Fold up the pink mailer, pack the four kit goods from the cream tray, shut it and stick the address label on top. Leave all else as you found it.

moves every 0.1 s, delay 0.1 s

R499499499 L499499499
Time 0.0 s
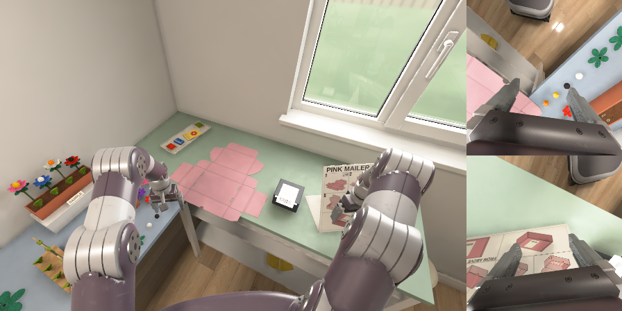C544 R613691357500600500401500488094e585581319 L434694369500600501401500488094e440583324

B502502497
B507508490
B514517480
B521525469
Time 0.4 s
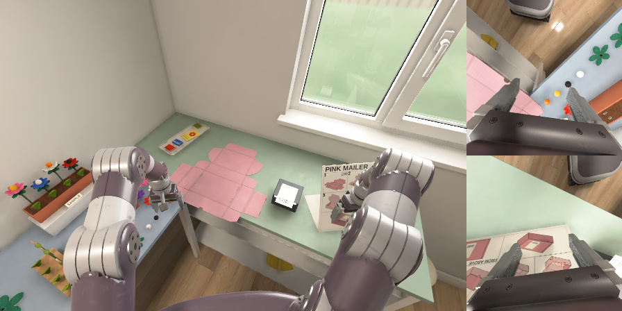C544 R612691358500600500401500488094e584581321 L433693370500600501401500488094e439583323

B527533460
R498498500 B533539452
B538544446
B543548440
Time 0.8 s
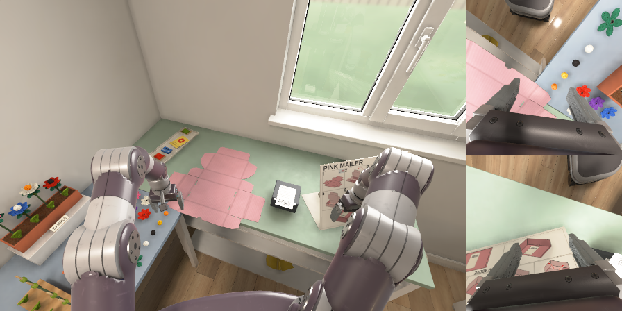C544 R613690358500600500401500488094e585581320 L434694369500600501401500488094e440583325

B545551436
B547552434
B547551434
B545550436
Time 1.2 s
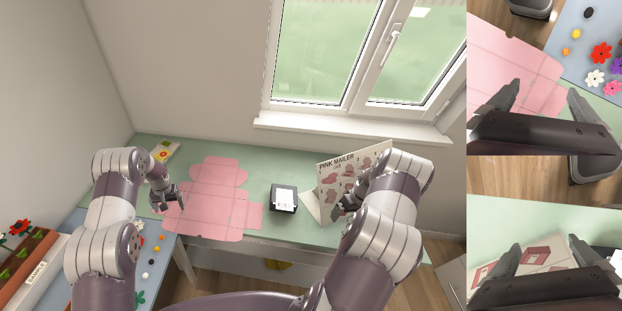C544 R613690357500600500401500488094e586581320 L434694369500600501401500488094e441583324

B542548440
B539544445
B534539451
B528533459
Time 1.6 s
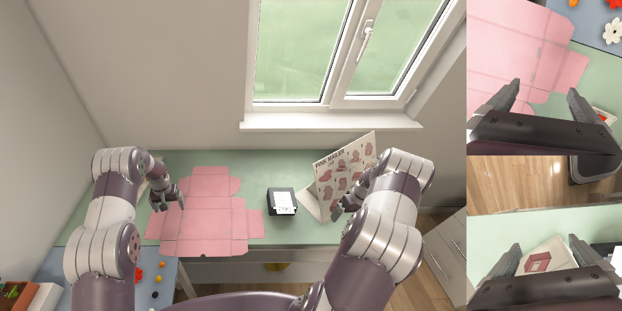C544 R613690357500600500401500488094e586581319 L435694369500600501401500488094e441583324

B522526468
B515518478
B507509489
hold
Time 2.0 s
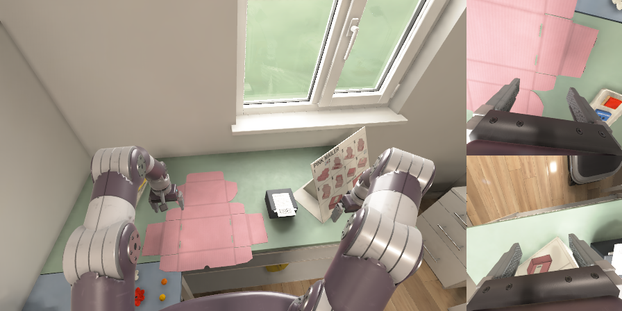C544 R613690356500600500401500488094e586581318 L435694368500600500401500488094e442583323

hold
hold
hold
hold
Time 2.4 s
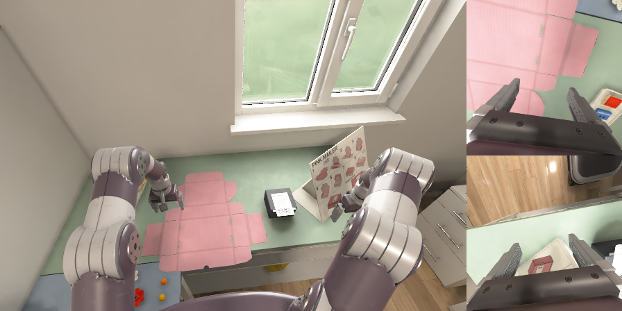C544 R613691357500600500401500488094e585581320 L434693369500600501401500488094e440583324

hold
hold
hold
hold
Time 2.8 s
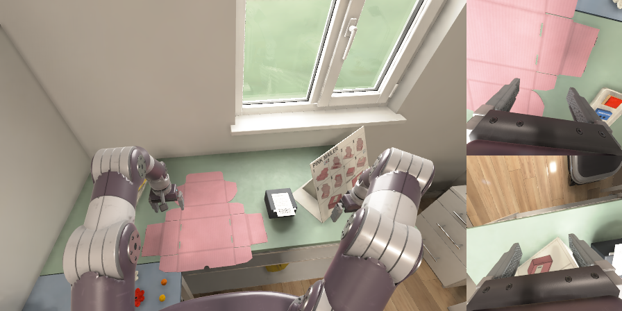C544 R613691357500600500401500488094e585581319 L434694369500600501401500488094e440583324

hold
R477500499500500502492 L499501491499500499496
R454501500500500505484 L498503483499501499492
R443500499499500506500 L497504479499501499500
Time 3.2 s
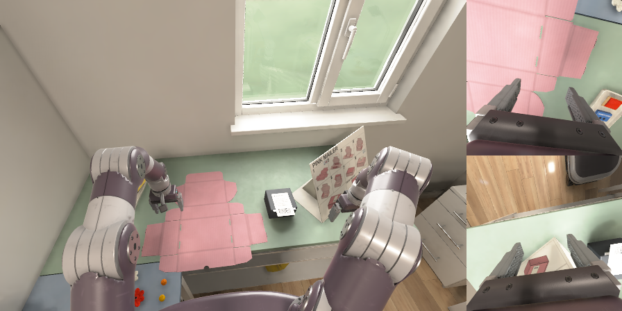C544 R604691357497600500401497488078e581579320 L434694366500600500401500488086e439582323

R443500499499500506492 L497504479499501499497
R443501499499500507500 L499504479498501499500
R444502499499500507492 L499504480498501499496
R444502500499500507500 L499504479
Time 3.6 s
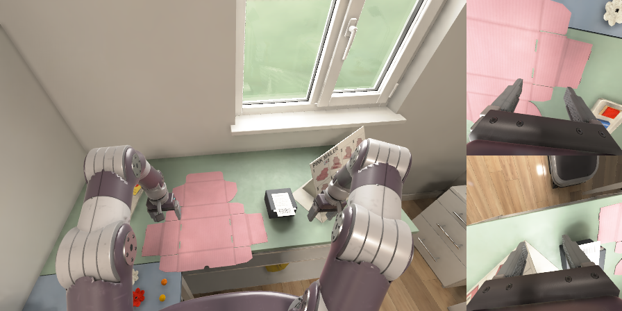C544 R581692357489599498401488489062e572577323 L434696358502600498401502490079e439580322

R443501500500500507492 L498504479499500498496
R443500499500500507500 L498504479498500498500
R443501499499500507492 L498504479498501499496
R444501499499500507500 L499504480499501499500
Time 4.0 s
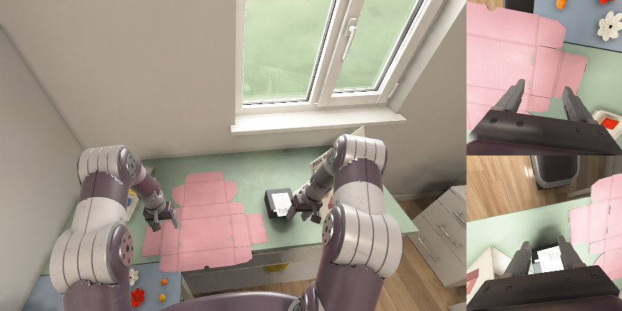C544 R558693358480598498403480489046e561576326 L433699349504600496401503490071e437579320

R444502499499500507492 L499504480498501499496
R444501500500500507500 L498504480498501499500
R444501500500500508492 L498504479498501498496
R444500500500500508500 L499504479
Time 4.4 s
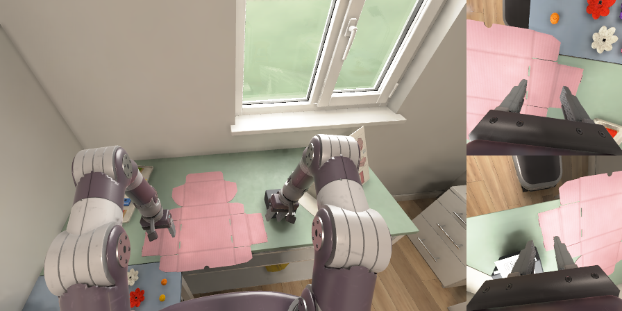C544 R532694358470595497405470489030e549577327 L433701340506600493400505492063e435579319

R444500500499500507492 L499504480498501499495
R444501499499499507500 L499505479498501499500
R444501500500500507491 L499506480498501498494
R444501500500500507500 L500506480498501498500
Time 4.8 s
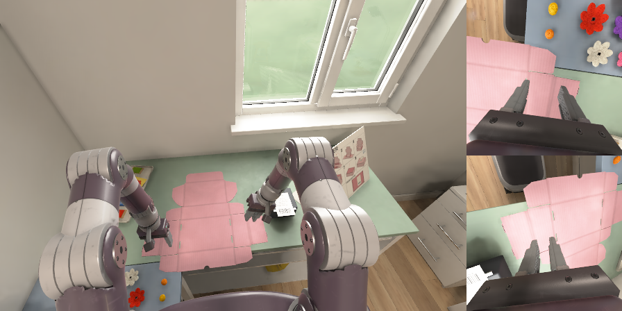C544 R512694358463593495408463489013e537580328 L432703333508599491400507493052e433579318

R444501500499500508487 L499506481498501498500
R444503499499500509500 L499507481
R445506500499500510500 L500510482
R449514499500500507500 L500513486
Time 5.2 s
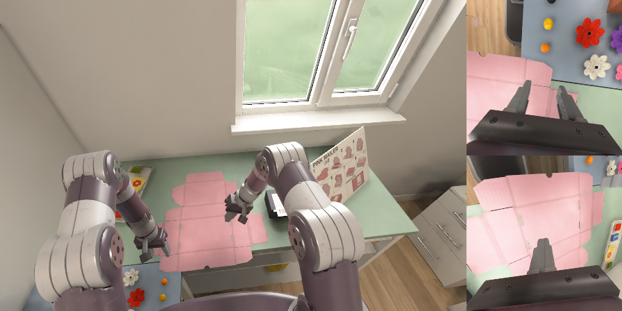C544 R489696358453588494412453489000e526585328 L432707325509599489401509494052e431582318

R455524499 L500515490
R467536499 L500517495
R479542498 L500517498
R490530498 L501511499
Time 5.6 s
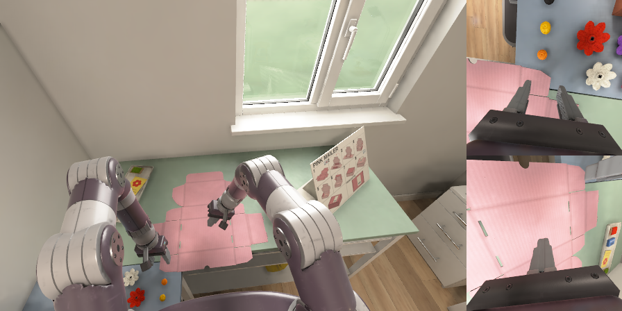C544 R474710358451587493414451489000e517600329 L432714323509599489401509494052e430588319

hold
L501499499
hold
hold
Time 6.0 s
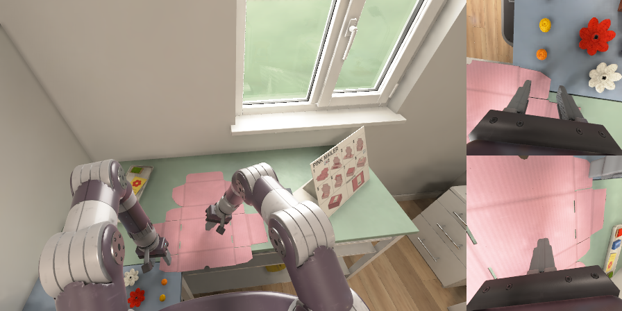C544 R473713358451587494414450489000e516602330 L432715323509599489401508494052e430589320

hold
hold
L502498499
hold
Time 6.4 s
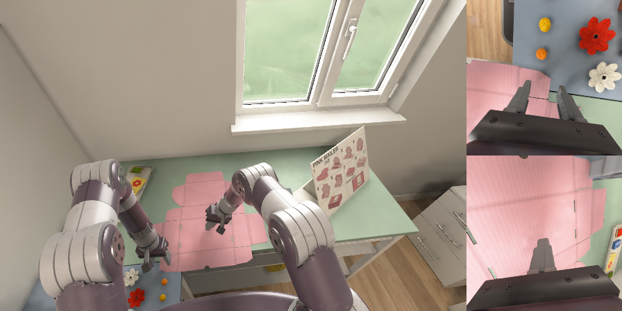C544 R473713358451587494414450489000e516602329 L432715323509599489401509494052e430589319

hold
hold
R501510500 L501507500
R501520501 L502514500
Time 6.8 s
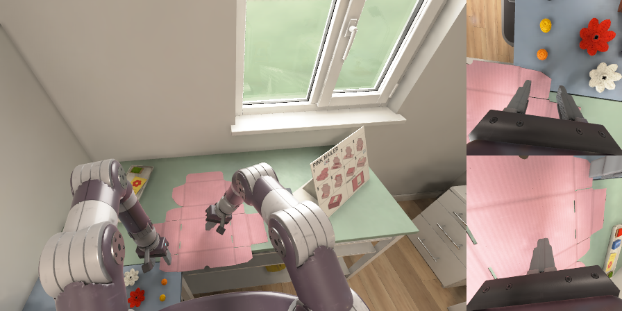C544 R473714358451587494414450489000e516604330 L432716323509599489401508494052e430590320

R501521500 L503514500
R501514500 L502510500
R501510499
L502506499
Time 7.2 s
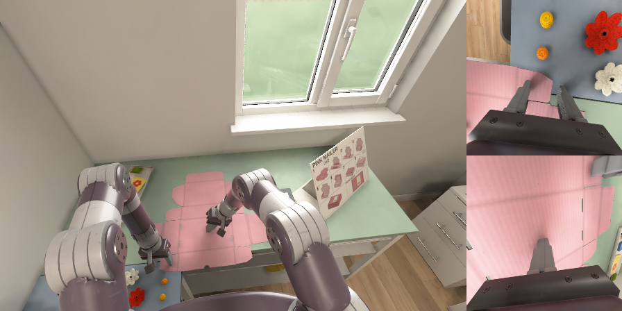C544 R472719360450586495414449489000e515609332 L432719325508599490400507494052e430594323

hold
hold
L507503499
L513500500
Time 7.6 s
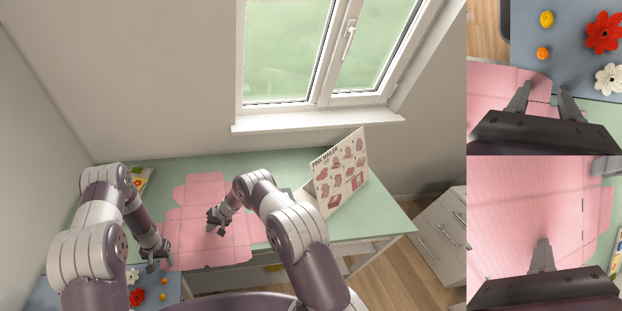C544 R473719360450586494414450489000e516609332 L433719325507599490400506493054e431593323

L513500500
L508499502
L504496502
L503492502
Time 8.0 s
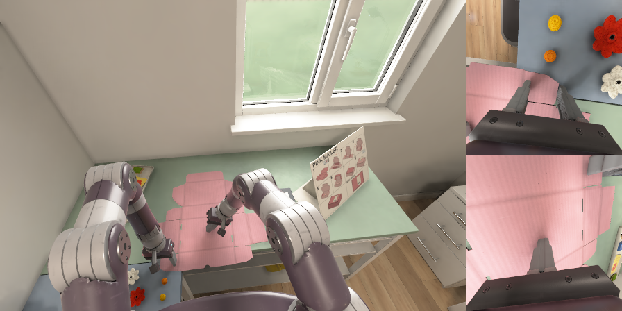C544 R473719360450587494414450489000e516609332 L436719324508599489400507493053e434593323

L504485502
L507480502
L511477503
L511479503
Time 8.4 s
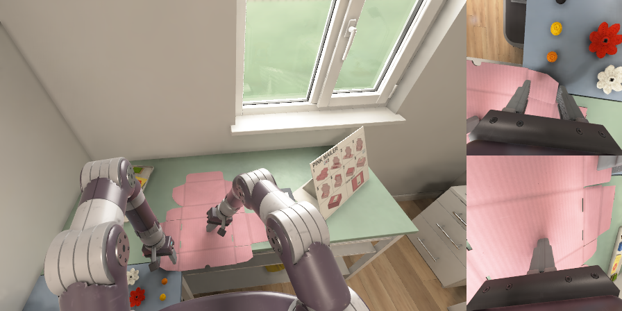C544 R473719360450587494414450489000e516609332 L438712324508599489401507493054e436586321

L500491501
L486505500
L483519500
L489526499
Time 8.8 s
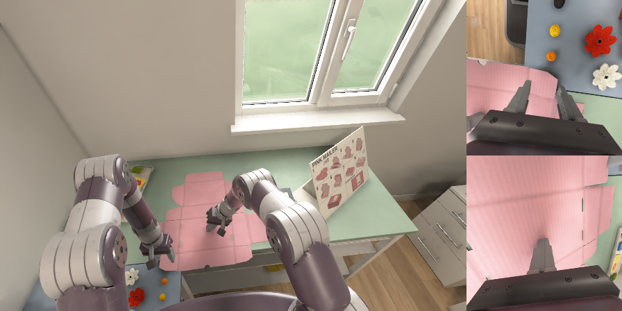C544 R473719360450586494414450489000e516609332 L434713324509599489401508494052e432587321

L500519500
L509505501
L513490502
L514479502500500500500
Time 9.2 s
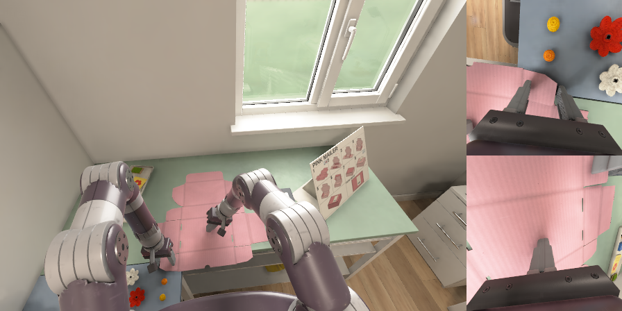C544 R473719360450586494414450489000e516609332 L437715324509599489401508493054e434591322

L518474503500500498500
L525475504500500495500
L534481505500500492500
L539488506500500490500
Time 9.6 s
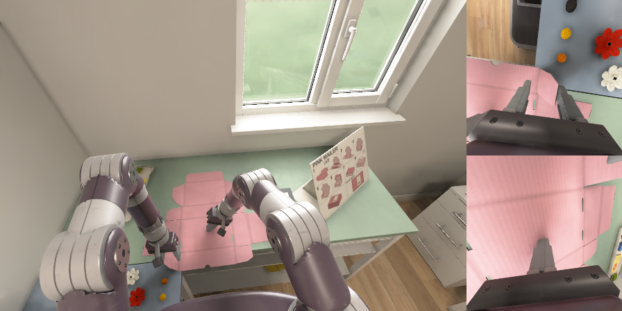C544 R473719360450587494414450489000e516609332 L446706326514598489401513493052e440582319

L540499506500499489500
L539510506500498488500
L531520505501498488500
L522525503501499489500
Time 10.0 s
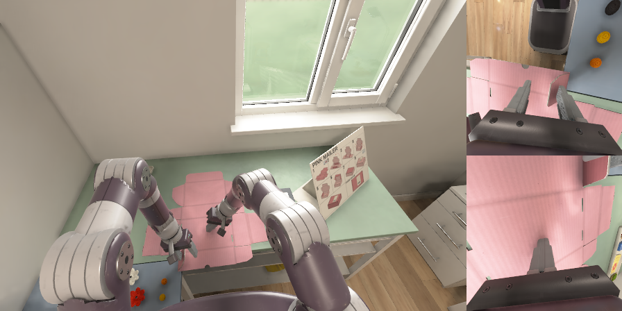C544 R473719360450586494414450489000e515609332 L461710328528595490404528491052e445587318

L511518501
L502504501
L490482500500500502500
L480464501500501507500
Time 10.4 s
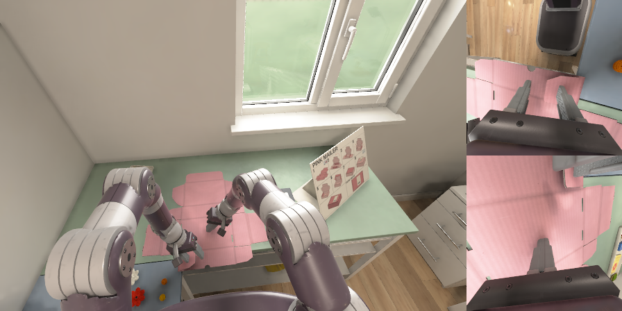C544 R473719359450586494414450489000e515609332 L461709328531595490405530491052e445590318

L469460505499501510500
L462466512499501512500
L460481524503499510500
L462494536507496508500
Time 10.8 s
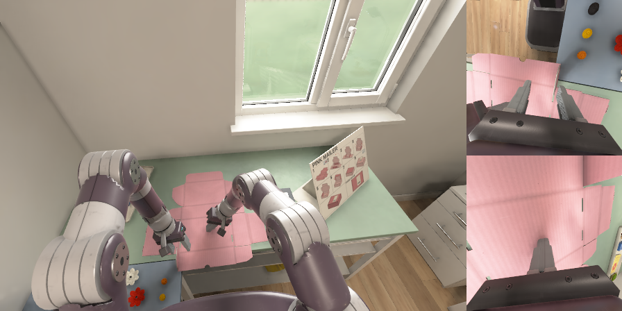C544 R473719360450586494414450489000e515609332 L448698333519598492402518492052e441576316

L465503544508495507500
L467507547509494506500
L468509548510494506500
L470511548510494506500
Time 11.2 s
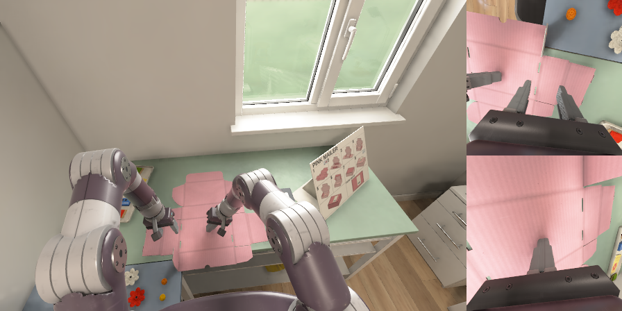C544 R473719359450586494414450489000e516609332 L434700351511599505402511486052e435580319

L475516547508495505500
L482523546505497503500
L488529545
L493532541
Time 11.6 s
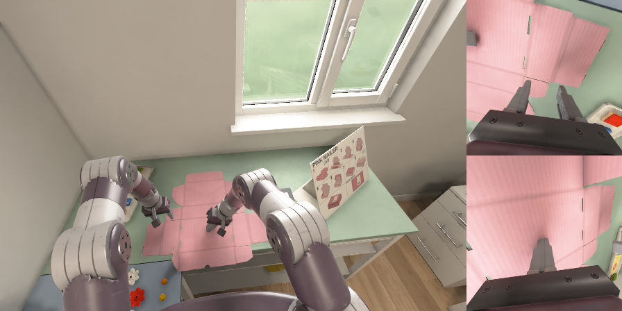C544 R473719359450586494414450489000e516609331 L426710372506599512402509482052e432594325

L498528526
L502522510
L503515502
L502511501
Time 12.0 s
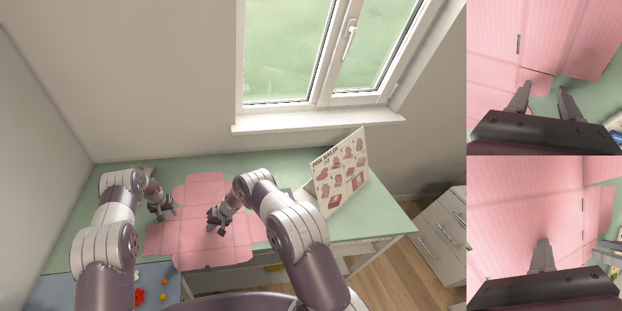C544 R473719359450586494414450489000e516609331 L426719377506599513402508482052e432606328

L501506500501500500500
hold
hold
L507502500
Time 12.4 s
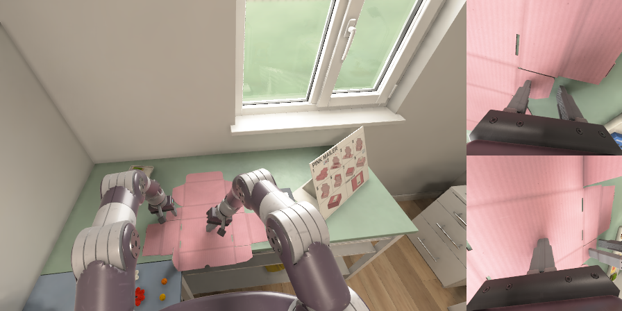C544 R473719360450586494414450489000e515609332 L426719377505599513402508482052e433607329

L513501501500499499500
L513500501
L508499501
L504497500
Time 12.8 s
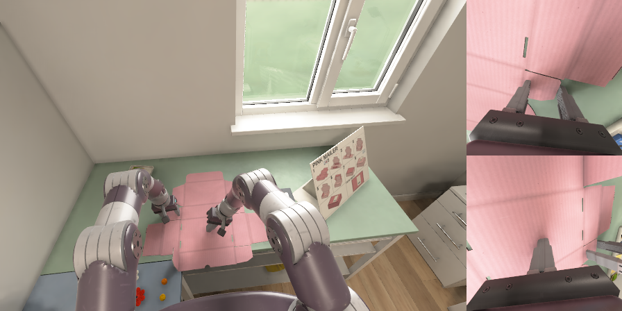C544 R473719359450587494414450489000e516609332 L430719377505599513402508481054e435606329

L504492500
L506486500
L509480501
L512478501
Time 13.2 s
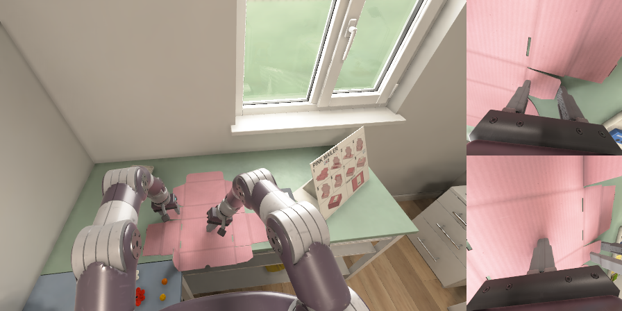C544 R474719360451587494414450489000e516609332 L431712377505599514402508481054e436601328

L512480501500500499500
L501493499
L487507498
L483520498
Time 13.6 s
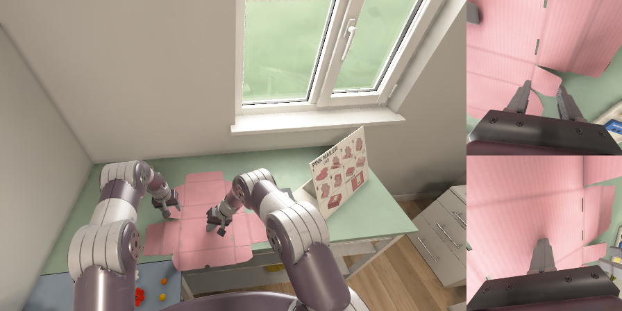C544 R473719360450586494414450489000e515609332 L430710377505599514402508482052e435598328

L489526499
L500520499
L509505501
L513490502
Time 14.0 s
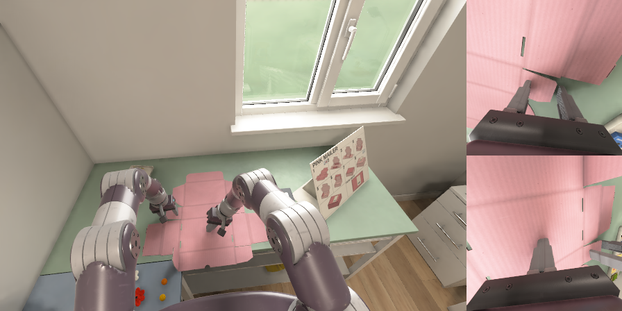C544 R473719359450587494414450489000e516609331 L429717377506599514402508481052e435605328

L514480502
L519475502500500498500
L526476503501500495500
L534482504501501493500
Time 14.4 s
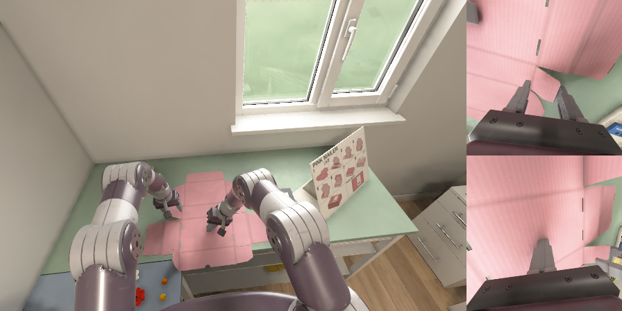C544 R473719360450587494414450489000e516609332 L438707378509599515402512482052e439597328

L538488505501501491500
L540499505502501489500
L539510504503501488500
L531520503502502488500
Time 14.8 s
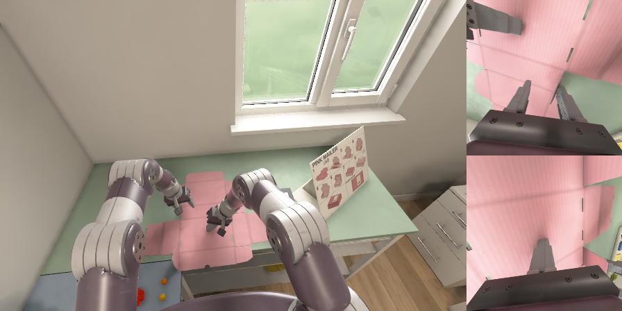C544 R473719360450586494414450489000e515609332 L452707380521596517404524484052e444597328

L521525502502502490500e500527505
L510518502502501493500e498519504
L502505501501500497500e498506501
L491483499499499503500
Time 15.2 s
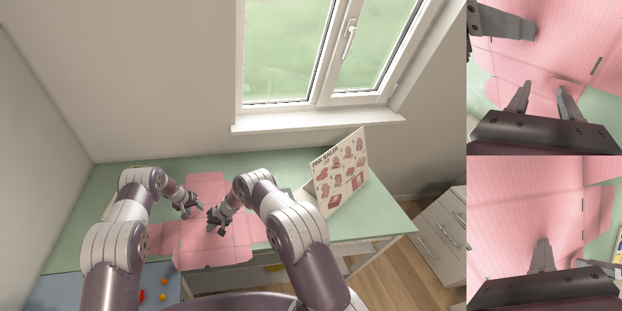C544 R473719359450586494414450489000e516609331 L458714380531593518407533486052e444604329

L481467497499499507500
L471461496498499510500
L464466493497499511500
L460479486496500509500
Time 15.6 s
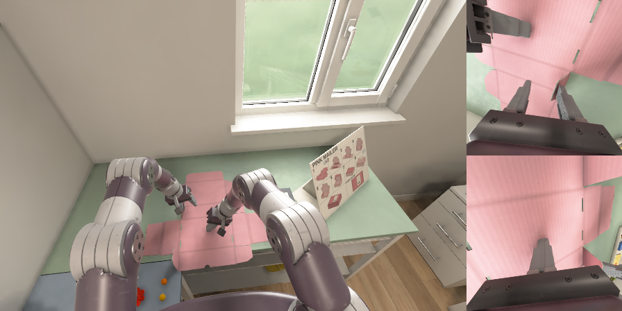C544 R473719360450586494414450489000e515609332 L447700379519597516404521483052e441590326

L458492477495501507500
L458502470494502505500
L460507467495502504500
L461509466495502503500
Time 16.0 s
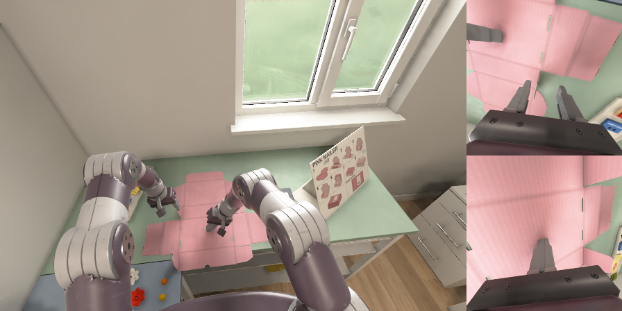C544 R473719359450586494414450489000e516609331 L431699368512599510402513484052e433586323

L461510466494503503500
L462514467494503503500
L466520467495502502500
L472529471497501502500
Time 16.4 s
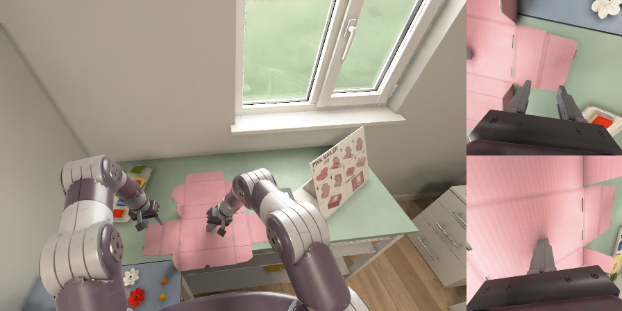C544 R473719360450587494414450489000e516609332 L414706352509600502401510487052e423588320

L479535477
L490531486
L499522494
L502515499
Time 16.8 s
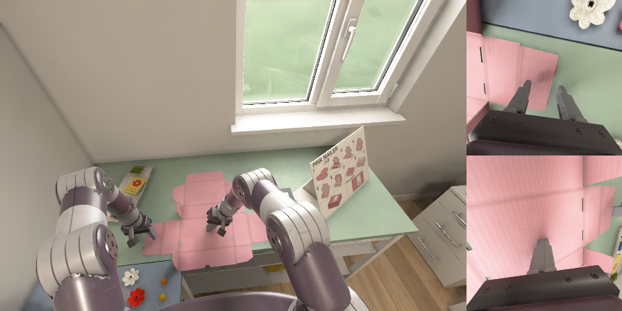C544 R473719359450587494414450489000e516609332 L411718348508600501401509487052e419597320

L502511500
L501506501
hold
hold
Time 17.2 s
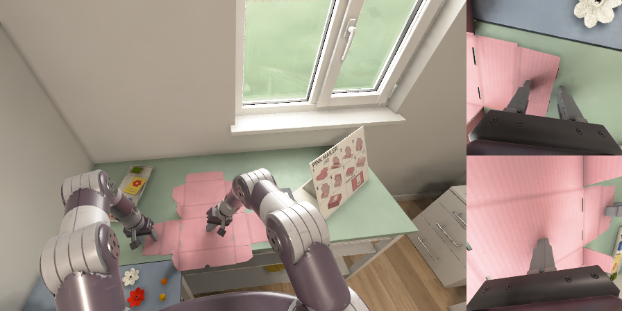C544 R473719360450587495414450489000e515609332 L411719348507600501401507487052e419599321

L507502502
R499510498 L512501504
L512501504
L507500503
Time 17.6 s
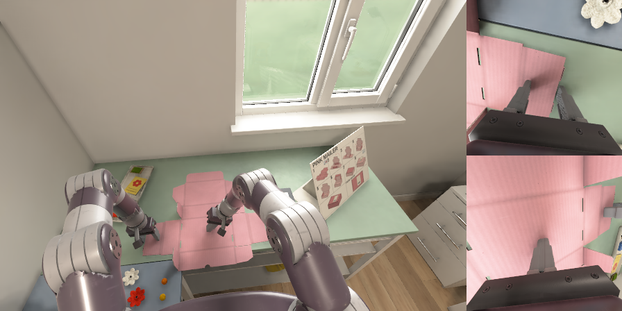C544 R473719360450587495414450489000e516609332 L414719349507600501401507487054e421599322

L504497502
L505493502500501498500
L507486502500501497500
L509481502501500495500
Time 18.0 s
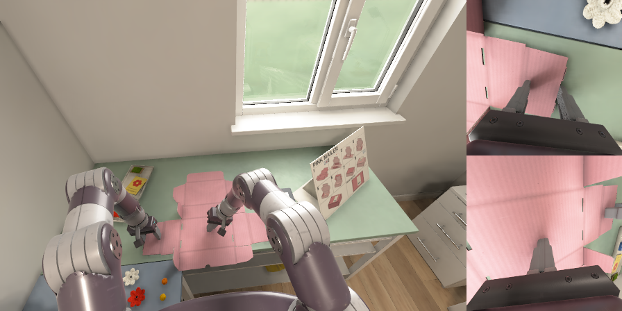C544 R474719360451587495414450489000e516609332 L415715349509600501401509488055e422596322

L513478502501500493500
L516478502501500492500
L520481502501501492507
L518486502500501492500
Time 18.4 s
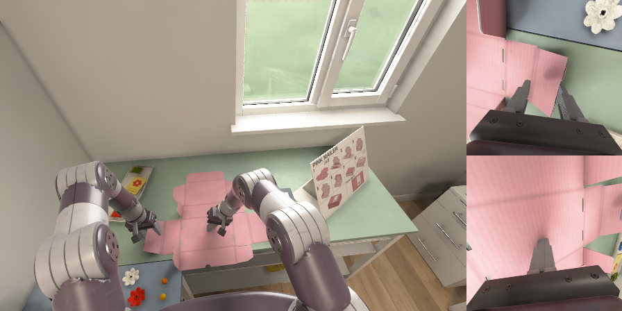C544 R474719360451587495414450489000e516609332 L419707350515599503402515487055e423589320

L502499500
L483513498500500496500
R499510497499500500500 L476527498
L481532498
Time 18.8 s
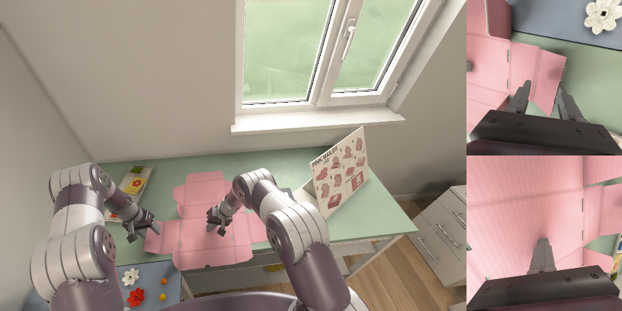C544 R473719360450586494414450489000e516609332 L414713349521598502403521488052e418593318

L496522499
R499510497 L509507501
L514490502
L514480502
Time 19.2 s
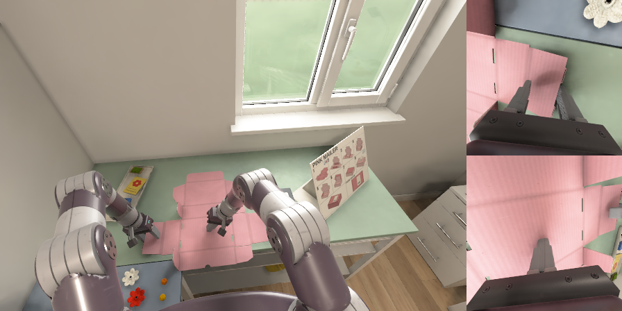C544 R473719360450586494414450489000e516609332 L415715349520598503403520488054e418597319

L517478502
L519481502500500499460
L513488501500500499460
L506496500499500499460
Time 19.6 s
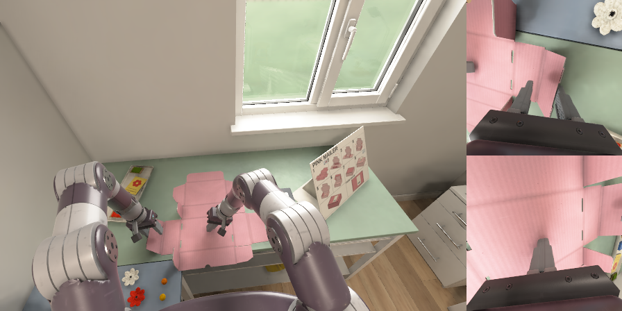C544 R473719360450586494414450489000e516609332 L421707350520598503403520488015e422589319

L502500501499500499485
L500499501500500500500
L501491501500500501500
L503481501500500502500
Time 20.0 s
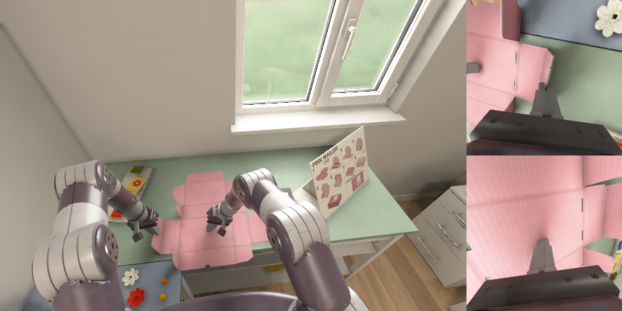C544 R473719360450586494414449489000e516609332 L422705350520598502403520488002e423588319

L508471502500500504500
L514467503499500505500
L524466504499500508500
L534469505499500510500
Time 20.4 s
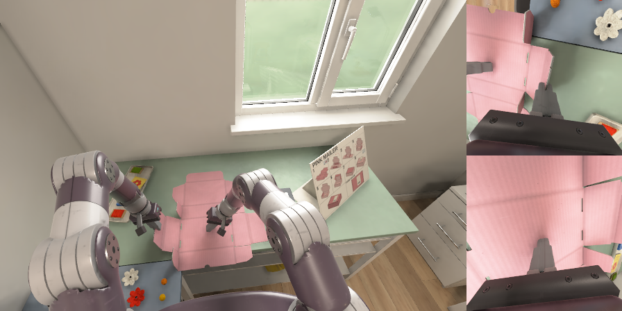C544 R473719360450586494415449490000e516609331 L429694350514599502402514487002e431577316

L543477506499500511500
L545486506499500509540
L531492504500500505540
L513496502500501502537
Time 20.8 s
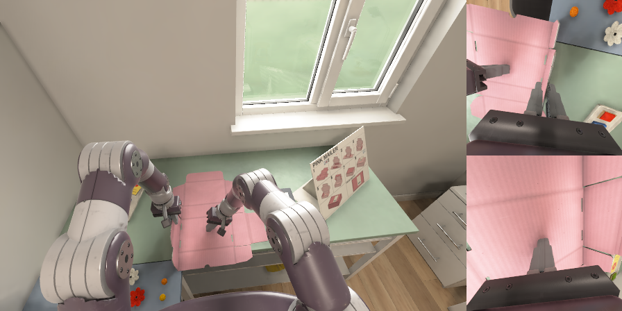C544 R472719360449586494415449490000e515609332 L445688353501600501401501487044e446571317

hold
L498499500500501499500
L491491497501507499500
L484484495502514498500
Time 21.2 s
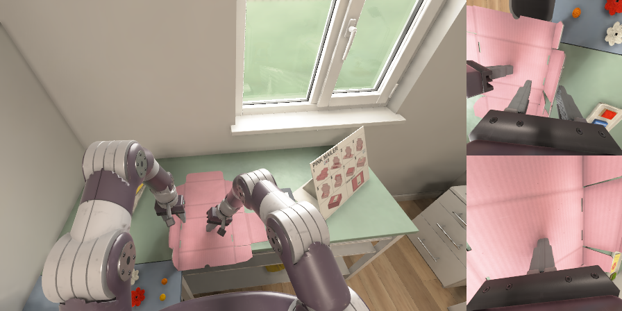C544 R473719360449586494415449490000e516609332 L444687352502600501400502492050e446570316

L487486492503517498500
L493494491503518498506
L499499491503518499500
L501500493503518499505
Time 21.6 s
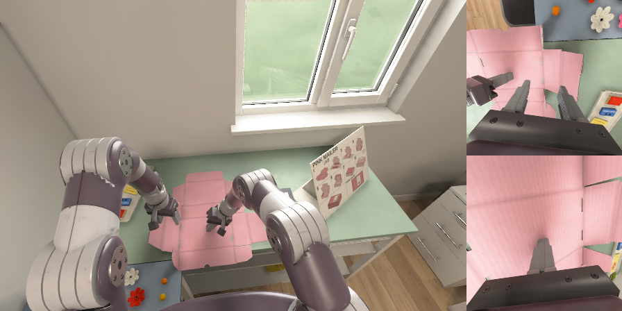C544 R473719360449586494415449489000e516609332 L441683348505600505402504520061e443566312

L501501492503517499500
L501502492503517498503
L502502490503518498500
L503502490503518498504e497498497
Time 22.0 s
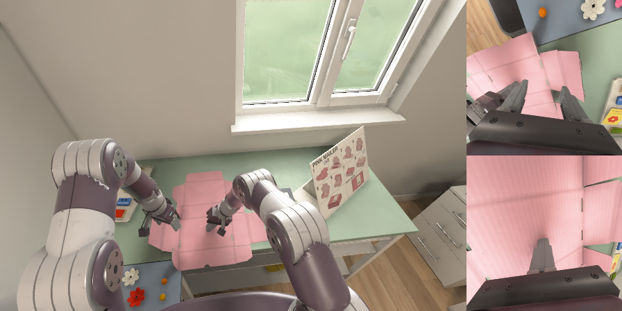C544 R473719360449586494415449489000e516609332 L441684345509599508409504542064e441565309

L503502490503518498500e497498497
L503503490504518498504
L503503489504518498500
L503503489503518499503
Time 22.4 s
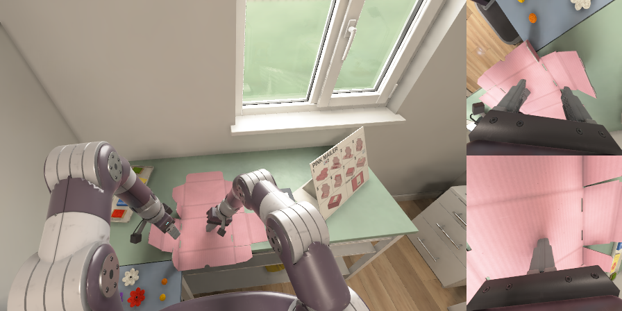C544 R473719360449586494415449489000e516610332 L442685341513599511423504564072e440565307

L503503490503518499500
L503503491503518498504
L503504491503518498500
L503505491503517498505
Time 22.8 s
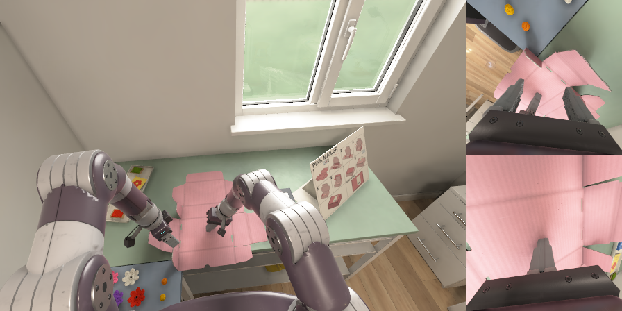C544 R473719360449586494415449489000e516610332 L443687337518598511442502582079e439567303

L503507489503517498500
L504510486503518499505
L505515485504518499500
L505518485504518498505
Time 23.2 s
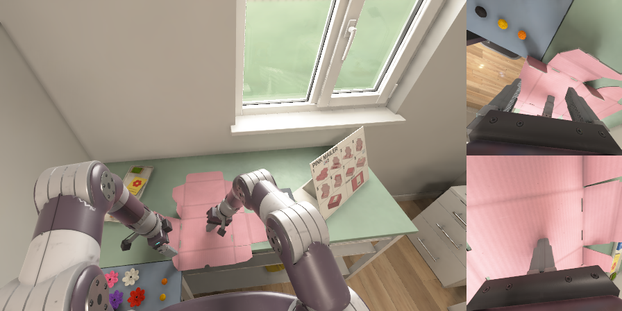C544 R473719360449586494415449489000e516610332 L445691331523597510465498594089e438571300

L505519486503518498500
L505518487503516499500
L503511493502510499500
L501504497501504500500
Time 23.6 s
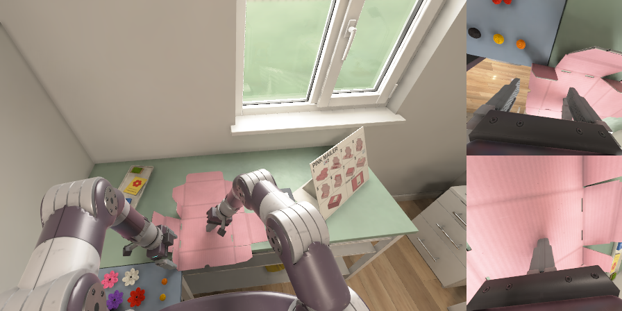C544 R473719360449586494415449489000e516610332 L446698326527596509486495599094e438578298

L500500500
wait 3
L500500501
L500501501
hold
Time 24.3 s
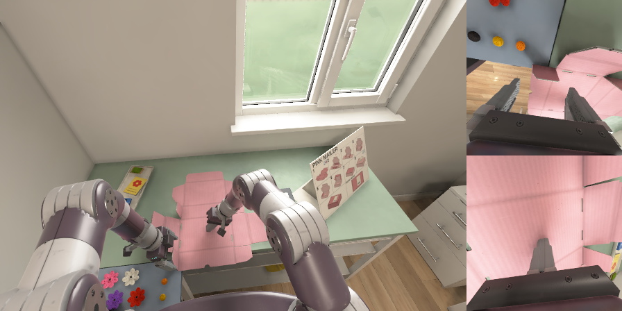C544 R473719360449586494415449489000e516610332 L446698326527596509486495599094e438578298

hold
hold
L499514502
L497529504
L497532505
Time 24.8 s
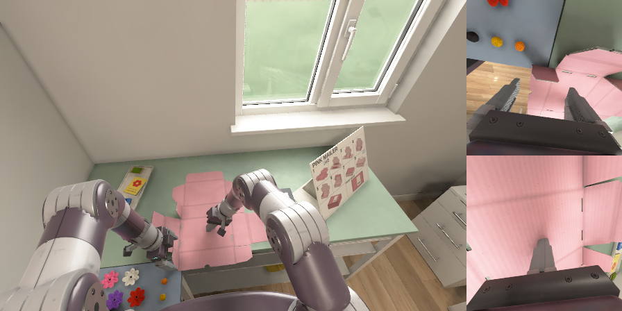C544 R473719360449586495415449489000e516610332 L446702326527596509486495599094e437584300

L498524507
L499510509
L499497511
L499487515
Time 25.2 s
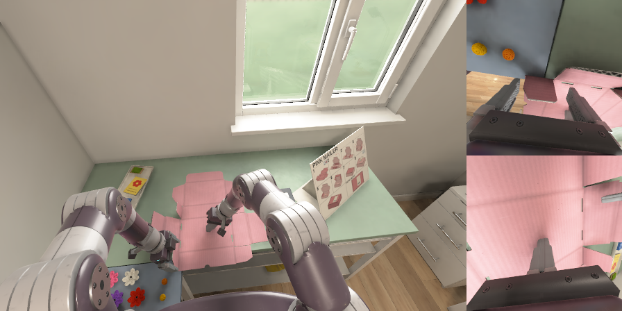C544 R473719360449586494415449489000e516610332 L445710329527596509486495599094e436589303

L498483518
L497483524
L496486529
L496492533
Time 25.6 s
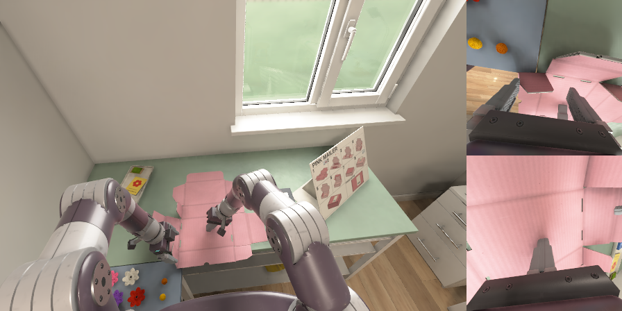C544 R473719361449586495415449489000e516610332 L444704337527596508486496599094e436585307

L496497534
L496503534
L496508532
L496511528
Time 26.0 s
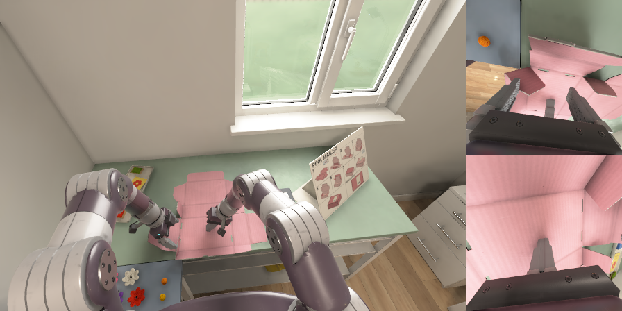C544 R472719361449586495415449489000e515610332 L442701350528596506486498599094e435587313

L497512523
L499510514
L501506503
L506498485
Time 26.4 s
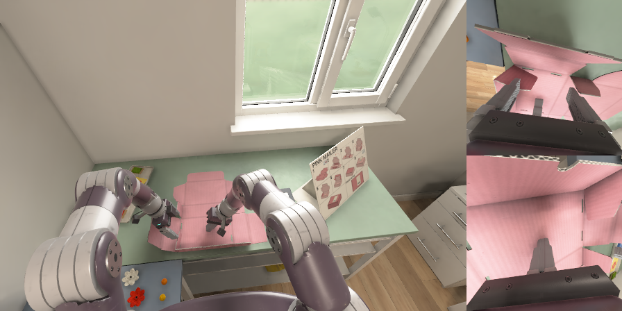C544 R473719360449586495415449490000e516609332 L442703356528596507486497599093e435590315

L513491468
L522494458501500503500
L528500458501500505500
L533509462500500506500
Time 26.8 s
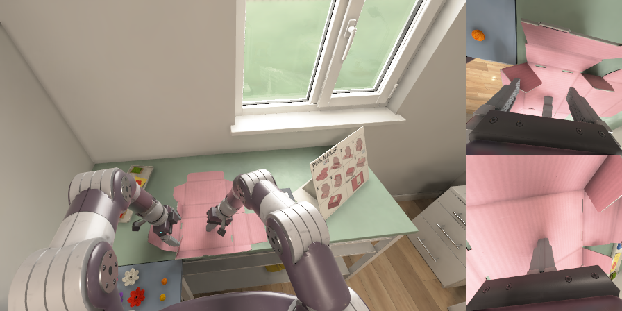C544 R473719360449586495415449490000e516609332 L448700343525596508486495599094e441582307

L533514469499501506500
L522511482
hold
L500500500500500500500
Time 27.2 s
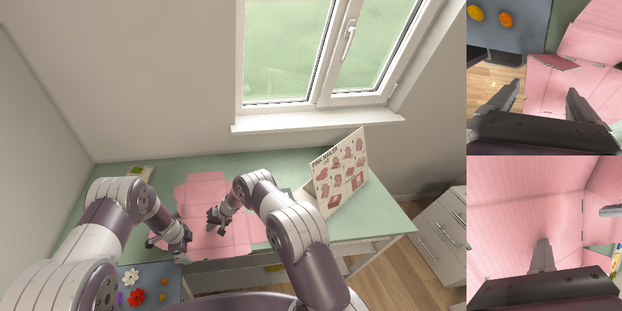C544 R472719360449586495415449490000e515609332 L459704332518598508487495599094e449583304

hold
L500500500
L502503500
L506516500500501501500e505513509
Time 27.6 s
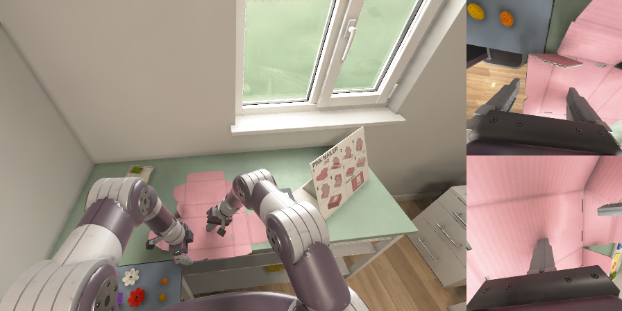C544 R473719360449586495415449490000e516609332 L459704332518598508487495599094e449583304

L510529501500501502500
L509533502
L505527504
L500510511500500500500
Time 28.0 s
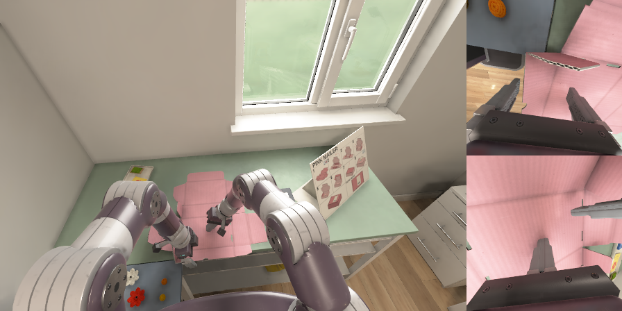C544 R473719360449586495415449490000e516609331 L462716333517598507488495599094e452594308

L498494519
L498486524497501500500
L498488528495501499495
L498497523489502499500
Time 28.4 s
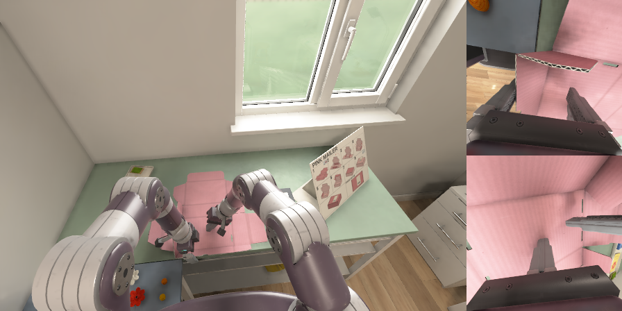C544 R473719360449586495415449489000e516609332 L462713341518598502489500599094e451591318

L498504514486503499491
L497511507490502500500
L498515504
L499515502500500500500
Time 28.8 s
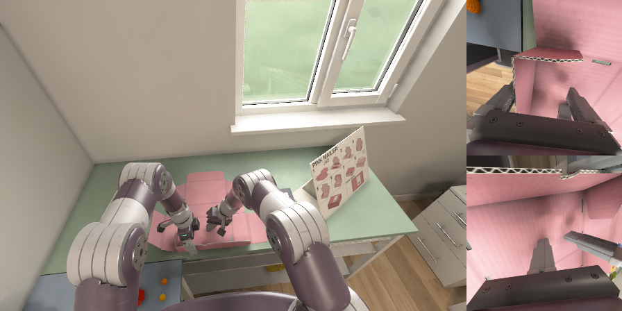C544 R473719360449586495415449490000e516609332 L461715344518598488492514599086e450596325

R502507496 L500511501
R510490497 L500508500
R522471498499501498500
R533461496499501497500 L500507500
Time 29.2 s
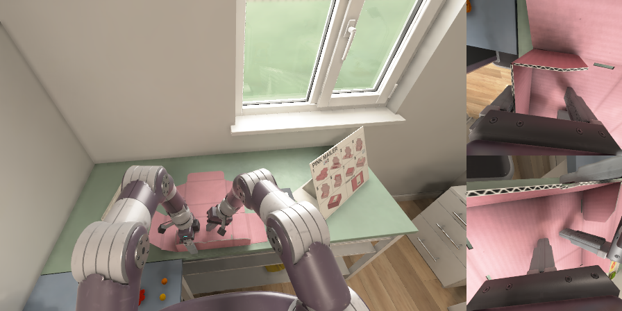C544 R476716359450586494414450490000e518603331 L461718345518598490492512599084e451597325

R541464490497500494500
R546471484496499492500
R548475481496499491500
R548481475496499491500
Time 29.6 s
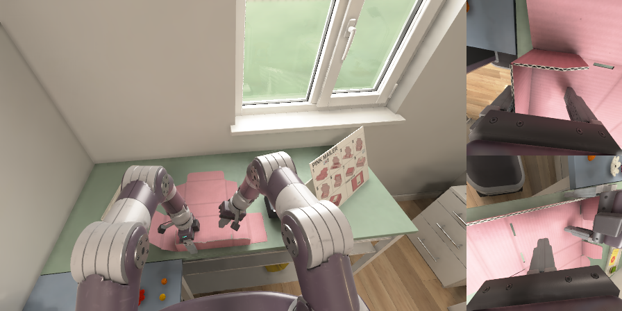C544 R493702355457590493410456492000e527587329 L461718345518598490492511599084e450597325

R545488469495499489500
R539500461494499487500
R531513458494499486500
R519532468496498488500
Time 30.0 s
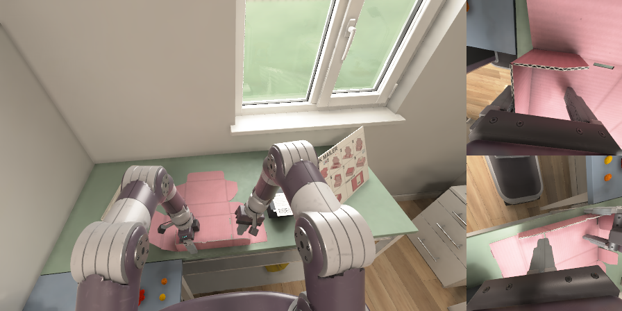C544 R511700340473595486404472493000e531580326 L461718345518598491492511599084e450597325

R508543483499498492500e489531512
R503532493
R501512497500500498500
hold
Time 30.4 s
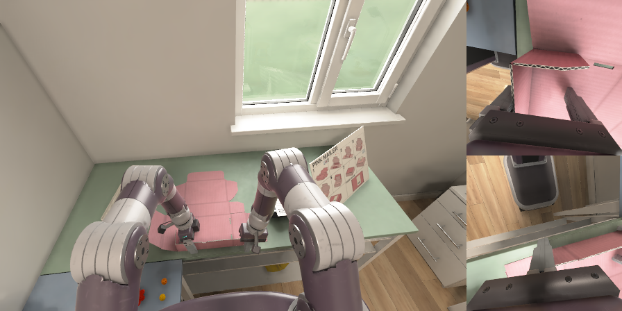C544 R514712335480597484403479492000e529589329 L461718345518598491492511599084e450597325

hold
hold
R499499517 L501507498
R498499532 L501508498
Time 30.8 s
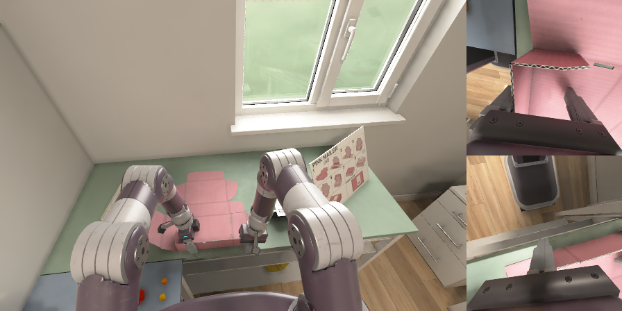C544 R514712337481597485402480492000e528589331 L461718346518598491492511599085e450597325

R493499537
R487499534
R478499528 L500508497
R471499521
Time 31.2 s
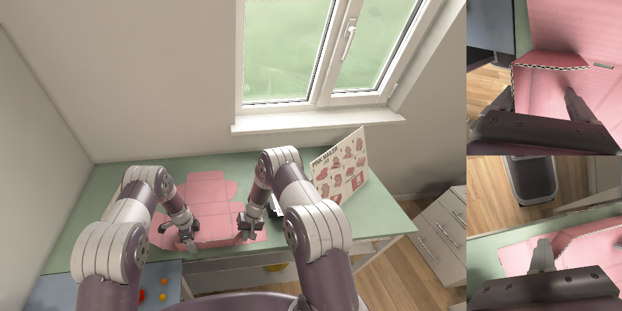C544 R510712349481597484402480492000e526592334 L461718346517598491491510599084e450597325

R469499513
R471500505
R473500496
R474500490
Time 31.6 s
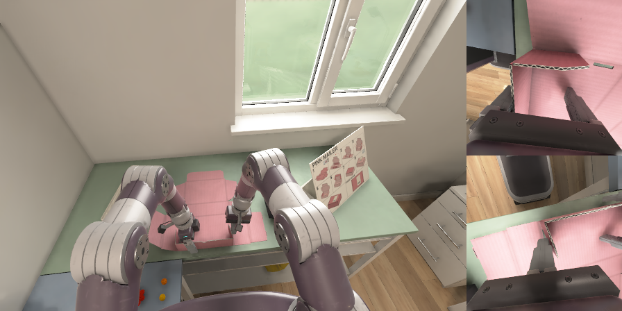C544 R498711353482597484402480492000e518594333 L461718346517598491491510599084e450597325

R478500484
R483501482
R491500488
R499497496500500500510
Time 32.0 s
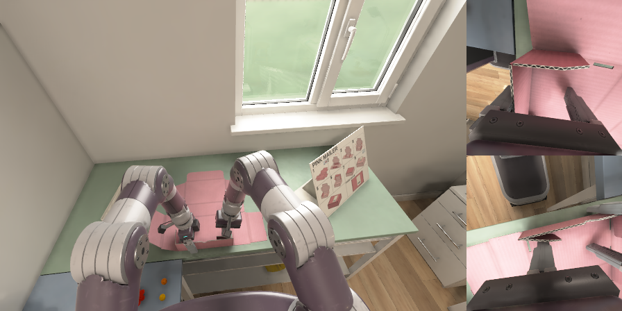C544 R490712347481597485402480492000e513593330 L461718346518598492491510599084e450597325

R512483506501500499509
R523470515503500497516
R528473529506501495500
R526486541509502495520
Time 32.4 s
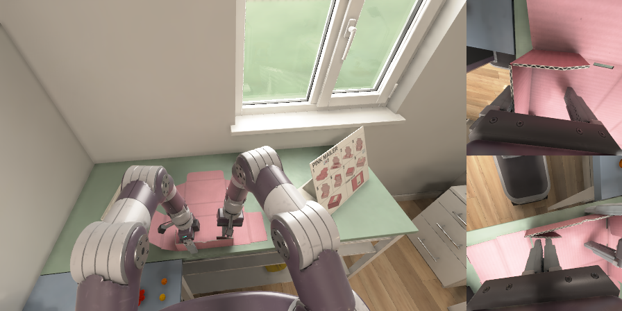C544 R496703351484598488402483492022e518584330 L461718346518598492491510599084e450597325

R523499549510503496500
R521507553510503496516
R519512554512503496500
R518515553512503497500
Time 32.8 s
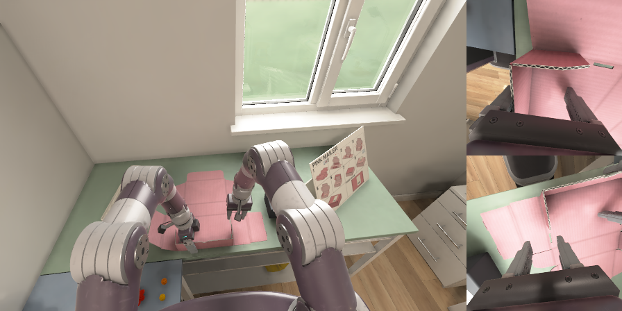C544 R505703371489599502401489494052e523589335 L461718346518598492491510599085e450597325

R514524546508502498500
R510533537
R504532521
R499523509
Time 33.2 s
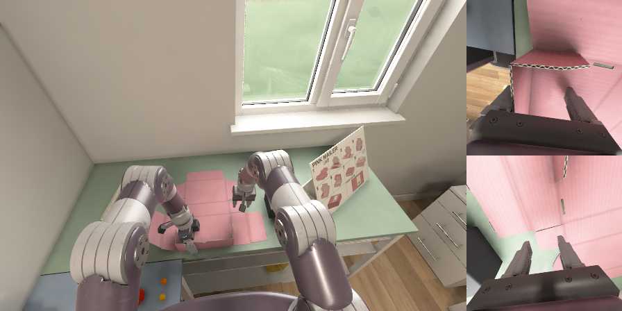C544 R510716388491599511400492495052e525605340 L461718345518598492492510599084e450597324

R497515502
R498511500
R499506500
hold
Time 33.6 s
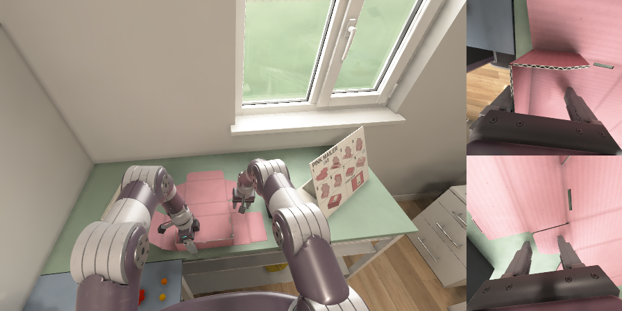C544 R510719389492599512400492495052e525608341 L461718346518598492492510599085e450597325

hold
R493503500 L501509497
R488501499
R489500499
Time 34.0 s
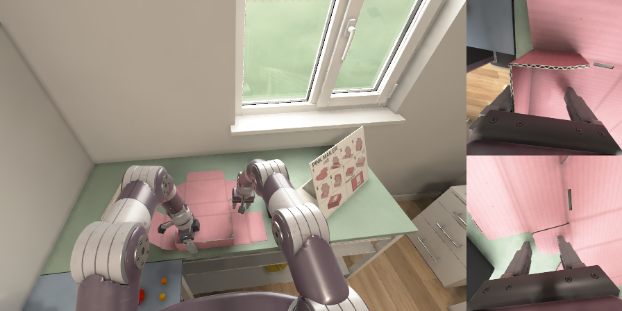C544 R508719389492599512400493495053e523608340 L461718346517598492492510599085e450597325

R493499500
R496497500
R496492500
R494486500
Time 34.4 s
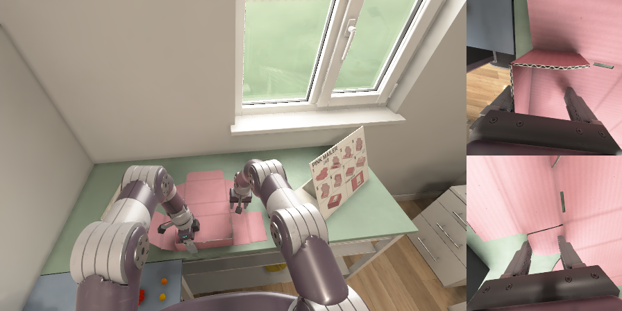C544 R506718388492599512400493495054e522607339 L460718346517598492491510599084e450597325

R492480499
R489478498
R488480498
R500492499
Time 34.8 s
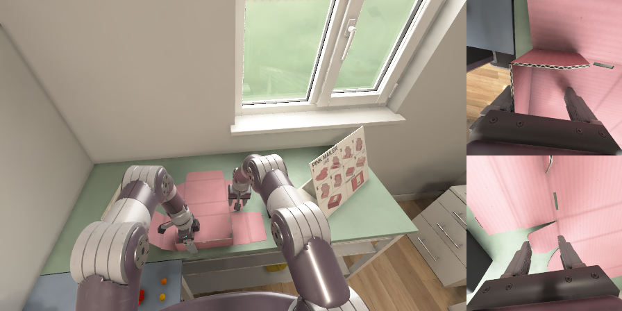C544 R503709388492599512400493495053e521600338 L461718346517598492491510599084e450597325

R513507501
R517521502
R511526502
R500519500
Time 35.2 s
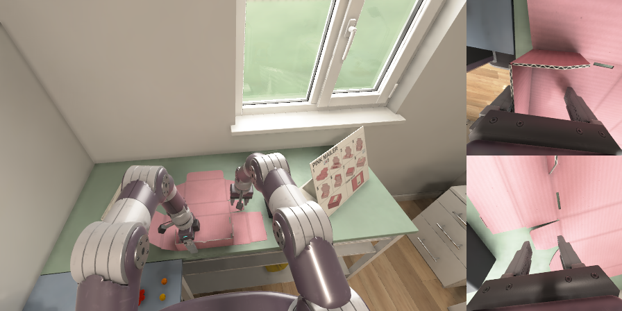C544 R508714388491599511400492495052e524605340 L461718346517598492491510599084e450597325

R491505500
R487490499
R486480499
R481475498500500502500
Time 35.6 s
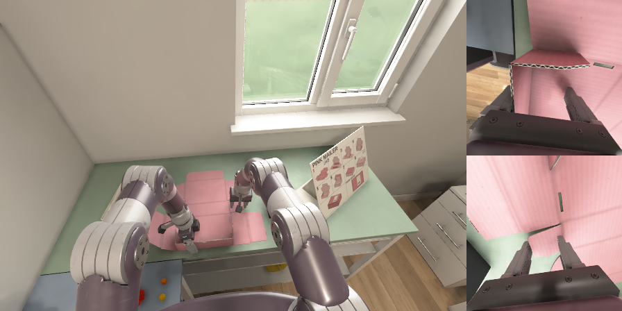C544 R505715388492599512400492495054e522603339 L461718346517598492491510599084e450597325

R474476497500500504500
R466482496500499507500
R461489496500499510500
R459500496499498511500 L501509496
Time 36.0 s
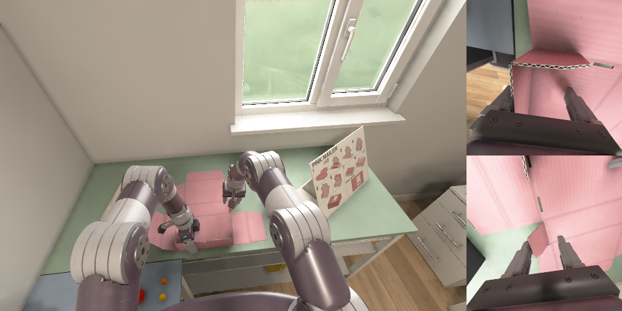C544 R492705387483598512402484494052e518598336 L461718346517598492491510599084e451597325

R461510497499499512500
R469521497499499512500
R478526498500499510500
R489519499500499507500
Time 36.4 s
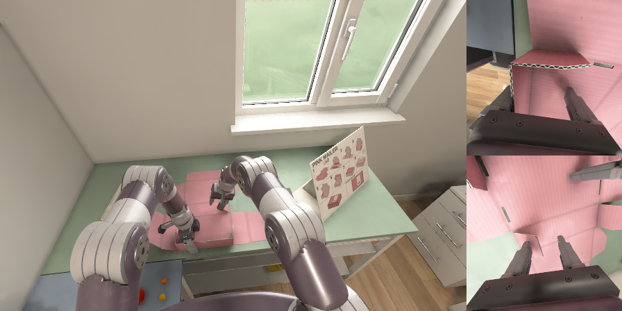C544 R479712385469594510405469493052e515607336 L461718346517598492491509599084e451597325

R498505500500499503500
R509483501500500497500
R519466502500501493500
R529460503501502490500
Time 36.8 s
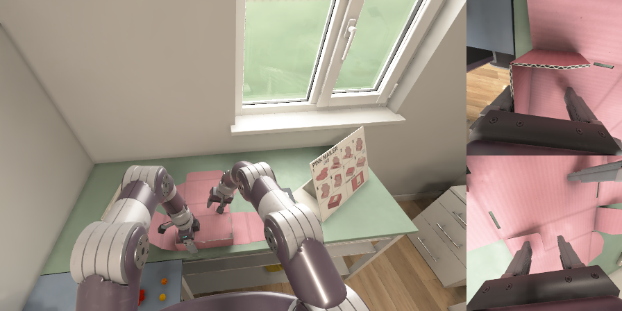C544 R481709385469595510405470492052e516601336 L461718346517598492491509599084e451597325

R537466501500501489500
R543480494498500490500
R546493485497499492500
R546503477496498494500
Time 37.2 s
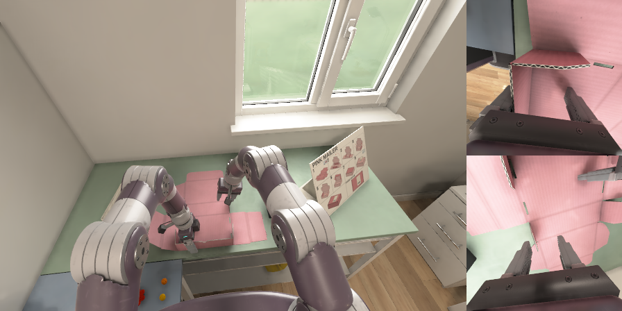C544 R496698384482598510402482493052e522589335 L461718346517598492491509599084e451597325

R546507474495498495500
R545509473495498495500
R545510473495497495500
R543514473495497496500
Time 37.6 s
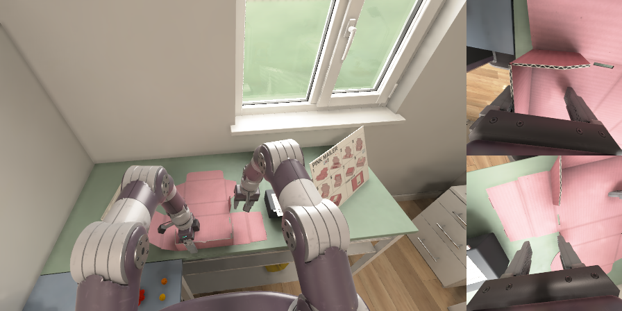C544 R515700373488599504401488491052e531585334 L461718346517598492491509599084e450597325

R540519474496498496500
R534529477
R526536481
R513532488499500499500
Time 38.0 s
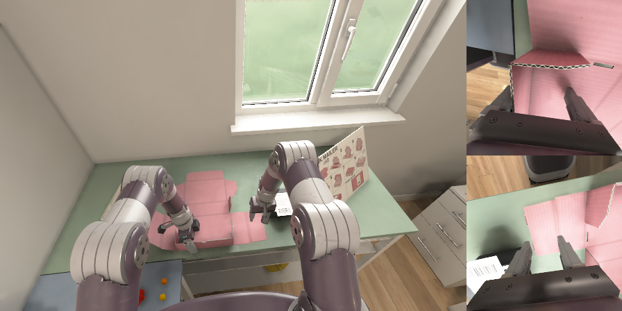C544 R531712363491600500401491489052e538591336 L461718346517598492491509599084e450597325

R502523495
R497515500
R498511500
hold
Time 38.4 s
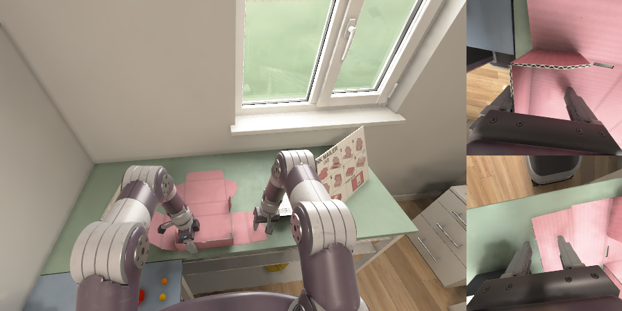C544 R532719361492600499401492489052e538597338 L461718346517598492491509599084e450597325

hold
R492502501
R486501501
R487500501500499501500
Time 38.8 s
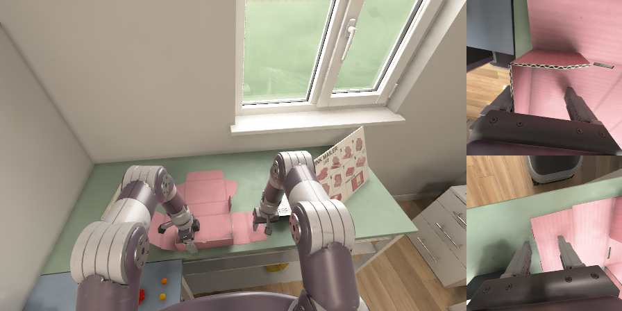C544 R530719362493600499401493489053e536597338 L460718346517598492491509599085e450597325

R493499501
R494496501
R494492501
R493486500499500503500
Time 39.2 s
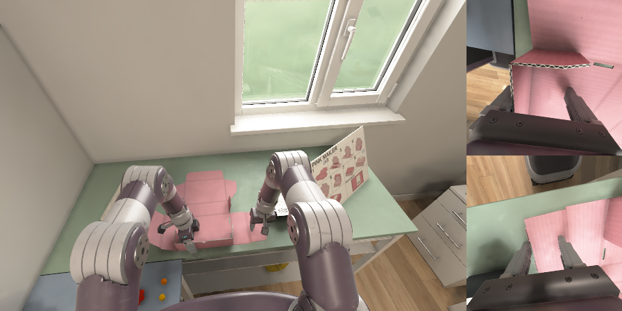C544 R528719361493600500401493488054e535596337 L460718346517598492491509599085e450597325

R491481499499500505500
R488479499499500507500
R484479499499500508500
R481480499499500507500
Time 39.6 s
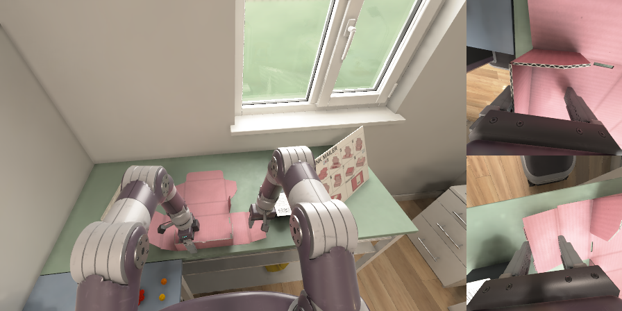C544 R525711361487599499402487489052e535589335 L460718346517598492491509599084e450597325

R485483499499500506500
R504496501
R522510503499500502500e518509508 Le499511503
R526525504
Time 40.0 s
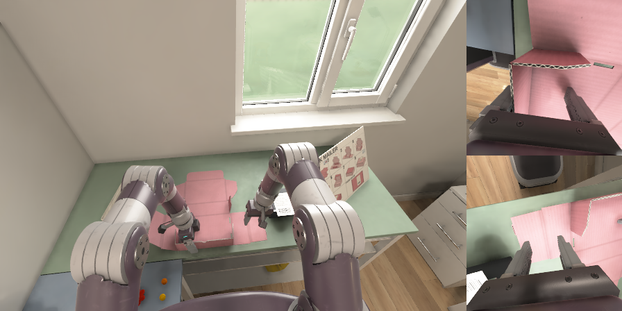C544 R526708361480598498403480489052e539589335 L461718346517598492491509599085e451598325

R519532503
R504523500
R491506499
R485490499
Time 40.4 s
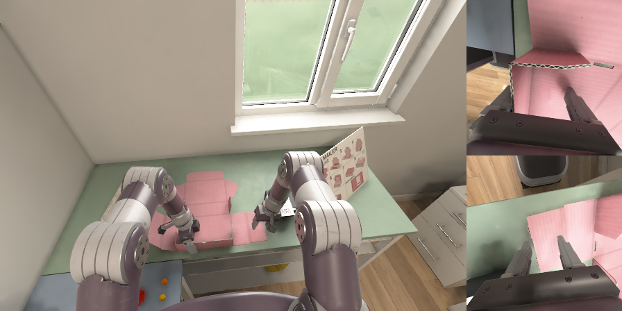C544 R528717361480598497403479489052e541597337 L460719346517598492491509599084e450598325

R485481499
R484478499
R484480499
R489487499
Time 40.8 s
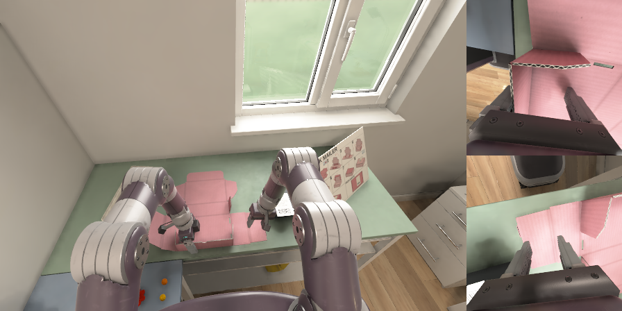C544 R522709361480598498403480489052e537589335 L461719346517598492491509599085e450598325

hold
hold
R500501501500500500460
R499500501500500500460
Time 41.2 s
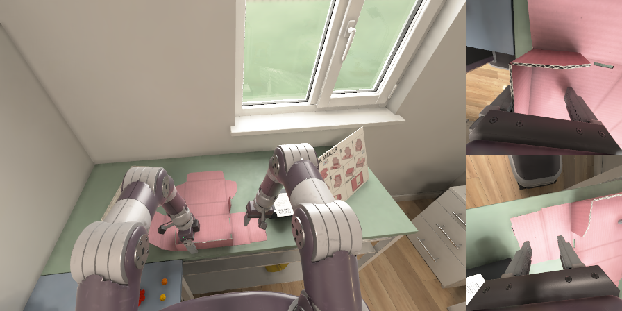C544 R521708361480598498403480489052e536588334 L461719346517598492491509599085e450598325

R499500500500500500460
hold
hold
hold
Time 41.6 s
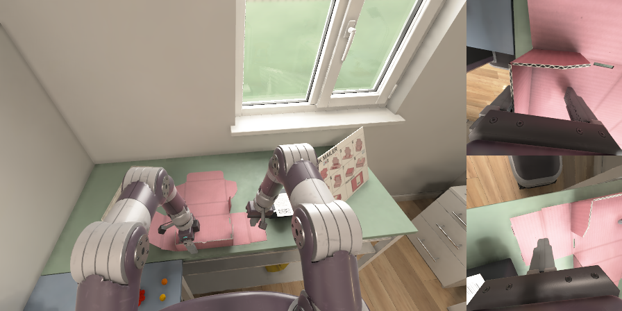C544 R521708361480598498403480489000e536588334 L461719346517598492491509599085e450598325

R499499501
R498491501500500499500
R496481500500500498500
R491472499500500496500
R484468499500500495500
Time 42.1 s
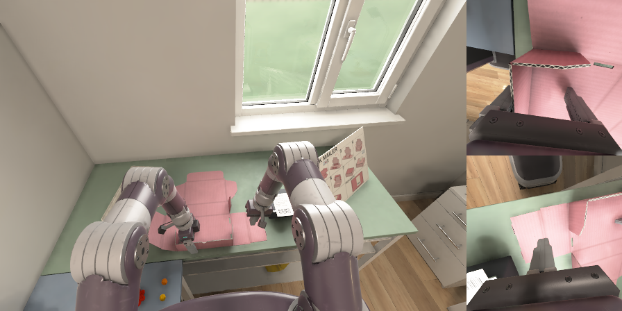C544 R520703361482598498402482489000e534582332 L461719346517598492491509599084e450598325

R472468498500500493500
R462472497501500492500
R454482496501500491500
R453493495500500491540
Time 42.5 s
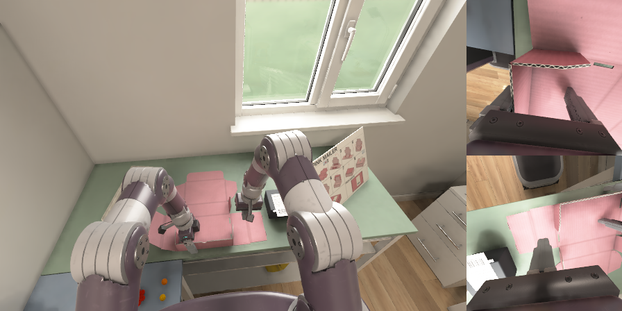C544 R507690359492600500401492489000e521573326 L461719346517598492491509599085e450598325

R469499497500500494540
R488500500500500498540
R499500501500500500513
R503499501500499501500
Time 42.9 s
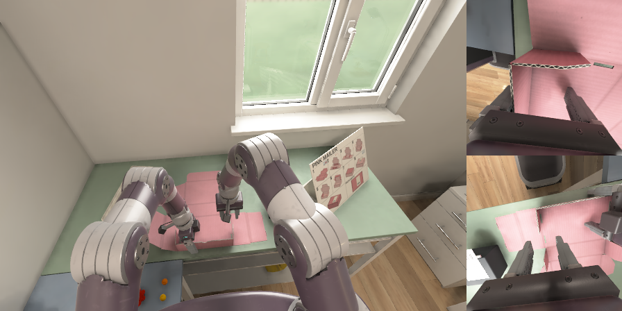C544 R497689358499600500401499488050e514574324 L461719346517598492491509599085e451598325

R510491504500492500500
R517484508500485500504
R514487511501481499500
R506495512501481499504
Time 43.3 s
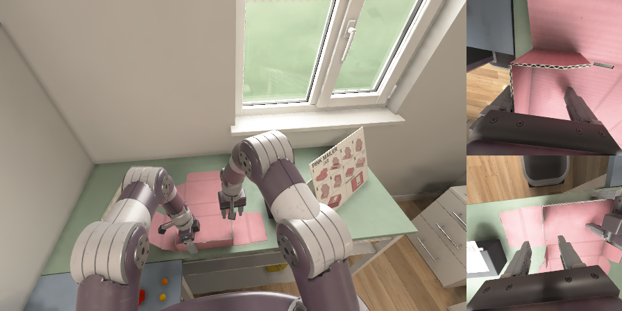C544 R501685360499600501403499474054e518571323 L461719346517598492491509599085e451598325

R500500511501481499500
R498502510501481499504
R497503512501480499500
R497504513501480499504
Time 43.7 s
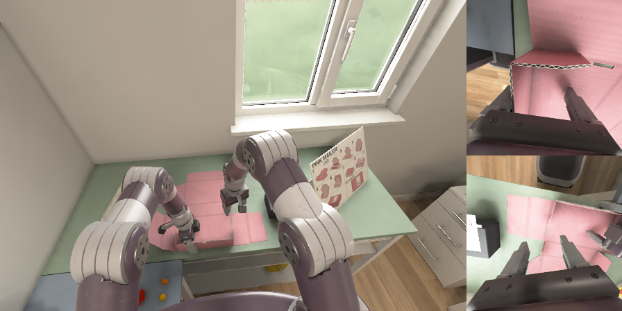C544 R502685364500600502415501448062e518573325 L461719346517598492491509599085e451598325

R497504514501481499500
R497504514501481499504
R496504514502481499500
R496504514502481499504
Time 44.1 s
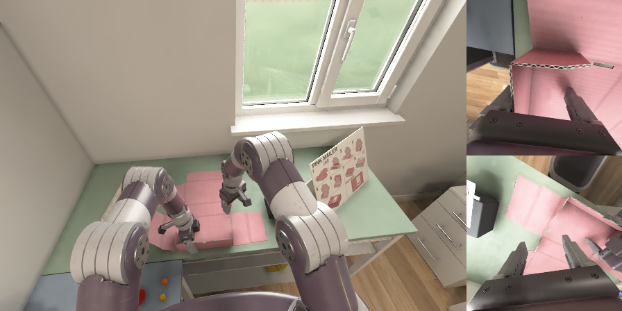C544 R500686370501600504433503426070e517576327 L461719346517598492491509599085e451598325

R496504513501480499500
R497505512501480499504
R497505512501481500500
R497505512501481500505
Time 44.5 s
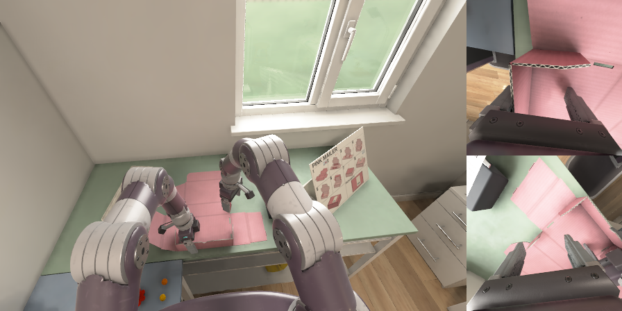C544 R499688375501600505457505410078e517580329 L461719346517598492491509599085e451598325

R496507514501481499500
R495510515502481499505
R495516516502481499500
R495519517502481499506
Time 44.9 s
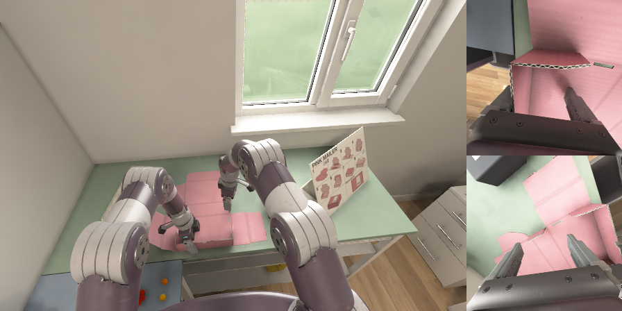C544 R497692381500600507483507402088e516587332 L461719346517598492491509599085e451598325

R495521517501481499500
R496520515501482500500
R497514509501488500500
hold
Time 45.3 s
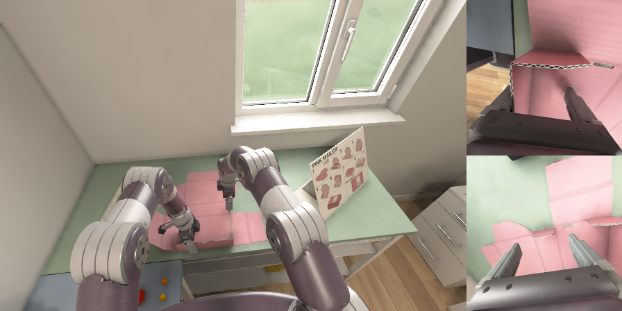C544 R496701387499600508511508401094e515596335 L461719346517598492491509599084e451598324

hold
hold
R508497495499511501495
R515494489498521502490
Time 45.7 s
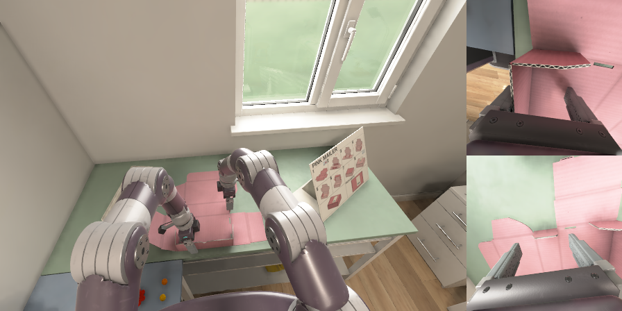C544 R497700386499600508506508401094e516595335 L461719346517598492491509599084e451598325

R518492487497526502500
R518493486497526502485
R518493487497526502500
R519494486496525502480
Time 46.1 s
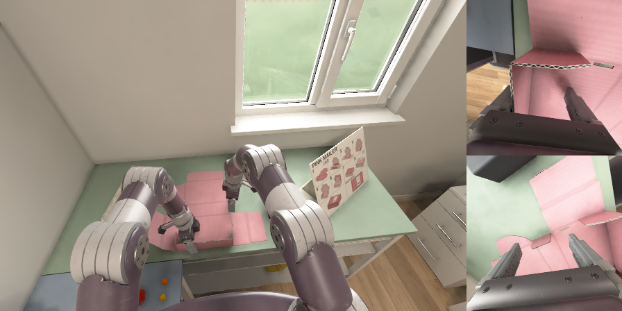C544 R503698381498600506474505404086e520588334 L461719346517598492491509599084e450598325

R519495486496525503500
R519498485497525502495
R520500484497526502500
R521503484497526502495
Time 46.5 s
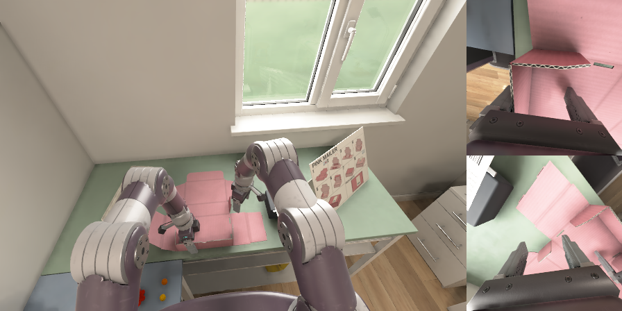C544 R512696374496600502436499423069e526583333 L461719346517598492491509599084e450598325

R522505483496525502500
R523506483496525502495
R522507483497525502500
R521508484497525502496
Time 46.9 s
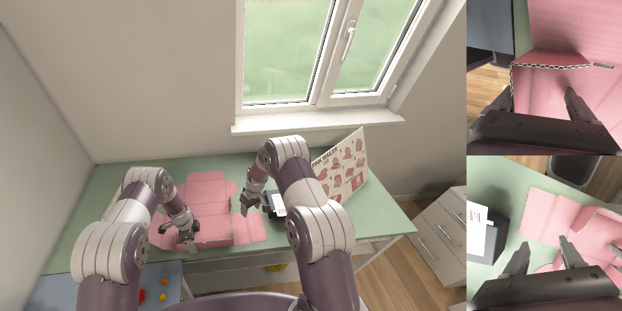C544 R521698368493600500415494447059e532581333 L461719346517598492491509599084e450598325

R520511486497524502500
R519517488497522502497
R515530493498519502500
R511541497498514501500
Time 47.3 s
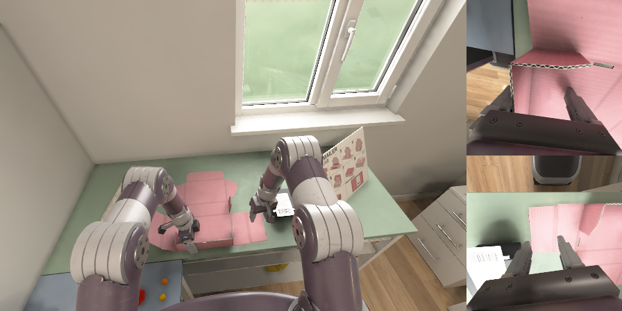C544 R530706362489599499402489482052e538586335 L461719346517598492491509599085e450598325

R505540500499508500500
R500531500
R496517500501500501500
R493506500500499502500
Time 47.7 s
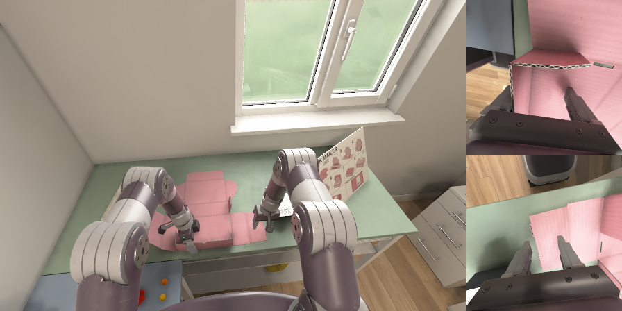C544 R531719362488599498401488489052e539597338 L461719346517598492491509599085e450598325

R491500500500500502500
R491498499500500502500
R492495500500500503500
R492492499499500505500
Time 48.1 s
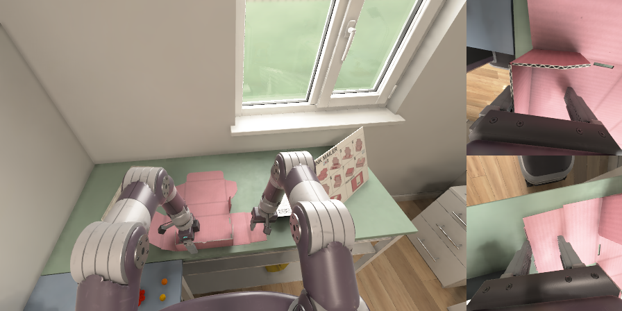C544 R528719361485599499402485489052e538597338 L460719346517598492491509599085e450598325

R493488500499500504500
R492486500500500503500
R491485500
R490486499
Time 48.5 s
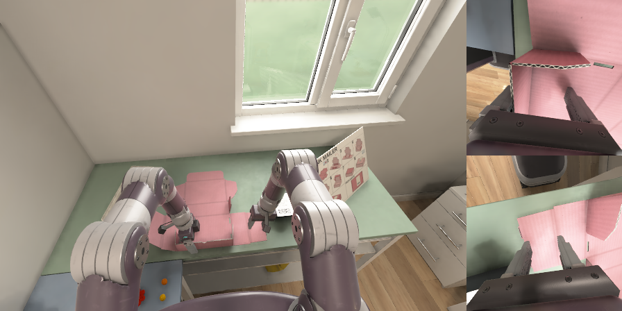C544 R525714361480598499403480489052e538593336 L461719346517598492491509599085e450598325

R490486500
R491487500499500500460
R494492499499500500460
R498497500500500500460
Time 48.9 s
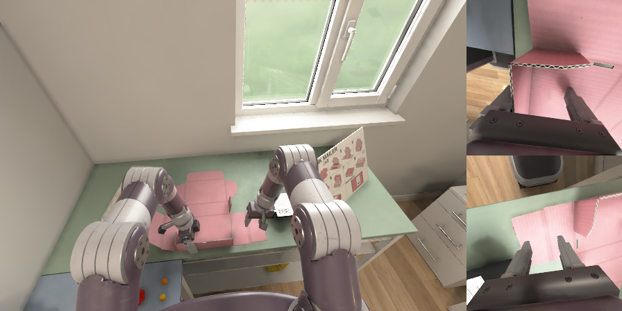C544 R521708361480598498403480489037e536588334 L461719346517598492491509599085e450598325

R500500501500500500478
hold
hold
hold
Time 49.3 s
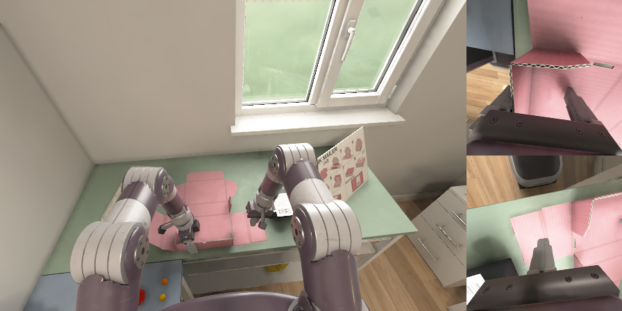C544 R521708361480598498403480489000e536588334 L461719346517598492491509599085e450598325

hold
R507502502500499497523
R514505503501499494540
R516506503501500493540
R515508503501500493524
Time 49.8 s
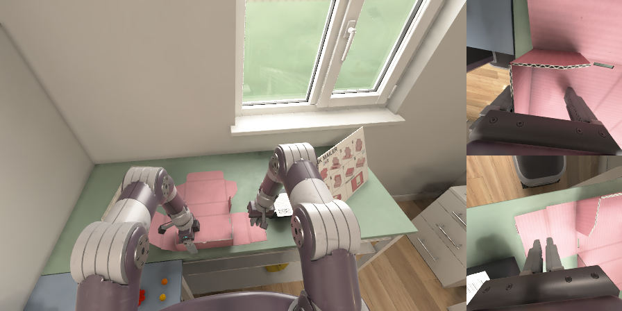C544 R525709361485599499402485488039e536589335 L461719346517598492491509599085e450598325

R515515503500500495500
R514523503500500497500
R509522502
R503516500
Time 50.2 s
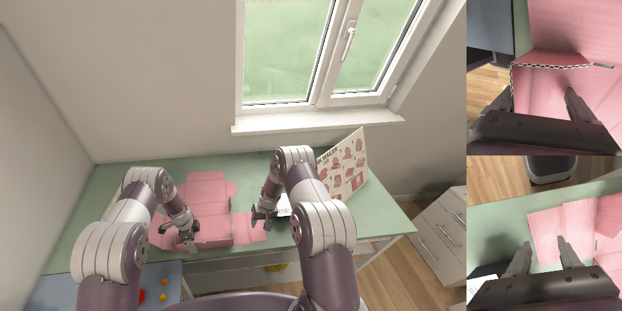C544 R531717363491600499401491489052e538596338 L461719346517598492491509599085e450598325

R499512500
R498510500
R493505500
R488502499500500500500
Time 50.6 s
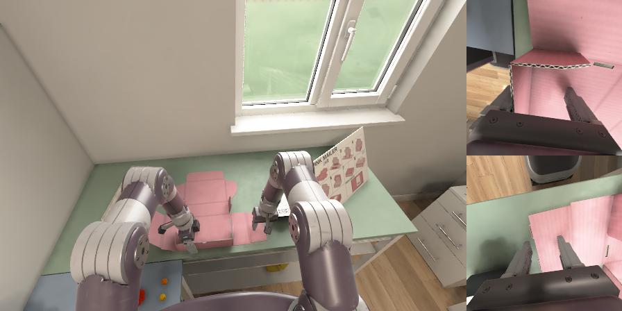C544 R531720363492600499401492489052e537598339 L461719346517598492491509599085e450598325

R488502499
R492501500
R495501501
hold
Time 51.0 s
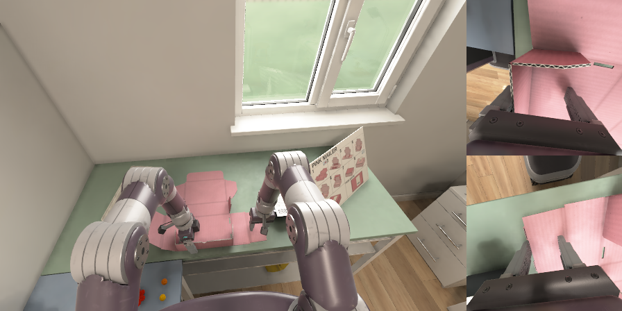C544 R528720362493600500401493489054e535598339 L460719346517598492491509599085e450598325

R496501501
hold
hold
R495498501
R494493501
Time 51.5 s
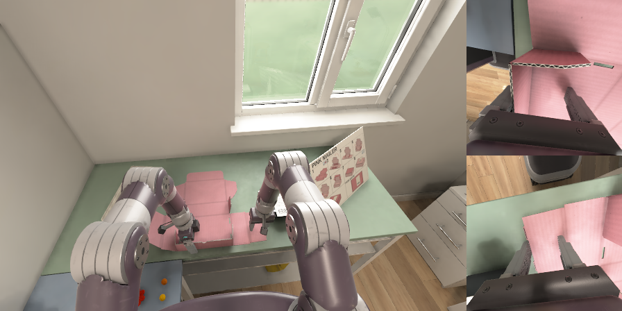C544 R528720362493600500401493489054e534598338 L460719346517598492491509599085e450598325

R492486500500500503500
R490481500499500505500
R487479500499500507507
R483479499499499509500
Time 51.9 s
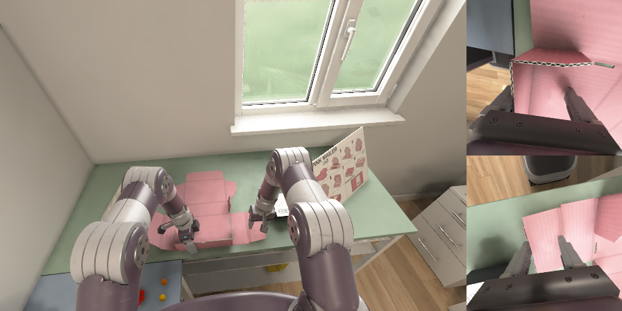C544 R525712362488599499401488489055e535592337 L460719346517598492490509599085e450598325

R480480499499499508500
R481485499499499507500
R498498501
R517512503499500504500
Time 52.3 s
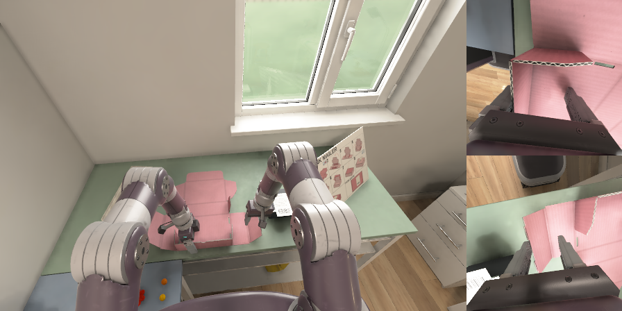C544 R523707362482598499402482489053e536587335 L460719347517598493490509599085e450598325

R524526504499500502500
R519531503500500499500
R504523500500500499500
R491508499500500501500
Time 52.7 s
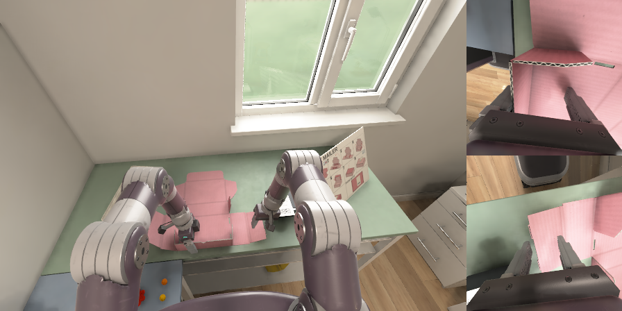C544 R529718362481598497403481489052e541597337 L460719346517598492491509599085e450598324

R486492499
R486482499
R484476499
R481478498500500500460
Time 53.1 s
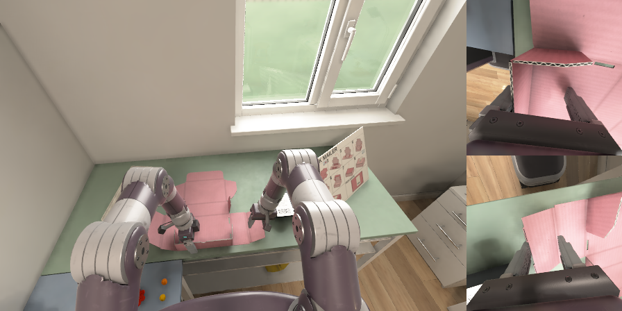C544 R524712362480598498403480489053e538592336 L460719346517598492491509599085e450598325

R486486498500500500460
R494495499500500501460
R498499501500500501483
R499500501
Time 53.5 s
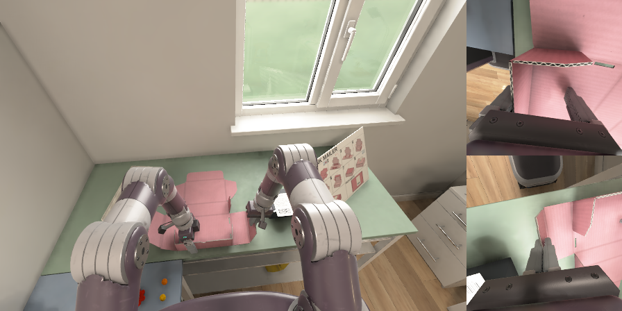C544 R521708361480598498403480489003e536589334 L461719346517598493491509599085e451598325

hold
hold
R502500501500499499500
hold
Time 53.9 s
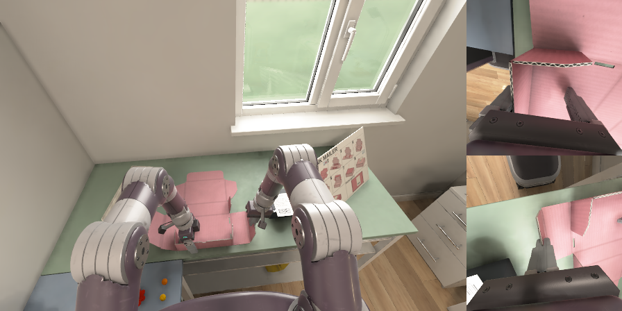C544 R520708361479598498403478489002e536589334 L461719346517598493491509599085e451598325

hold
hold
R500491501500499497500
R497480501500499496500
R491471500501499495500
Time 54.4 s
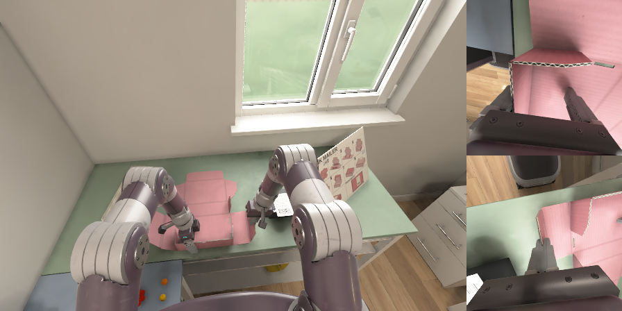C544 R520705361481598498403480489002e535585333 L461719346517598492491509599085e451598325

R485467499501500495500
R475466498501500493500
R466469497502499490500
R456479496502499489500
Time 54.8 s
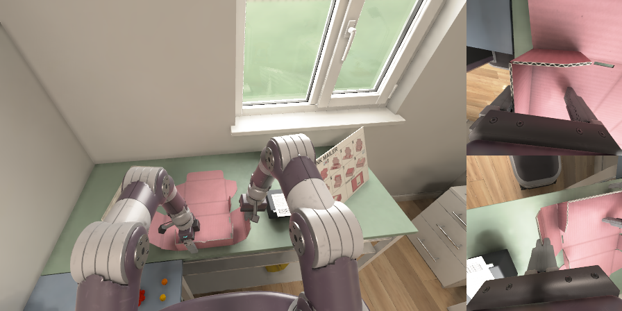C544 R509692360490600499401490489002e525575328 L461718346517598493491509599084e450598325

R453489495502499491540
R468495497501499495540
R487497499501499499534
hold
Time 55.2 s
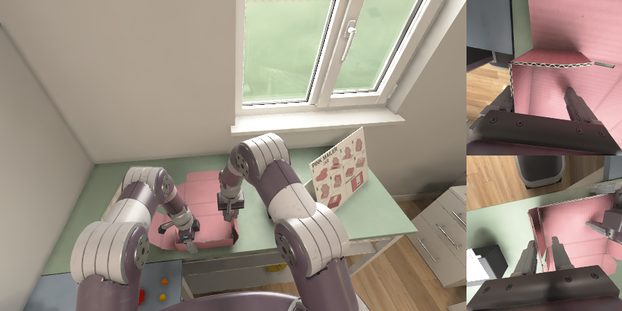C544 R497689359499600500401499489042e515575324 L461719346517598492491509599085e451598325

hold
hold
R501499501500499500500
R509491505500492500500
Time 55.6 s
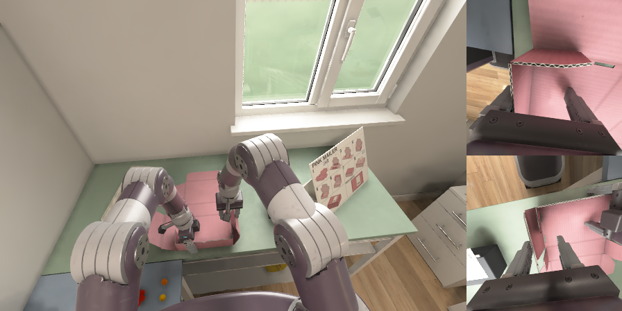C544 R497689359499600500401499488050e515574324 L461719346517598492491509599085e450598325

R516484508500485499503
R513487510501481499500
R506495510501480499504
R500500511501480499500
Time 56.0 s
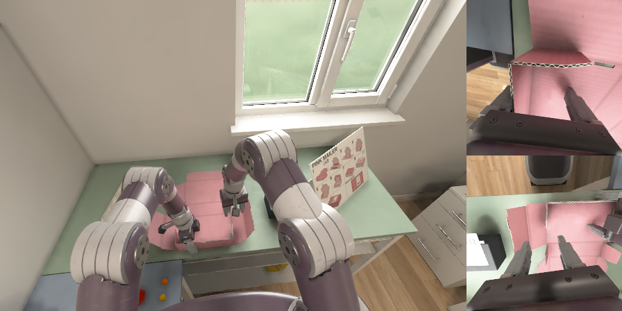C544 R501685362499600501406500467057e518572324 L461719346517598493491509599085e450598325

R498501511501481499504
R498502511501481499500
R497503511501481499504
R497504512501481499500
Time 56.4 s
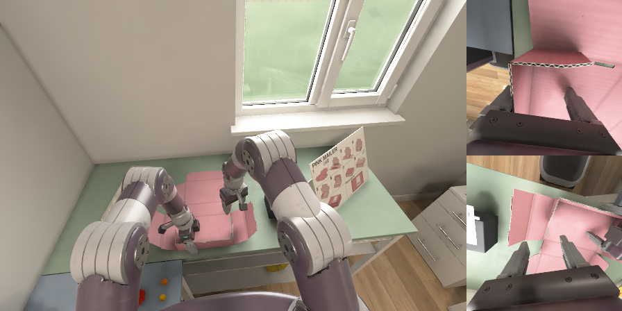C544 R501685366500600502419502442065e518574326 L461719346517598493491509599085e451598325

R496505513502480499504
R496504514502480499500
R496504513501481499504
R497504513501481499500
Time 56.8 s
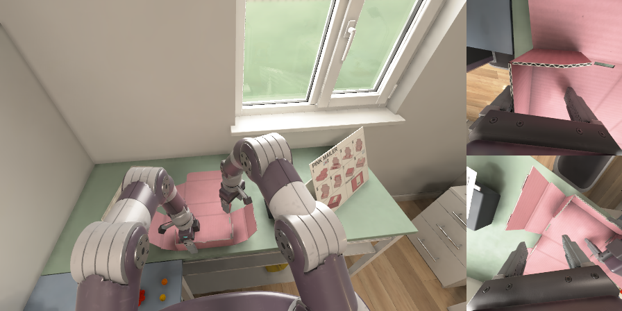C544 R500687372501600504439504421073e517578328 L461719346517598493491509599085e451598325

R497504512501481499504
R497505511502481499500
R496505511502481499505
R496507513501480500500
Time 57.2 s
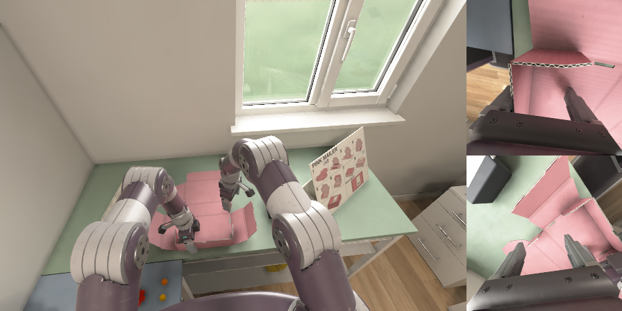C544 R498689376501600506463506407082e516582330 L461719346517598492492509599085e451598325

R496510514501480500506
R495515516501481499500
R494519517502481499506
R495522516502481499500
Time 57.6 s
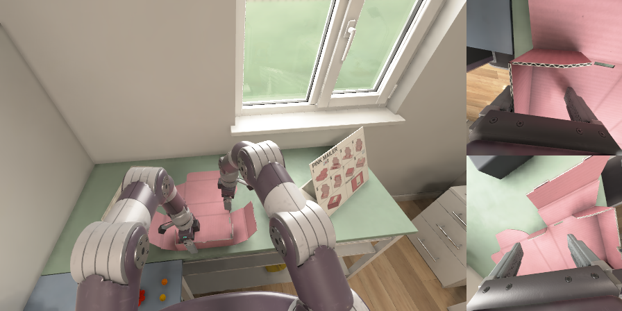C544 R496695384500600508494508400094e515590333 L461719346517598492492509599085e451598324

R496520514501482499500
R497513509501489500500
R498505504501496500500
hold
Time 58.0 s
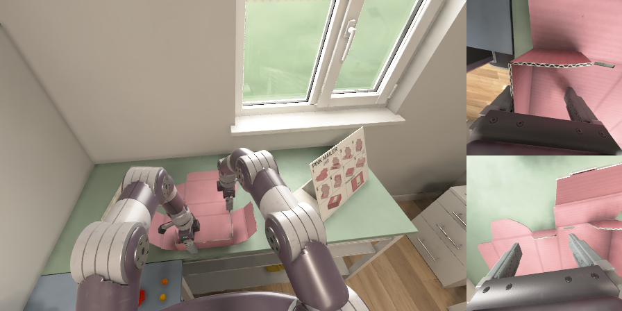C544 R495701387499600509511509401094e515597335 L461719346517598492492509599085e451598324

hold
R504516500 L501511495
R508531501 L501513495
R507533499 L501514495
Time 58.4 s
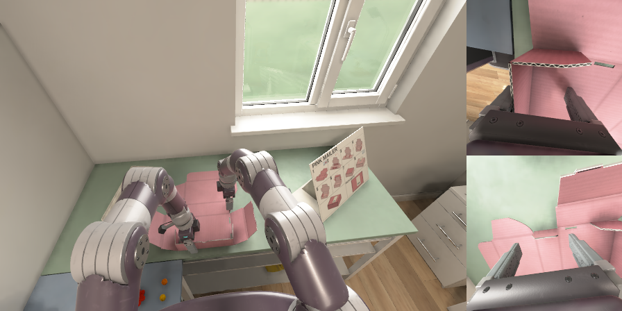C544 R496705388500600509512509401094e515602337 L461719347517598493492509599085e451598325

R503524498
R501513495
R500504493
R500496491
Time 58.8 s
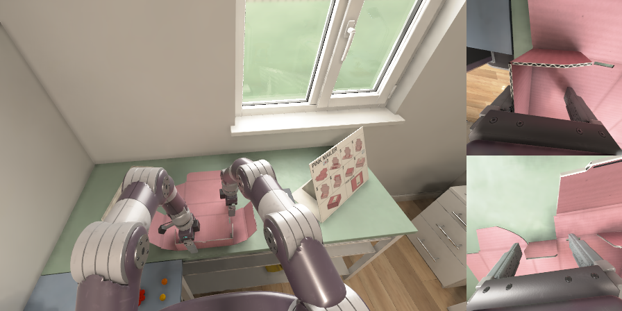C544 R498714386499600509511509401094e515605337 L461719347517598494491508599084e450598325

R500492491
R501488489499500500500
R501487486497500500500
R500487482495500499500
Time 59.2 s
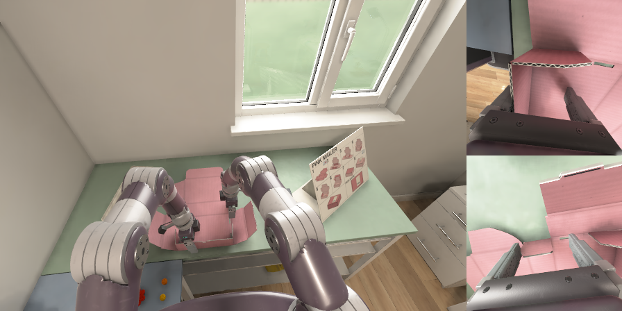C544 R498708382499600509511510401094e515598335 L461719347517598494491508599084e450598325

R500489478494500499496
R500490475491500499500
R500492473489500498492
R500496473490500498500
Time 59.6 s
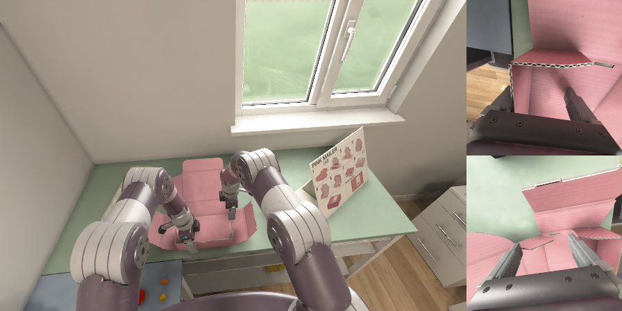C544 R498703375499600503511503401085e515591333 L461719347517598494491508599084e450598325

R500501474493500499493
R500506477
R499509482497500500492
R500510487
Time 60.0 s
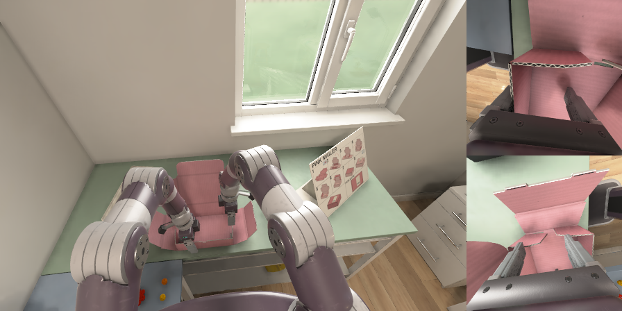C544 R497702366500600498511498401071e513588331 L461719347517598494491508599084e450598325

R500509491499500500491
R501510494500500500500
R500510497501500500500
hold
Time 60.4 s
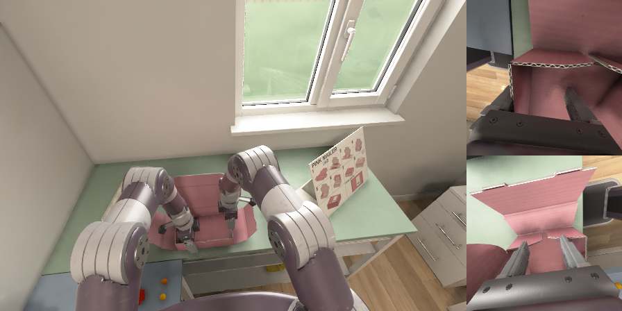C544 R498704363500600499511499401061e513588331 L461719347517598494491508599084e450598326

hold
hold
L501492492493500498510
L501470489
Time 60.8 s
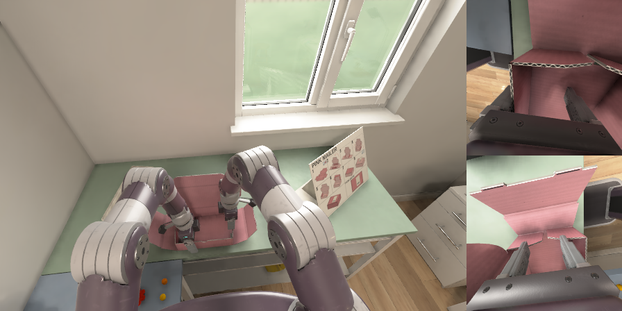C544 R498704362500600500511500401061e513588330 L461718346517598492491510599085e451597325

L498453492
L495449495497499499494
L491461499498494500500
L486475502498488501488
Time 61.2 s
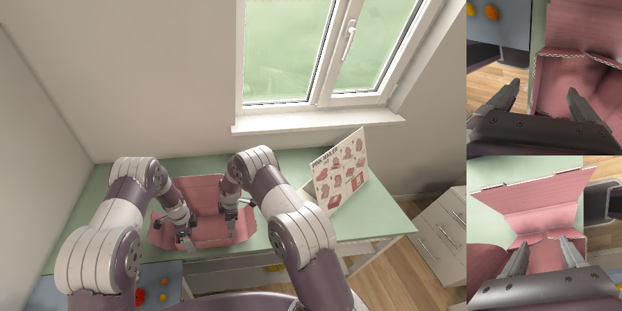C544 R498704362500600500511500401061e513588330 L460701343519598490490512599088e449581319

L482485505498483502500
L479489506499482502493
L478490507499482502500
L477490507499482503493
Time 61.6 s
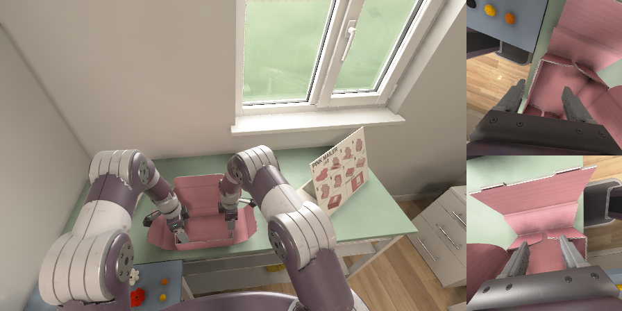C544 R498704362500600500511500401061e513588329 L452695345519598493467513593073e444577317

L476491507500482503500
L476491506500482503493
L477492505500482502500
L478493503499482502492
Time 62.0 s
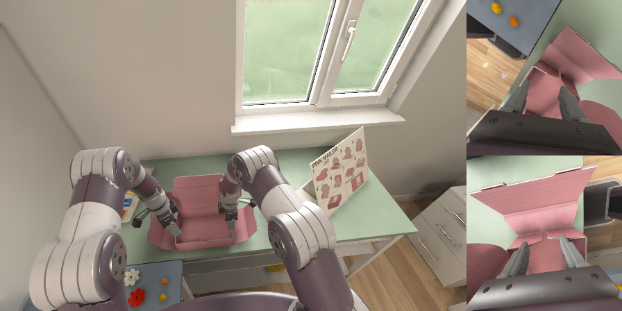C544 R498704362500600500511500401061e513588330 L442690348517599497443512581059e438574315

L478495501499482503500
L479497499500482503493
L479498497500482503500
L480498496499482502492
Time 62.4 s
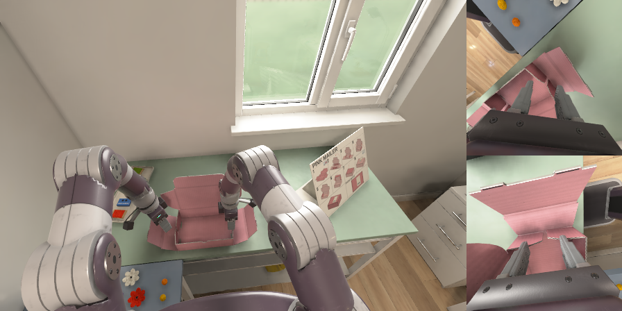C544 R498704362500600500511500401061e513588330 L433689348514599501423510563044e434572313

L480498496499482502500
L479499495500482503493
L480499495500482503500
L481499495500482503492
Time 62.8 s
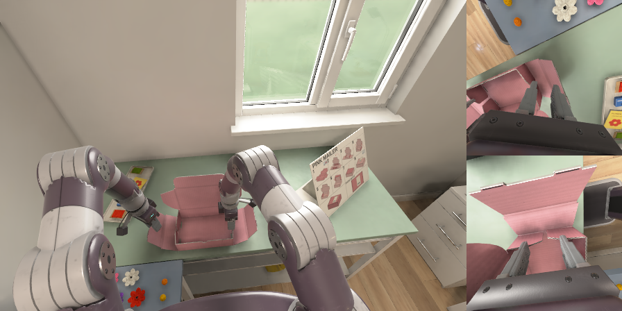C544 R498704362500600500511500401061e513588330 L424688346511599504409508541029e429571310

L482500495499482503500
L484502496499482502500
L484505496500482502500
L482508496500482503500
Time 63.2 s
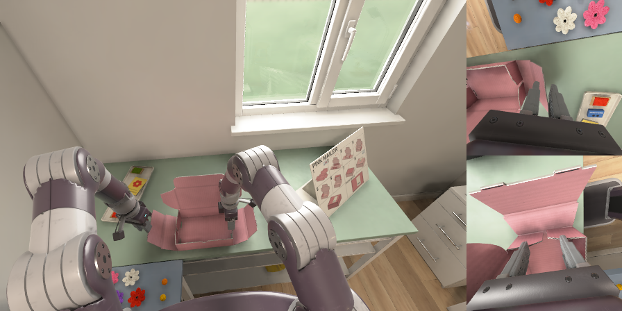C544 R498704362500600500511500401061e513588330 L416688344507600505401506515021e426571309

L484511497499482503500
L488512499499483502500
L494508500500490502500
hold
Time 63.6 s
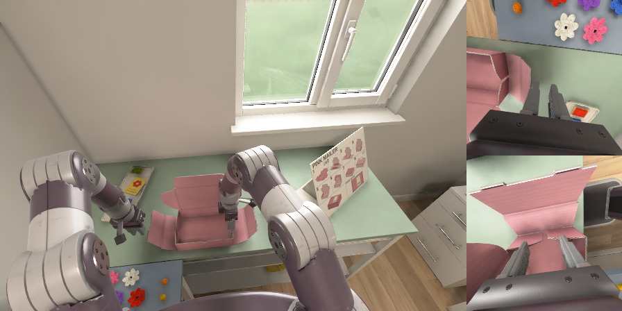C544 R498704362500600500511500401061e513588329 L410693343502600506401503490021e423575310

hold
L501499500500500500500
hold
L500500500
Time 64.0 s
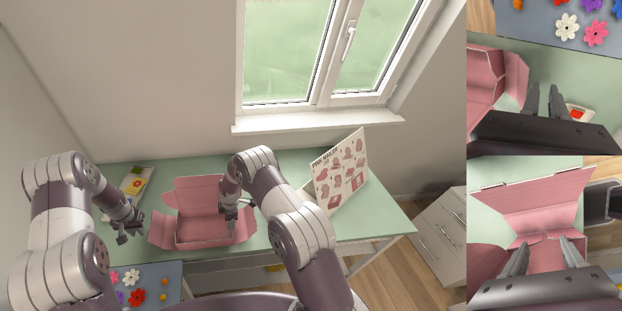C544 R498704362500600500511500401061e513588330 L410693343502600506401502489021e423574310

L500504500
L501522500
L502537499500499500504
L509527500
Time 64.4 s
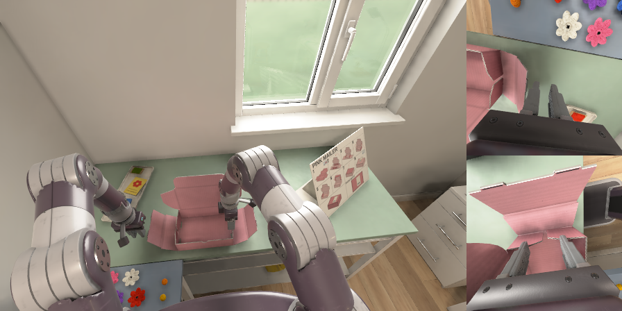C544 R498704362500600500511500401061e513588329 L410703343502600505401502489025e422581313

L516506501500500499516
L523490502500501497500
L526484502500501494515
L528486504500500493500
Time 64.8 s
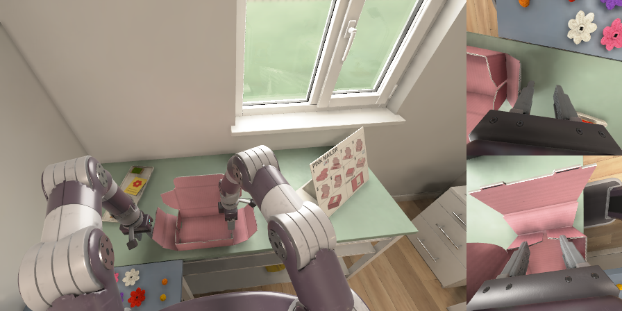C544 R498704362500600500511500401061e513588330 L418700344506600506401506490055e426580314

L530490504500500493505
L530494503499500495500
L530496503499500497500
L530500503
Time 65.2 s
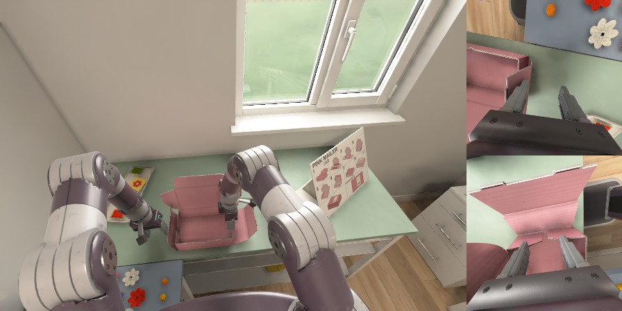C544 R498704362500600500511500401061e513588330 L430697345513599505401513489060e432577314

L530503503
L526503503
L522502502500500499503
L519506502500500499503
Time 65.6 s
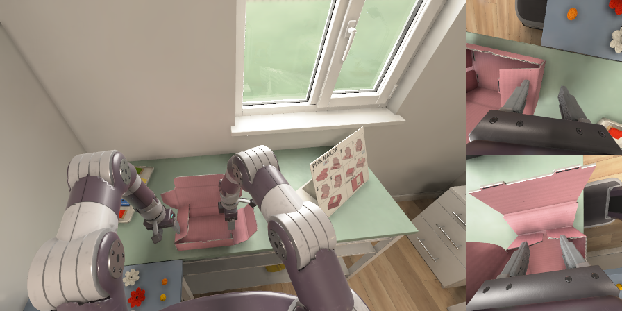C544 R498704362500600500511500401061e513588330 L441698346513599505402514489062e439578316

L516512502500500500500
L513517502500500502500
L511519502500500503500
L507520501500500504500
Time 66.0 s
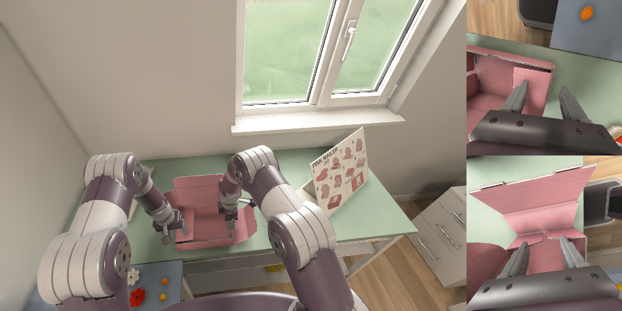C544 R498704362500600500511500401061e513588330 L446704347511599505401512489062e443583319

L503520500500500503490
L498518500500500503500
L496517500500500503486
L495514499
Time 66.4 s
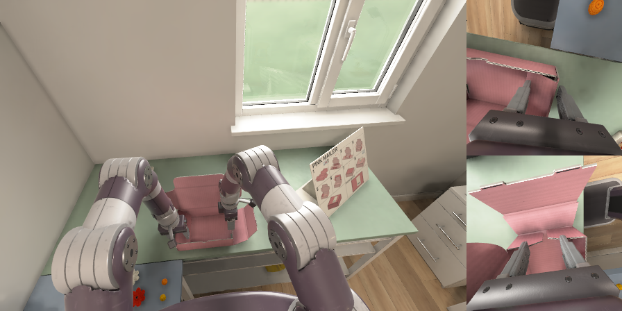C544 R498704362500600500511500401061e513588330 L446712347507600504401507489038e444589322

L494512499500500503488
L493509499499500505500
L495506499499500507482
L497504499499500507500
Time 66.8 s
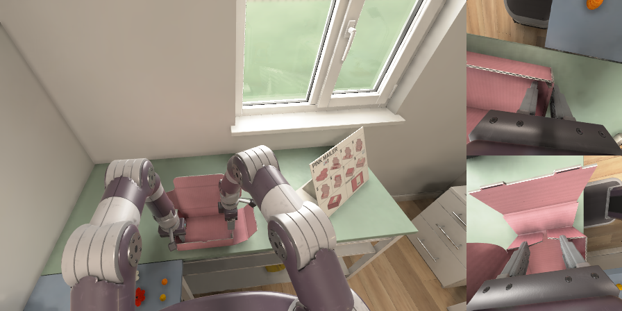C544 R498704362500600500511500401061e513588330 L444716347501600504401502489015e445592326

L499503499499500507492e511503504
Re499507502 L499503499499500506493e509503504
L500503500500500504493
L500502500499500503500
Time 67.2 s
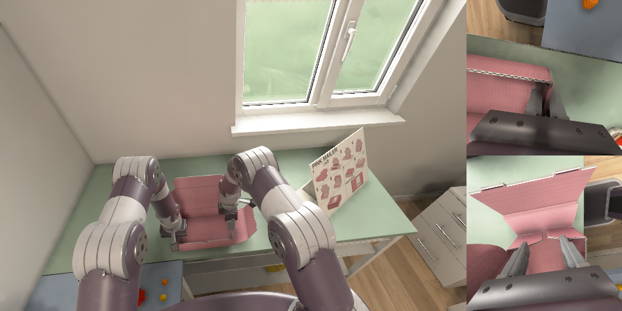C544 R498705362500600500511500401061e513589330 L443717346496600504401497488014e447592327

hold
L500502501
hold
hold
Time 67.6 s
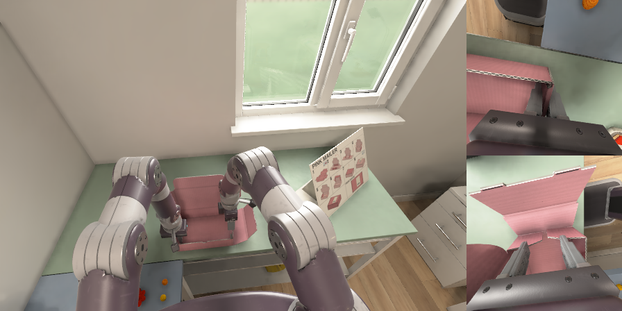C544 R498705362500600500511500401061e513589330 L443717346495600504401496488014e447592327

hold
hold
hold
hold
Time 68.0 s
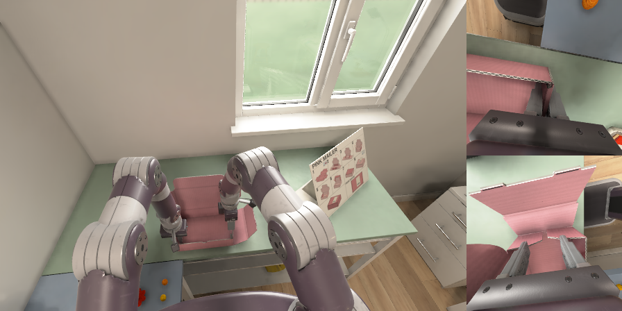C544 R498705362500600500511500401061e513589330 L443717346495600503401496488014e447592327

hold
hold
R497492497498503501503 L501502501
R493478496497507502507 L501503501
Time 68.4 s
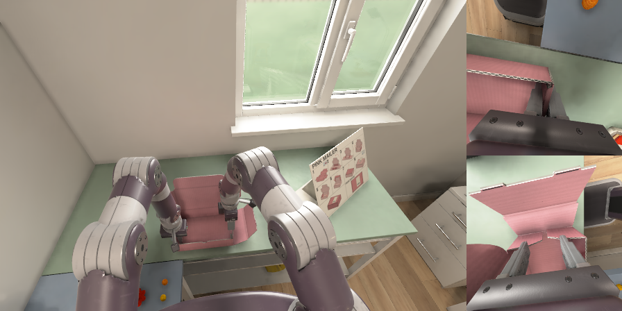C544 R497704361500600499510499401064e513588329 L443717346495600503401495488013e447592327

R489477499496516504500
R488488498494524506505
R487496500493528507500 L500504500
R486498501492529507506
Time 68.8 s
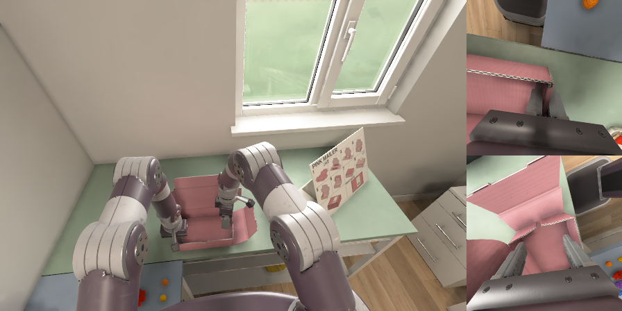C544 R492698360491599493480491402073e514584328 L443717346495600503401495489013e447592326

R484498501492529507500
R483498501493529508505 L500505500
R483498502494528508500
R483499502493528507505 L500506500500500502504
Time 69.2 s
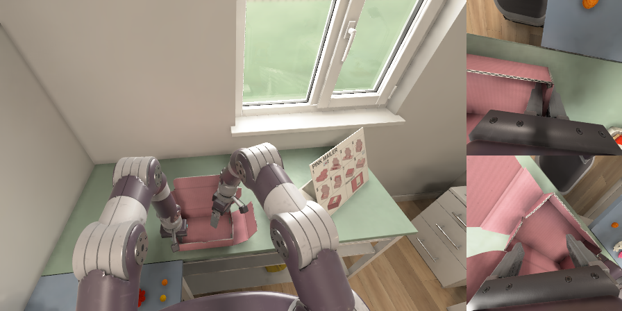C544 R485698361477597489444478420084e515586330 L443717346495600503401495489013e447592327

R483499502493528507500
R483499503493529508505 L500506500500500502505
R483499503493529508500 L500507500499500501500
R480501504494527507500 L500507500499500501507
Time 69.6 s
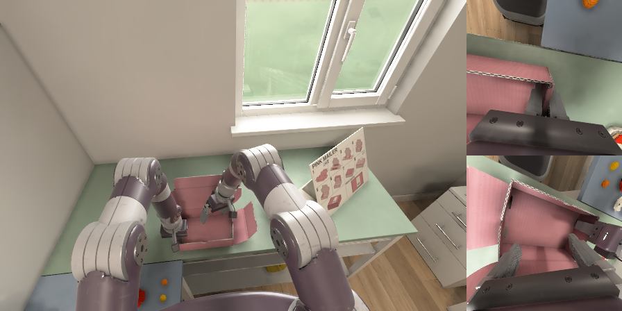C544 R478697363463592492420463453094e516588330 L443717346495600503401495489014e447593327

R467504507495524506500
R453508510495521506500 L500504500500500501508
R447514508496516505500 L500504500
R451519504498511503500
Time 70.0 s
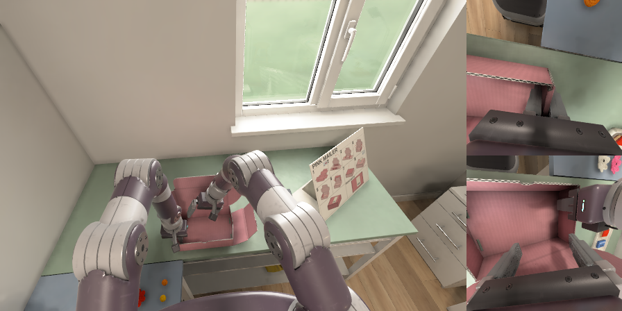C544 R461701366454589497413455482094e508595329 L443718346494600503401495488015e448594326

R470518501500506502500
R489515500
R499515499 L500502499
R501517499 L500504499
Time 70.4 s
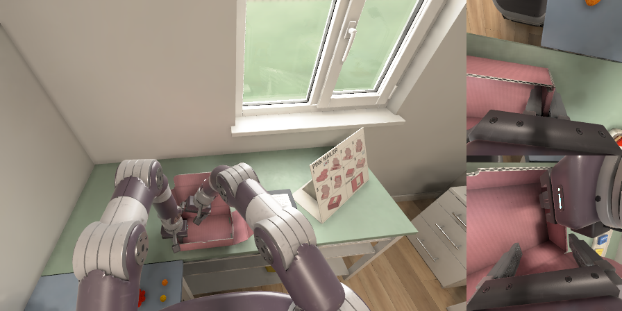C544 R453708366453588500413453487094e504604329 L443719346494600503401495488015e448594326

R501515500 L500505499
R501517499 L500506499
R502517499 L500506500
R502516499500501495500
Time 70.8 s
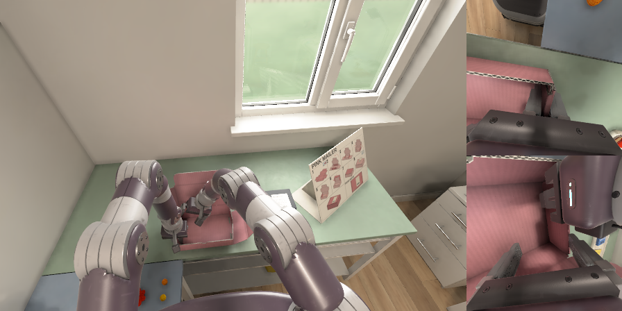C544 R452710367448586499415448486094e504607331 L443720347494600504401495488016e447596328

hold
hold
hold
hold
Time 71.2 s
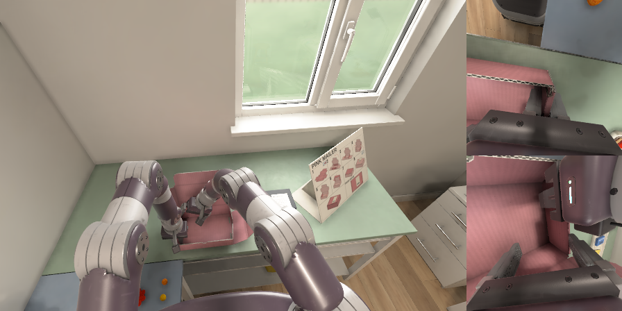C544 R452710367448585498416448486094e505608331 L443720347494600503401495488015e447596328

R503518499 L500503501
R504521499
R504522499
hold
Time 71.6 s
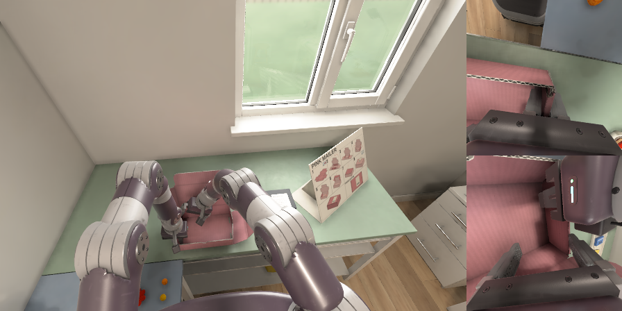C544 R451710368446584497417446486094e505609332 L443720347494600504401495488015e447596329

hold
hold
hold
hold
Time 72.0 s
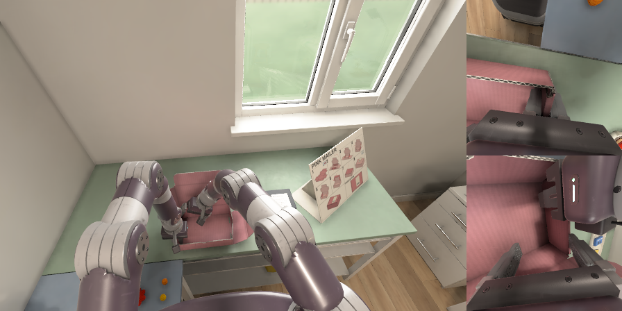C544 R451710368446584497417446486094e505609332 L443721347494600504401495488015e447596329

hold
R504521499
L500502502
hold
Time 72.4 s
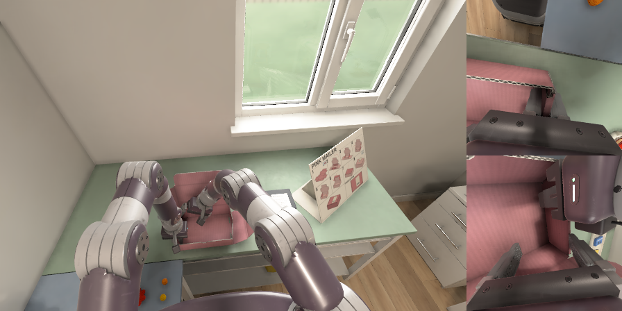C544 R451710368446584497417446486094e505609332 L443721347494600504401495488015e447596329

hold
L500502502
hold
hold
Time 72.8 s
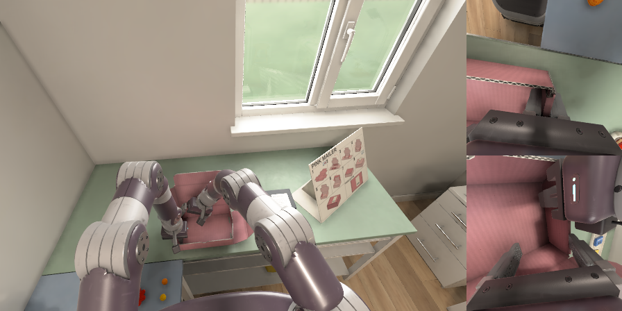C544 R452710368446584497417446486094e505609332 L443721347494600504401495488015e447596329

hold
hold
R504521499
hold
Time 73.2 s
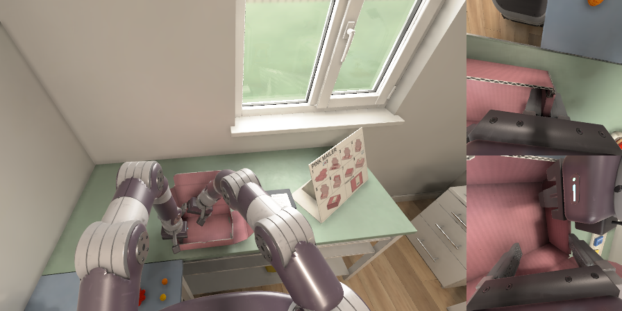C544 R452710368446584497417446486094e505609332 L443721347494600503401495488015e447596329

hold
hold
hold
hold
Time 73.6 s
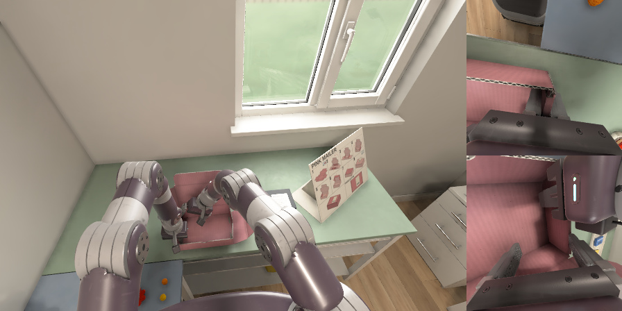C544 R452710368446584497417446486094e505609332 L443721347494600503401495488015e447596329

R503514498 L503500503499500496490
R503507499 L502499504500500494500
R502497499 L499499504500500497493
R505487499502501492487 L499499503500500499493
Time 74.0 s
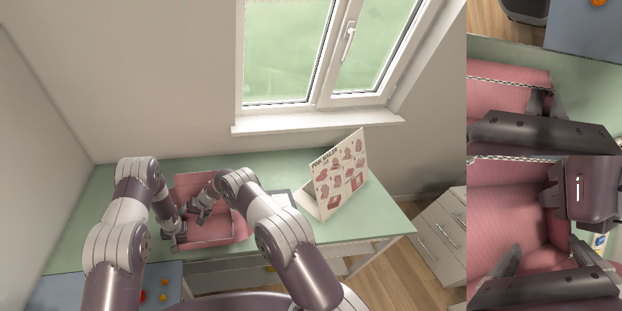C544 R453710367449586498415450487094e505606330 L444720346500600504401500488013e445595329

R522479493502500493500 L500499501500500500493
R541476489502501492467
R554480487502501490500
R557484487501500488490
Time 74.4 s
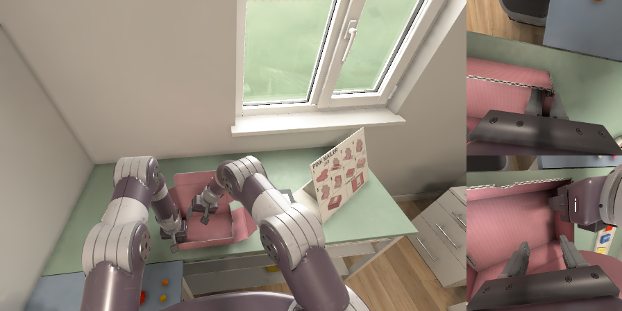C544 R466701363459591501410459487061e510592328 L444720346500600504401500488013e445595329

R558486489501500489500
R557486491501500490492
R557485491500500491500 L500499499
R557485492500500491491
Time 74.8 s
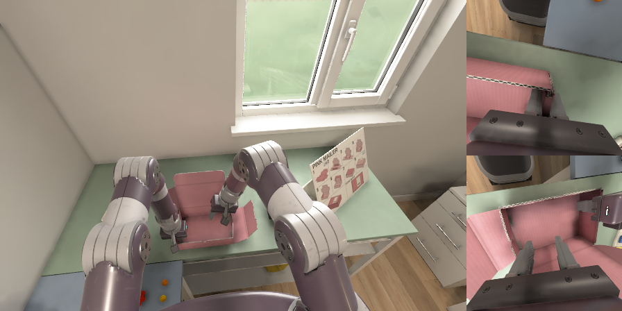C544 R492694360472596503405473487034e519580326 L443720346500600504401500488013e445595329

R558486492501500491500
R559488493501500491491
R559491492500500491500
R558496493500500491495
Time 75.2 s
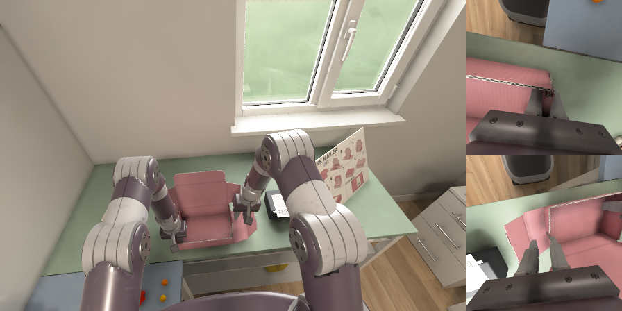C544 R513690358482598504402483487025e531571325 L443720346500600504401500488013e445595329

R556507495501501489500
R550516497502501487500
R531514498501500491500
R512506499
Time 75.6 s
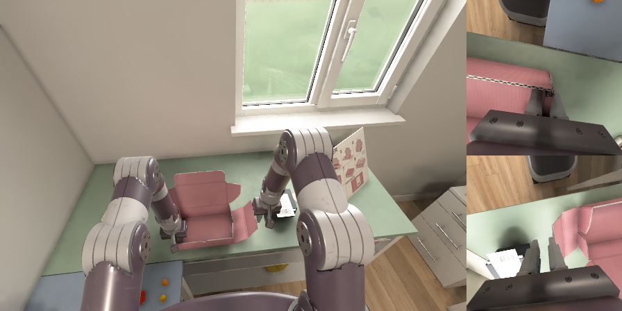C544 R532694357496600506401496488020e537572327 L443720346500600504401500488013e445595329

hold
hold
hold
hold
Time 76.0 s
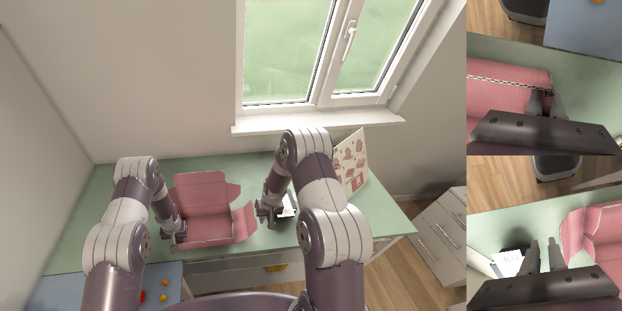C544 R533695357497600506401498488020e537572328 L443720346500600504401500488013e445595329

L500499499
R501499498 L500499498
hold
hold
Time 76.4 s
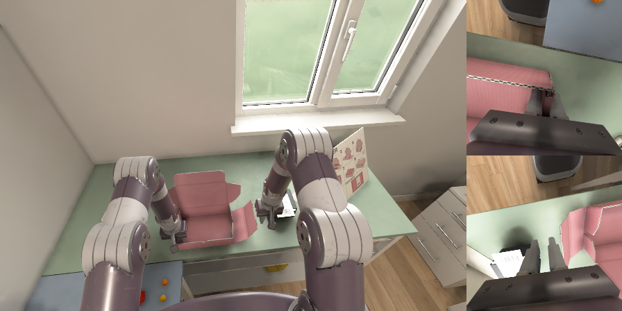C544 R533695356497600506401498488020e537572327 L443720346500600504401500488013e445595329

hold
R499520501
R497536502500500500505
R491527500
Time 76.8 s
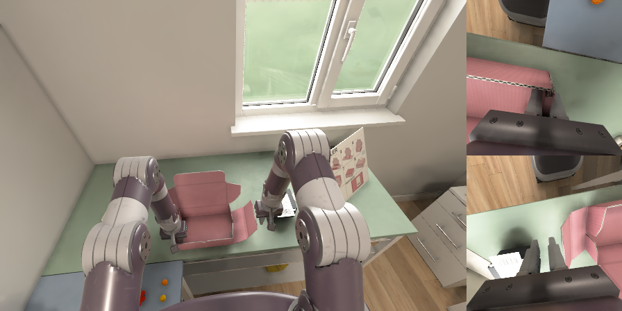C544 R532702357497600505401498488025e537579331 L443720346500600504401500488013e445595329

R485505499500500501515
R479490497500500503500
R475485495499500505515
R473486495498500507500
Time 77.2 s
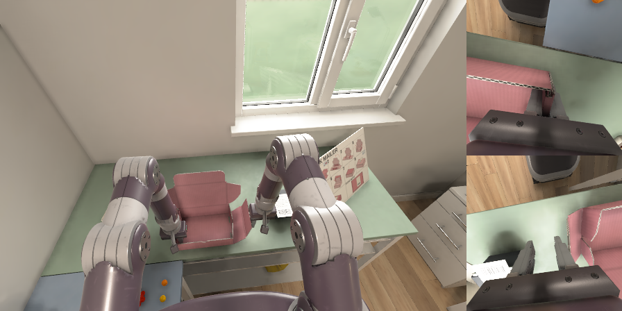C544 R524701356493600504401494488055e532578330 L443720346500600504401500488013e445595329

R472490497498499507505
R472493497498499505500
R472496496499500503500
R471500496
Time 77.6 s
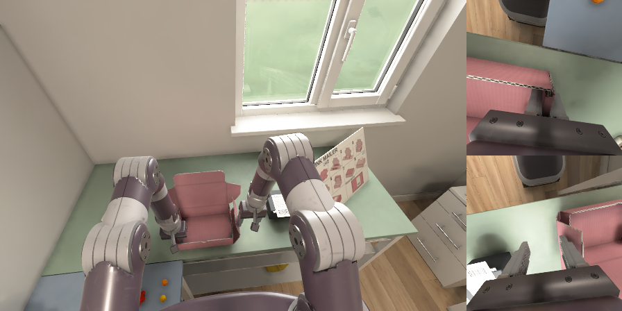C544 R512698355487599502402487488060e527577327 L443720346500600504401500488013e445595329

R471503496
R474502496
R479501497500500500503
R483505497500500501503
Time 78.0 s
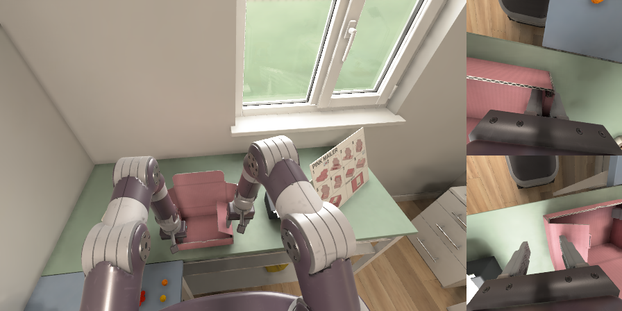C544 R501699354487599502402487488062e520578326 L443721346500600504401500488013e445595329

R485511497
R488516498501500499500
R491519498501500496500
R494520499501500496500
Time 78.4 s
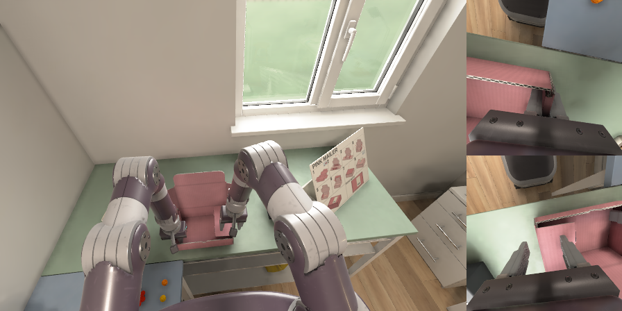C544 R497705353489599502401489488062e515584327 L443720346500600504401500488013e445595329

R498519499500500497490
R503518499500500498500
R505517500501500498486
R506514500501500498500
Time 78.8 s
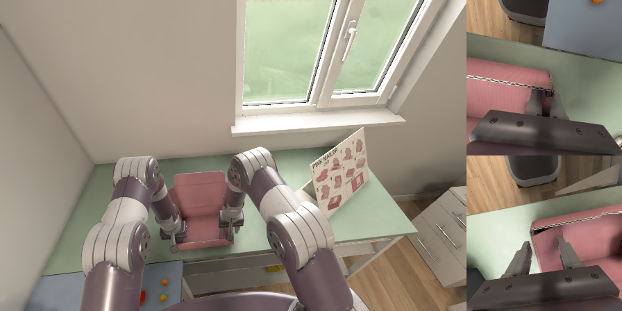C544 R497714353493600503401493488038e512590329 L443720346500600504401500488013e445595329

R506511499501500497488
R507508499500500495500
R506505499501500494482
R505504499501500493500
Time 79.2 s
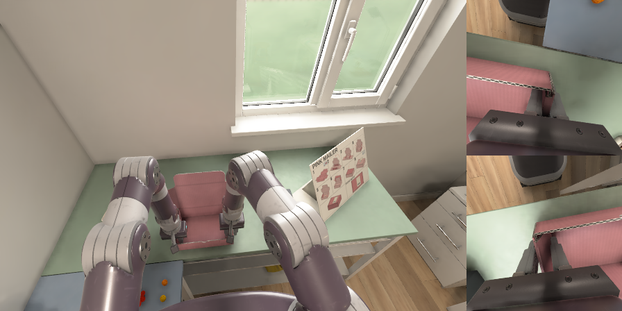C544 R499716353499600504401499488015e511593330 L443721346500600504401500488013e445595329

R503502499501500493492
R503502499501500494493
R502502499501500495493
R502502499500500497493
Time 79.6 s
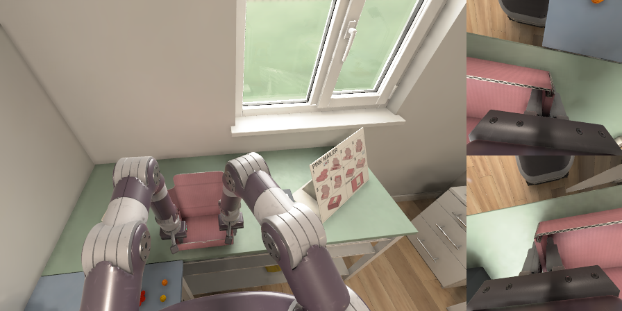C544 R499717354504600504401504488014e509594329 L443721346500600504401500488013e445595329

hold
hold
hold
hold
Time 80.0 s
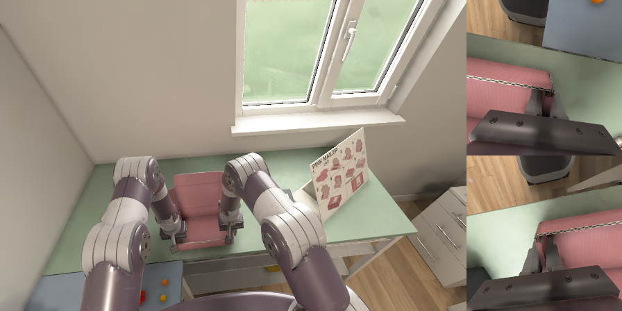C544 R500717354504600504401504488014e509594329 L443721346500600504401500488013e445595329

R501502499500500498500
hold
hold
hold
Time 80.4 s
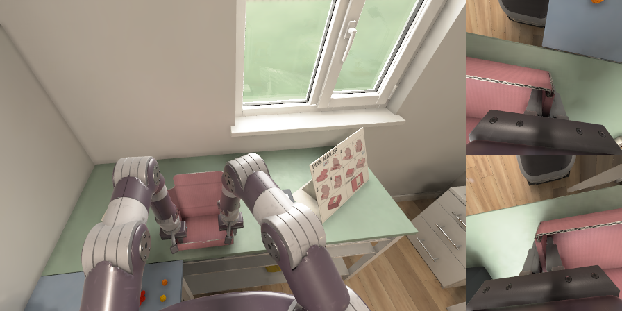C544 R499717354504600504401505488013e509594329 L443721346500600504401500488013e445595329

L501498500500500500510
L501498500500500500504
hold
L500499499
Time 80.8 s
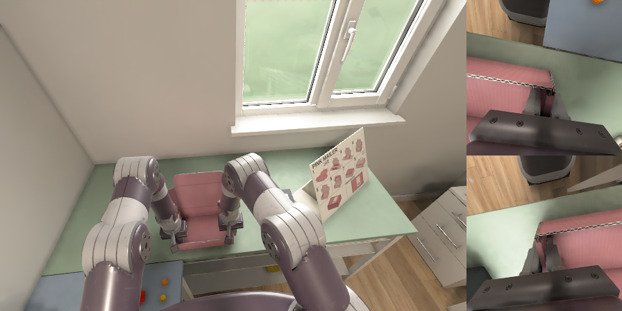C544 R499717354504600504401505488013e509594329 L443720346500600504401500488017e445595329

L500499499500500500518
hold
L500499499500500500506
L500485498
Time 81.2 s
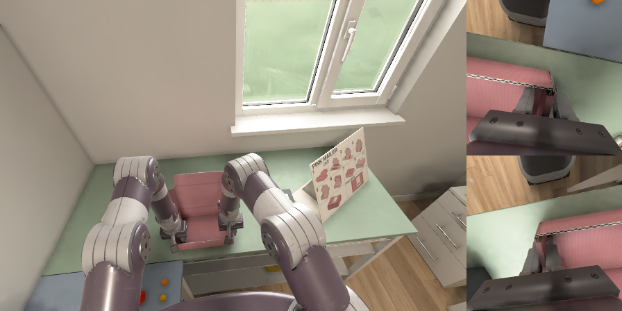C544 R499717354504600504401505488013e509594329 L443720346500600504401500488040e445595329

L500463498500500500510
R501503499 L503449501
L507448505500500499526
R501504499 L516461516500500495500
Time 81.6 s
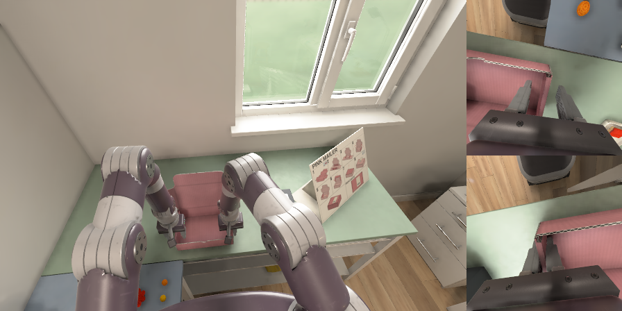C544 R499717354504600504401505488013e509594330 L444702347500600504401501488075e446579324

R501504499500500498504 L528479530501500490519
R501505499 L539493539501501486500
R501506499500500498507 L544499540502501484500
L549503534503501481500
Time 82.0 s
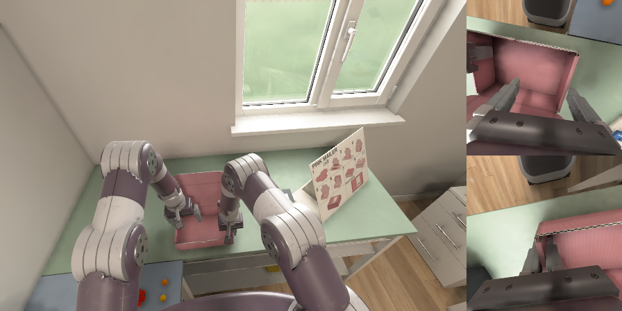C544 R499717354505600504401505488015e508595329 L458697361517598506402517489094e449580324

R501505499500500499508 L554507527504501477500
R501505499 L555512521504501478500
R500504499 L552517516504501483500
L538518509502500490500
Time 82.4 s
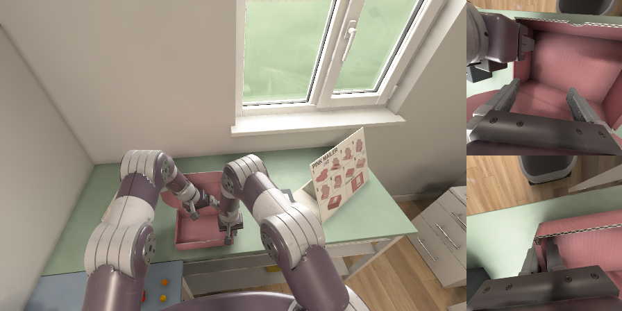C544 R500718354505600504401506488015e508596329 L480702370543590509410543491094e454591328

L519516504
R501503499 L505515501
R501504499 L500516499501500499500
R501505499 L500516499
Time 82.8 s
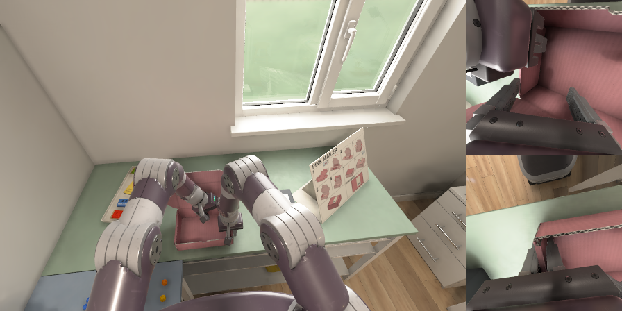C544 R500719354505600504401506488015e508596330 L485709371547588510412547492094e456599330

R500506499 L500514499
R500506500 L500514499
hold
R500504500
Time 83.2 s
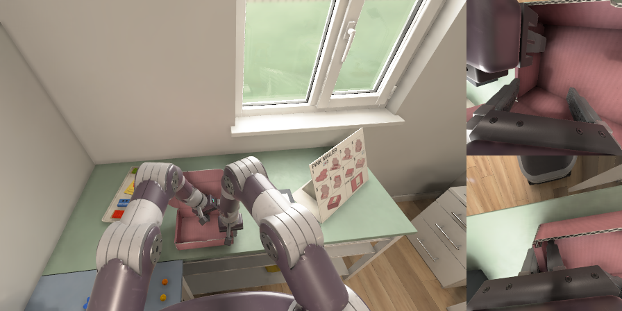C544 R499720355505600504401506488016e508598331 L485711372549586511414550493094e454602332

hold
hold
R500502500500500500490 L500507499
R499501499499500503500 L499497499
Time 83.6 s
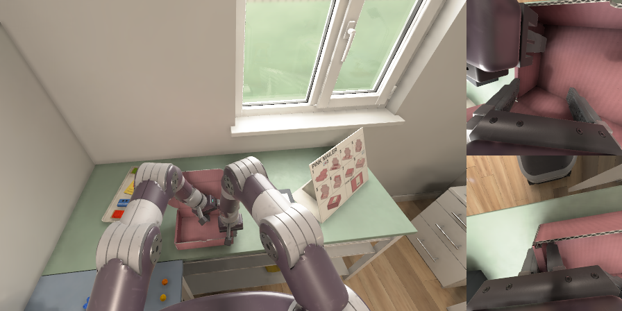C544 R499720354504600505401505488015e508597331 L485711372550586511414550492094e454602331

R499500499499500504500 L498485498
R500499500499499502493 L492479495
R501499499500500501493 L484480490500500503480
R501499498500500500493 L471481480497501507500
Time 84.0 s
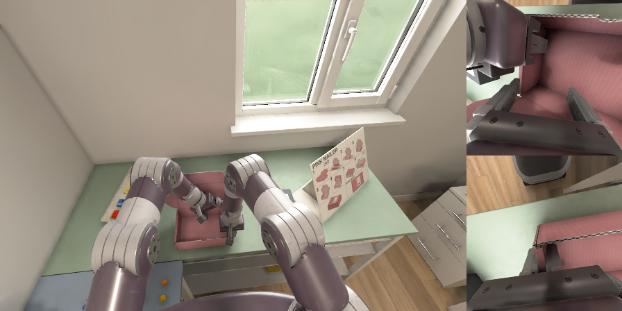C544 R499720353499600504401500488013e510596330 L481704369546588511412547492092e453593328

L459481473494501512466
L451482475494501514500
R501499499 L447486481495501513493
R508500498 L444491491499502511500
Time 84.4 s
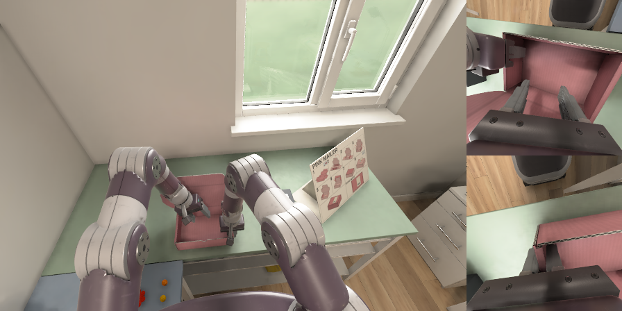C544 R499720353499600504401500488013e510596331 L462698360531595504406532490051e446582324

R515500496 L442496500502503510495
R518499494 L442499504504503508500
R518499494 L442500506505503508494
R519499494 L442502508505503508500
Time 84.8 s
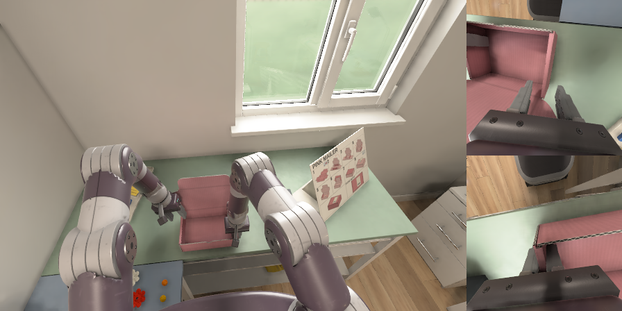C544 R507720351499600504401500488013e514595332 L435697362519598509402520496040e435581322

R519499494 L442503510505503508497
R519499495 L443507512504503507500
R517500495 L445511513504503507497
R511500496 L446515515504502507500
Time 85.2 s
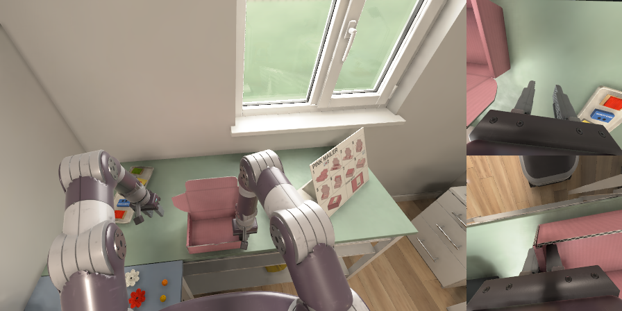C544 R513720349499600504401500488013e519594333 L415700367512598513401512501034e423587321

R504499498500500500515 L447516517505502506497
R501499500 L447517517505502506500
R501496500 L448517517505503506500
R501479500 L457514513504502506500
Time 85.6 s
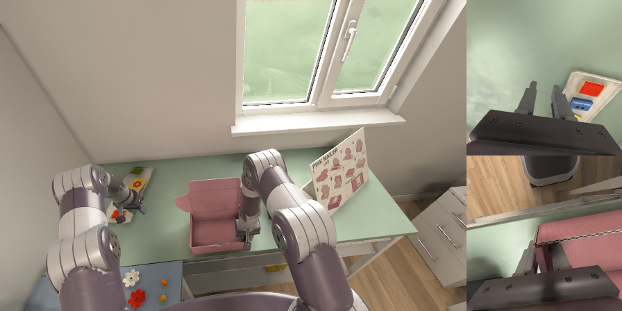C544 R515720349499600503401500488028e520594333 L393707374505598518400505505031e413600321

R501460500 L467510510503501505500
R505452501 L482504505
R510455503499500502500
R518470508499500506500 L500499500
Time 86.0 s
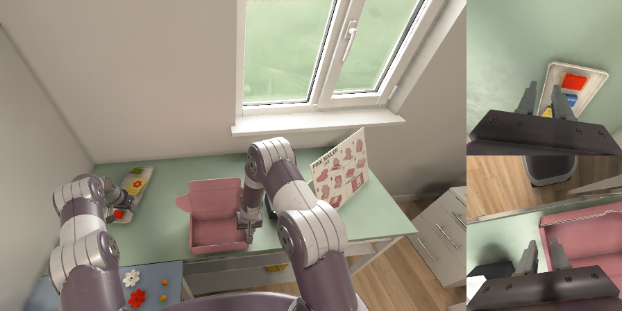C544 R517702350498600504401499488028e524578329 L384710377502598521400501506031e410607320

R524486513498499510500
R528495516498499512500
R533497519498499515500
R533498519499500514500
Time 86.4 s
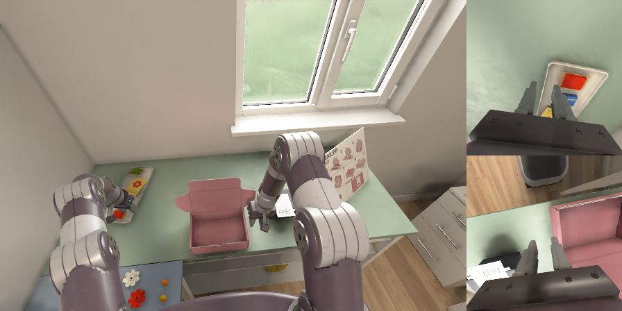C544 R529698358478598501403479488028e540577329 L384710377501598521400500506031e410607320

R522499511500500509500
R508500503
hold
hold
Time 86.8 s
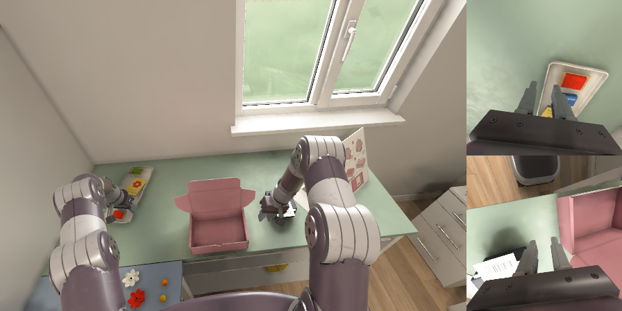C544 R533698360473596501404474488028e547580330 L384710377501598521400500506031e410607320

hold
hold
L501498499
L501498499
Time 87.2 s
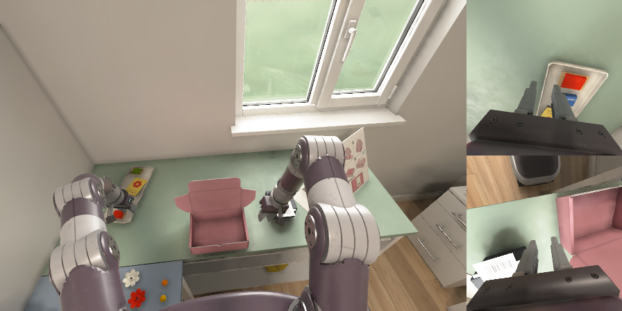C544 R533698360474597501404474488028e547580330 L384710377501598521400500506031e410607320

hold
hold
L501512499
L500524499
L500525498
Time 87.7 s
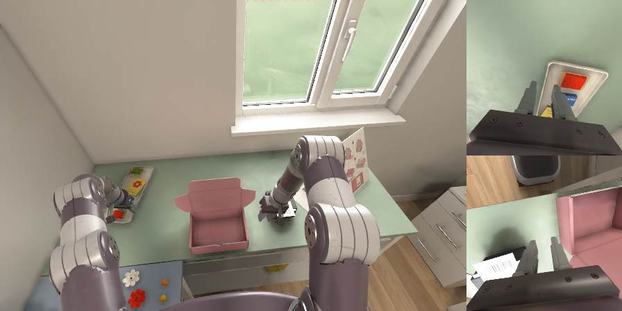C544 R533698360474597501404474488028e547580330 L384713377501598521400500506031e410612321

L500517498
L500508498
hold
L501499499
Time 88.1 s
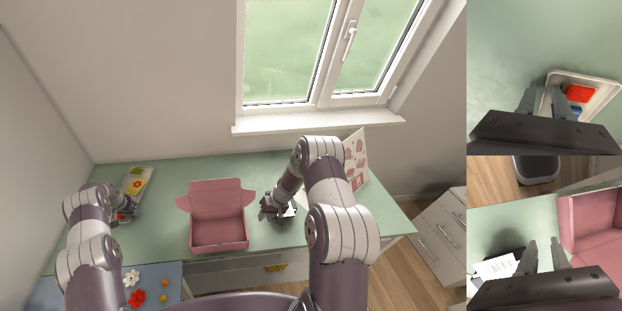C544 R533698360474597501404474488028e547580330 L384720376501598521400500506031e410616320

L501499499500500500469
hold
hold
hold
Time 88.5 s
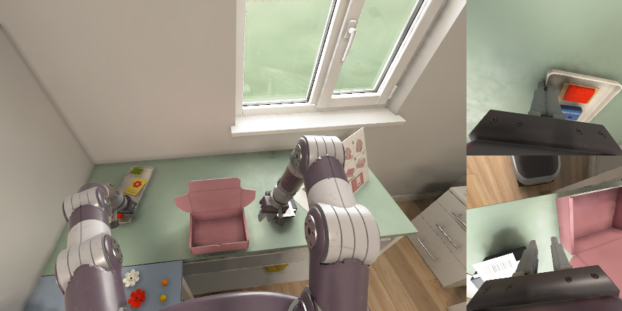C544 R533698360474597501404474488028e547580330 L384720376502598521400500506002e410617320

hold
hold
L499498487500507500500
L497498475501513500500
L496498469501516500500
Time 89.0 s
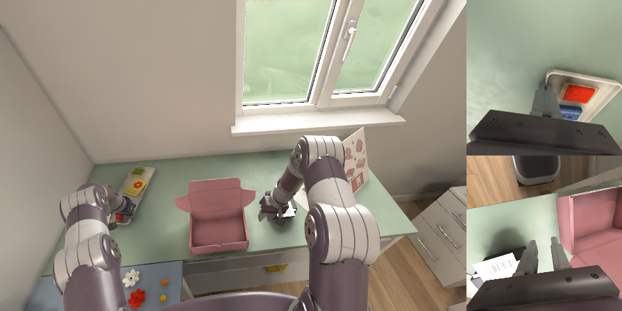C544 R533698360474597501404474488028e547580330 L383720371503598521401500515002e407613319

L496498469500515500500
L496499469500515500500
L496499469501515500500
L497499469500516499500
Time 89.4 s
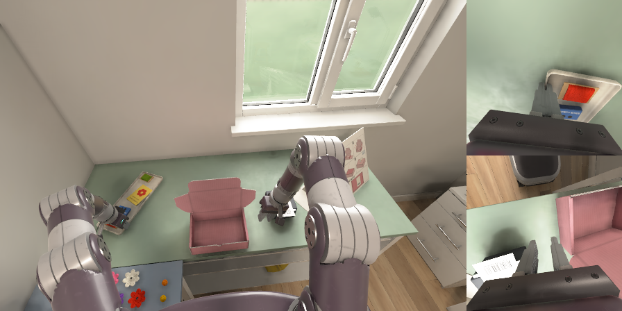C544 R533698360474597501404474488028e547580330 L381720357508598519409500540002e403608314

L496498469500516499500
L496499469501515499500
L496498469501515500500
L497499469500515500500
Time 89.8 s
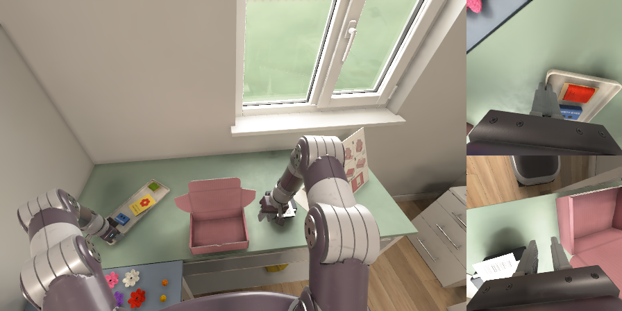C544 R533698360474597501404474488028e547580330 L379720344512598517420500561002e398604309

L496499469500515499500
L496499470500515499500
L497499471500515500500
L497498476501512500500
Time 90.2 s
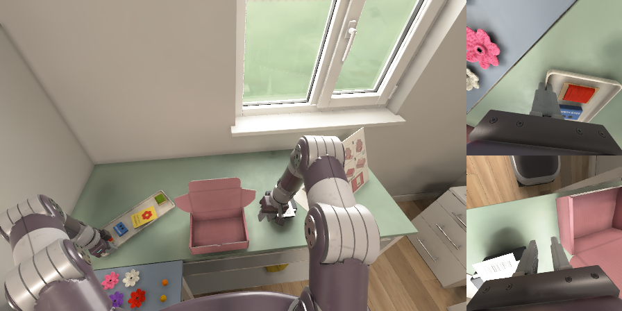C544 R533698360474597501404474488028e547580330 L377720332515598513436500577002e394602303

L498498481500509499500
L499498489
L501499496
L501499499501500500500
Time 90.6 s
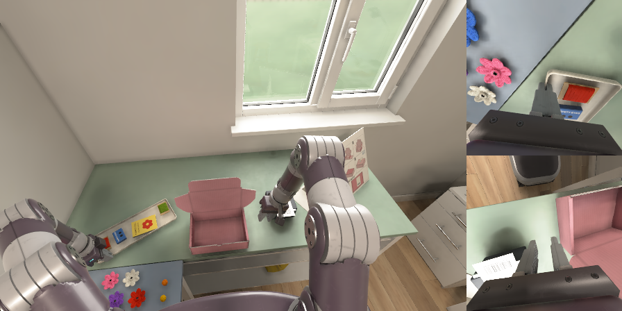C544 R533698360474597501404474488028e547580330 L377720329517598512440500580002e392602301

hold
hold
L501498500500500499522
hold
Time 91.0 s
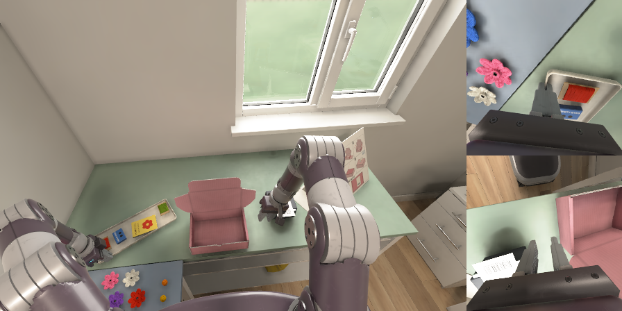C544 R533698360474597501404474488028e547580330 L377720329517598512441500580020e392602301

hold
hold
L502496500500500500508
L504480504
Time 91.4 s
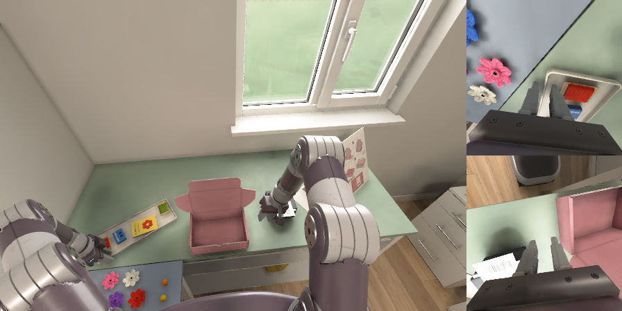C544 R533698360474597501404474488028e547580330 L377719329517598512441500580032e392602301

L508466511501501500518
L516470525502505499500
L524484537502508497516
L528493544501510496500
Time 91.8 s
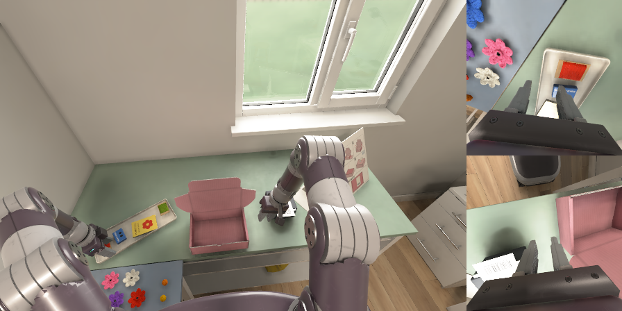C544 R533698361474597501404474488028e547580331 L383709339519597513446500584066e397594306

L528495545502509496517
L528495545502509497500
L526495542503508497500
L518496527502505498500
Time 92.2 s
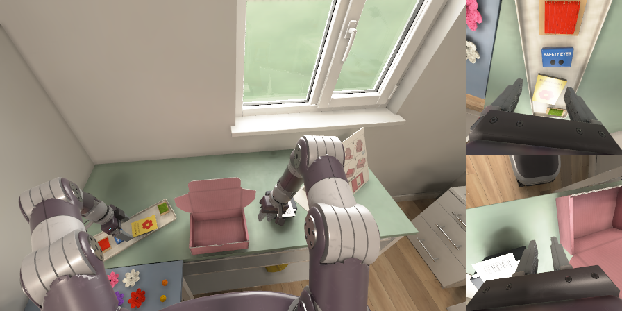C544 R533698360474597501404474488028e547580330 L394707357525596512457500590083e405599314

hold
hold
hold
hold
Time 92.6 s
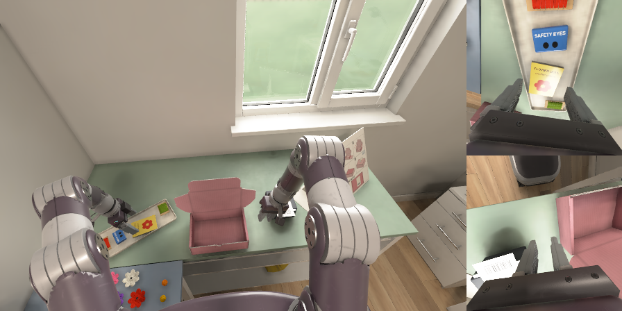C544 R533698360474597501404474488028e547580330 L396707360526596512459500591083e407600315

hold
L500500500
hold
L500499499
hold
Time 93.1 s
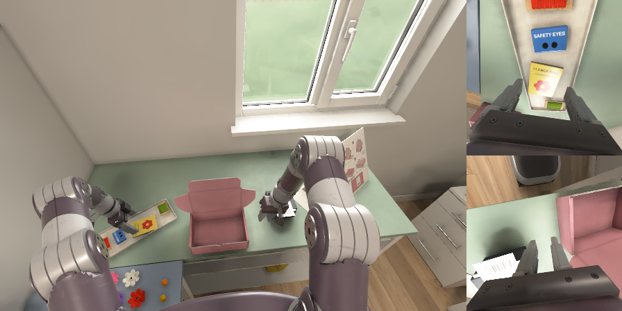C544 R533698360474597501404474488028e547580330 L395707360526596512458500591083e406600315

hold
L500516499500501500500
L499532499
L499532499500501500500
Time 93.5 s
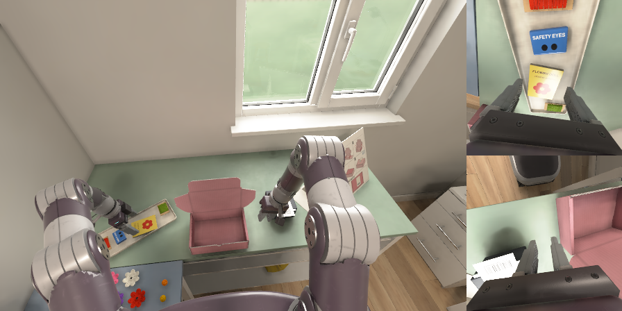C544 R533698360474597501404474488028e547580330 L395714360527596511459500591083e405606316

L500521500
L501510499
hold
hold
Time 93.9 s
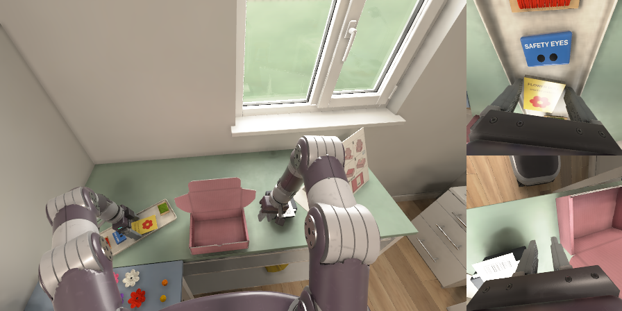C544 R533698360474597501404474488028e547580330 L395720360527596512460500592083e405612316

hold
L500500499500500500497
L500500499500500500497
L501500499500500500497
L501500499500500500497
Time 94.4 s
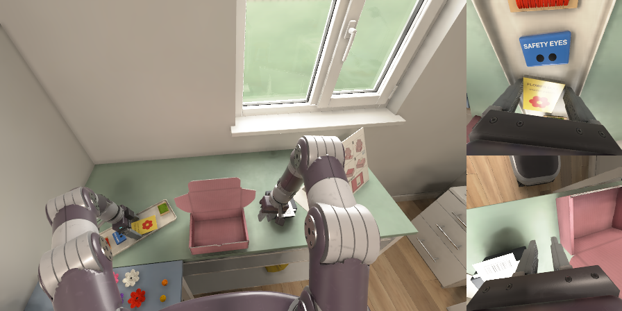C544 R533698360474597501404474488028e547580330 L395720360527596512460500592080e405612316

L501500499500500499497
L501500498500500499497
L501500498500500500497
L501500499499500500497
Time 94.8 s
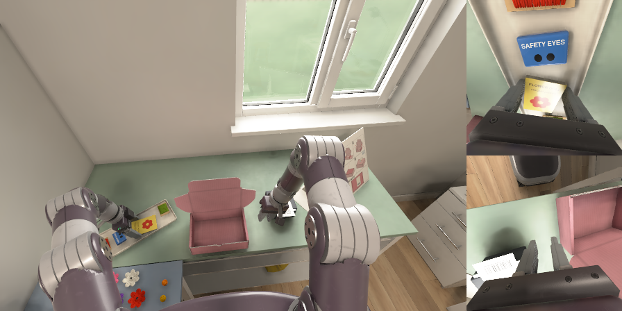C544 R533698360474597501404474488028e547580330 L395720360527595513460499592074e405612316

L501500499
L501500499500500500497
L501500499500500500497
L501500499500500500497
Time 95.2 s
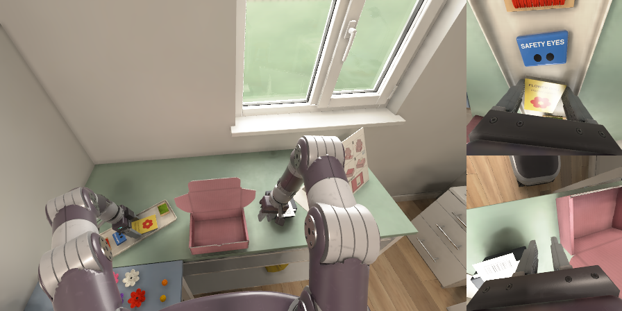C544 R533698360474597501404474488028e547580330 L395720360527596512460499592074e405612316

L501497499499500500497
L501480499499500500497
L500465499500500500497
L500470499500500500497
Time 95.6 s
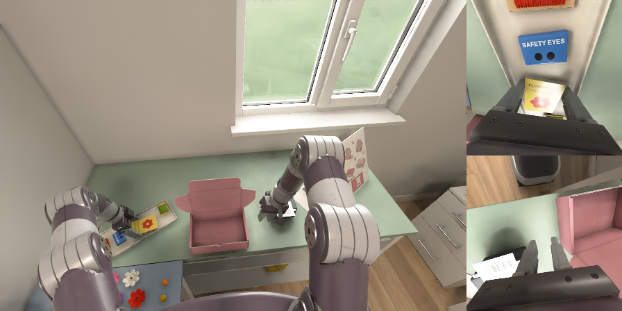C544 R533698360474597501404474488028e547580330 L395715360527596512460500592074e406605315

L501487499500500500497
L501497500500500500497
L501499500500500500497
L504497498500501500497
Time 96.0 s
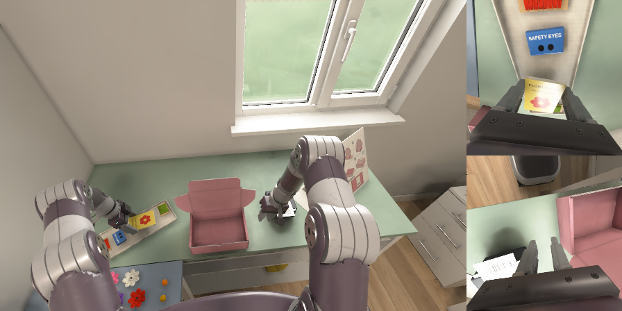C544 R533698360474597501404474488028e547580330 L395710360527596512460500591073e406603316

L520490489500503500497
L538483480500505499497
L548479476500505500497
L551480477500506500497
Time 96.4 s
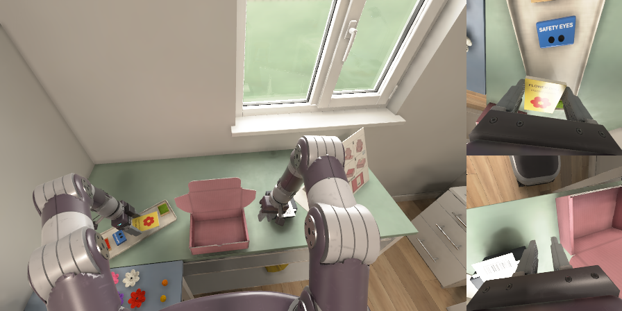C544 R533698360474597501404474488028e547580330 L405706355527596511464500593073e412592315

L553483483500506499497
L555486490500507499497
L556490496500507499497
L557493501500506500497
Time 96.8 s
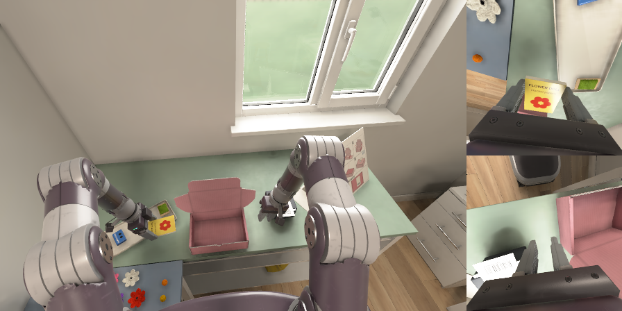C544 R533698360474597501404474488028e547580330 L427700350528596509472499596073e425582316

L558494504499506499500
L558494505500507499497
L557495505500507499497
L556498505500506499500
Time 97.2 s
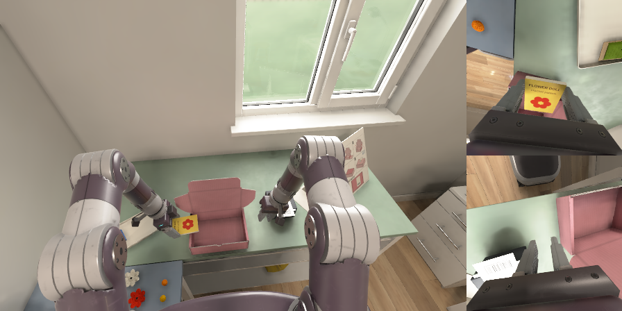C544 R532698360474597501404474488028e547580330 L450698351528596505481500598073e441580319

L548512505500505499500
L538529504501504499500
L522542502
L508545500501501500497
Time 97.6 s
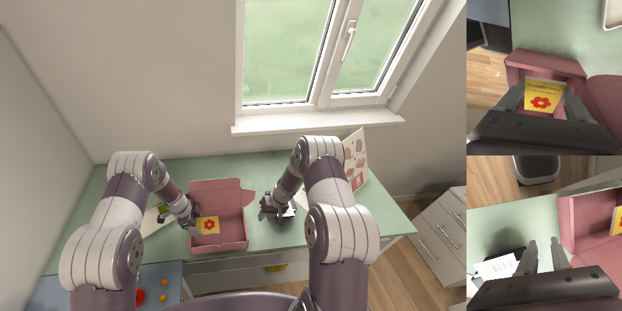C544 R532698360474597501404474488028e546580330 L468705354529596503488500599073e451589323

L501537499501500500497
L500525499
L500512500
L500504499500500500511
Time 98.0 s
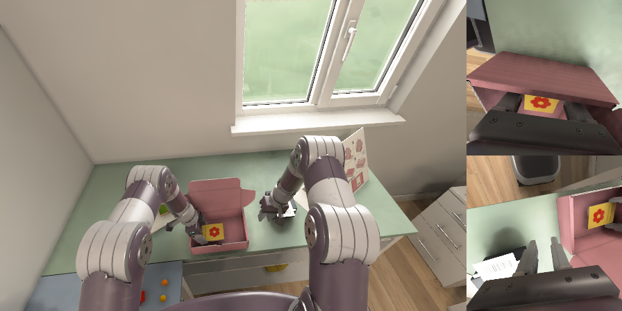C544 R533698360474597501404474488028e547580330 L470719353529596503488500599073e452600325

hold
L499499499
hold
L500495499
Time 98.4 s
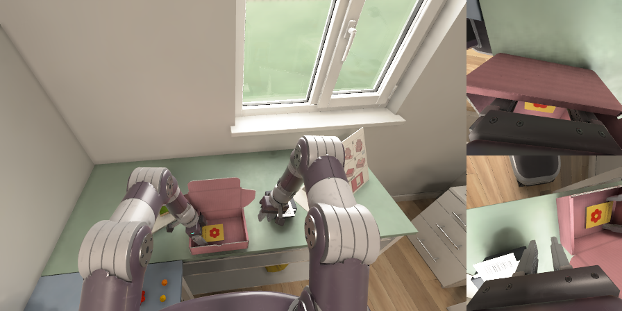C544 R532698360474596501404474488028e547580330 L469720354529596503488500599084e452600325

L500478499
L499458499
L493449497
L486451494500499500497
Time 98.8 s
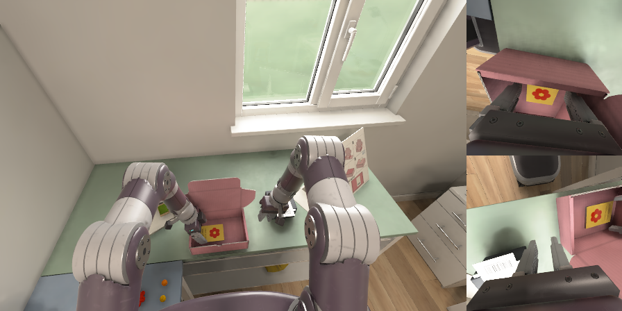C544 R532698360474596501404474488028e547580330 L469708354529596504488500599084e451588322

L471465491499495502500
L457480487497491504500
L449492485497490505500
L447498485497490505497
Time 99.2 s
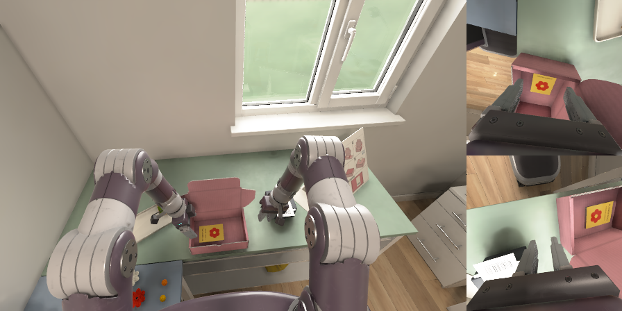C544 R532698360474596501404474488028e547580330 L456696350525597505479501598081e442577317

L447500485498490505500
L446502486497490506500
L446504490497490506500
L446506495498490506496
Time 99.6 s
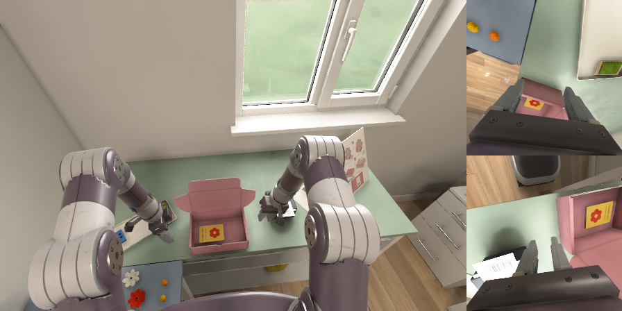C544 R533698360474596501404474488028e547580330 L434696345518598504465502594078e430577315

L446509501498490506500
L446511505498490506500
L446512507498490505500
L446512508498490505496
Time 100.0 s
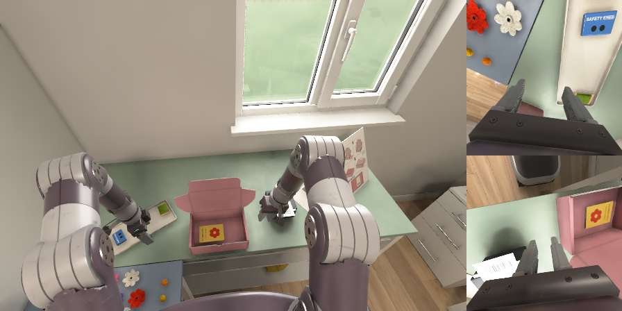C544 R533698360474597501404474488028e547580330 L412700346511599504452502588074e418583314

L446512507498490506500
L447512507498490506500
L447512507498490506500
L450511507498490506500
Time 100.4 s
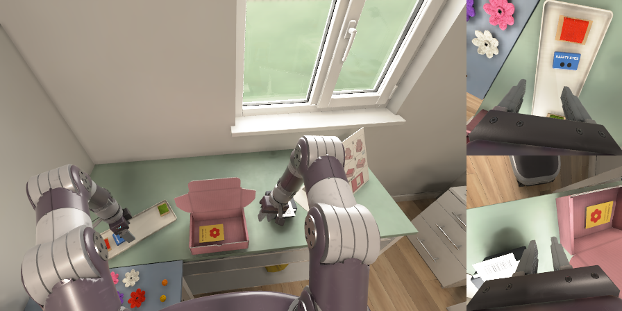C544 R533698360474597501404474488028e547580330 L390706349505600501440502580070e408593314

L468507504
L487502501
hold
hold
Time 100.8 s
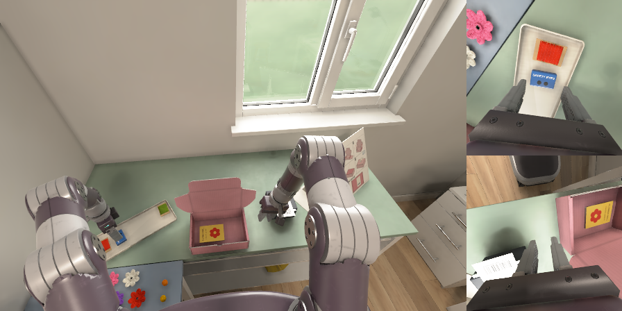C544 R533698360474597501404474488028e547580330 L379708350501600500435501576070e406598314

hold
hold
L501516497
L501532495
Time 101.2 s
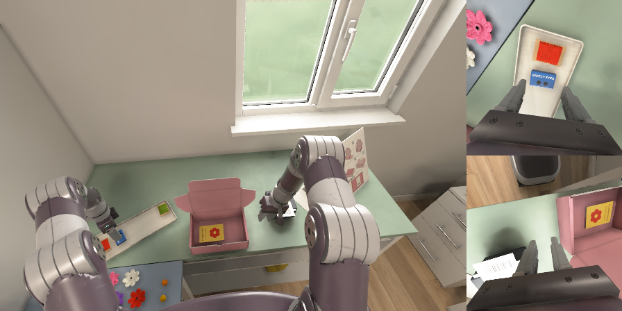C544 R533698360474597501404474488028e547580330 L378709350500600500435500576070e405600314

L501532495
L500521498
L500510499
hold
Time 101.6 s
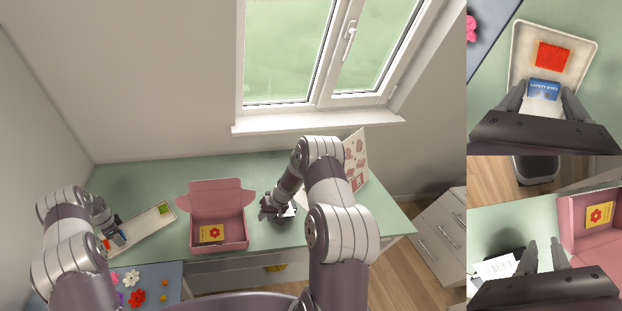C544 R533698360474597501404474488028e547580330 L379721349500600500435500576070e404608314

hold
hold
hold
L501500499500499500497
hold
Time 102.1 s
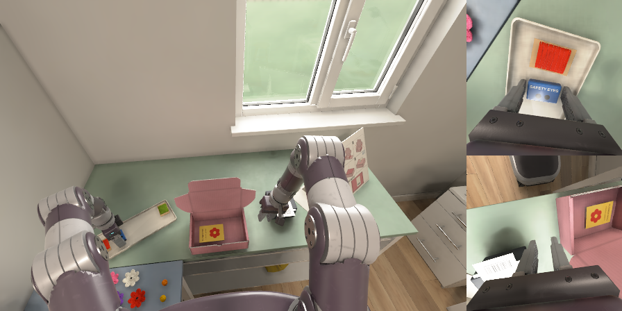C544 R533698360474597501404474488028e547580330 L378721349500600500434500576070e404608315

L501500498500500500497
L501500498500500500497
L501500498499500499497
L501500499499500499497
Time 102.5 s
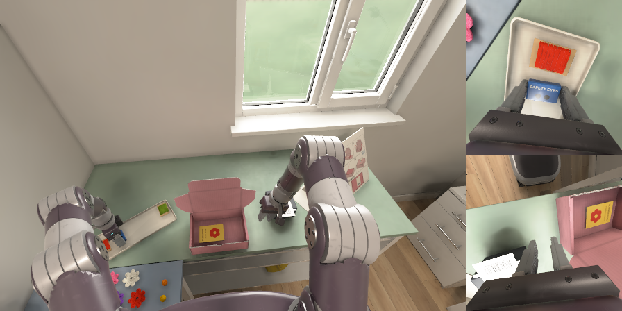C544 R533698360474597501404474488028e547580330 L378721349500600500434500575064e404608315

L501500499500500500497
L501500499500500500497
L501500499500500500497
L501500499500500500497
L501500499500500500497
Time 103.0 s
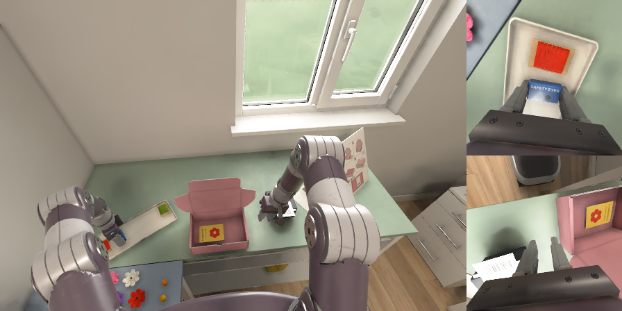C544 R533698360474597501404474488028e547580330 L378721349500600500434499575060e404608315

L501500499500500500497
L501497499500500500497
L501480499500500499497
L500465499500500500497
L500470499500500500497
L501487499500500500497
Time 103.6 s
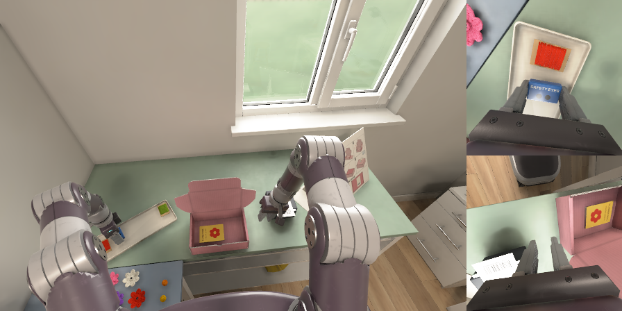C544 R533698360474597501404474488028e547580330 L378712349500600501434499575059e405600313

L500497500500500500497
L500499500500500500497
L504498499500501500497
L523493495500503500497
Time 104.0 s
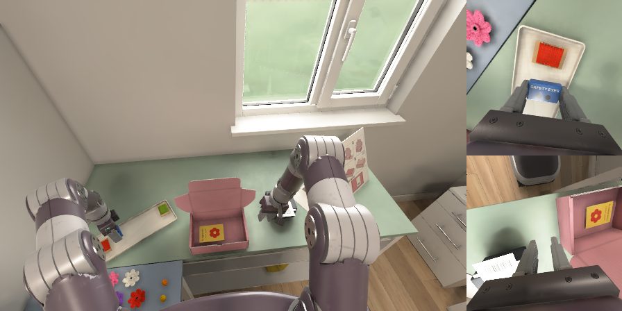C544 R533698360474597501404474488028e547580330 L379711349500600500434500575059e405599313

L542488491500506500497
L553485488500508500497
L555485488500508500497
L555485489499507500497
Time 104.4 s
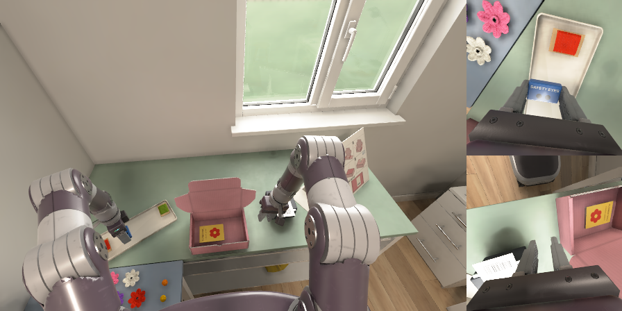C544 R533698360474597501404474488028e547580330 L398706345499600501442499582059e415588315

L555486490499507499497
L555489494500508499497
L556491498500508499497
L556493503500508499497
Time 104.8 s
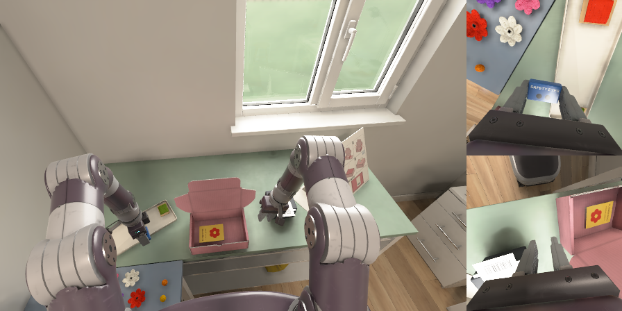C544 R533698360474597501404474488028e547580330 L418702343499600500450499587059e430580317

L556495507500508499497
L556496509500509499497
L556497509499508500497
L556497509500508500497
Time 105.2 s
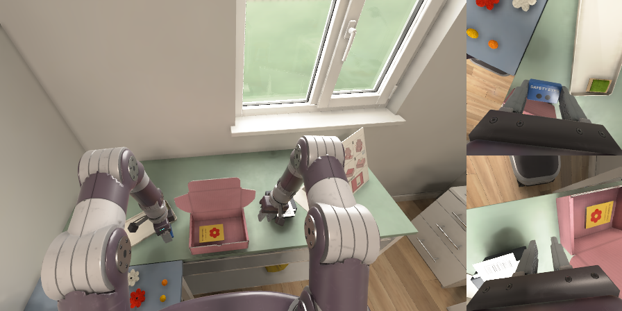C544 R532698360474597501404474488028e547580330 L441700346500600500460500592059e446578319

L556497509500508499497
L556496510500508499497
L556496510500508499497
L556496510500508499497
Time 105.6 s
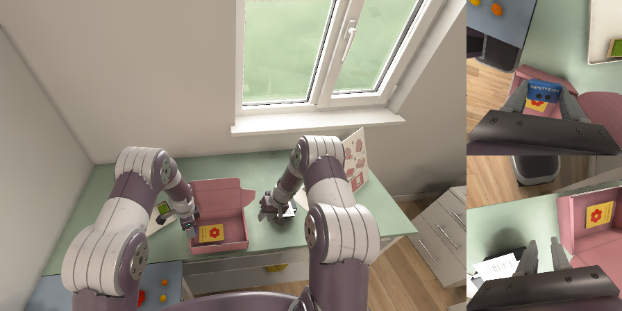C544 R532698360474597501404474488028e547580330 L467698351499600500472500596059e462579319

L556497509500508499497
L556498510501508499497
L554501510501509499497
L547515509500507499500
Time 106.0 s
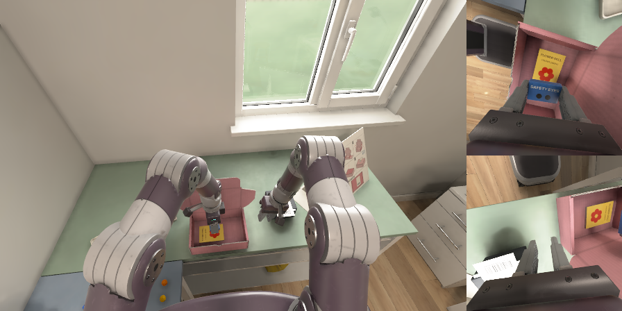C544 R532698360474597501404474488028e546580330 L487698355499600500482500598059e476583318

L536531506500505499497
L520543503
L507545501
L501537499
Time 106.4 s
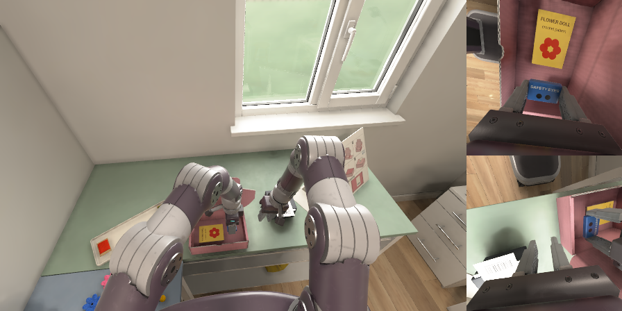C544 R532698360474596501404474488028e546580330 L499712357499600499488501599059e482600321

L500525499
L500512499
L500503500501500500511
L499499499
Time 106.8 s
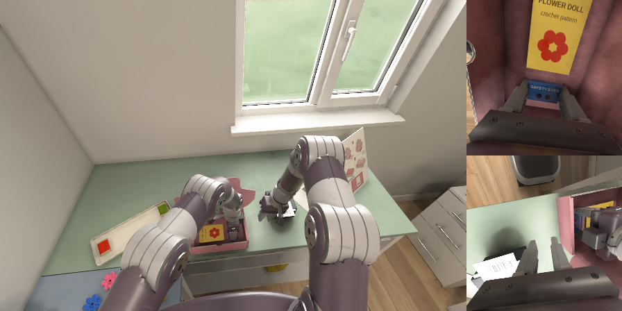C544 R532698360474596501404474488028e546580330 L500721357500600500488500599059e483606322

L499499499
hold
L499496499
L499478499
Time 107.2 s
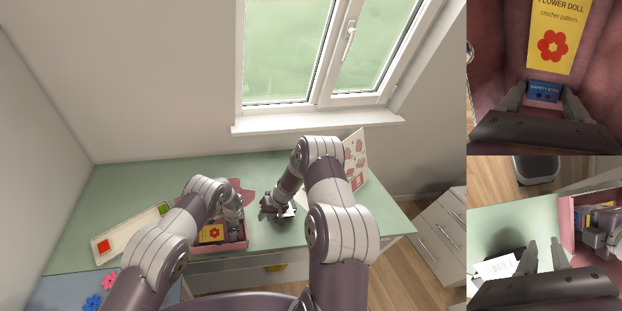C544 R532698360474596501404474488028e546580330 L500721358500600500488500599070e483605322

L498458499
L494449497
L486452493
L473466487500497498500
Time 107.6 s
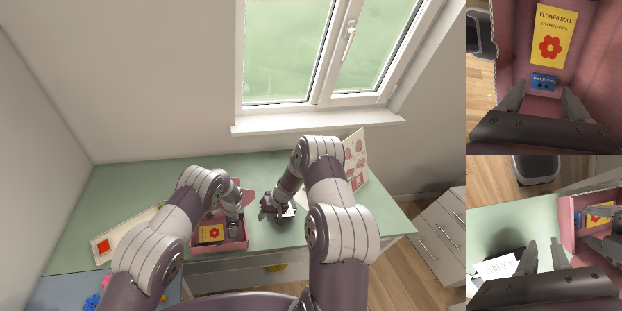C544 R532698360474596501404474488028e546580330 L498705357500600501488499599070e480588319

L461481482500495496497
L454493478500494496500
L452499477501494496500
L451501477501494496500
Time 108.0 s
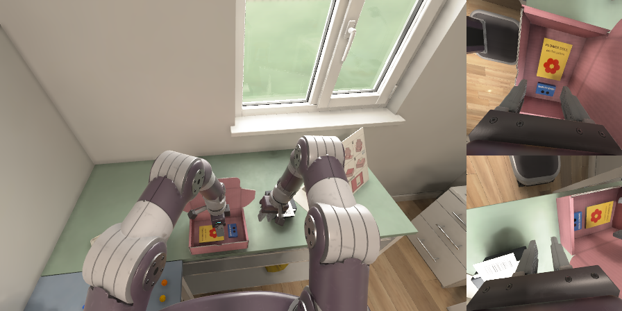C544 R532698360474596501404474488028e547580330 L482698350505600502482499598067e468578316

L452501477501494497500
L452501477501495497500
L452502479501495497497
L451503485501494496500
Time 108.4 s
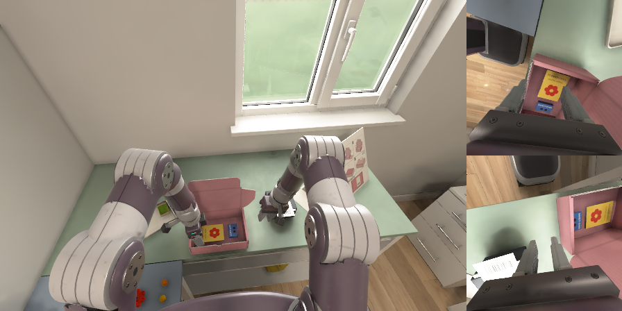C544 R532698360474596501404474488028e547580330 L463698341510599504474498597066e453576313

L452504495501494496500
L457504513501494496500
L463505530501494497497
L469506541501494497500
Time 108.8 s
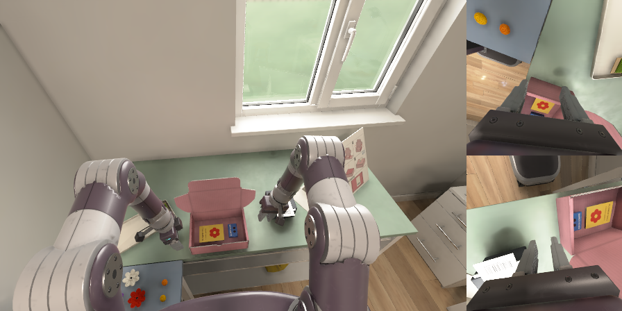C544 R533698361474597501404474488028e547580331 L442700345517598507465499594061e438580313

L473506545502494497500
L474505545502494497500
L474504545502495497500
L473504546502495497500
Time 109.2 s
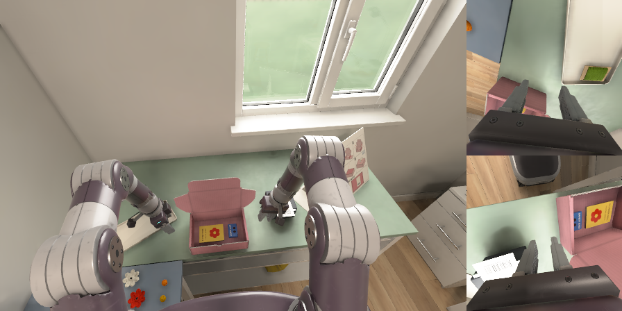C544 R533698360474597501404474488028e547580330 L431703363521597510457500590061e430590319

L473505546502494497497
L474506546502494497500
L476505543502495497500
L485502528502497498500
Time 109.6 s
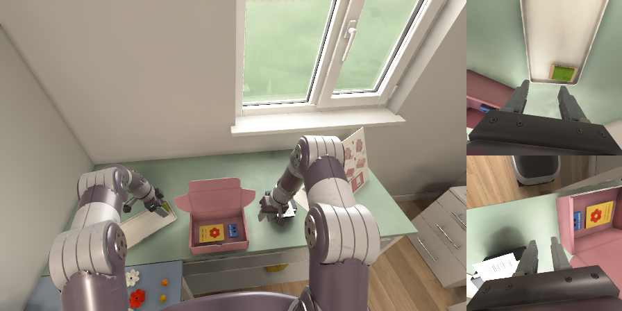C544 R533698360474597501404474488028e547580330 L421705379524596513451501587058e424606324

L494500510
hold
hold
hold
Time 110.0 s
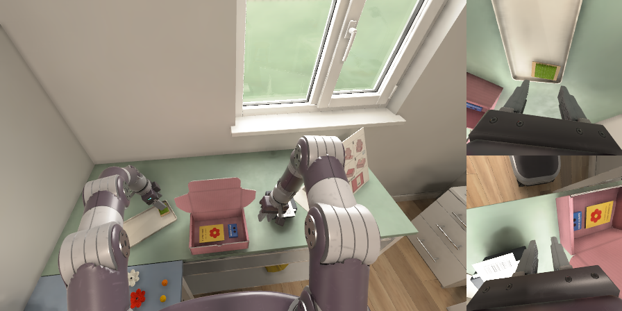C544 R533698360474597501404474488028e547580330 L419706384525596514450500587058e423608324

hold
L499510498496499506497
L498519497493499512500
L498523497492499515500
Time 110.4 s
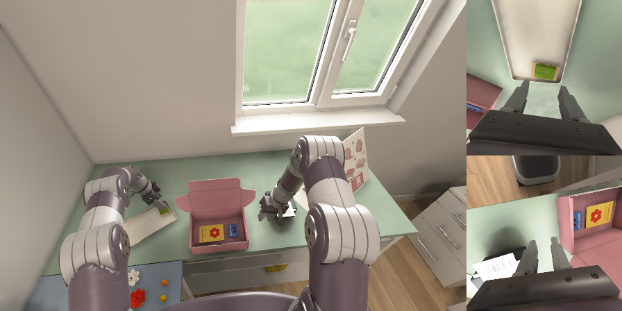C544 R533698360474597501404474488028e547580330 L418709384520597511449501586058e426611326

L497521497493499514500
L498519497496500509500
L500516498498500504500
L501510499
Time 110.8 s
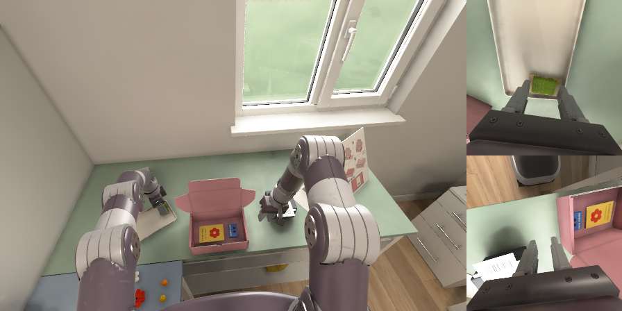C544 R532698360474597501404474488028e547580330 L417717383505600503448500586055e430620327

hold
hold
hold
L500501498500500500497
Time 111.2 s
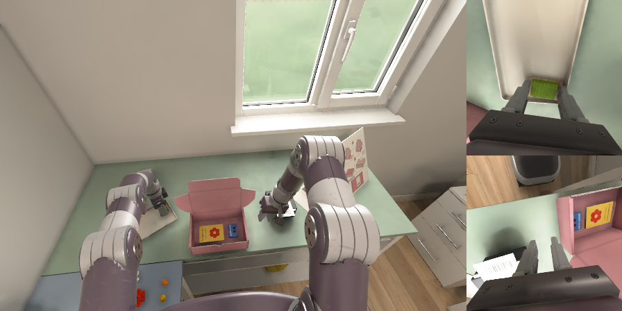C544 R532698360474597501404474488028e547580330 L417719384504600503448500586055e430621328

hold
L500502498500500499497
hold
L500501498500500499497
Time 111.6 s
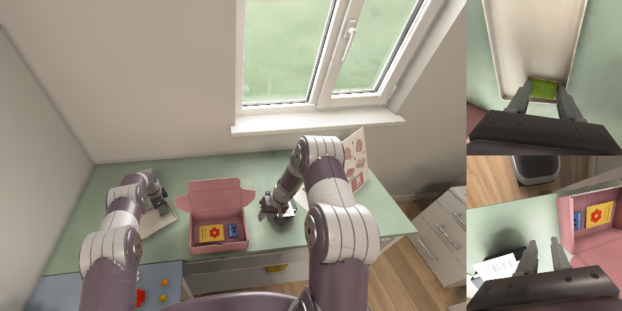C544 R532698360474596501404474488028e547580330 L417719384504600503448500586051e430621328

hold
L500502498500500500497
hold
L501502498500500499497
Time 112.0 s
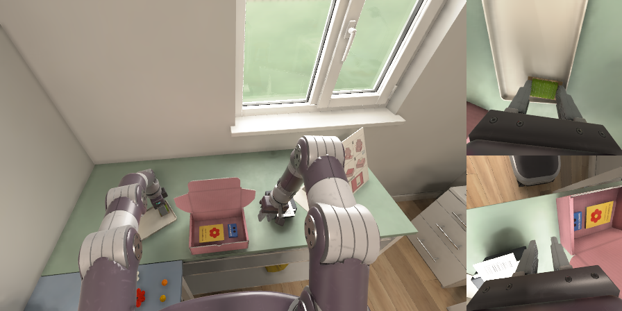C544 R532698360474596501404474488028e547580330 L417719384504600503448499586049e430620328

L501502498500500499497
L500502498500500499497
L500502498500500500497
L500498498500500500497
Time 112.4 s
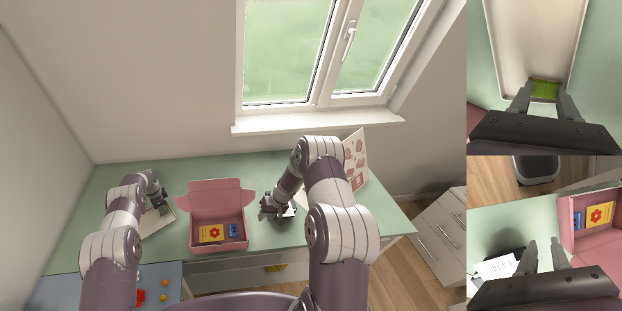C544 R532698360474596501404474488028e547580330 L417719384504600503448499585048e430620328

L501482498500500499497
L500466499500500499497
L500470499500500500497
L500487498500500500497
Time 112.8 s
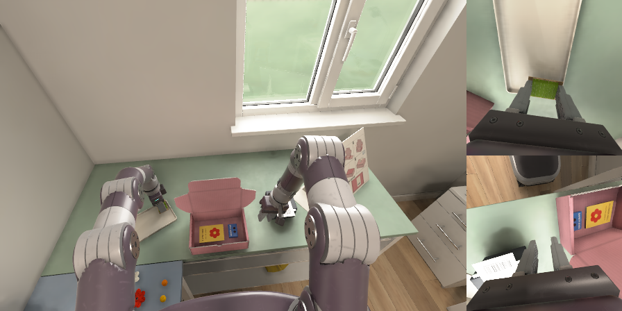C544 R533698360474597501404474488028e547580330 L417710383504600503448499585048e430611327

L501498498499500500497
L500499499499500500497
L500499499500501500497
L500499499501500500497
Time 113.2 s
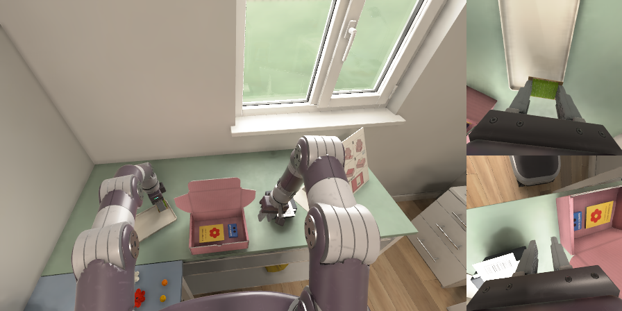C544 R533698360474597501404474488028e547580330 L417709383504600503449500586048e430611327

L501499499500500500497
L501498498500500500497
L500499499500500500497
L501498496500500500497
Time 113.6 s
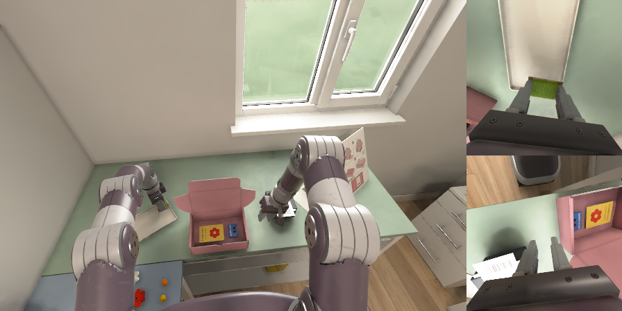C544 R533698360474597501404474488028e547580330 L417709383504600503448500586048e430611327

L509495480500503500497
L517489461500505500497
L521486451500506500497
L522486449500507500497
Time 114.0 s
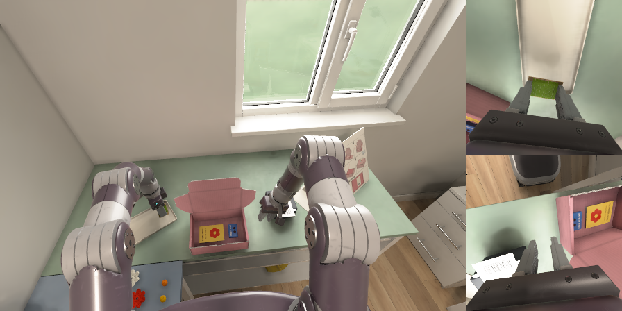C544 R533698360474597501404474488028e547580330 L423706370504600503453499588048e432597323

L522488450500507499497
L522488450499507499497
L521488451499507500497
L522487451499506500497
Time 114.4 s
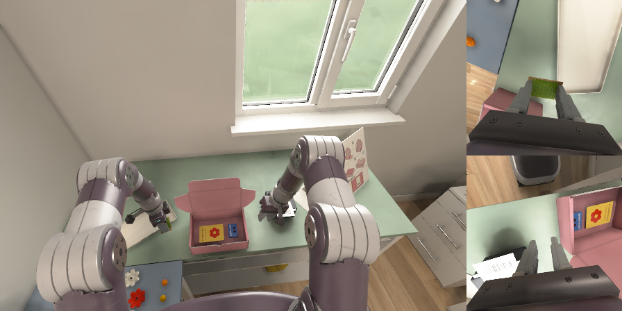C544 R533698360474597501404474488028e547580330 L432701350505600503462499593048e437583316

L528487456499507500497
L534487465499508499497
L541488487499509499497
L546490508499508500497
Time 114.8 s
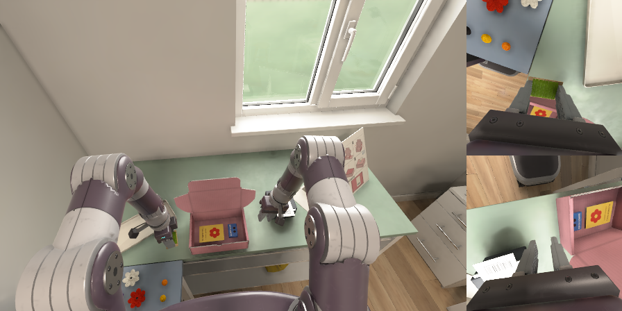C544 R532698361474597501404474488028e547580331 L445696338505600502472499596048e445574311

L548492522499508500497
L547493526500507499497
L546495527500508499497
L544501526500508499497
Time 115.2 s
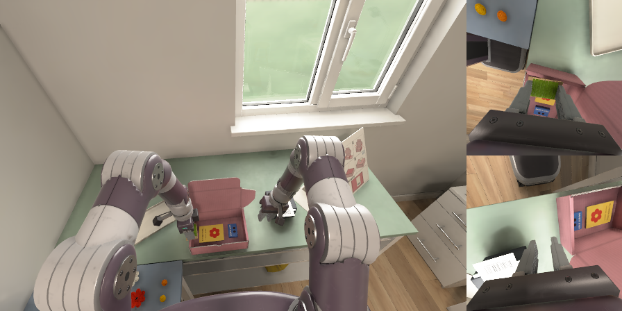C544 R532698360474597501404474488028e547580330 L465694347505600501483500599047e458575313

L535518521500505499497
L524535514501503499497
L513544507501501499497
L505544503501500500497
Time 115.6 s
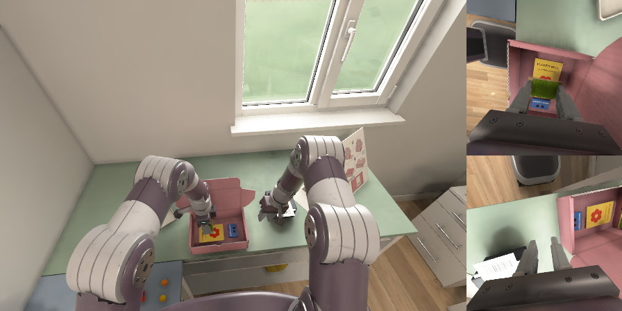C544 R532698360474597501404474488028e546580330 L476708354505600500488501599047e465588319

L500535500501500500497
L500523500501500499497
L500511499501500499497
L500503499501500500511
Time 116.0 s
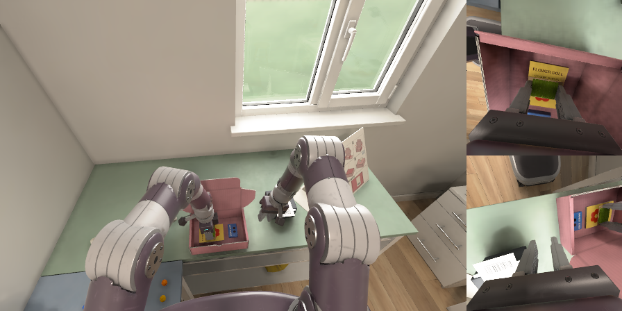C544 R532698360474597501404474488028e547580330 L476717354505600500488500599047e466598322

hold
hold
hold
L499496500
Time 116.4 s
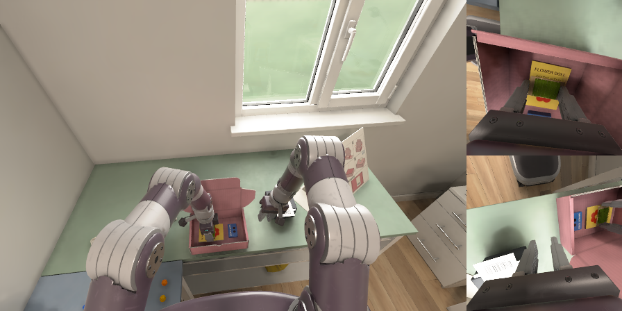C544 R532698360474596501404474488028e547580330 L476717354505600501488500599058e466598322

L499477500
L497458499
L486452497500499500500
L472460495499497500503
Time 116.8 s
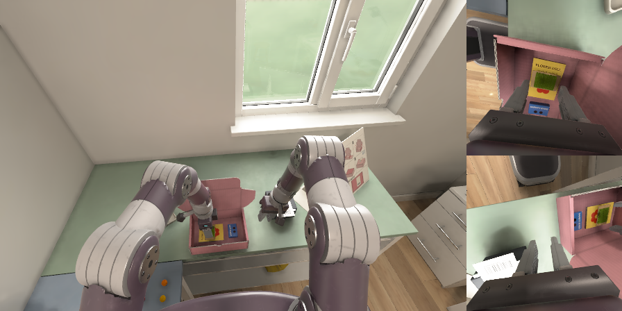C544 R532698360474596501404474488028e546580330 L473703354505600502488499599058e464586318

L458476493499494500500
L449492492499492501503
L445500492499492501500
L444502492499492501500
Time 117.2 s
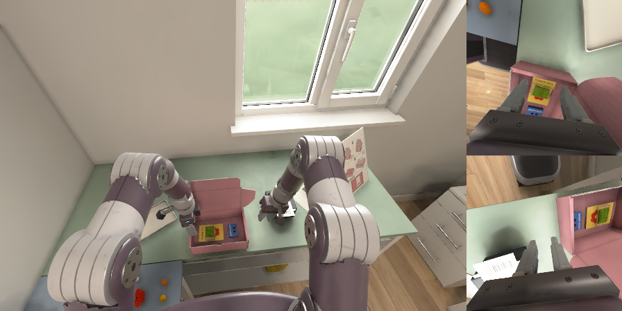C544 R532698360474596501404474488028e547580330 L452698351505600501477500597064e451580316

L444502491500492501500
L444502490500492502504
L444502491500492502500
L444502492499492501500
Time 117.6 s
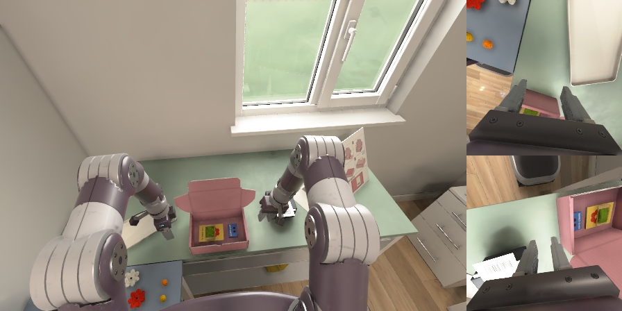C544 R532698360474596501404474488028e547580330 L432699348504600501467500595068e437580315

L444502492499492501500
L445502491500492502504
L445503491500492502500
L445504491500492502500
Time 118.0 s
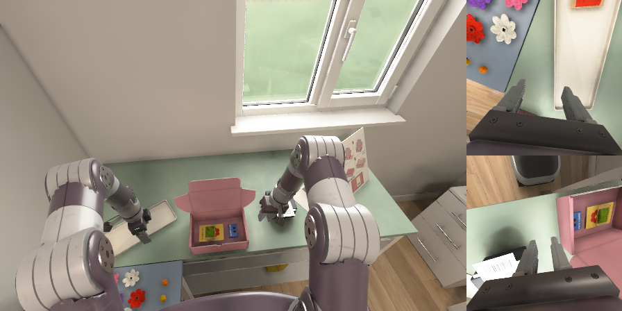C544 R533698360474596501404474488028e547580330 L409700345503600501457500590072e423583312

L445506491499492502500
L445509492499493501504
L445511492500493501500
L445512492500492502500
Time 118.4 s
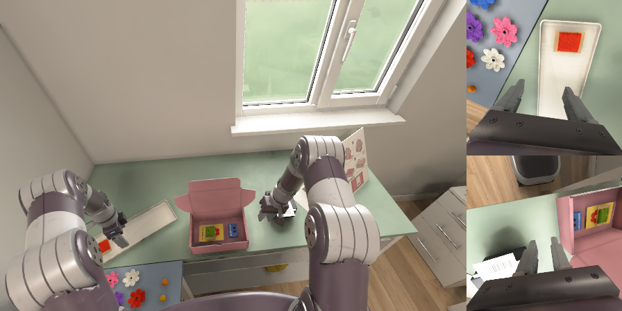C544 R533698360474597501404474488028e547580330 L386704342502600500448501585076e409590308

L446512491500492502500
L450512492500493502500
L468507494
L487502497500498501500
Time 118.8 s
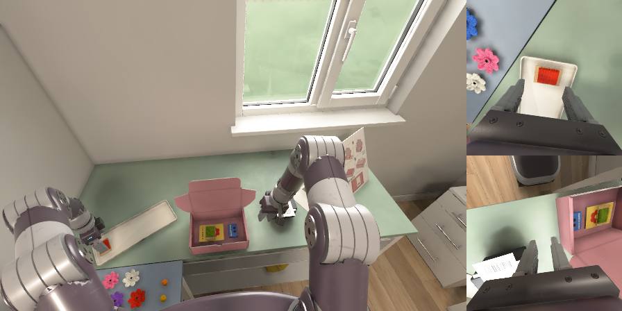C544 R533698360474597501404474488028e547580330 L368708339501600500440501580076e400599305

hold
hold
hold
hold
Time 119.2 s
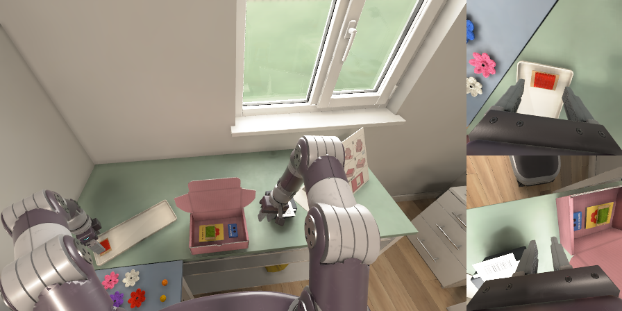C544 R533698360474597501404474488028e547580330 L367708339501600500440500580076e399600305

L500516499
L500531499500499501500
L500532499
L500521500
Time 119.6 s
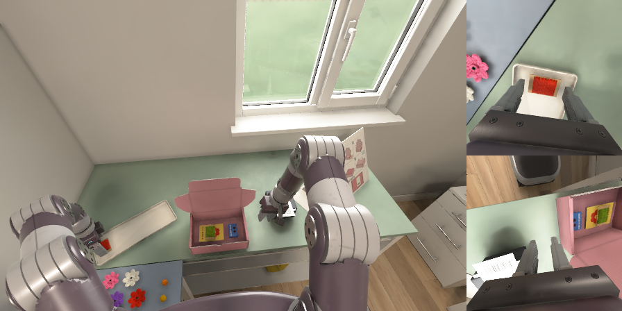C544 R533698360474597501404474488028e547580330 L366718339500600500439500579076e398608306

L501510499
hold
hold
hold
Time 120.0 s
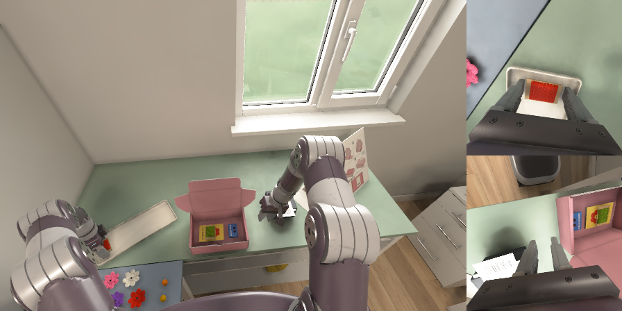C544 R533698360474597501404474488028e547580330 L366721339500600500439500579076e398610307

L501500499500500500497
L501500499500500500497
L501500499500500499497
hold
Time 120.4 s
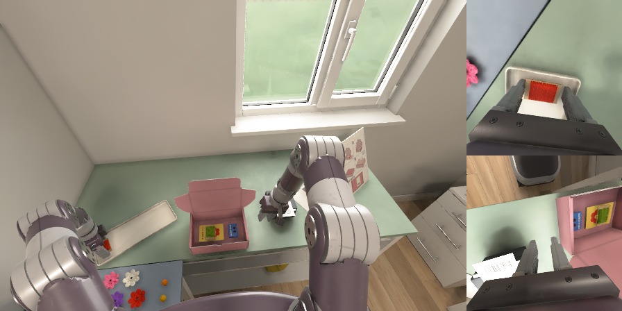C544 R533698360474597501404474488028e547580330 L366721339500600501439500579071e398610306

L501500499500500500497
hold
L501500499499500500497
hold
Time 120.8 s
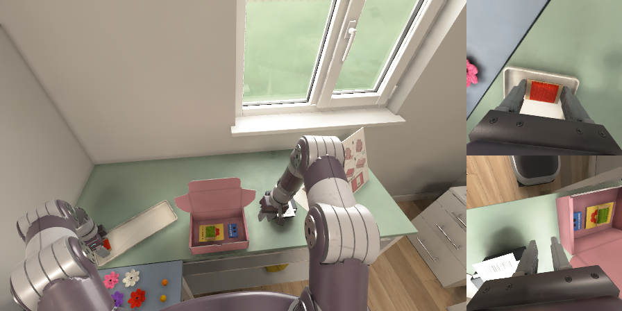C544 R533698360474597501404474488028e547580330 L366721339500600500439500579066e398610306

L501500499500500499497
hold
L501497499500500500497
L501481499499500500497
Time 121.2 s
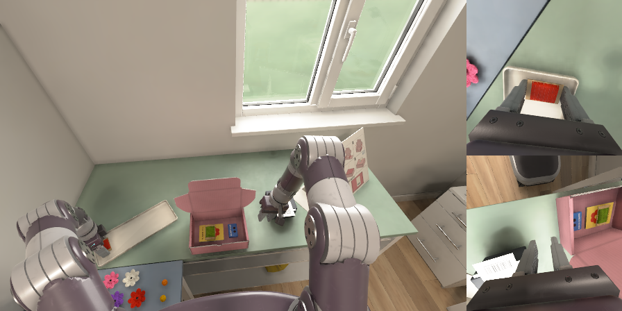C544 R533698360474597501404474488028e547580330 L366721339500600500439500579066e398610306

L500465499500500500497
L501470499500500500497
L501487498500500500497
L501497499500500500497
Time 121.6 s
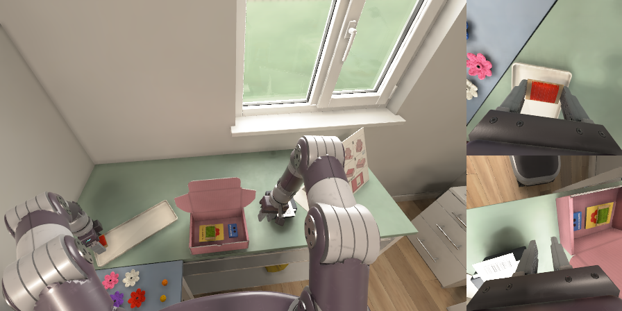C544 R533698360474597501404474488028e547580330 L366711339500600500439500579065e399601306

L500499500500500500497
L501499500500500500497
L501499499500500500497
L501498499500500500497
L501498499500500500497
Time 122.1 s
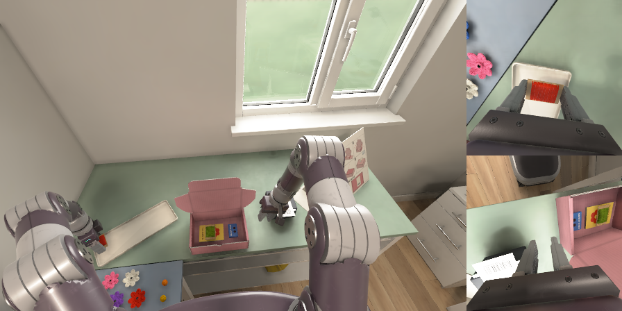C544 R533698360474597501404474488028e547580330 L366711339500600500439500579065e399601305

L501499499500500500497
L501499499500500500497
L501499499500500500497
L501499499500500500497
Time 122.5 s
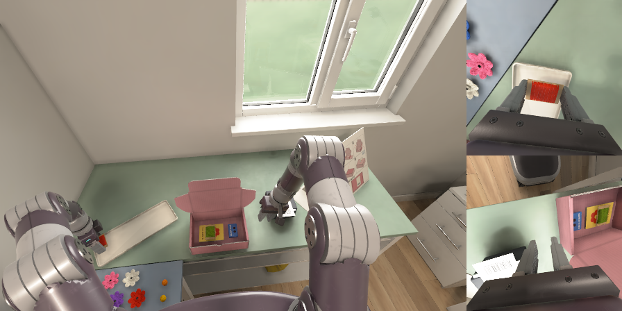C544 R533698360474597501404474488028e547580330 L367711339500600500439500579065e399601305

L513496501500501500497
L533491504500503500497
L548486506500505500497
L554485506500506500497
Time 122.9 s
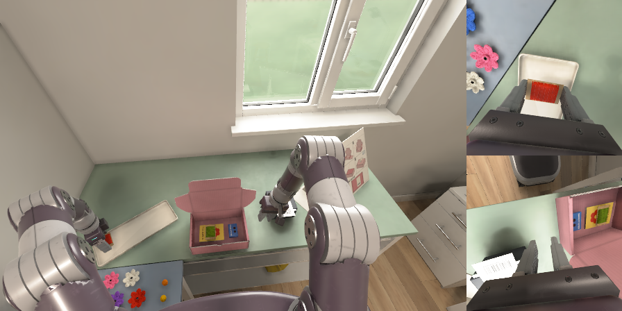C544 R533698360474597501404474488028e547580330 L378708341500600500442500582065e405595308

L554486506500507500500
L554487505500507499500
L554487505500506499500
L555489506500505499500
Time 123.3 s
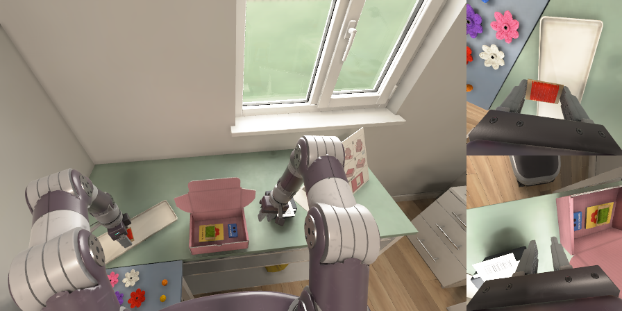C544 R533698360474597501404474488028e547580330 L400703343499600500450499587065e418586311

L555491507500506499500
L555494506500507499497
L555495506500507499500
L555496506500507499500
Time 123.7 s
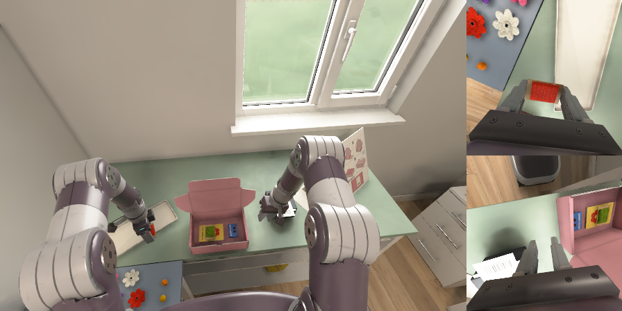C544 R533698360474597501404474488028e547580330 L422700346500600500458500591065e432582314

L555497507500507500500
L555497507500506500500
L555497507500506499500
L555496507500506499500
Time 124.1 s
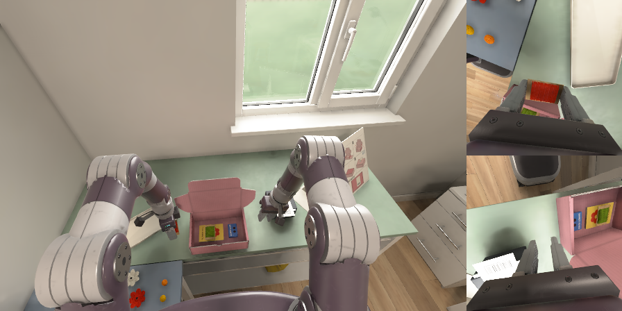C544 R532698360474597501404474488028e547580330 L448699350499600500467500595065e447581316

L555497506500507499500
L555497506500507499500
L554497507500506499500
L554497507500506499500
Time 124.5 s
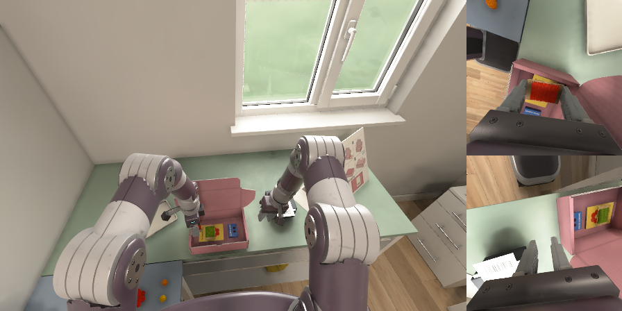C544 R532698360474597501404474488028e547580330 L468698353499600500475500597065e462581317

L555497507500506499500
L555497507500507499500
L552504507500507499500
L548515507501506499500
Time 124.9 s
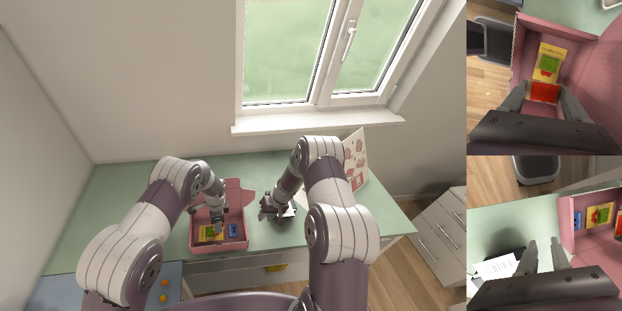C544 R532698360474597501404474488028e546580330 L490698356499600499485500599065e475586316

L535528505501504499500
L518539502
L505539500
L500530499
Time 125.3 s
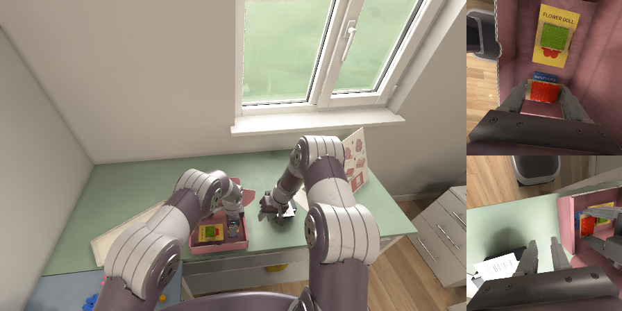C544 R532698360474596501404474488028e546580330 L500712357500600500488500599065e482600319

L500517499
L500507499
L499501499500500500511
hold
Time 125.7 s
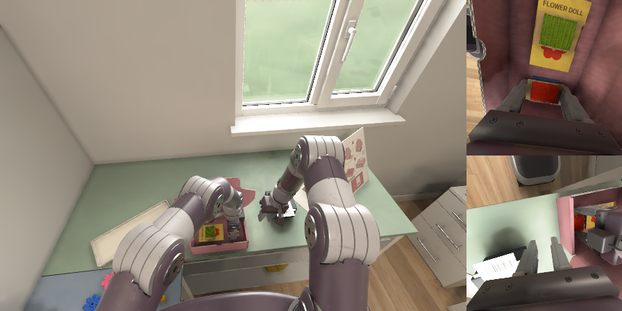C544 R532698360474596501404474488028e546580330 L500717357500600500488500599076e482604319

hold
hold
L500488499
L500467499
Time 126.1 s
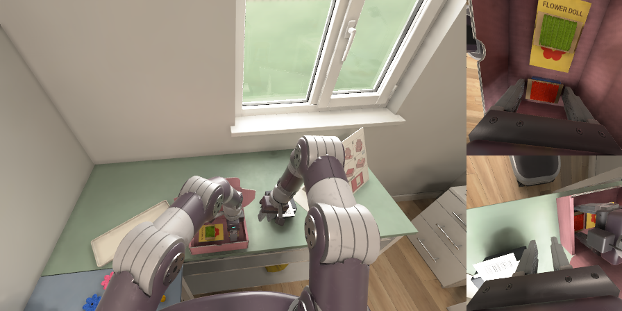C544 R532698360474596501404474488028e546580330 L500716357500600500488500599076e482602319

L493454498
L481454494500499500500
L468466491500497499497
L456483489500494498500
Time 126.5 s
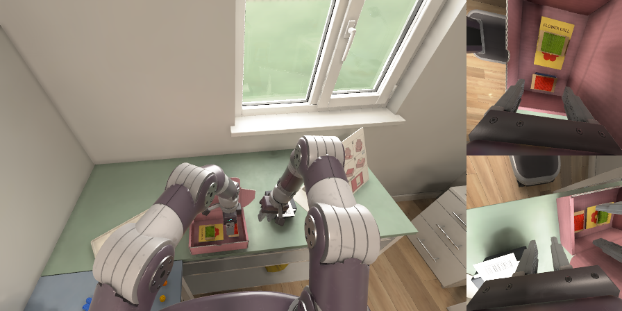C544 R532698360474596501404474488028e546580330 L493699356501600501486499599073e476586316

L449496487501493497497
L447501486501493498500
L448501486500494498497
L448501486500494498500
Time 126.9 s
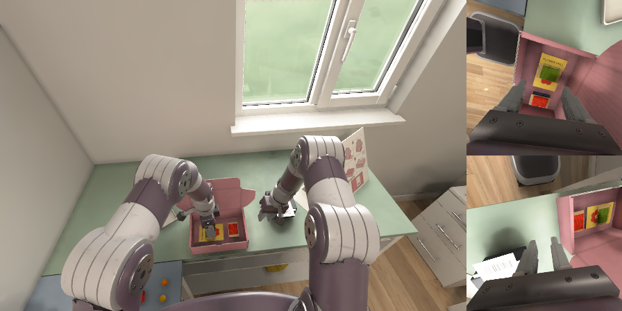C544 R532698360474596501404474488028e547580330 L472698351505600502477499597067e463580315

L448502485501494498497
L448502485501493498500
L448502486501493498497
L448501487501494499500
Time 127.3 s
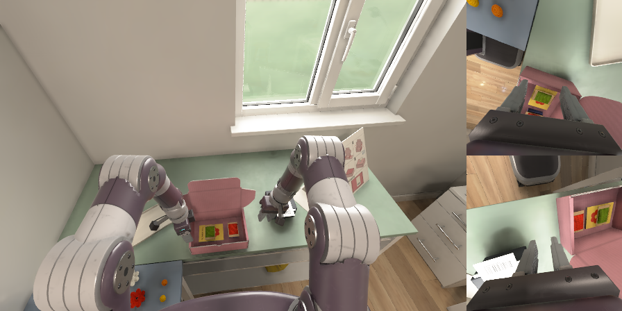C544 R532698360474596501404474488028e547580330 L451699345509600504468499595061e448579313

L448501487501494499497
L448502486501494498500
L448503486501494498497
L448503486500493498500
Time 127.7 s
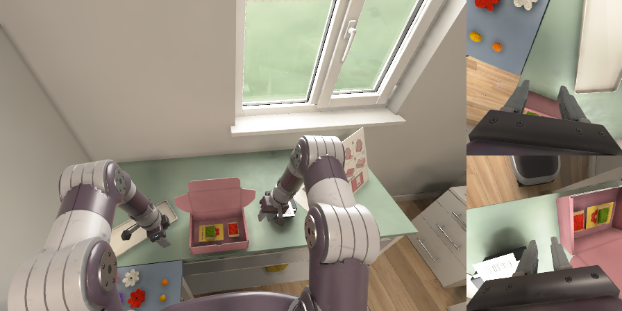C544 R533698360474596501404474488028e547580330 L429700340511599507460498592055e432580308

L448504487500493498497
L449506487501494499500
L449508487501494499497
L449510487501494499500
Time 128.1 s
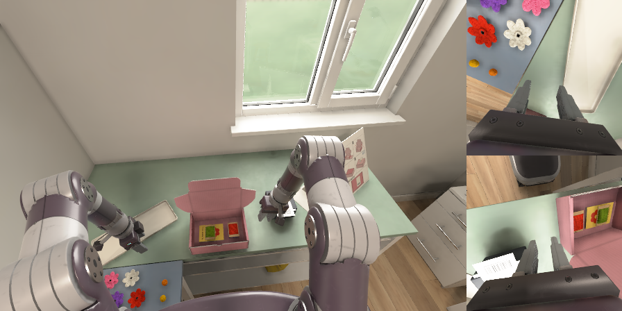C544 R533698360474596501404474488028e547580330 L406703334514599509450499587049e417584303

L450512487501494498497
L450513487501494498500
L450513487501494499497
L450513487501494499500
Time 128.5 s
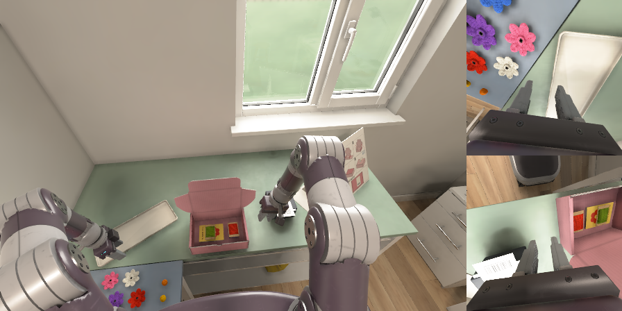C544 R533698360474597501404474488028e547580330 L388708329517598511444500583043e404592298

L460510490500495499497
L480505494
L495501498500499501497
hold
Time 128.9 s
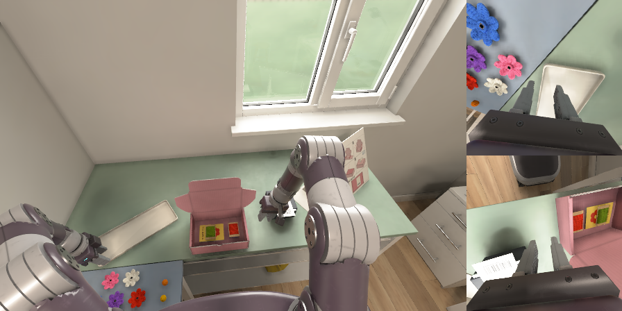C544 R533698361474597501404474488028e547580330 L377711327517598512440500580037e398597295

L501499500500500501497
hold
L500500499500500500496
L503508498
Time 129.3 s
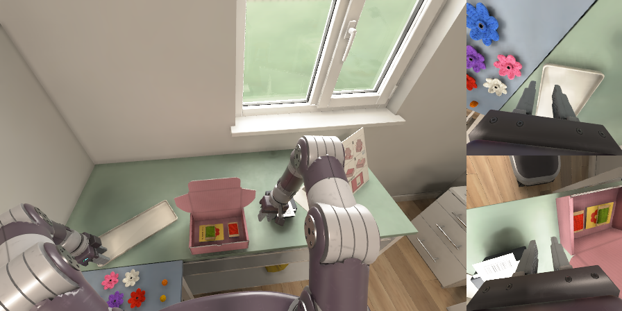C544 R533698360474597501404474488028e547580330 L377711327517598512440500580030e398597295

L506518498500498500500
L506521498
L504516498
L503508498501499500500
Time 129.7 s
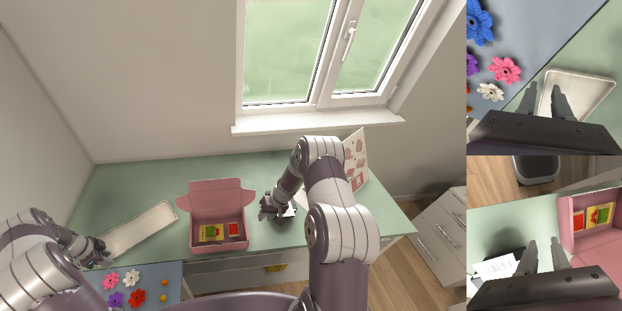C544 R533698360474597501404474488028e547580330 L379719326517598512439501579030e397603296

L502502499
hold
L501499499500500501470
hold
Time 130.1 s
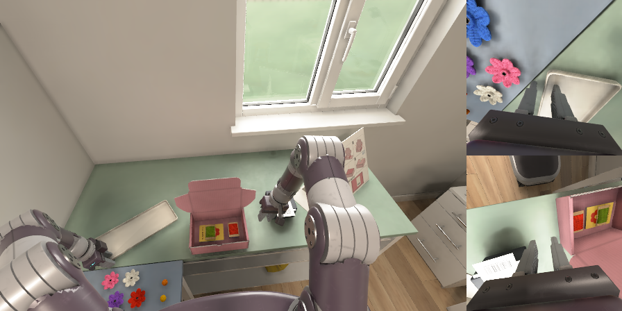C544 R533698360474597501404474488028e547580330 L379720326516598513438500579016e397604296

L501499499500500500500
hold
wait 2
L502499513500494500500
L503499526500487500500
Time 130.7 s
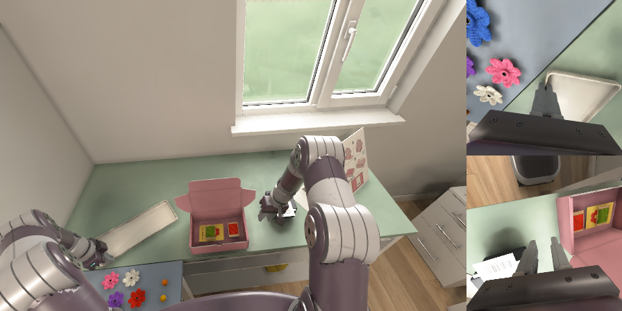C544 R533698361474597501404474488028e547580330 L379720326516598513438500578002e398604297

L504499533500485500500
L504499533501485500500
L504499532501485500500
L504499531501485500500
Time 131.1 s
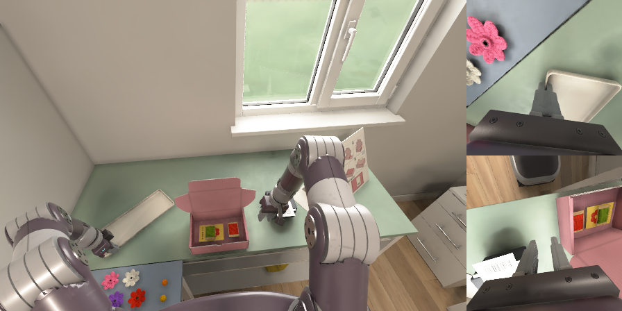C544 R533698360474597501404474488028e547580330 L380720340513598516422500562003e401606304

L504499532501485500500
L504499532501485500500
L504499532501485500500
L503499532501485500500
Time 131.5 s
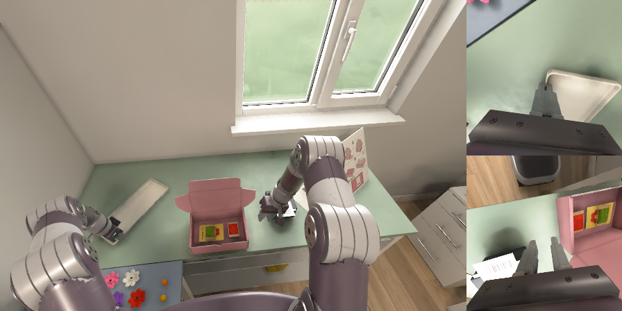C544 R533698360474597501404474488028e547580330 L382720355508598518409500541003e405609310

L503499532501485500500
L504499532501485500500
L504499531501485500500
L503499530501486500500
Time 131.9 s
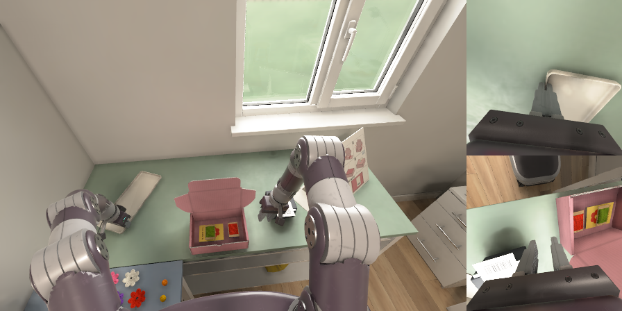C544 R533698360474597501404474488028e547580330 L383720368504598519402500519003e408615316

L503499525502488500500
L502499518502491500500
L501499509
L500499503
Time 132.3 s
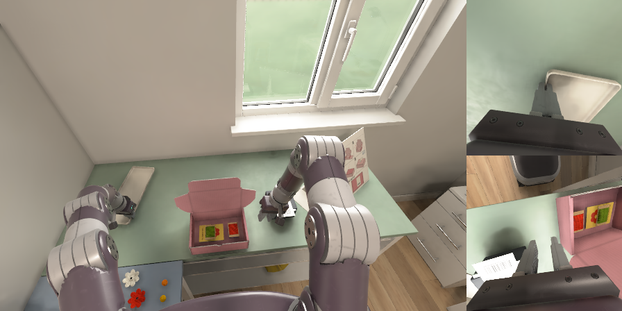C544 R533698360474597501404474488028e547580330 L384720376501598520400500506002e411620318

L500499499501500500500
hold
hold
L501499500501500500520
hold
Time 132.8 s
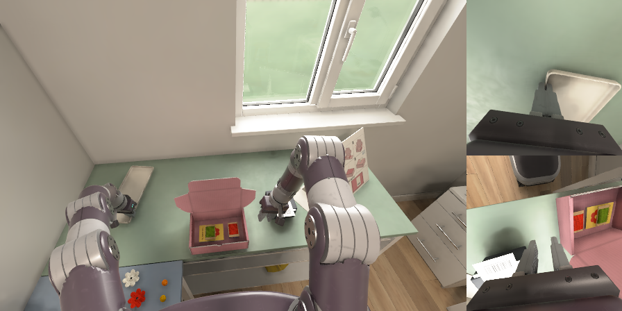C544 R533698360474597501404474488028e547580330 L384720377501598520400500506017e411620318

hold
hold
L500496499500500500508
L500482499
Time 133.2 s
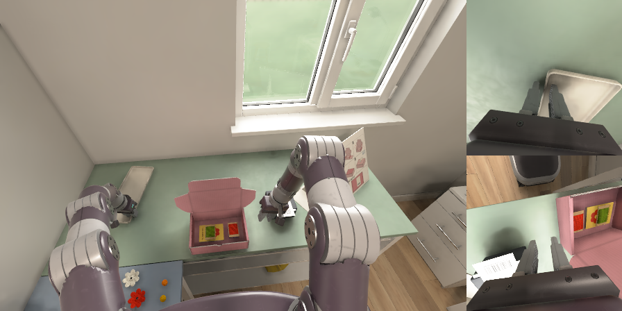C544 R533698360474597501404474488028e547580330 L384719377501598521400500506030e411619318

R500498499500498500503 L504468497500502500500
R496490498501489497500 L521466491499509501500
R492482497503480495500 L539472484497518502500
R490478497503476494500 L548476480496523503500
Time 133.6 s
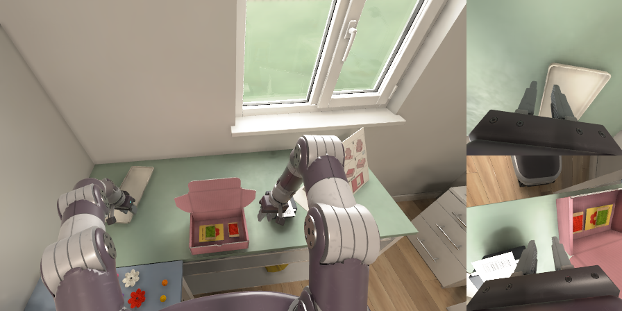C544 R531696360477597499405477478031e544576329 L389709374502598520401499514030e415603318

R490478497503474494500 L550477479496524502500
R490478497503474494500 L550478479496523502500
R490478498503474494500 L550478479495523502500
R490478498503475494500 L550478479495524502500
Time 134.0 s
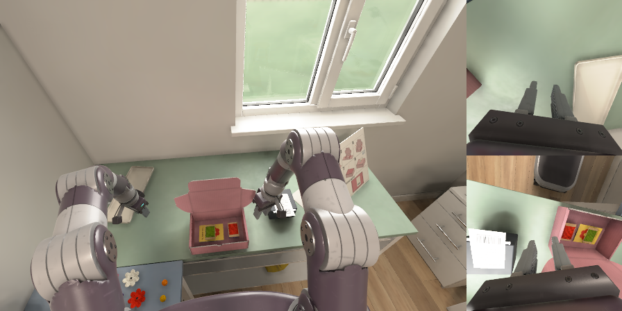C544 R527687359486599497419487444031e538569325 L409700367503599514411496546030e426588317

R490478498503475494500 L550478479495524502500
R492480499503474494500 L549478479496524502500
R493481501503474495500 L549478479496524502503
R493480504503475498500 L549478480495524502500
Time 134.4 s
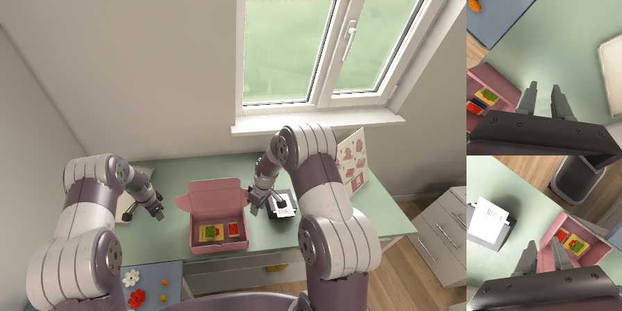C544 R523678359496600498444496417031e533563320 L429691359503600507432496573031e439576313

R493479506502476502500 L547477482495524502500
R494480510501476507500 L539471488497523499500
R496482514500476510500 L530465498498521494500
R497485518499476510500 L517459512499519488500
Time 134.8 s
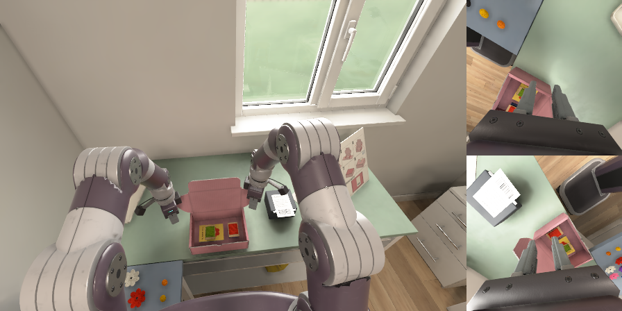C544 R520670363491600499477497403031e534561318 L446680353503600502459499591033e448567309

R497489522500477509500 L505459525500518484500
R495497532501481506500 L497473538501516488500
R495503538502486503500 L495490545501514494500
R497504527501492501500 L497499532501508498500
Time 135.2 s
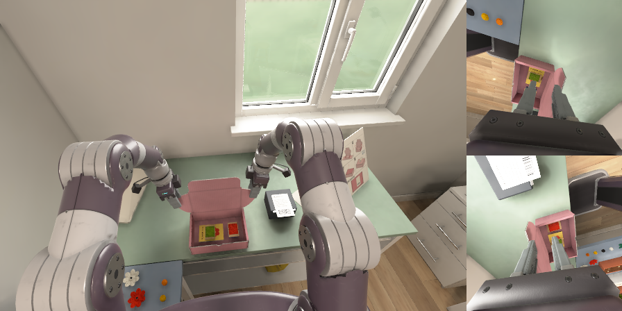C544 R518667374482598495508496400031e536567326 L448667365519598499483504598033e444570313

R499501511 L499500512501503500500
hold
hold
hold
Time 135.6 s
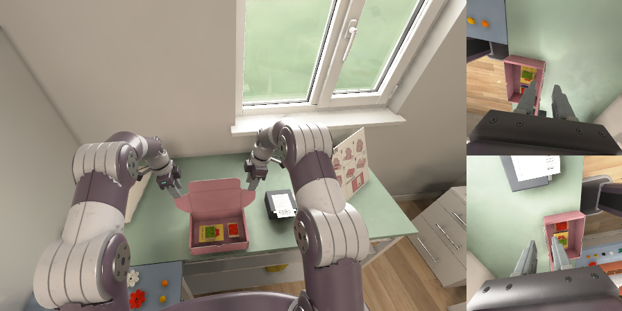C544 R518668379482598494512496401031e536569327 L448667370519598499488503599033e443571314

hold
R500501501 L500500502
R500500501 L499500501
hold
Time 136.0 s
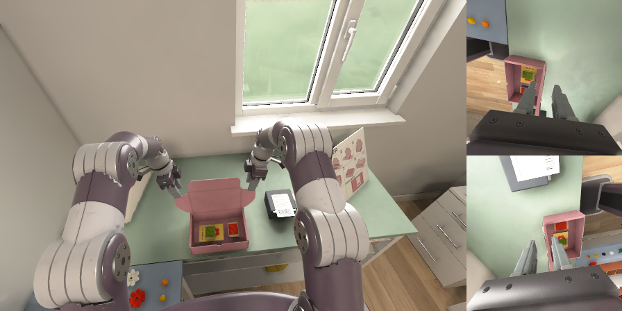C544 R518668379482598494512496401031e536570327 L448667371519598499488503599033e443572314

L500499499
hold
hold
R500513498 L500514497
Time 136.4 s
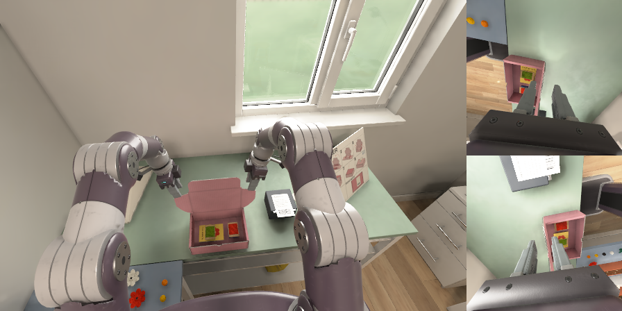C544 R518668379482598494512497401031e536570327 L447667371519598499488503599033e443572315

R500526497 L500527496
R500530496 L500531496499500500500
R500524497500500500469 L500524497500500500467
R500514497 L500514497
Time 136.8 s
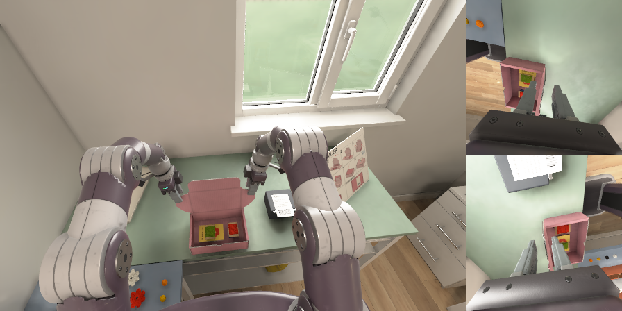C544 R518678378482598494512496401029e535576330 L447678370519598498488504599033e443578318

hold
hold
R500503498500502500500 L500500500500498500500
R500503496499510499500 L500500498500490500500
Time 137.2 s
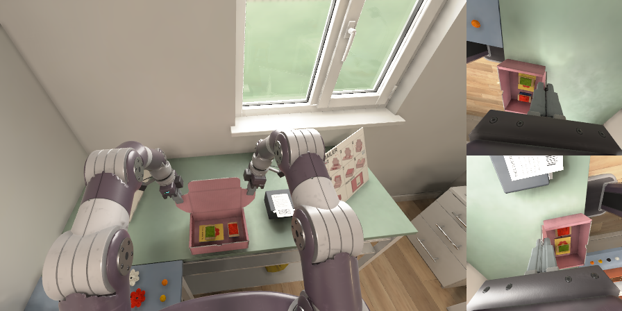C544 R518679379481598495512497401002e535576331 L447680370519598499488504599006e443579319

R500503493499519499500 L501499494500481501500
R499502490500526499500 L502499491499474501500
R498502488500530499500 L504499490499471501500
R497502488500532498500 L505499491500469501500
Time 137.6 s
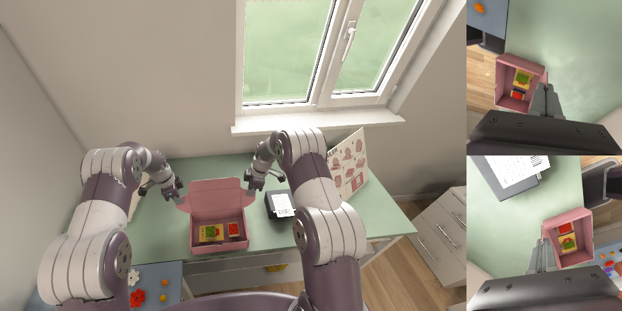C544 R518679376481598500484497401002e535572328 L448680368518598504460504592006e444575315

R496502489499532498500 L506499491500468501500
R495502489499531498500 L507499492499469501500
R494502490499531498500 L508499493499469501500
R493502490499532498500 L509500494500469501500
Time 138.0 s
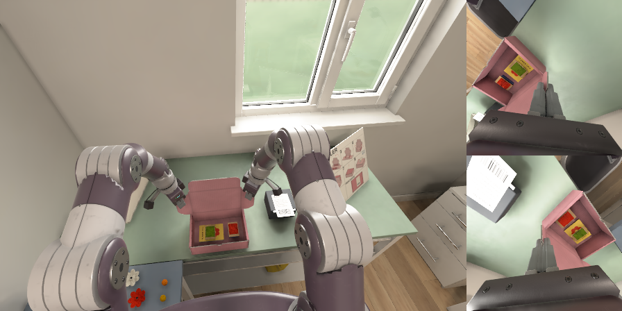C544 R516679373485598508442498419002e533568324 L450680365513599511424503565006e447571312

R493503491499531498500 L509500494500469502500
R492503492499531499500 L510500495499469501500
R491503493499531499500 L510500497499469501500
R490503494499531499500 L510500499500469501500
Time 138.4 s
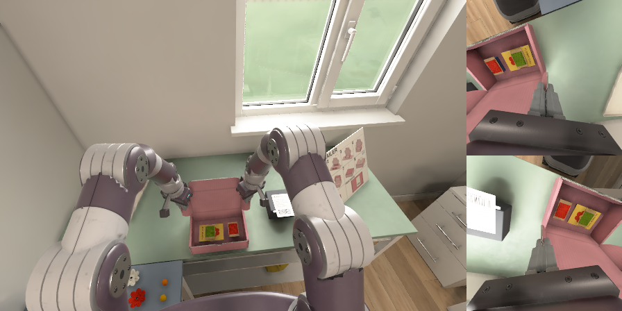C544 R513679370491599514412499453002e528566322 L454680363505599515403501524006e452568311

R490503495499531499500 L510500499500469501500
R490502496498530499500 L510500501500470501500
R491502497498528499500 L509500502500472501500
R493503497499521499500 L506500502500479500500
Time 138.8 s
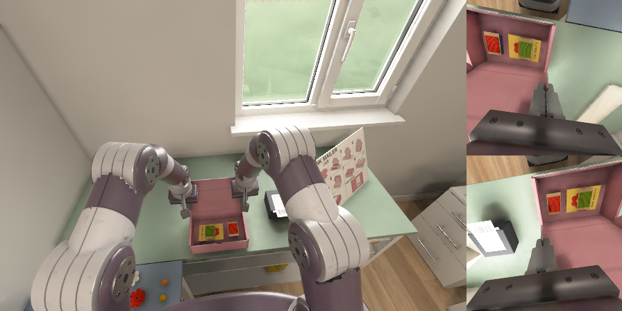C544 R509679369500599516400500495002e523566321 L458680363496599515402499481006e457569311

R497503497499512500520 L503500500500488500516
R506502498499501500500 L494499499500499499500
R515502500499491500539 L486499498500509499523
R519498502500486501500 L481498498500514499500
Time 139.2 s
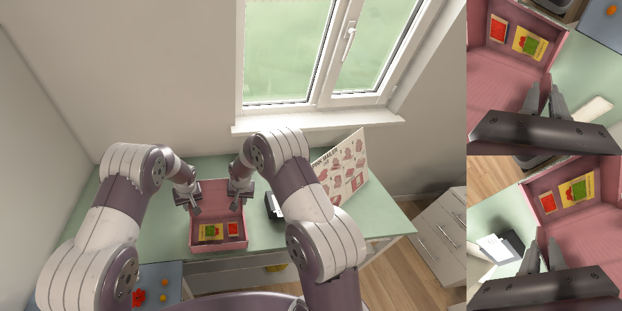C544 R510680369502599516400501507037e524567321 L457680363495599514405499469037e456568311

R519494501500487501500 L482494497500514499500
R513476500500492500500 L488476498
R506460501500496501485 L494460499501503499485
R506467502500498510500 L494467501503502490500
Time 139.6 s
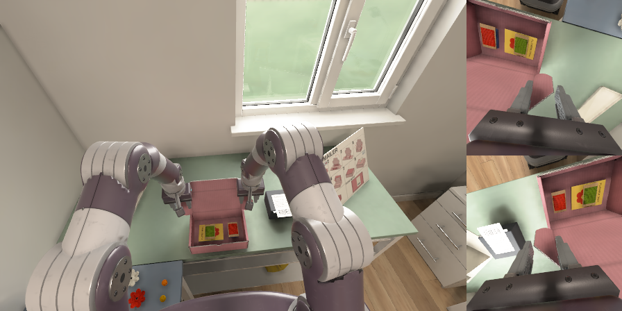C544 R516673369499599516400500491046e529561317 L451674362498599515401500484045e451562306

R508485505500498520472 L490485504506503481478
R510499511501497526500 L488499508508503475500
R509506514503496528484 L489506511509504474485
R503520516504496527500 L495520515510504474500
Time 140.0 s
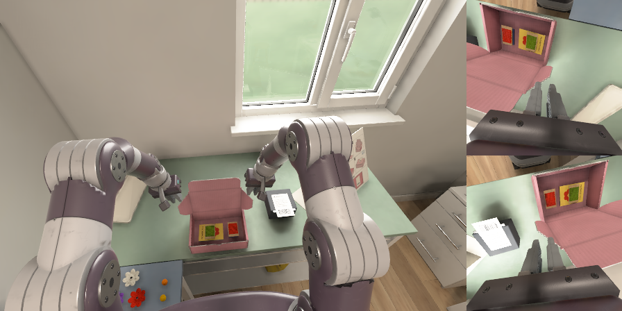C544 R519668373470594516405472488002e542562320 L447668364525594523405528489001e439564305

R497531516504497525500 L500531516509503477500
R496525510503498516500 L501525511506502485500
R498510503
hold
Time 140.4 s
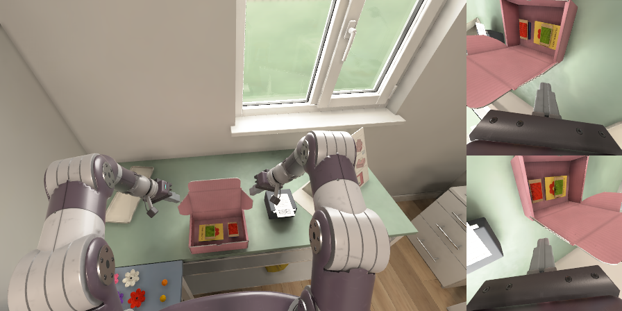C544 R519678378445581518417447482000e549575326 L446678369550581530415553497000e431577309

hold
hold
hold
L501501500
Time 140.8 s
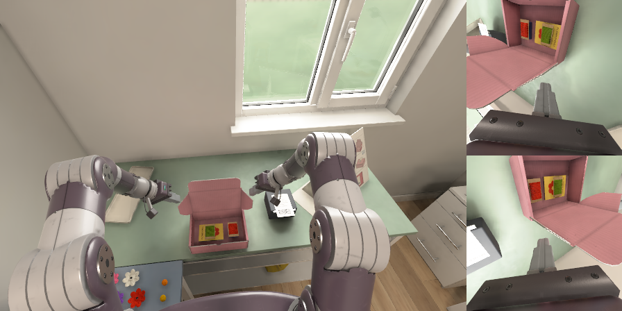C544 R519677378445581518417447482000e549575327 L446677370550581530415553497000e431577310

hold
L501499498
hold
R500499499
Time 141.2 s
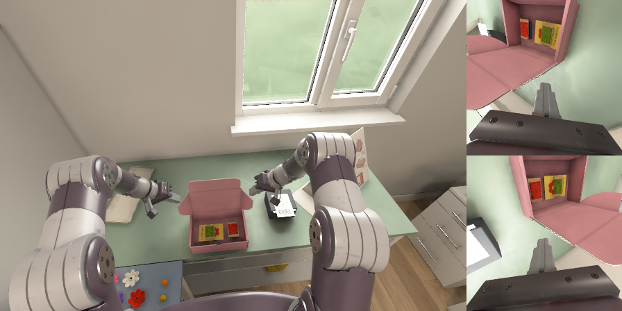C544 R519677378445581518417447482000e549575326 L446678369550581530415553497000e431577310

hold
R495500498 L507500500
R485500496499501500500 L518500501500501500500
R479500496 L524500502
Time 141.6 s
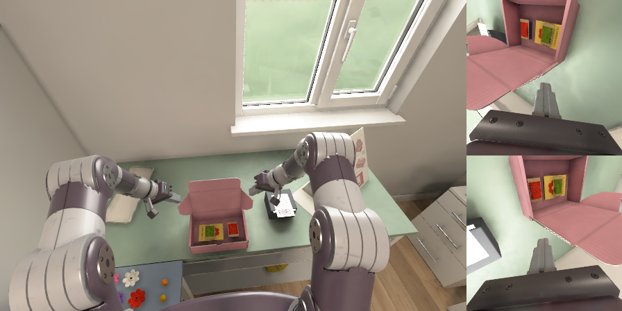C544 R517678378445581518417447482000e547574326 L448678369550581530415553497000e433577310

R480500496 L522499502
R483500496 L518499500
R488500496 L513500499
R490501493 L510500496
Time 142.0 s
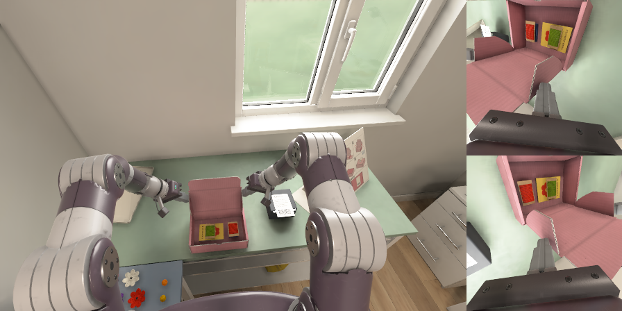C544 R511678377446582518416448484000e543574326 L455678371549582530415552497000e437576311

R491502489 L510501491
R493503483 L511503485
R494505477498499502500 L512504479498502498500
R494508473496499502500 L512507475496502497500
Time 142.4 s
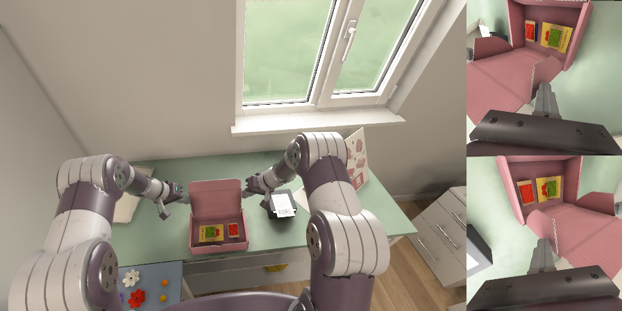C544 R511678373447582520416449484000e544572323 L456678367548582531414551497000e437575308

R493511471495498502500 L512511473496502497500
R493516470495498502500 L513515472495502497500
R493520470495498502500 L513520472495502497500
R493525472494498501500 L513524474495502497500
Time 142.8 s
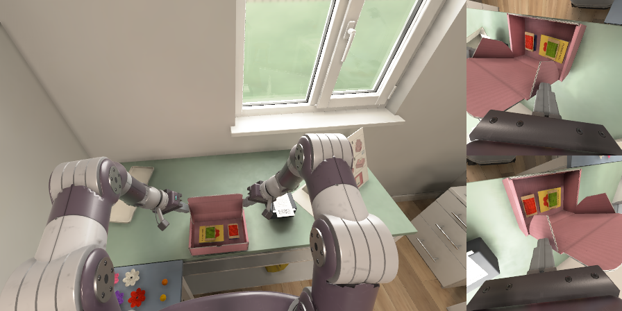C544 R512680364446582517416448486000e544572322 L456681358549583528415552495000e437574307

R492527476494498501500 L513527478495502497500
R492528479495498502500 L513528481495502497500
R492528481495498502500 L513528482495502497500
R492526483495499502500 L512526484495502497500
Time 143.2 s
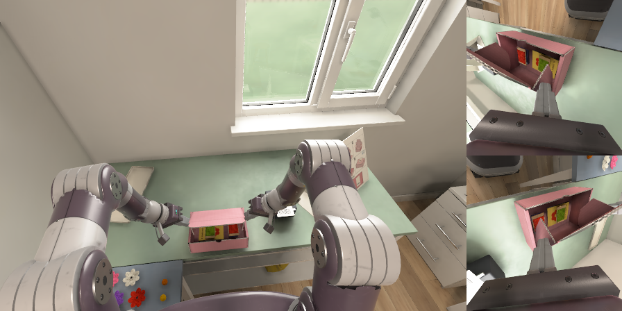C544 R514690355447584513415448489000e545578323 L458690348549584524415552492000e436580306

R491524486496499502500 L512525488496502497500
R491521488496499503500 L511522491497502497500
R491517491 L511518493497502497500
R494512494497498503500 L507512495
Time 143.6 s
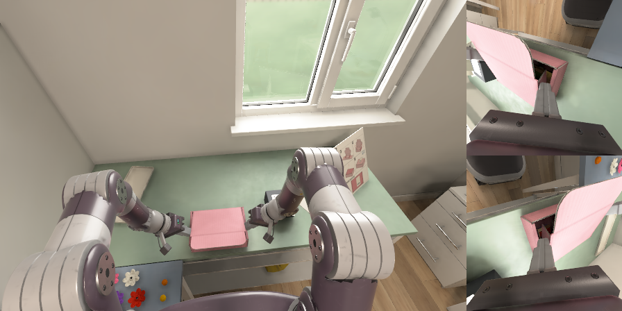C544 R514699350447584510415448491000e545584325 L458699344550584521415552490000e436586308

R500506496498498502500 L501507496
R509503498 L492503496
R518501500 L483501496
R518494499498499501500 L480498507501503499510
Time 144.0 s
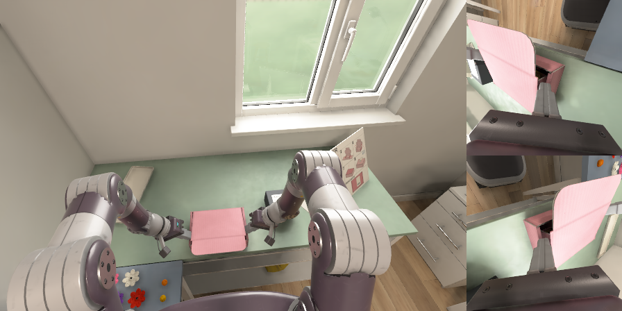C544 R516701350446584507416447491000e548586326 L456701343551584519416554491000e432588308

R509483497497498500500 L484494528503507500508
R501476495496497500500 L489492545506510502504
R498473496495497500500 L491491550507512502500
R498473495495497500500 L494491549508513502533
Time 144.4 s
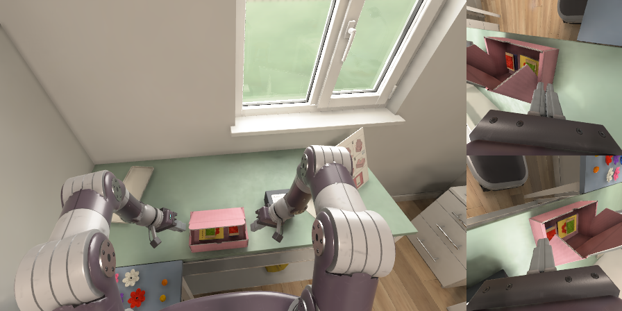C544 R520693349445584501416446491000e550579325 L449699358553583518415553506014e430591314

R497473494495497500500 L498492547510514503500
R497473495497497500500 L509493540511514503527
R497473496500498500500 L524495530508513503500
R496473496503499500500 L538497520505511502520
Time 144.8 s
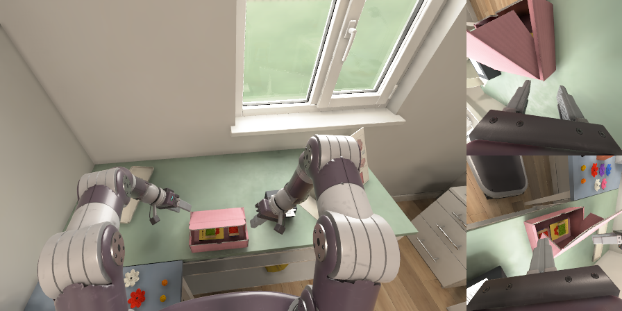C544 R519682347446584496416446490000e549570320 L453696375553583517417547529066e433597320

R496473497504499501500 L548498511503509502500
R496473497504499501500 L552497506501506501503
R496473498505500501500 L553497504498503500500
R495473498505500501500 L552496504497501499504
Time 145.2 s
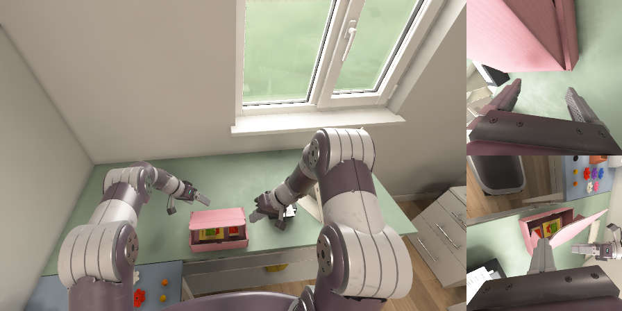C544 R517672346446584501417446487000e547561312 L470696379553584513419545537089e446598324

R495473497505500501500 L552496504497500499500
R496479497 L541497502498500499500
R498489498 L521498500
L505499499
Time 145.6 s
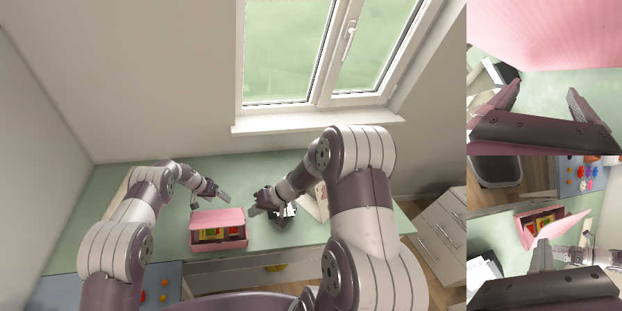C544 R515662346445583506417446484000e546555306 L489695381554584509420547536093e455599325

hold
R499500499501500500500
hold
hold
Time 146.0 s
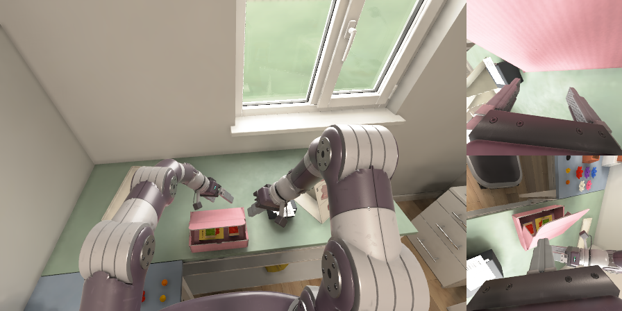C544 R515662346445583506417446483000e546555306 L489695381554584509420548536093e455599325

hold
hold
hold
R499499498 L499498499
L499498498
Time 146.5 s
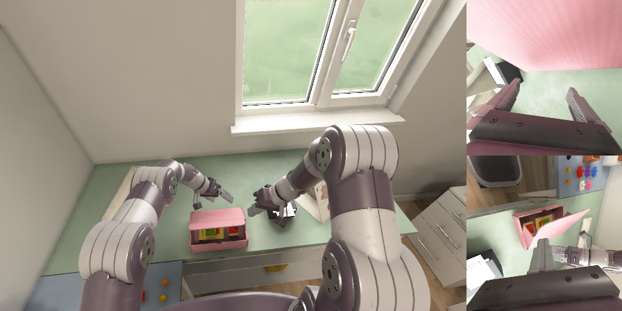C544 R515662345445583506417446483000e546555306 L489695381554584509420548536093e455599325

hold
R500499499
hold
R497499498e498504496
R479502495
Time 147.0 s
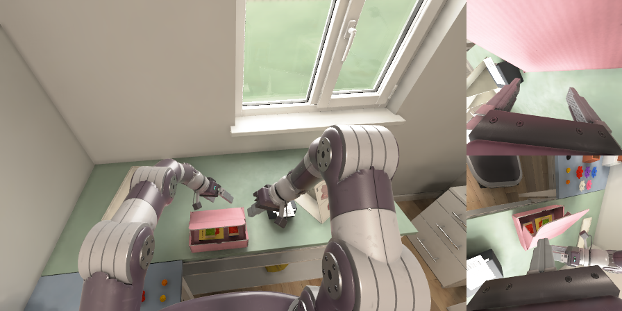C544 R515661345445583506417446483000e546554305 L489694381554584509420548536093e455598324

R460504491
R449504490
R447503490
R448502491
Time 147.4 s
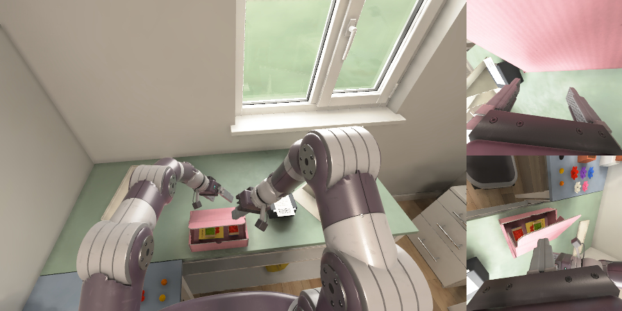C544 R496663342445583506417447484000e536555303 L489693381554584509420548536093e455597324

R452503492
R469509492
R489516491
R500518489499500501500 L502501494504502501500
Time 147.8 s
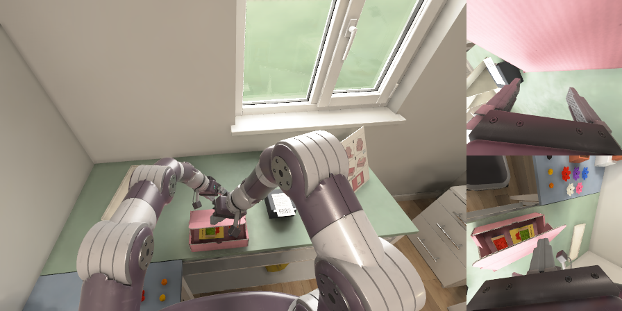C544 R483667339445583506417446484000e528558303 L489693381554584509420548536093e455597324

R502517487 L504502488508503501500
R502516486498500500500 L505503485509504501500
R502517485498500499500 L504504485509505501500
R502524483497500499500 L502506489508506502500
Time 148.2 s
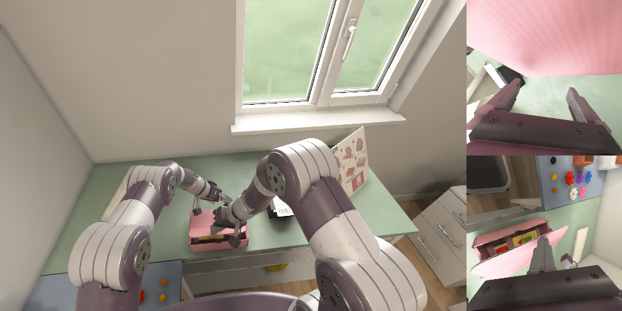C544 R483674334445583504417446485000e527563305 L491694376553583516421542546093e456595321

R502531481496500500500 L500508492506507502500
R502536482495501500500 L500510493505508501500
R502538485495501499500e491530517 L500512493505508501500
R502539488496500499500 L499512493505508502500
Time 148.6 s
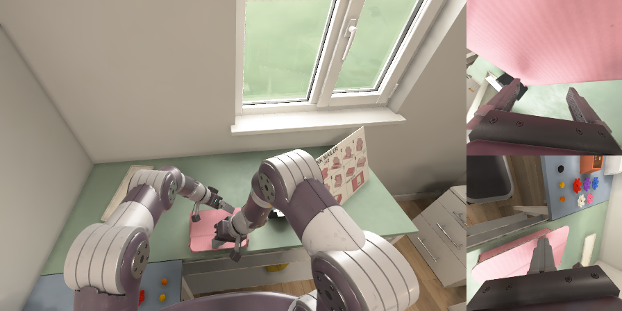C544 R484689327445584498417445489000e524574309 L491699373553583517426536557093e456597319

R501539491496500499500 L499512494506508502500
R501536494497500500500 L499510493507510502500
R501532497 L498506493507511502500
R501528499 L498503495505508502500
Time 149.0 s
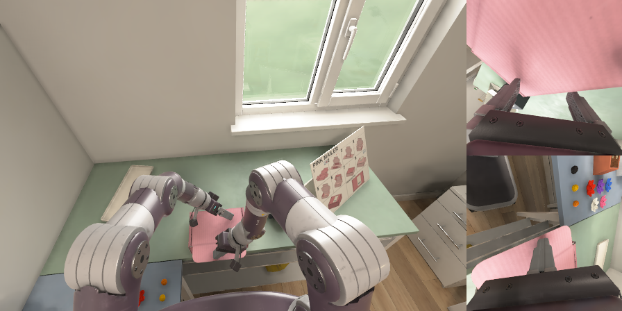C544 R484705325445583495417445491000e522588315 L490703371553583518435527571093e456600318

R501527498 L499504496
R501525497 L499505497
R500521499 L499503499499499500500
R500516500 L500503501497495500500
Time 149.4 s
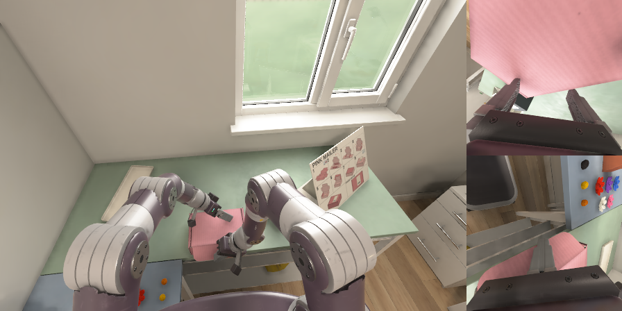C544 R484710326444583495418444490000e521595318 L490703371554582517436527572093e455601320

R500510502 L501502505494491499500
R498500505 L503501508492488499500
R499488507 L503498508491486498500
R499480506 L502496505491485498500
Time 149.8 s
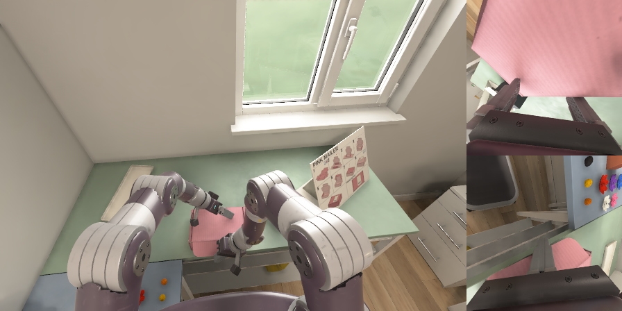C544 R484711325445584494417445491000e521594316 L491703372553583517426535558093e456600319

R499475508 L501496503491485497500
R498476510 L501497504491485497500
R498478515 L500498505491485497500
R497483518500500500500 L500498505491486497500
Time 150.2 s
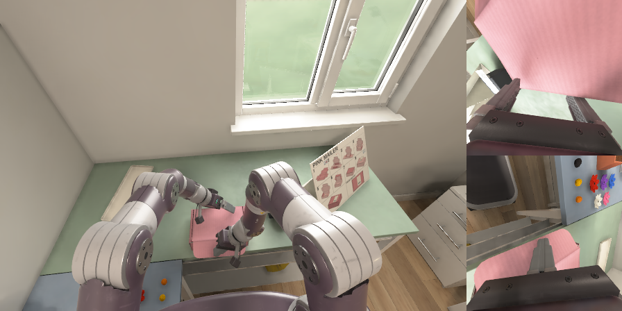C544 R484702330446584495417445491000e522586317 L491702376553583518418545536093e457600322

R498489519 L500498504492488498500
R498494517 L500498503494491498500
R499497514 L500499501496493499500
R499498509 L500499499497496499500
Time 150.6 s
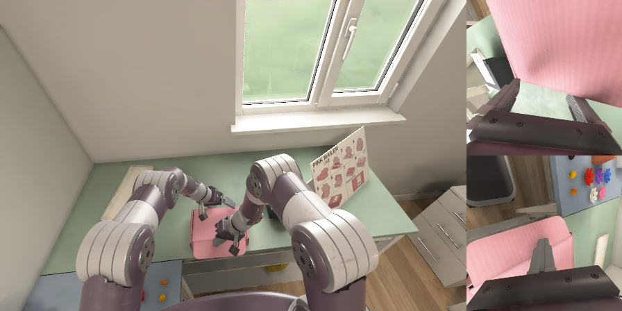C544 R483699336446584494417445491000e523585319 L491702377553583518416549521093e457600323

hold
hold
hold
R500498500 L502500495503505501500
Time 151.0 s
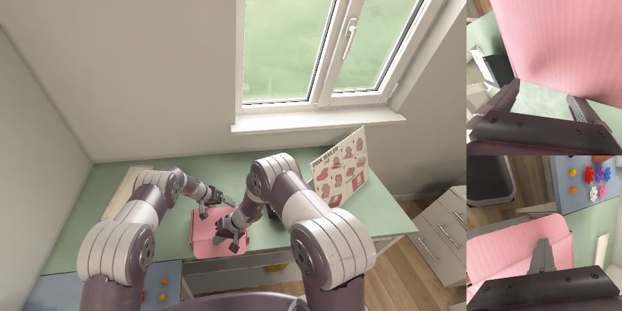C544 R483699336446584493417445492000e523585320 L491702378553583517416550520093e456600323

R501498498 L503501494507511502500
L503501493509514503500
R501498498 L501501493509514503500
R500498498 L500501492509514503500
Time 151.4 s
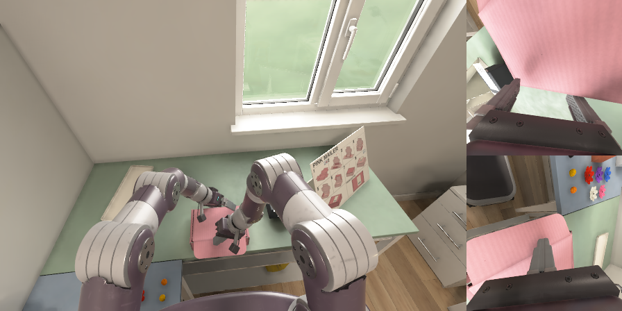C544 R484698336446584494417445491000e523584319 L492702375553583517419543541093e457601322

R500498497 L499501492510515503500
R500496495 L499501492510515503500
R501495492 L498502492510515503500
R501497486 L498501492509514503500
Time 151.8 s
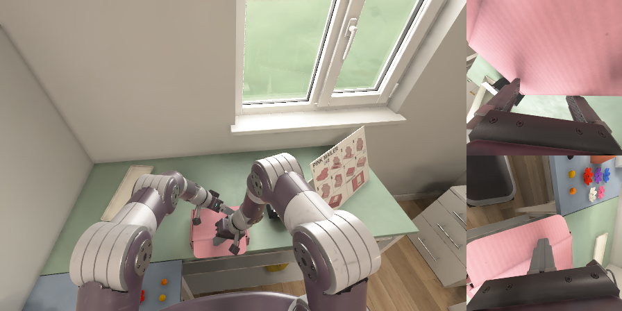C544 R484697334446584495417445491000e523583318 L491703372553583518431531565093e457601319

R502501481 L498502492507512503500
R502509479 L498502495504507502500
R502516482
R501521488
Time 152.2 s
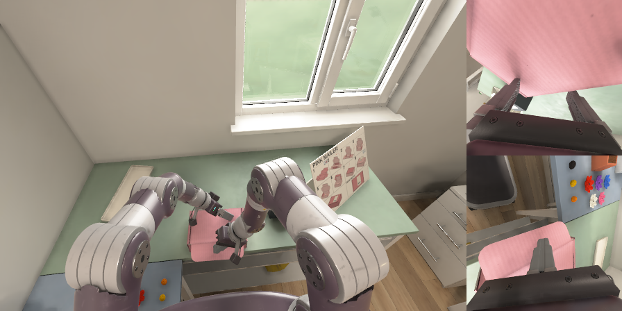C544 R484702327446584494417445491000e522585315 L491703371553583517436526572093e456601319

R500523495
R500524499
R501525499
R501525498e496523508
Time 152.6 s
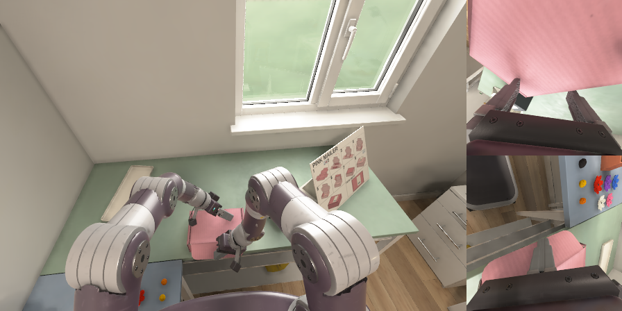C544 R484709327445583495417444491000e522593317 L491703372553583517436526572093e456601319

R501527498
R501524499
R500520501
R498497504500500501510 L500502504499500500500
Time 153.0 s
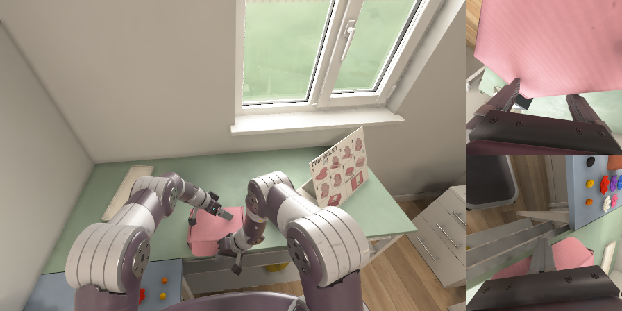C544 R485716326445583494417445491000e521599319 L491702372554583517436527572093e456601319

R499485504501500502505 L501498501
hold
hold
hold
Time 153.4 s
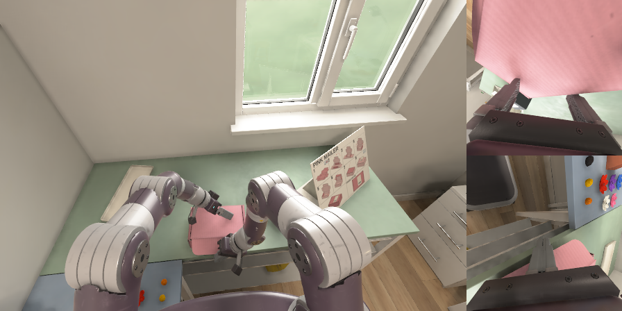C544 R485712326444582494418443491000e522597318 L491702372554582516437527573093e456600319

L500501497
hold
R499498503503501499500 L500503497500500501500
R498498503507504496500 L500506497500501501500
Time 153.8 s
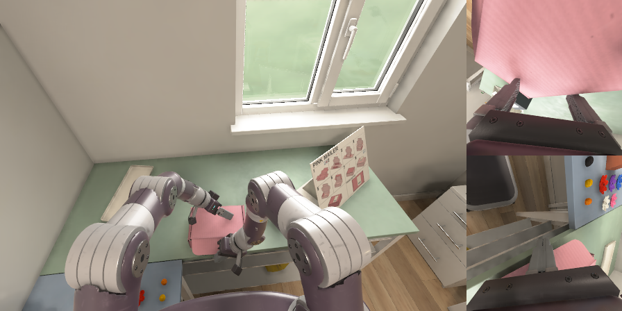C544 R485713326444583495418444490000e522596317 L491702372554582516437527573093e456601319

R498498504511505495500 L501508497499500501500
R498498505513504495500 L501507498496496501500
R499496507512502496500 L502505500493491500500
R498491509507501496500 L503504503491486498500
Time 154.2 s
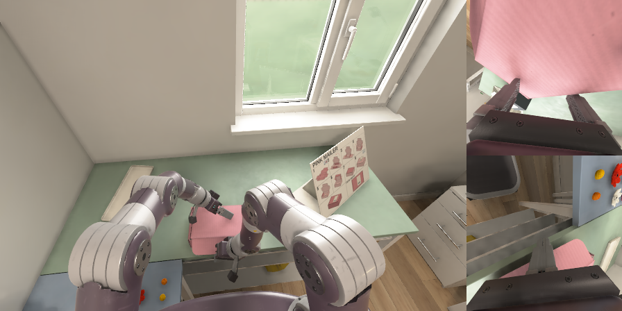C544 R484713327451586511413452487000e520595309 L491702373553583515434529570093e456601321

R498486510503501496500 L503503504490484497500
R497483511502501496500 L503503504490483498500
R497481512501501496500 L503502503490483498500
R497479514501500498500 L503502503490482498500
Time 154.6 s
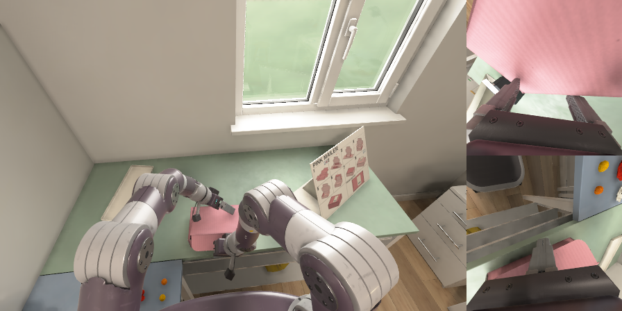C544 R484707330457589513410459487000e519589306 L492702376554583514424541551093e456602322

R498479515 L502502504490483499500
R498481517 L502502504491484499500
R498484519 L502502503492487499500
R498489518 L501501501494490499500
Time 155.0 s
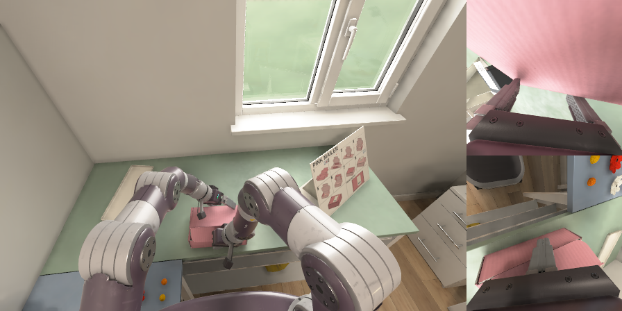C544 R483700337457589513410459487000e519583309 L492702378553583515417548528093e457602324

R499494514 L501501500496492499500
R499496508
hold
hold
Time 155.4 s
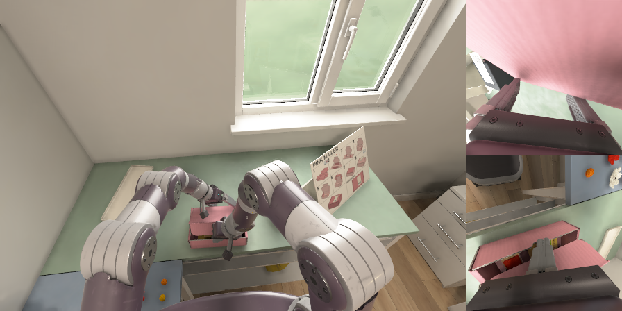C544 R483699339457589513410459487000e519582311 L492702379553583516416549524093e457602324

hold
L499499495502504500500
L498497492505508501500
R500499500 L497495491506511502500
L498497490507512502500
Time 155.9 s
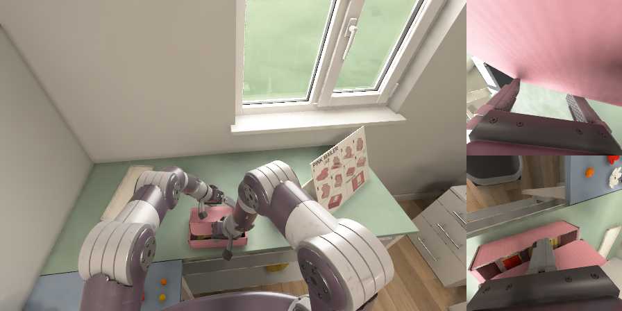C544 R483699339457589513410459487000e519582311 L491701378553583516418547532093e457600322

R500499500 L501499490508513503500
L503501489508514503500
R500497500 L505503488509515504500
R500497500 L505505489509515504500
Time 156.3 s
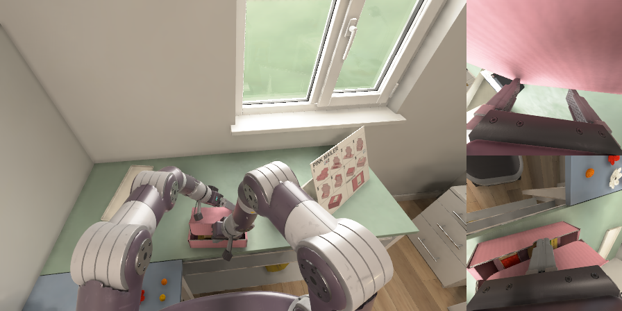C544 R483700339457589513410459487000e519582311 L492699375554582517425538555093e457598320

R500497498 L505508489507514504500
R500497498 L504511489506512504500
R501498496 L503510494506510503500
R501497493 L503511494504508503500
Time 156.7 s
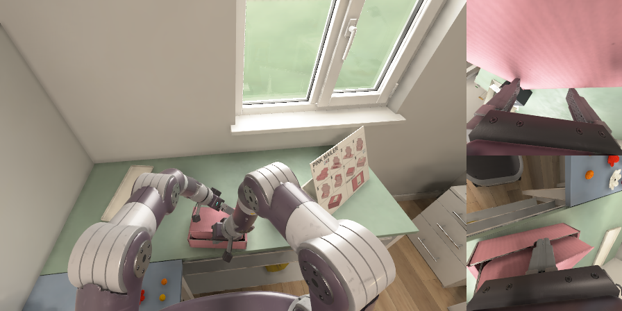C544 R483700338457589513410459487000e519582310 L493700373554583516433531568092e457599320

R501495489 L502514495
R501494485 L501514497502502502500
R502495480 L500511499
R501495480e500495488 L500507500
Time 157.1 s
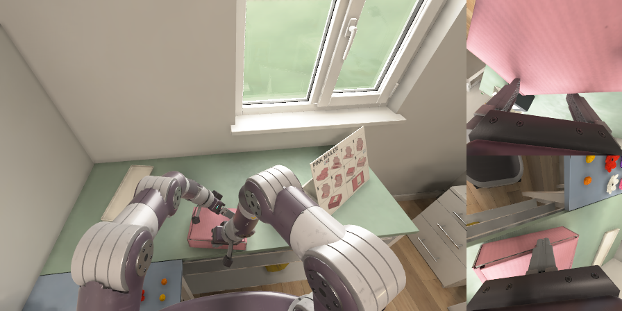C544 R484698333457589514410459487000e520581305 L494704372554583515437528573093e458603320

R501497487e499496494
hold
hold
hold
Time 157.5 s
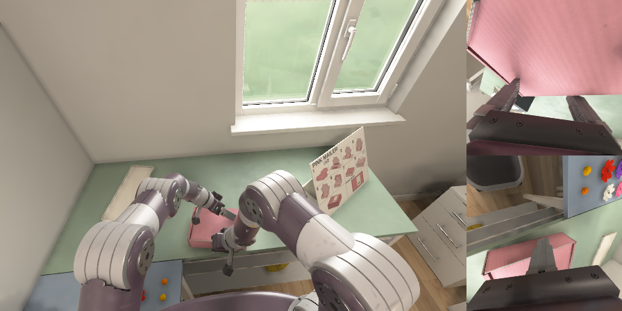C544 R484698329457589514410459487000e520580304 L494705373555582515438529573094e458604321

hold
R520495504497499501500 L500487499501499502485
R539492508495498503500 L500469500501499502473
R549490509493498503500 L502455501
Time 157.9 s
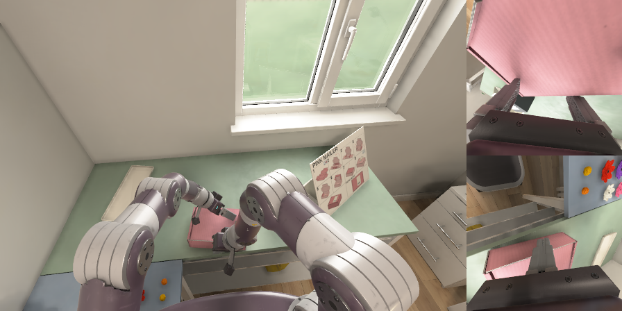C544 R490697330456589511410457487000e526578308 L494701372554583515437528572078e458598319

R549490508493498503500 L502454499500500501486
R549490509494497502500 L501454498
R549491509494497502500 L500454499500500500487
R549491510494498502500 L500453500
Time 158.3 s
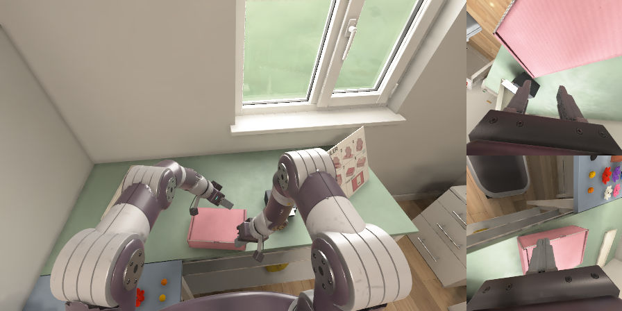C544 R509693334452588501413452488000e541575318 L494683372553583516437527572041e457584314

R546491509494498501500 L500457500
R529494506 L500472499
R511498501
L499497499
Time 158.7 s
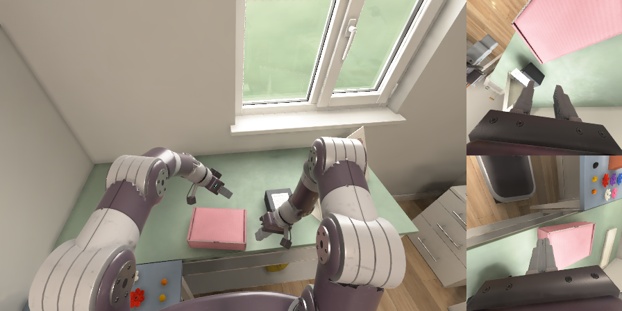C544 R524690337450587495414450489000e551573321 L494669372553583516437527572040e457576311

hold
R499499499500500500500
hold
L500500498500500501500
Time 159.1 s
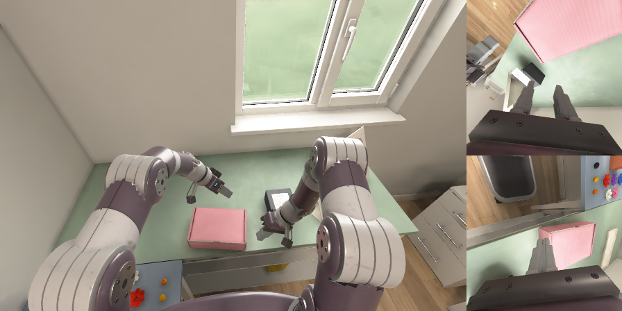C544 R525690337450587495414450489000e551573321 L494669372553583516437527572040e457576311

R500500499 L501505498501500502500
L503513497503499505500
L504522496505498509500
L503529493507498514500
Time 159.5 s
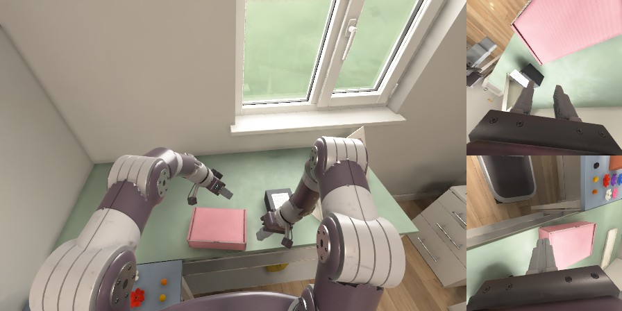C544 R525690337450587495414450489000e551574321 L495673372549585518435522573040e460577310

L501533489509498518500
L496535484511499521500
L491532481513500525500
L485526478514502527500
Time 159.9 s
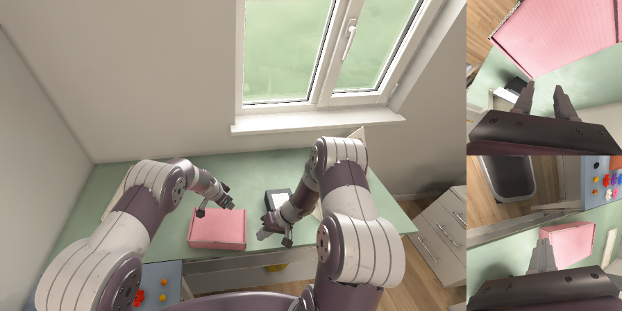C544 R525690337450587495414450489000e551574321 L494687367524592531431494572040e470578309

L481516477516504528500
L475509475517506530500
L474498476517507530500
L478489480516508527500
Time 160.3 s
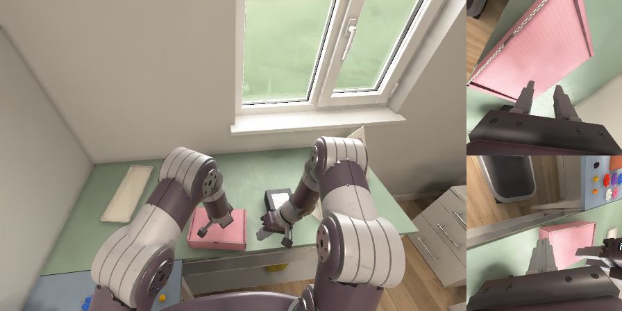C544 R525690337450587494414450489000e551574321 L486692357488584553449449569040e484576311

L482485484514508523500
L487485489511507518500
L491488492508505513500
L495492496505503507500
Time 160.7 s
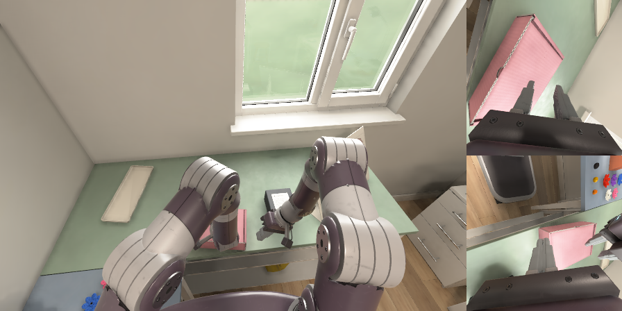C544 R525690337450587495414450489000e551574322 L481687353474570566471429564040e492578308

Le499503492
Le497502493
L499499498
hold
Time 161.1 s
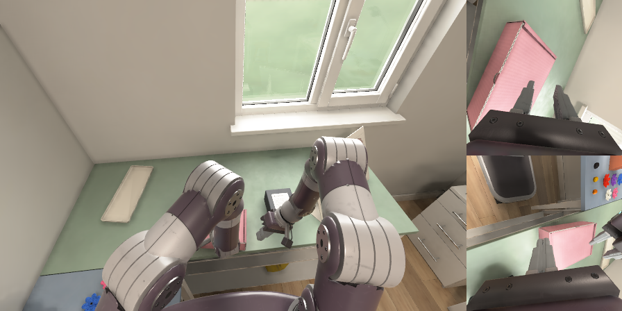C544 R525690337450587495414450489000e551574321 L480686353473567569475426562040e492578307

Le498502496 B500498499
B501490493
B503477483
B505463472
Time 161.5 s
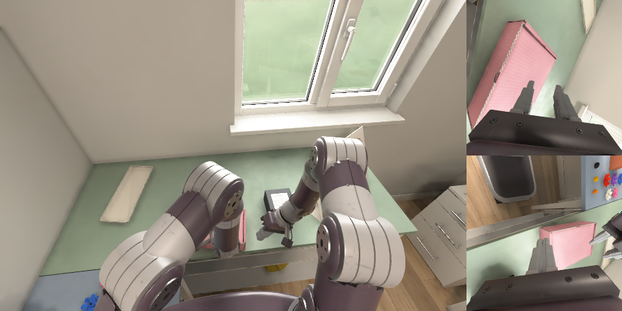C544 R526690338451587495414451489000e554574322 L481686353473567569475426562040e495578307

B506451463
B507443458
B507439455
B507439454
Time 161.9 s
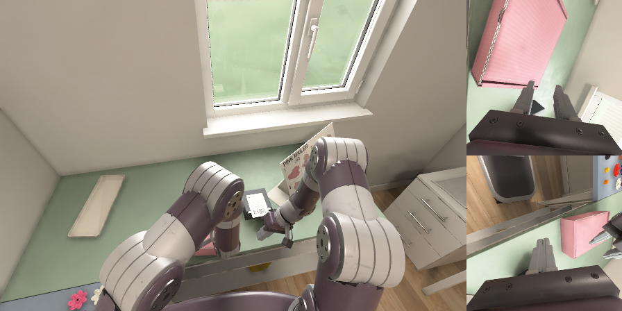C544 R524690337450587494414450489000e551574321 L480686352473567569475426562040e492578306

L498499498 B506443457
B506452463
B505463472
B503476482
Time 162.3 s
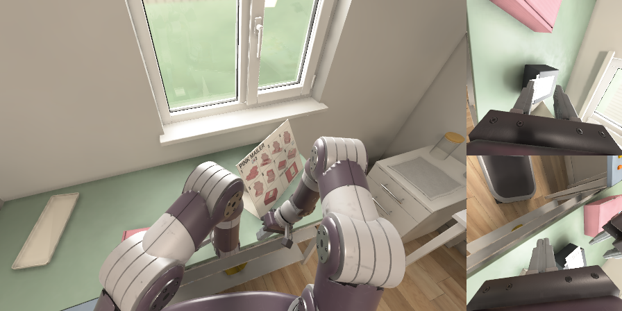C544 R523690337450586495414450489000e551573321 L479686352472567569475426562040e492578306

hold
hold
hold
hold
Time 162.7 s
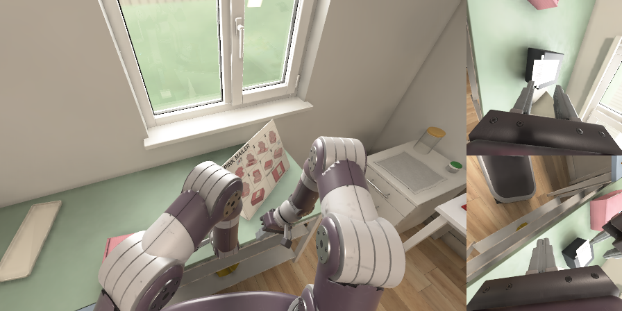C544 R524690337450587495414450489000e550573321 L479686352473567569475426562040e491578306

hold
hold
hold
hold
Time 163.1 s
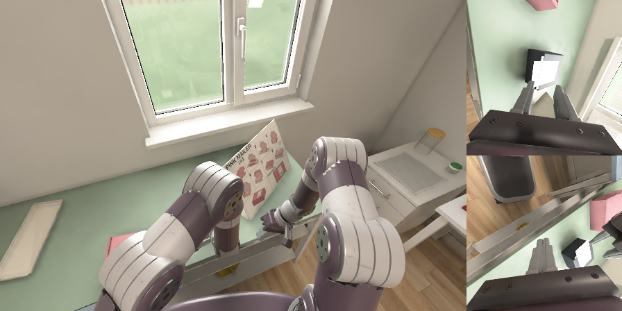C544 R524690337450587494414450489000e551574321 L480686352472567569475426562040e492578306

L498502500500500500497
L495515505
L493529511500499500500
L490535517
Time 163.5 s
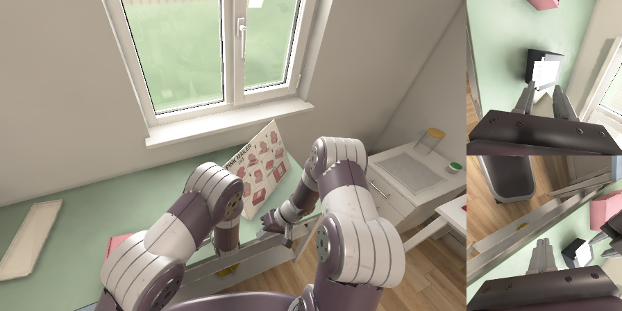C544 R525690337450587495414450489000e551574322 L479690354472567569475426562037e492585310

L489532520501499500500
L490523518
L493515513
L496507506
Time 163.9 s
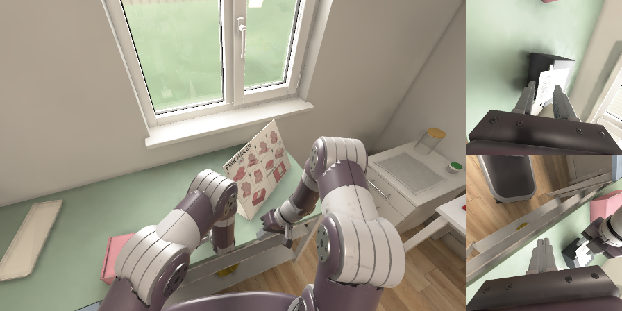C544 R525690337450587495414450489000e551574321 L475703362471567569474426562037e489596316

L498501501
L499494500
L499490500
L499488500
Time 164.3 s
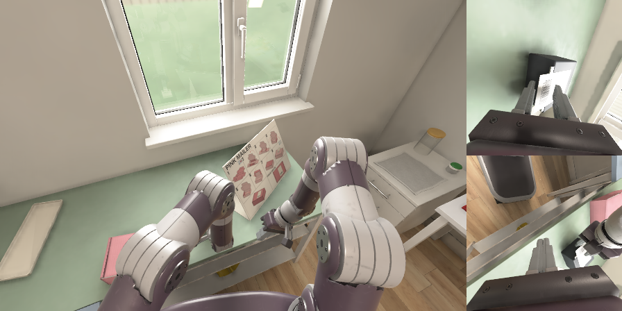C544 R525690337450587495414450489000e551574321 L475702363471567569474425561037e488594316

L499489501
L499493501
hold
hold
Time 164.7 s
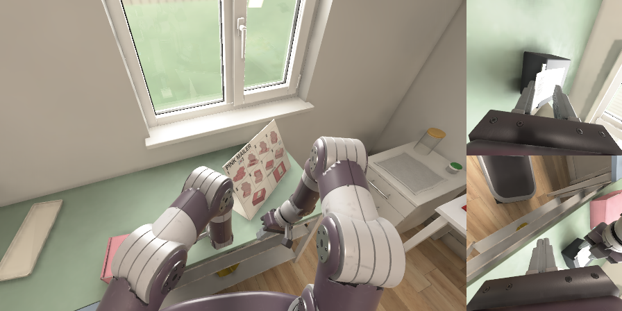C544 R525690337450587495414450489000e551574321 L475699364471567569474426562037e487592316

L499499499500500500495
hold
L499499499500500500495
hold
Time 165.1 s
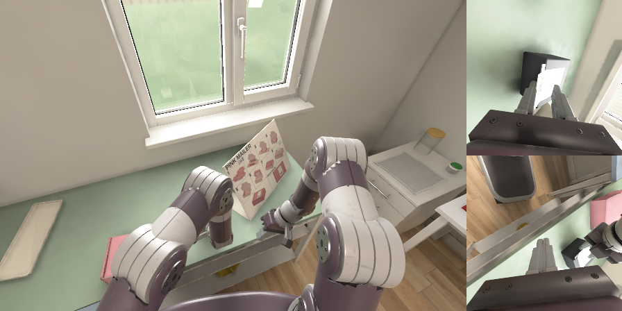C544 R525690337450587495414450489000e551574321 L474699364471567569474426562027e487592316

L500499499500500499495
hold
L499499499500500500497
hold
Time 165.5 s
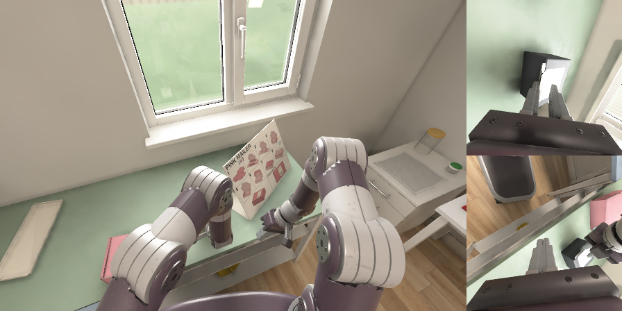C544 R525690337450587495414450489000e551574321 L475699364472567568474426562019e487591316

L499499499500500500495
hold
L499499499500500500496
hold
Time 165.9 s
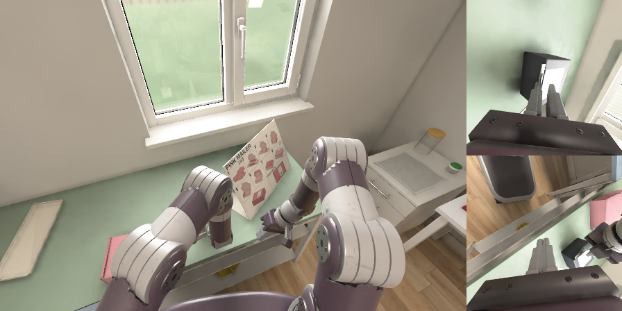C544 R525690337450587495414450489000e551574321 L474699364472567568474426562009e487591316

L500499499500500500497
hold
L499499499501500500497
hold
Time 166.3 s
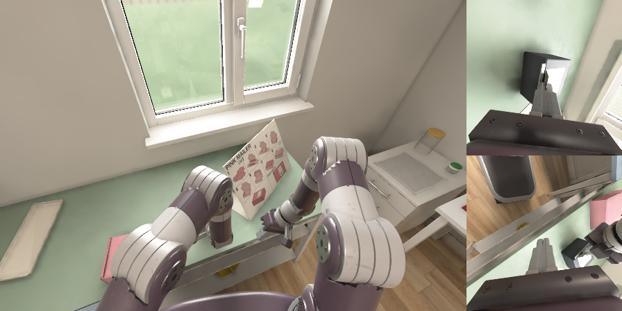C544 R525690337450587495414450489000e551574321 L475699363472567568474426562000e487591316

hold
hold
hold
hold
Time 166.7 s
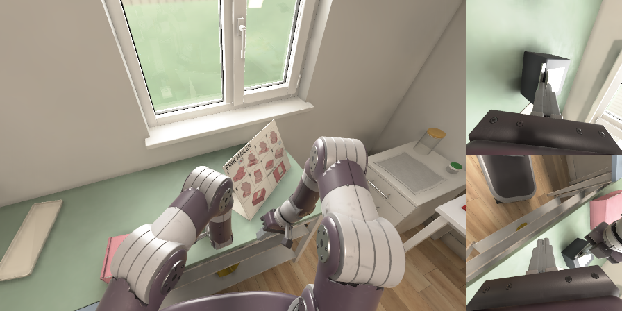C544 R524690337450587495414450489000e551574322 L475699364471567569474426562000e487591316

L498495501
L498488503
L497480505
L497473504
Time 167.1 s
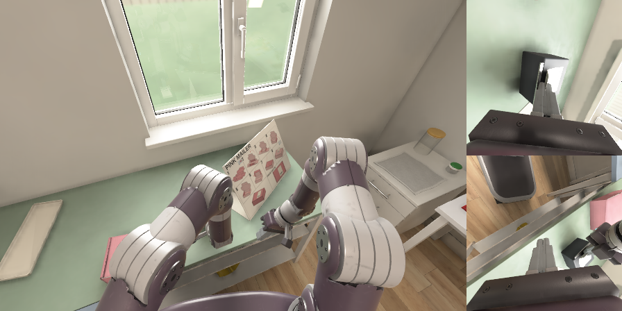C544 R524690337450587495414450489000e551574321 L474696364472567569474426562000e486587315

L497470503
L497469504
L497469504500500500500
L498468502
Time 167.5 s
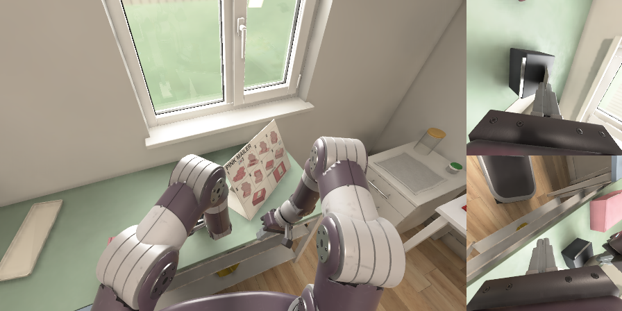C544 R525690337450587495414450489000e551574321 L473682367472567569474426562000e482576312

L499475500
L500487499
L500496500
hold
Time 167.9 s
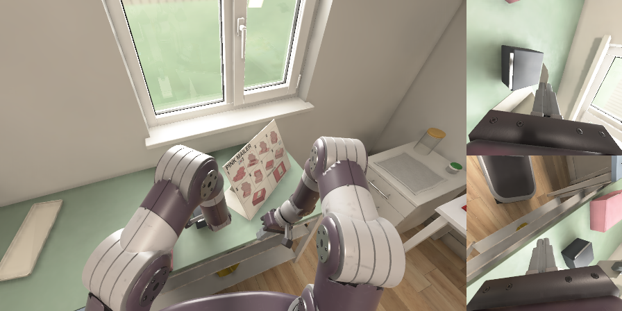C544 R525690337450587495414450489000e551574322 L473675367472567569474426562000e481570309

hold
L498499499
L495495502500501500500
L488488507499503499500
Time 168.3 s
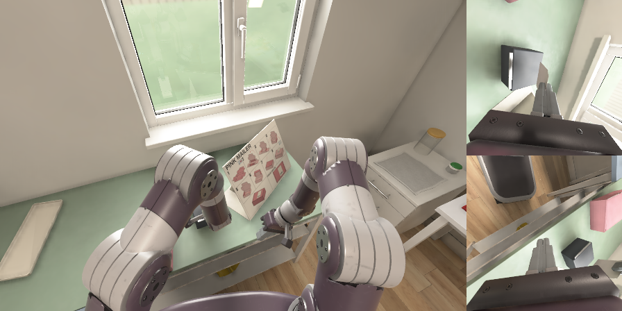C544 R525690337450587495414450489000e551574321 L473675367472567569475426562000e480570309

L479481510497504499500
L468474510496506499500
L458467506496507498500
L448464495495507498500
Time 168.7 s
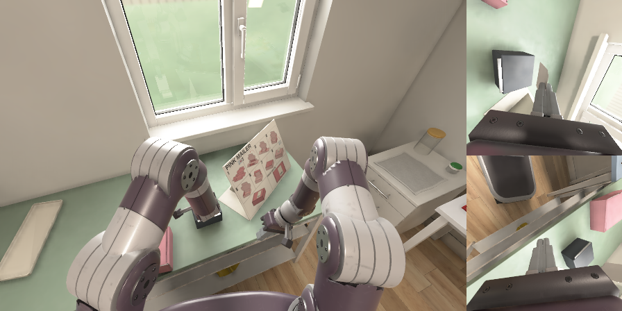C544 R525690337450587494414450489000e551574321 L463667371478570568478429567000e466560306

L441465482494507498500
L440469470495506499500
L445476463495504499500
L454483462495502499500
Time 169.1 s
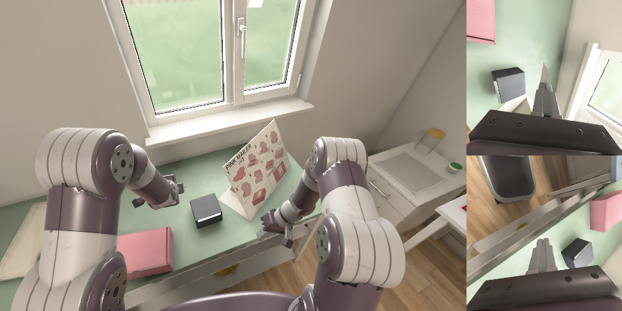C544 R525690337450587494414450489000e552574322 L437652361487576564483435574000e448547291

L463489464496500500500
L470492468497500500500
L475494472497500500500
L478495475
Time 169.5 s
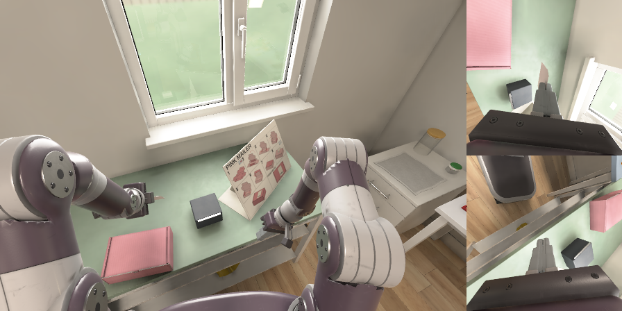C544 R525690337450587494414450489000e552574322 L425648349488579561484438577000e441542280

L481496477498499500500
L484496479
L487497482498499500500
L491497487
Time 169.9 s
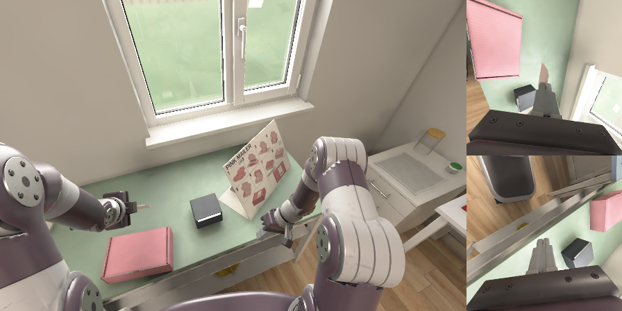C544 R525690337450587495414450489000e552574322 L417647339488580558484441579000e439540275

L495498492
L498499496
hold
hold
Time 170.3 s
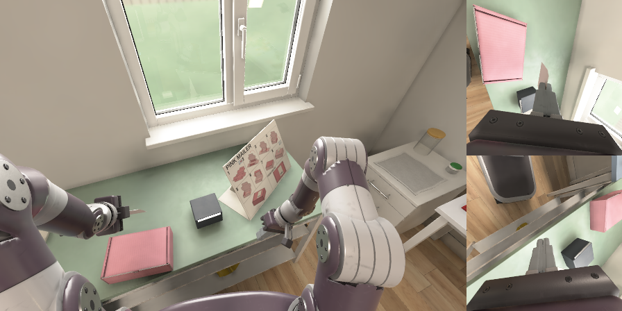C544 R525690337450587495414450489000e552574322 L415646337487581558483441579000e439539274

hold
hold
L501499498
hold
hold
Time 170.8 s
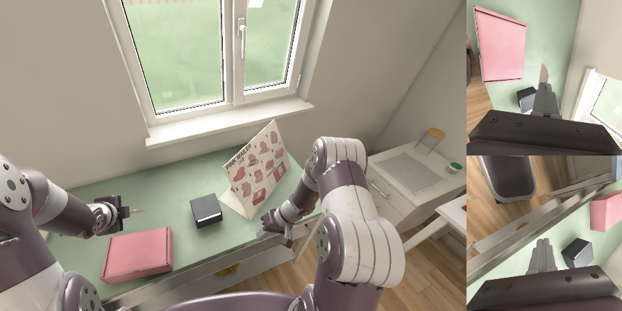C544 R525690337450587495414450489000e552574322 L415646337487581557483441579000e439539274

hold
L500518500500500499500
L501538500
L500547500
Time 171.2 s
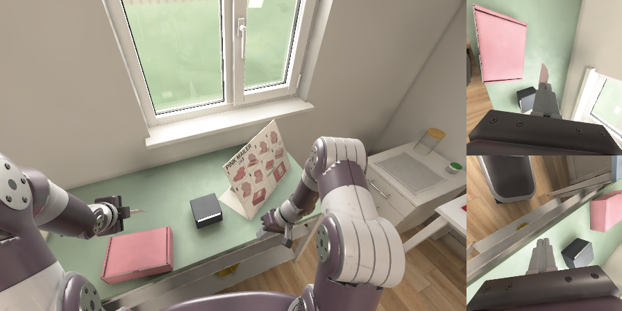C544 R525690338450587495414450489000e551574322 L415651338488581557483441579000e435543281

L500547500
L500547499
L500544498
L500527498
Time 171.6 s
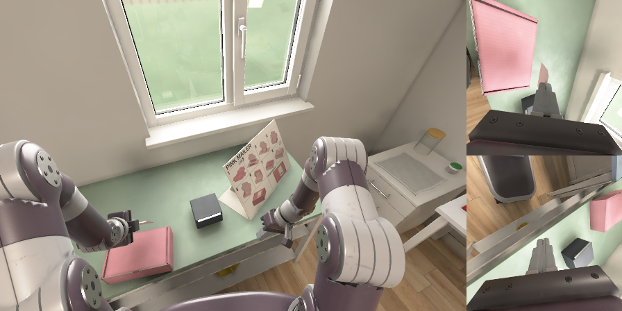C544 R525690337450587495414450489000e552574321 L416671338488581557483442579000e427558296

L501510498500499500500
hold
hold
L499508494
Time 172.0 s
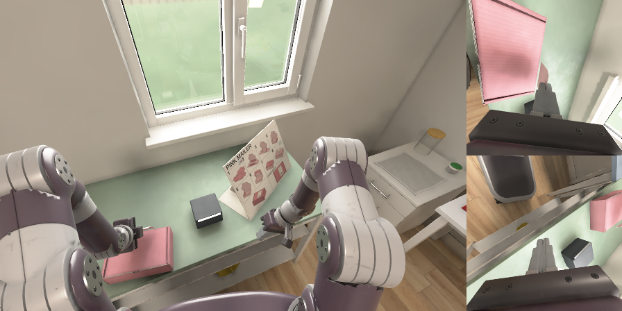C544 R525690337450587495414450489000e552574322 L416676337488581557482442579000e426561298

L498518489
L499522483
L502519479
L505518479
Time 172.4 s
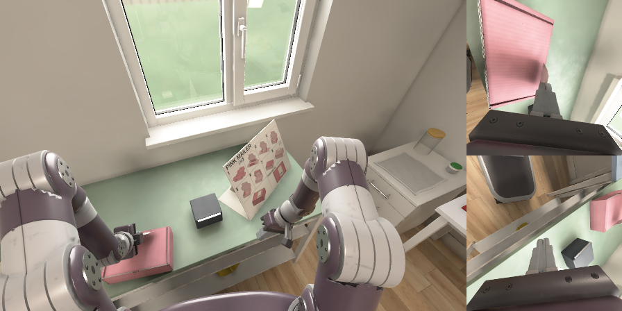C544 R525690337450587495414450489000e552574321 L415684332488581557482442579000e421568300

L505519482
L504520486
L502520489
L501520492
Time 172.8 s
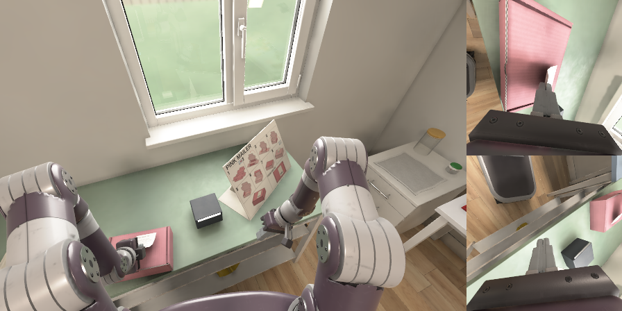C544 R525690337450587495414450489000e552574322 L417692326488581557482442579000e416578303

L501519495499500500518
Re500500501 L500512500494500499500e506502501
L500504503487500497520
L500499503483500496500
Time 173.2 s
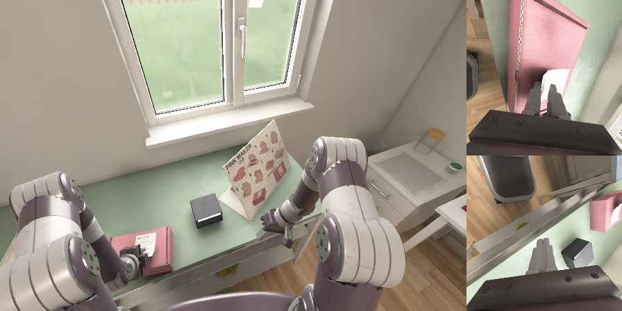C544 R525690337450587494414450489000e552573322 L417698325489584552482446582025e418580304

L500499501483500496507
L500501500483500497500
L500502499483500497506
L501502499483500496500
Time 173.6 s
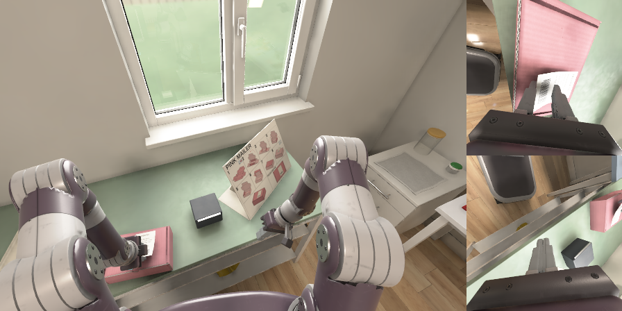C544 R525690337450587495414450489000e552573322 L417699326494595530479469593038e422574307

L500502500483500496507
L500502499486500497500
L498502499489500499500
L497501499491500499500
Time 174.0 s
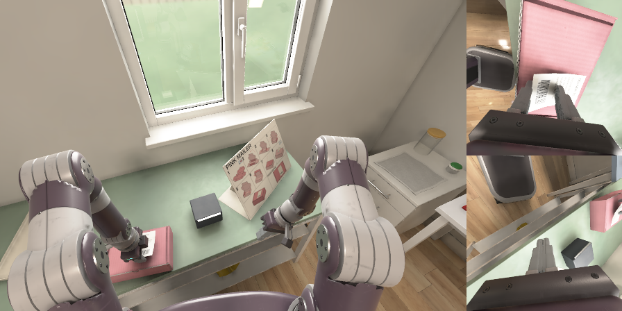C544 R525690337450587495414450489000e552573322 L417700326499600509478491597045e422574312

L500503498492501498500
L503508497
L503509497499500498500
L501505498
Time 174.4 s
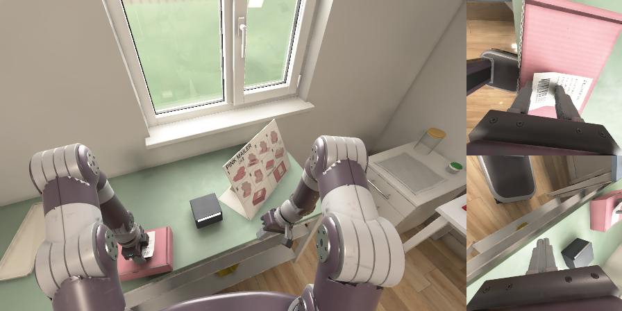C544 R525690337450587495414450489000e552573321 L417702325500600500479500598045e421576316

L501505498500500499515
hold
L500505500499500499511
L500505501
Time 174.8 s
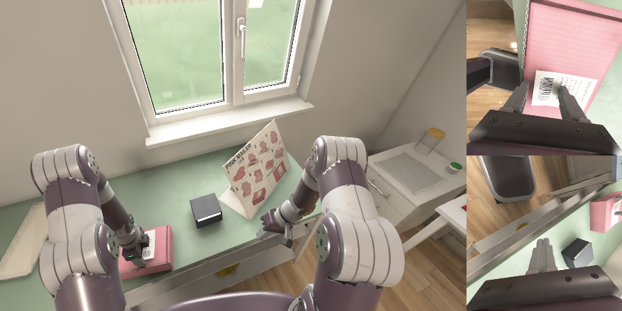C544 R525690338450587495414450489000e551573322 L417702326500600501478499598067e421576317

hold
hold
L500498501499500500500
L499491505
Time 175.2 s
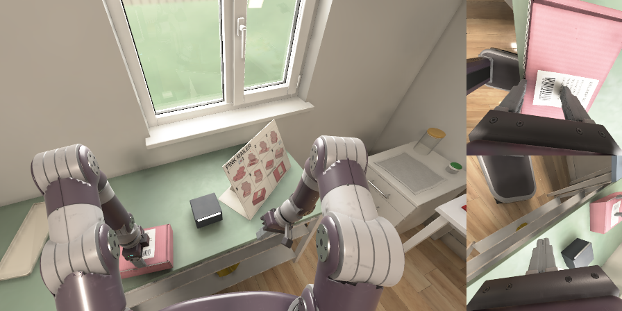C544 R525690338450587495414450489000e551573322 L417702326500600500478500598069e421576317

L496490518501500500497
L494494528503500500500
L496505522504500500500
L498511510
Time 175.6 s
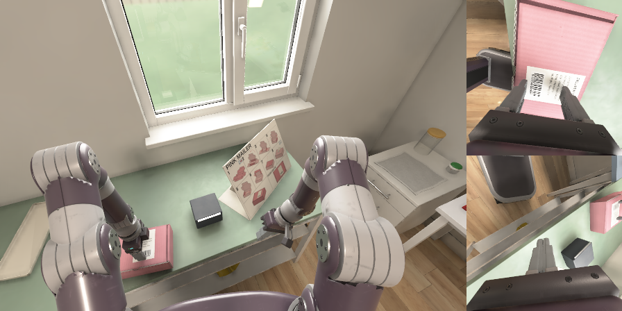C544 R525690337450587495414450489000e552573321 L415700333499600503478497598066e422576317

L499509501502500500500
L500503500501500500500
L500504500496500499500
L500504500492500498500
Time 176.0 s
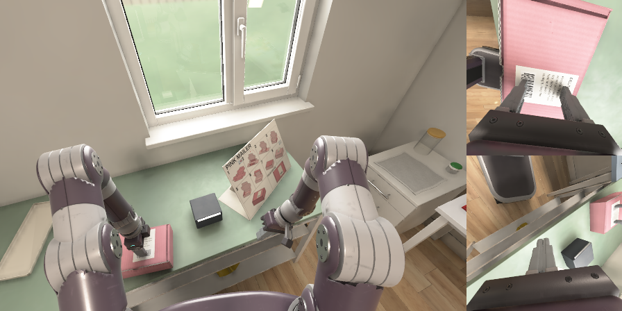C544 R525690337450587495414450489000e551573322 L415702335499600504478496598066e422577318

L499504499493500499500
R499500500500500500517 L500502499
L500489498502500500500
R499499500500500500519 L500473496506500501500
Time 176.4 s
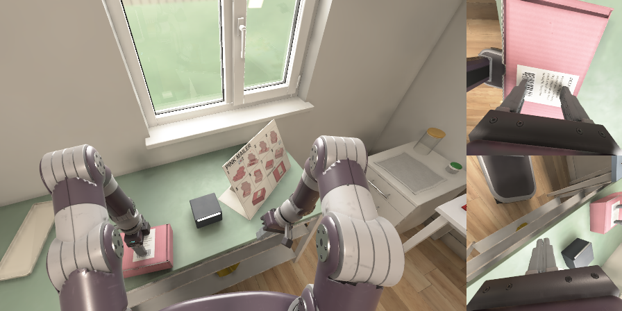C544 R525690337450587495414450489017e551573322 L415701335500600498478502598066e423576318

L501469493507500501500
L503475492506500501500
L503481492505500501500
L502483494505500501500
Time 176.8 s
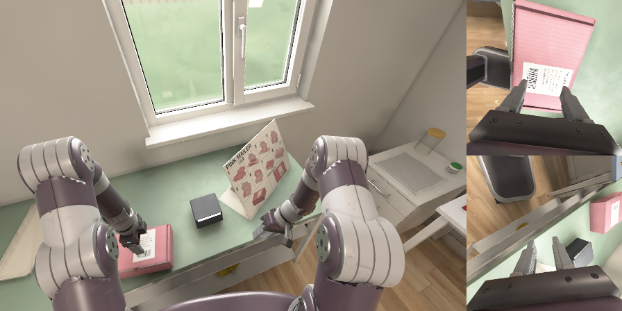C544 R525690337450587495414450489033e552573322 L416691333498600507478493597066e425565311

L501486494504500501500
L500492495
hold
hold
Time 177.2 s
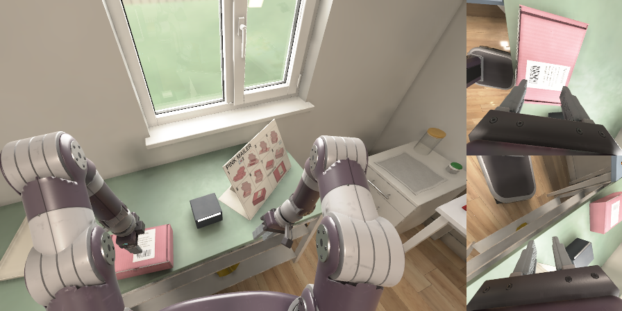C544 R525690337450587495414450489033e552573322 L416686331497599511478489597066e426562308

hold
L501500498
hold
hold
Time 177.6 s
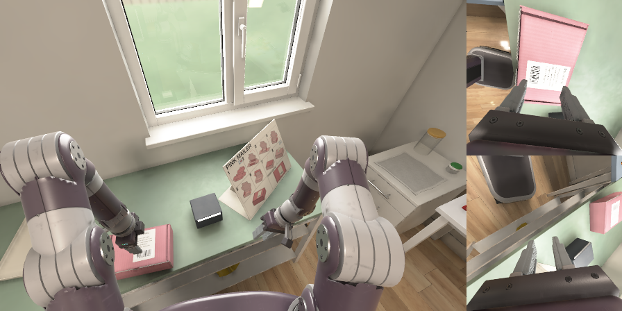C544 R525690337450587495414450489033e552573322 L416686331497599511478489597066e426562307

hold
hold
hold
R501499499500500500517 Le505505486
L501489495504500500500
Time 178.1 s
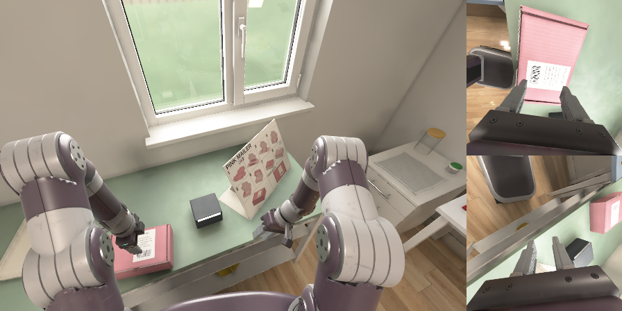C544 R525690337450587494414450489050e552573321 L416686331497599511478489597066e426562307

L502473489508500501500
R500499498 L503473486509500501500
Re500499506 L503485490
hold
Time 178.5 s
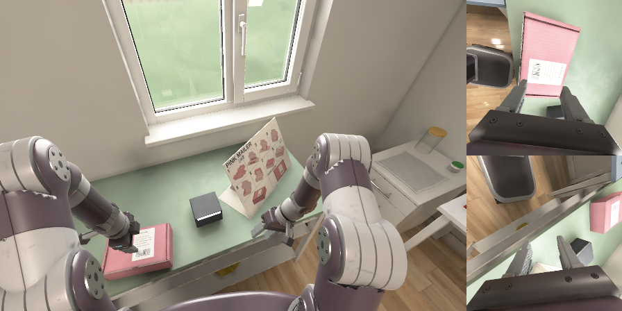C544 R525687338450587495414450489050e551571322 L417675328496598520479479595066e430554294

hold
hold
L500499499
hold
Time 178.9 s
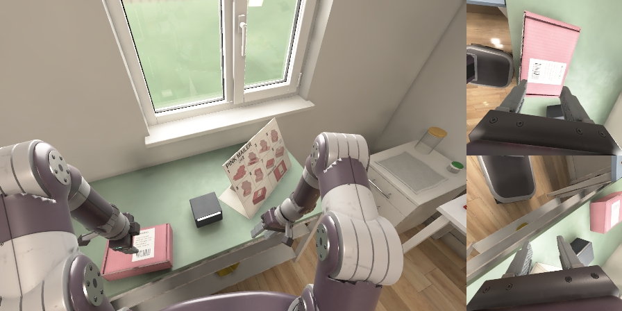C544 R525688337450587494414450489050e552571321 L417676327496598520479480596066e430554293

R501499497
R501499498
hold
hold
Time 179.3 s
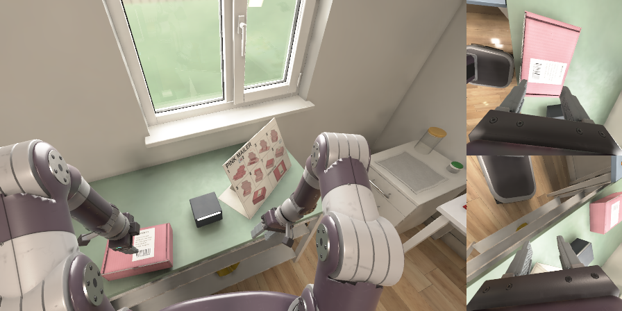C544 R525688337450587494414450489050e552571322 L417676328496598520479480596066e430554294

hold
hold
hold
hold
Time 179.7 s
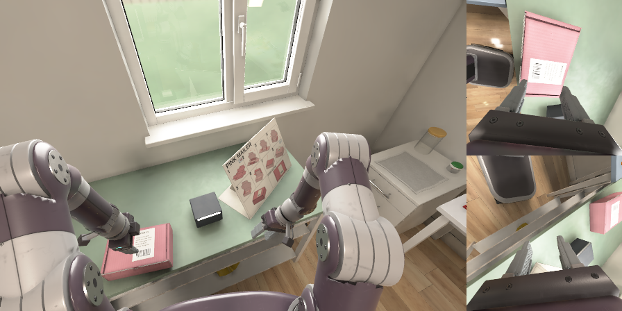C544 R525688337450587494414450489050e552571322 L417676328496598520479480596066e430554294

hold
hold
hold
hold
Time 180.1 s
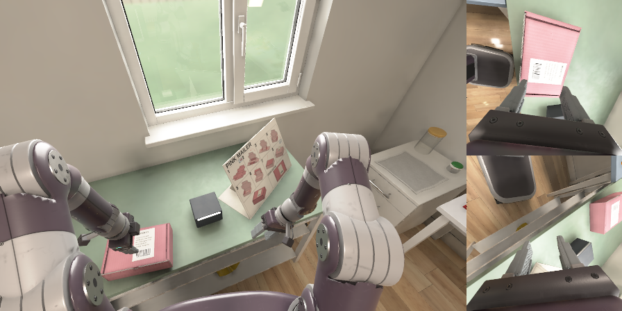C544 R525688337450587494414450489050e552571322 L417676328496598520479480596066e430554294

done
